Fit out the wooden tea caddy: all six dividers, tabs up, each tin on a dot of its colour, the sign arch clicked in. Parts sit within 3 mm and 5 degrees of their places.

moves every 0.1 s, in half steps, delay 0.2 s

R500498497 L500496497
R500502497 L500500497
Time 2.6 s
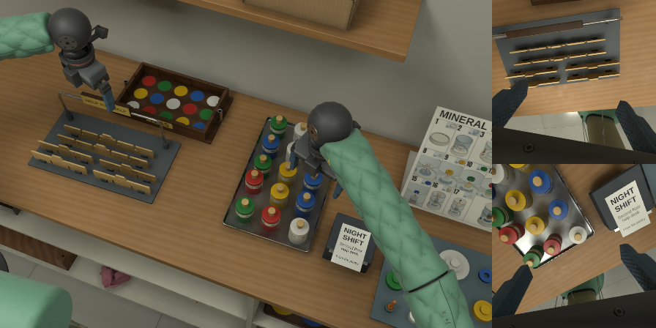C558 R547750394500600500577500436110e597723282 L413741448500600500577500436110e290706430

R500512497e497520510 L500512497e509510506
R500526497e497536510 L499528496e509526506
R500542497e499548508 L500540497e509538506
R499550498e499552508 L500548497e506542505
R499552496e498554507 L500550497e506544505
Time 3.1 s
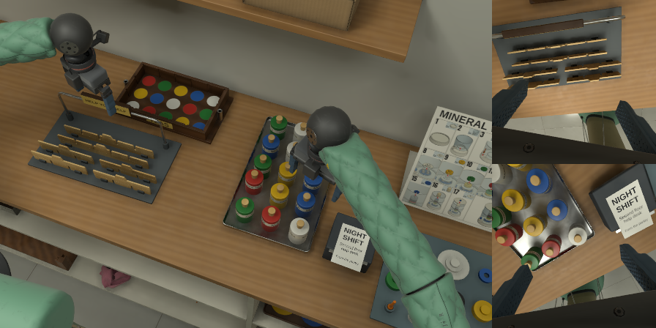C558 R547755395500600500577500436110e597728282 L413746448500600500577500436110e290711430

R499546496e498552507 L499546496e509542506
R499542496e499550508 L499540496e509540506
R500538497e497546510 L499538496e509538506
R500536497e499544508 L500538497e509536506
R500540497e499546508 L500540497e509538506
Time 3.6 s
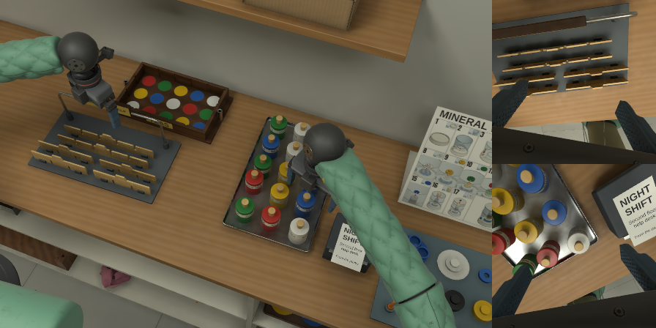C558 R547768394500600500577500436110e597740282 L413759448500600500577500436110e290724430

R500538497e499546508 L500536497e509536506
R500538497e499546508 L500534497e509536506
R500532497e497542510 L500530497e509534506
R500518497e497532510 L500518497e509526506
hold
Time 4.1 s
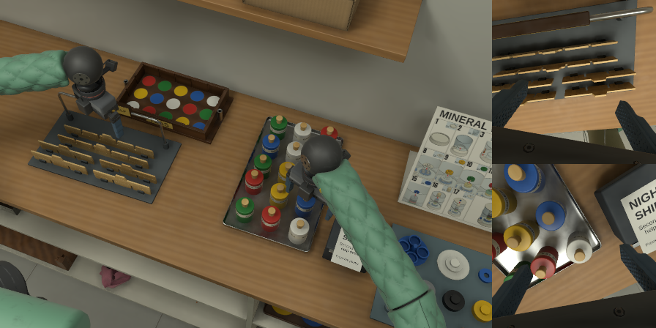C558 R547779394500600500577500436110e597751282 L414769448500600500577500436110e290734430

hold
hold
hold
hold
B500498502
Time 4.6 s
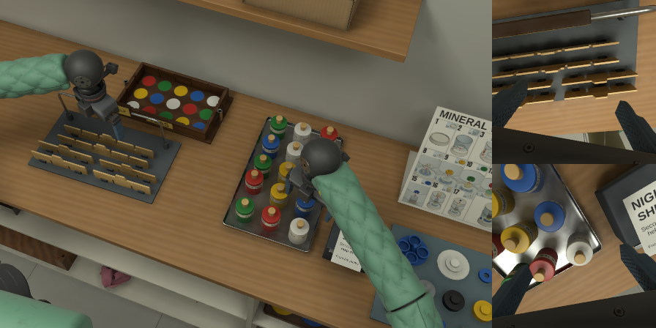C558 R547779394500600500577500436110e597753282 L413770448500600500577500436110e290736430

B502491512
B505479528
R502498496 B508467544
B511458556
B513452565
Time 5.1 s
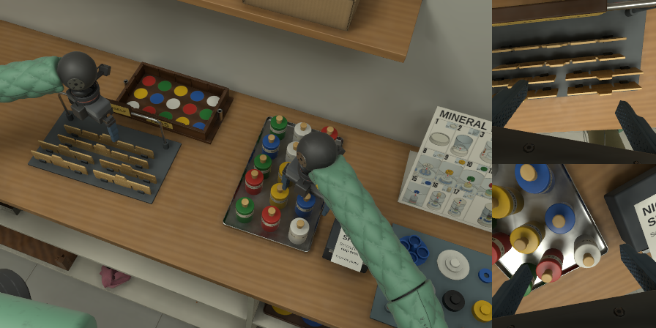C558 R545779401500600500581500442110e603753292 L407771445500600500582500442110e286736418

B515448570
B515448571
B514450569
B511456560
B508466546
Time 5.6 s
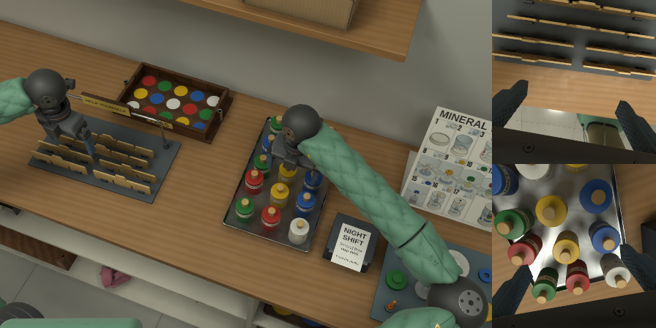C558 R535780422500600500593500464110e617753330 L391771430500600500593500464110e280736374

B506477531
B503489515
hold
hold
hold
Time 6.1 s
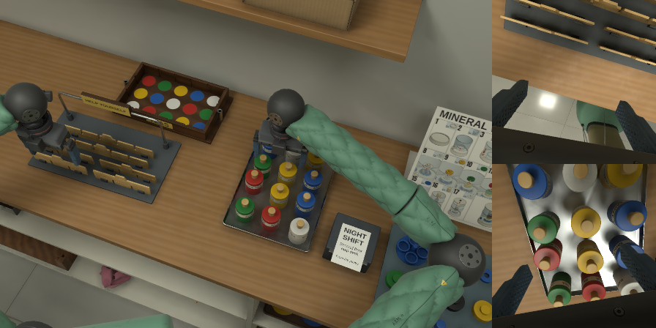C558 R530780429500600500596500473110e620753346 L386771423500600500596500473110e280736356

hold
hold
hold
hold
hold
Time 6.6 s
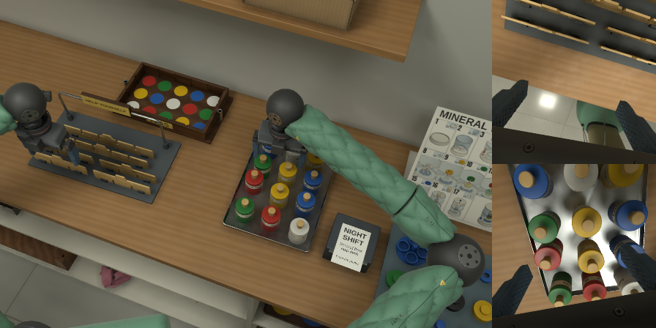C558 R530780428500600500596500473110e620753346 L386771423500600500596500473110e280736356

R518494477500502500500e514476479 L502488499500492500496
R535490454500506500500e533464453 L504478502500482500488
R555484429500508500500e547480433 L509476506500472500500
R561486417500510500500e549500426 L514484515500464500492
R565486417500510500500e549506421 L516498525501462502500
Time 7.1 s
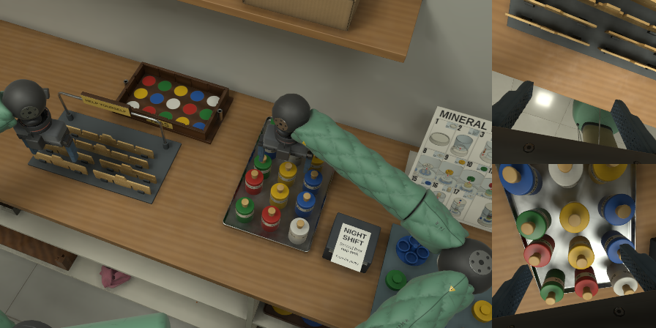C558 R536778420500600500595500470110e627748336 L386768424500600500599500485098e281734358

R567486413500512500500e548506414 L518508534501460502493
R566486414498512501500e544506412 L518510534500462500500
R567484413498510501500e542504406 L518510534502462499492
R569484411500510500500e539504401 L519510533502460499500
R569482411500510500500 L519508533500460500492
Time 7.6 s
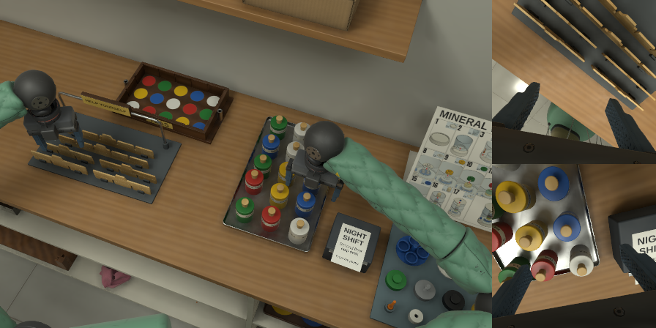C558 R553775399500600500592500461110e640748312 L390770433500600500598500519075e286729363

R567484413500510500500 L519508533500462500500
R567486413497512500500 L521510534501462502492
R566486411497512500500 L521510534501462502500
R566486411500510500500 L521508534502462499493e531476532
R566486411500510500500 L518510534502462499500
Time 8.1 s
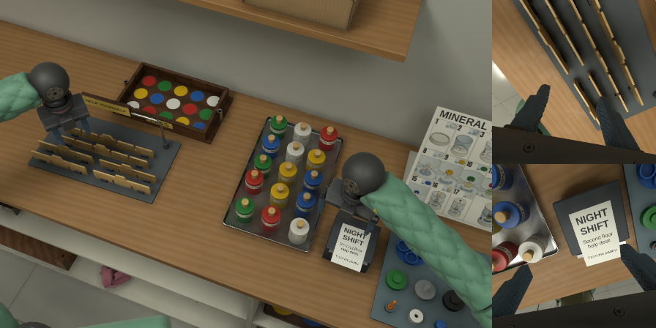C558 R570771376500600500587500451110e648750283 L395773442499600500585501552059e292725370

R566484414500510500500 L517510532500462500492
R566484414499512498500 L517514532500460500500
R561486417499510498500 L517516530502460499492
R550486433500508500500 L512518523503462500500e525488524
R536490451498506501500 L508522517500464500492e523488520
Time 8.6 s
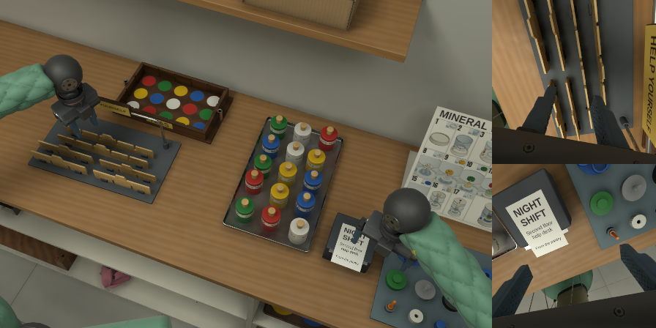C558 R587768353500600500582500443110e650753251 L400777451500600500561500579036e298721377

R520494473 L504528512500464500500
L502534509500464500500
L501538504500474500500
L498536501500486500500
L498524497e504518512
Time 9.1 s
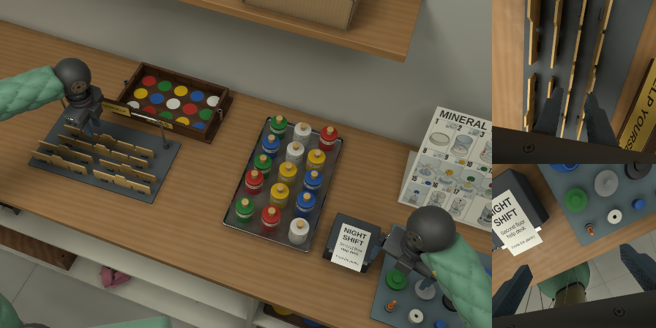C558 R593767347500600500581500441110e649754242 L402785454500600500534500594028e300721380

R498496497
L499498498502500499500
L499496498
hold
hold
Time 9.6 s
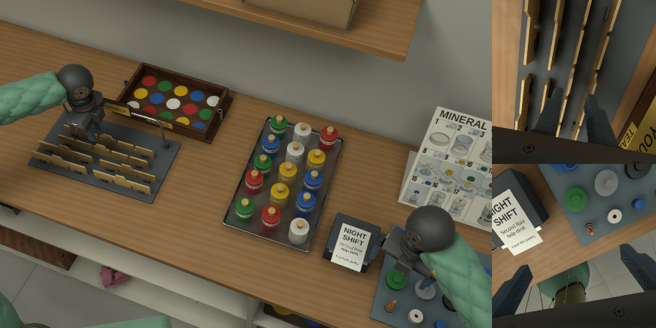C558 R593767347500600500581500441110e649754242 L402788454500600500532500595028e300723380

R498496497
L498496497
hold
L498496497
R497496500
hold
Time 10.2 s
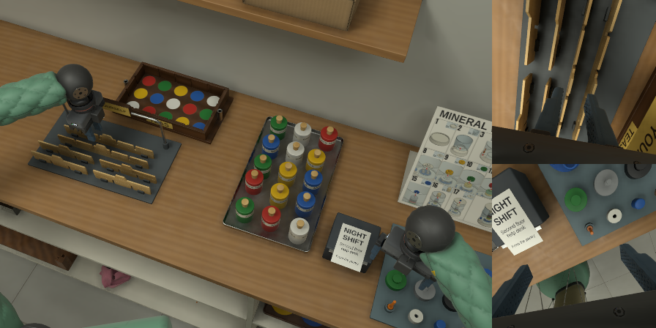C558 R592767347500600500581500441110e649754242 L402788454500600500532500595028e300724380

L501508494
L504526489
L506542488
L502548493
L499550496
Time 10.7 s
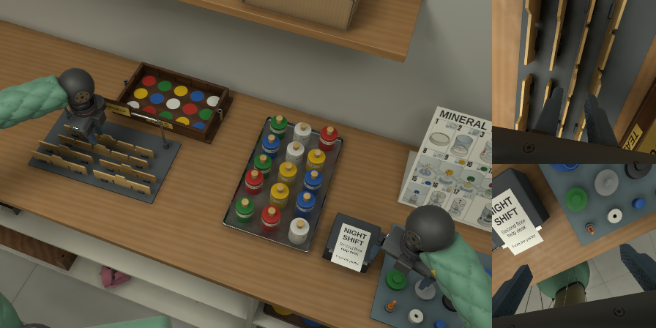C558 R592767347500600500581500441110e649754243 L403793453500600500532500595028e299725380

L499548498500502500500e512510516
L497534500e510504513
L500514500
hold
hold
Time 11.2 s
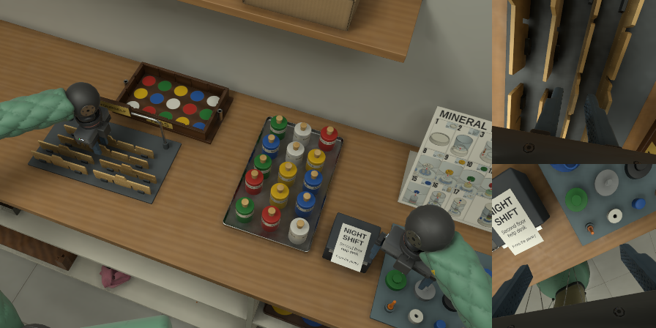C558 R592767347500600500581500441110e649754243 L403804453500600500533500595028e300728382

L498496497500500500472
hold
L499498498
hold
hold
hold
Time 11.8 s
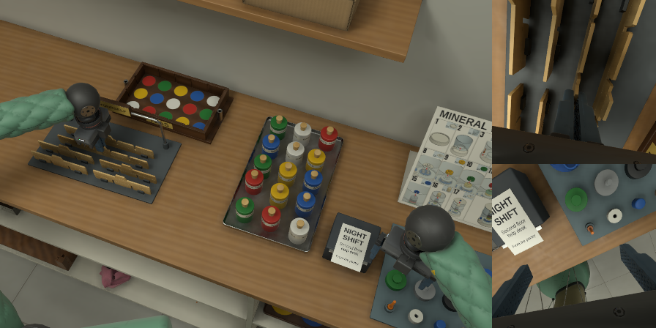C558 R592767347500600500581500441110e649754243 L403803453500600500533500595003e300728382

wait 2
L499474498
L499448498
L499422498e505476496
L499408498e506470495
L499394498e509466496
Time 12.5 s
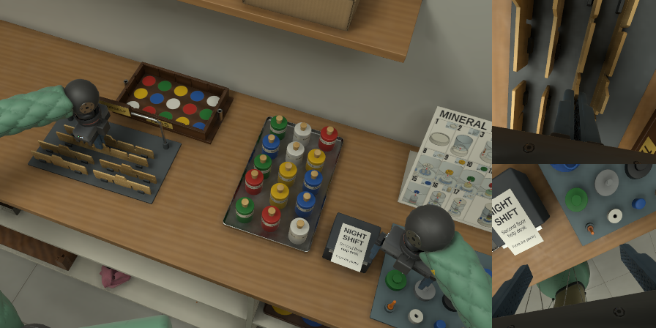C558 R592767347500600499581500441110e649754243 L403797453500600500533500595003e300726381

L499384498499500498500e510466497
L499382498499502498500e513462498
L500382497e514462499
L502384499e520460503
L508390507e526458508
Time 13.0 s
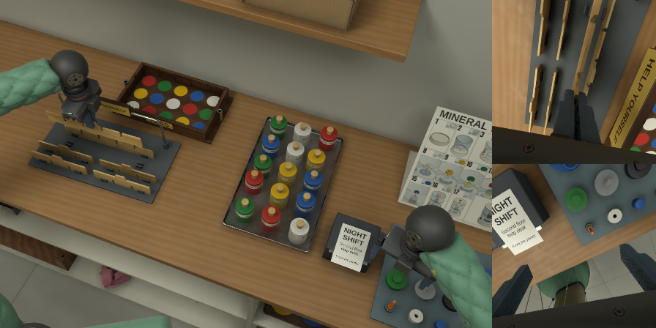C558 R592767347500600500581500441110e649754243 L403769453501600500533500594003e301717378

L529420529499502498500e548458527
L554460549e569462549
L571506565e579472563
L574536569e582484566
L571548569e581496565
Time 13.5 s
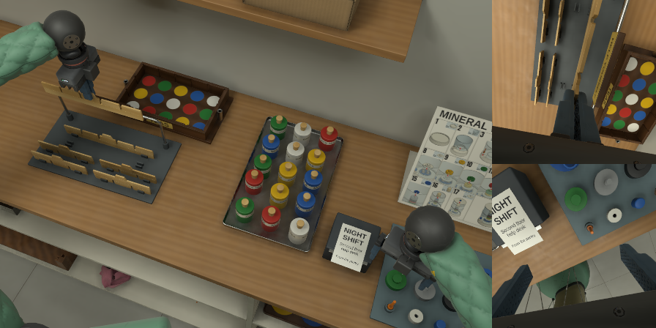C558 R592767347500600500581500441110e649754243 L411749460501600499534501594003e313707385

L571550569502502499500e583504565
L570548567e584508562
R498496497 L573552568e589512563
L573552568500500497500e595516564
L570552567e591522559
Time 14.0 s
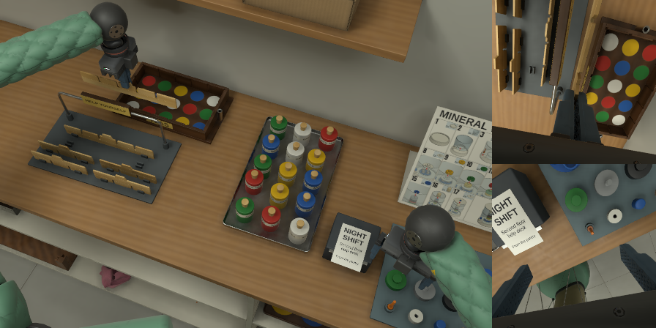C558 R592767347500600500581500441110e649754243 L431762479501600498535501594003e334707401

L564562562e586532556
L554572552503502498500e574540549
L530570530e548536534
L508558511
L497532500
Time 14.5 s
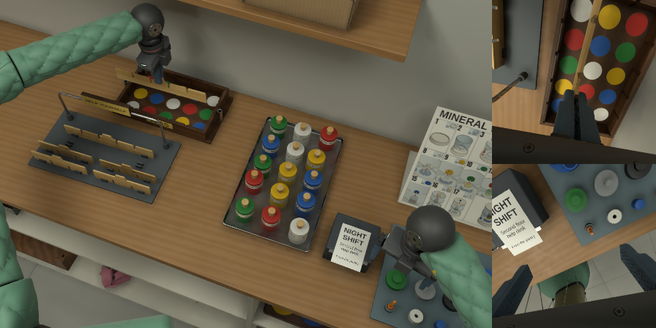C558 R593767347500600499581500441110e649754243 L448778494503600498536500593003e351713412

L496510498
hold
hold
hold
hold
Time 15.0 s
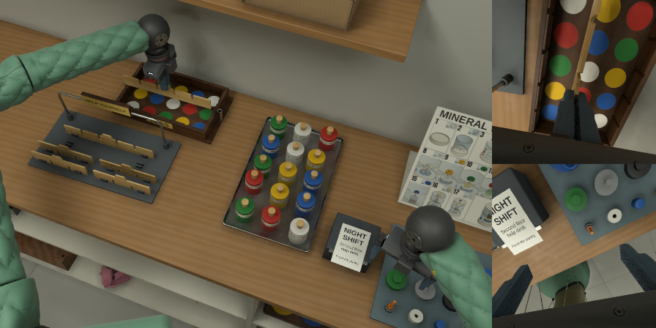C558 R593767347500600500581500441110e649754242 L448785495503600499536500593003e351715413

hold
L494496499
hold
hold
L499498498
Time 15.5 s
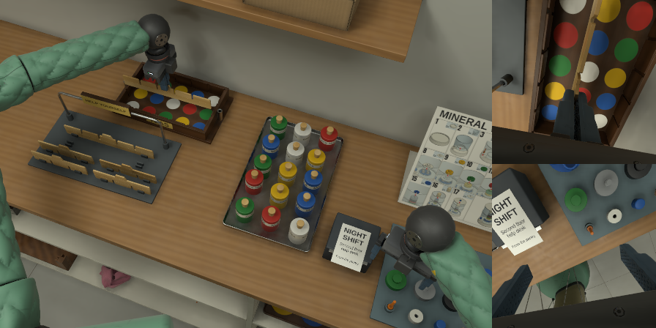C558 R593767347500600500581500441110e649754242 L448785495503600499536500593003e350715413

hold
L498504497
L498514497
L498522497
L498522497
L499516498
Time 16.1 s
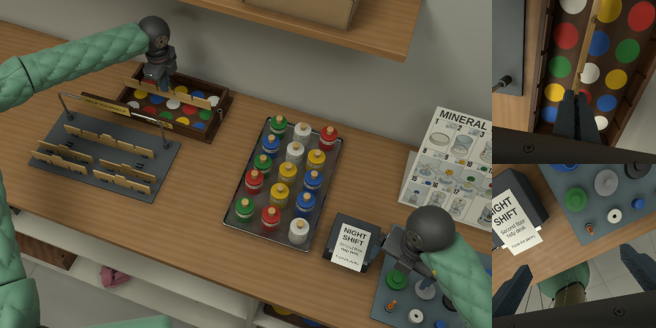C558 R593767347500600500581500441110e649754242 L448788495503600499536500593003e350716413

L499512498
L499510498
L496508498
L494508499
L493508500
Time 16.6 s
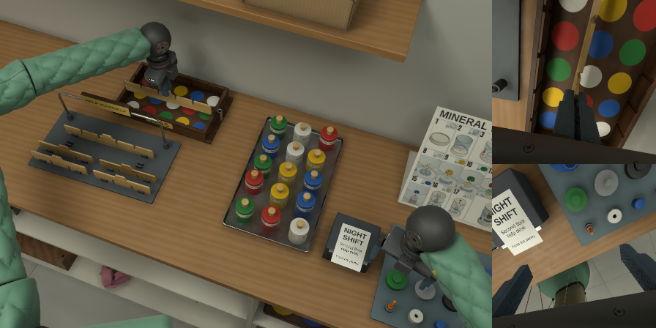C558 R593767347500600500581500441110e649754242 L448792495503600499536500593003e350718414

L493508500500500503500
L496508498
L499512498501500504500e522502509
L499518498502500503500e523504510
L499524498502500503500
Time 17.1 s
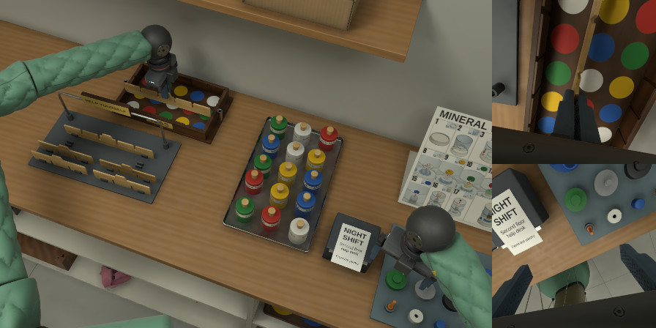C558 R593767347500600500581500441110e649754242 L448795495501600499536500593003e351719414

L498532497
L496528498
L497520500
L497510500
hold
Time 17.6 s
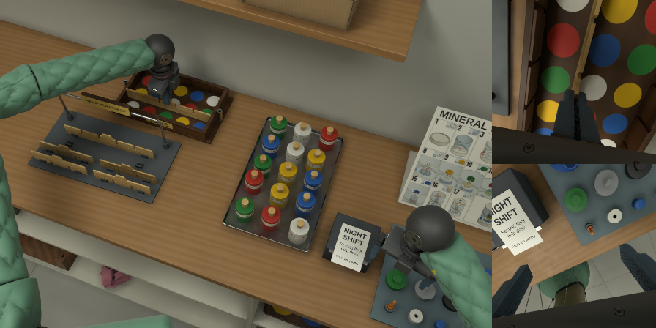C558 R593767347500600500581500441110e649754243 L448802495500600500536500593003e352721415

hold
L497500500500500500519
hold
hold
hold
hold
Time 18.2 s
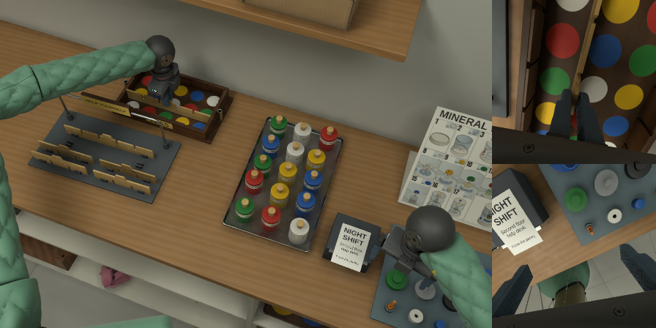C558 R593767347500600500581500441110e649754243 L448803495500600500536500593019e352722415

hold
L498482497
L498460497
L495432496502500499500e506476495
L490408493503500498500e498464487
L481396482506498498500e484460479
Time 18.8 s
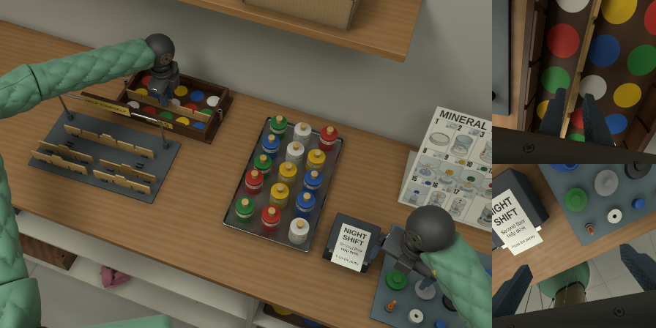C558 R593767347500600500581500441110e649754242 L448798495500600500536500593022e351719414

L469402471506498498500e471466474
L456412461506500498500e456472468
L445426449505500496500e441478461
L435442439505498496500
L428456434504498499500
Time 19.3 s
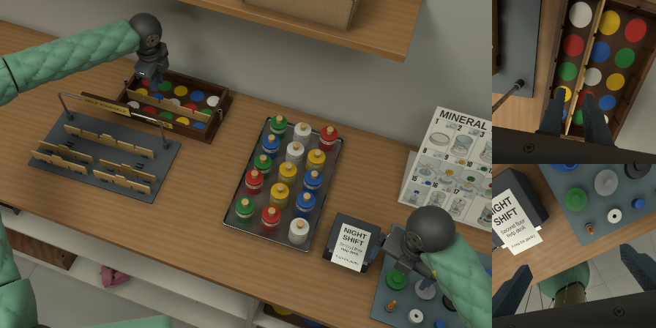C558 R593767347500600500581500441110e649754243 L440774488501600506535494593022e338709404

L426466431504500499503
L426472431504500499500e425506449
L425476429503498498500e424510445
L423480427503498498500e421518441
L423502433506498498500
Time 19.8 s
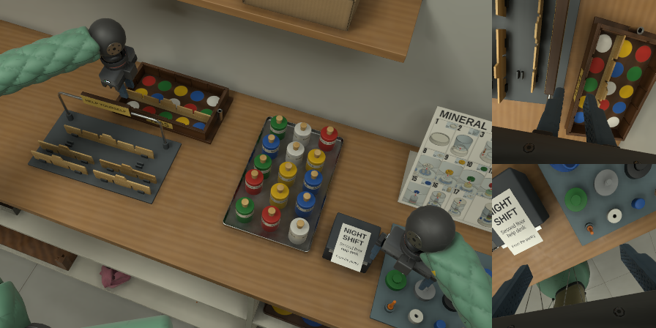C558 R592767347500600500581500441110e649754242 L422764471503599510534489593025e315709389

L427528439506498498500
L441560457506498498500
L464584482506500498500e467544482
L486598501506500498500e488534501
L500602513e502530516
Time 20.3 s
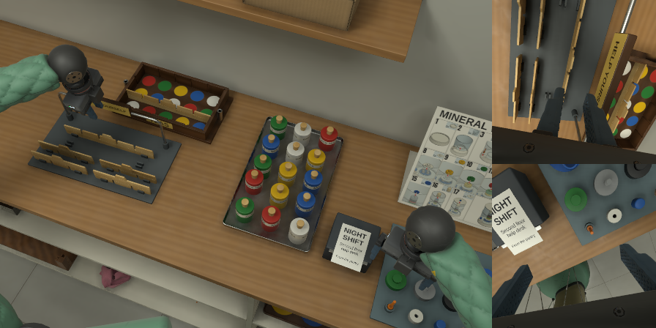C558 R592767347500600500581500441110e649754243 L405771456505599516532483593025e297721376

L504588515502500499500e510524523
L504570512e511518522
L502542506e509510516
hold
hold
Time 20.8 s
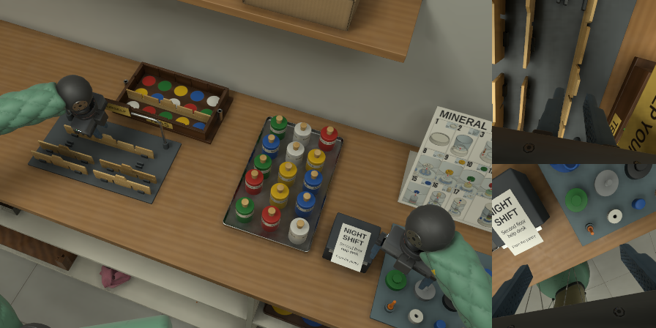C558 R592767347500600499581500441110e649754243 L405794460506598518532481593025e297727379

L499496498
hold
hold
hold
L500498497
hold
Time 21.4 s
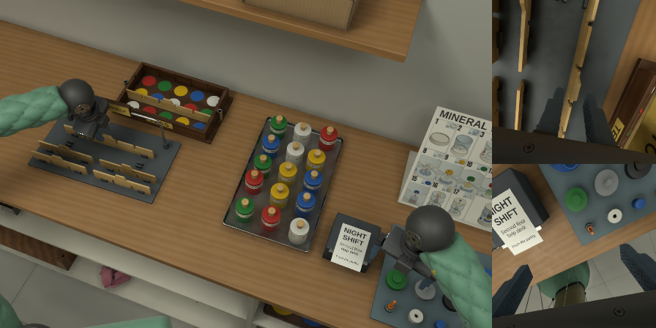C558 R592767347500600500581500441110e649754243 L405795460506598519532480593025e298727379

L502496499
hold
L499498498
L499502498
L498514501498498501500
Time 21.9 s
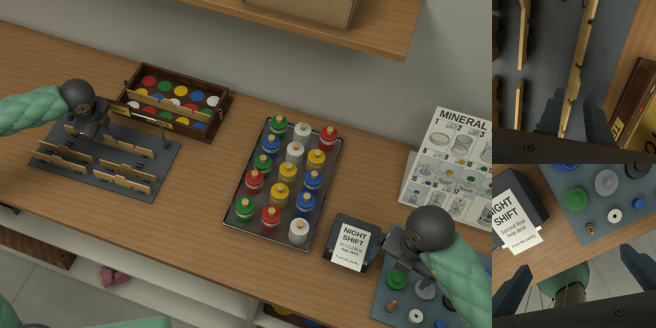C558 R592767347500600500581500441110e649754243 L405795460506598519532480593025e298727379

L500530503494498502500
L501538504490500503500e521514529
L500536503491500502500e514528525
L497522500496500501500e508526517
L496506498e508510511
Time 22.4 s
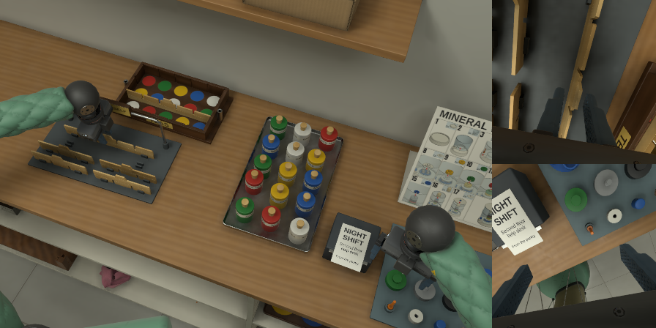C558 R593767347500600499581500441110e649754243 L406803461504599513532486594025e300730383

hold
L500496497500500500475
hold
hold
hold
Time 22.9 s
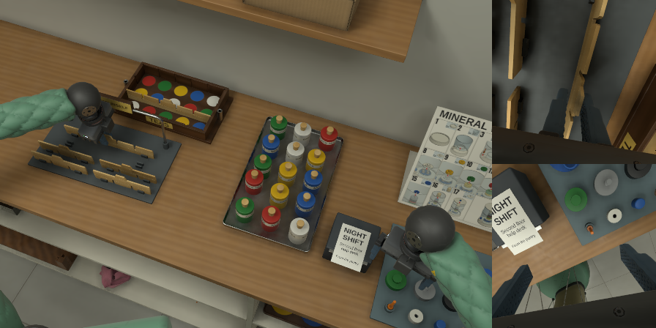C558 R592767347500600500581500441110e649754242 L406804461504599512532487594004e300731383

hold
hold
hold
hold
hold
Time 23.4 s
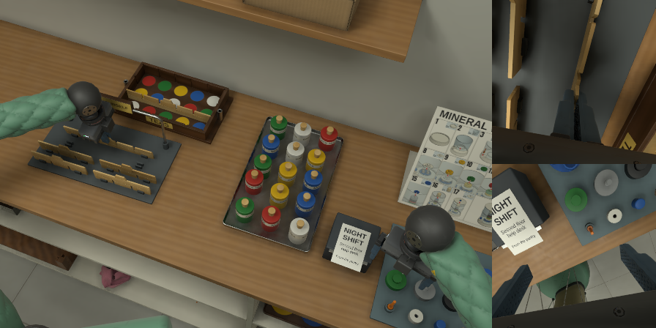C558 R592767347500600500581500441110e649754243 L406804461504599512532488594003e300731383

hold
L498474497
L497450492
L497428490
L501422484e505476496
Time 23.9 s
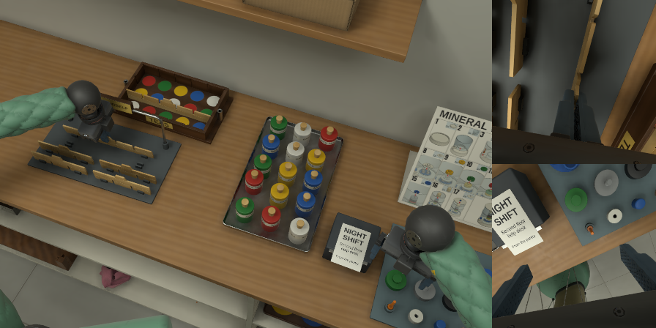C558 R592767347500600499581500441110e649754243 L405799460504599512532487594003e299730382

L519416476498502501500e516464505
L544414465e528458514
L570428453496500501500e543456528
L586446448e552458536
L599454452497500500500e564452542
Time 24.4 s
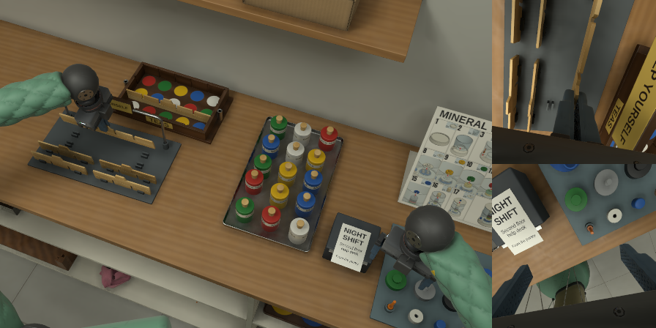C558 R592767347500600499581500441110e649754243 L413779453504599511533488594003e303722382

L597460460497502500500e571452545
L605462470497502500500e583452551
L607464480497502500500e591454552
L609466489497502500500e598458552
L610466498497500500500e603462551
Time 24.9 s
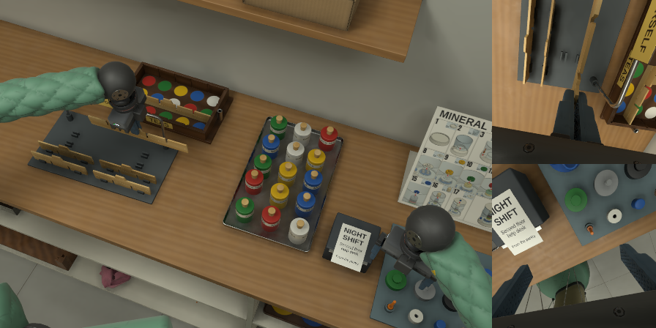C558 R593767347500600500581500441110e649754243 L440769444503600508533491594003e321709393

L608470504497500500500e607468550
L605474514e607474547
L593484541496502498500e603486545
L570498567
L530514590496502498500
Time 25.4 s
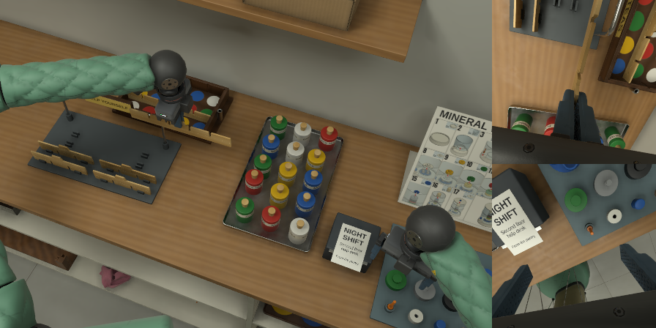C558 R593767347500600500581500441110e649754243 L469763448503600505534494594003e347700404

L493526598
L466534602497500500500e522538526
L455536601e520536523
L454534599500500500500e520538523
L454538599500502500500e521542524
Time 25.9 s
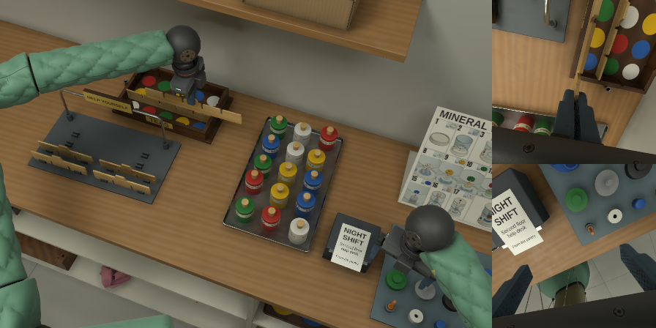C558 R592767347500600500581500441110e649754243 L469770473504600501535497594003e355707411

L454536599498502501500e526542525
L454536596e532540526
L453536597498500501500e538542527
L456536592e540544527
L469542563500500500500e532544523
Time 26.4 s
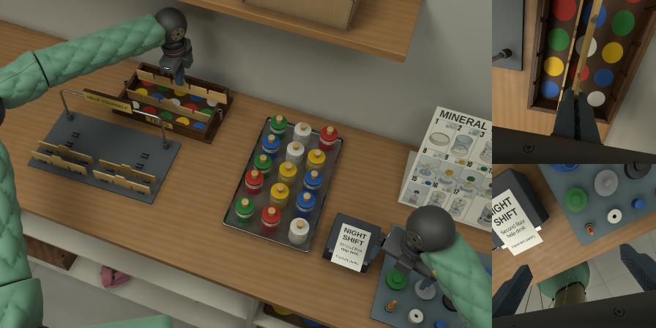C558 R593767347500600500581500441110e649754242 L458780500503600499536500593003e360717417

L483544530e523534518
L490528507
hold
hold
hold
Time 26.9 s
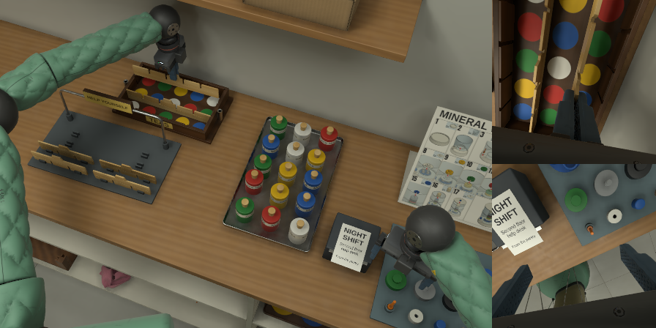C558 R593767347500600500581500441110e649754242 L453789509503600499536500593003e362722419

L497504500499502498500
L499508498
L497510500
L499506498
L498508497
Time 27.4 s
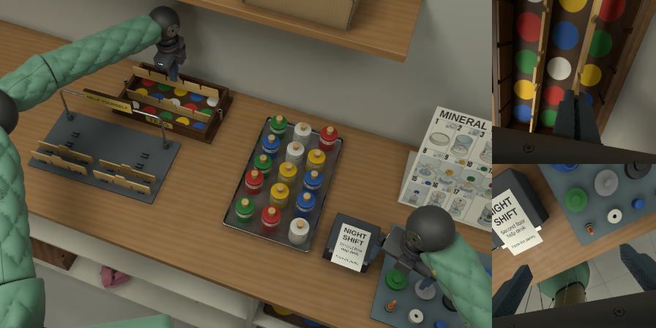C558 R593767347500600499581500441110e649754242 L453791509503600499536500593003e362723419

L498508497
L494508499501500502500
L493506500
L494506499501500502500
L496508498500500503500
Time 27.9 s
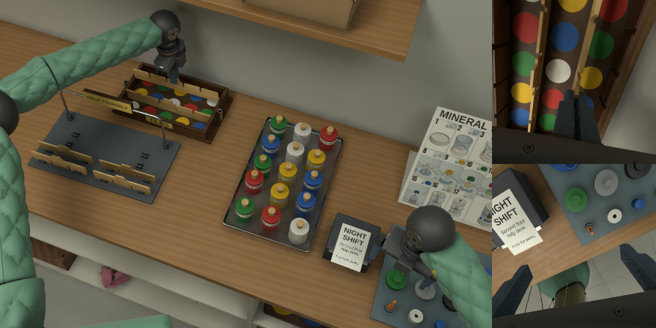C558 R593767347500600500581500441110e649754242 L453793509503600499536500593003e362725420

L499516498501500504500
L499524498
L499530498501500502500e519516508
L498530497
L499522498
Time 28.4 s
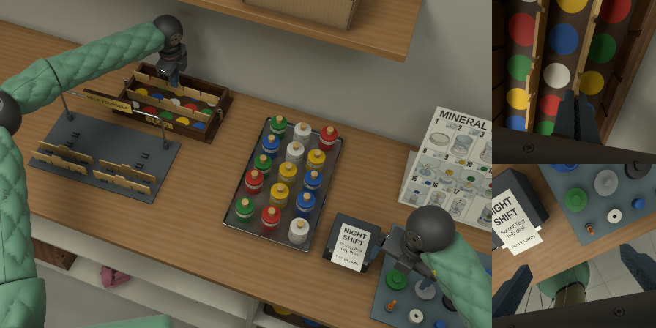C558 R593767347500600500581500441110e649754242 L453799509500600500536500593003e363726420

L497516500
hold
hold
hold
L498498497500500500519
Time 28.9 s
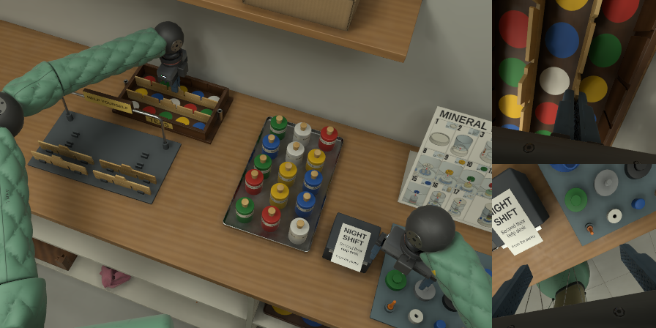C558 R593767347500600500581500441110e649754242 L453803509500600500536500593003e363728421

hold
hold
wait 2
L497496500
L497482500
L499458498
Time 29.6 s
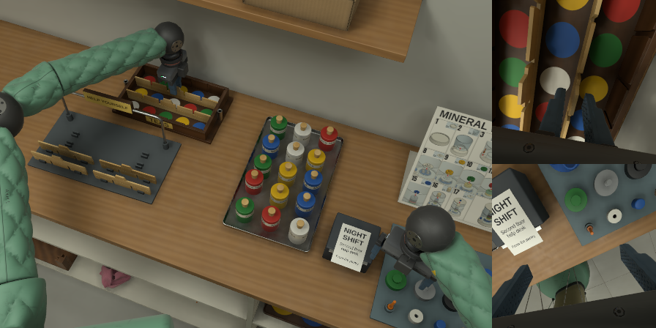C558 R593767347500600500581500441110e649754242 L453803509500600500536500593022e363728421

L495430494e512474496
L492408486
L486398471
L479406451500498500500e474462479
L471424431e458464474
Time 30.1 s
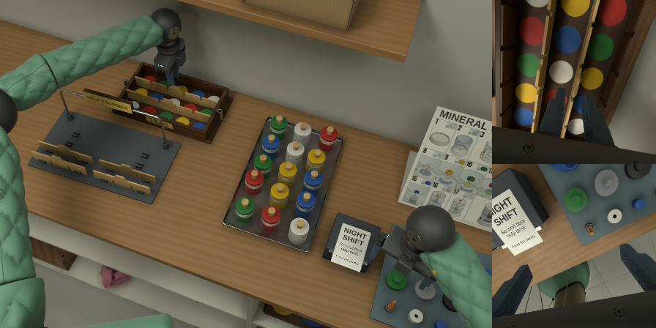C558 R593767347500600500581500441110e649754242 L452785506500600500536500593022e360720418

L462446416500498500500e442472469
L458466404e431486467
L456484401e429494465
L458494399500498500503e433500467
L458496399e434500465
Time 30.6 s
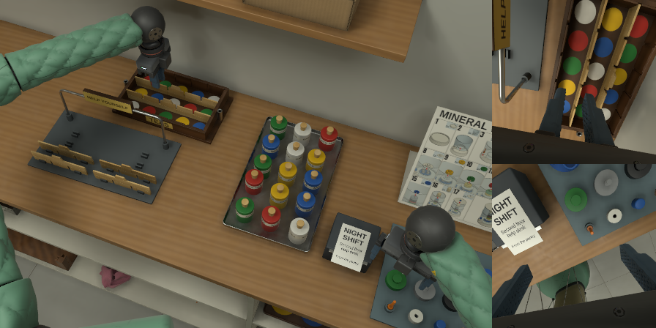C558 R592767347500600500581500441110e649754242 L443772484500600501535499594022e341712407

L458496397e435502463
L458496397497500500500e437506462
L455500396e439510461
L456504398497498500500e441514461
L458518404e444520465
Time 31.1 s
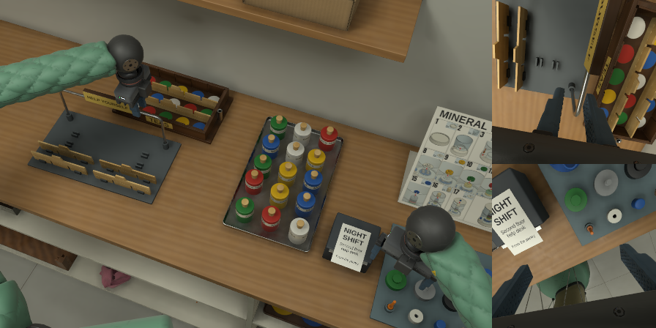C558 R593767347500600500581500441110e649754242 L432772458500600501534499594025e322712395

L461540407e447528469
L467564425e460534480
L477584450500498500500e475538494
L487586472e492534506
L493576488e501528512
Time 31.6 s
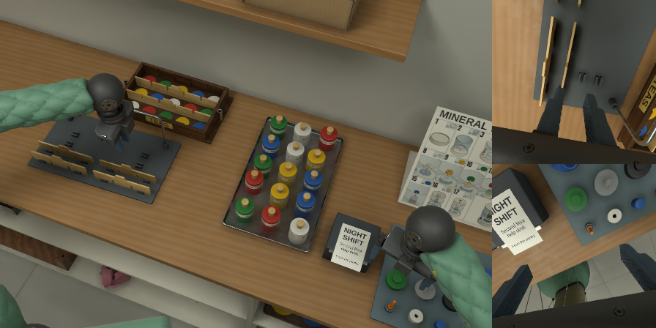C558 R592767347500600500581500441110e649754242 L424784437500600501533499594025e308719387

L498548497
hold
L498500497
hold
L499498498
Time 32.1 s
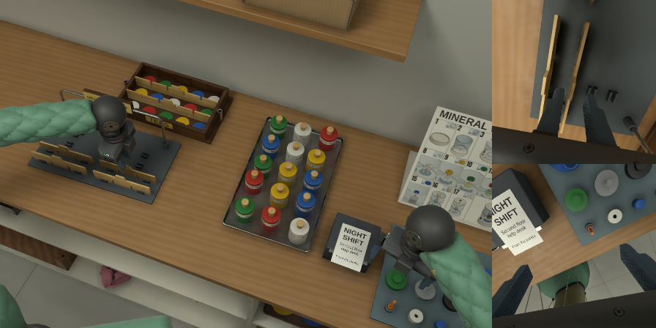C558 R592767347500600500581500441110e649754243 L423795436500600501533500595025e307723388

L499508498
L498524497497500500500
L496536495
L498538497500500500500
L499530498
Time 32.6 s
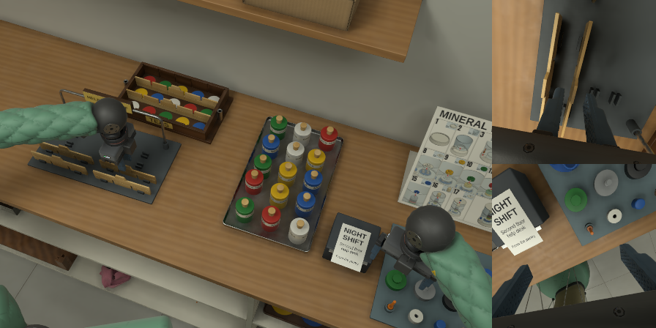C558 R593767347500600500581500441110e649754243 L423800435500600499533501595025e308725389

hold
L497500500
hold
L497498500502500499475
hold
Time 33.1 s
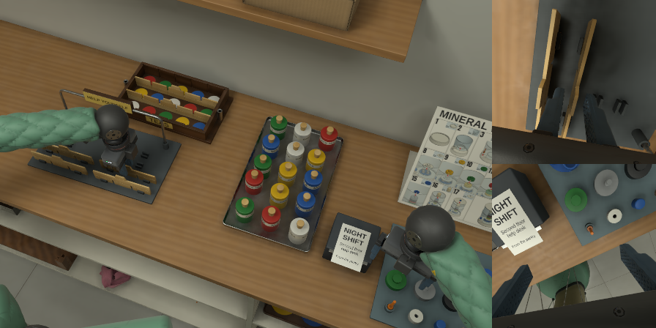C558 R593767347500600500581500441110e649754243 L423804435500600500533500595025e308727389

L499498498
hold
hold
hold
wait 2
L497474500e506486501
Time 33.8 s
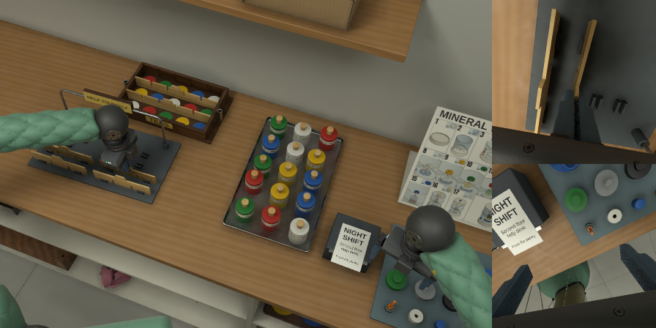C558 R593767347500600500581500441110e649754243 L423804435500600500533500595003e308727389

L499448498500502500500
L508426497500510500500
L519420496498522501500
L545428494497532500500e542462523
L573444491499536498500e563458538
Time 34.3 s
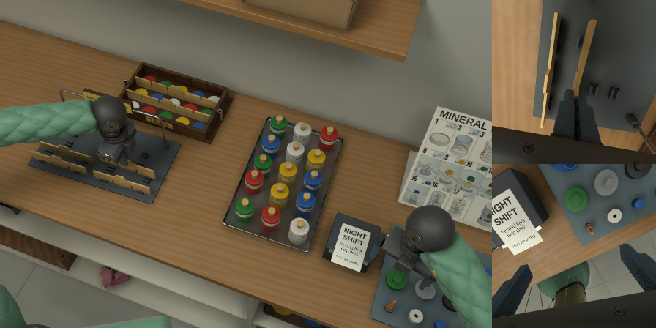C558 R592767347500600500581500441110e649754242 L425791435500600500540500592003e309722389

L596458488499536498500e584462552
L606466488499536498500e595468557
L608472487499536498500e598470554
L604472490499536498500e598474552
L604476495499536498500e603482551
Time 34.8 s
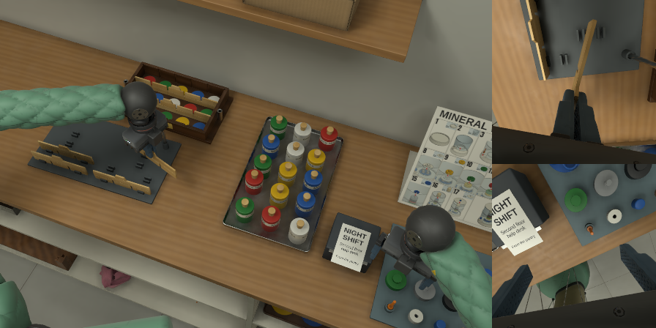C558 R593767347500600499581500441110e649754243 L450780433500600498567501574003e329711400

L603482508499536498500e604490550
L589496533499536498500e597506547
L568506561499538498500e584516542
L524510582499538498500
L479508593500538497500
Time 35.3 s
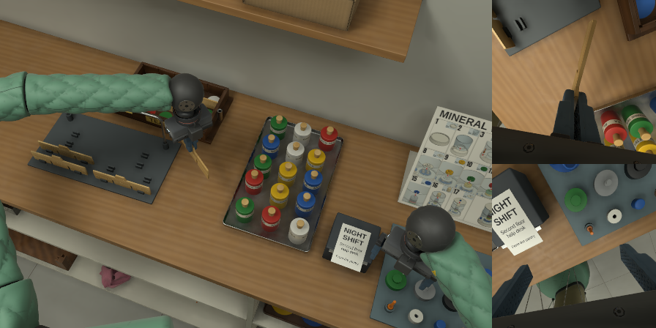C558 R593767347500600500581500441110e649754243 L475778439500600496588502547003e352709411

L450506597500536497500
L442506600500536497500e493534510
L446506598500536500500e500528510
L444506599500536500500e504530512
L444508596500534500500e507530512
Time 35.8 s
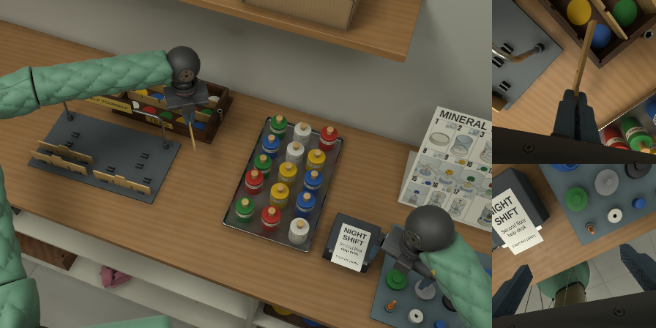C558 R592767347500600500581500441110e649754243 L465780465500600495599501515003e351717414

L443506597500536500500e512528513
L443504597500536500500e519528516
L444506599500536500500e522530516
L446504598500536500500e528528517
L448510591500534500500e536528521
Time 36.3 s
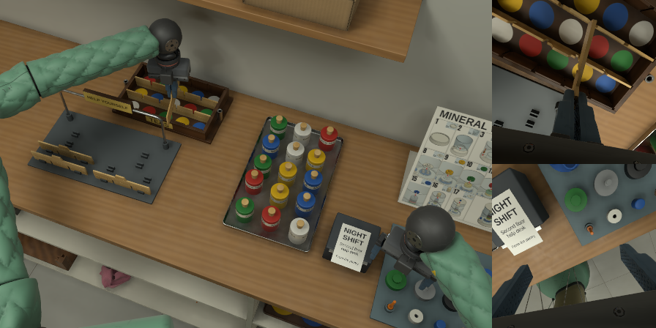C558 R593767347500600500581500441110e649754243 L451782491499600494599500483003e351724416

L462522563502526499500e528526517
L480534530503516500500
L493524508
L497506500500502500500
hold
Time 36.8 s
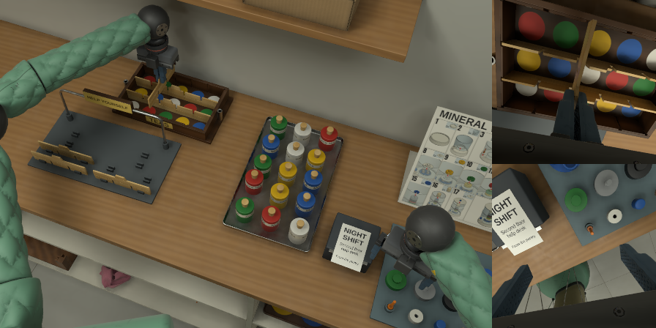C558 R593767347500600500581500441110e649754242 L444789505498600495593500464003e354729418

hold
L499504498
L498508497
L498510497
L498510497
L498510497
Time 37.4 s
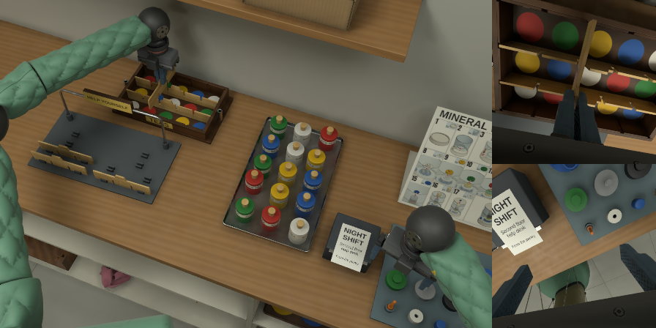C558 R593767347500600500581500441110e649754242 L444790505498600494593500464003e354730418

L499508498
L498508501502500499500
L500508503
L498508501503500498500
L499508498506500498500
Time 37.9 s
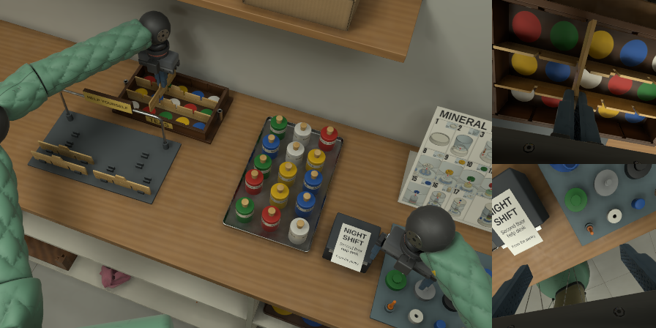C558 R593767347500600500581500441110e649754242 L444793505498600495593500464003e354731419

L496512495506500498500
L496522495506500498500
L496530498
L497532500e509516506
L499524498
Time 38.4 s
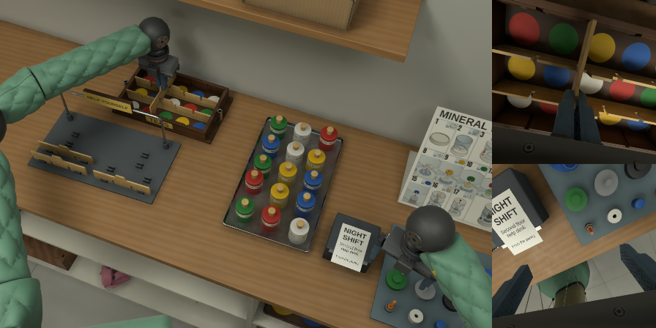C558 R593767347500600500581500441110e649754242 L444798505499600500593500464003e351734418

L499514498502500499500
L499508498
hold
hold
hold
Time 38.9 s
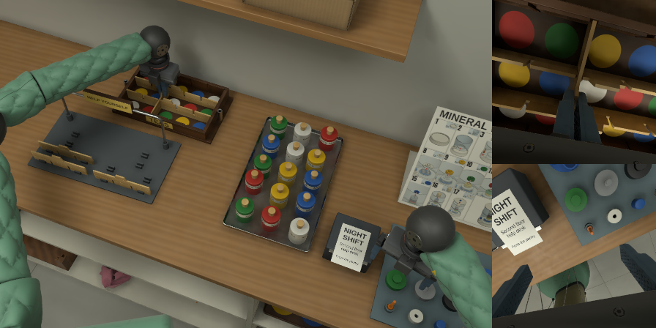C558 R593767347500600500581500441110e649754242 L444803505500600500593500464003e351735418

L498496497500500500519
hold
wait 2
L497498500
hold
L497484500500502500500
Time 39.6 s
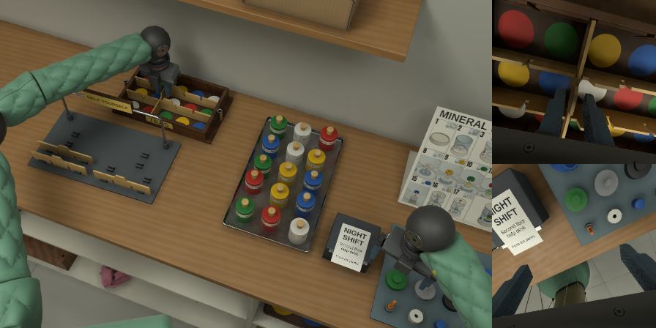C558 R593767347500600500581500441110e649754242 L444803505500600500593500464022e351735418

L499458498500504500500
L498428497500512500500e516476501
L497406492500524500500e513468498
L494398485500532500500e505468494
L489406476500536500500e498470491
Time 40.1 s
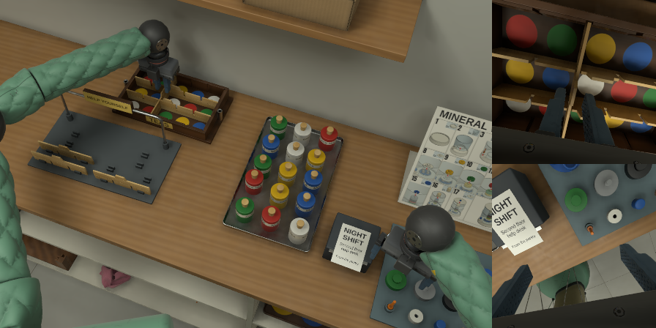C558 R593767347500600500581500441110e649754242 L444793504500600500591500458022e351729417

L485420464499538498500
L483434450499538498500
L478448437500538500500
L473460420500538500500e455488476
L472474409500536500500e447494472
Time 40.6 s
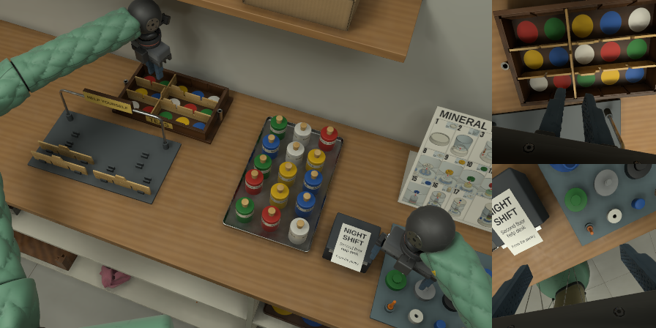C558 R593767347500600500581500441110e649754243 L441772495500600500572500430022e343723412

L469486398500536500500e443502470
L466494393498536501503e439512468
L465498396497536500500e441514467
L467498395497534500500e442514466
L466498391500536500500e443514463
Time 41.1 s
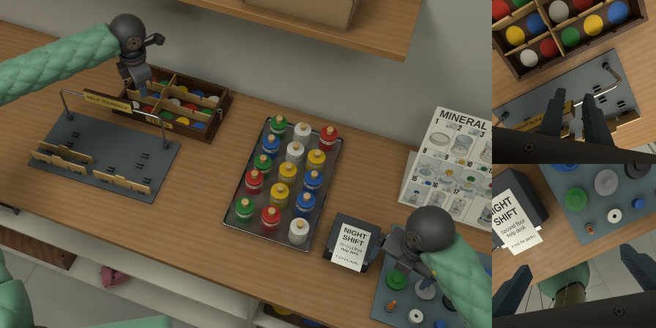C558 R593767347500600500581500441110e649754242 L434767471500600501545501411024e325723402

L467498392500536500500e447518465
L468504397497536500500e453518467
L470516405497536500500e457520469
L472528416497536500500e462524473
L476542431498538501500e467528479
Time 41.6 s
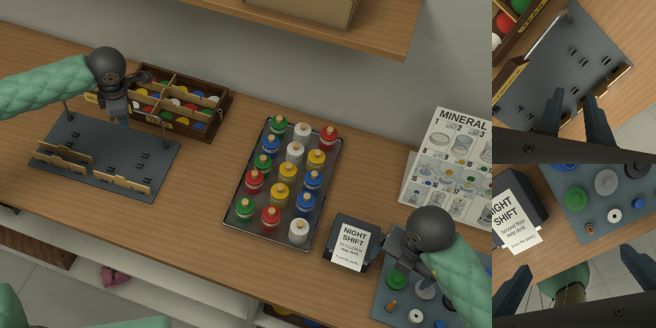C558 R593767347500600500581500441110e649754242 L426768443500600501513501401025e309727391

L481556444500538500500e474532485
L487572455499538498500e480536490
L489584468499536498500e486538495
L494582482498530501500
L496570491500518500500
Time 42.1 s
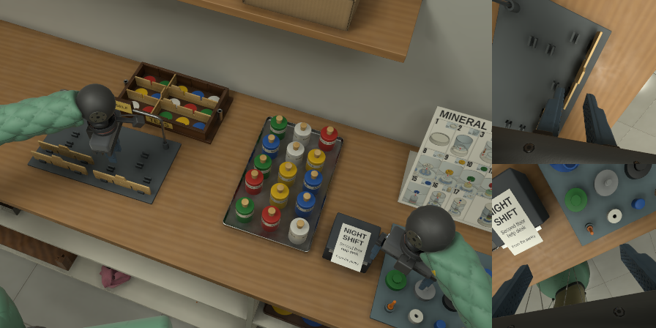C558 R592767347500600500581500441110e649754243 L421782428500600500479500402025e301735386

L498544497500508500500
L499520498
L499502498
hold
hold
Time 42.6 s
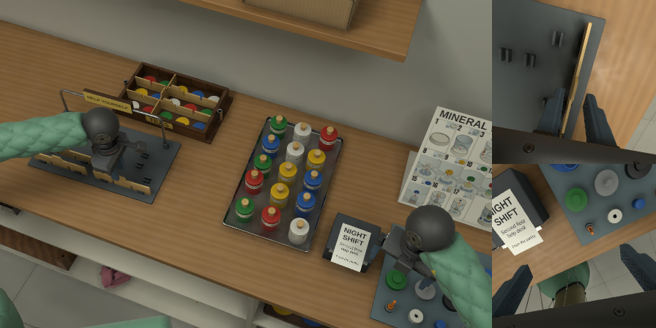C558 R592767347500600500581500441110e649754243 L420796427500600500467500405025e301740386

L496514498
L496532498
L496540498
L497536500
L499520498e504500505
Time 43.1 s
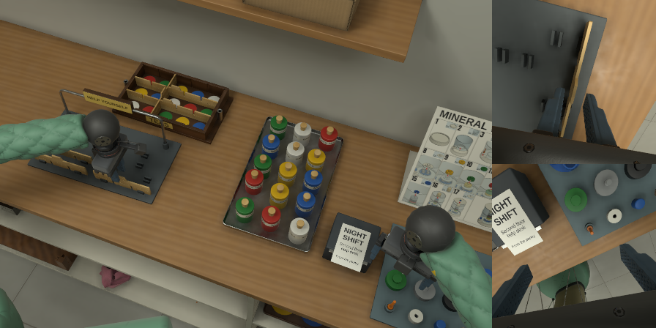C558 R593767347500600500581500441110e649754243 L420800426500600500468500405025e301742386

L499506498e506494505
Le504500505
L500498500500500500475
hold
L497498500
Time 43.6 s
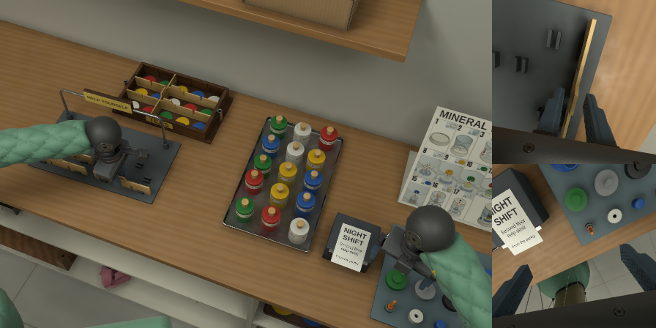C558 R593767347500600500581500441110e649754243 L420804426500600500468500405025e301742386

hold
hold
hold
L499474498
L502450499502498499500
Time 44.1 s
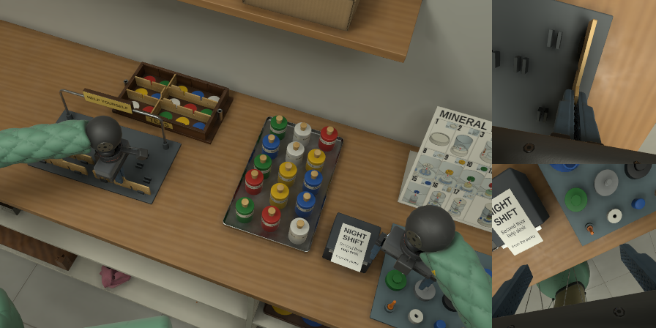C558 R592767347500600500581500441110e649754243 L420804427500600500468500405003e301742386

L513430500500488500500
L528428504498478501500e535464527
L550428513498470501500e553454541
L564434525500466500500e566454548
L571448539501462502500e576460555
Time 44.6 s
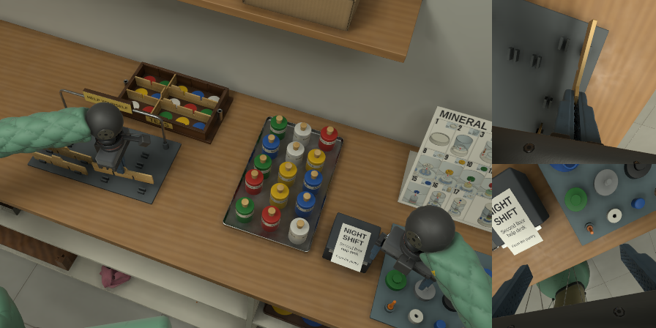C558 R592767347500600500581500441110e649754243 L426788428499600499481499402003e306735390

L574462552501460502500e583466558
L575470561498462501500e587470557
L575474564500462500500e589472553
L575474567500462500500e593476551
L575472567501462502500e593478548
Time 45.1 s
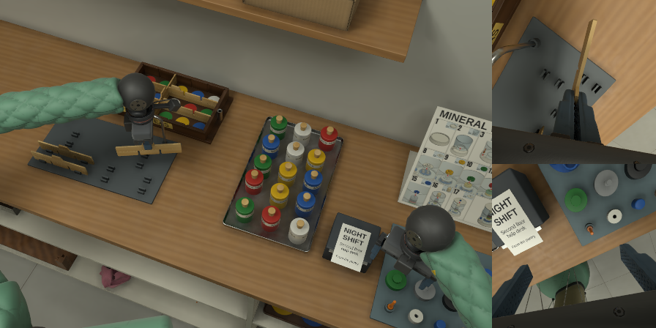C558 R593767347500600499581500441110e649754243 L446779442498600498516498401003e327725404

L575474567501462502500e595480544
L573476565501462502500e593480538
L565480567500462500500e589484533
L553482568500462500500
L534492569500462500500
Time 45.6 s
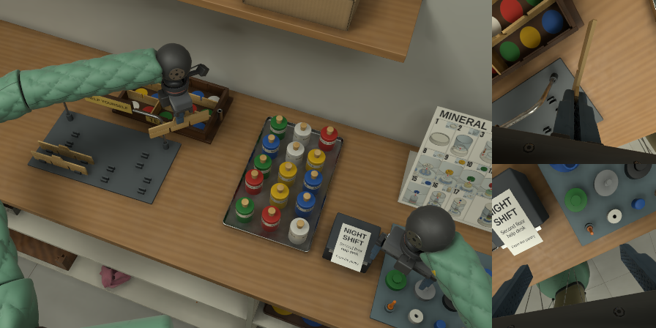C558 R593767347500600500581500441110e649754243 L466773460497600497549498413003e350719414

L515502571503462500500
L495514576501462502500e543512518
L480522577501462502500e534514515
L464528579500462500500e522520513
L453534580501462502500e513526510
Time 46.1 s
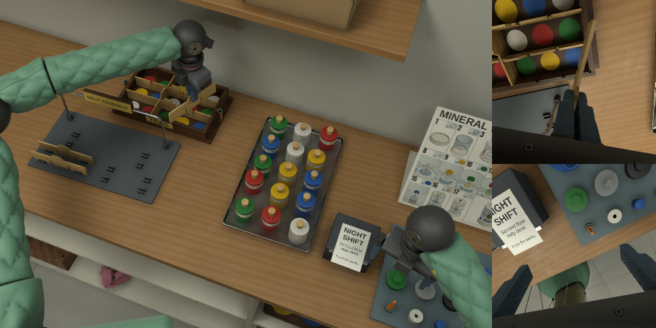C558 R593767347500600500581500441110e649754243 L469775479497600495576499435003e361719418

L446536578501462502500e515530514
L449538573501464502500e517530512
L466542548500474500500e517528512
L483540520500486500500
L494524502501494502500
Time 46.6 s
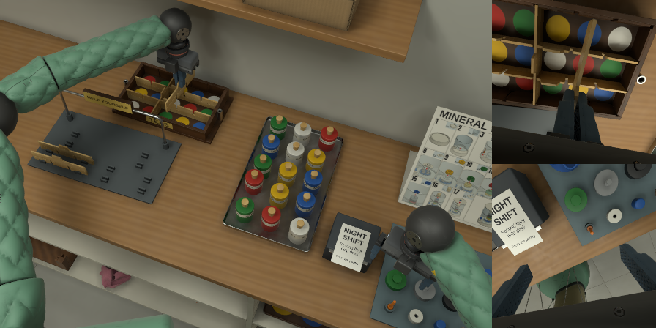C558 R593767347500600500581500441110e649754243 L458784498498600494592500460003e361724419

hold
hold
hold
hold
hold
hold
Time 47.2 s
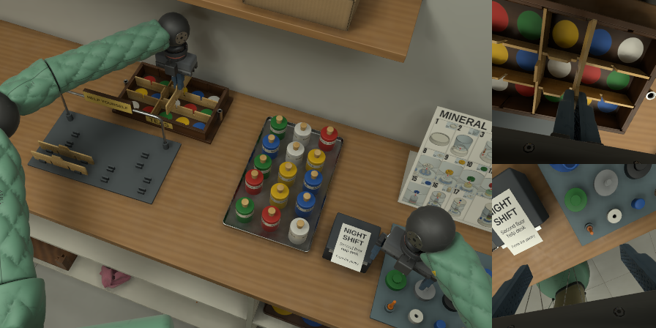C558 R593767347500600500581500441110e649754242 L457789499497600495593500464003e361726420

L496498498
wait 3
L497502500
L500508500
L500510500
L499508498
L496508498
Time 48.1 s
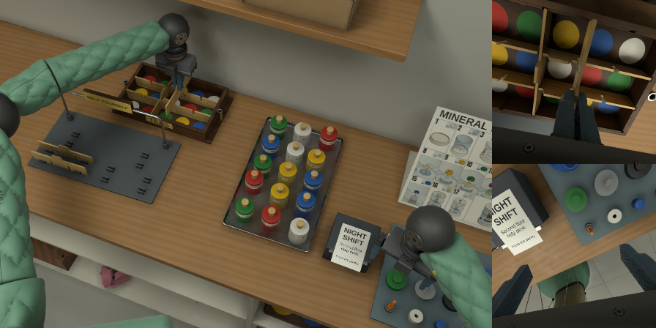C558 R593767347500600500581500441110e649754242 L457790499497600495593500464003e361727420

L496510498
L498508501502500499500
L500508503
L500506500503500498500
L498508497505500496500
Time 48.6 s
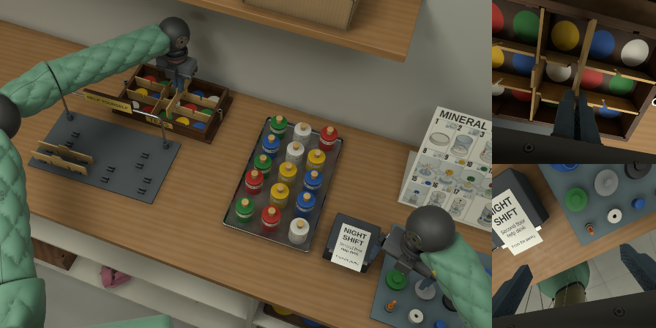C558 R593767347500600500581500441110e649754242 L457793500498600495593500464003e361729421

L496514495505500496500
L495522496505500496500
L496530498e506514505
L499530498
L499524498
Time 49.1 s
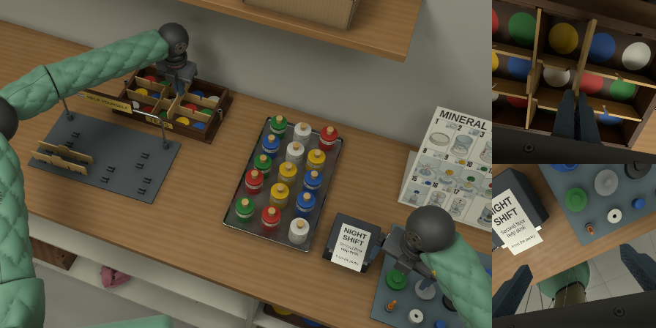C558 R593767347500600500581500441110e649754242 L457798499500600499593500464003e358731420

L499514498503500500500
L497506500
hold
hold
hold
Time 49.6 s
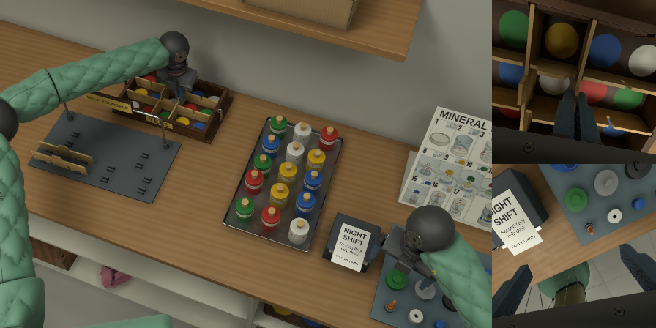C558 R593767347500600500581500441110e649754242 L457803499500600500593500464003e358732420

L499496498500500500519
hold
hold
hold
L496482498500502500500
L496456498500504500500
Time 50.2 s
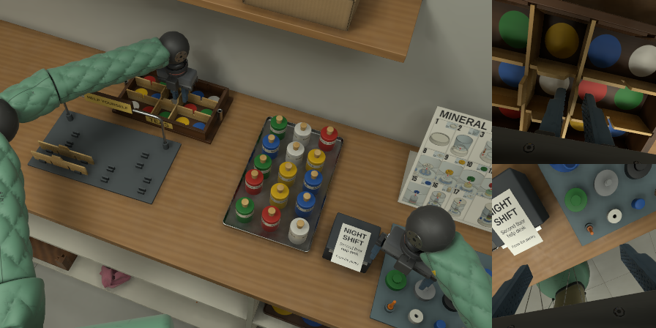C558 R593767347500600500581500441110e649754242 L457803499500600500593500464022e358732420

L496424498499512498500
L494400495500524500500e511468494
L484392489500534500500e503462490
L471400481500538500500e488468487
L451416474500540500500e471476484
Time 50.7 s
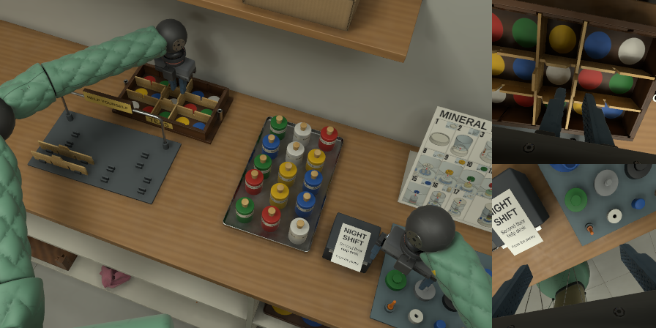C558 R593767347500600500581500441110e649754242 L456786499500600500588500453022e357725418

L437434465500538500500
L422452456500538500500
L409470448500538500500
L403486443498536501500e416512460
L400492442498534501500e415512456
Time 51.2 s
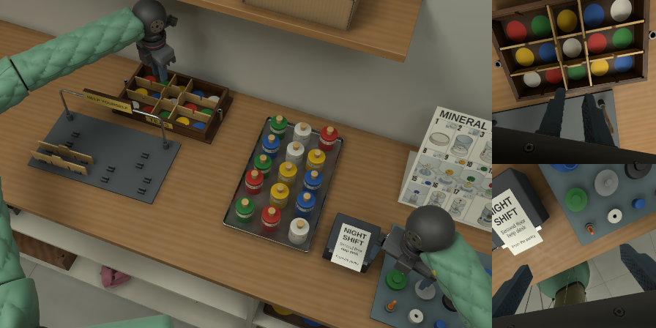C558 R592767347500600500581500441110e649754243 L441769490500600501566501425022e339721410

L401494441499534498503e415518453
L399496441499534498500e415524449
L396496440498534501500e418526446
L397496442498534501500e422528446
L400498442498534501500e425530443
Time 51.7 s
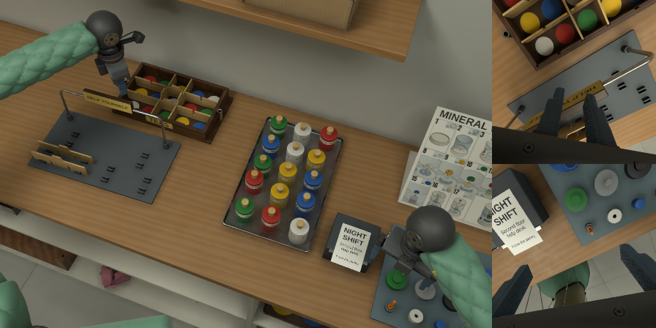C558 R593767347500600500581500441110e649754242 L416767475501600501539500408025e314726395

L401500441500534500500e426534438
L403506443500534500500e429536435
L408518446498536501500e437540439
L419536451498538501500e447540445
L433556460498540501500e453542450
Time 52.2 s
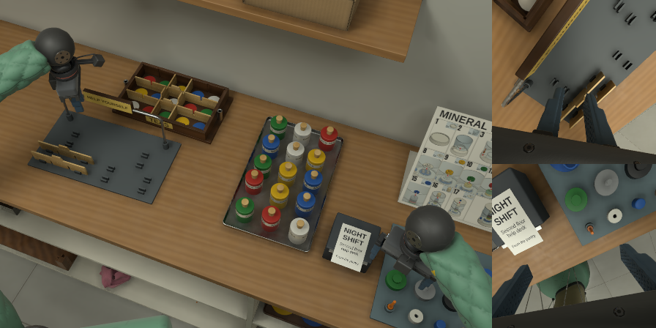C558 R592767347500600500581500441110e649754242 L390768460500600501509501400025e294735377

L451572471500538500500e468538464
L467590479500538500500e477534472
L480590487500532500500
L491574494500520500500
L498548497
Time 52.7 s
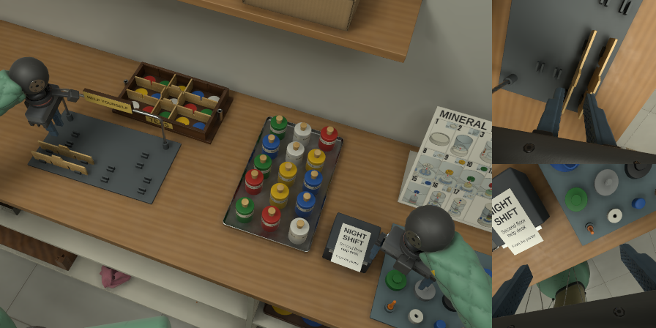C558 R592767347500600500581500441110e649754243 L376787452500600500474500404025e284745366

L500520497500502500500
hold
hold
hold
hold
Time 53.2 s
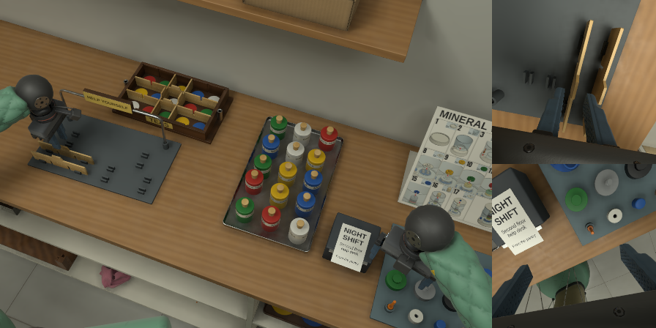C558 R592767347500600500581500441110e649754243 L375796452500600500468500405025e284747365

L500496497
hold
L502496499
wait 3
L499514496
L501532494
L499540496
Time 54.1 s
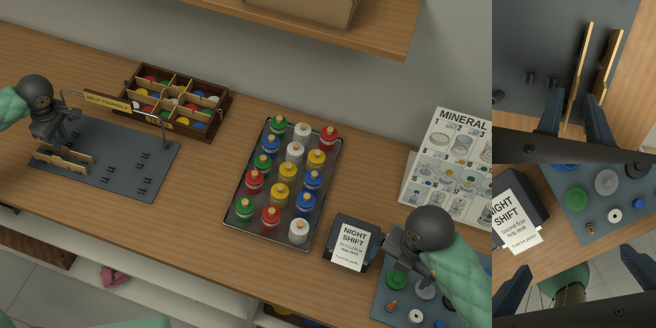C558 R592767347500600500581500441110e649754243 L376796452500600500468500405025e284747365

L500536497
L499520498
hold
hold
L502496499500500500475
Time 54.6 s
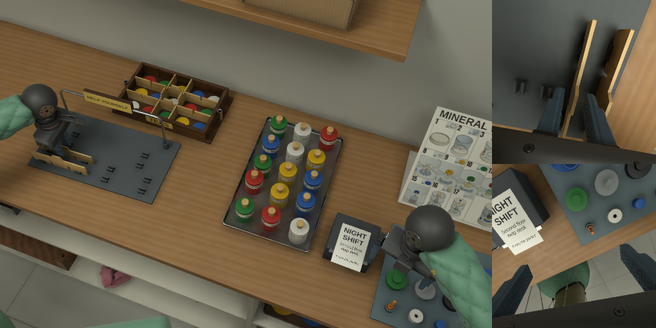C558 R592767347500600499581500441110e649754243 L376804452500600500468500405025e283749365

hold
hold
hold
hold
hold
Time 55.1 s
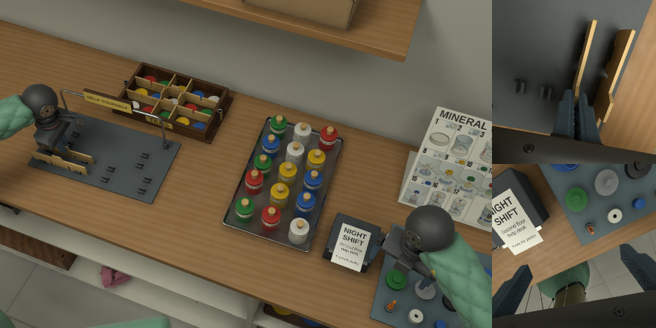C558 R592767347500600500581500441110e649754243 L376804452500600500468500405003e284749365

L499474498
L502450496
L522440489500494500500e511476514
L546446478500486500500
L572448469501480502500
L589460462498478501500
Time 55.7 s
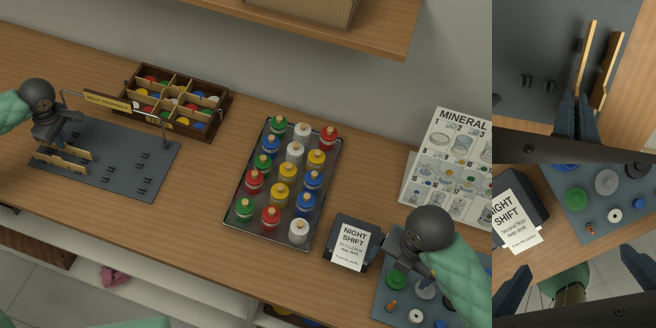C558 R592767347500600500581500441110e649754243 L379795451500600500471500404003e285745367

L596460458498476501500e545464554
L598462457498476501500e548460554
L596462458500476500500e549462553
L599464462500476500500e559462559
L600466473500474500500e567460563
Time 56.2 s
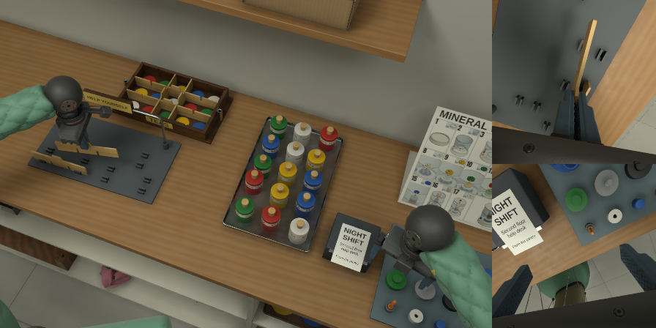C558 R592767347500600499581500441110e649754243 L402785441499600500491499400003e295737379

L605470484500474500500e579460569
L607478500499474498500e587460570
L604484512497474500500e593462568
L603488528500472500500e597466567
L598494542500474500500e601476565
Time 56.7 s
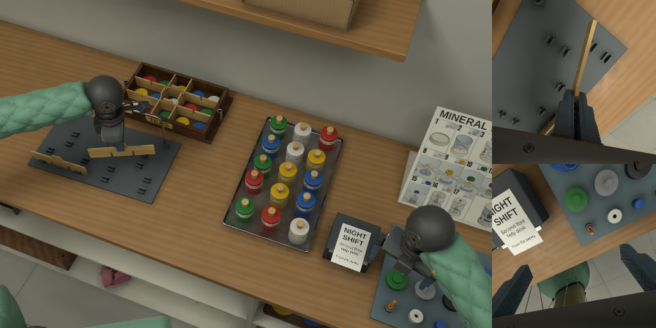C558 R593767347500600499581500441110e649754243 L429778437498600499514499401003e315726395

L593498551500474500500e601484562
L590504558500476500500e603488558
L587504560502476499500e601492552
L585504561502476499500e603494548
L585504567501474502500e606498546
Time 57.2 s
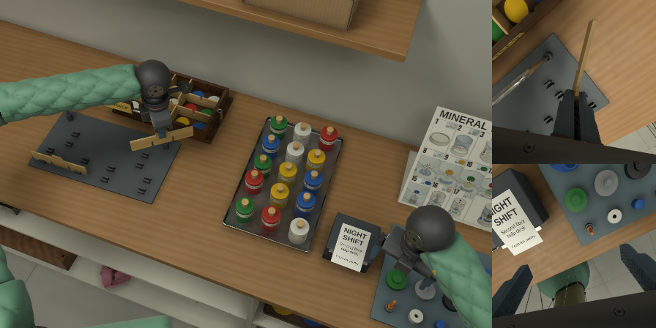C558 R593767347500600499581500441110e649754243 L455778450498600497537498407003e339720410

L577506570501474502500e604500540
L559508579500470500500e592506534
L534508589502466499500e578510527
L491506592503466500500
L454504589501466502500
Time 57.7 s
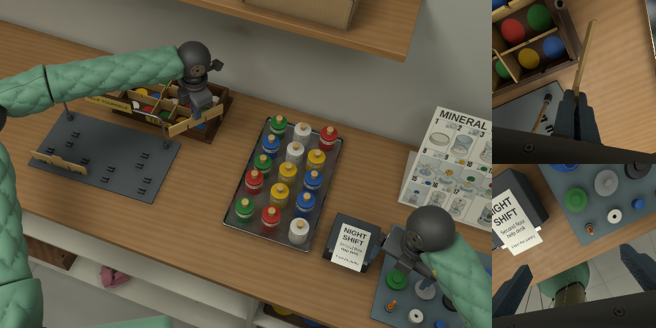C558 R593767347500600499581500441110e649754243 L475780469497600496559498420003e362720418

L423502577500470500500e490516503
L407504569500472500500e476514498
L402502563501474502500e472514496
L407502559501476502500e475518496
L409504558501478502500e482518499
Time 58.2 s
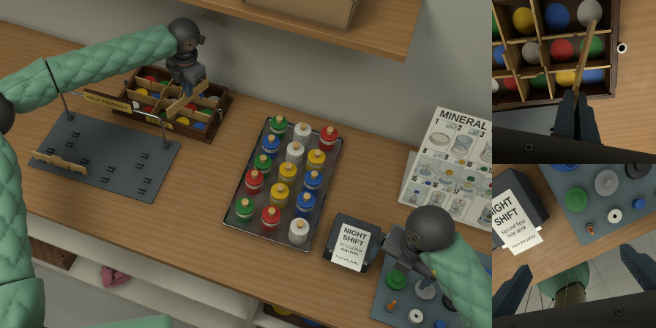C558 R592767347500600500581500441110e649754242 L460782490498600495579499439003e357722418

L405504560501476502500e484516499
L405504560500476500500e488516501
L412504556500478500500e492518503
L437520537500484500500e500522507
L469532518501490502500
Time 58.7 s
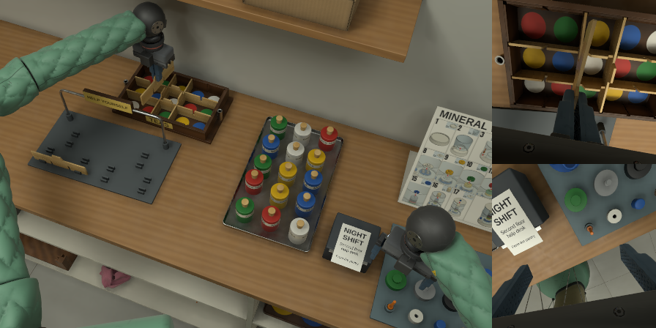C558 R593767347500600500581500441110e649754242 L437784506498600495591499458003e350725416

L491524504
L497508500500498500500
hold
L498498497500500500500
hold
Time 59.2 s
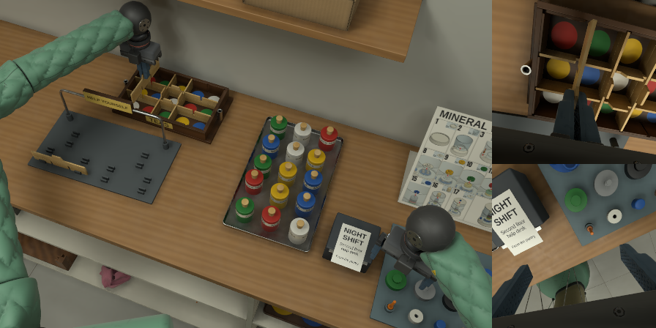C558 R593767347500600500581500441110e649754242 L431789510498600495593500464003e349728416

L496502498
L496506498
L496510498
L497510500
L497510500
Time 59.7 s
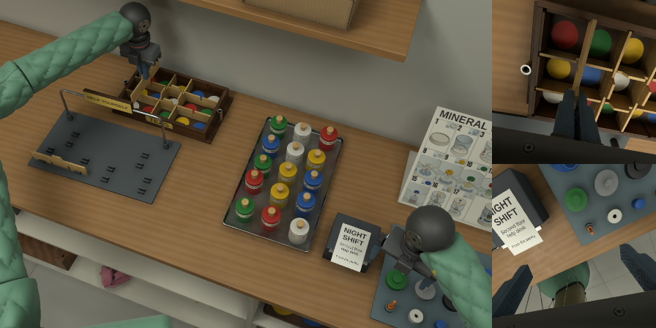C558 R593767347500600500581500441110e649754242 L430790509498600495593500464003e348728416

L499508498
L499508498
L498506501502500499500
L498508501503500498500
L499510498505500496500
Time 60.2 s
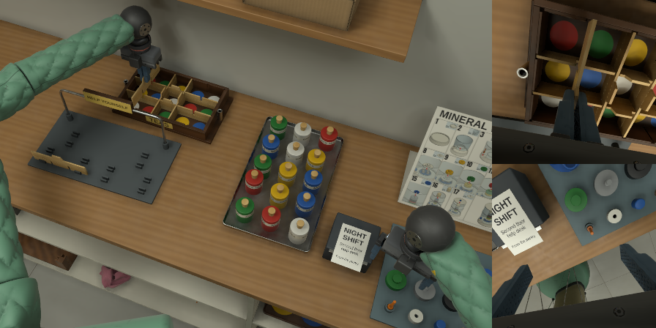C558 R593767347500600500581500441110e649754242 L430793510498600495593500464003e348730416

L498516497506500498500
L496520495506500498500
L498528497e502516503
L499532498e510516507
L499528498
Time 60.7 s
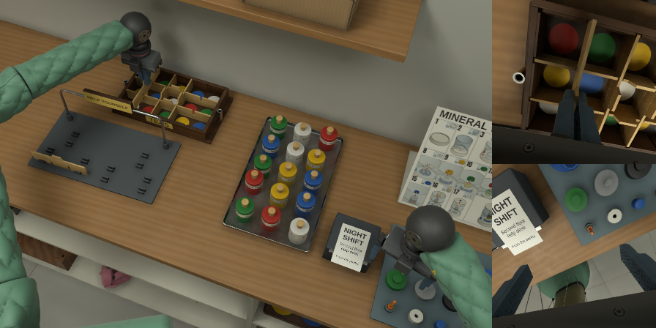C558 R593767347500600500581500441110e649754242 L430797510499600500593501464003e346732416

L499516498502500499500
L499504498
hold
hold
hold
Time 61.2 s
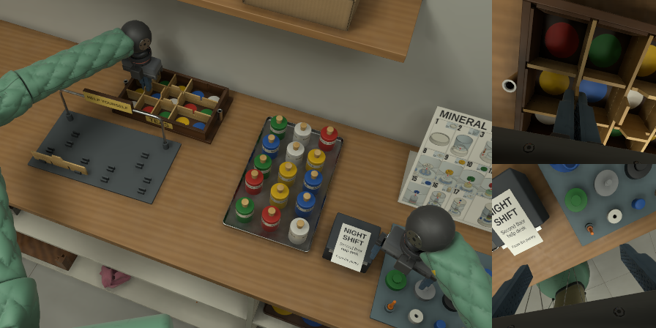C558 R593767347500600500581500441110e649754242 L430803510500600500593500464003e345733416

L499498498500500500519
hold
hold
hold
hold
hold
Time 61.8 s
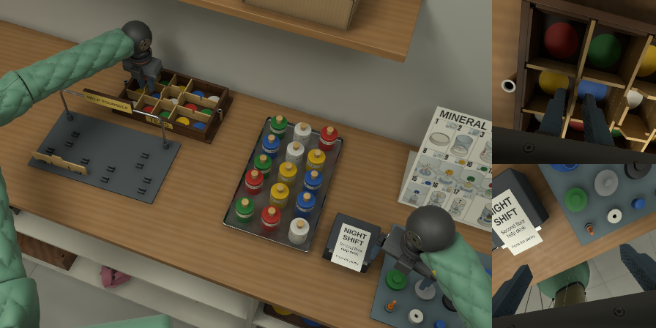C558 R593767347500600500581500441110e649754242 L430803510499600500593501464022e345733416

L499482498499502498500
L499456498499504498500
L496426498500512500500e514474499
L492402493500524500500e512466496
L489396486500534500500e504466492
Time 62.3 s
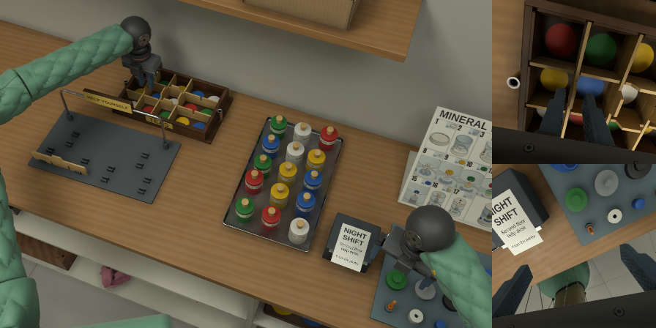C558 R593767347500600499581500441110e649754242 L430795510500600500592500460022e345730415

L480402477500538500500
L468418467500538500500
L455436453500538500500
L446450441500538500500e446488468
L436464428500538500500
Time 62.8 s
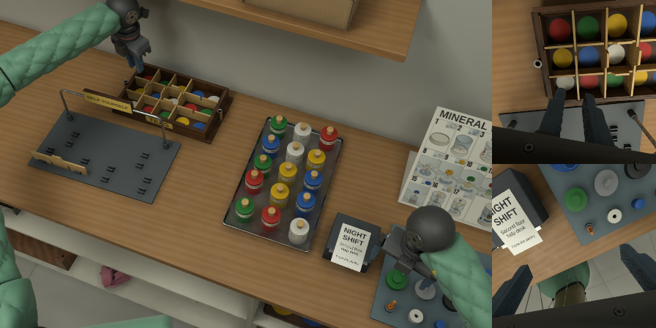C558 R593767347500600500581500441110e649754242 L426774504500600500576500435022e341723411

L430478420500536500500
L425490416500536500500
L423496413497536500503e421518447
L423498413497534500500e423518443
L426498413498534501500e428522444
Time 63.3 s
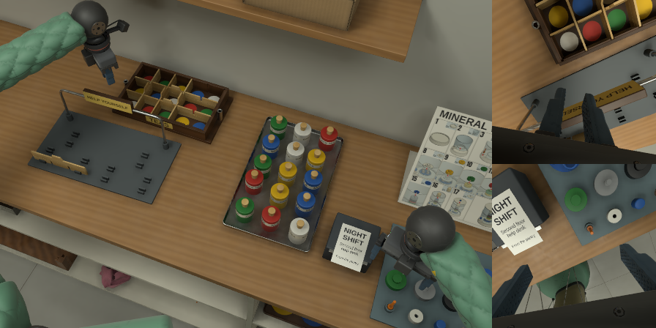C558 R592767347500600500581500441110e649754242 L407767482500600501547501412025e315725395

L426498413498534501500e429530441
L426498413500536500500e431530437
L424500415499536498500
L428510417497536500500
L434524425498536501500
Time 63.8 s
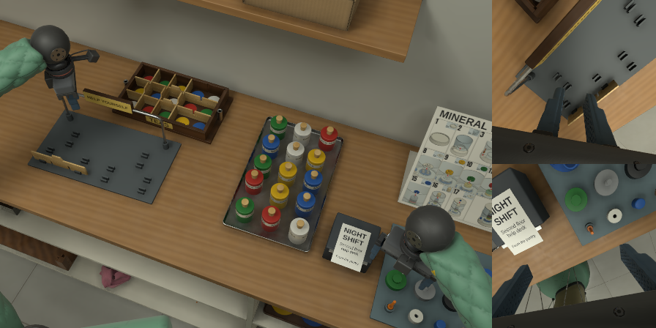C558 R592767347500600500581500441110e649754243 L388767460500600501517501402025e294732377

L445540436498538501500
L455556446498540501500
L467572459500538500500
L478586474500538500500e480530473
L486586485500530500500e488522484
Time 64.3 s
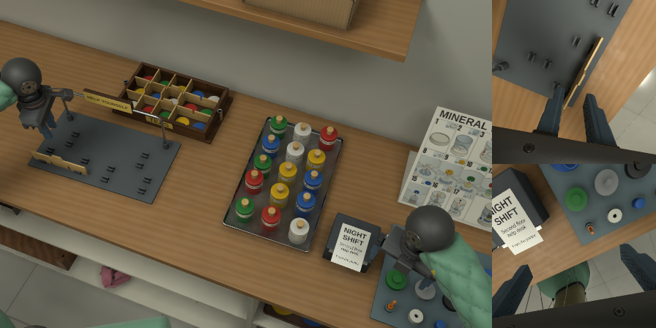C558 R592767347500600500581500441110e649754243 L374779445500600500483500401025e282744361

L494570492500518500500e496512495
L499548496500508500500
L500518497
L500502497500500500500
hold
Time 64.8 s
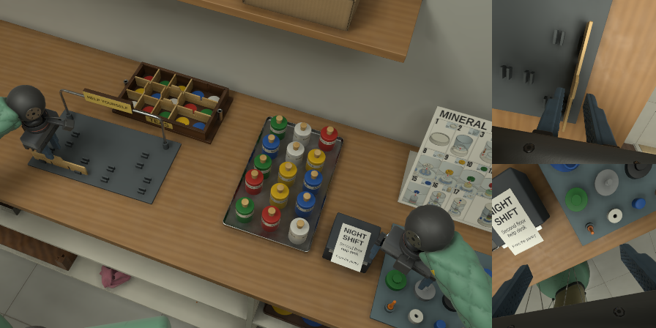C558 R592767347500600499581500441110e649754243 L373796443500600500468500405025e279748358

hold
L500514497
L500530497
L500538497
L502536499
L500520500
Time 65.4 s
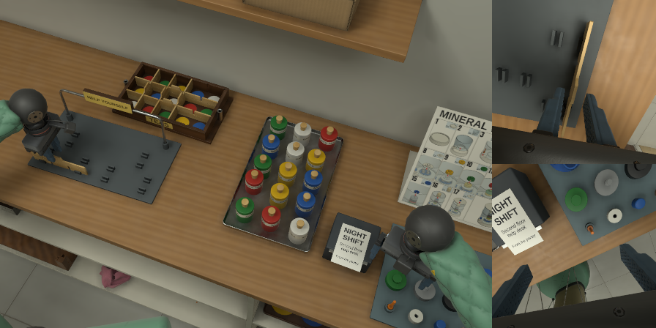C558 R592767347500600500581500441110e649754243 L373800443500600500468500405025e279749358

L499506498
hold
L500496497500500500475
hold
hold
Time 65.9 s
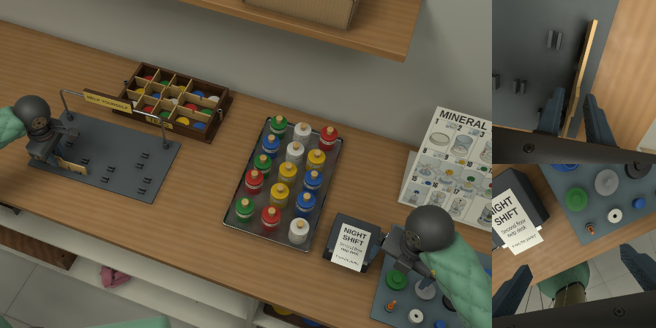C558 R592767347500600500581500441110e649754243 L373804443500600500468500405025e279750358

hold
hold
hold
L499474498
L500450497
L514434495500490500500
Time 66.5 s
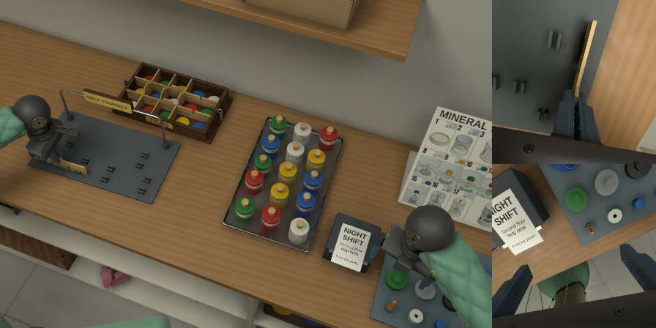C558 R592767347500600500581500441110e649754243 L373804443500600500468500405003e279750358

L534430489500480500500
L563440481498472501500e531462545
L589456476498468501500
L600464478500466503500
L606466481500466500500
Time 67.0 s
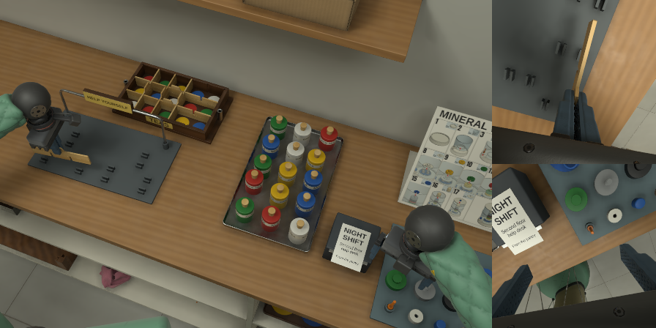C558 R592767347500600500581500441110e649754243 L382789440499600499483499402003e284743365

L603468491500466500500e564452572
L606472501500464500500e575446577
L605474514500466500500e580450577
L604476522500466500500e587456577
L600476528500466500500e592456574
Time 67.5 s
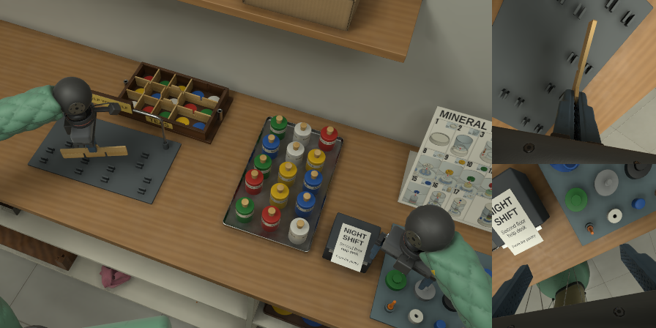C558 R592767347500600499581500441110e649754243 L410781438498600499515499401003e301731384

L600480530500466500500e594460570
L601480532500468500500e597466567
L602480534500466500500e602468564
L599480539500466500500e603470558
L595484544500464500500e605474554
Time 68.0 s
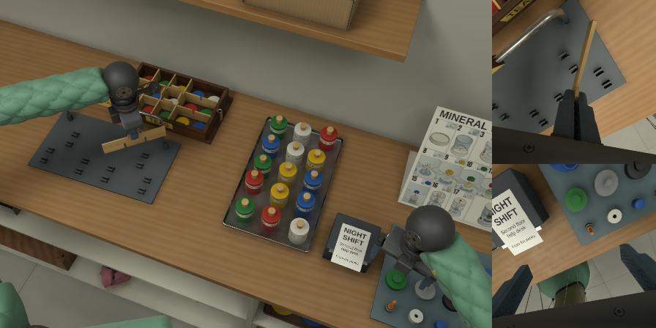C558 R593767347500600499581500441110e649754243 L437776447498600498544499410003e324720401

L586492556500462500500e603484551
L573502568500462500500e598492544
L558510581500464500500e594502542
L548518591501464502500e590510540
L534524597501464502500e582518536
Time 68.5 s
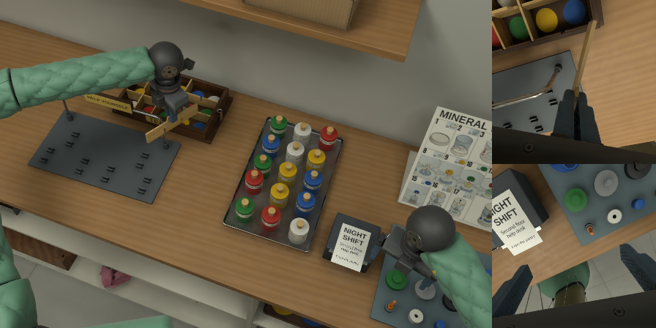C558 R593767347500600500581500441110e649754243 L461775462498600496571499430003e349715412

L527526600503466500500e579522533
L520530600503466500500e581524532
L519530596501468502500e579530529
L511538564500478500500e561532525
L503542530502486499500
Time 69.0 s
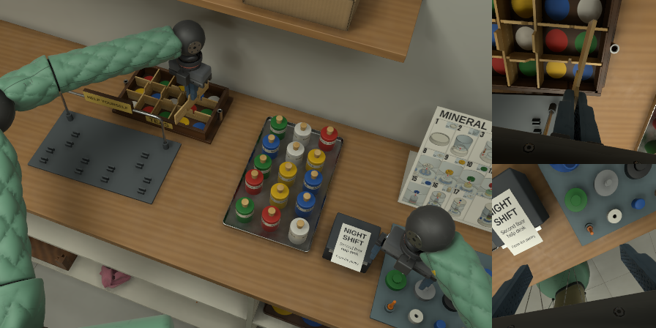C558 R593767347500600500581500441110e649754243 L470782487498600495590500456003e368719420

L496526508
hold
L496496498500500500500
hold
hold
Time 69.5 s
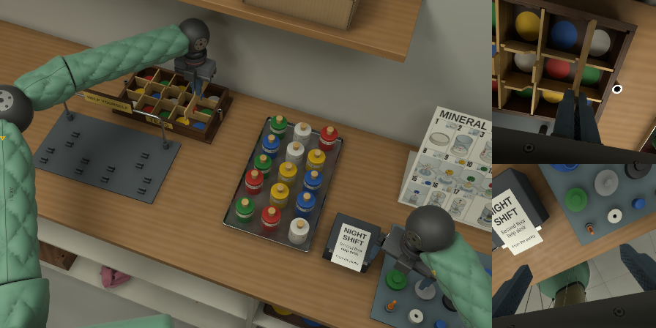C558 R592767347500600500581500441110e649754242 L471789494498600495593500464003e370722421

L497504500
L496508501
L494510499
L496508498
L498508497
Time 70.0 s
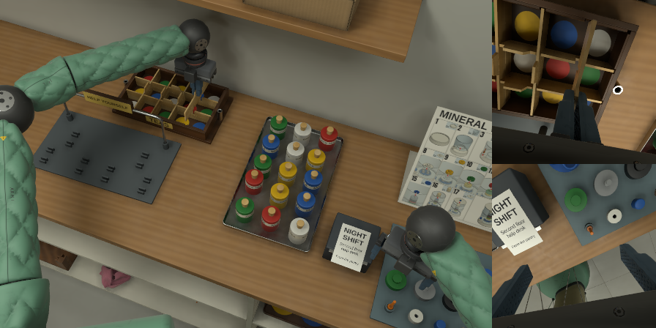C558 R593767347500600500581500441110e649754243 L471790494498600495593500464003e370723421

L499510498
L498510501
L500508503502500499500
L498506501504500499500
L498508497506500498500
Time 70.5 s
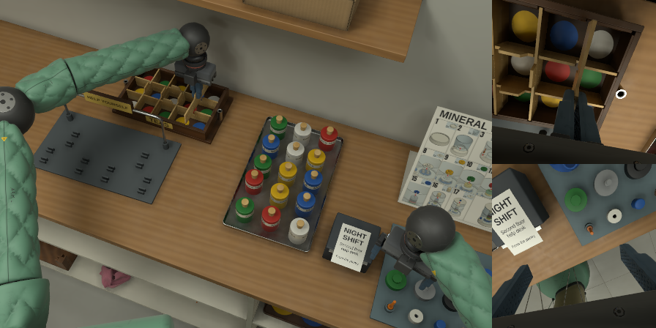C558 R593767347500600500581500441110e649754242 L471793494498600494593500464003e370725422

L496514495506500498500
L496522495505500496500
L498528497503500498500e509514506
L499530498
L499522498
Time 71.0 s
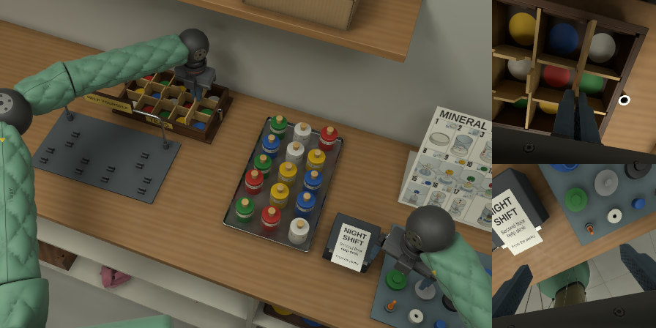C558 R593767347500600500581500441110e649754242 L471798494500600499593500464003e368726422

L499518498502500499500
L499508498
hold
hold
hold
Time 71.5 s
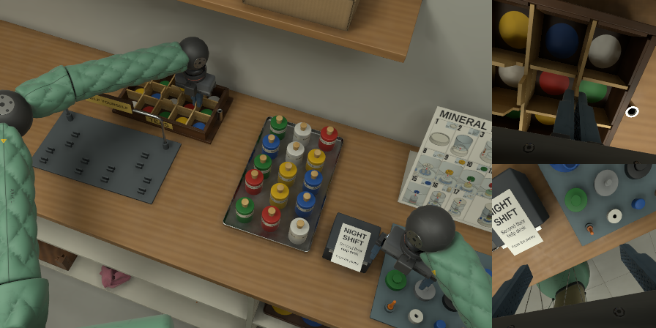C558 R593767347500600500581500441110e649754243 L471803494500600500593500464003e368728422

hold
L499498498500500500519
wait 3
L496486498
L498460497
L505434486
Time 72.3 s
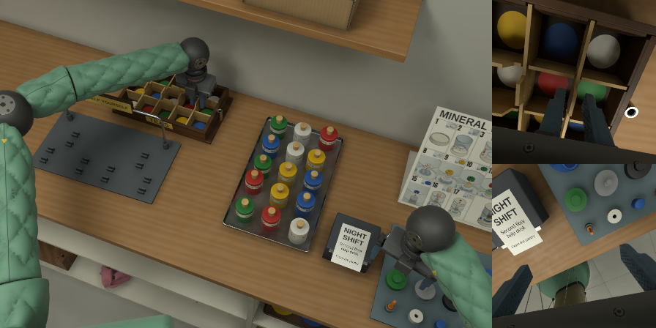C558 R593767347500600500581500441110e649754242 L471803494500600500593501464022e368728422

L522426459499500498503e516468495
L540434430500500500505
L553454413500500500500
L558470407
L558478404e530480500
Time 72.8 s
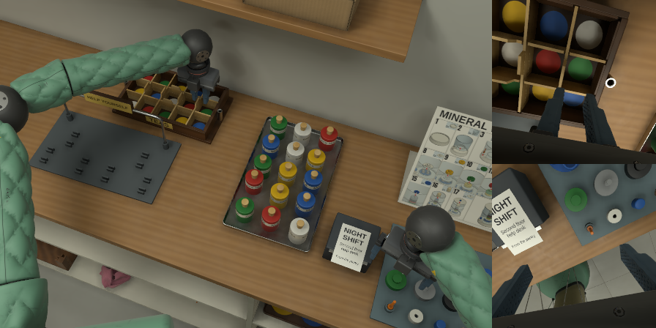C558 R593767347500600500581500441110e649754242 L477788484500600501593501464027e368719420

L559476401500500500504e534474499
L559474399e537476500
L558474400e540480500
L559476401e546482501
L559478401499500498504e550480500
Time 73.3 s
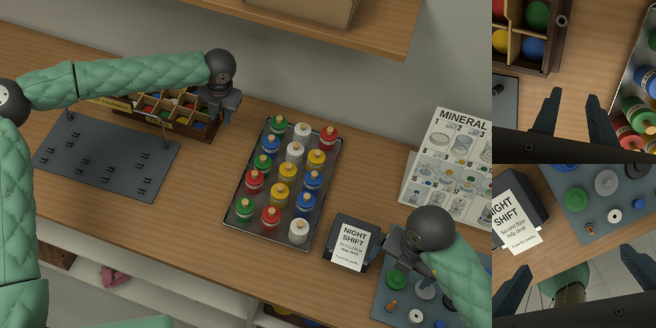C558 R593767347500600500581500441110e649754243 L493783459500600501593501464031e374712418

L559476401e552478499
L557480403e557482500
L555496409e560492503
L545518424497500500503e555504507
L523538458e538518511
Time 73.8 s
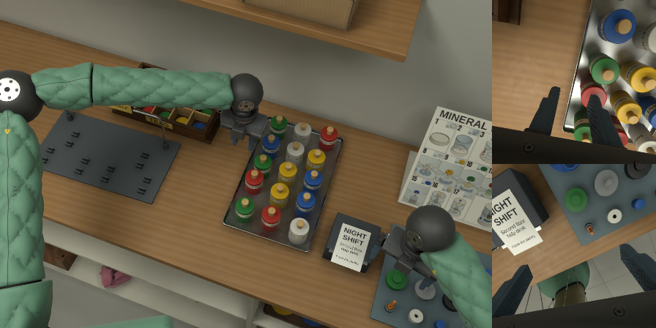C558 R593767347500600500581500441110e649754243 L509778434500600501593500464035e386705417

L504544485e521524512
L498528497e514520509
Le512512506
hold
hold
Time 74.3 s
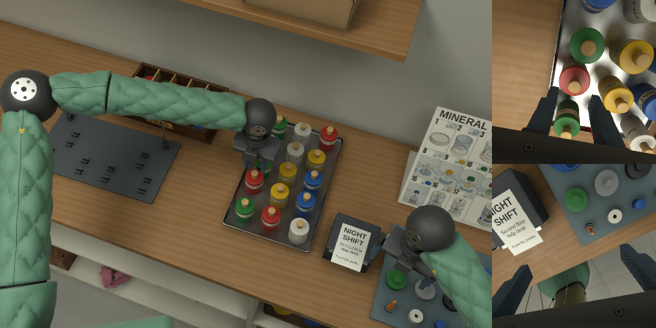C558 R592767347500600499581500441110e649754243 L514786426500600499593500464038e389707419

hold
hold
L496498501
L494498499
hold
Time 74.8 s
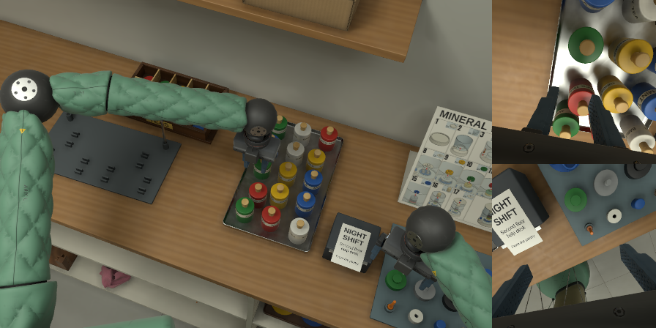C558 R593767347500600500581500441110e649754243 L514786426500600499593500464038e389707419

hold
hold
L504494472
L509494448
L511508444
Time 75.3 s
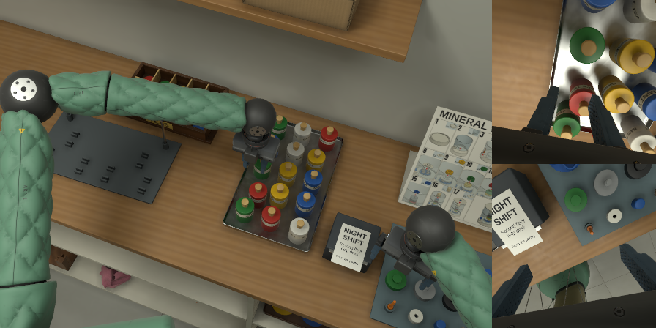C558 R593767347500600500581500441110e649754243 L514786424500600499593500464038e389707418

L508522457
L504520475500500500500
hold
hold
hold
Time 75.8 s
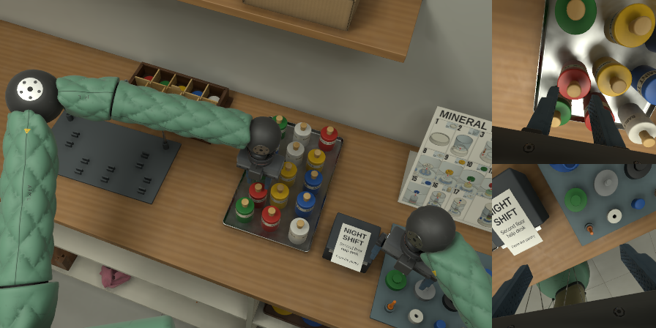C558 R593767347500600500581500441110e649754243 L516789415500600500593500464038e392707419

hold
hold
L497514500
L497530500e518516507
L497538500
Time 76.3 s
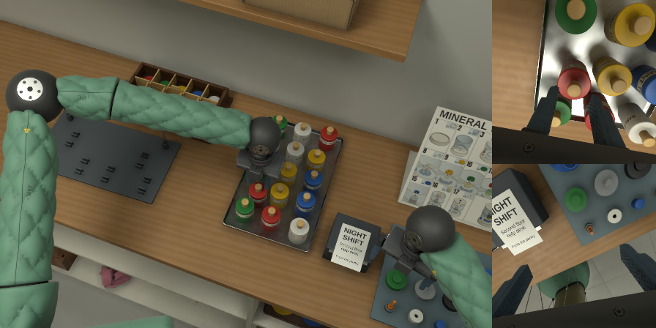C558 R593767347500600500581500441110e649754243 L516790415500600500593500464038e393708419

L500532500
L499520498
L499506498
hold
L496496498502500499462
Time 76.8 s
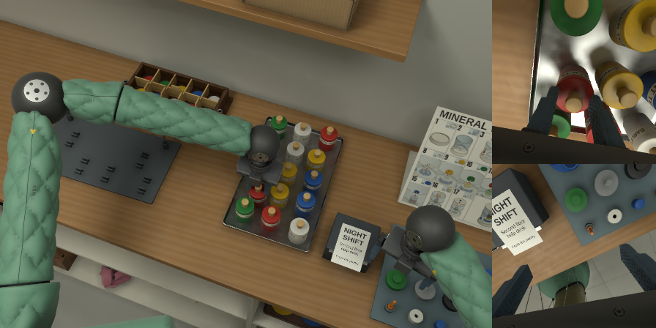C558 R593767347500600500581500441110e649754243 L517797416500600500593500464038e394710420

hold
hold
L499498498
hold
hold
hold
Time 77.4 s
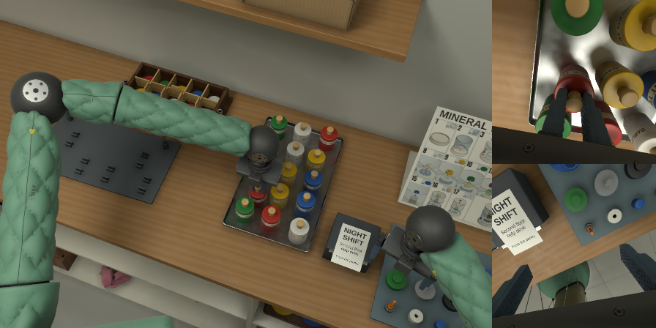C558 R593767347500600500581500441110e649754243 L516797415500600500593500464018e394710420

L499470498
L497440500
L494412505e495468486
L487400512e490464483
L467414537e472480489
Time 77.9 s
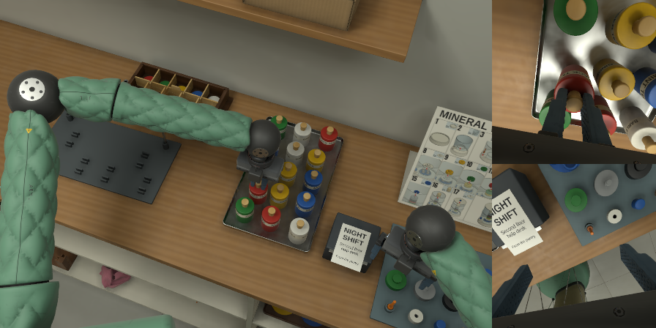C558 R593767347500600499581500441110e649754243 L516787416500600500593500464018e392706418

L447444562e455500496
L433470580e448512501
L427484587e450520503
L429492585e455524503
L427494587e457524502
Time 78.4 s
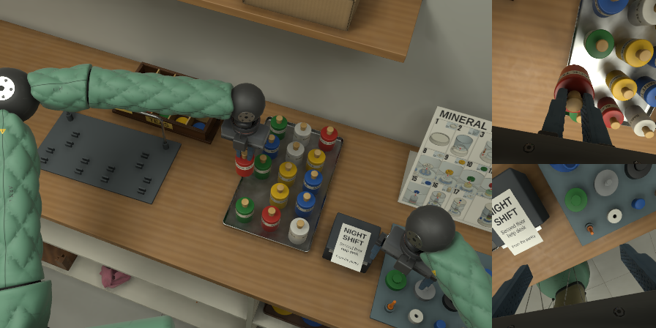C558 R592767347500600500581500441110e649754243 L503774432501600500593500464018e378704416

L427492587e461522501
L429492585e466522501
L427492587e468522501
L429494585e475524504
L429492585e478522504
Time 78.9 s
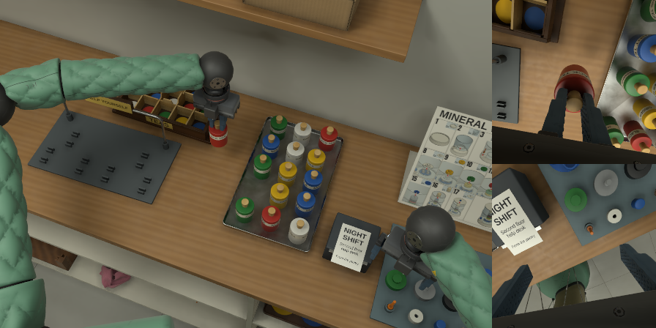C558 R593767347500600500581500441110e649754243 L485773455500600500593500464018e365708415

L429492585e482520503
L428492584e485520504
L429494585e492522506
L427492587e495522506
L427492587e502520509
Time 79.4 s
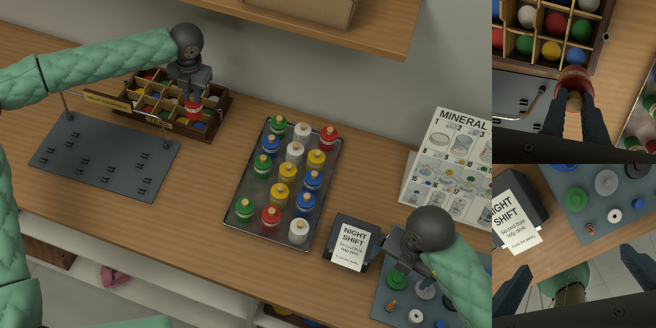C558 R593767347500600500581500441110e649754243 L467771478500600500593500464018e356713414

L427492587e504520509
L430492584e511518512
L429492585e514520512
L429492585501500502500e521522514
L427494587e528522517
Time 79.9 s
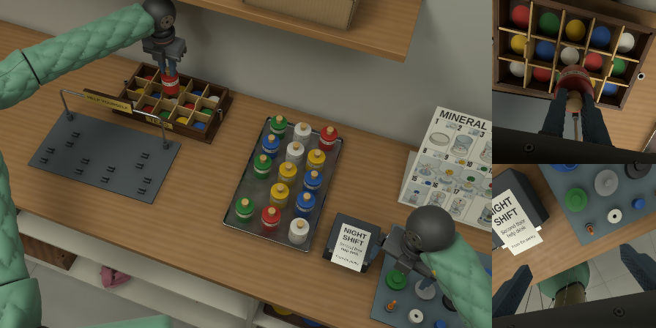C558 R593767347500600500581500441110e649754242 L449770501500600500593499464018e355717415

L430496584e533520518
L429504583e537524520
L438518574e541530522
L459534548
L483542520
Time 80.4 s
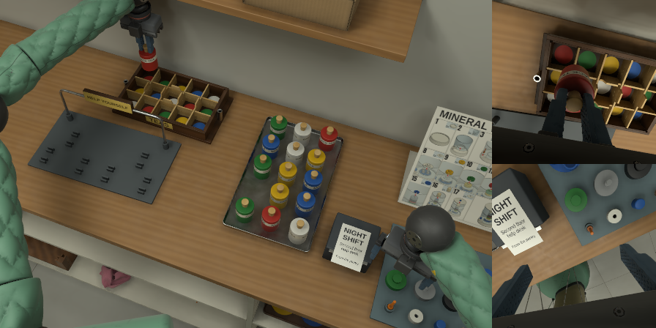C558 R593767347500600500581500441110e649754242 L431772523500600500593500464018e359721418

L494530502
hold
L498496497
hold
hold
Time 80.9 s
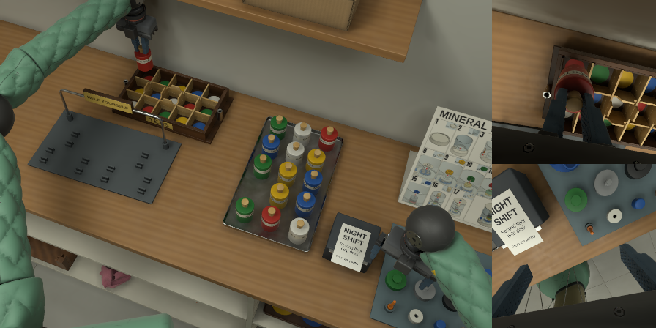C558 R593767347500600500581500441110e649754242 L428778526500600500593500464018e359725419

hold
L499516498
L498532497
L498544497
L498544497e513526510
L498548497e516522511
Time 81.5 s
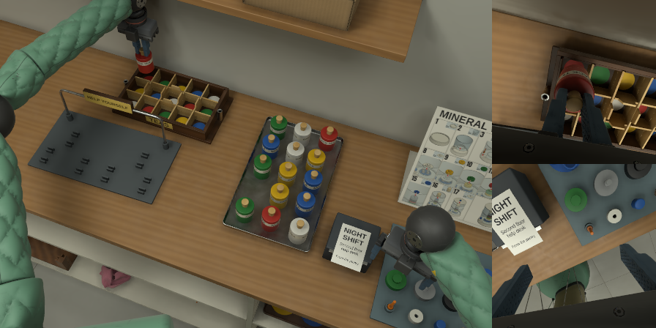C558 R593767347500600500581500441110e649754242 L428783526500600500593501464018e358728419

L499548498
L499538498
L499524498
L497508500
hold
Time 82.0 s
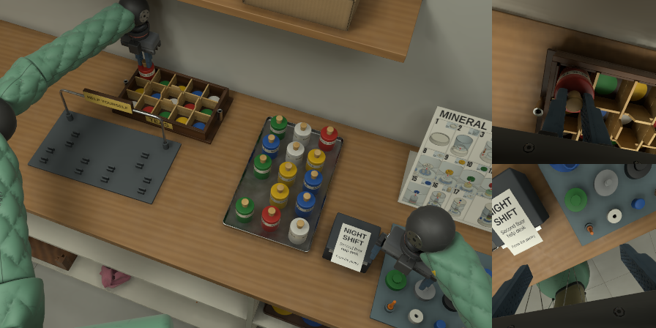C558 R593767347500600500581500441110e649754242 L429795526500600500593500464018e358732420

hold
hold
L499498498500500500519
hold
hold
L498498497
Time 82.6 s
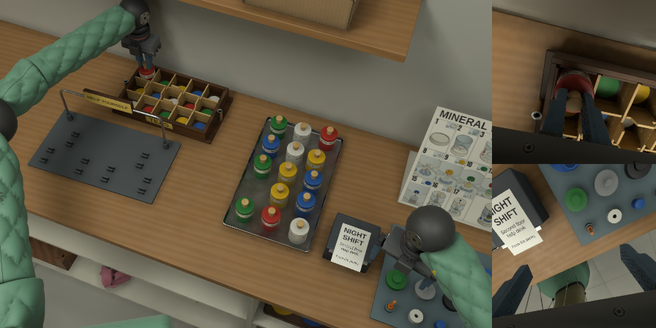C558 R593767347500600500581500441110e649754242 L429795526500600500593500464031e358732420

hold
hold
L499482498
L499454498
L513428490e527476502
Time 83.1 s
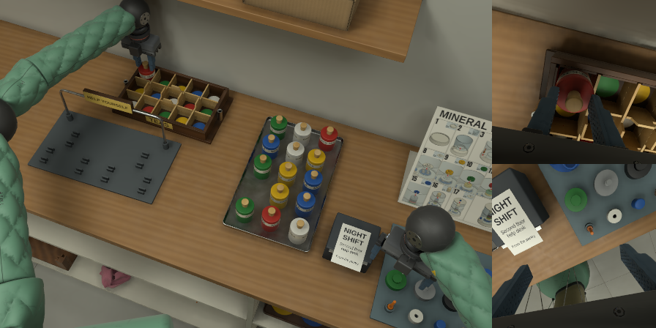C558 R593767347500600500581500441110e649754242 L429795526500600500593500464037e358732420

L536418478e534468502
L565432464e541472505
L584462455e546482508
L596486451e550492510
L602494446e554496512
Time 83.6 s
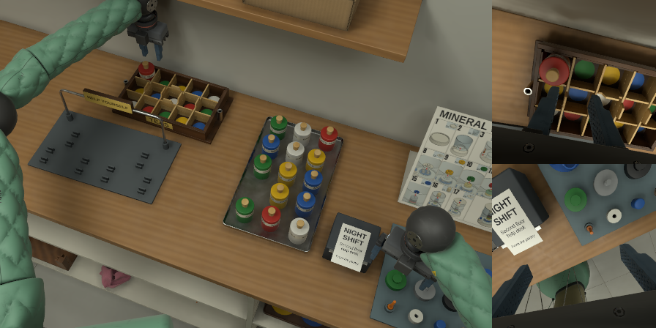C558 R593767347500600500581500441110e649754242 L441779520500600500593501464037e362723419

L601494448e557498513
L602494446e561498512
L601492445e564498512
L604492445e571498512
L601494448e572498509
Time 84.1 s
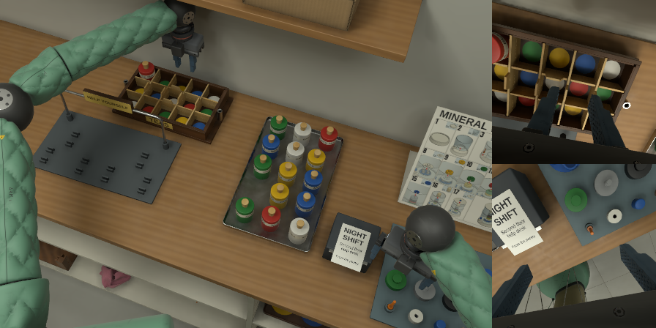C558 R593767347500600500581500441110e649754242 L469778506499600500593501464037e374720421

L599494449e574500509
L599494446e576502508
L599494446e579502506
L599494446e582502504
L601492448e588502502
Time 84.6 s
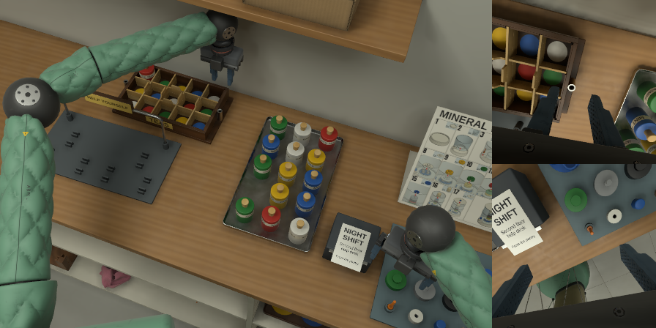C558 R593767347500600499581500441110e649754243 L496777492499600500593501464037e390717422

L602492446e589504499
L604492445e596506498
L601500448e592512496
L593518451e590520498
L567536463e570528500
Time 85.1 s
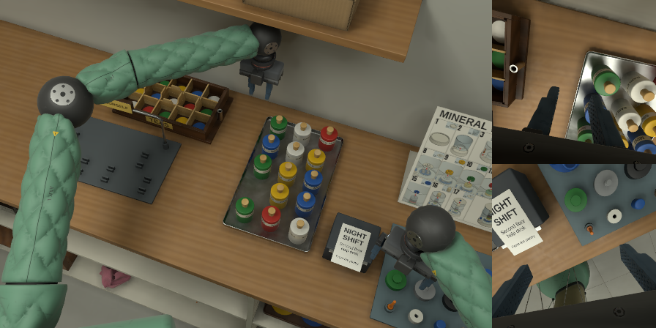C558 R593767347500600500581500441110e649754243 L523776479499600500593501464037e410715421

L534550479e545534504
L506542495
L496520498
L496500498
hold
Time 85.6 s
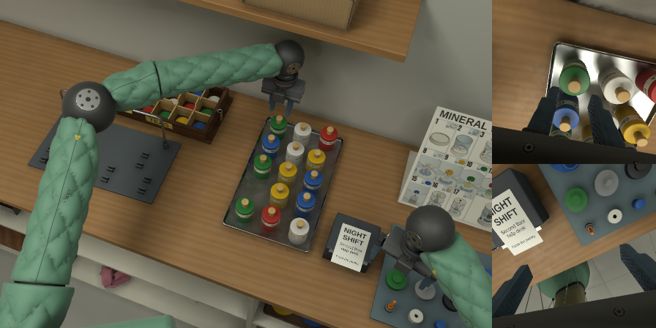C558 R592767347500600499581500441110e649754243 L533786474499600500593500464037e417720422

hold
hold
L497512500
L497528500
L499536498
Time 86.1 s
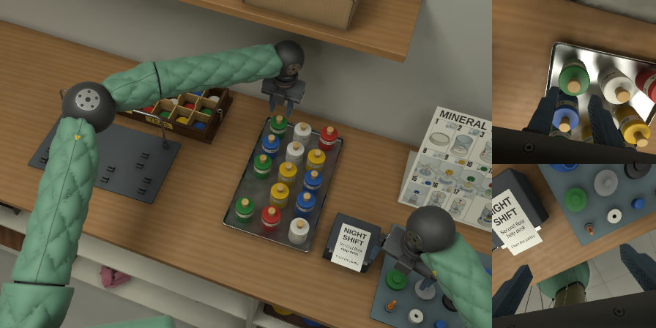C558 R593767347500600500581500441110e649754243 L533787474500600500593500464037e417720422

L499536498
L499534498e518526504
L497530500e520522503
L496516498
L496504498
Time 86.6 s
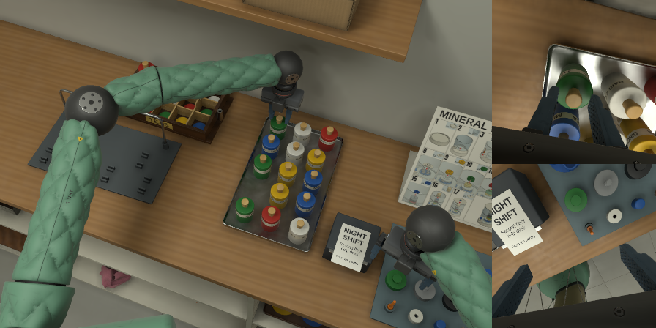C558 R593767347500600500581500441110e649754243 L533796474500600500593500464037e417724423

hold
L499496498500502500463
hold
hold
hold
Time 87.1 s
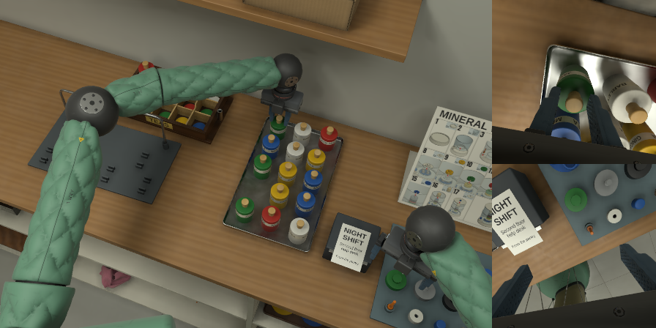C558 R593767347500600500581500441110e649754243 L533797474499600500593501463019e418725423

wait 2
L497470500
L497442500
L493412500e509472488
L482402503e506466488
L456410518e487472492
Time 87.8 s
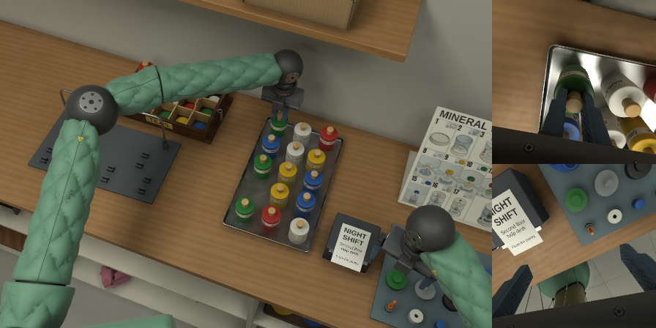C558 R593767347500600499581500441110e649754243 L533790474499600500593501463018e417721422

L431438531e467488499
L409464545e451500504
L401482548e448508507
L401492548e449512505
L401490548e448512504
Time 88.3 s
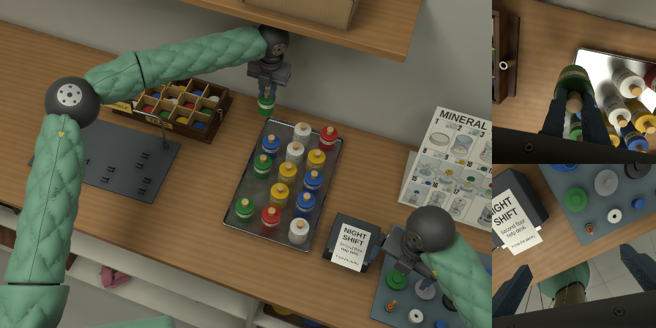C558 R592767347500600500581500441110e649754243 L518774482500600500593500463018e404715422

L400490547e451512504
L400490547e452514503
L401490548e456516501
L403490550e464516502
L401490548e463516500
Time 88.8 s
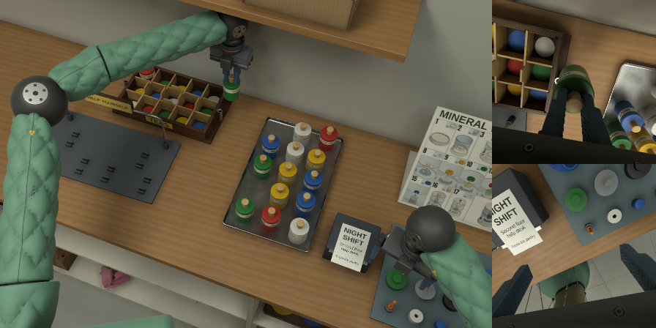C558 R593767347500600500581500441110e649754243 L492772495500600500593500463018e386716422

L401490548e464514499
L403492544e470514500
L400490547e473516500
L401490548e477516500
L401494548e481518502
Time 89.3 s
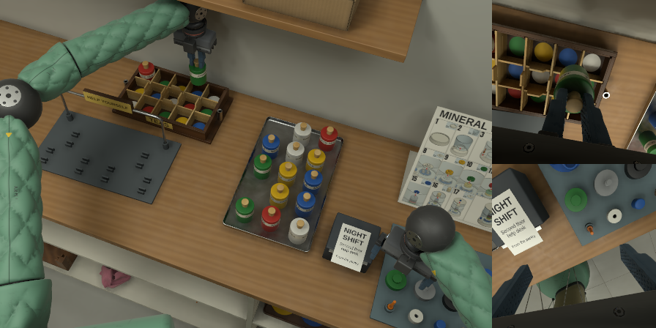C558 R593767347500600500581500441110e649754242 L467771508500600500593500463018e373718420

L406504545e482522503
L417518539e488524504
L443534527
L474542512
L493530500
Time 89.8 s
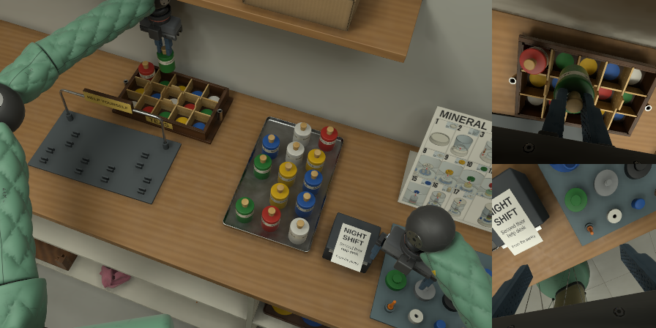C558 R592767347500600500581500441110e649754242 L444773520500600500593500463018e365721420

L498510497
hold
hold
hold
hold
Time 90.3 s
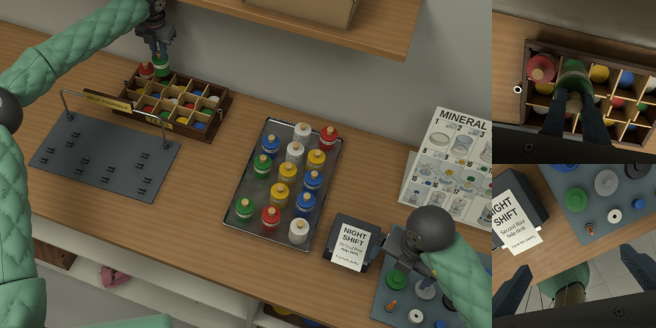C558 R593767347500600500581500441110e649754242 L442778521499600500593501463018e364723420

L499514498
L498532497
L496544498
L496544498e513526510
L499548498e514526509
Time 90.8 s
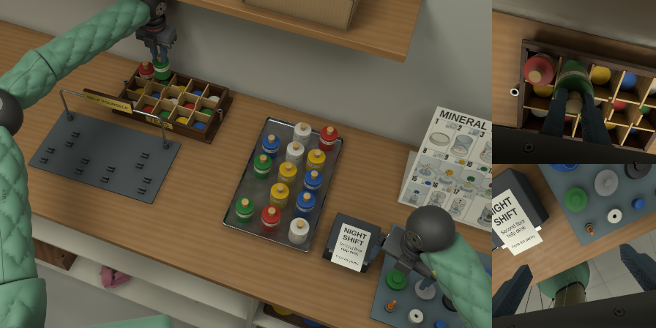C558 R593767347500600500581500441110e649754242 L442784521499600500593501463018e363726421

L499548498e514528509
L497538500
L497522500
L499508498
hold
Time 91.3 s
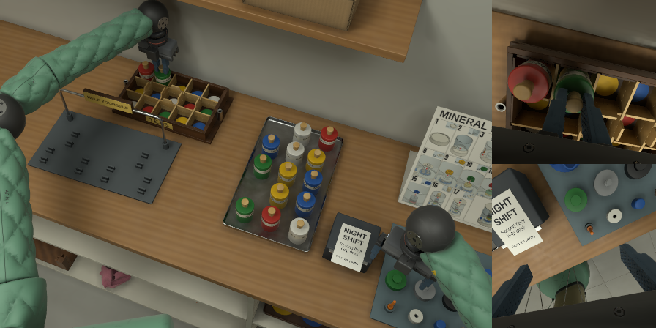C558 R593767347500600500581500441110e649754242 L442795521499600500593501463018e363731421

hold
L499498498500500497520
hold
hold
L498498497500500500500
L498482497
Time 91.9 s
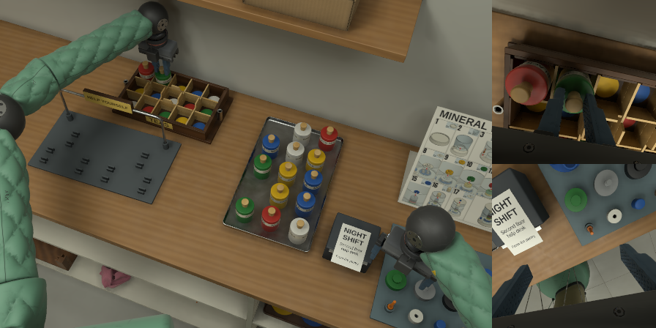C558 R593767347500600500581500441110e649754242 L442796521500600500593500463038e362731421

L498458497
L507432490e523476500
L522422473e524468499
L545432454e524470499
L563458438e524480502
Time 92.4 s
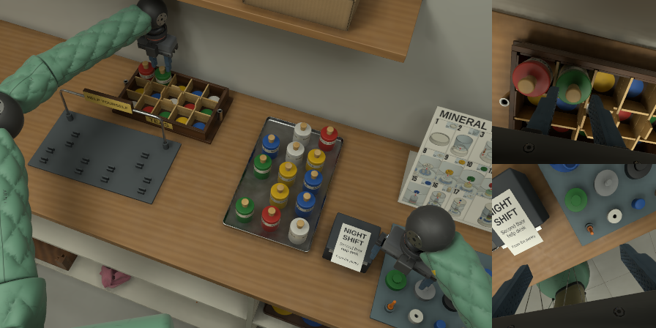C558 R592767347500600500581500441110e649754242 L444787520500600500593500463038e363725420

L573484428e525488504
L578496424e528492504
L578500424e532494506
L578496424e535494507
L577494425e538494507
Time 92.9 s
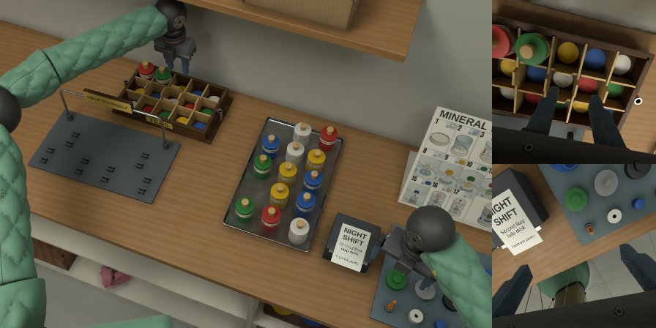C558 R593767347500600499581500441110e649754243 L462779503500600501593500463038e366719419

L577496423e544496509
L577498423e546494508
L577498425e550492507
L577498425
L580496423
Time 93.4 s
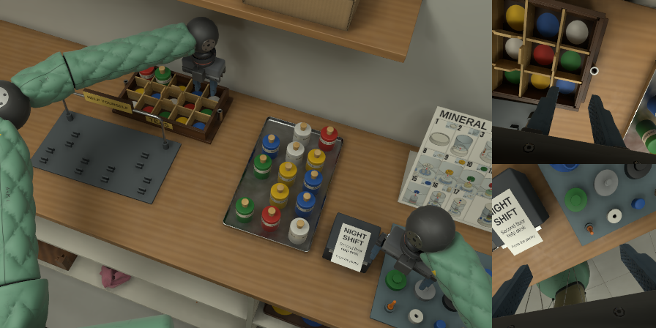C558 R593767347500600500581500441110e649754243 L482779483500600501593500463038e373715420

L578496424e560496507
L578498424e564492505
L577496425e565494504
L575496424e568496504
L577496423e572496503
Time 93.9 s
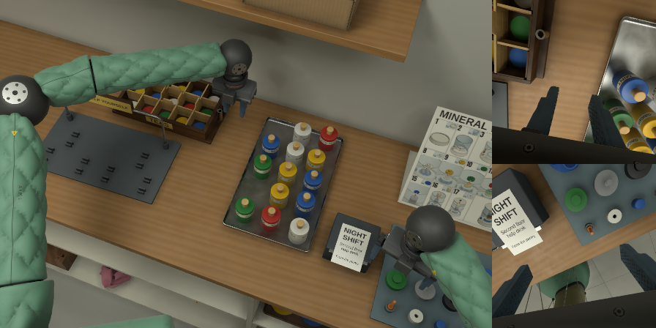C558 R593767347500600500581500441110e649754243 L504779464500600500593500463038e386712420

L577496425e574498502
L577498425e577498500
L577498425e580498497
L575506427e580504497
L567524433e576512498
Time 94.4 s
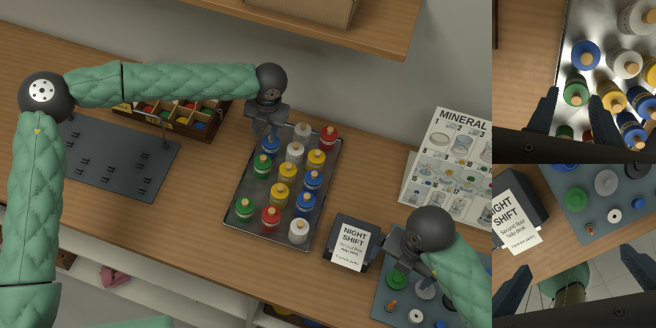C558 R593767347500600500581500441110e649754243 L525779445500600500593500463038e403708419

L549540451e560524503
L524548475
L502540493
hold
hold
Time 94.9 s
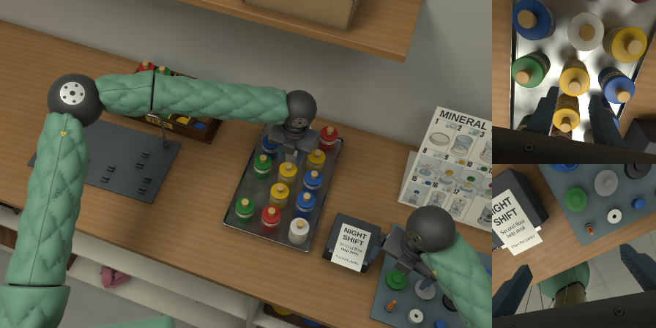C558 R593767347500600500581500441110e649754243 L538788433500600500593500463038e413712420

L498496497
hold
hold
L498512501
L497528500
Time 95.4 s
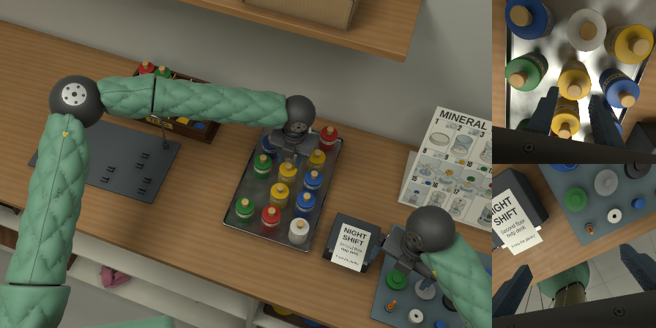C558 R593767347500600500581500441110e649754243 L538790432500600500593500463038e413712420

L497536500
L497530500e519522506
L499518498
hold
hold
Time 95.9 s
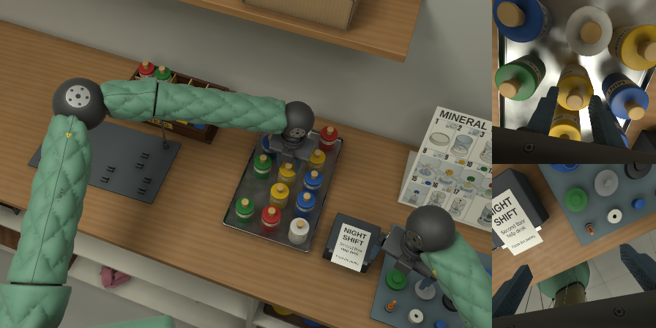C558 R593767347500600499581500441110e649754243 L538797433500600500593500463038e414716421

L497496500500498500462
hold
L497498500500500500500
hold
hold
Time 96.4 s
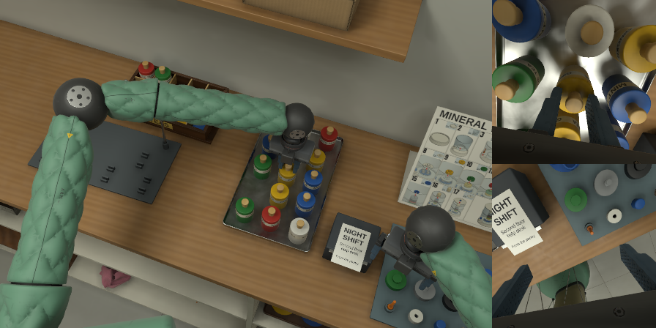C558 R593767347500600500581500441110e649754243 L538797433500600500593500464019e414716421

hold
L499470498
L497440500
L496406501e503466488
L488394504e501460484
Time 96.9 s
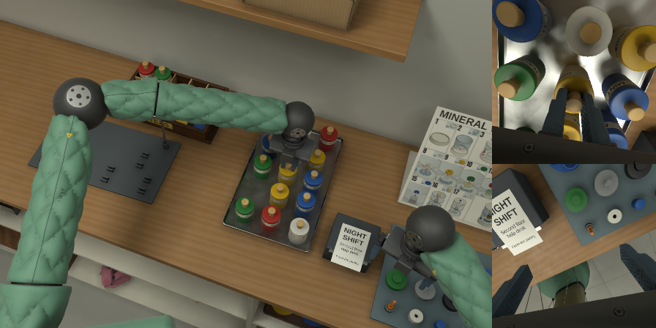C558 R593767347500600499581500441110e649754243 L538792433500600500593500464018e413714420

L476392521e488464487
L457410539e475478494
L438438561e463494500
L427468572e456508505
L420488580e452518509
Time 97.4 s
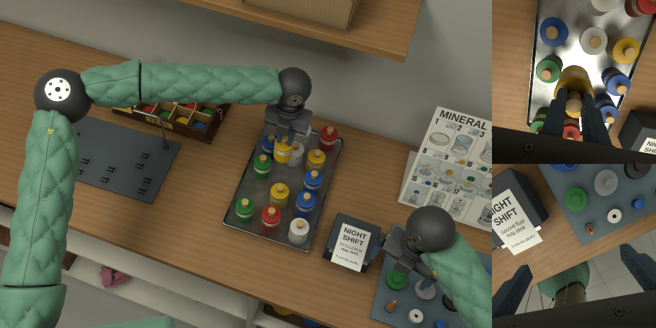C558 R593767347500600500581500441110e649754243 L530769441500600500593500464018e405704417

L417498579e453522510
L416504578e456524511
L419504578e460526510
L420502577e466524508
L419504578e468526507
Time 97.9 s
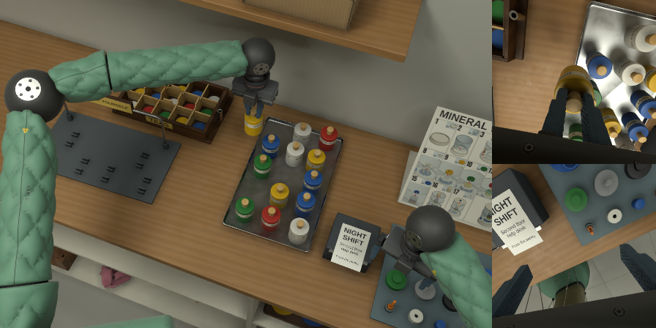C558 R593767347500600500581500441110e649754243 L509768462500600500593500464018e389708419

L419504578e470526507
L418504581e473528508
L418504581e478526507
L419504578e482526506
L419502578e488524507
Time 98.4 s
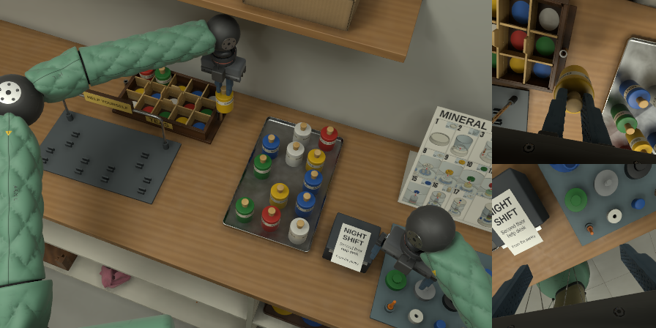C558 R593767347500600500581500441110e649754243 L488770483500600500593500464018e378713419

L419502578e490524507
L419504578e496524508
L419504578e502526509
L420504577e506530511
L424508572e511526512
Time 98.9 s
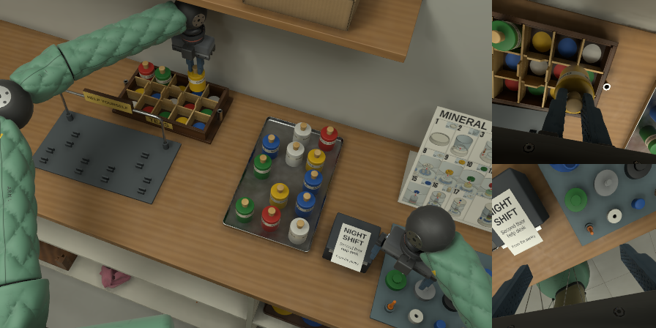C558 R592767347500600500581500441110e649754243 L467772504500600500593500464018e372717420

L445522551
L469534528
L489524508
hold
hold
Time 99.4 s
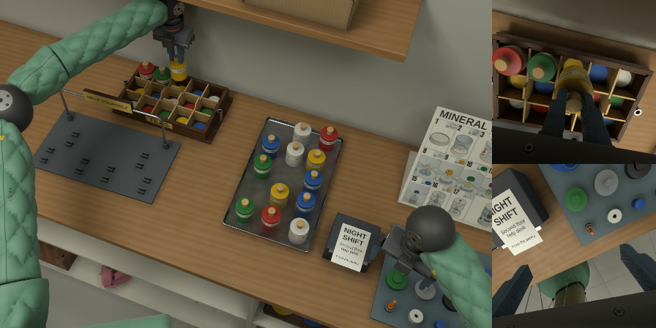C558 R593767347500600500581500441110e649754242 L456778516500600500593500464018e370723421

hold
hold
hold
L498516497
L498534497
L498544497
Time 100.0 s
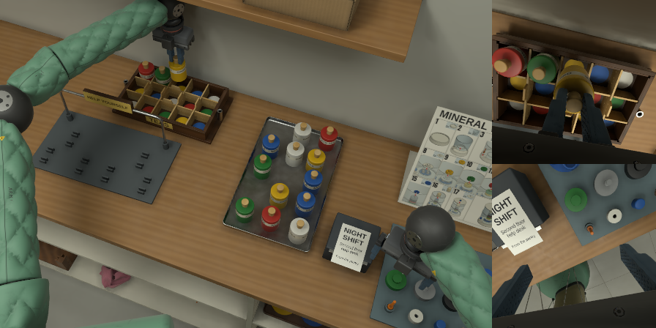C558 R593767347500600500581500441110e649754242 L456778516500600500593500464018e370723421

L498544497
L498548497e516526511
L496548498
L497536500
L497524500
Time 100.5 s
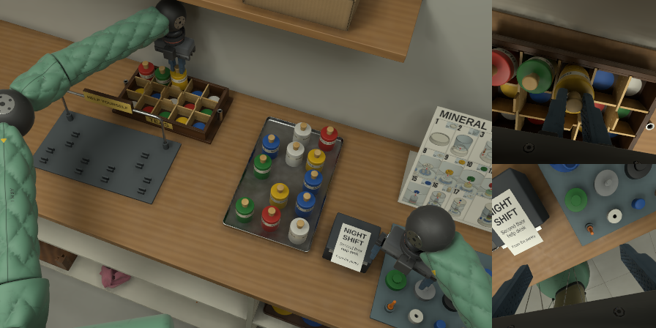C558 R593767347500600500581500441110e649754242 L456791516500600500593500464018e369728422

hold
hold
hold
L496498498500500500520
hold
hold
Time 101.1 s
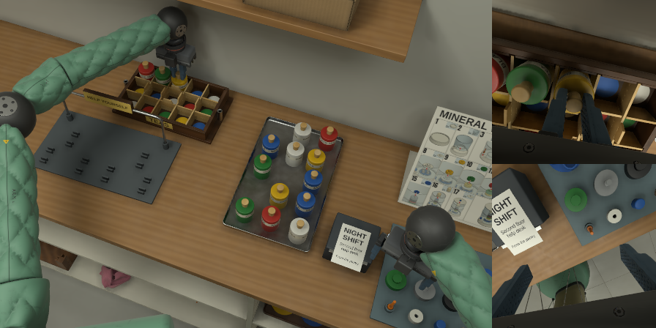C558 R593767347500600500581500441110e649754242 L456795516500600500593500464018e369730423

hold
L499482498
L499454498
L510428487e524474499
L532416469e530464497
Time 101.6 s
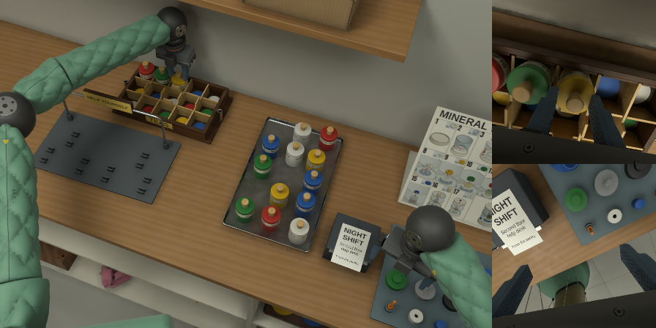C558 R593767347500600499581500441110e649754242 L456794516500600500593500464038e369729422

L557430450e534472499
L574460435e537482503
L583484428e541488505
L585494424e544492505
L587494423e549494506
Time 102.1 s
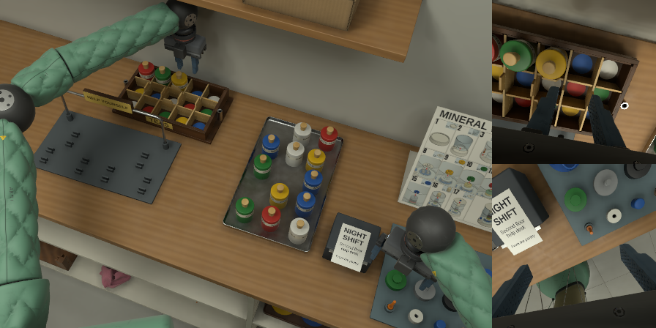C558 R593767347500600500581500441110e649754242 L469778505500600501593501464038e373720421

L585492424e552494506
L585490424e556492505
L585492424e559494506
L587492426e564496505
L587492426e567494503
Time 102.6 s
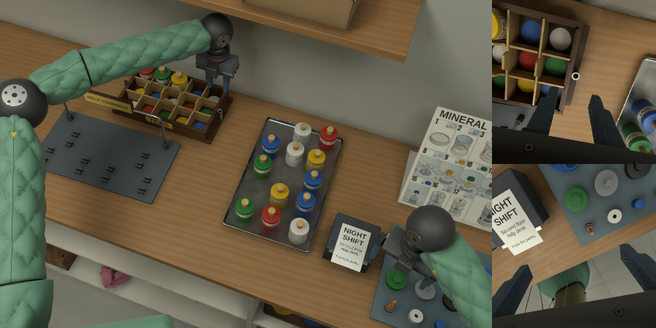C558 R593767347500600500581500441110e649754243 L492777485499600501593501464038e383716421

L585492424e568496501
L585492424e573496501
L584500425e576500501
L577516430e574510502
L559536446e561520505
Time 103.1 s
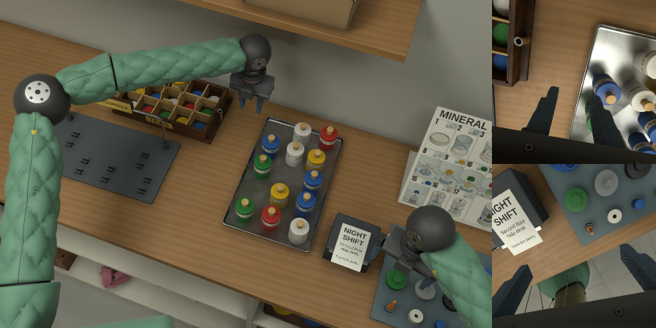C558 R593767347500600500581500441110e649754243 L516776466499600501593501464038e398712421

L530550473e537532510
L506542491e520530510
L496520498
hold
hold
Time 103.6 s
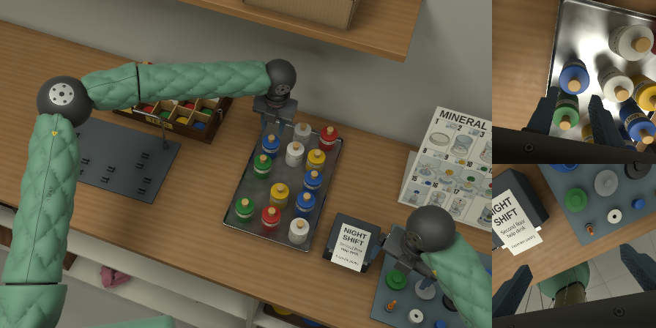C558 R593767347500600499581500441110e649754243 L526786457500600500593500464038e405715422

L499496498
hold
L497500500
L497512500
L497526500
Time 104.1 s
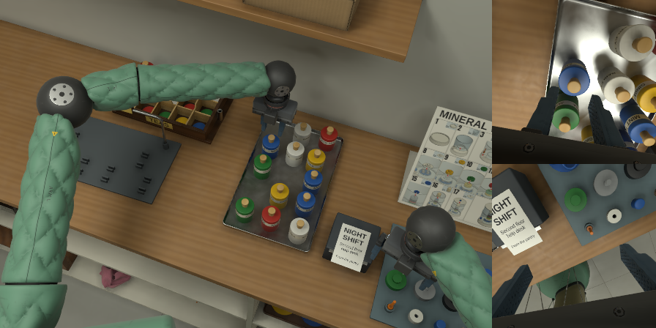C558 R593767347500600500581500441110e649754243 L527786457500600500593500464038e405715422

L497536500
L499536498
L499534498e516522505
L499528498
L498516497
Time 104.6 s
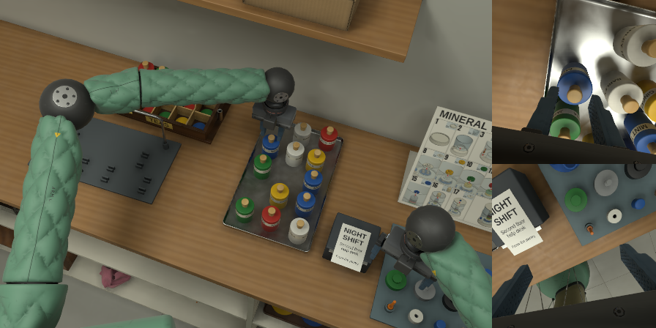C558 R593767347500600500581500441110e649754243 L527793457500600500593500464038e405719423

hold
L497498500
L497496500500500500462
hold
hold
hold
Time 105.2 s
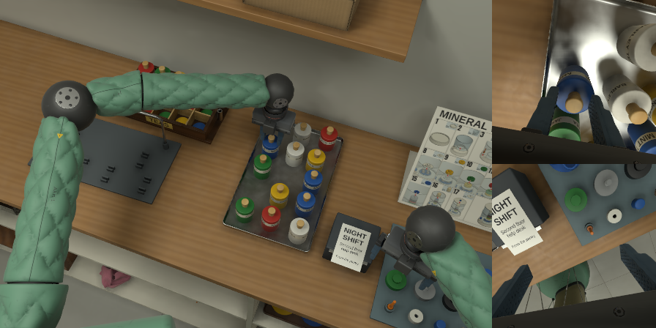C558 R593767347500600500581500441110e649754243 L527797457500600500593501464038e406721423

L497498500
hold
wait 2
L499472498
L497442500
L494412502e504470489
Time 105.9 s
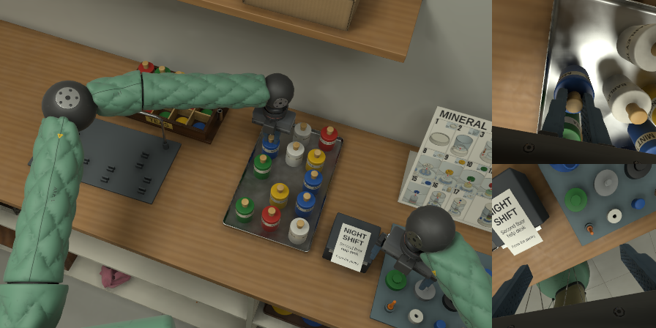C558 R593767347500600500581500441110e649754243 L527797457499600500593501464018e406720423

L485400506e503464488
L465408526e488472491
L443434550e476490498
L426464568e467506502
L419482573e465512503
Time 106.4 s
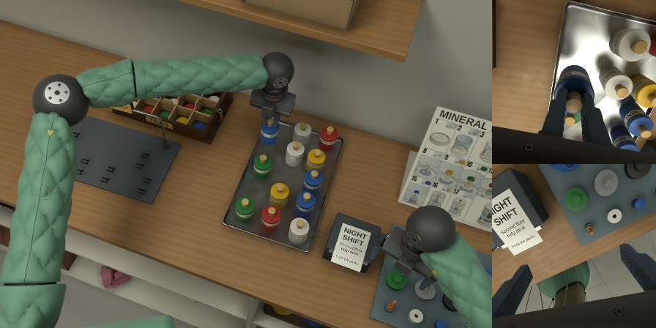C558 R593767347500600500581500441110e649754243 L522776461500600500593501464018e400712421

L419490573e466518505
L419488573e469518505
L419488573e471520504
L418488571e475518504
L417490572e481518504
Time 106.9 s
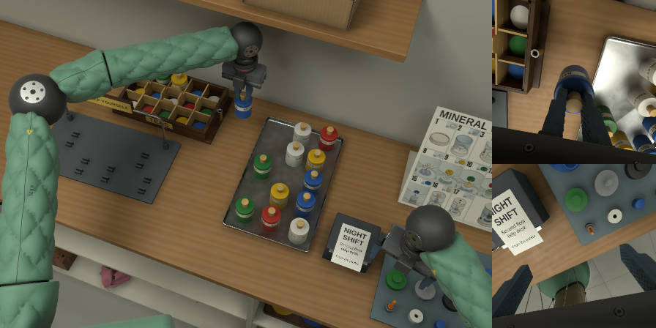C558 R593767347500600500581500441110e649754243 L502772480500600500593500464018e388714421

L418490574e485516504
L419490573e489520506
L421490571e495522506
L423502567e496528508
L429516563e502528509
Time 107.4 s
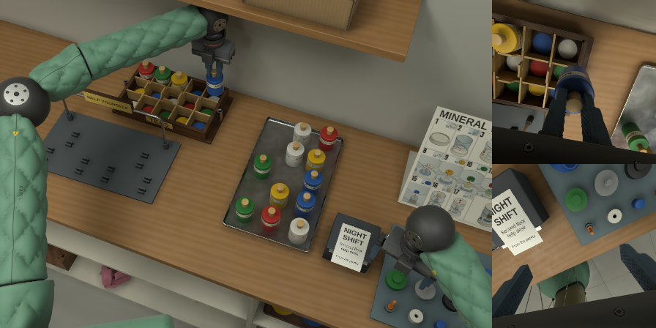C558 R593767347500600500581500441110e649754243 L481771499500600500593500464018e380717421

L453532540
L479540516
L496530501
hold
L498496497
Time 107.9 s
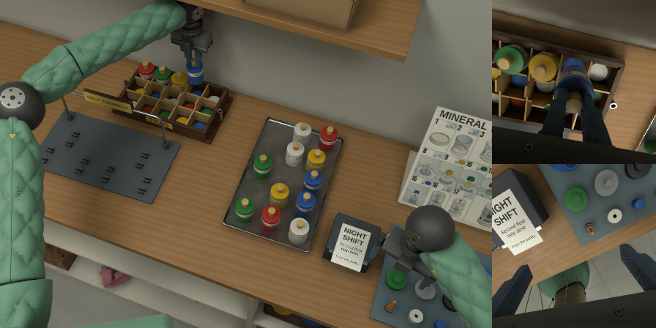C558 R593767347500600500581500441110e649754242 L469778511500600500593500464018e377722422

hold
hold
hold
L499514498
L498532497
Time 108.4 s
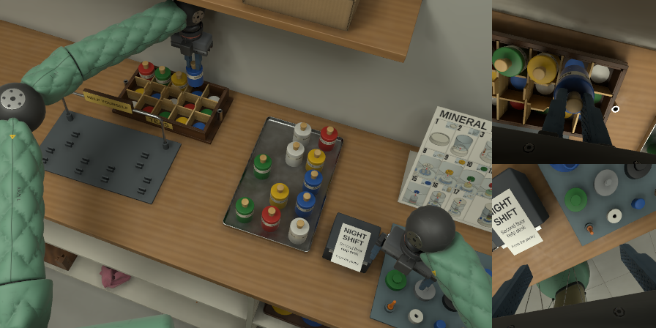C558 R593767347500600500581500441110e649754243 L469778510500600500593501464018e377722422

L498544497e514526509
L496544498e514526509
L496546498e512530509
L497548500e512534509
L499538498e517528510
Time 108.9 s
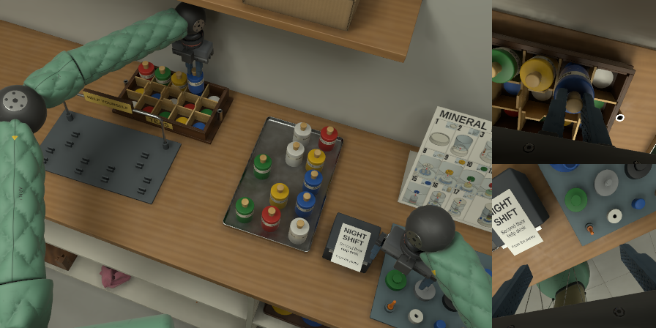C558 R593767347500600500581500441110e649754243 L469788510499600500593501464018e376726423

L499522498e518520507
L499508498
hold
hold
hold
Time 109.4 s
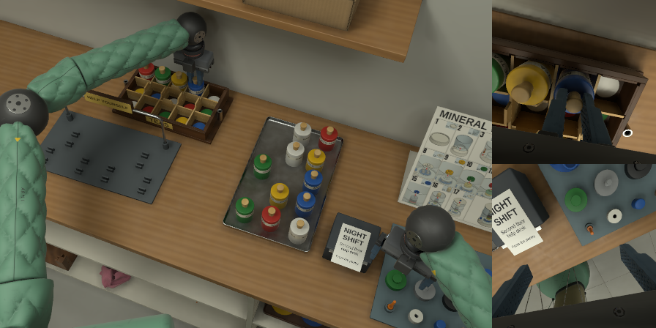C558 R593767347500600500581500441110e649754242 L469795510499600500593501464018e376729424

L497498500500500500520
hold
hold
hold
hold
L498496497
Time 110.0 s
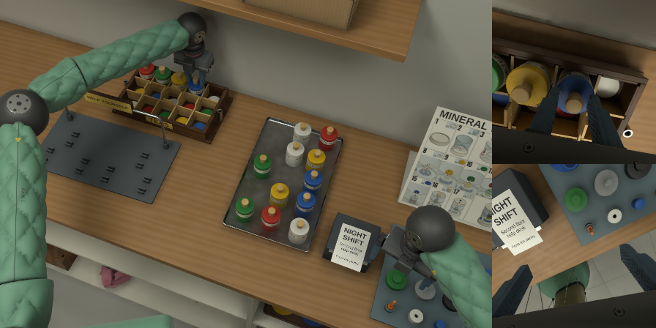C558 R593767347500600499581500441110e649754243 L469796511499600500593501464038e376729424

L498482497
L498454497
L513428490
L538420477e540470497
L564436462e557470500
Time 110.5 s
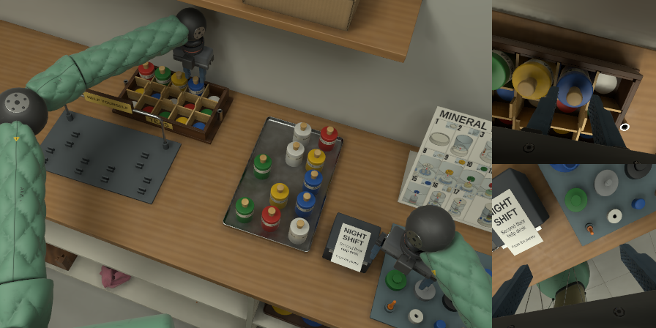C558 R593767347500600499581500441110e649754242 L469790510499600500593501464038e376728424

L586462451e567482503
L597488446e572500506
L599496446e575504507
L600498443e578502504
L600496443e578504501
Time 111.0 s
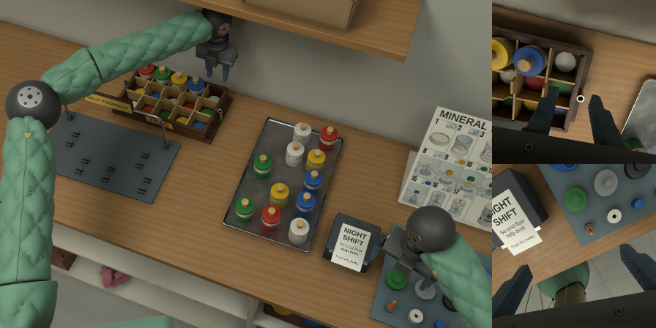C558 R593767347500600499581500441110e649754243 L493779498499600500593501464038e390720423

L601496442e586508501
L601496442e589506499
L601496442e589506496
L600496443e592508494
L598496444e596510491
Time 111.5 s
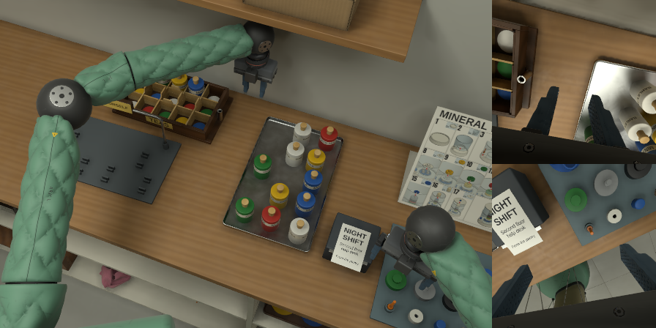C558 R593767347500600500581500441110e649754243 L519779484499600500593501464038e408718422

L598498444e598512487
L595504447e595518487
L589520449e590528488
L566536461e574534492
L534550479e549540499
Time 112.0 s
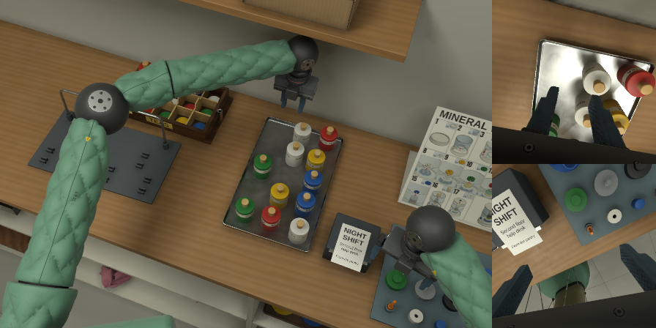C558 R593767347500600500581500441110e649754243 L545781470499600500593501464038e428719419

L506542495e524534502
Le516524501
hold
L496496498
hold
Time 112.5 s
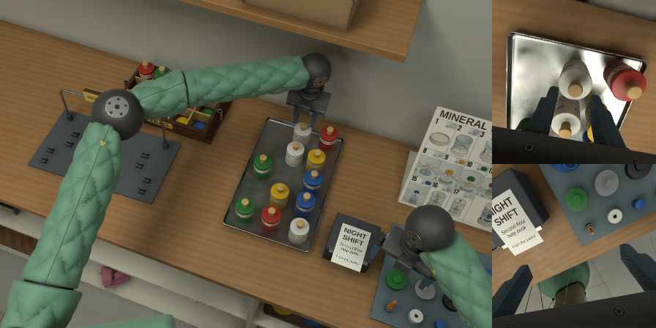C558 R592767347500600499581500441110e649754243 L550789467500600500593500464038e432723420

L498506501
L501520502
L501532502
L498534501
L497524500e517522500
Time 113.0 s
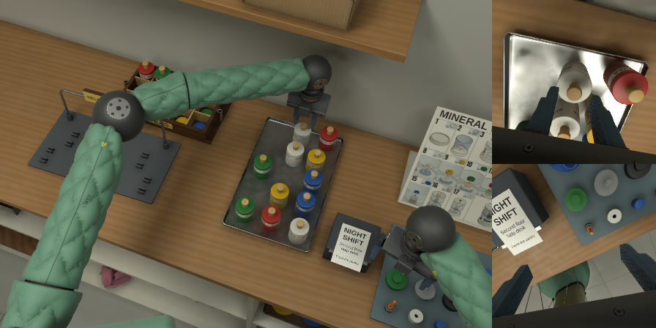C558 R593767347500600500581500441110e649754243 L551793468499600500593501464038e433724420

L498510497
hold
hold
L497496500499500498462
hold
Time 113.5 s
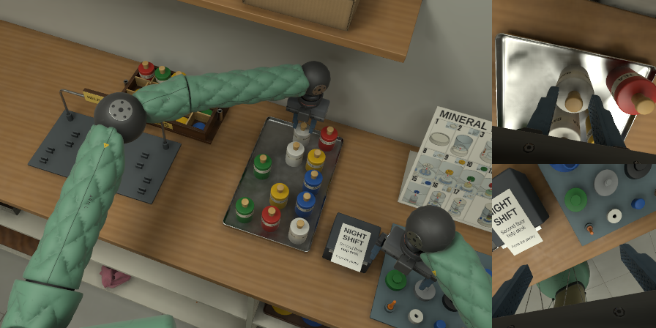C558 R593767347500600500581500441110e649754243 L551797468499600500593501464038e433727421

hold
hold
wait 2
L498472497
L496444498
L493414500e516472488
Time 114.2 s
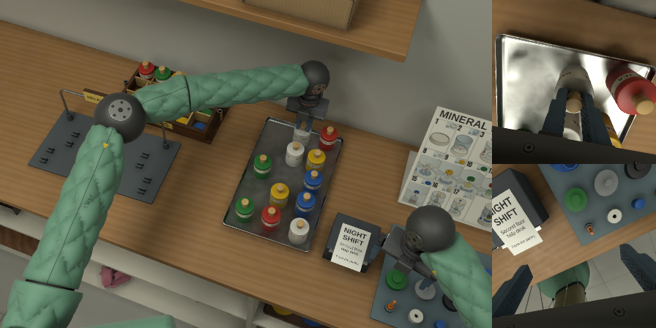C558 R593767347500600500581500441110e649754243 L551797468500600500593500464018e433727421

L484402505e512464486
L462410519
L433434535
L413464547
L407480549e447502509
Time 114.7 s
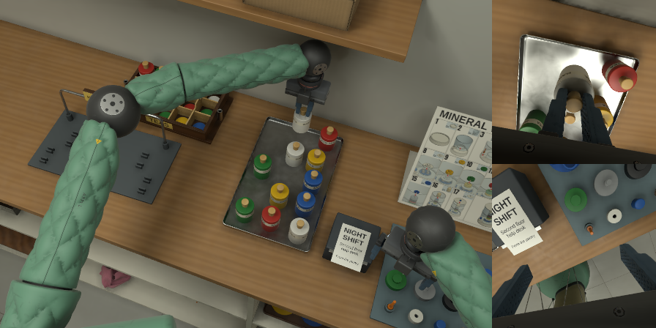C558 R593767347500600500581500441110e649754243 L545776470500600500593500464018e427717419

L404488549e450502510
L404488549e449504508
L404490549e450512510
L404490549e454514509
L404490549e455514506
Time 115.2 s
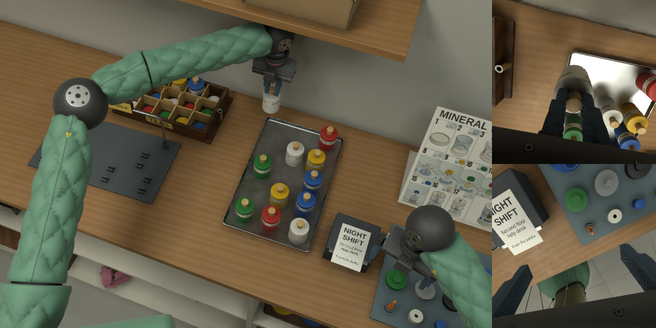C558 R593767347500600500581500441110e649754243 L522772484500600500593500464018e408716422

L404490552e458512504
L404488552e461512504
L404490549e464514505
L409502545e466520505
L417518542e472526506
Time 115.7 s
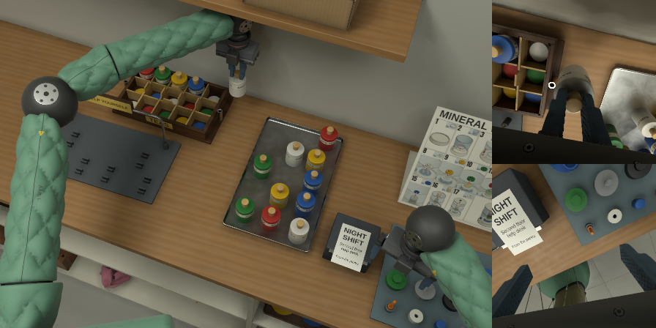C558 R593767347500600500581500441110e649754243 L497770497500600500593500464018e392716422

L446534528
L476540511
L494526499501500502500
L499506498
hold
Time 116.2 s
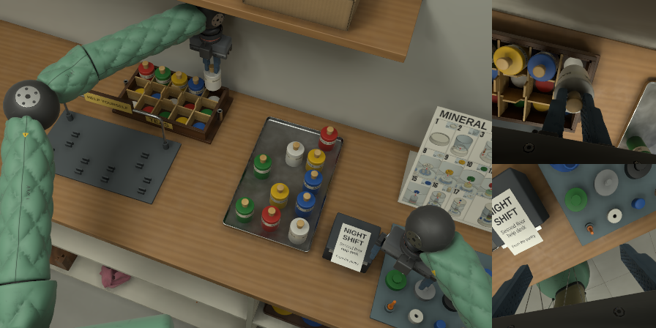C558 R593767347500600500581500441110e649754242 L483778505500600499593500464018e385721423

hold
L496514498
L496532498
L496544498
L496544498e514528509
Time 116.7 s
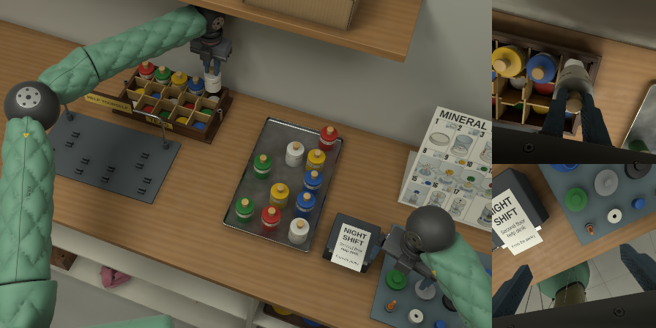C558 R593767347500600500581500441110e649754243 L483781505499600500593501464018e385723424

L498546497e516526508
L499546498e516528508
L499538498
L499522498
L497506500
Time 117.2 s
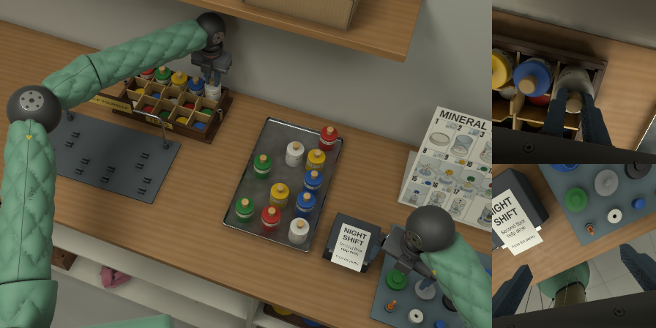C558 R593767347500600500581500441110e649754242 L483793505499600500593501464018e384728425

hold
hold
hold
L497498500500500500520
hold
hold
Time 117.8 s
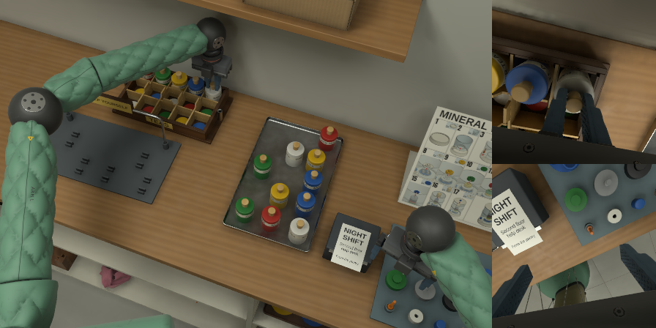C558 R593767347500600500581500441110e649754243 L483795505500600500593500464018e384729425

L498498497
L498492497
L498470497
L502444496
L517426482e525474494
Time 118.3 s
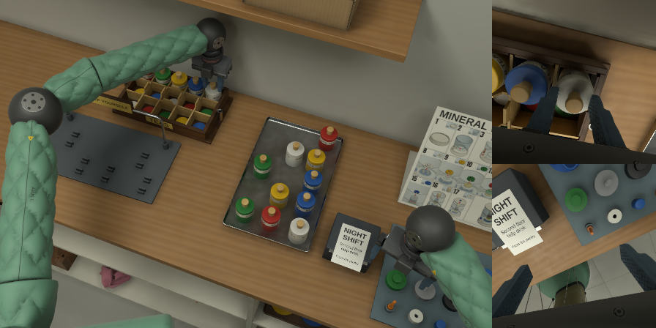C558 R593767347500600500581500441110e649754242 L483795505500600500593500464038e384728425

L535424467e535468494
L559444449e546474495
L573472438e552490499
L581492432e556498501
L581496432e558498501
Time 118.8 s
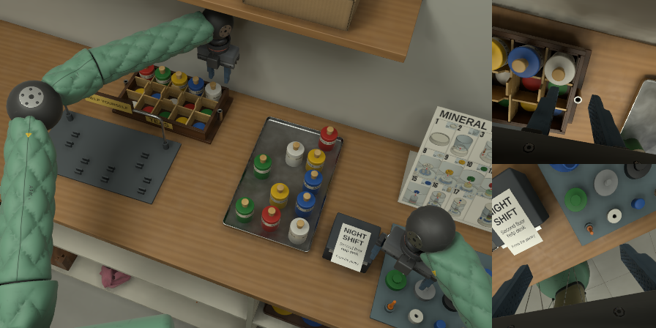C558 R593767347500600500581500441110e649754242 L492779497500600500593500464038e390720423

L582496429e560498500
L583496428e564500499
L583496428e566502498
L580498430e570502497
L580498430e572504496
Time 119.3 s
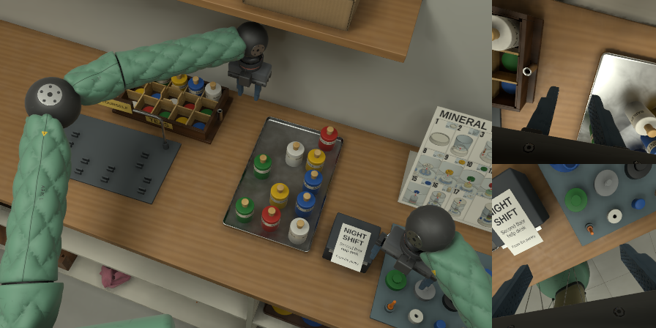C558 R593767347500600500581500441110e649754243 L514779480500600500593500464038e402716422

L581496432e572506493
L583496428e578504491
L582496429e579504489
L580496430e578506487
L579498431e582508486
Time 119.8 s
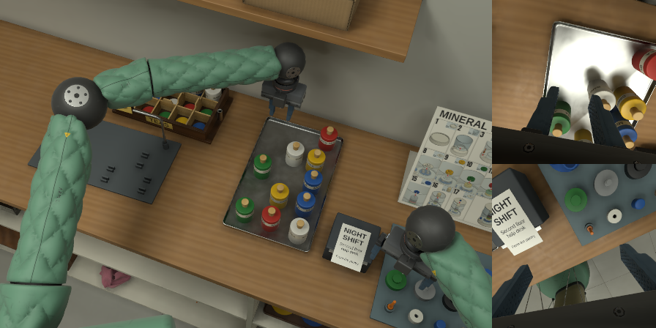C558 R593767347500600499581500441110e649754243 L537779461499600500593501464038e418714420

L580502430e585510484
L573508438e578516484
L549524459e558524491
L517536482
L499528496
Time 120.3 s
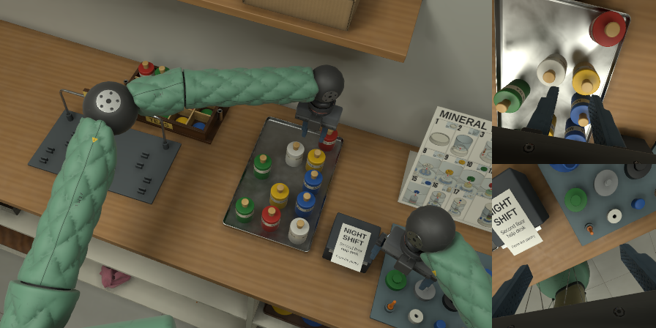C558 R593767347500600500581500441110e649754243 L558781445499600500593500464038e434715416

L497510500
hold
L498496497
L498498497
L497510500
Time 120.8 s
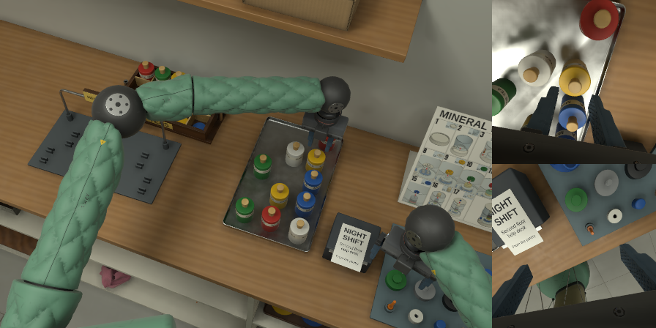C558 R593767347500600500581500441110e649754243 L559786444500600500593500464038e435717417

L499526498
L499536498
L499536498
L497534500e517528502
L499528498502500499500e517520500
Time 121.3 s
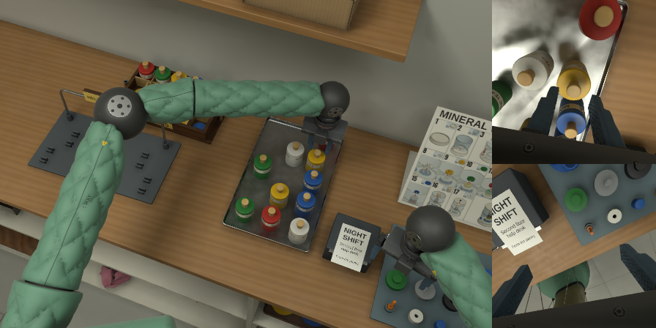C558 R593767347500600500581500441110e649754243 L559792444500600500593500464038e435721418

L498514497
hold
hold
L497498500500500500462
hold
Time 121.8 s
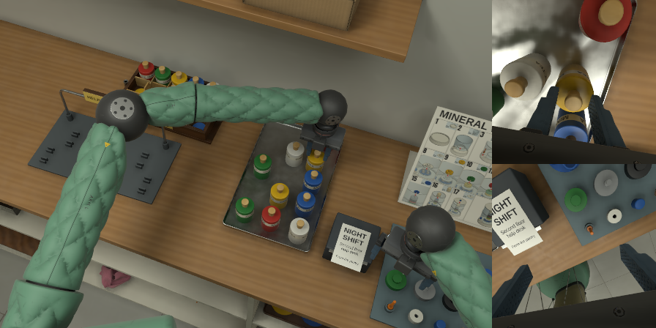C558 R593767347500600500581500441110e649754243 L559797443500600500593500464038e435722418

hold
hold
hold
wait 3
L499468498
L497438500
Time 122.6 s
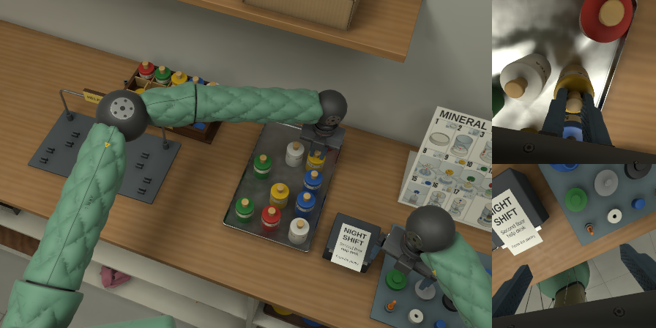C558 R593767347500600500581500441110e649754243 L559797444500600500593500464018e436722418

L494408499e510470487
L487392502e505462486
L468394511e490464490
L446408525e470472497
L423436537e449484505
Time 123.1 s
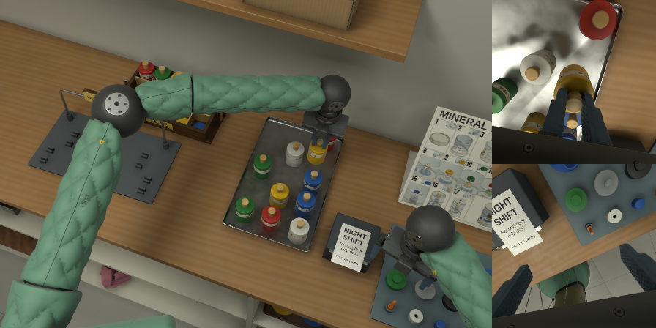C558 R593767347500600500581500441110e649754243 L558778444500600500593500464018e432712416

L407464546e437496512
L398486551e429506515
L399496548e431510514
L399502548e431514514
L397502549e431514511
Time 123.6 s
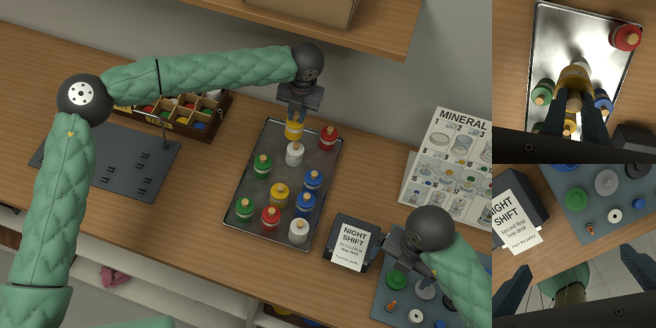C558 R592767347500600500581500441110e649754243 L536767455500600500593500464018e412708418

L399502548e434516509
L395502550e433518507
L397502549e436518505
L399502548e441520504
L395500550e440520503
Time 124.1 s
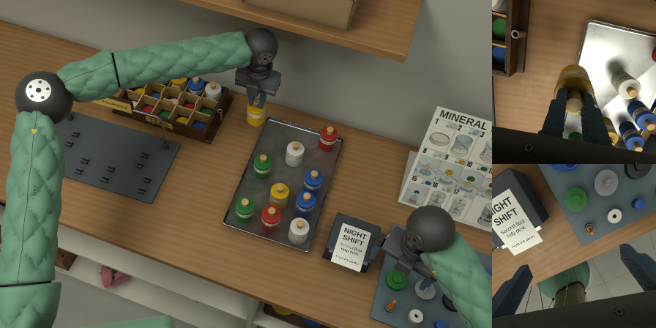C558 R593767347500600500581500441110e649754243 L510769469500600500593500464018e390710420

L397502549e443520500
L395502550e447520499
L397502549e449520498
L397500552e450520497
L400502550e455520496
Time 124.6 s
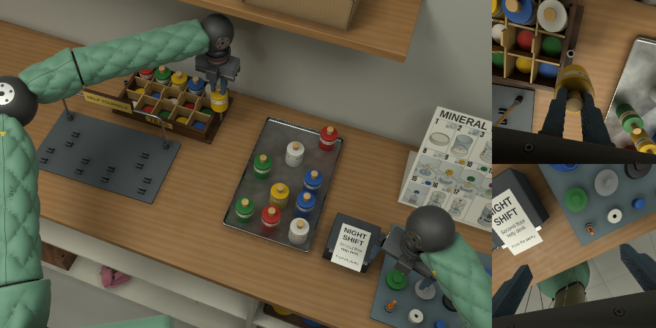C558 R593767347500600500581500441110e649754243 L483770482500600500593500464018e371714418

L399502548e460520497
L399500548e459522495
L397502549e464518495
L399502548e468520497
L400502550e472520496
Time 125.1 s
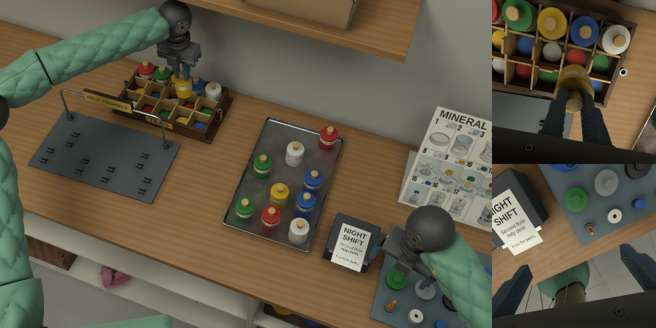C558 R593767347500600500581500441110e649754242 L457771495500600500593500464018e356717416

L397502549e475520496
L397504549e478520497
L405506546e483522500
L432522533e494522505
L460534517
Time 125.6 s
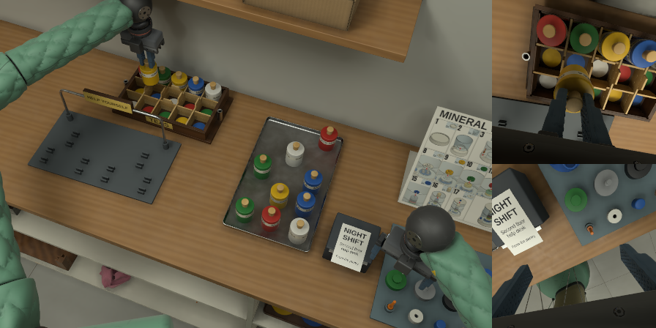C558 R592767347500600500581500441110e649754242 L431773509500600500593500464018e346721413

L488526504
hold
hold
hold
L496496498
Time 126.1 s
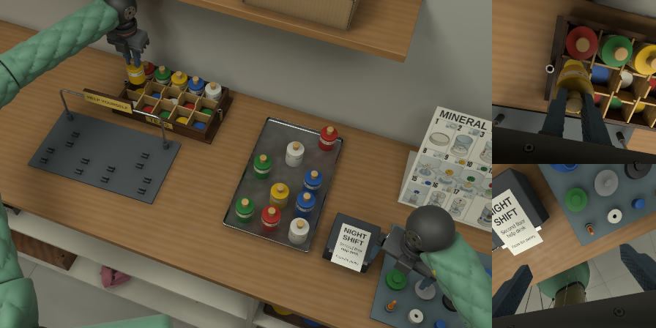C558 R593767347500600500581500441110e649754242 L424778512500600500593500464018e344724413

hold
L496508498
L498524497
L496538495
L496542498
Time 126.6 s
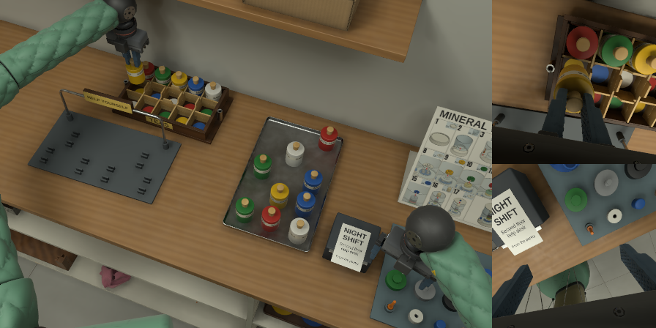C558 R593767347500600500581500441110e649754242 L423779512500600500593500464018e343725413

L496548498
L499550498e514522512
L499544498
L499528498
L497514500
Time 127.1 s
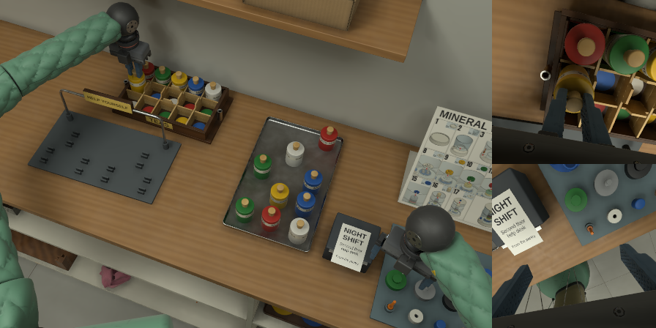C558 R592767347500600500581500441110e649754242 L423791512500600500593500464018e343729414

hold
L499498498
hold
hold
L499498498500500500519
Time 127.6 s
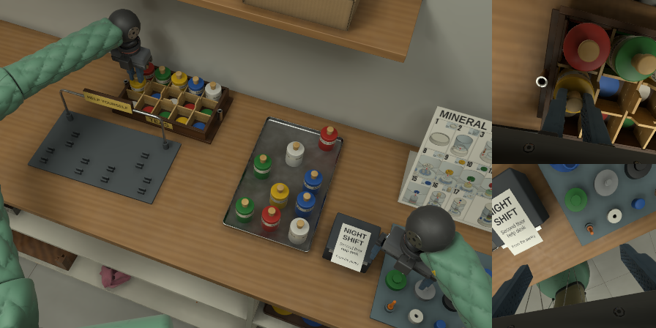C558 R593767347500600500581500441110e649754242 L423795512500600500593500464018e343731414

hold
hold
hold
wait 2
L496482498
L498456497
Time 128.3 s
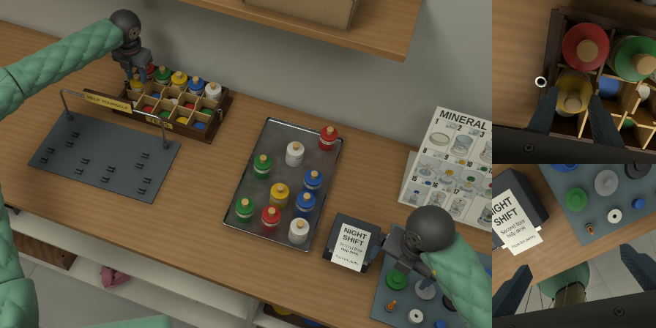C558 R593767347500600500581500441110e649754242 L424795512500600500593500464037e343731414

L510430490e520476503
L532420476e525470504
L557432460e532470506
L577460445e534480509
L589484439e540488513
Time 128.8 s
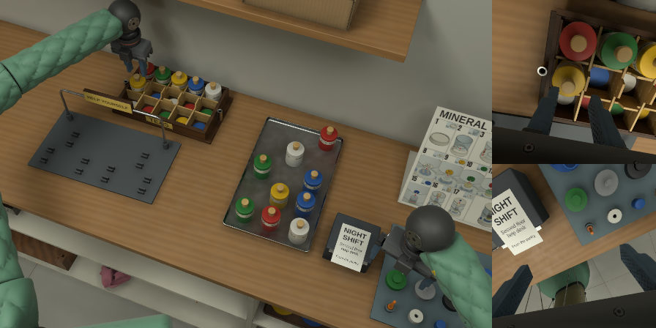C558 R593767347500600500581500441110e649754242 L428782509500600501593500464037e345724413

L592494436e544490515
L589496439e546492515
L592494436e549492516
L592494436e552494516
L594494435e558492517
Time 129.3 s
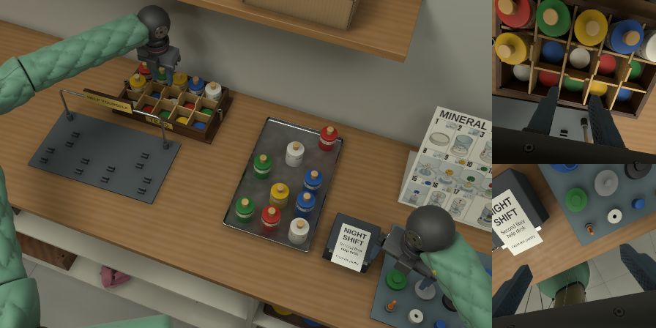C558 R593767347500600499581500441110e649754242 L452778494499600501593501464037e353720415

L592494436e559492516
L592494436e564492515
L591494438e566494515
L589494436e568494514
L591494438e572494513
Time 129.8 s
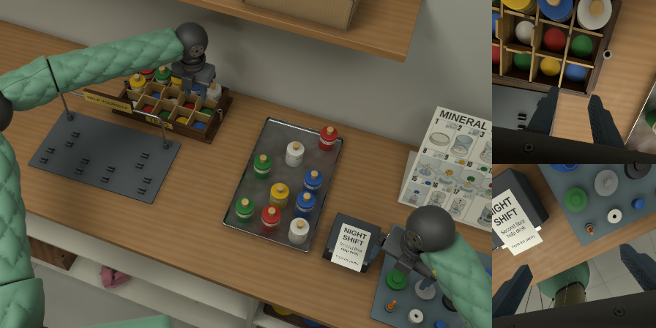C558 R593767347500600500581500441110e649754243 L477778477499600501593501464037e366716418

L591494438e577496513
L592494436e580494510
L592494436e582496509
L592494436e585496507
L594494435e588496504
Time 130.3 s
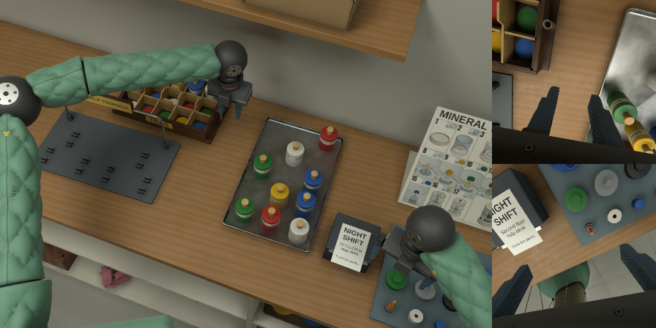C558 R593767347500600500581500441110e649754243 L501777461499600500593501464037e383712420

L592494436e591496502
L589494436e590500500
L591494435e593502498
L591494438e595502494
L592494436e600502490
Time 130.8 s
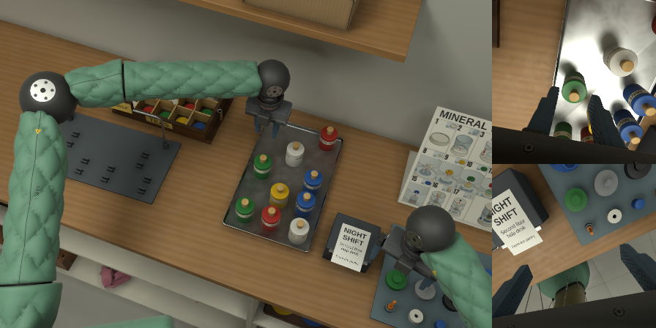C558 R593767347500600500581500441110e649754243 L526776445499600500593501464037e404709419

L592494436e598504487
L585512440e594516490
L570542450e582530494
L547562465e563540501
L521560484e539540506
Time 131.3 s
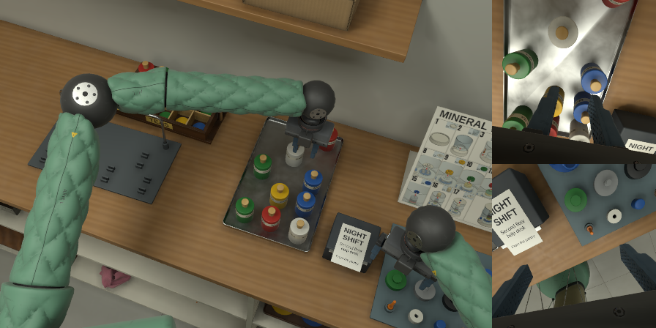C558 R593767347500600500581500441110e649754243 L550778429499600500593501464037e426710416

L504542495e520532507
L496520498e514522505
L496502498e511514502
Le513512500
hold
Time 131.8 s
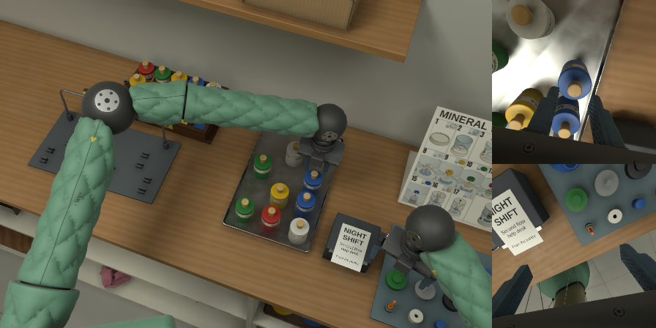C558 R592767347500600500581500441110e649754243 L555789426500600500593500464037e430714417

L498506501
L498522501
L498532501
L499534498
L499524498
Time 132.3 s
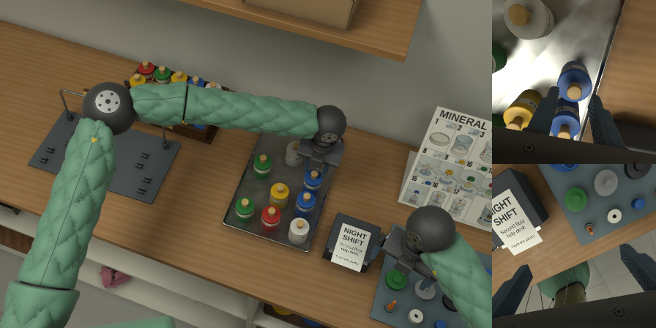C558 R593767347500600500581500441110e649754243 L555793426500600500593501464037e430717418

L498510497
hold
hold
L497496500499500498463
Le512506499
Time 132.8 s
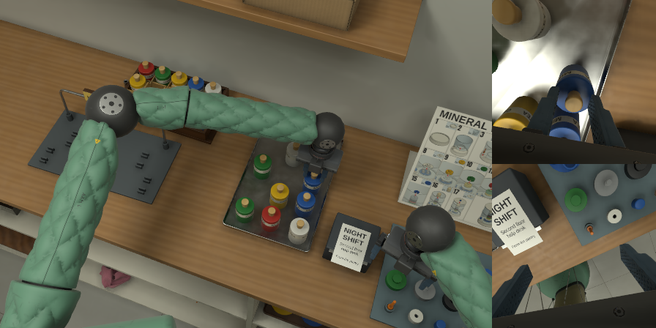C558 R593767347500600500581500441110e649754243 L555797426500600500593500464037e431719419

L497498500500500500500
hold
hold
hold
hold
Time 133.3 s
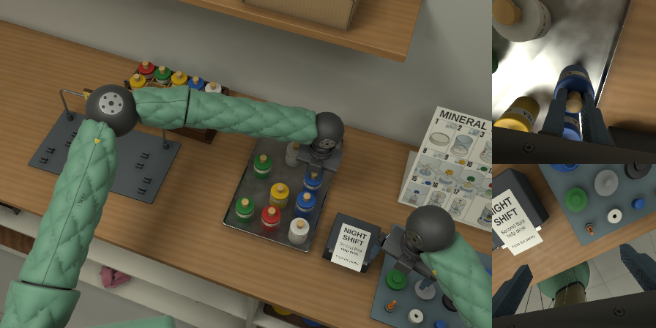C558 R593767347500600500581500441110e649754243 L555797426500600500593500464018e431718419

hold
L499468498
L497436500
L493404500e502470489
L485394506e495462486
L461400524e474466492
L435426541e454480502
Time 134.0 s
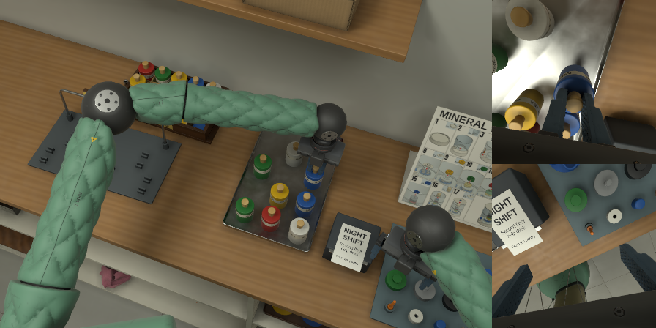C558 R593767347500600500581500441110e649754243 L555784426500600500593500464018e428710416

L416458555e438496511
L407480562e432504513
L402494566e429514515
L405496560e432518513
L402496563e430516510
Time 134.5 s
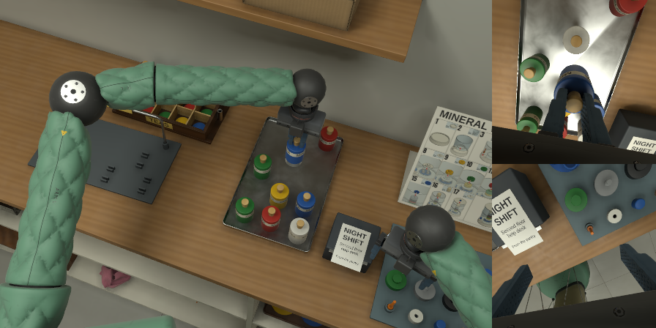C558 R592767347500600500581500441110e649754243 L536771439500600500593500464018e409707418

L402496563e433516507
L404494562e438518507
L405494563e441518504
L405496563e442520503
L403496564e443518500
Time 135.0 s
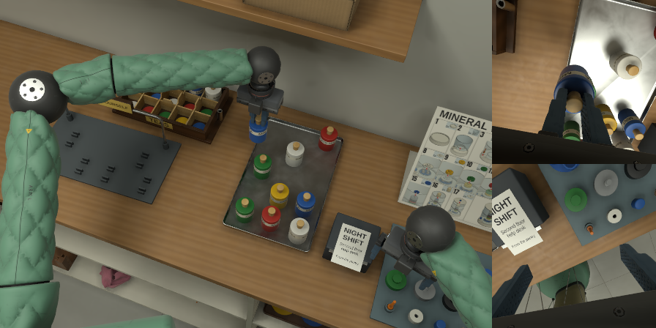C558 R593767347500600500581500441110e649754243 L511770456500600500593500464018e388709419

L402496563e444518499
L402494563e449518498
L404494562e453518497
L402496563e456520498
L405496563e458522497
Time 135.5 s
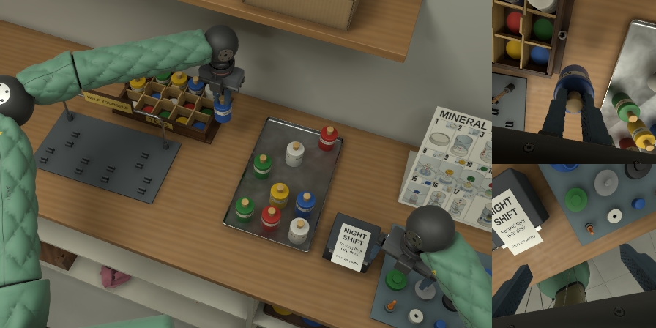C558 R593767347500600500581500441110e649754243 L486770473500600500593500464018e370712418

L403496564e463522497
L403496564e468520497
L401494564e470518497
L402494563e473518498
L404496562e476520498
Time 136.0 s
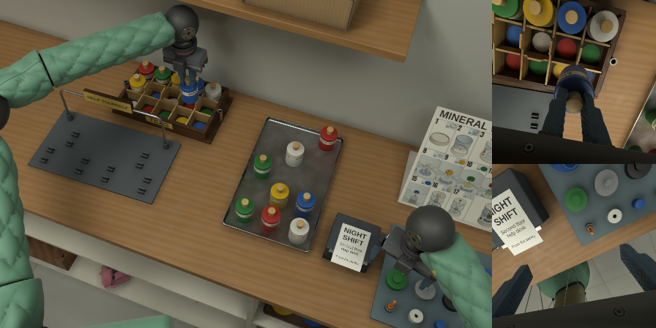C558 R593767347500600500581500441110e649754243 L462770490500600500593500464018e357716415

L407506559e484522502
L416518555e488526504
L445536536e495530506
L470546517e502528509
L493532500
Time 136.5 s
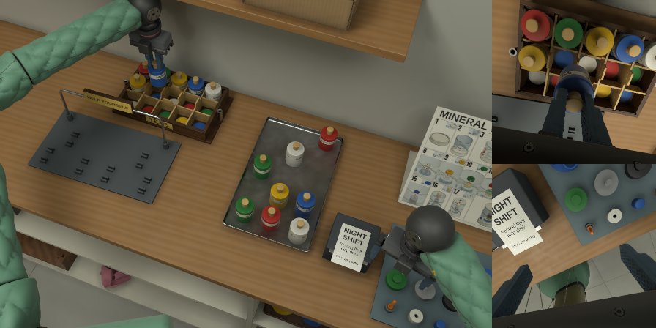C558 R593767347500600500581500441110e649754242 L438772506500600500593500464018e350721414

L499508498
hold
hold
L498514497
L498532497
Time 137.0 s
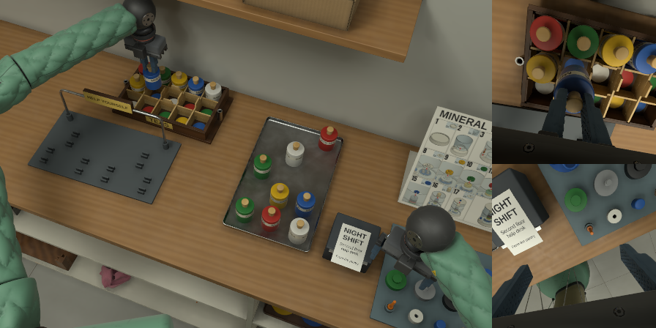C558 R593767347500600500581500441110e649754242 L437778507500600500593500464018e349723415

L499544498
L497544500
L497548500e510526510
L498546497e513520510
L499538498
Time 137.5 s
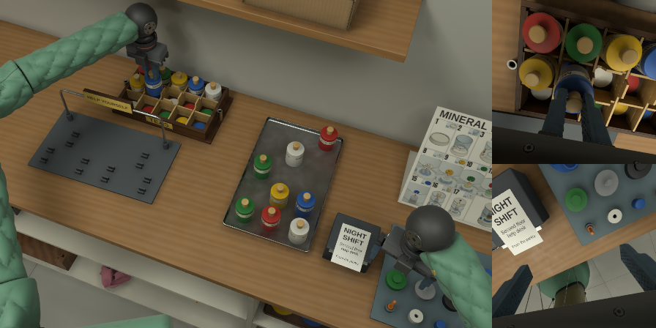C558 R593767347500600500581500441110e649754242 L437788507500600500593500464018e348728416

L499522498
L497510500
hold
hold
L497496500500500500520
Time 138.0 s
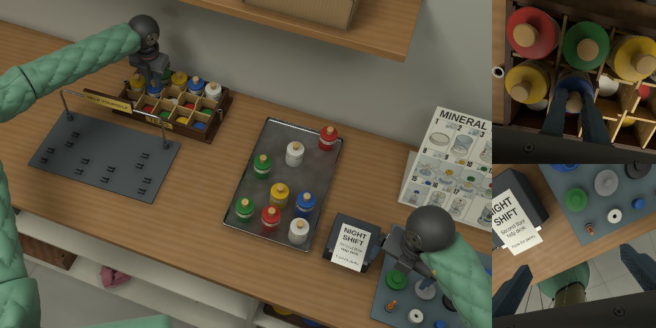C558 R593767347500600500581500441110e649754242 L437795507500600500593500464018e348730416

hold
hold
L498498497
L498494497
L499470498
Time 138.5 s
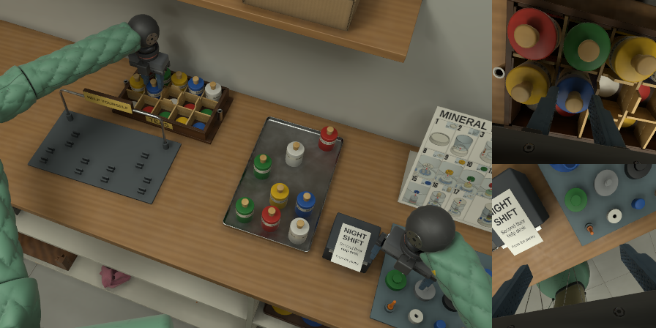C558 R593767347500600500581500441110e649754242 L437795507500600500593500464038e348730416

L502444496
L521424484e524472502
L544422472e535466504
L572444459e547474510
L589474452e554488515
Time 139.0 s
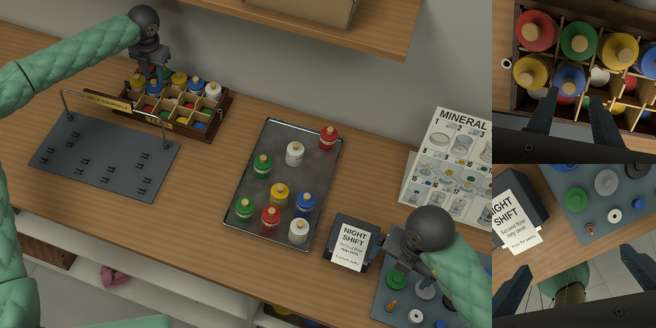C558 R592767347500600500581500441110e649754242 L441782504500600500593500464038e350724416

L595494450e558494517
L595498447e560494517
L597498446e562496516
L595496444e565496517
L594496445e569496516
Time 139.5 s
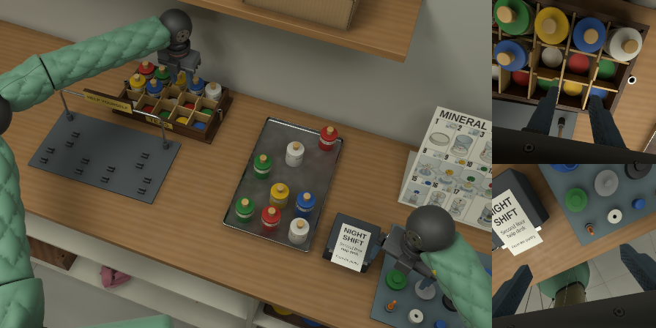C558 R593767347500600499581500441110e649754243 L464779493499600500593500464038e360720418

L595496447e571498515
L598496447e574498512
L595496447e578498511
L597496446e583500511
L595496447e584502510
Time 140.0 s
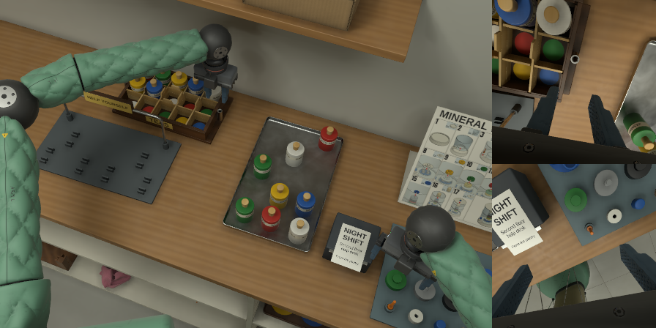C558 R593767347500600499581500441110e649754243 L492779478500600500593500464038e379717421

L595498447e585502507
L595498447e588502504
L595496447e591502502
L594496445e592504499
L594496445e593508498
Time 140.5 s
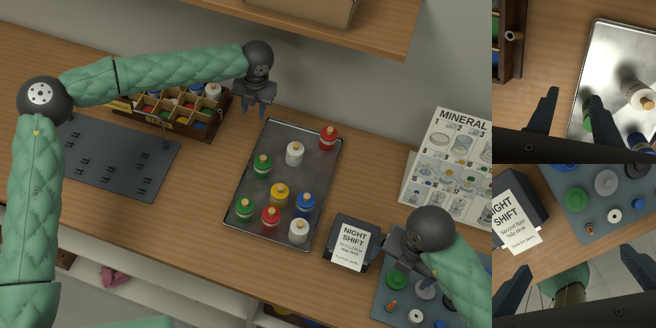C558 R593767347500600500581500441110e649754243 L518779464499600500593500464038e399715422

L593500448e594510495
L589514452e592516494
L577532455e584526495
L547546473e558534501
L514546489e529534506
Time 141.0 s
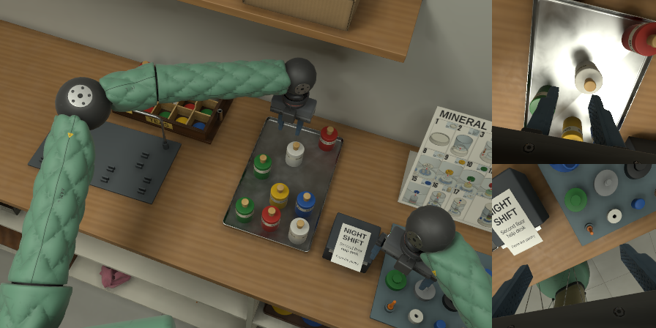C558 R593767347500600500581500441110e649754243 L542782451499600500593500464038e419716420

L498528497
L496510498
hold
hold
hold
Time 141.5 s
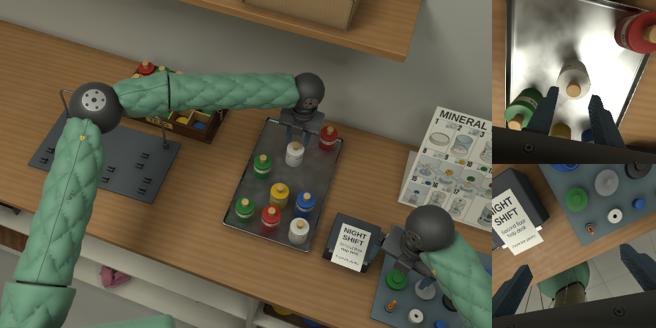C558 R592767347500600500581500441110e649754243 L545789450500600500593500464038e421719421

hold
L496512501
L494528502
L496536501
L497532500
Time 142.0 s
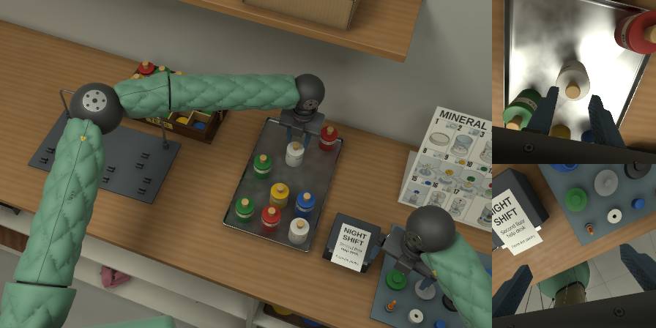C558 R593767347500600500581500441110e649754243 L544792450500600500593500464038e421721421

L499518498502500499500
hold
hold
L496496498500500500462
hold
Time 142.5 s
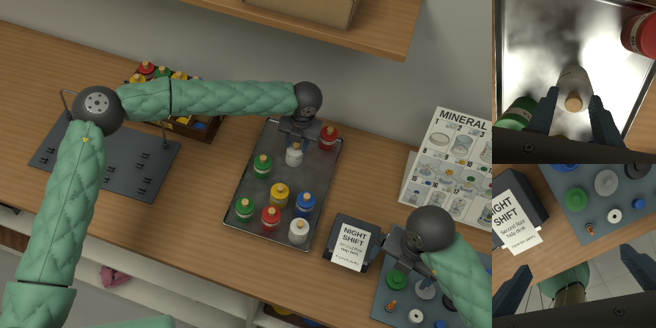C558 R593767347500600500581500441110e649754243 L544797450500600500593500464038e421723422

hold
hold
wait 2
L499468498e514492495
L497438500e513476490
L491408502e506466488
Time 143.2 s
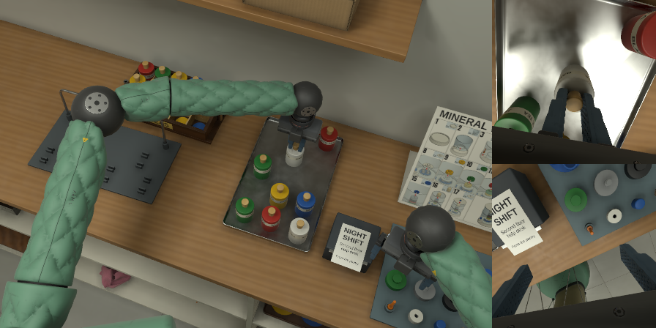C558 R593767347500600500581500441110e649754243 L544797450500600500593500464018e421723422

L479396508e497466490
L451412524e474474495
L421438541e450486503
L405468550e436502508
L399478555e433506507
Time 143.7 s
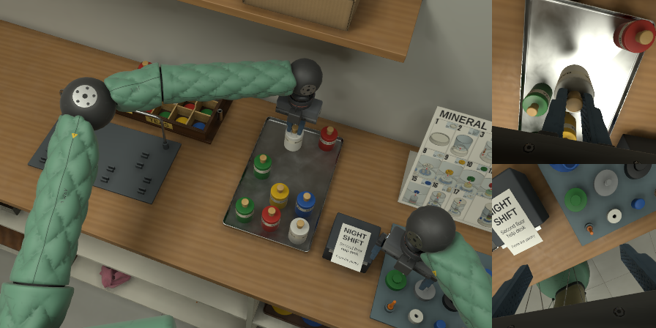C558 R593767347500600500581500441110e649754243 L538776454500600501593500464018e413712420

L398488554e435510506
L398488554e436510505
L398488551e438512504
L399488552e441514501
L395486556e441516501
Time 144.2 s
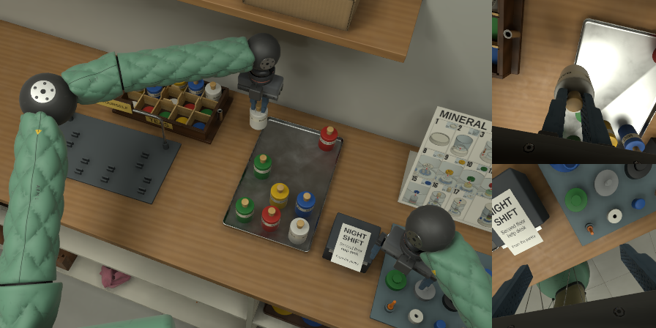C558 R593767347500600500581500441110e649754243 L512772468500600500593500464018e391712421

L396486555e444514499
L399486552e450512497
L399486552e452512496
L399486552e455514496
L396486555e458514497
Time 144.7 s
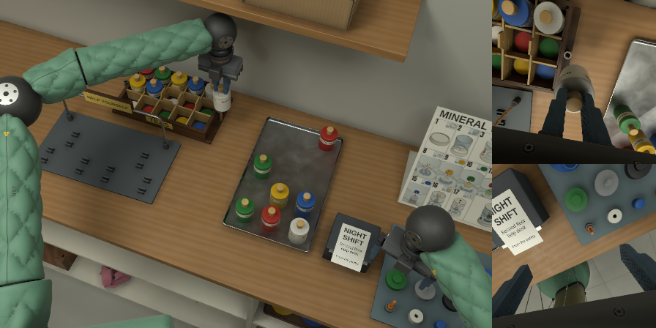C558 R592767347500600500581500441110e649754243 L485769483500600500593500464018e373714419

L396488555e459516495
L398492554e465516496
L407514549e470526500
L417536542e475532504
L449552525e488534507
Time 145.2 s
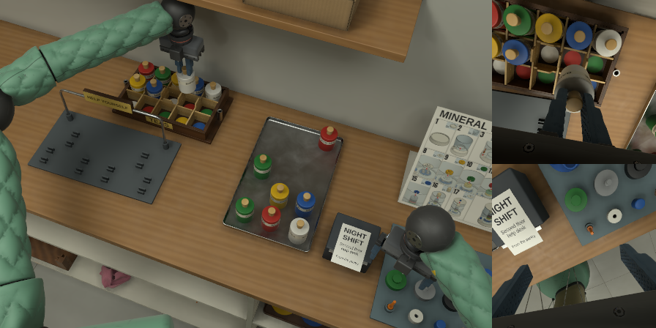C558 R592767347500600500581500441110e649754242 L459767497500600500593500464018e359717417

L476552511e500532510
L496534501e510522510
hold
hold
hold
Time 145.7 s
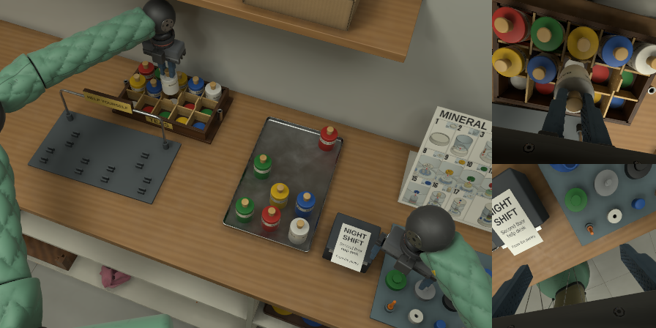C558 R593767347500600499581500441110e649754242 L450778502500600500593500464018e355722417

L496516498
L496534498
L498544497
L498542497e513522510
L498544497e513522510
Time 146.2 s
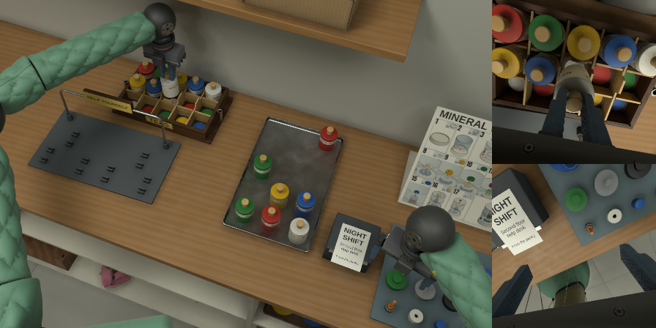C558 R593767347500600500581500441110e649754242 L450783502500600500593500464018e355725417

L499546498e514526512
L497536500e513524510
L497524500e514518509
hold
hold
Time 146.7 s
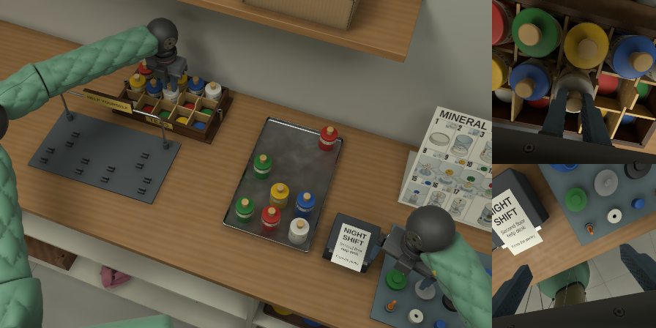C558 R593767347500600500581500441110e649754242 L450795502500600500593500464018e354729418

L499498498
hold
L499498498500500500520
hold
hold
hold
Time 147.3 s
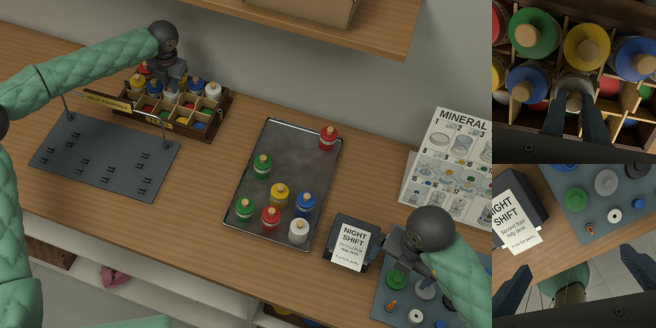C558 R593767347500600500581500441110e649754242 L450795502499600500593501464026e355729418

L496492498
L496470498
L503442498
L527422490e531472502
L552424479e550470507
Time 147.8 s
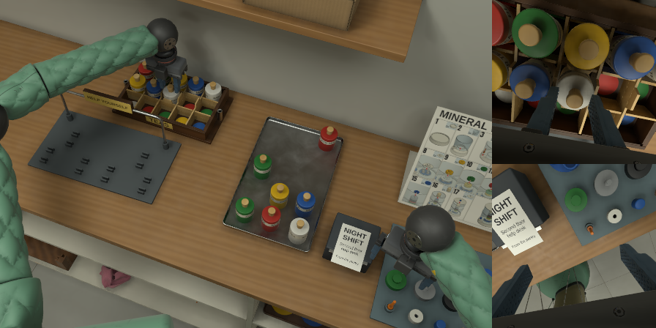C558 R592767347500600499581500441110e649754242 L451790502500600500593500464038e355727418

L579448471e568478514
L598476467e579492519
L607494466e586498521
L605498467e586500518
L607496463e589500516
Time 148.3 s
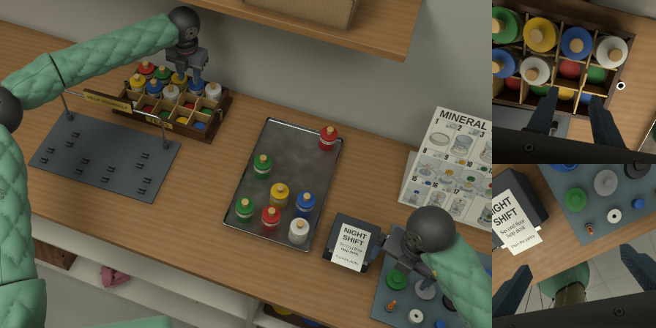C558 R593767347500600499581500441110e649754243 L472779495499600500593501464038e369721420

L604496462e590504513
L604496462e594506512
L607498463e600506510
L608498464e602506506
L605496464e602508504
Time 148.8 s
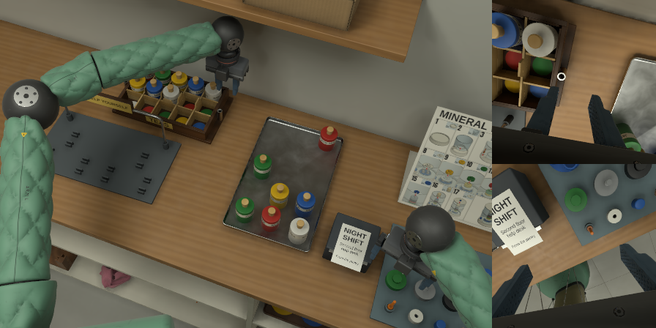C558 R593767347500600500581500441110e649754243 L500779486499600500593501464038e390719423

L604494465e602512499
L607496463e609512496
L604496465e608514492
L607496463e613516488
L605498464e615518484
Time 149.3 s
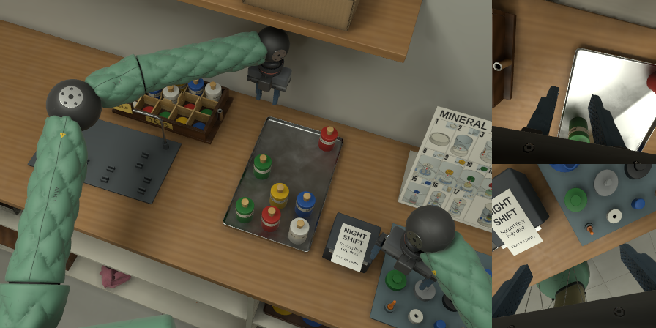C558 R593767347500600500581500441110e649754243 L529779477499600500593501464038e414719422

L607498463e619522479
L605496464e620524473
L605498464e622526466
L599512466e617536466
L585530470e606544468
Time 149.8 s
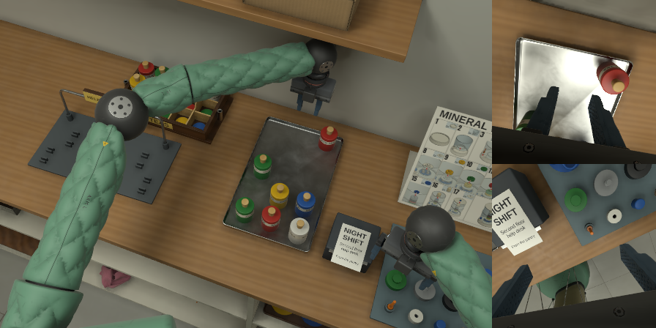C558 R593767347500600500581500441110e649754243 L558779468499600500593501464038e441721416

L551544482e572544479
L518548491
L497530500
L496510498
hold
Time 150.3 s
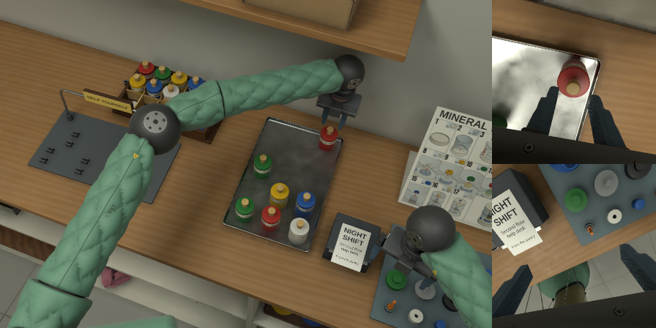C558 R592767347500600499581500441110e649754244 L570789464499600500593501464038e453728414

hold
hold
hold
L494498499
hold
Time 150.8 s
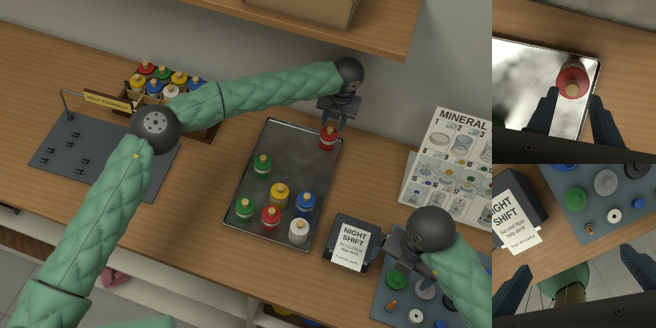C558 R593767347500600500581500441110e649754243 L571789464500600500593501464038e453728413

hold
hold
L497512500
L496528501
L496538501
L496532501
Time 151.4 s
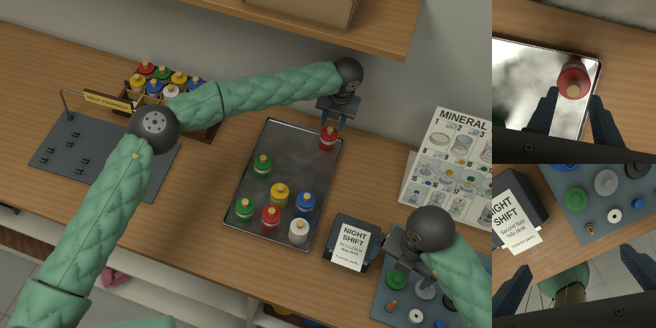C558 R593767347500600500581500441110e649754243 L570791464500600500593500464038e453730414

L497518500
hold
hold
L496496498499500498462
hold
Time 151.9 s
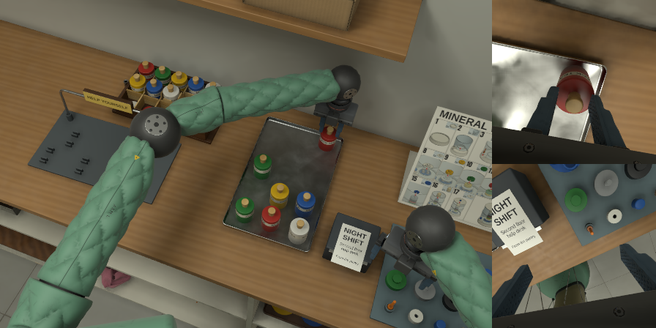C558 R593767347500600500581500441110e649754243 L570797465500600500593501464038e453732415

hold
hold
hold
hold
hold
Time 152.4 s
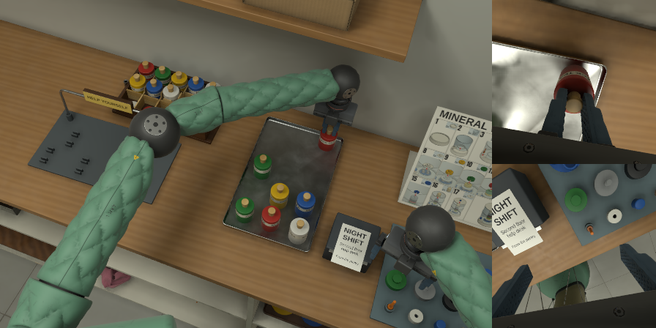C558 R593767347500600500581500441110e649754243 L570797465500600500593500464018e452733415

hold
hold
hold
L499494496
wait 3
L496470498e523494488
L496442498
L492410499
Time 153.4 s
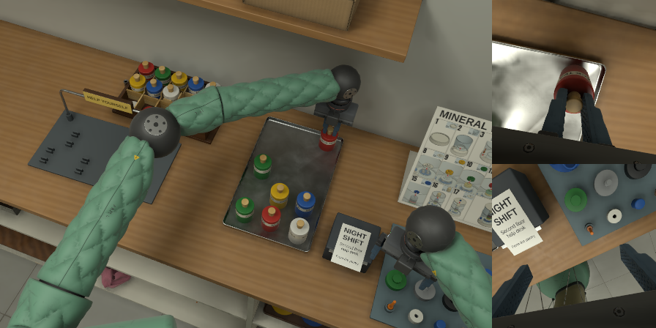C558 R593767347500600500581500441110e649754243 L570797464500600499593500464018e453731415

L481402502
L454414512e486468498
L426436521e454470509
L403460530500500500500e433482520
L397478529e425496523
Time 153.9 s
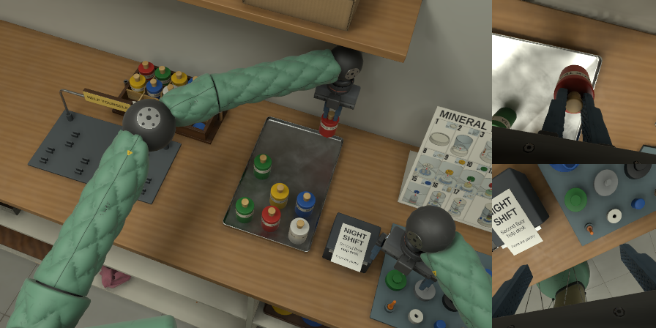C558 R593767347500600500581500441110e649754244 L564776466500600500593500464018e444720415

L395488530e427500522
L396488528e424502519
L394488529e425502516
L394488529e428502514
L393486530e428504511
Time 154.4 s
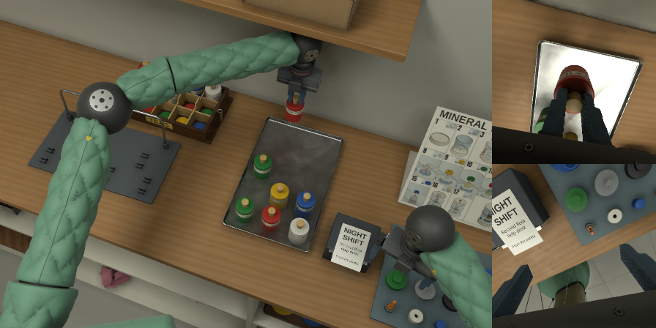C558 R593767347500600500581500441110e649754243 L538772474500600500593500464018e419716420

L397488529e430506507
L394488532e432508506
L394488532e432506503
L394488529e434508502
L393486530e436508501
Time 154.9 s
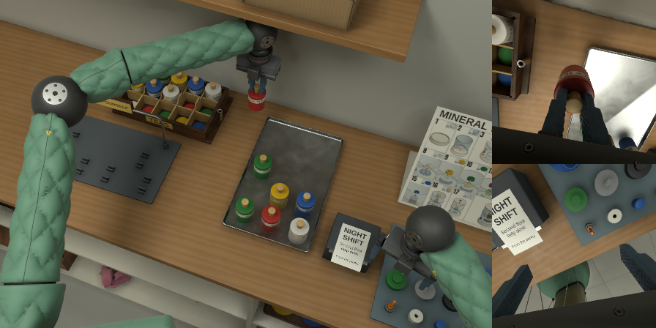C558 R593767347500600500581500441110e649754243 L510769482500600500593500464018e396715422

L393486530e436510498
L393488530e440510497
L397490529e444510495
L397494529e446512495
L408516526e449522495
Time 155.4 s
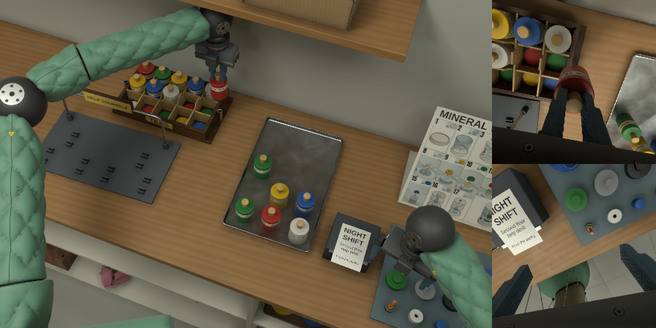C558 R592767347500600500581500441110e649754243 L483767491500600500593500464018e375715420

L420540523e457532499
L451554514e479534506
L479550506
L496528498
hold
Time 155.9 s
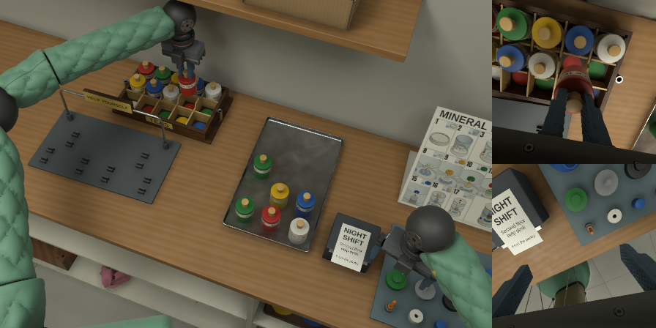C558 R592767347500600500581500441110e649754242 L464776497500600500593500464018e363720419

hold
hold
L497516500
L497534500
L497544500
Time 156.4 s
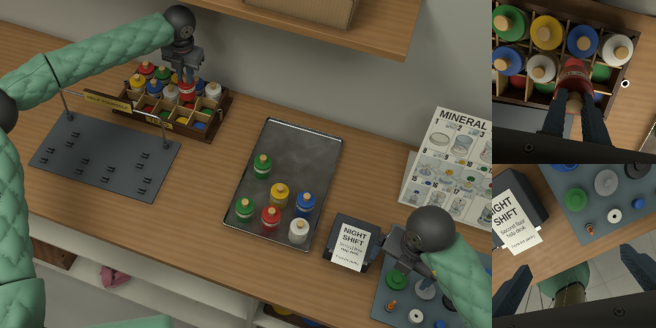C558 R593767347500600500581500441110e649754242 L464778496500600500593500464018e363722419

L499542498
L499544498e514522509
L499546498
L499536498
L497524500
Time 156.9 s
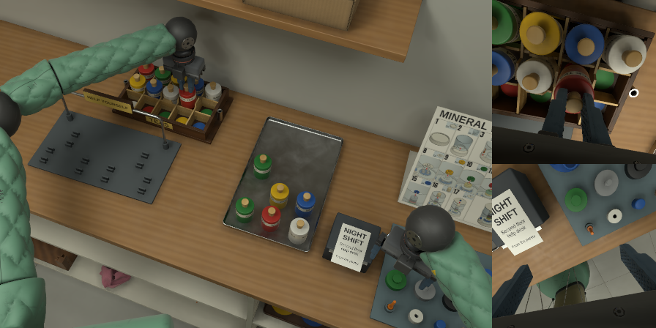C558 R593767347500600500581500441110e649754242 L464791497500600500593500464018e362727420

L497510500
hold
hold
hold
hold
hold
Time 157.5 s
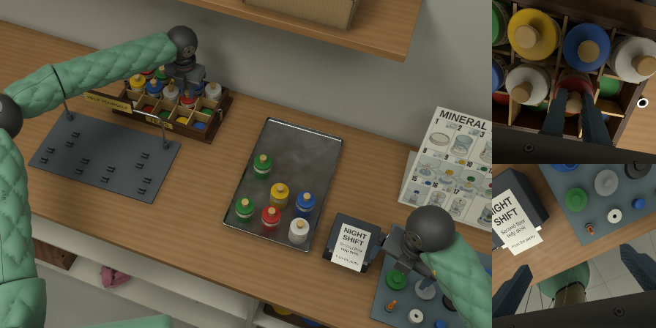C558 R593767347500600500581500441110e649754242 L464795497500600500593500464018e362729421

L499498498
hold
hold
L497498500502500499519
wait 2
L498498497
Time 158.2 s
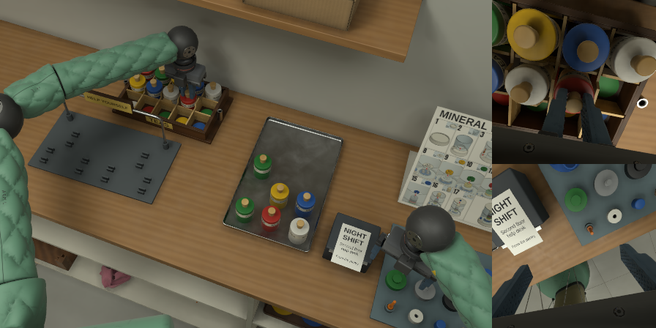C558 R593767347500600500581500441110e649754242 L464795497500600501593500464033e362729421

L498484497
L498460497
L507436490e520476500
L521420474e526466498
L539428456500500500500e532466499
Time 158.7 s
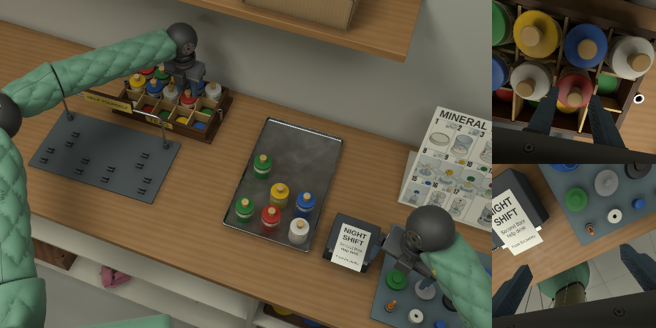C558 R593767347500600500581500441110e649754242 L464789496500600500593500464037e362726420

L556458438
L567482430
L571496425e543492508
L570498423e546492508
L571496422e549494509
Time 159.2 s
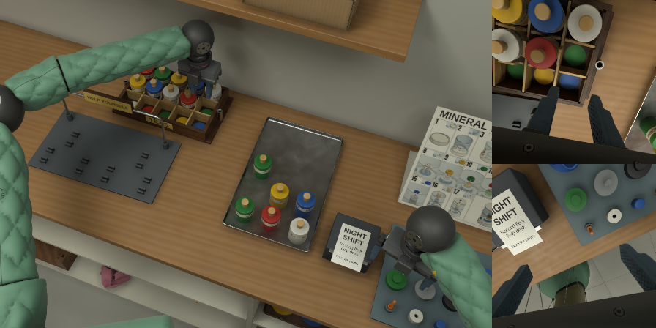C558 R593767347500600500581500441110e649754243 L480779481500600501593500464037e368719419

L571496422e553492508
L571496422
L571496422
L571498422e560496507
L571498425e564492505
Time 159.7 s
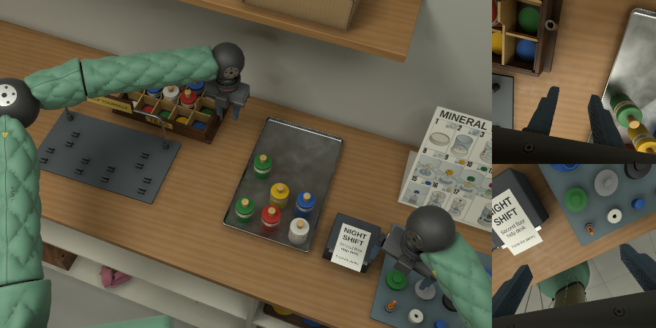C558 R593767347500600500581500441110e649754243 L499779461500600501593500464037e379715420

L571496425e568492504
L566506428e566502505
L560524433e565512507
L543542451e552522509
L521550474e533528511
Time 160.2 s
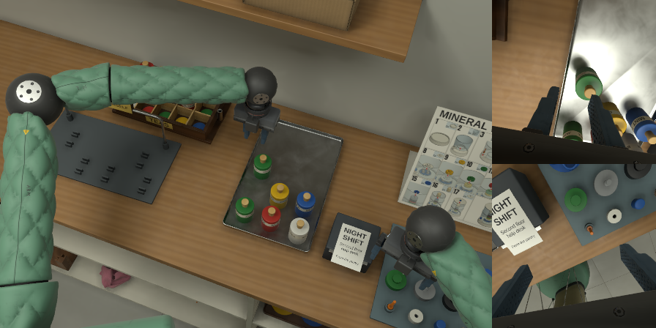C558 R593767347500600500581500441110e649754243 L517781442500600501593501464037e393712421

L502538493
L497518500
hold
hold
hold
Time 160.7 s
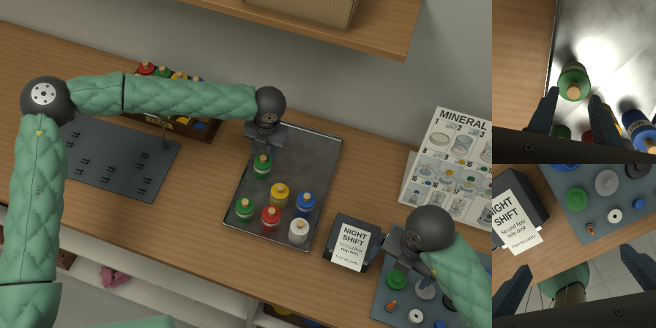C558 R592767347500600500581500441110e649754243 L520790439500600500593500464037e396716422

L496512498
L496530498
L496536498
L497532500
L499516498
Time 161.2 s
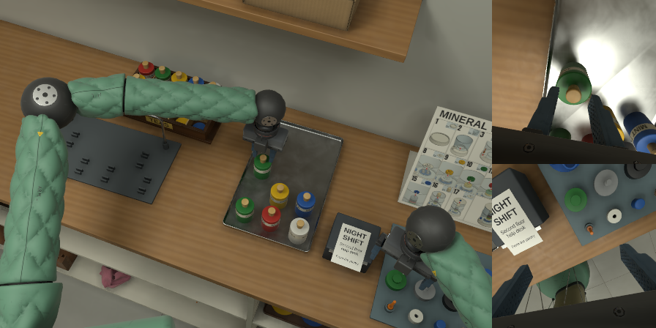C558 R593767347500600500581500441110e649754243 L520795439500600500593500464037e396719423

L498504497
hold
L497498500500500500463
L497498500
hold
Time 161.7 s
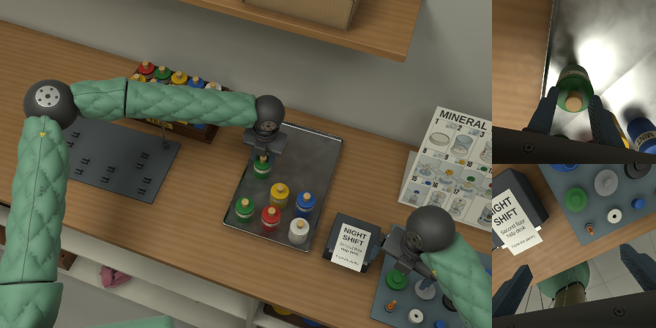C558 R593767347500600500581500441110e649754243 L520797439500600500593500464037e396720423

hold
hold
hold
L499470498e510490497
L497442500e510476493
L494412502e504468489
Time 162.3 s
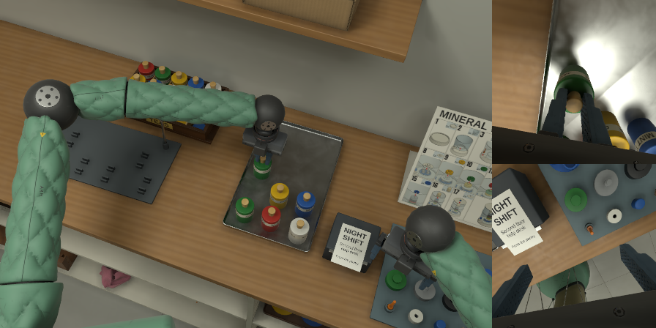C558 R593767347500600499581500441110e649754243 L520796439500600500593500464018e396719423

L487402510e499468488
L469412533e486476491
L450436557e475492496
L436464575e466508501
L431480581e467514502
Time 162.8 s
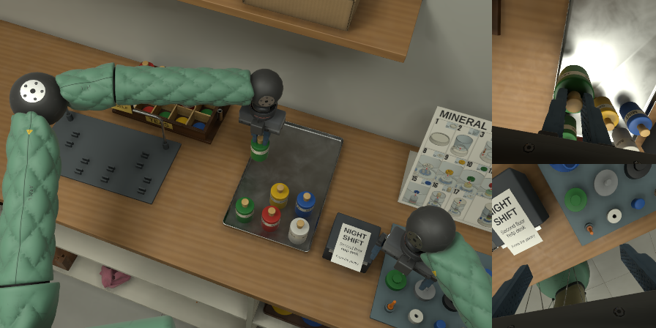C558 R593767347500600500581500441110e649754243 L516776444500600500593500464018e393711420

L429488583e468518504
L429486583e474518505
L429486583e475518504
L429488583e480518503
L429490583e482518503
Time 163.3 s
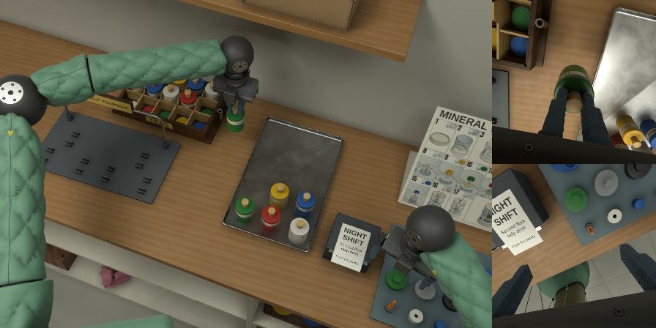C558 R593767347500600500581500441110e649754243 L497772468500600500593500464018e379713420

L431490581e489518506
L433502577e492522506
L437516572e496528508
L459532545e503532510
L482540519e508528511
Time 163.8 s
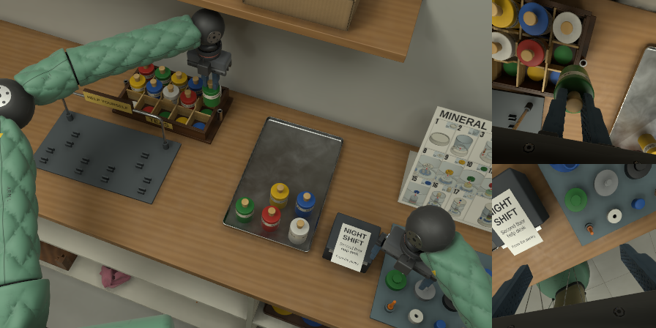C558 R593767347500600500581500441110e649754243 L480772489500600500593500464018e372717420

L496528501
hold
hold
hold
L497516500
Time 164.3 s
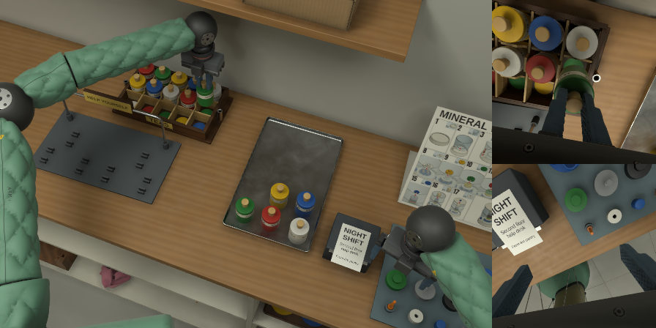C558 R593767347500600500581500441110e649754242 L478778491500600500593500464018e371720421

L496534501
L494544499
L496542498
L498546497e516526511
L499548498e518526511
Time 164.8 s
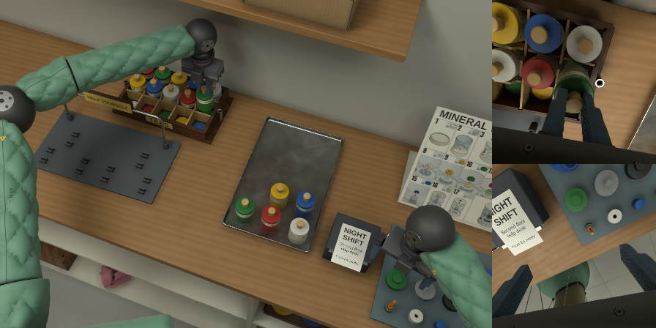C558 R593767347500600499581500441110e649754243 L477787491500600500593500464018e371724422

L500534500e516520508
L499522498
L499508498
hold
hold
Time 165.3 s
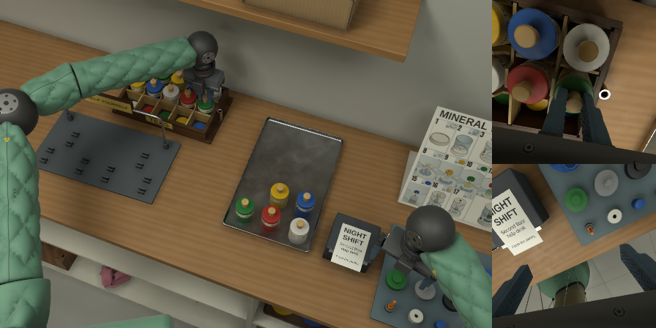C558 R593767347500600500581500441110e649754243 L478795491500600500593500464018e371727423

hold
L496498498500500500520
hold
hold
hold
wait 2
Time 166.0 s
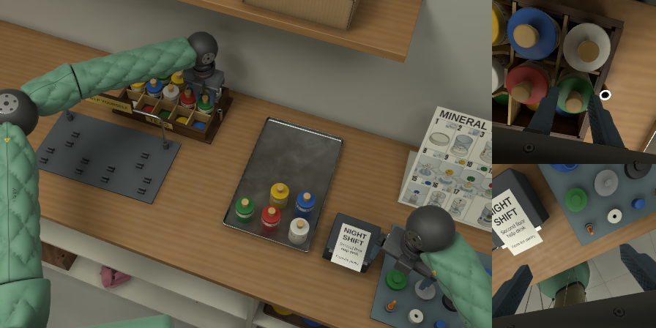C558 R593767347500600500581500441110e649754243 L477796491500600500593500464038e371727423

L499482498
L499456498
L506432485
L519418466e518468494
L534428442e521466494
L546458421e523476498
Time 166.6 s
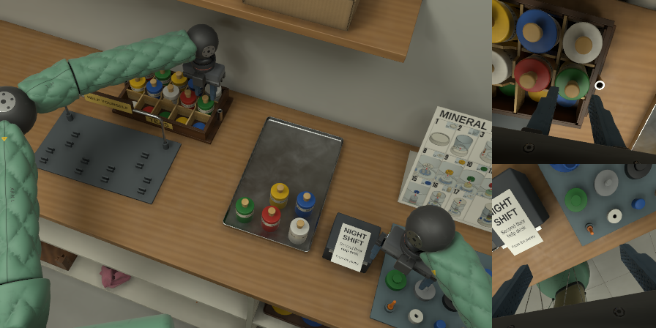C558 R592767347500600499581500441110e649754242 L480784488500600500593500464038e371722421

L553484411e526488501
L557494405e531490502
L558494404e534488502
L557492403e537488503
L557492403e541488502
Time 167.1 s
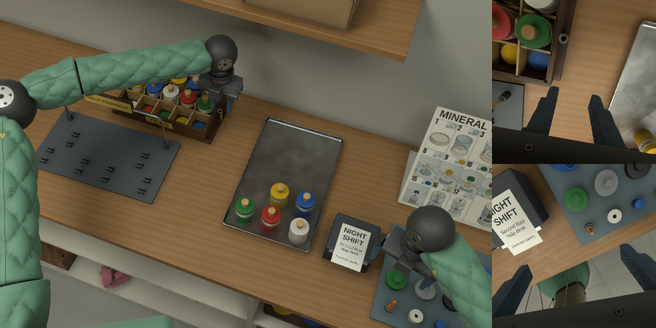C558 R593767347500600499581500441110e649754243 L494778466500600501593501464038e375715420

L557494403e547490503
L555494407e550492503
L557494405e554490502
L558494404e558490501
L557492405e560490500
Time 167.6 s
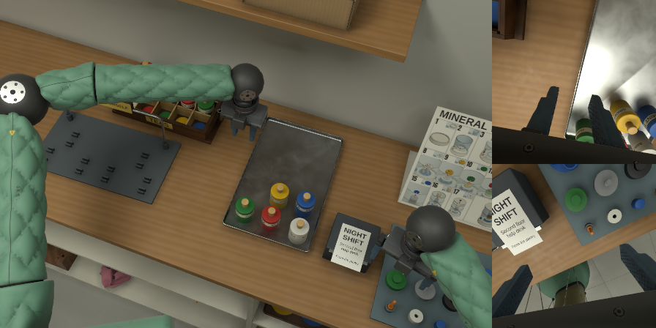C558 R593767347500600500581500441110e649754243 L509777441500600501593501464038e385710419

L557492403e563488498
L557494405e568488497
L558494404e569490496
L557494403e571490495
L556494404e574490492
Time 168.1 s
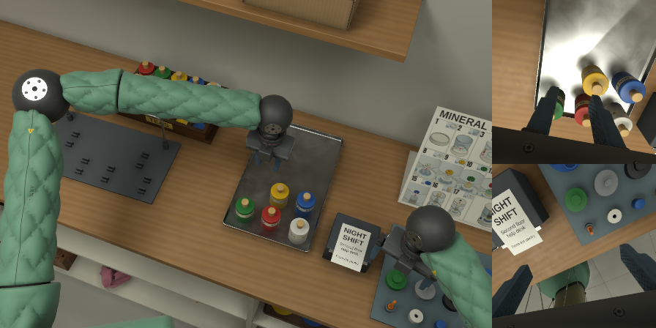C558 R593767347500600500581500441110e649754243 L525776416500600501593501464038e400705418

L557492405e577490490
L555504407e579496489
L551520415e578506491
L537536435e563516498
L518546467e541526505
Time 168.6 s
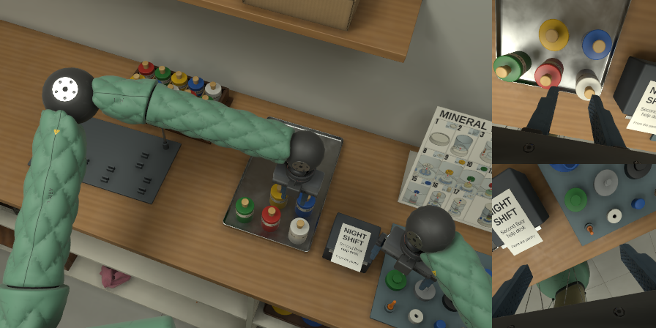C558 R593767347500600500581500441110e649754243 L540778392499600501593501464038e418702415

L501540492e523528508
L497520500
hold
L498496497
hold
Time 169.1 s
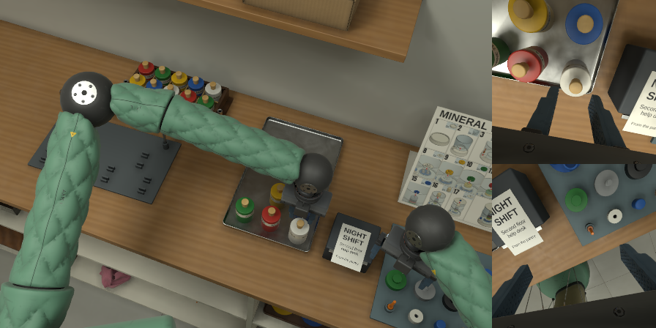C558 R592767347500600499581500441110e649754244 L543786389500600500593500464038e422704415

L499504498
L499518498
L499532498
L499536498
L499536498
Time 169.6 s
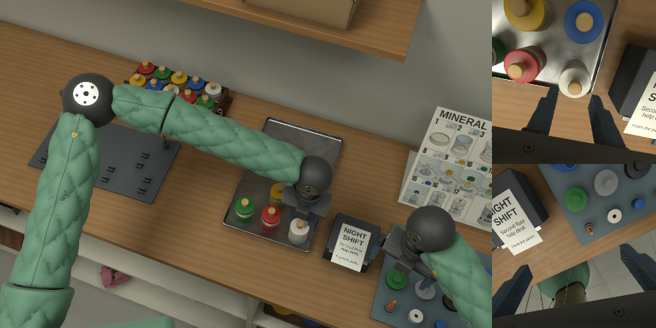C558 R593767347500600500581500441110e649754243 L543789388500600500593500464038e423706416

L499532498e516522505
L499524498e512514503
hold
hold
hold
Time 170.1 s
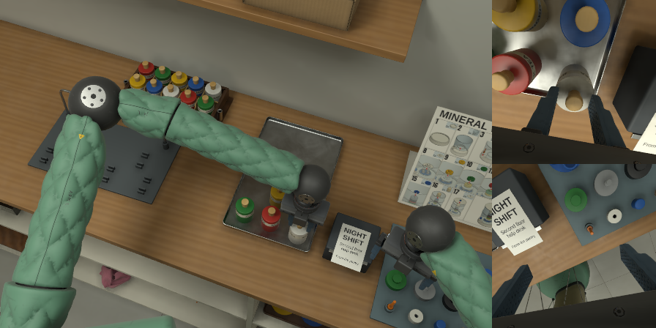C558 R593767347500600500581500441110e649754243 L543797388500600500593500464038e424710417

L497496500500500500462
hold
hold
hold
hold
hold
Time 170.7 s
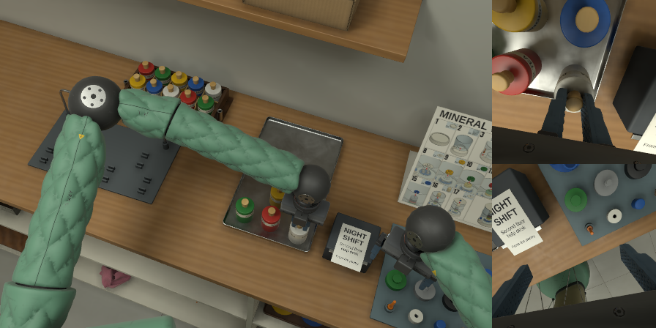C558 R593767347500600500581500441110e649754243 L543797388500600500593500464018e424710417

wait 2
L499470498
L497438500
L494408502
L485396506e480462487
L463404527e458466491
L441424549e436480501
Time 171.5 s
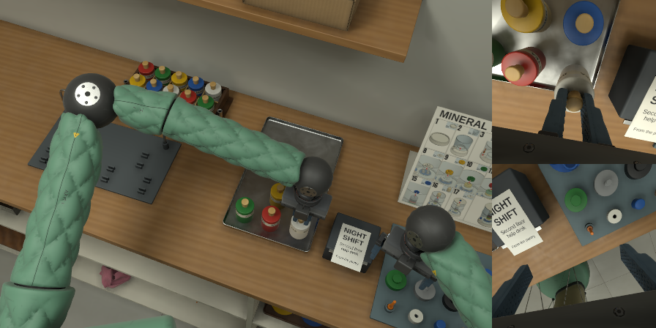C558 R593767347500600500581500441110e649754243 L543784389500600500593500464018e420703415

L423454565e423502510
L417480572e421514514
L412494576500500500500e415520513
L413496574e420520510
L411494574e419522508
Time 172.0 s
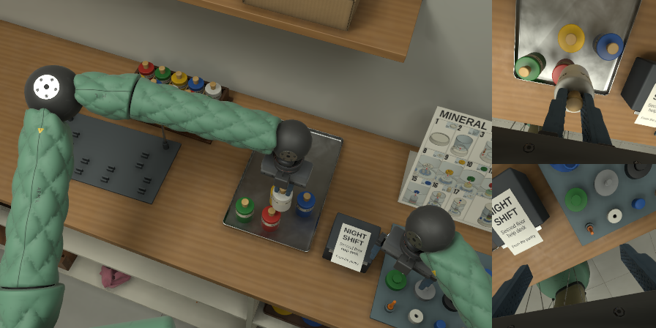C558 R592767347500600500581500441110e649754243 L526771404500600500593500464018e398701416

L412496573e424522505
L412496573e427524502
L413496574e427526499
L413496574e430524497
L413496574e435524496
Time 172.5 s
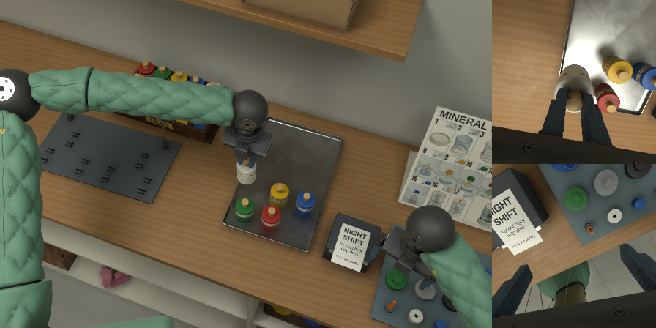C558 R593767347500600500581500441110e649754243 L506770421500600500593500464018e379705416

L412494576e436524495
L411496574e440524493
L411496574e444524492
L413496574e448524491
L412494576e451524491
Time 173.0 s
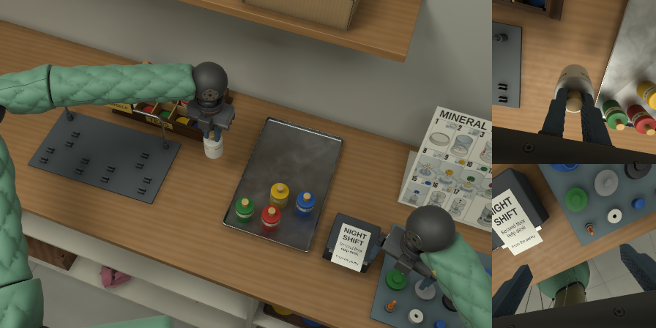C558 R592767347500600500581500441110e649754243 L481770443500600500593500464018e356711413

L411496574e457524492
L411496574e461520491
L411498574e464522492
L413496574e470522493
L413496574e474522495
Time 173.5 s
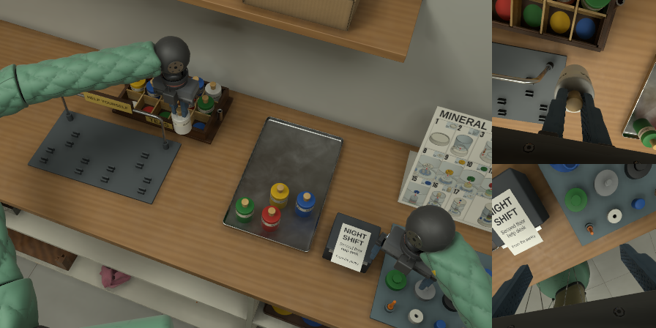C558 R593767347500600500581500441110e649754243 L460770461500600500593500464018e344715410

L412496576e476520495
L412496573e482516496
L412494573e489514498
L414496572e491518502
L418506571e496520505
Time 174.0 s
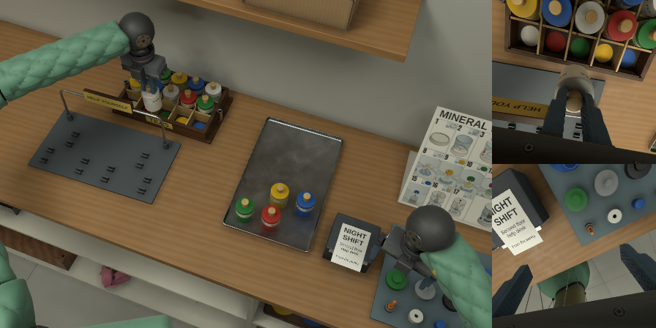C558 R592767347500600500581500441110e649754242 L435770483500600500593500464018e334720406

L423520565e500520507
L447538542
L474546519
L492530503
L499508498
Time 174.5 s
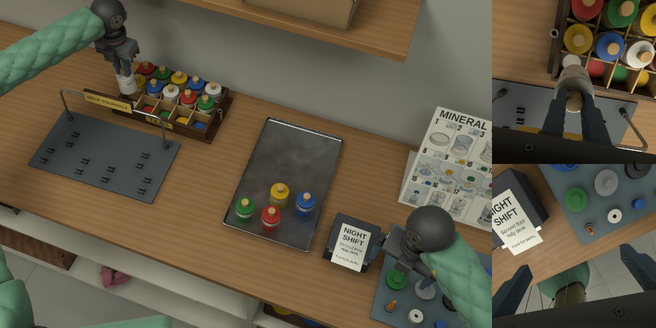C558 R592767347500600500581500441110e649754242 L418775499500600500593500464018e331725406

hold
hold
L498516497
L498534497
L498544497
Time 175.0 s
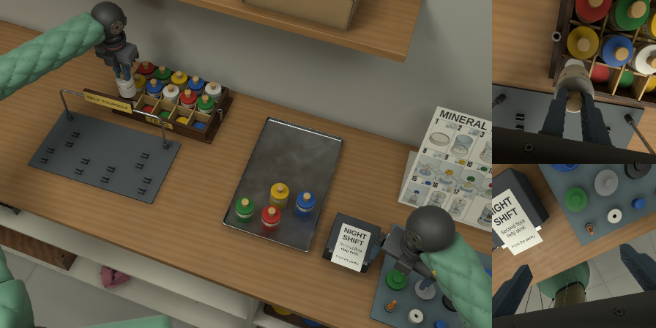C558 R593767347500600500581500441110e649754242 L418778499500600500593500464018e330726406

L499542498e510516510
L499548498e511516512
L499546498
L499538498
L497522500
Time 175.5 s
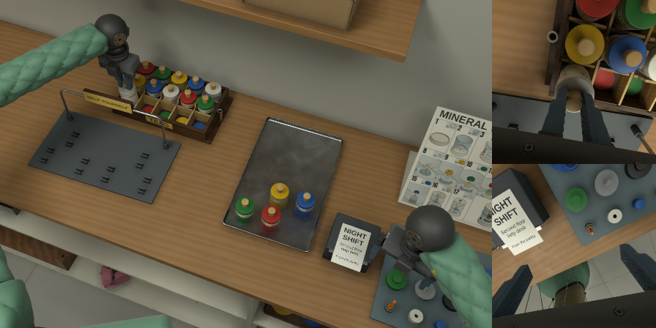C558 R593767347500600500581500441110e649754242 L418791499500600500593500464018e330731407

L497508500
L499500498
hold
hold
L499498498499500498520
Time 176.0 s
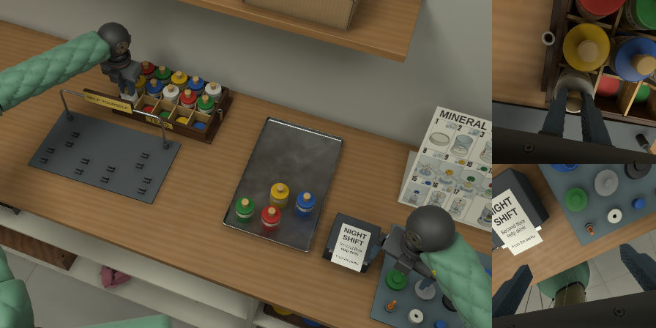C558 R593767347500600500581500441110e649754242 L418795499500600500593500464018e330732408

hold
hold
L496498498
L496482498
L499454498
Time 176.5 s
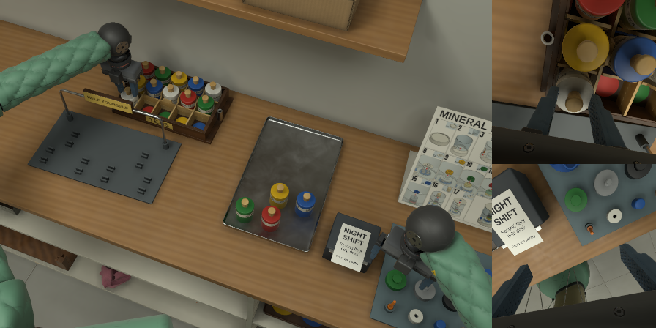C558 R593767347500600500581500441110e649754242 L418795499500600500593500464038e330733408

L505424494e516472501
L514404482e517462500
L533402463e520460500
L555424444e522468503
L570460430e525478506
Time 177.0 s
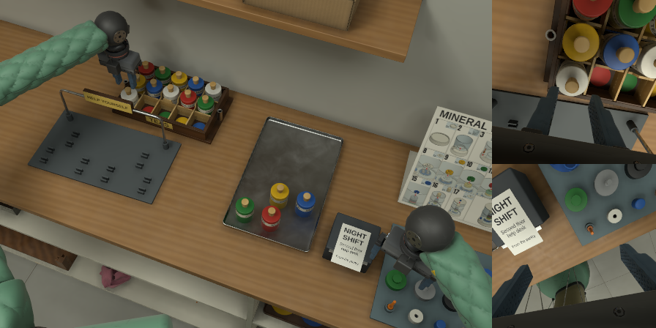C558 R592767347500600500581500441110e649754242 L420779496500600500593500464038e331725406

L580480423e527484510
L582498419500500500500e530490513
L582504416e532494516
L582504416e535492517
L581504417e542490519
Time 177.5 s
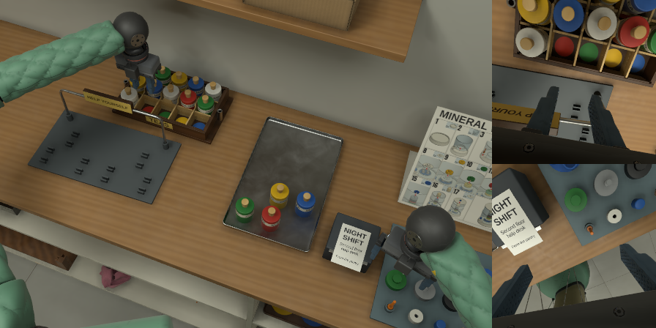C558 R593767347500600499581500441110e649754243 L440772478500600500593500464038e335720407

L582504419e547490520
L582504419e550490520
L582504419e556490521
L580504420e558488521
L581506417e564488522
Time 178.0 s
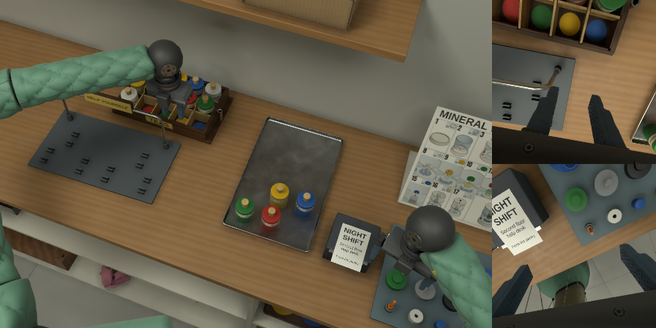C558 R593767347500600500581500441110e649754243 L462774457500600501593500464038e345715411

L579504419e568488521
L581504417e573490521
L582504419e577490520
L580504420e582490519
L580504420e585488517
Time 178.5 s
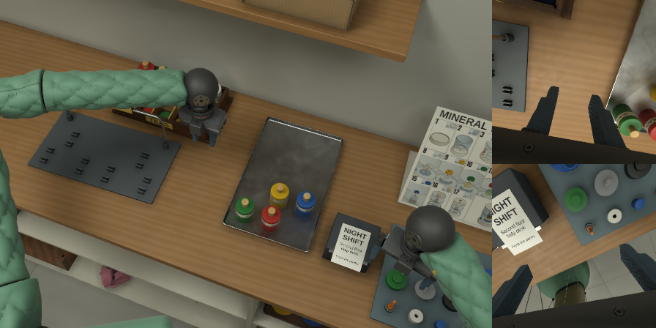C558 R593767347500600500581500441110e649754243 L484776436500600500593500464038e362711415

L581504417e588488514
L580504420e591490512
L580504420e594492510
L581504417e600492508
L577512423e596498506
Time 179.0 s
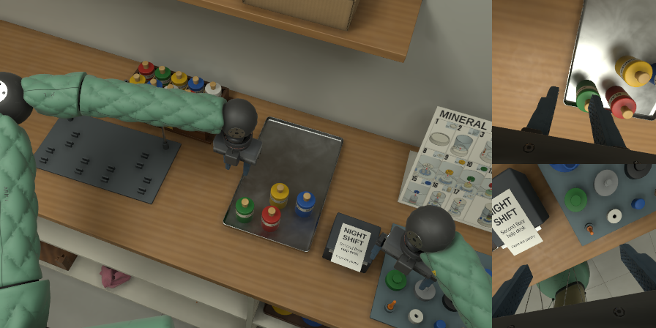C558 R593767347500600500581500441110e649754243 L507777415500600500593500464038e384706417

L574526425e596506506
L554542445
L527552470
L504544492
L496522498
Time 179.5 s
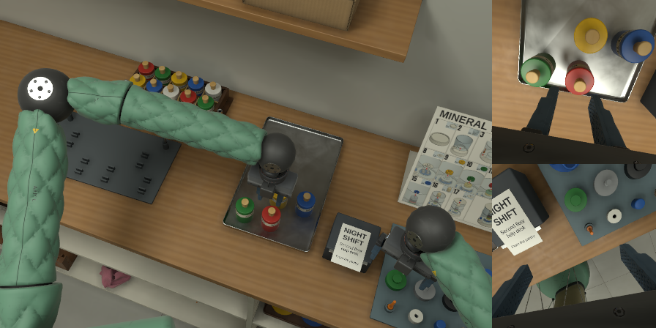C558 R593767347500600500581500441110e649754243 L525785397500600500593500464038e402707419

hold
hold
hold
hold
hold
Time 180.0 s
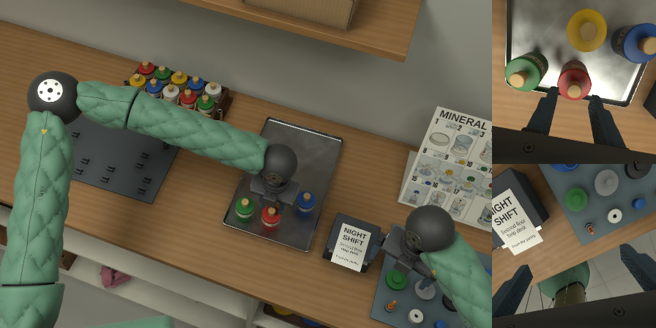C558 R593767347500600500581500441110e649754243 L525789397500600500593500464038e403709419

L497496502
hold
hold
hold
L498514497
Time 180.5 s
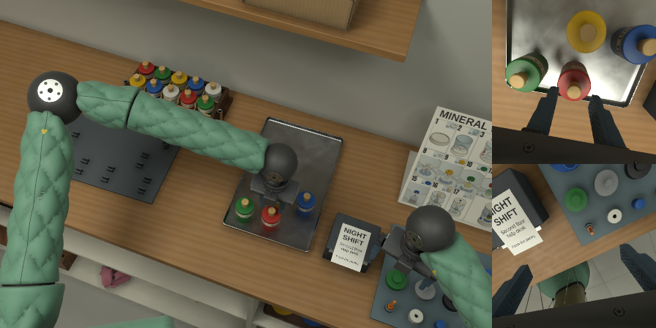C558 R593767347500600500581500441110e649754243 L525789398500600500593500464038e403709419

L498530497
L498536497e518520507
L497530500
L497518500
L497506500
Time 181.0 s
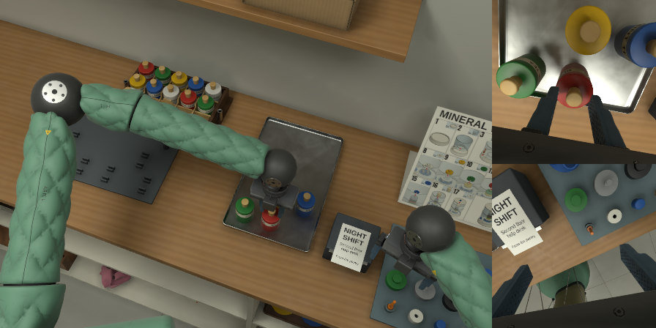C558 R593767347500600500581500441110e649754243 L525796397500600500593500464038e404711420

hold
L499496498500500500462
hold
hold
hold
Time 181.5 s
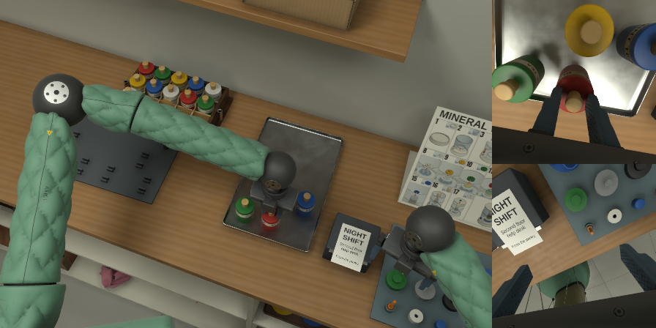C558 R593767347500600500581500441110e649754243 L525797397500600500593500464019e404712421

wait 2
L497470500
L497442500
L496410501e495466486
L490398503e490458483
L478396517e474464485
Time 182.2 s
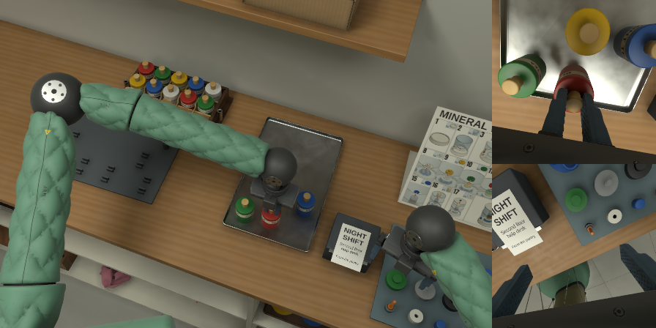C558 R593767347500600500581500441110e649754243 L525790398500600500593500464018e402708419

L462404536e459476488
L443432557e442494496
L431458569e436506501
L422482576e432518503
L421494579e432524503
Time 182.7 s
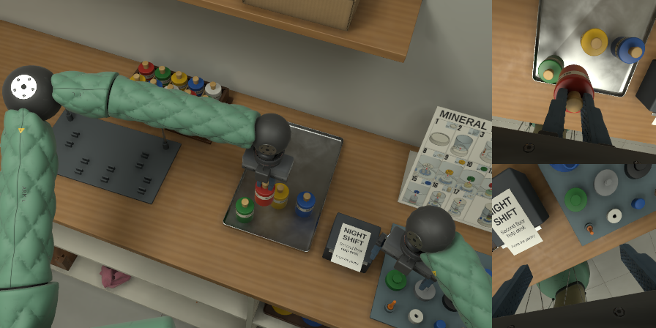C558 R593767347500600500581500441110e649754243 L516768407500600500593500464018e388701416

L423500577e437526502
L425500576e438526501
L422500576e440528500
L422500576e443526497
L421498579e446524495
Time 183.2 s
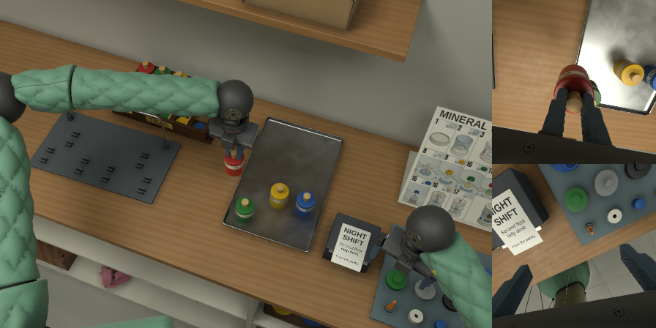C558 R593767347500600500581500441110e649754243 L496767427500600500593500464018e368707415

L421498579e451522494
L420500577
L420500577
L423500577
L423500577e469520495
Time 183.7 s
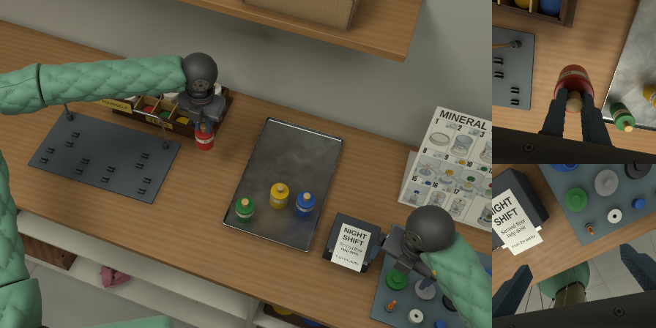C558 R593767347500600500581500441110e649754243 L476768448500600500593500464018e352713412

L420500577e471516494
L420498577e474518495
L421500579e479522498
L423500577e484520499
L421498579e487518500
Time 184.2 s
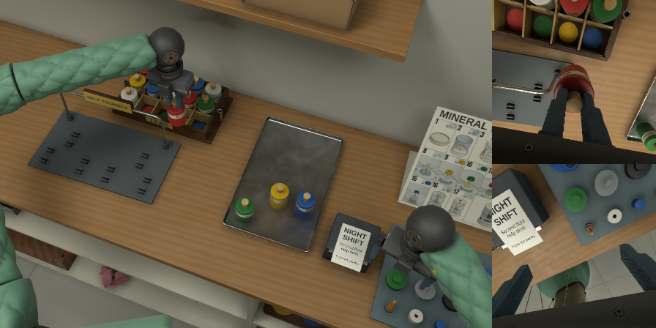C558 R593767347500600500581500441110e649754243 L455768469500600500593500464018e342717410

L422502576e491518502
L425512573e494522505
L430524567e499524508
L457538542
L480544517
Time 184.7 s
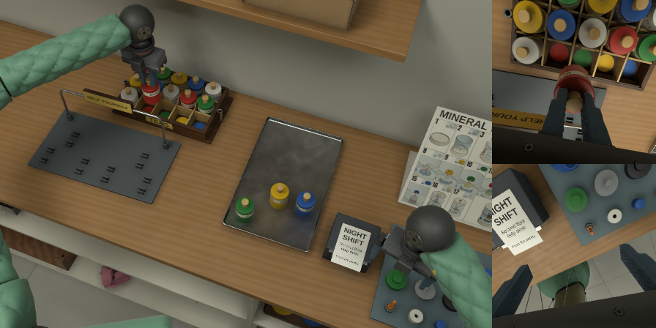C558 R593767347500600500581500441110e649754242 L436771489500600500593500464018e337722409

L494530502
hold
hold
hold
L499498498
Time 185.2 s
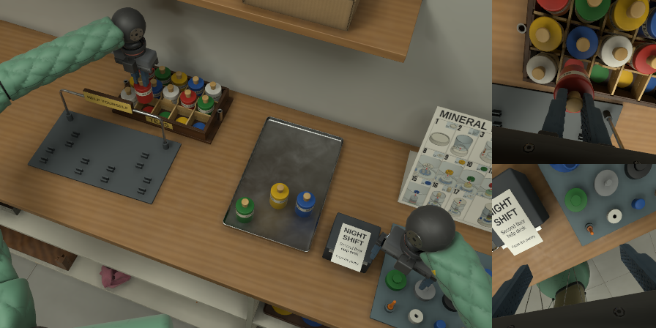C558 R593767347500600500581500441110e649754242 L432778493500600500593500464018e336725409

hold
L500500497
hold
hold
hold
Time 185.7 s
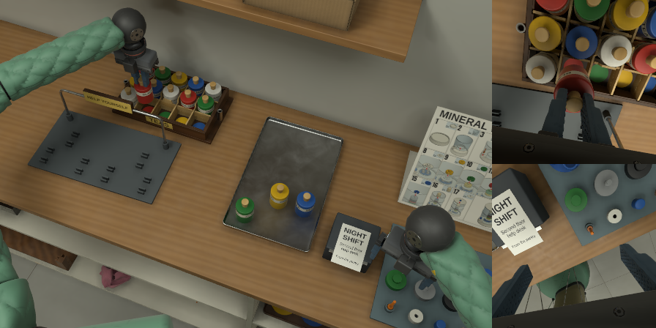C558 R593767347500600500581500441110e649754242 L432778493500600500593500464018e336725409

L496514498
L494532499
L494544499
L496544498e510518510
L498546497e510518510
L499546498e511520512
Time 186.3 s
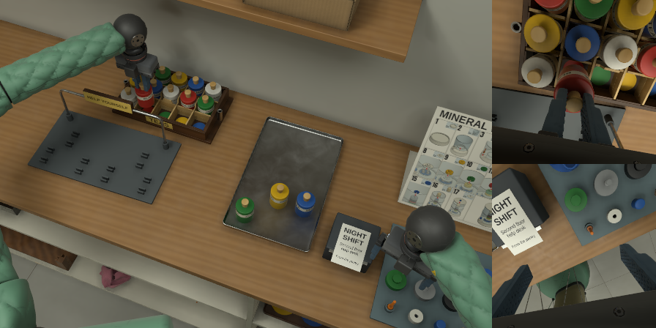C558 R593767347500600500581500441110e649754242 L432785493500600500593500464018e336729410

L497536500
L497522500
L499510498
L499500498
hold
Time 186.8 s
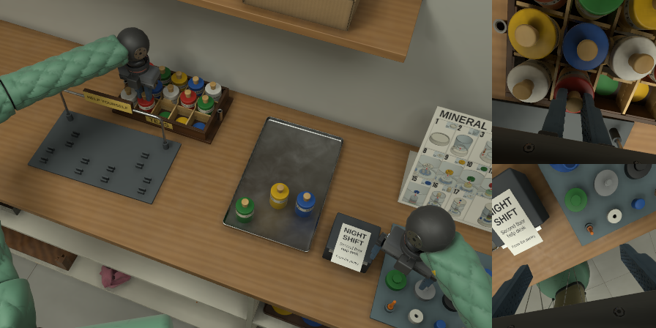C558 R593767347500600500581500441110e649754242 L432795493500600500593500464018e335732411

hold
L497498500500500500520
hold
hold
hold
L498482497
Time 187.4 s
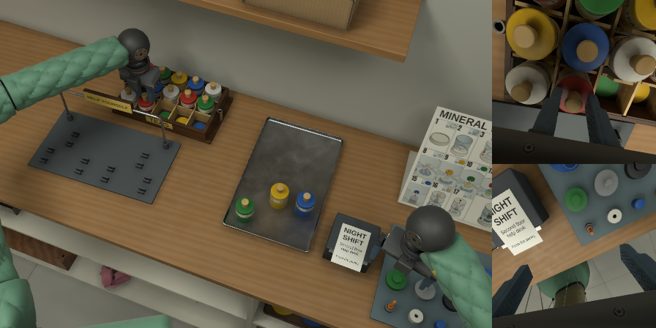C558 R593767347500600500581500441110e649754242 L432795494500600500593500464038e336732411

L498456497
L504428492
L512408483e516464498
L527406465e518460497
L544422442e519464498
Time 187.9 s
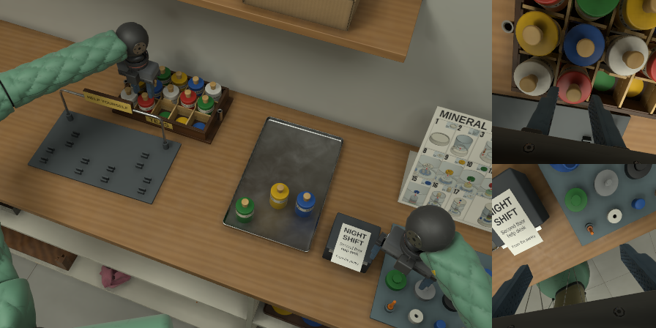C558 R593767347500600500581500441110e649754242 L433785493500600500593500464038e336727410

L559454426e522476503
L566480418e522484506
L568498414e526492511
L570504413e530494513
L570506413e532494513
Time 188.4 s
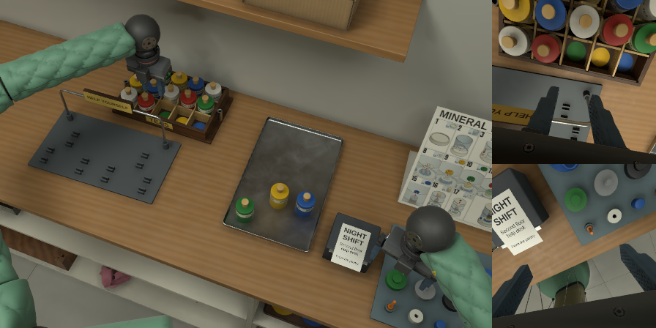C558 R593767347500600500581500441110e649754242 L447772476500600501593501464038e339719409

L570506413e538492514
L569506411e542490516
L569506411e545490517
L568504414e550490517
L570506413e556490518
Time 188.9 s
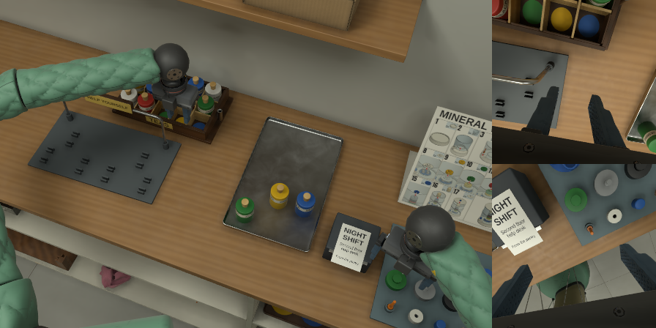C558 R593767347500600500581500441110e649754243 L465774454499600500593501464038e347716412

L570504413e559490519
L570504413e563490518
L568506414e568488517
L570506413e572488516
L570504413e576488515
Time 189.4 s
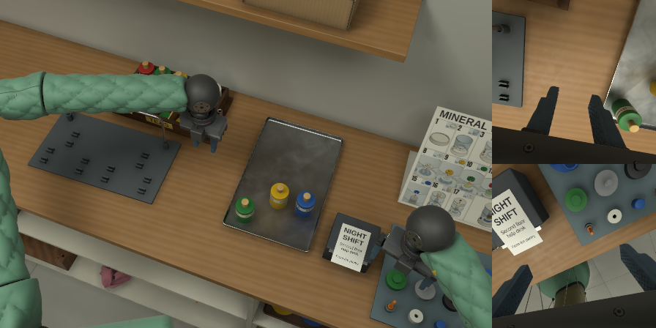C558 R593767347500600500581500441110e649754243 L484776431500600500593501464038e361711415

L570506413e578490514
L565514417e580494513
L561530422e581504515
L544544445e565516517
L522554469e542526516
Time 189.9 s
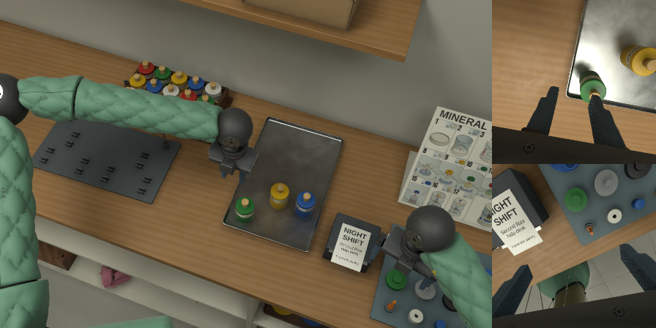C558 R593767347500600500581500441110e649754243 L503779409499600500593501464038e380708418

L503542490
L496520498
hold
hold
hold
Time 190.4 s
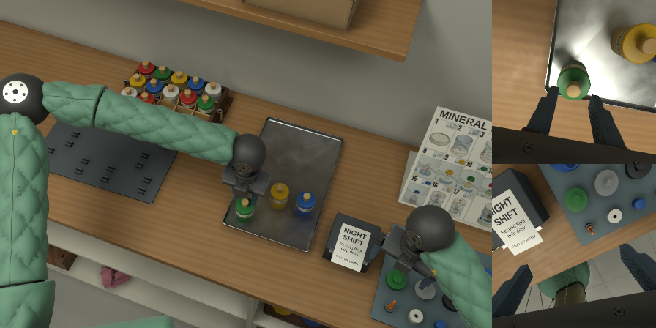C558 R592767347500600499581500441110e649754243 L507789404500600500593500464038e384711420

hold
hold
L496498501
hold
L497496500
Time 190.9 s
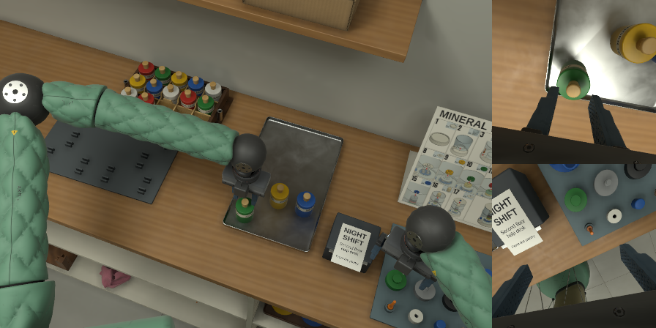C558 R593767347500600500581500441110e649754243 L507789404500600500593500464038e384711420

hold
hold
L497514500
L496530498
L496538498
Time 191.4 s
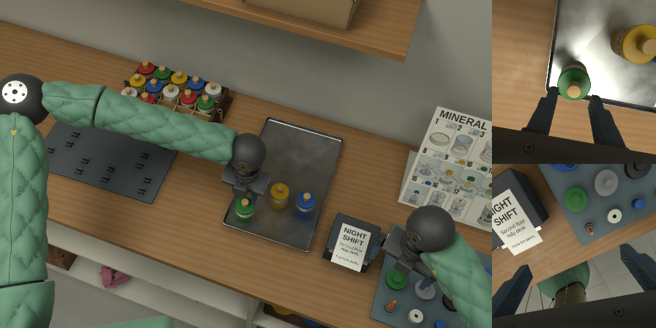C558 R593767347500600500581500441110e649754243 L507790404500600500593500464038e384712420

L499532498
L499520498
hold
hold
L499496498500500500462
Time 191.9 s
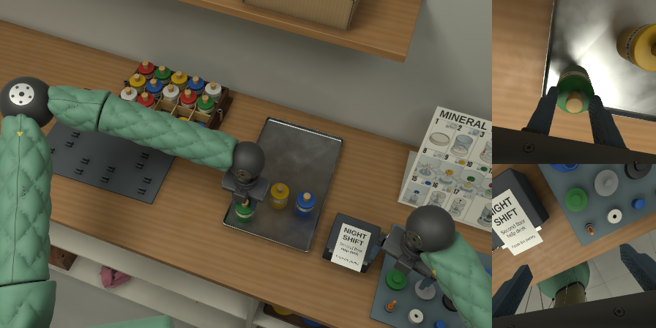C558 R593767347500600500581500441110e649754243 L507797404500600500593500464038e385716421

hold
hold
hold
hold
hold
hold
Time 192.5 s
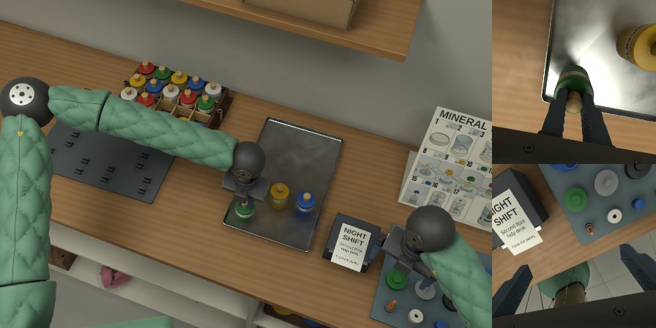C558 R593767347500600500581500441110e649754243 L507797404500600500593500464018e385716421

hold
L496470498e502486496
L497440500e498474491
L495412504e490466487
L487402512e484466485
L469416538
L451438564
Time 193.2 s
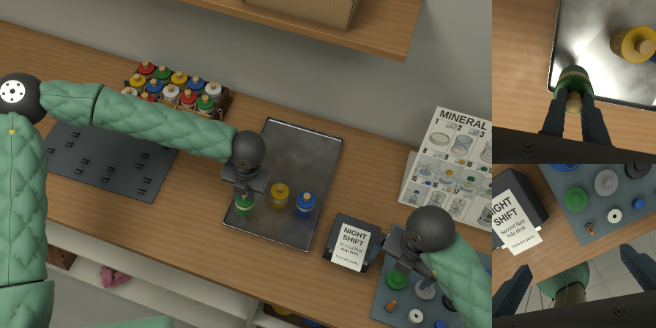C558 R593767347500600500581500441110e649754243 L506782405500600500593500464018e382708418

L436466582
L433484587e442518496
L432492586e446518495
L433492587e452520496
L433490587e455522496
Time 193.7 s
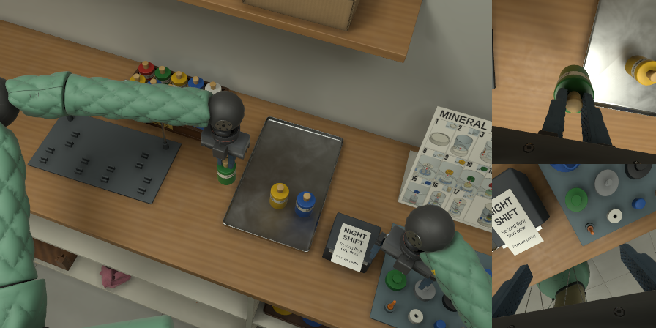C558 R592767347500600499581500441110e649754243 L491773426500600499593500464018e365709415

L431492589e456522495
L432492586e465522496
L431492589e468522497
L433490587e473520498
L431490589e476518498
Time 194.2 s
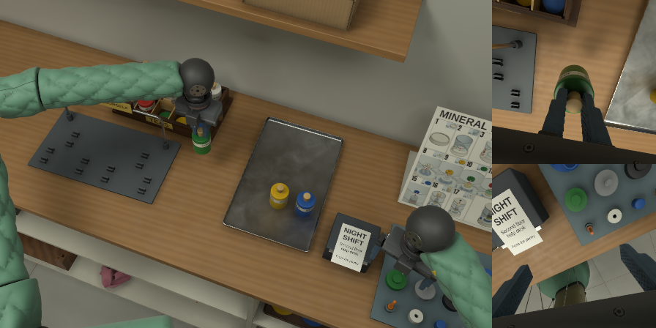C558 R593767347500600500581500441110e649754243 L474772449500600499593500464018e353714413

L433490587e482518499
L433490587e486518501
L434492586e491518502
L433494587e495516504
L435506583e499520506
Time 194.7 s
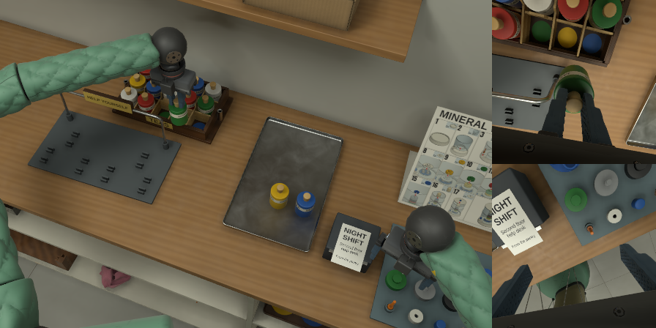C558 R593767347500600500581500441110e649754243 L457770472500600500593500464018e345718412

L440516577e500522507
L460534550e506526511
L483540520e504526509
L494530502e506520508
L499510498502500499500e508512507
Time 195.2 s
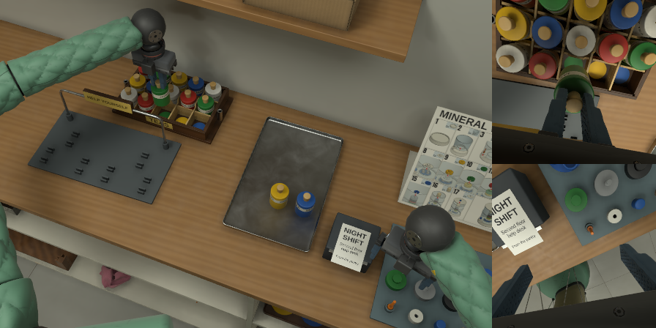C558 R592767347500600500581500441110e649754242 L445777488500600500593500464018e343723412

Le509504506
hold
L498498497
L498514497
L499532498
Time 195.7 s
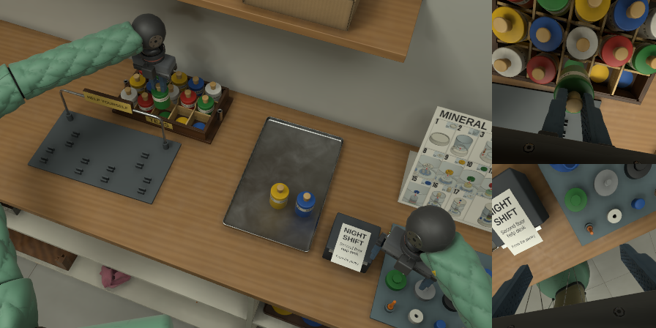C558 R593767347500600500581500441110e649754242 L445778488500600500593500464018e343723412

L497542500
L497544500
L496546498e510520510
L498546497
L499538498
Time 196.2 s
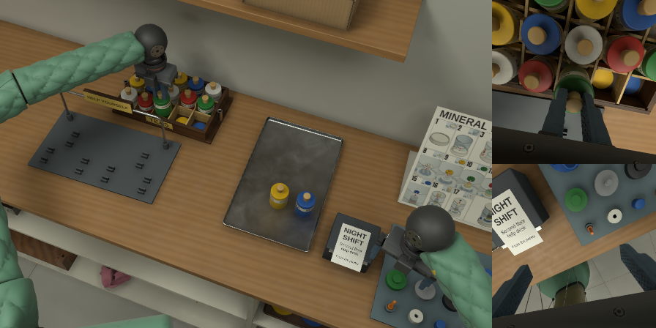C558 R593767347500600500581500441110e649754242 L445789488500600500593500464018e342728413

L499524498
L499508498
hold
hold
hold
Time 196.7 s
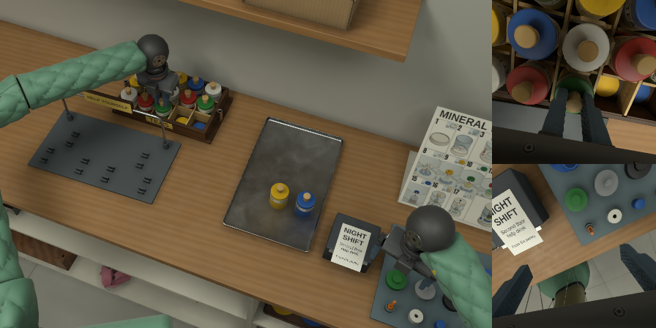C558 R593767347500600500581500441110e649754242 L445795488500600500593500464018e342731414

L497498500500500500520
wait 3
L499496498
hold
L499492498
L499470498
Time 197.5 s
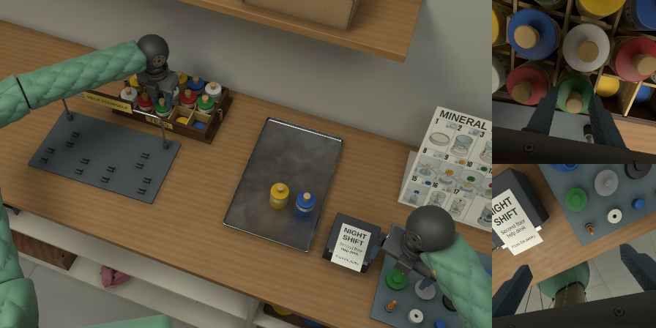C558 R593767347500600500581500441110e649754242 L445795488500600500593500464038e342731414

L501444494
L517424480e521468502
L539424461e530462503
L564444442e539472509
L576478431e545484514
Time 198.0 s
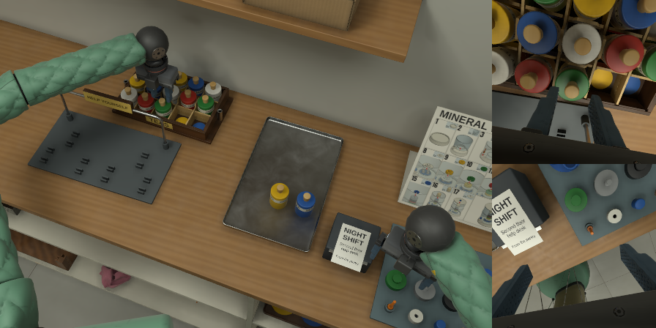C558 R592767347500600500581500441110e649754242 L448784486500600500593500464038e344724413

L582494426e546490515
L582496426e553492518
L581498425e556492518
L583498424e560490517
L583498424e565488517
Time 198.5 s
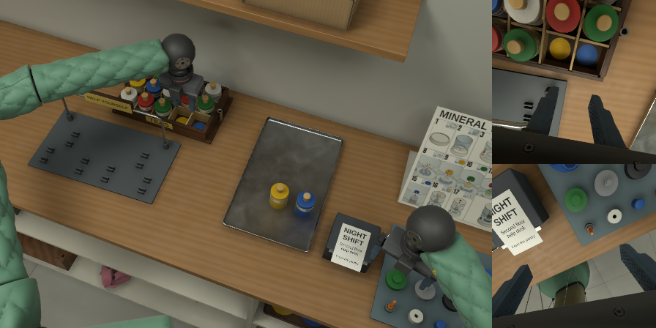C558 R593767347500600499581500441110e649754243 L469779468500600501593500464038e355719416

L584498425
L585496424
L582496426e574492515
L583496424e578488511
L583496424e580490510
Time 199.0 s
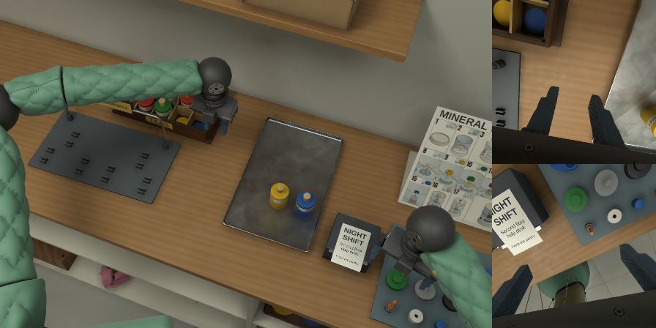C558 R593767347500600500581500441110e649754243 L492779448500600501593500464038e370715419

L584498422e584492510
L582496426e588492507
L584496425e591494505
L583498424e592496504
L576512428e590504503
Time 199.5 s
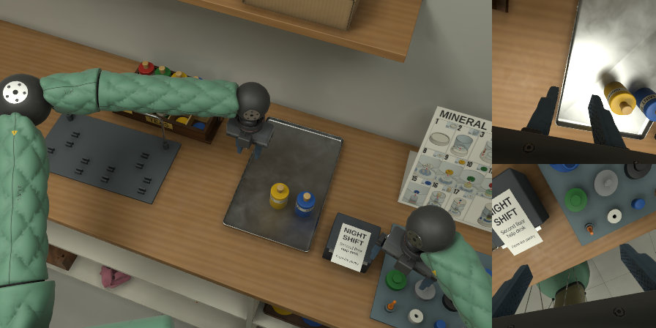C558 R593767347500600500581500441110e649754243 L514779429500600500593501464038e391711420

L568530437e582514504
L541546462e558526507
L515550484e534530509
L499532498
L496510498
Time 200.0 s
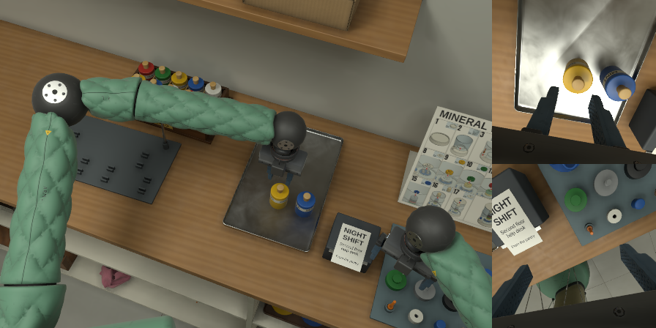C558 R593767347500600500581500441110e649754243 L531786415499600500593501464038e406713421

hold
hold
hold
hold
L498514501
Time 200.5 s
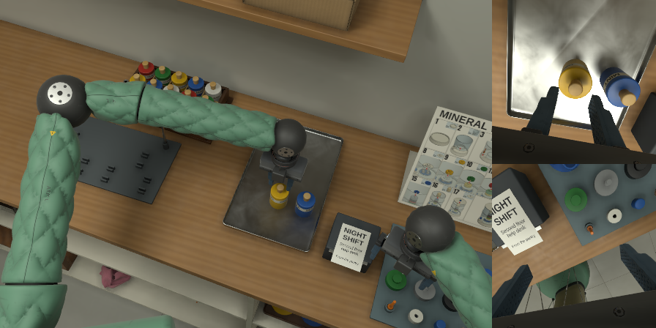C558 R593767347500600500581500441110e649754243 L531789414500600500593500464038e406714421

L500530503
L501538502
L501532502
L499518498
hold
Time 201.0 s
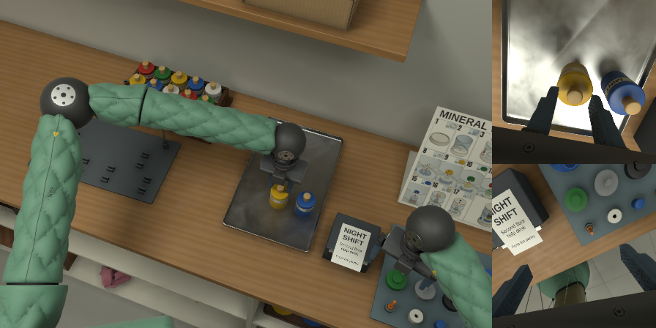C558 R593767347500600500581500441110e649754243 L531795415500600500593500464038e407718422

hold
L497496500500500500462
hold
hold
hold
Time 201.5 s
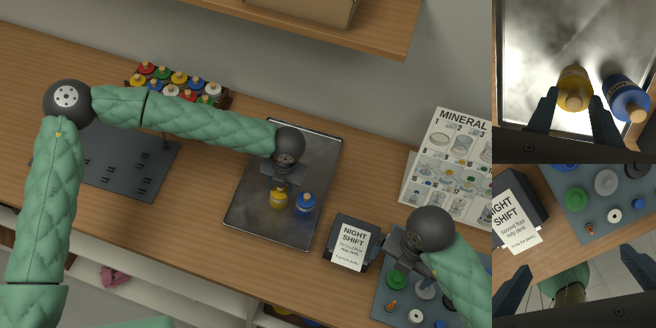C558 R593767347500600500581500441110e649754243 L531797415500600500593500464038e407718423

hold
hold
hold
hold
hold
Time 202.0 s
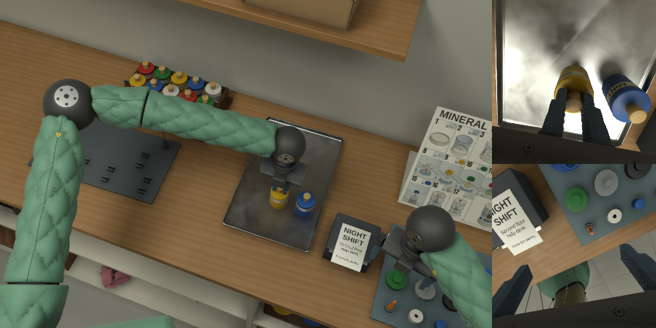C558 R593767347500600500581500441110e649754243 L531797415500600500593500464018e407718423

hold
L499472498
L499444498e504478492
L494416502e499464488
L486402508e490462487
L466412528e471474491
L444438549e453492497
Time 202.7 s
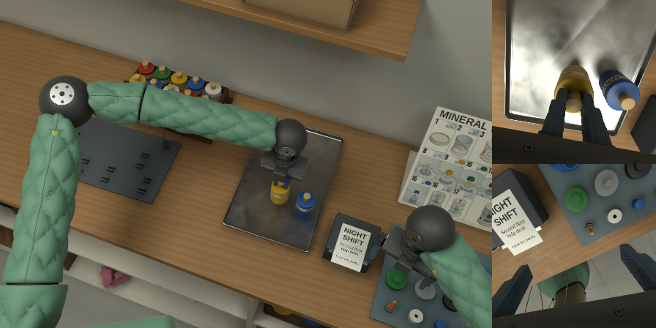C558 R593767347500600500581500441110e649754243 L531785416500600500593500464018e405710420

L429462565e440504503
L421482571e438512504
L420492570e438518504
L419492573e440520503
L421490571e443518500
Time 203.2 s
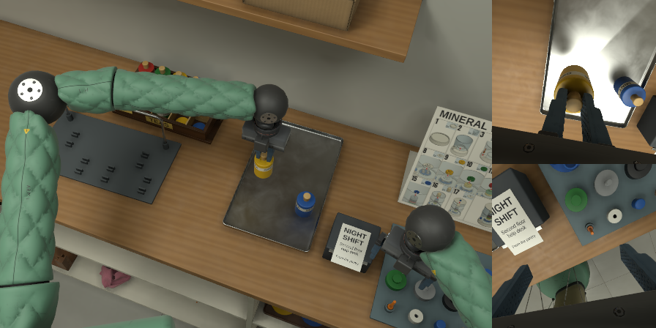C558 R592767347500600500581500441110e649754243 L515773430500600500593500464018e387710419

L421492571e447518499
L421492571e452518499
L421490571e453518497
L418490571e455518496
L418490571e458518497
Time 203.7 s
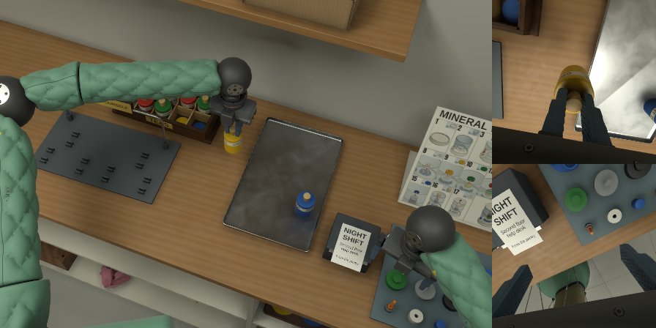C558 R593767347500600500581500441110e649754243 L495772449500600500593500464018e370713418

L421490571e463518497
L419492573e468518497
L423492570e469518495
L423494570e475514496
L425504566
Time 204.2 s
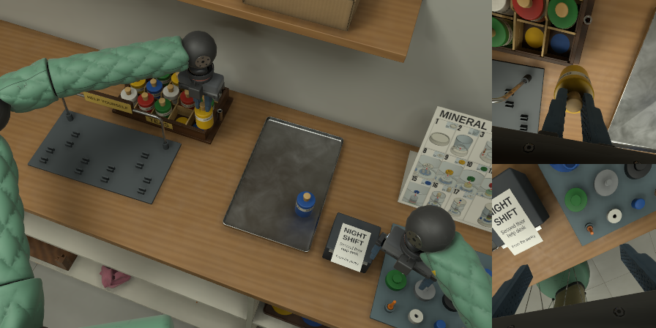C558 R592767347500600500581500441110e649754243 L474771469500600500593500464018e358717416

L431518559
L453534540
L480542517
L495528504
hold
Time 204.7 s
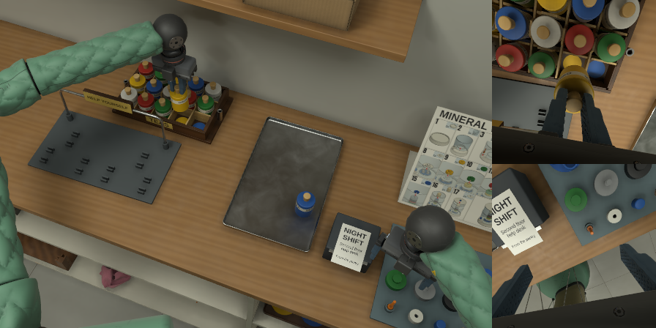C558 R592767347500600500581500441110e649754242 L459776483500600500593500464018e351722415

hold
hold
hold
hold
L498516497e512506506
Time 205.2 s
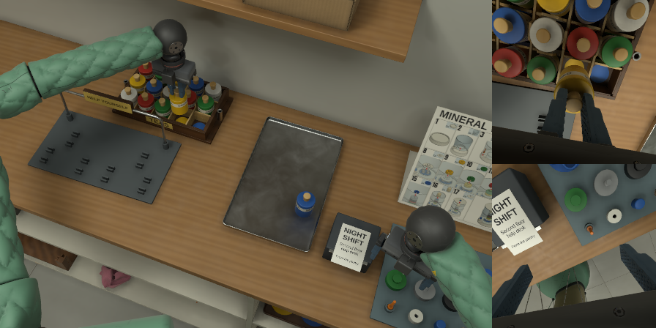C558 R593767347500600500581500441110e649754243 L459778483500600500593500464018e351723416

L498532497
L498544497
L499544498
L499546498
L499546498e510524510
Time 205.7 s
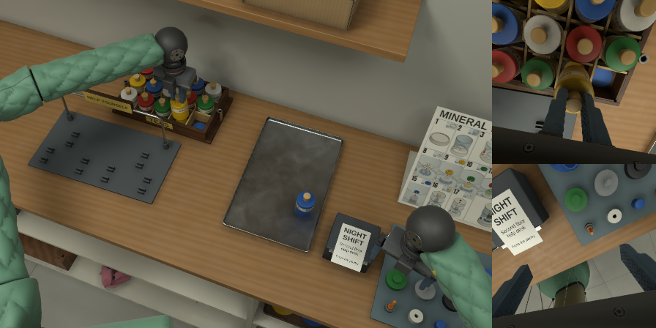C558 R593767347500600500581500441110e649754243 L459787483500600500593500464018e351726416

L499538498e512518509
L497522500
hold
hold
L497500500500500500520
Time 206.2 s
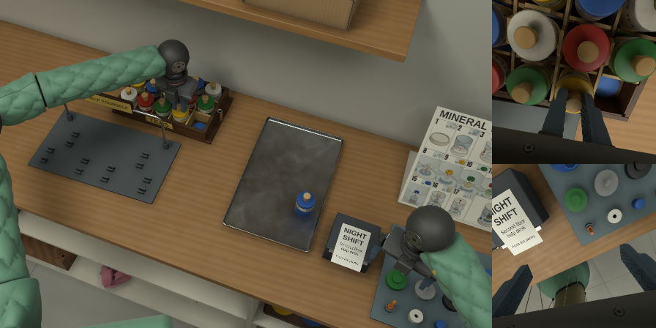C558 R593767347500600500581500441110e649754242 L459795483500600500593500464018e351729417

hold
hold
hold
L498492497
L498470497
L501446494
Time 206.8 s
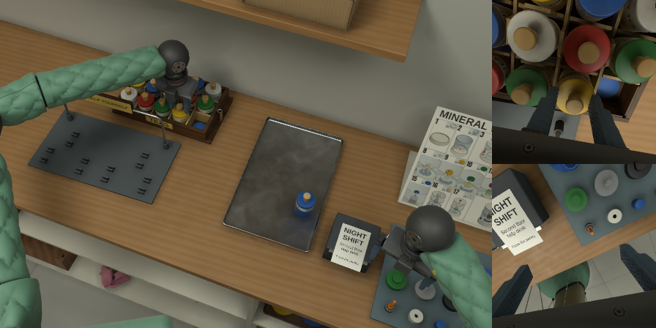C558 R593767347500600499581500441110e649754243 L459796484500600500593500464038e351729417

L517426482e520472500
L536422468e531464502
L557442450e542470506
L572472436e548484511
L580492430e556492515
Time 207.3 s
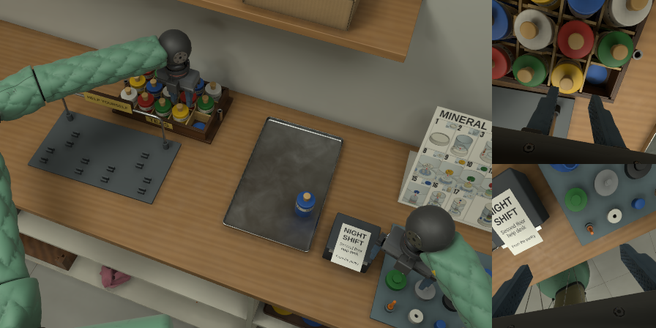C558 R593767347500600500581500441110e649754242 L464781479500600500593500464038e354722416

L582496429e559492516
L580498430e561494515
L580496430e565492514
L582496429e570492513
L580496430e571492512
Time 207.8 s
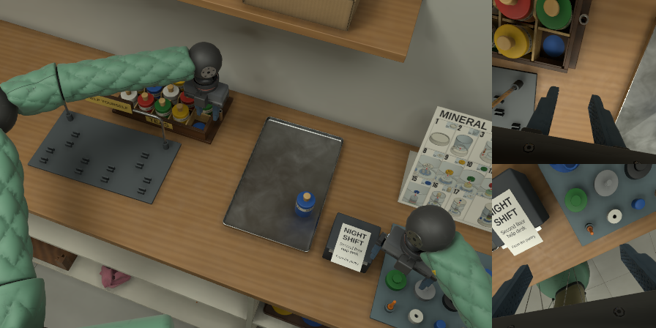C558 R593767347500600499581500441110e649754243 L483779463499600500593501464038e364719419

L582498429e574496512
L579498429e577496510
L579496429e579498509
L580496430e581494505
L582496429e585494504
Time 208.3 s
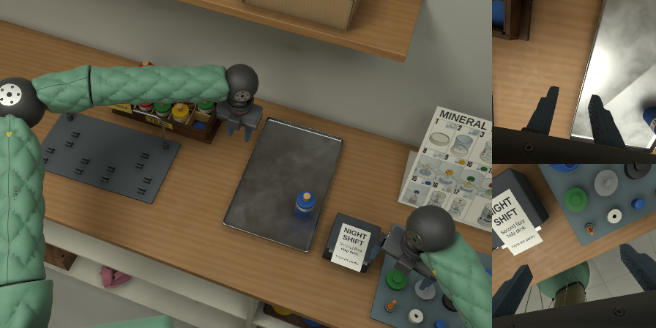C558 R593767347500600500581500441110e649754243 L505779445499600500593501464038e381715421

L582496429e588496502
L580496430e587500500
L580498430e589500496
L582498429e592502494
L580500430e593502491
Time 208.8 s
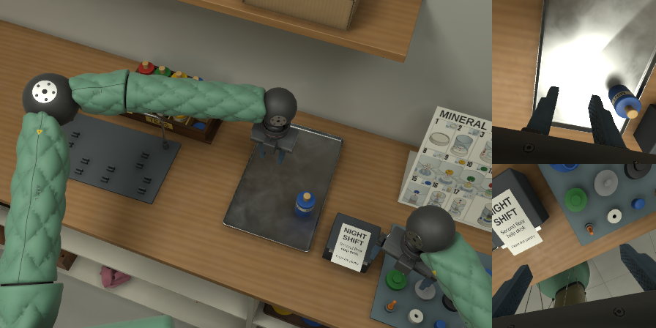C558 R593767347500600500581500441110e649754243 L527779427499600500593501464038e401712421

L574516435e588510492
L561532445e578520494
L535546467e553530501
L514546485
L499528498
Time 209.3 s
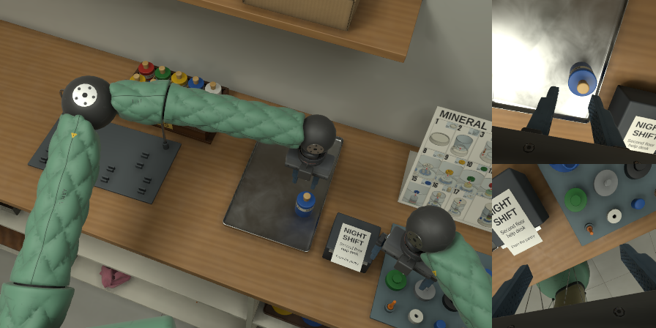C558 R593767347500600500581500441110e649754243 L549784409499600500593501464038e424713418

hold
hold
L498496497
hold
hold
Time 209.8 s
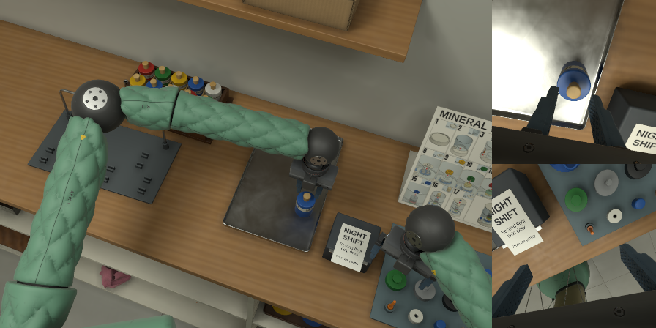C558 R592767347500600500581500441110e649754243 L549789409500600500593500464038e424715419

L497514500
L496530498
L496536498
L497530500
L499518498
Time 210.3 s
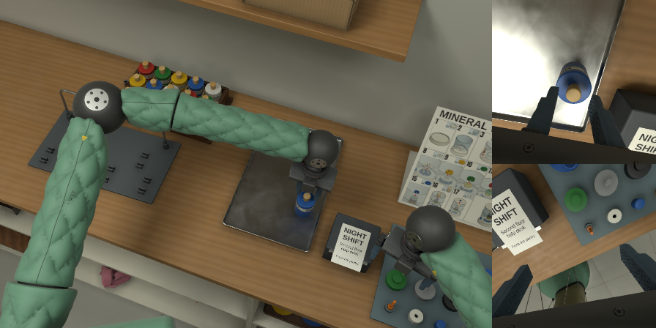C558 R593767347500600500581500441110e649754243 L549794409500600500593500464038e425718420

hold
hold
L496496498500500500462
hold
hold
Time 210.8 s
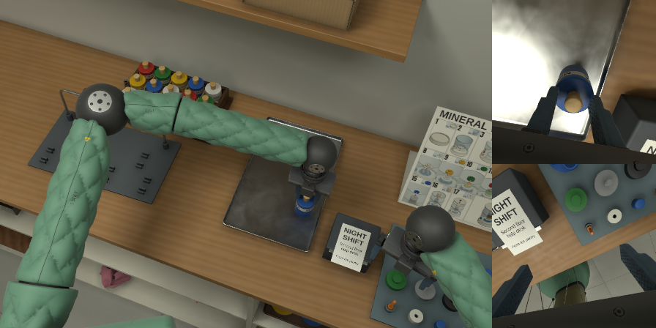C558 R593767347500600500581500441110e649754243 L549797409500600500593500464038e425719420

hold
hold
hold
L499470498e506490495
L497442500e506476491
L494410502e497468490
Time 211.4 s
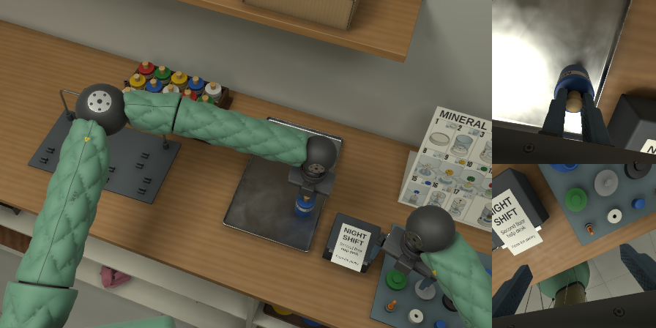C558 R593767347500600499581500441110e649754243 L549796409499600500593500464018e425718420

L484400509e490466490
L463414530e468474497
L439436553e448486504
L425468566e436504511
L417484572e431510511
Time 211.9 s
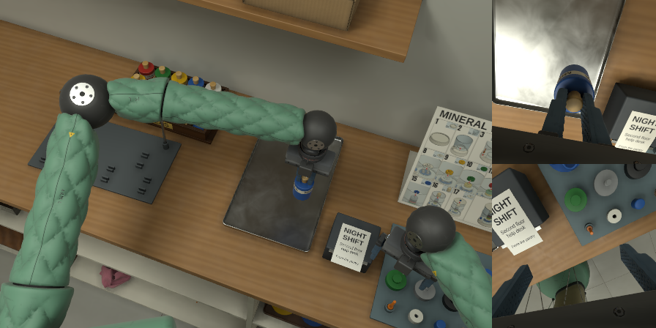C558 R593767347500600500581500441110e649754243 L542775414500600500593500464018e416709418

L415492573e431516511
L418490571e434516509
L417490572e435516506
L417492572e438516504
L417490572e440518503
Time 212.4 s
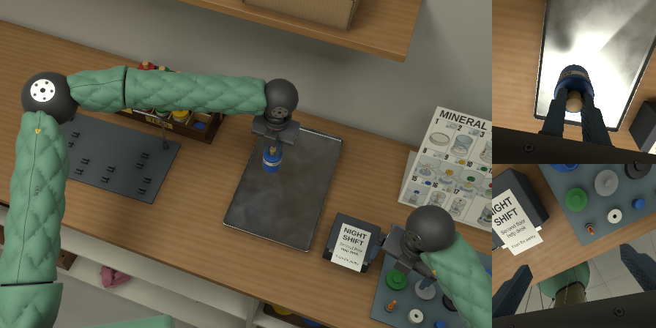C558 R593767347500600500581500441110e649754243 L521773434500600500593500464018e395711420

L415490573e441518501
L417492572e446518501
L417492572e447518499
L415490570e452518499
L417492569e456518498
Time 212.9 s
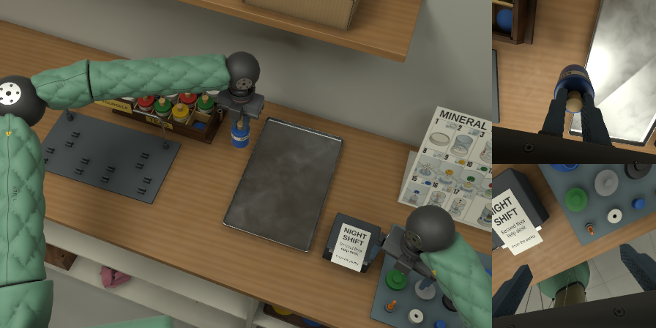C558 R593767347500600500581500441110e649754243 L499771453500600500593500464018e377714420

L417490572e458516497
L417492572e463518497
L420504570e467524499
L427520562e471528501
L453534540e486528505
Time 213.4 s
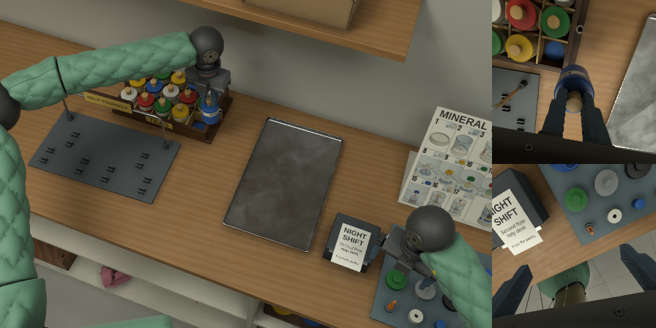C558 R593767347500600500581500441110e649754243 L478771472500600500593500464018e363717418

L478540517e500524507
L494528502
L499508498
hold
hold
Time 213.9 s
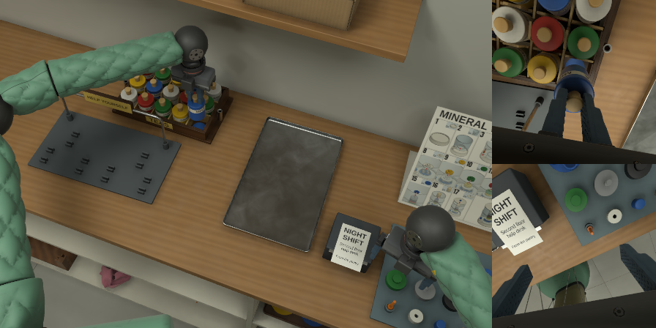C558 R593767347500600500581500441110e649754242 L472778478499600500593501464018e360721418

L498514497
L498532497
L499544498
L499544498
L498546497e510526510
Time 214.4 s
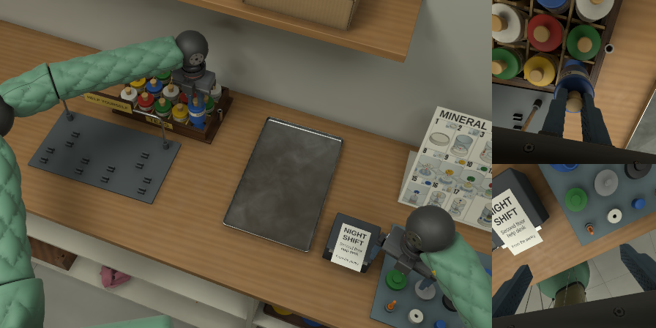C558 R593767347500600500581500441110e649754243 L472784478500600500593500464018e360724419

L496548498e513524510
L497536500e512520509
L498522501e513516508
L500506500
hold
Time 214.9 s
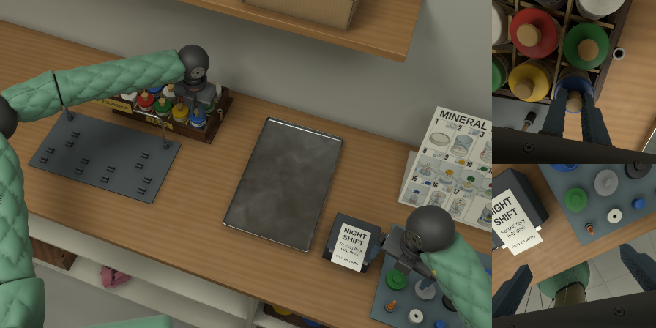C558 R593767347500600500581500441110e649754242 L472795478499600500593500464018e360728420

L498498497
hold
L496498498499500498520
hold
L497498500500500500500
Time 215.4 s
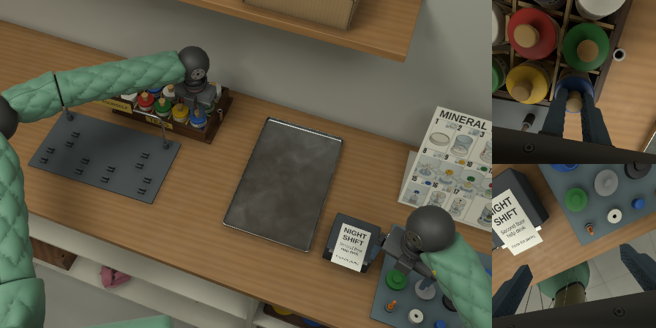C558 R593767347500600500581500441110e649754243 L472795478500600500593500464018e359729420

hold
L499498498
hold
L498494497
L496472498500502500500
L496448498502508499500
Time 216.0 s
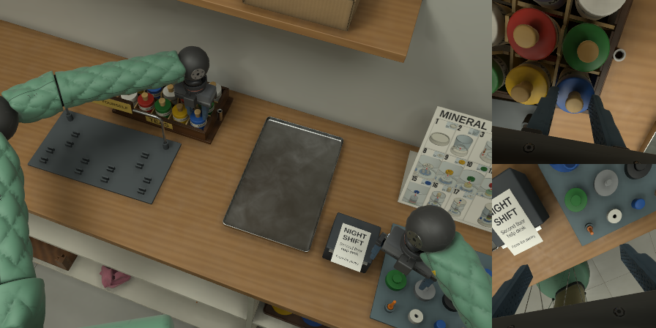C558 R593767347500600500581500441110e649754243 L472796478500600500593500464038e360729420

L489438498502520499500
L476442498500532500500e495482494
L460452497500538500500
L446462495500538500503
L434468495500540500500
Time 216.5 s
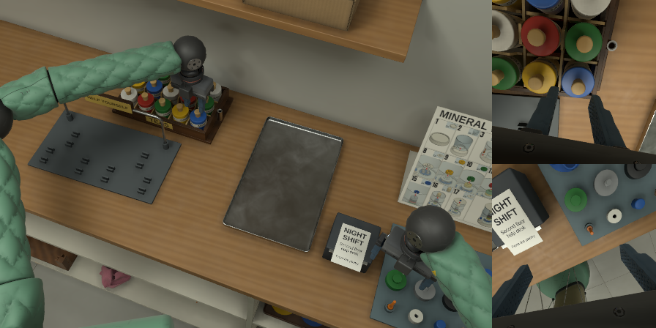C558 R593767347500600500581500441110e649754243 L469783478500600500586500449038e356724418

L431470494500540500500
L431474494500538500500
L430474493500540500500e457504482
L428474494498540501500e457500479
L430474493498538501500
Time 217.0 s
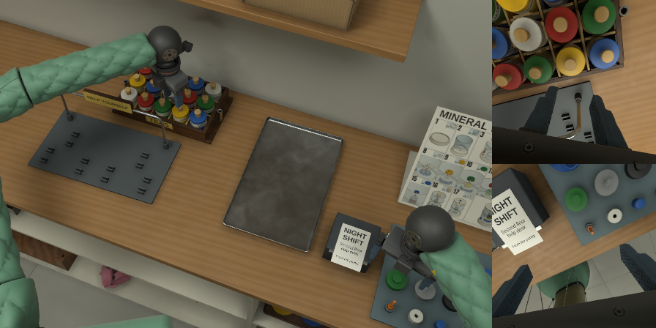C558 R592767347500600500581500441110e649754242 L453776476501600501562500422041e341725412

L431476494500538500500
L429474495500540500503
L428474494500540500500
L428474494500538500500e459504475
L431474494501538502500
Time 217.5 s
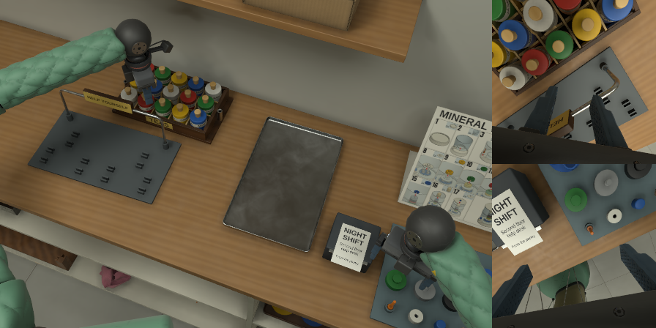C558 R593767347500600500581500441110e649754242 L434770475500600500530500405041e327727405

L431474494501540502500
L431476494500540500500
L432482496500538500500
L445498496500538500500e476510485
L459512495500538500500
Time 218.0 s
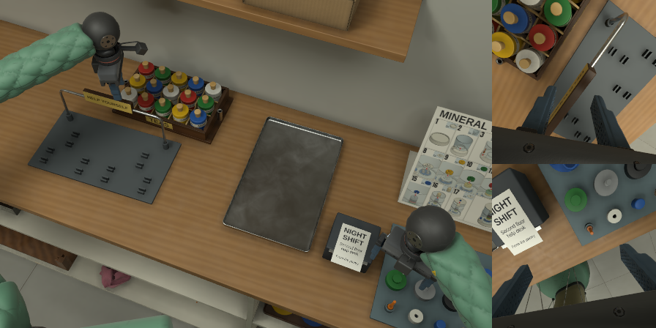C558 R593767347500600500581500441110e649754242 L417764474500600500495501400044e316729397

L475524496500532500500
L489528498500522500500
L497516500498512501500
L499504498
hold
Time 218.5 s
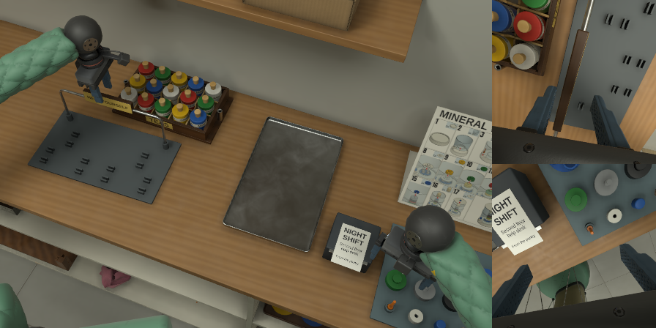C558 R592767347500600500581500441110e649754242 L409769474500600500468500405044e312732395

hold
hold
hold
hold
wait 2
L499518496
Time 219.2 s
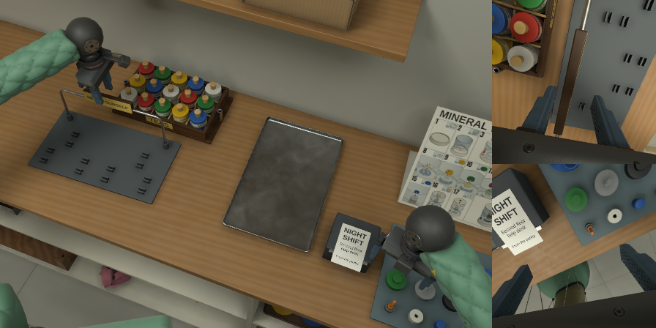C558 R592767347500600500581500441110e649754242 L409769474500600500467500405044e312732395

L499540496
L498552497e501516504
L497544500
L499524498
L500508497502500499500
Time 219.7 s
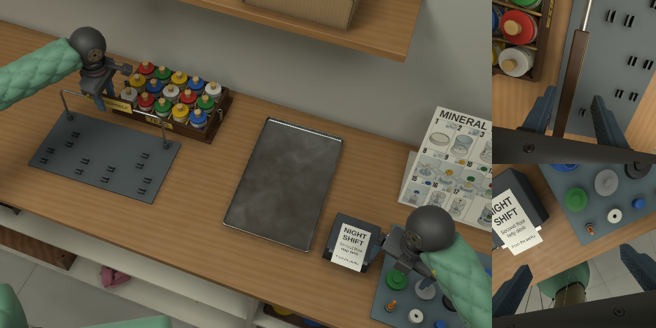C558 R592767347500600499581500441110e649754242 L410778473500600500467500405044e311735395

hold
L498496497500500500460
L497496500500500500460
L497498500500500500460
L499498498500500500472
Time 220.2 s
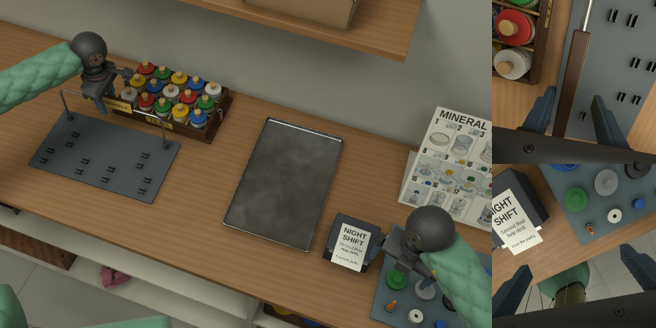C558 R592767347500600500581500441110e649754242 L410780473500600500467500405028e311735395

hold
hold
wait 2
L499476498
L499454498
L503436498
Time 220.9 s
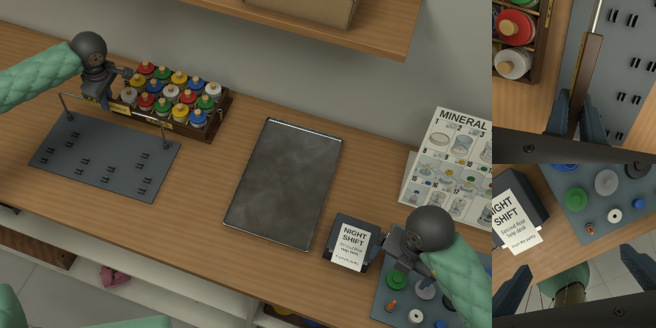C558 R592767347500600499581500441110e649754242 L410778473500600500467500405014e311735395

L513432498e525474514
L548446501e547470530
L588464507500502500500e574472549
L610488513500504500500e589480559
L614498522e597484560
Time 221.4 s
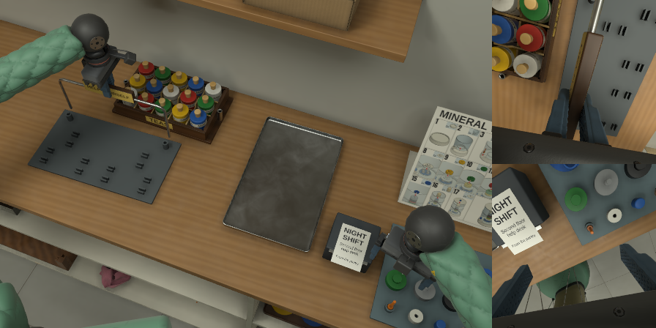C558 R592767347500600500581500441110e649754242 L419765474500600500467500406014e319728399

L601500542502502499500e600490558
L585498561502502499500e603494555
L568498581502502499500e607498553
L552498593502502499500e606500548
L534498582e587504537
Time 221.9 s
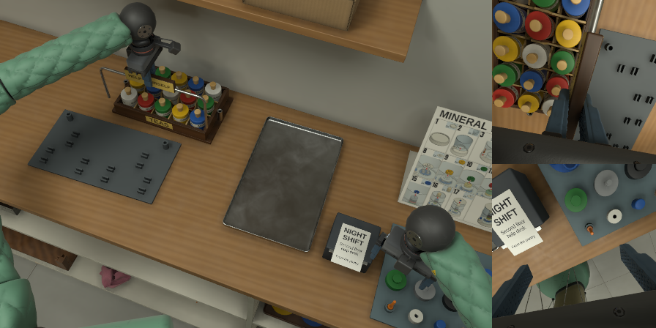C558 R593767347500600500581500441110e649754243 L445765488500600500465500406014e343725413

L521496564
L507494532
L498496511
L494496499
hold
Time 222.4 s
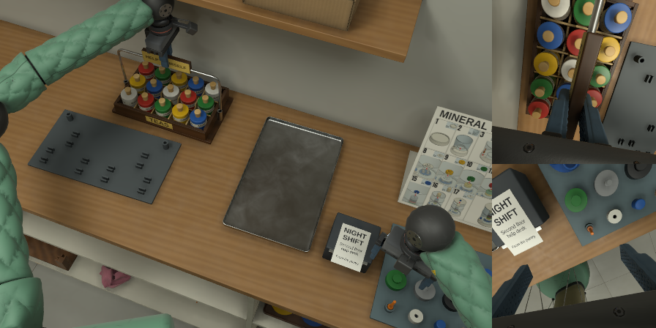C558 R593767347500600500581500441110e649754242 L451765501500600500464500407014e355725418

hold
hold
hold
L494496499
hold
hold
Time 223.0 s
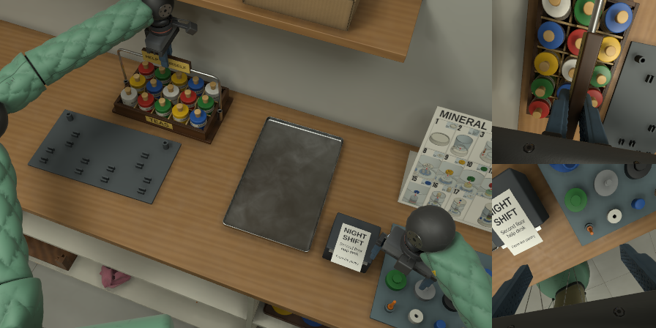C558 R593767347500600500581500441110e649754242 L451765501500600500464501407014e355725418

hold
L499506498500502500500
L497516500
L496518498
L496514498
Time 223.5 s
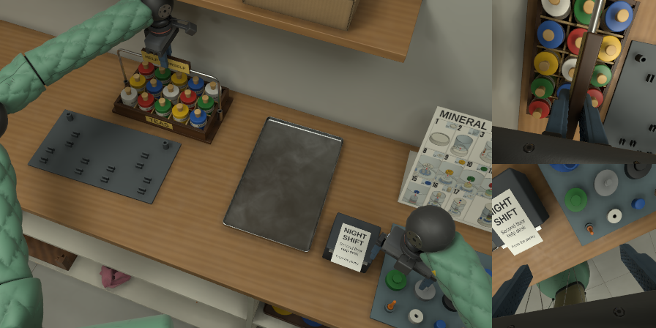C558 R593767347500600500581500441110e649754242 L451767501500600500463500407014e355726418

L498514497500500500500
L498522497
L500538497e514516509
L502546499
L500532497
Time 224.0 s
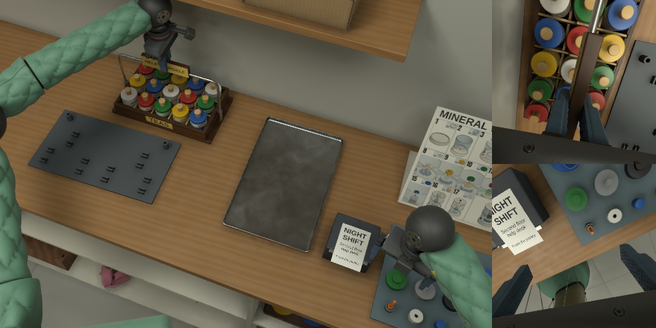C558 R592767347500600500581500441110e649754242 L450773502501600501464501407014e354729418

L498520497
L498514497
L496516498
L498522497
L498526497
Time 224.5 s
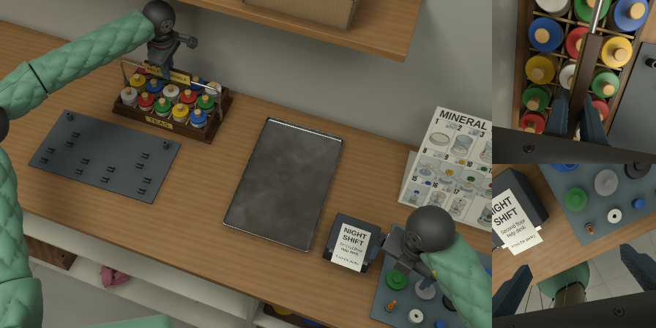C558 R593767347500600500581500441110e649754242 L450779502500600500464500407014e354731419

L498528497
hold
hold
L498520497
L498510497
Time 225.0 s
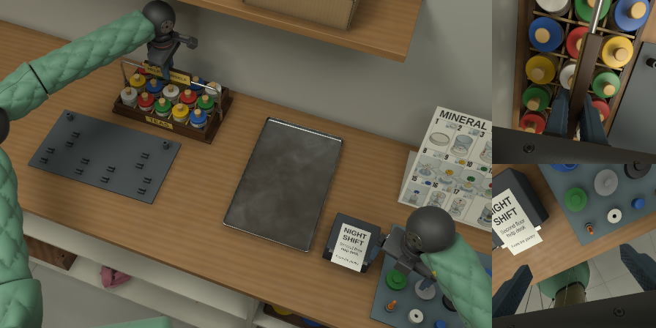C558 R593767347500600500581500441110e649754243 L450779502500600501464501407014e354732419

L498502497
L498494497
hold
L496492495
Le512496503
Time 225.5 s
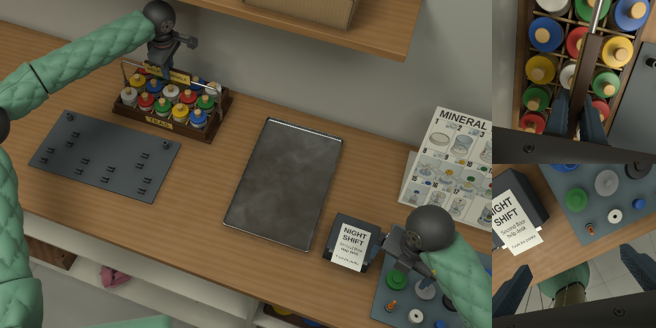C558 R593767347500600499581500441110e649754243 L450779502500600500464500407014e354732419

hold
hold
L498494497500500500536
hold
hold
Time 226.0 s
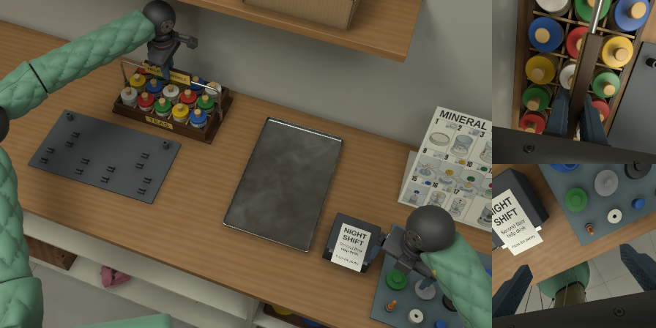C558 R593767347500600500581500441110e649754242 L450779502500600500464500407014e354731419

hold
hold
hold
L497494500
L498476497
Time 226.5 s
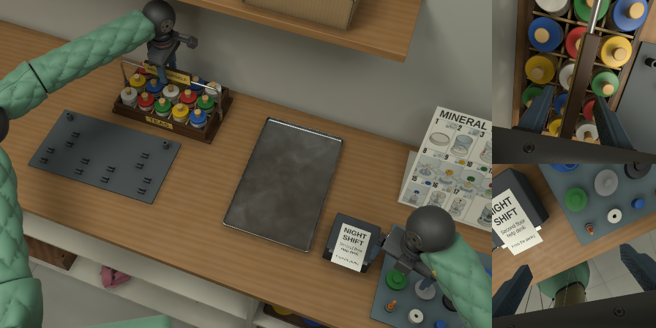C558 R593767347500600500581500441110e649754242 L450778502500600500464500407050e354731419

L498458497
L498446497
L498446491500500500507
L498460464e498482494
L497478435500500500516e476488488
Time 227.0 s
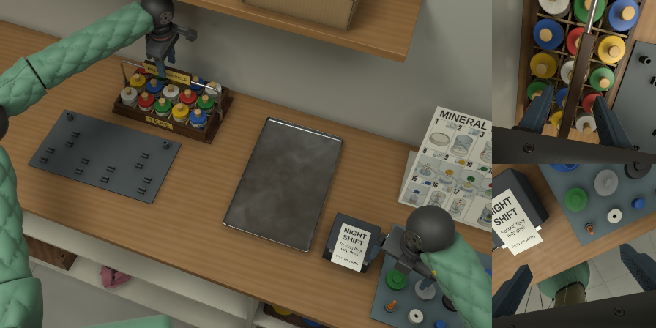C558 R593767347500600500581500441110e649754242 L450769501500600500464500407050e355727418

L496488408e460494483
L498494397500500500526e461500484
L499498388e456502481
L500498393499500498530e462502483
L499498411e473502488
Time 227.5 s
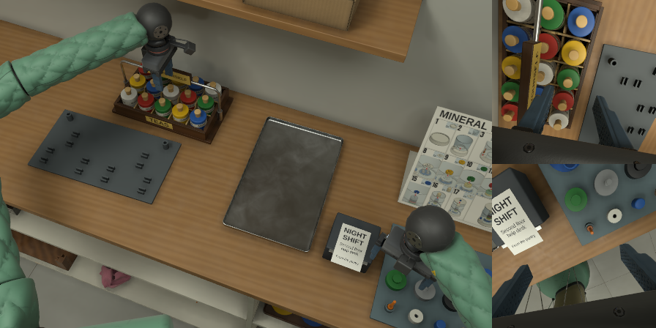C558 R592767347500600500581500441110e649754242 L451766478500600501464501407062e343724412

L498500434e485504494
L497500462
L499498486
hold
hold
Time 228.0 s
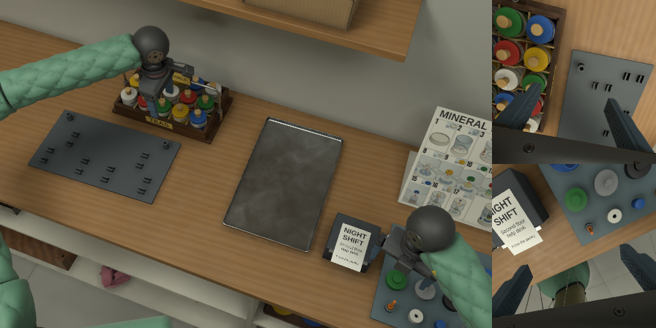C558 R593767347500600500581500441110e649754243 L451766464500600500464501407080e337724409

L496498498
hold
hold
hold
hold
hold
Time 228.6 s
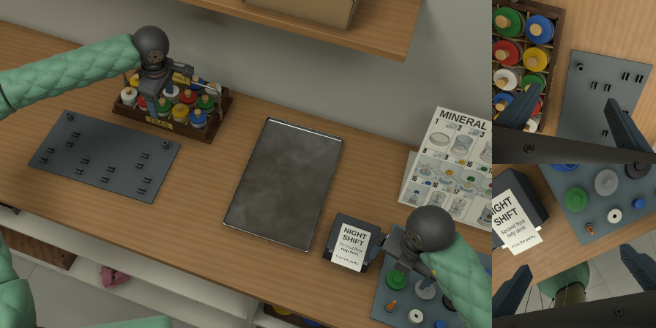C558 R593767347500600500581500441110e649754243 L451766464500600500464500407080e337724409

hold
hold
hold
hold
hold
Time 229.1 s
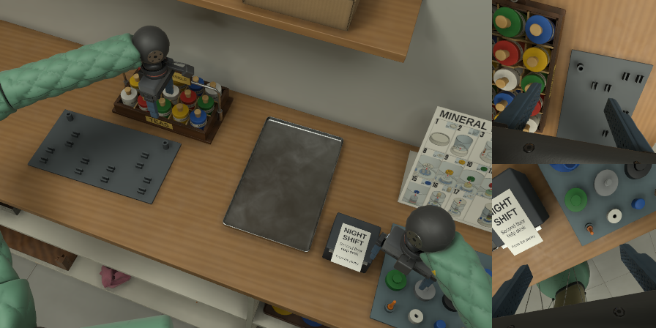C558 R593767347500600500581500441110e649754243 L451766464500600500464500407080e337724409

done
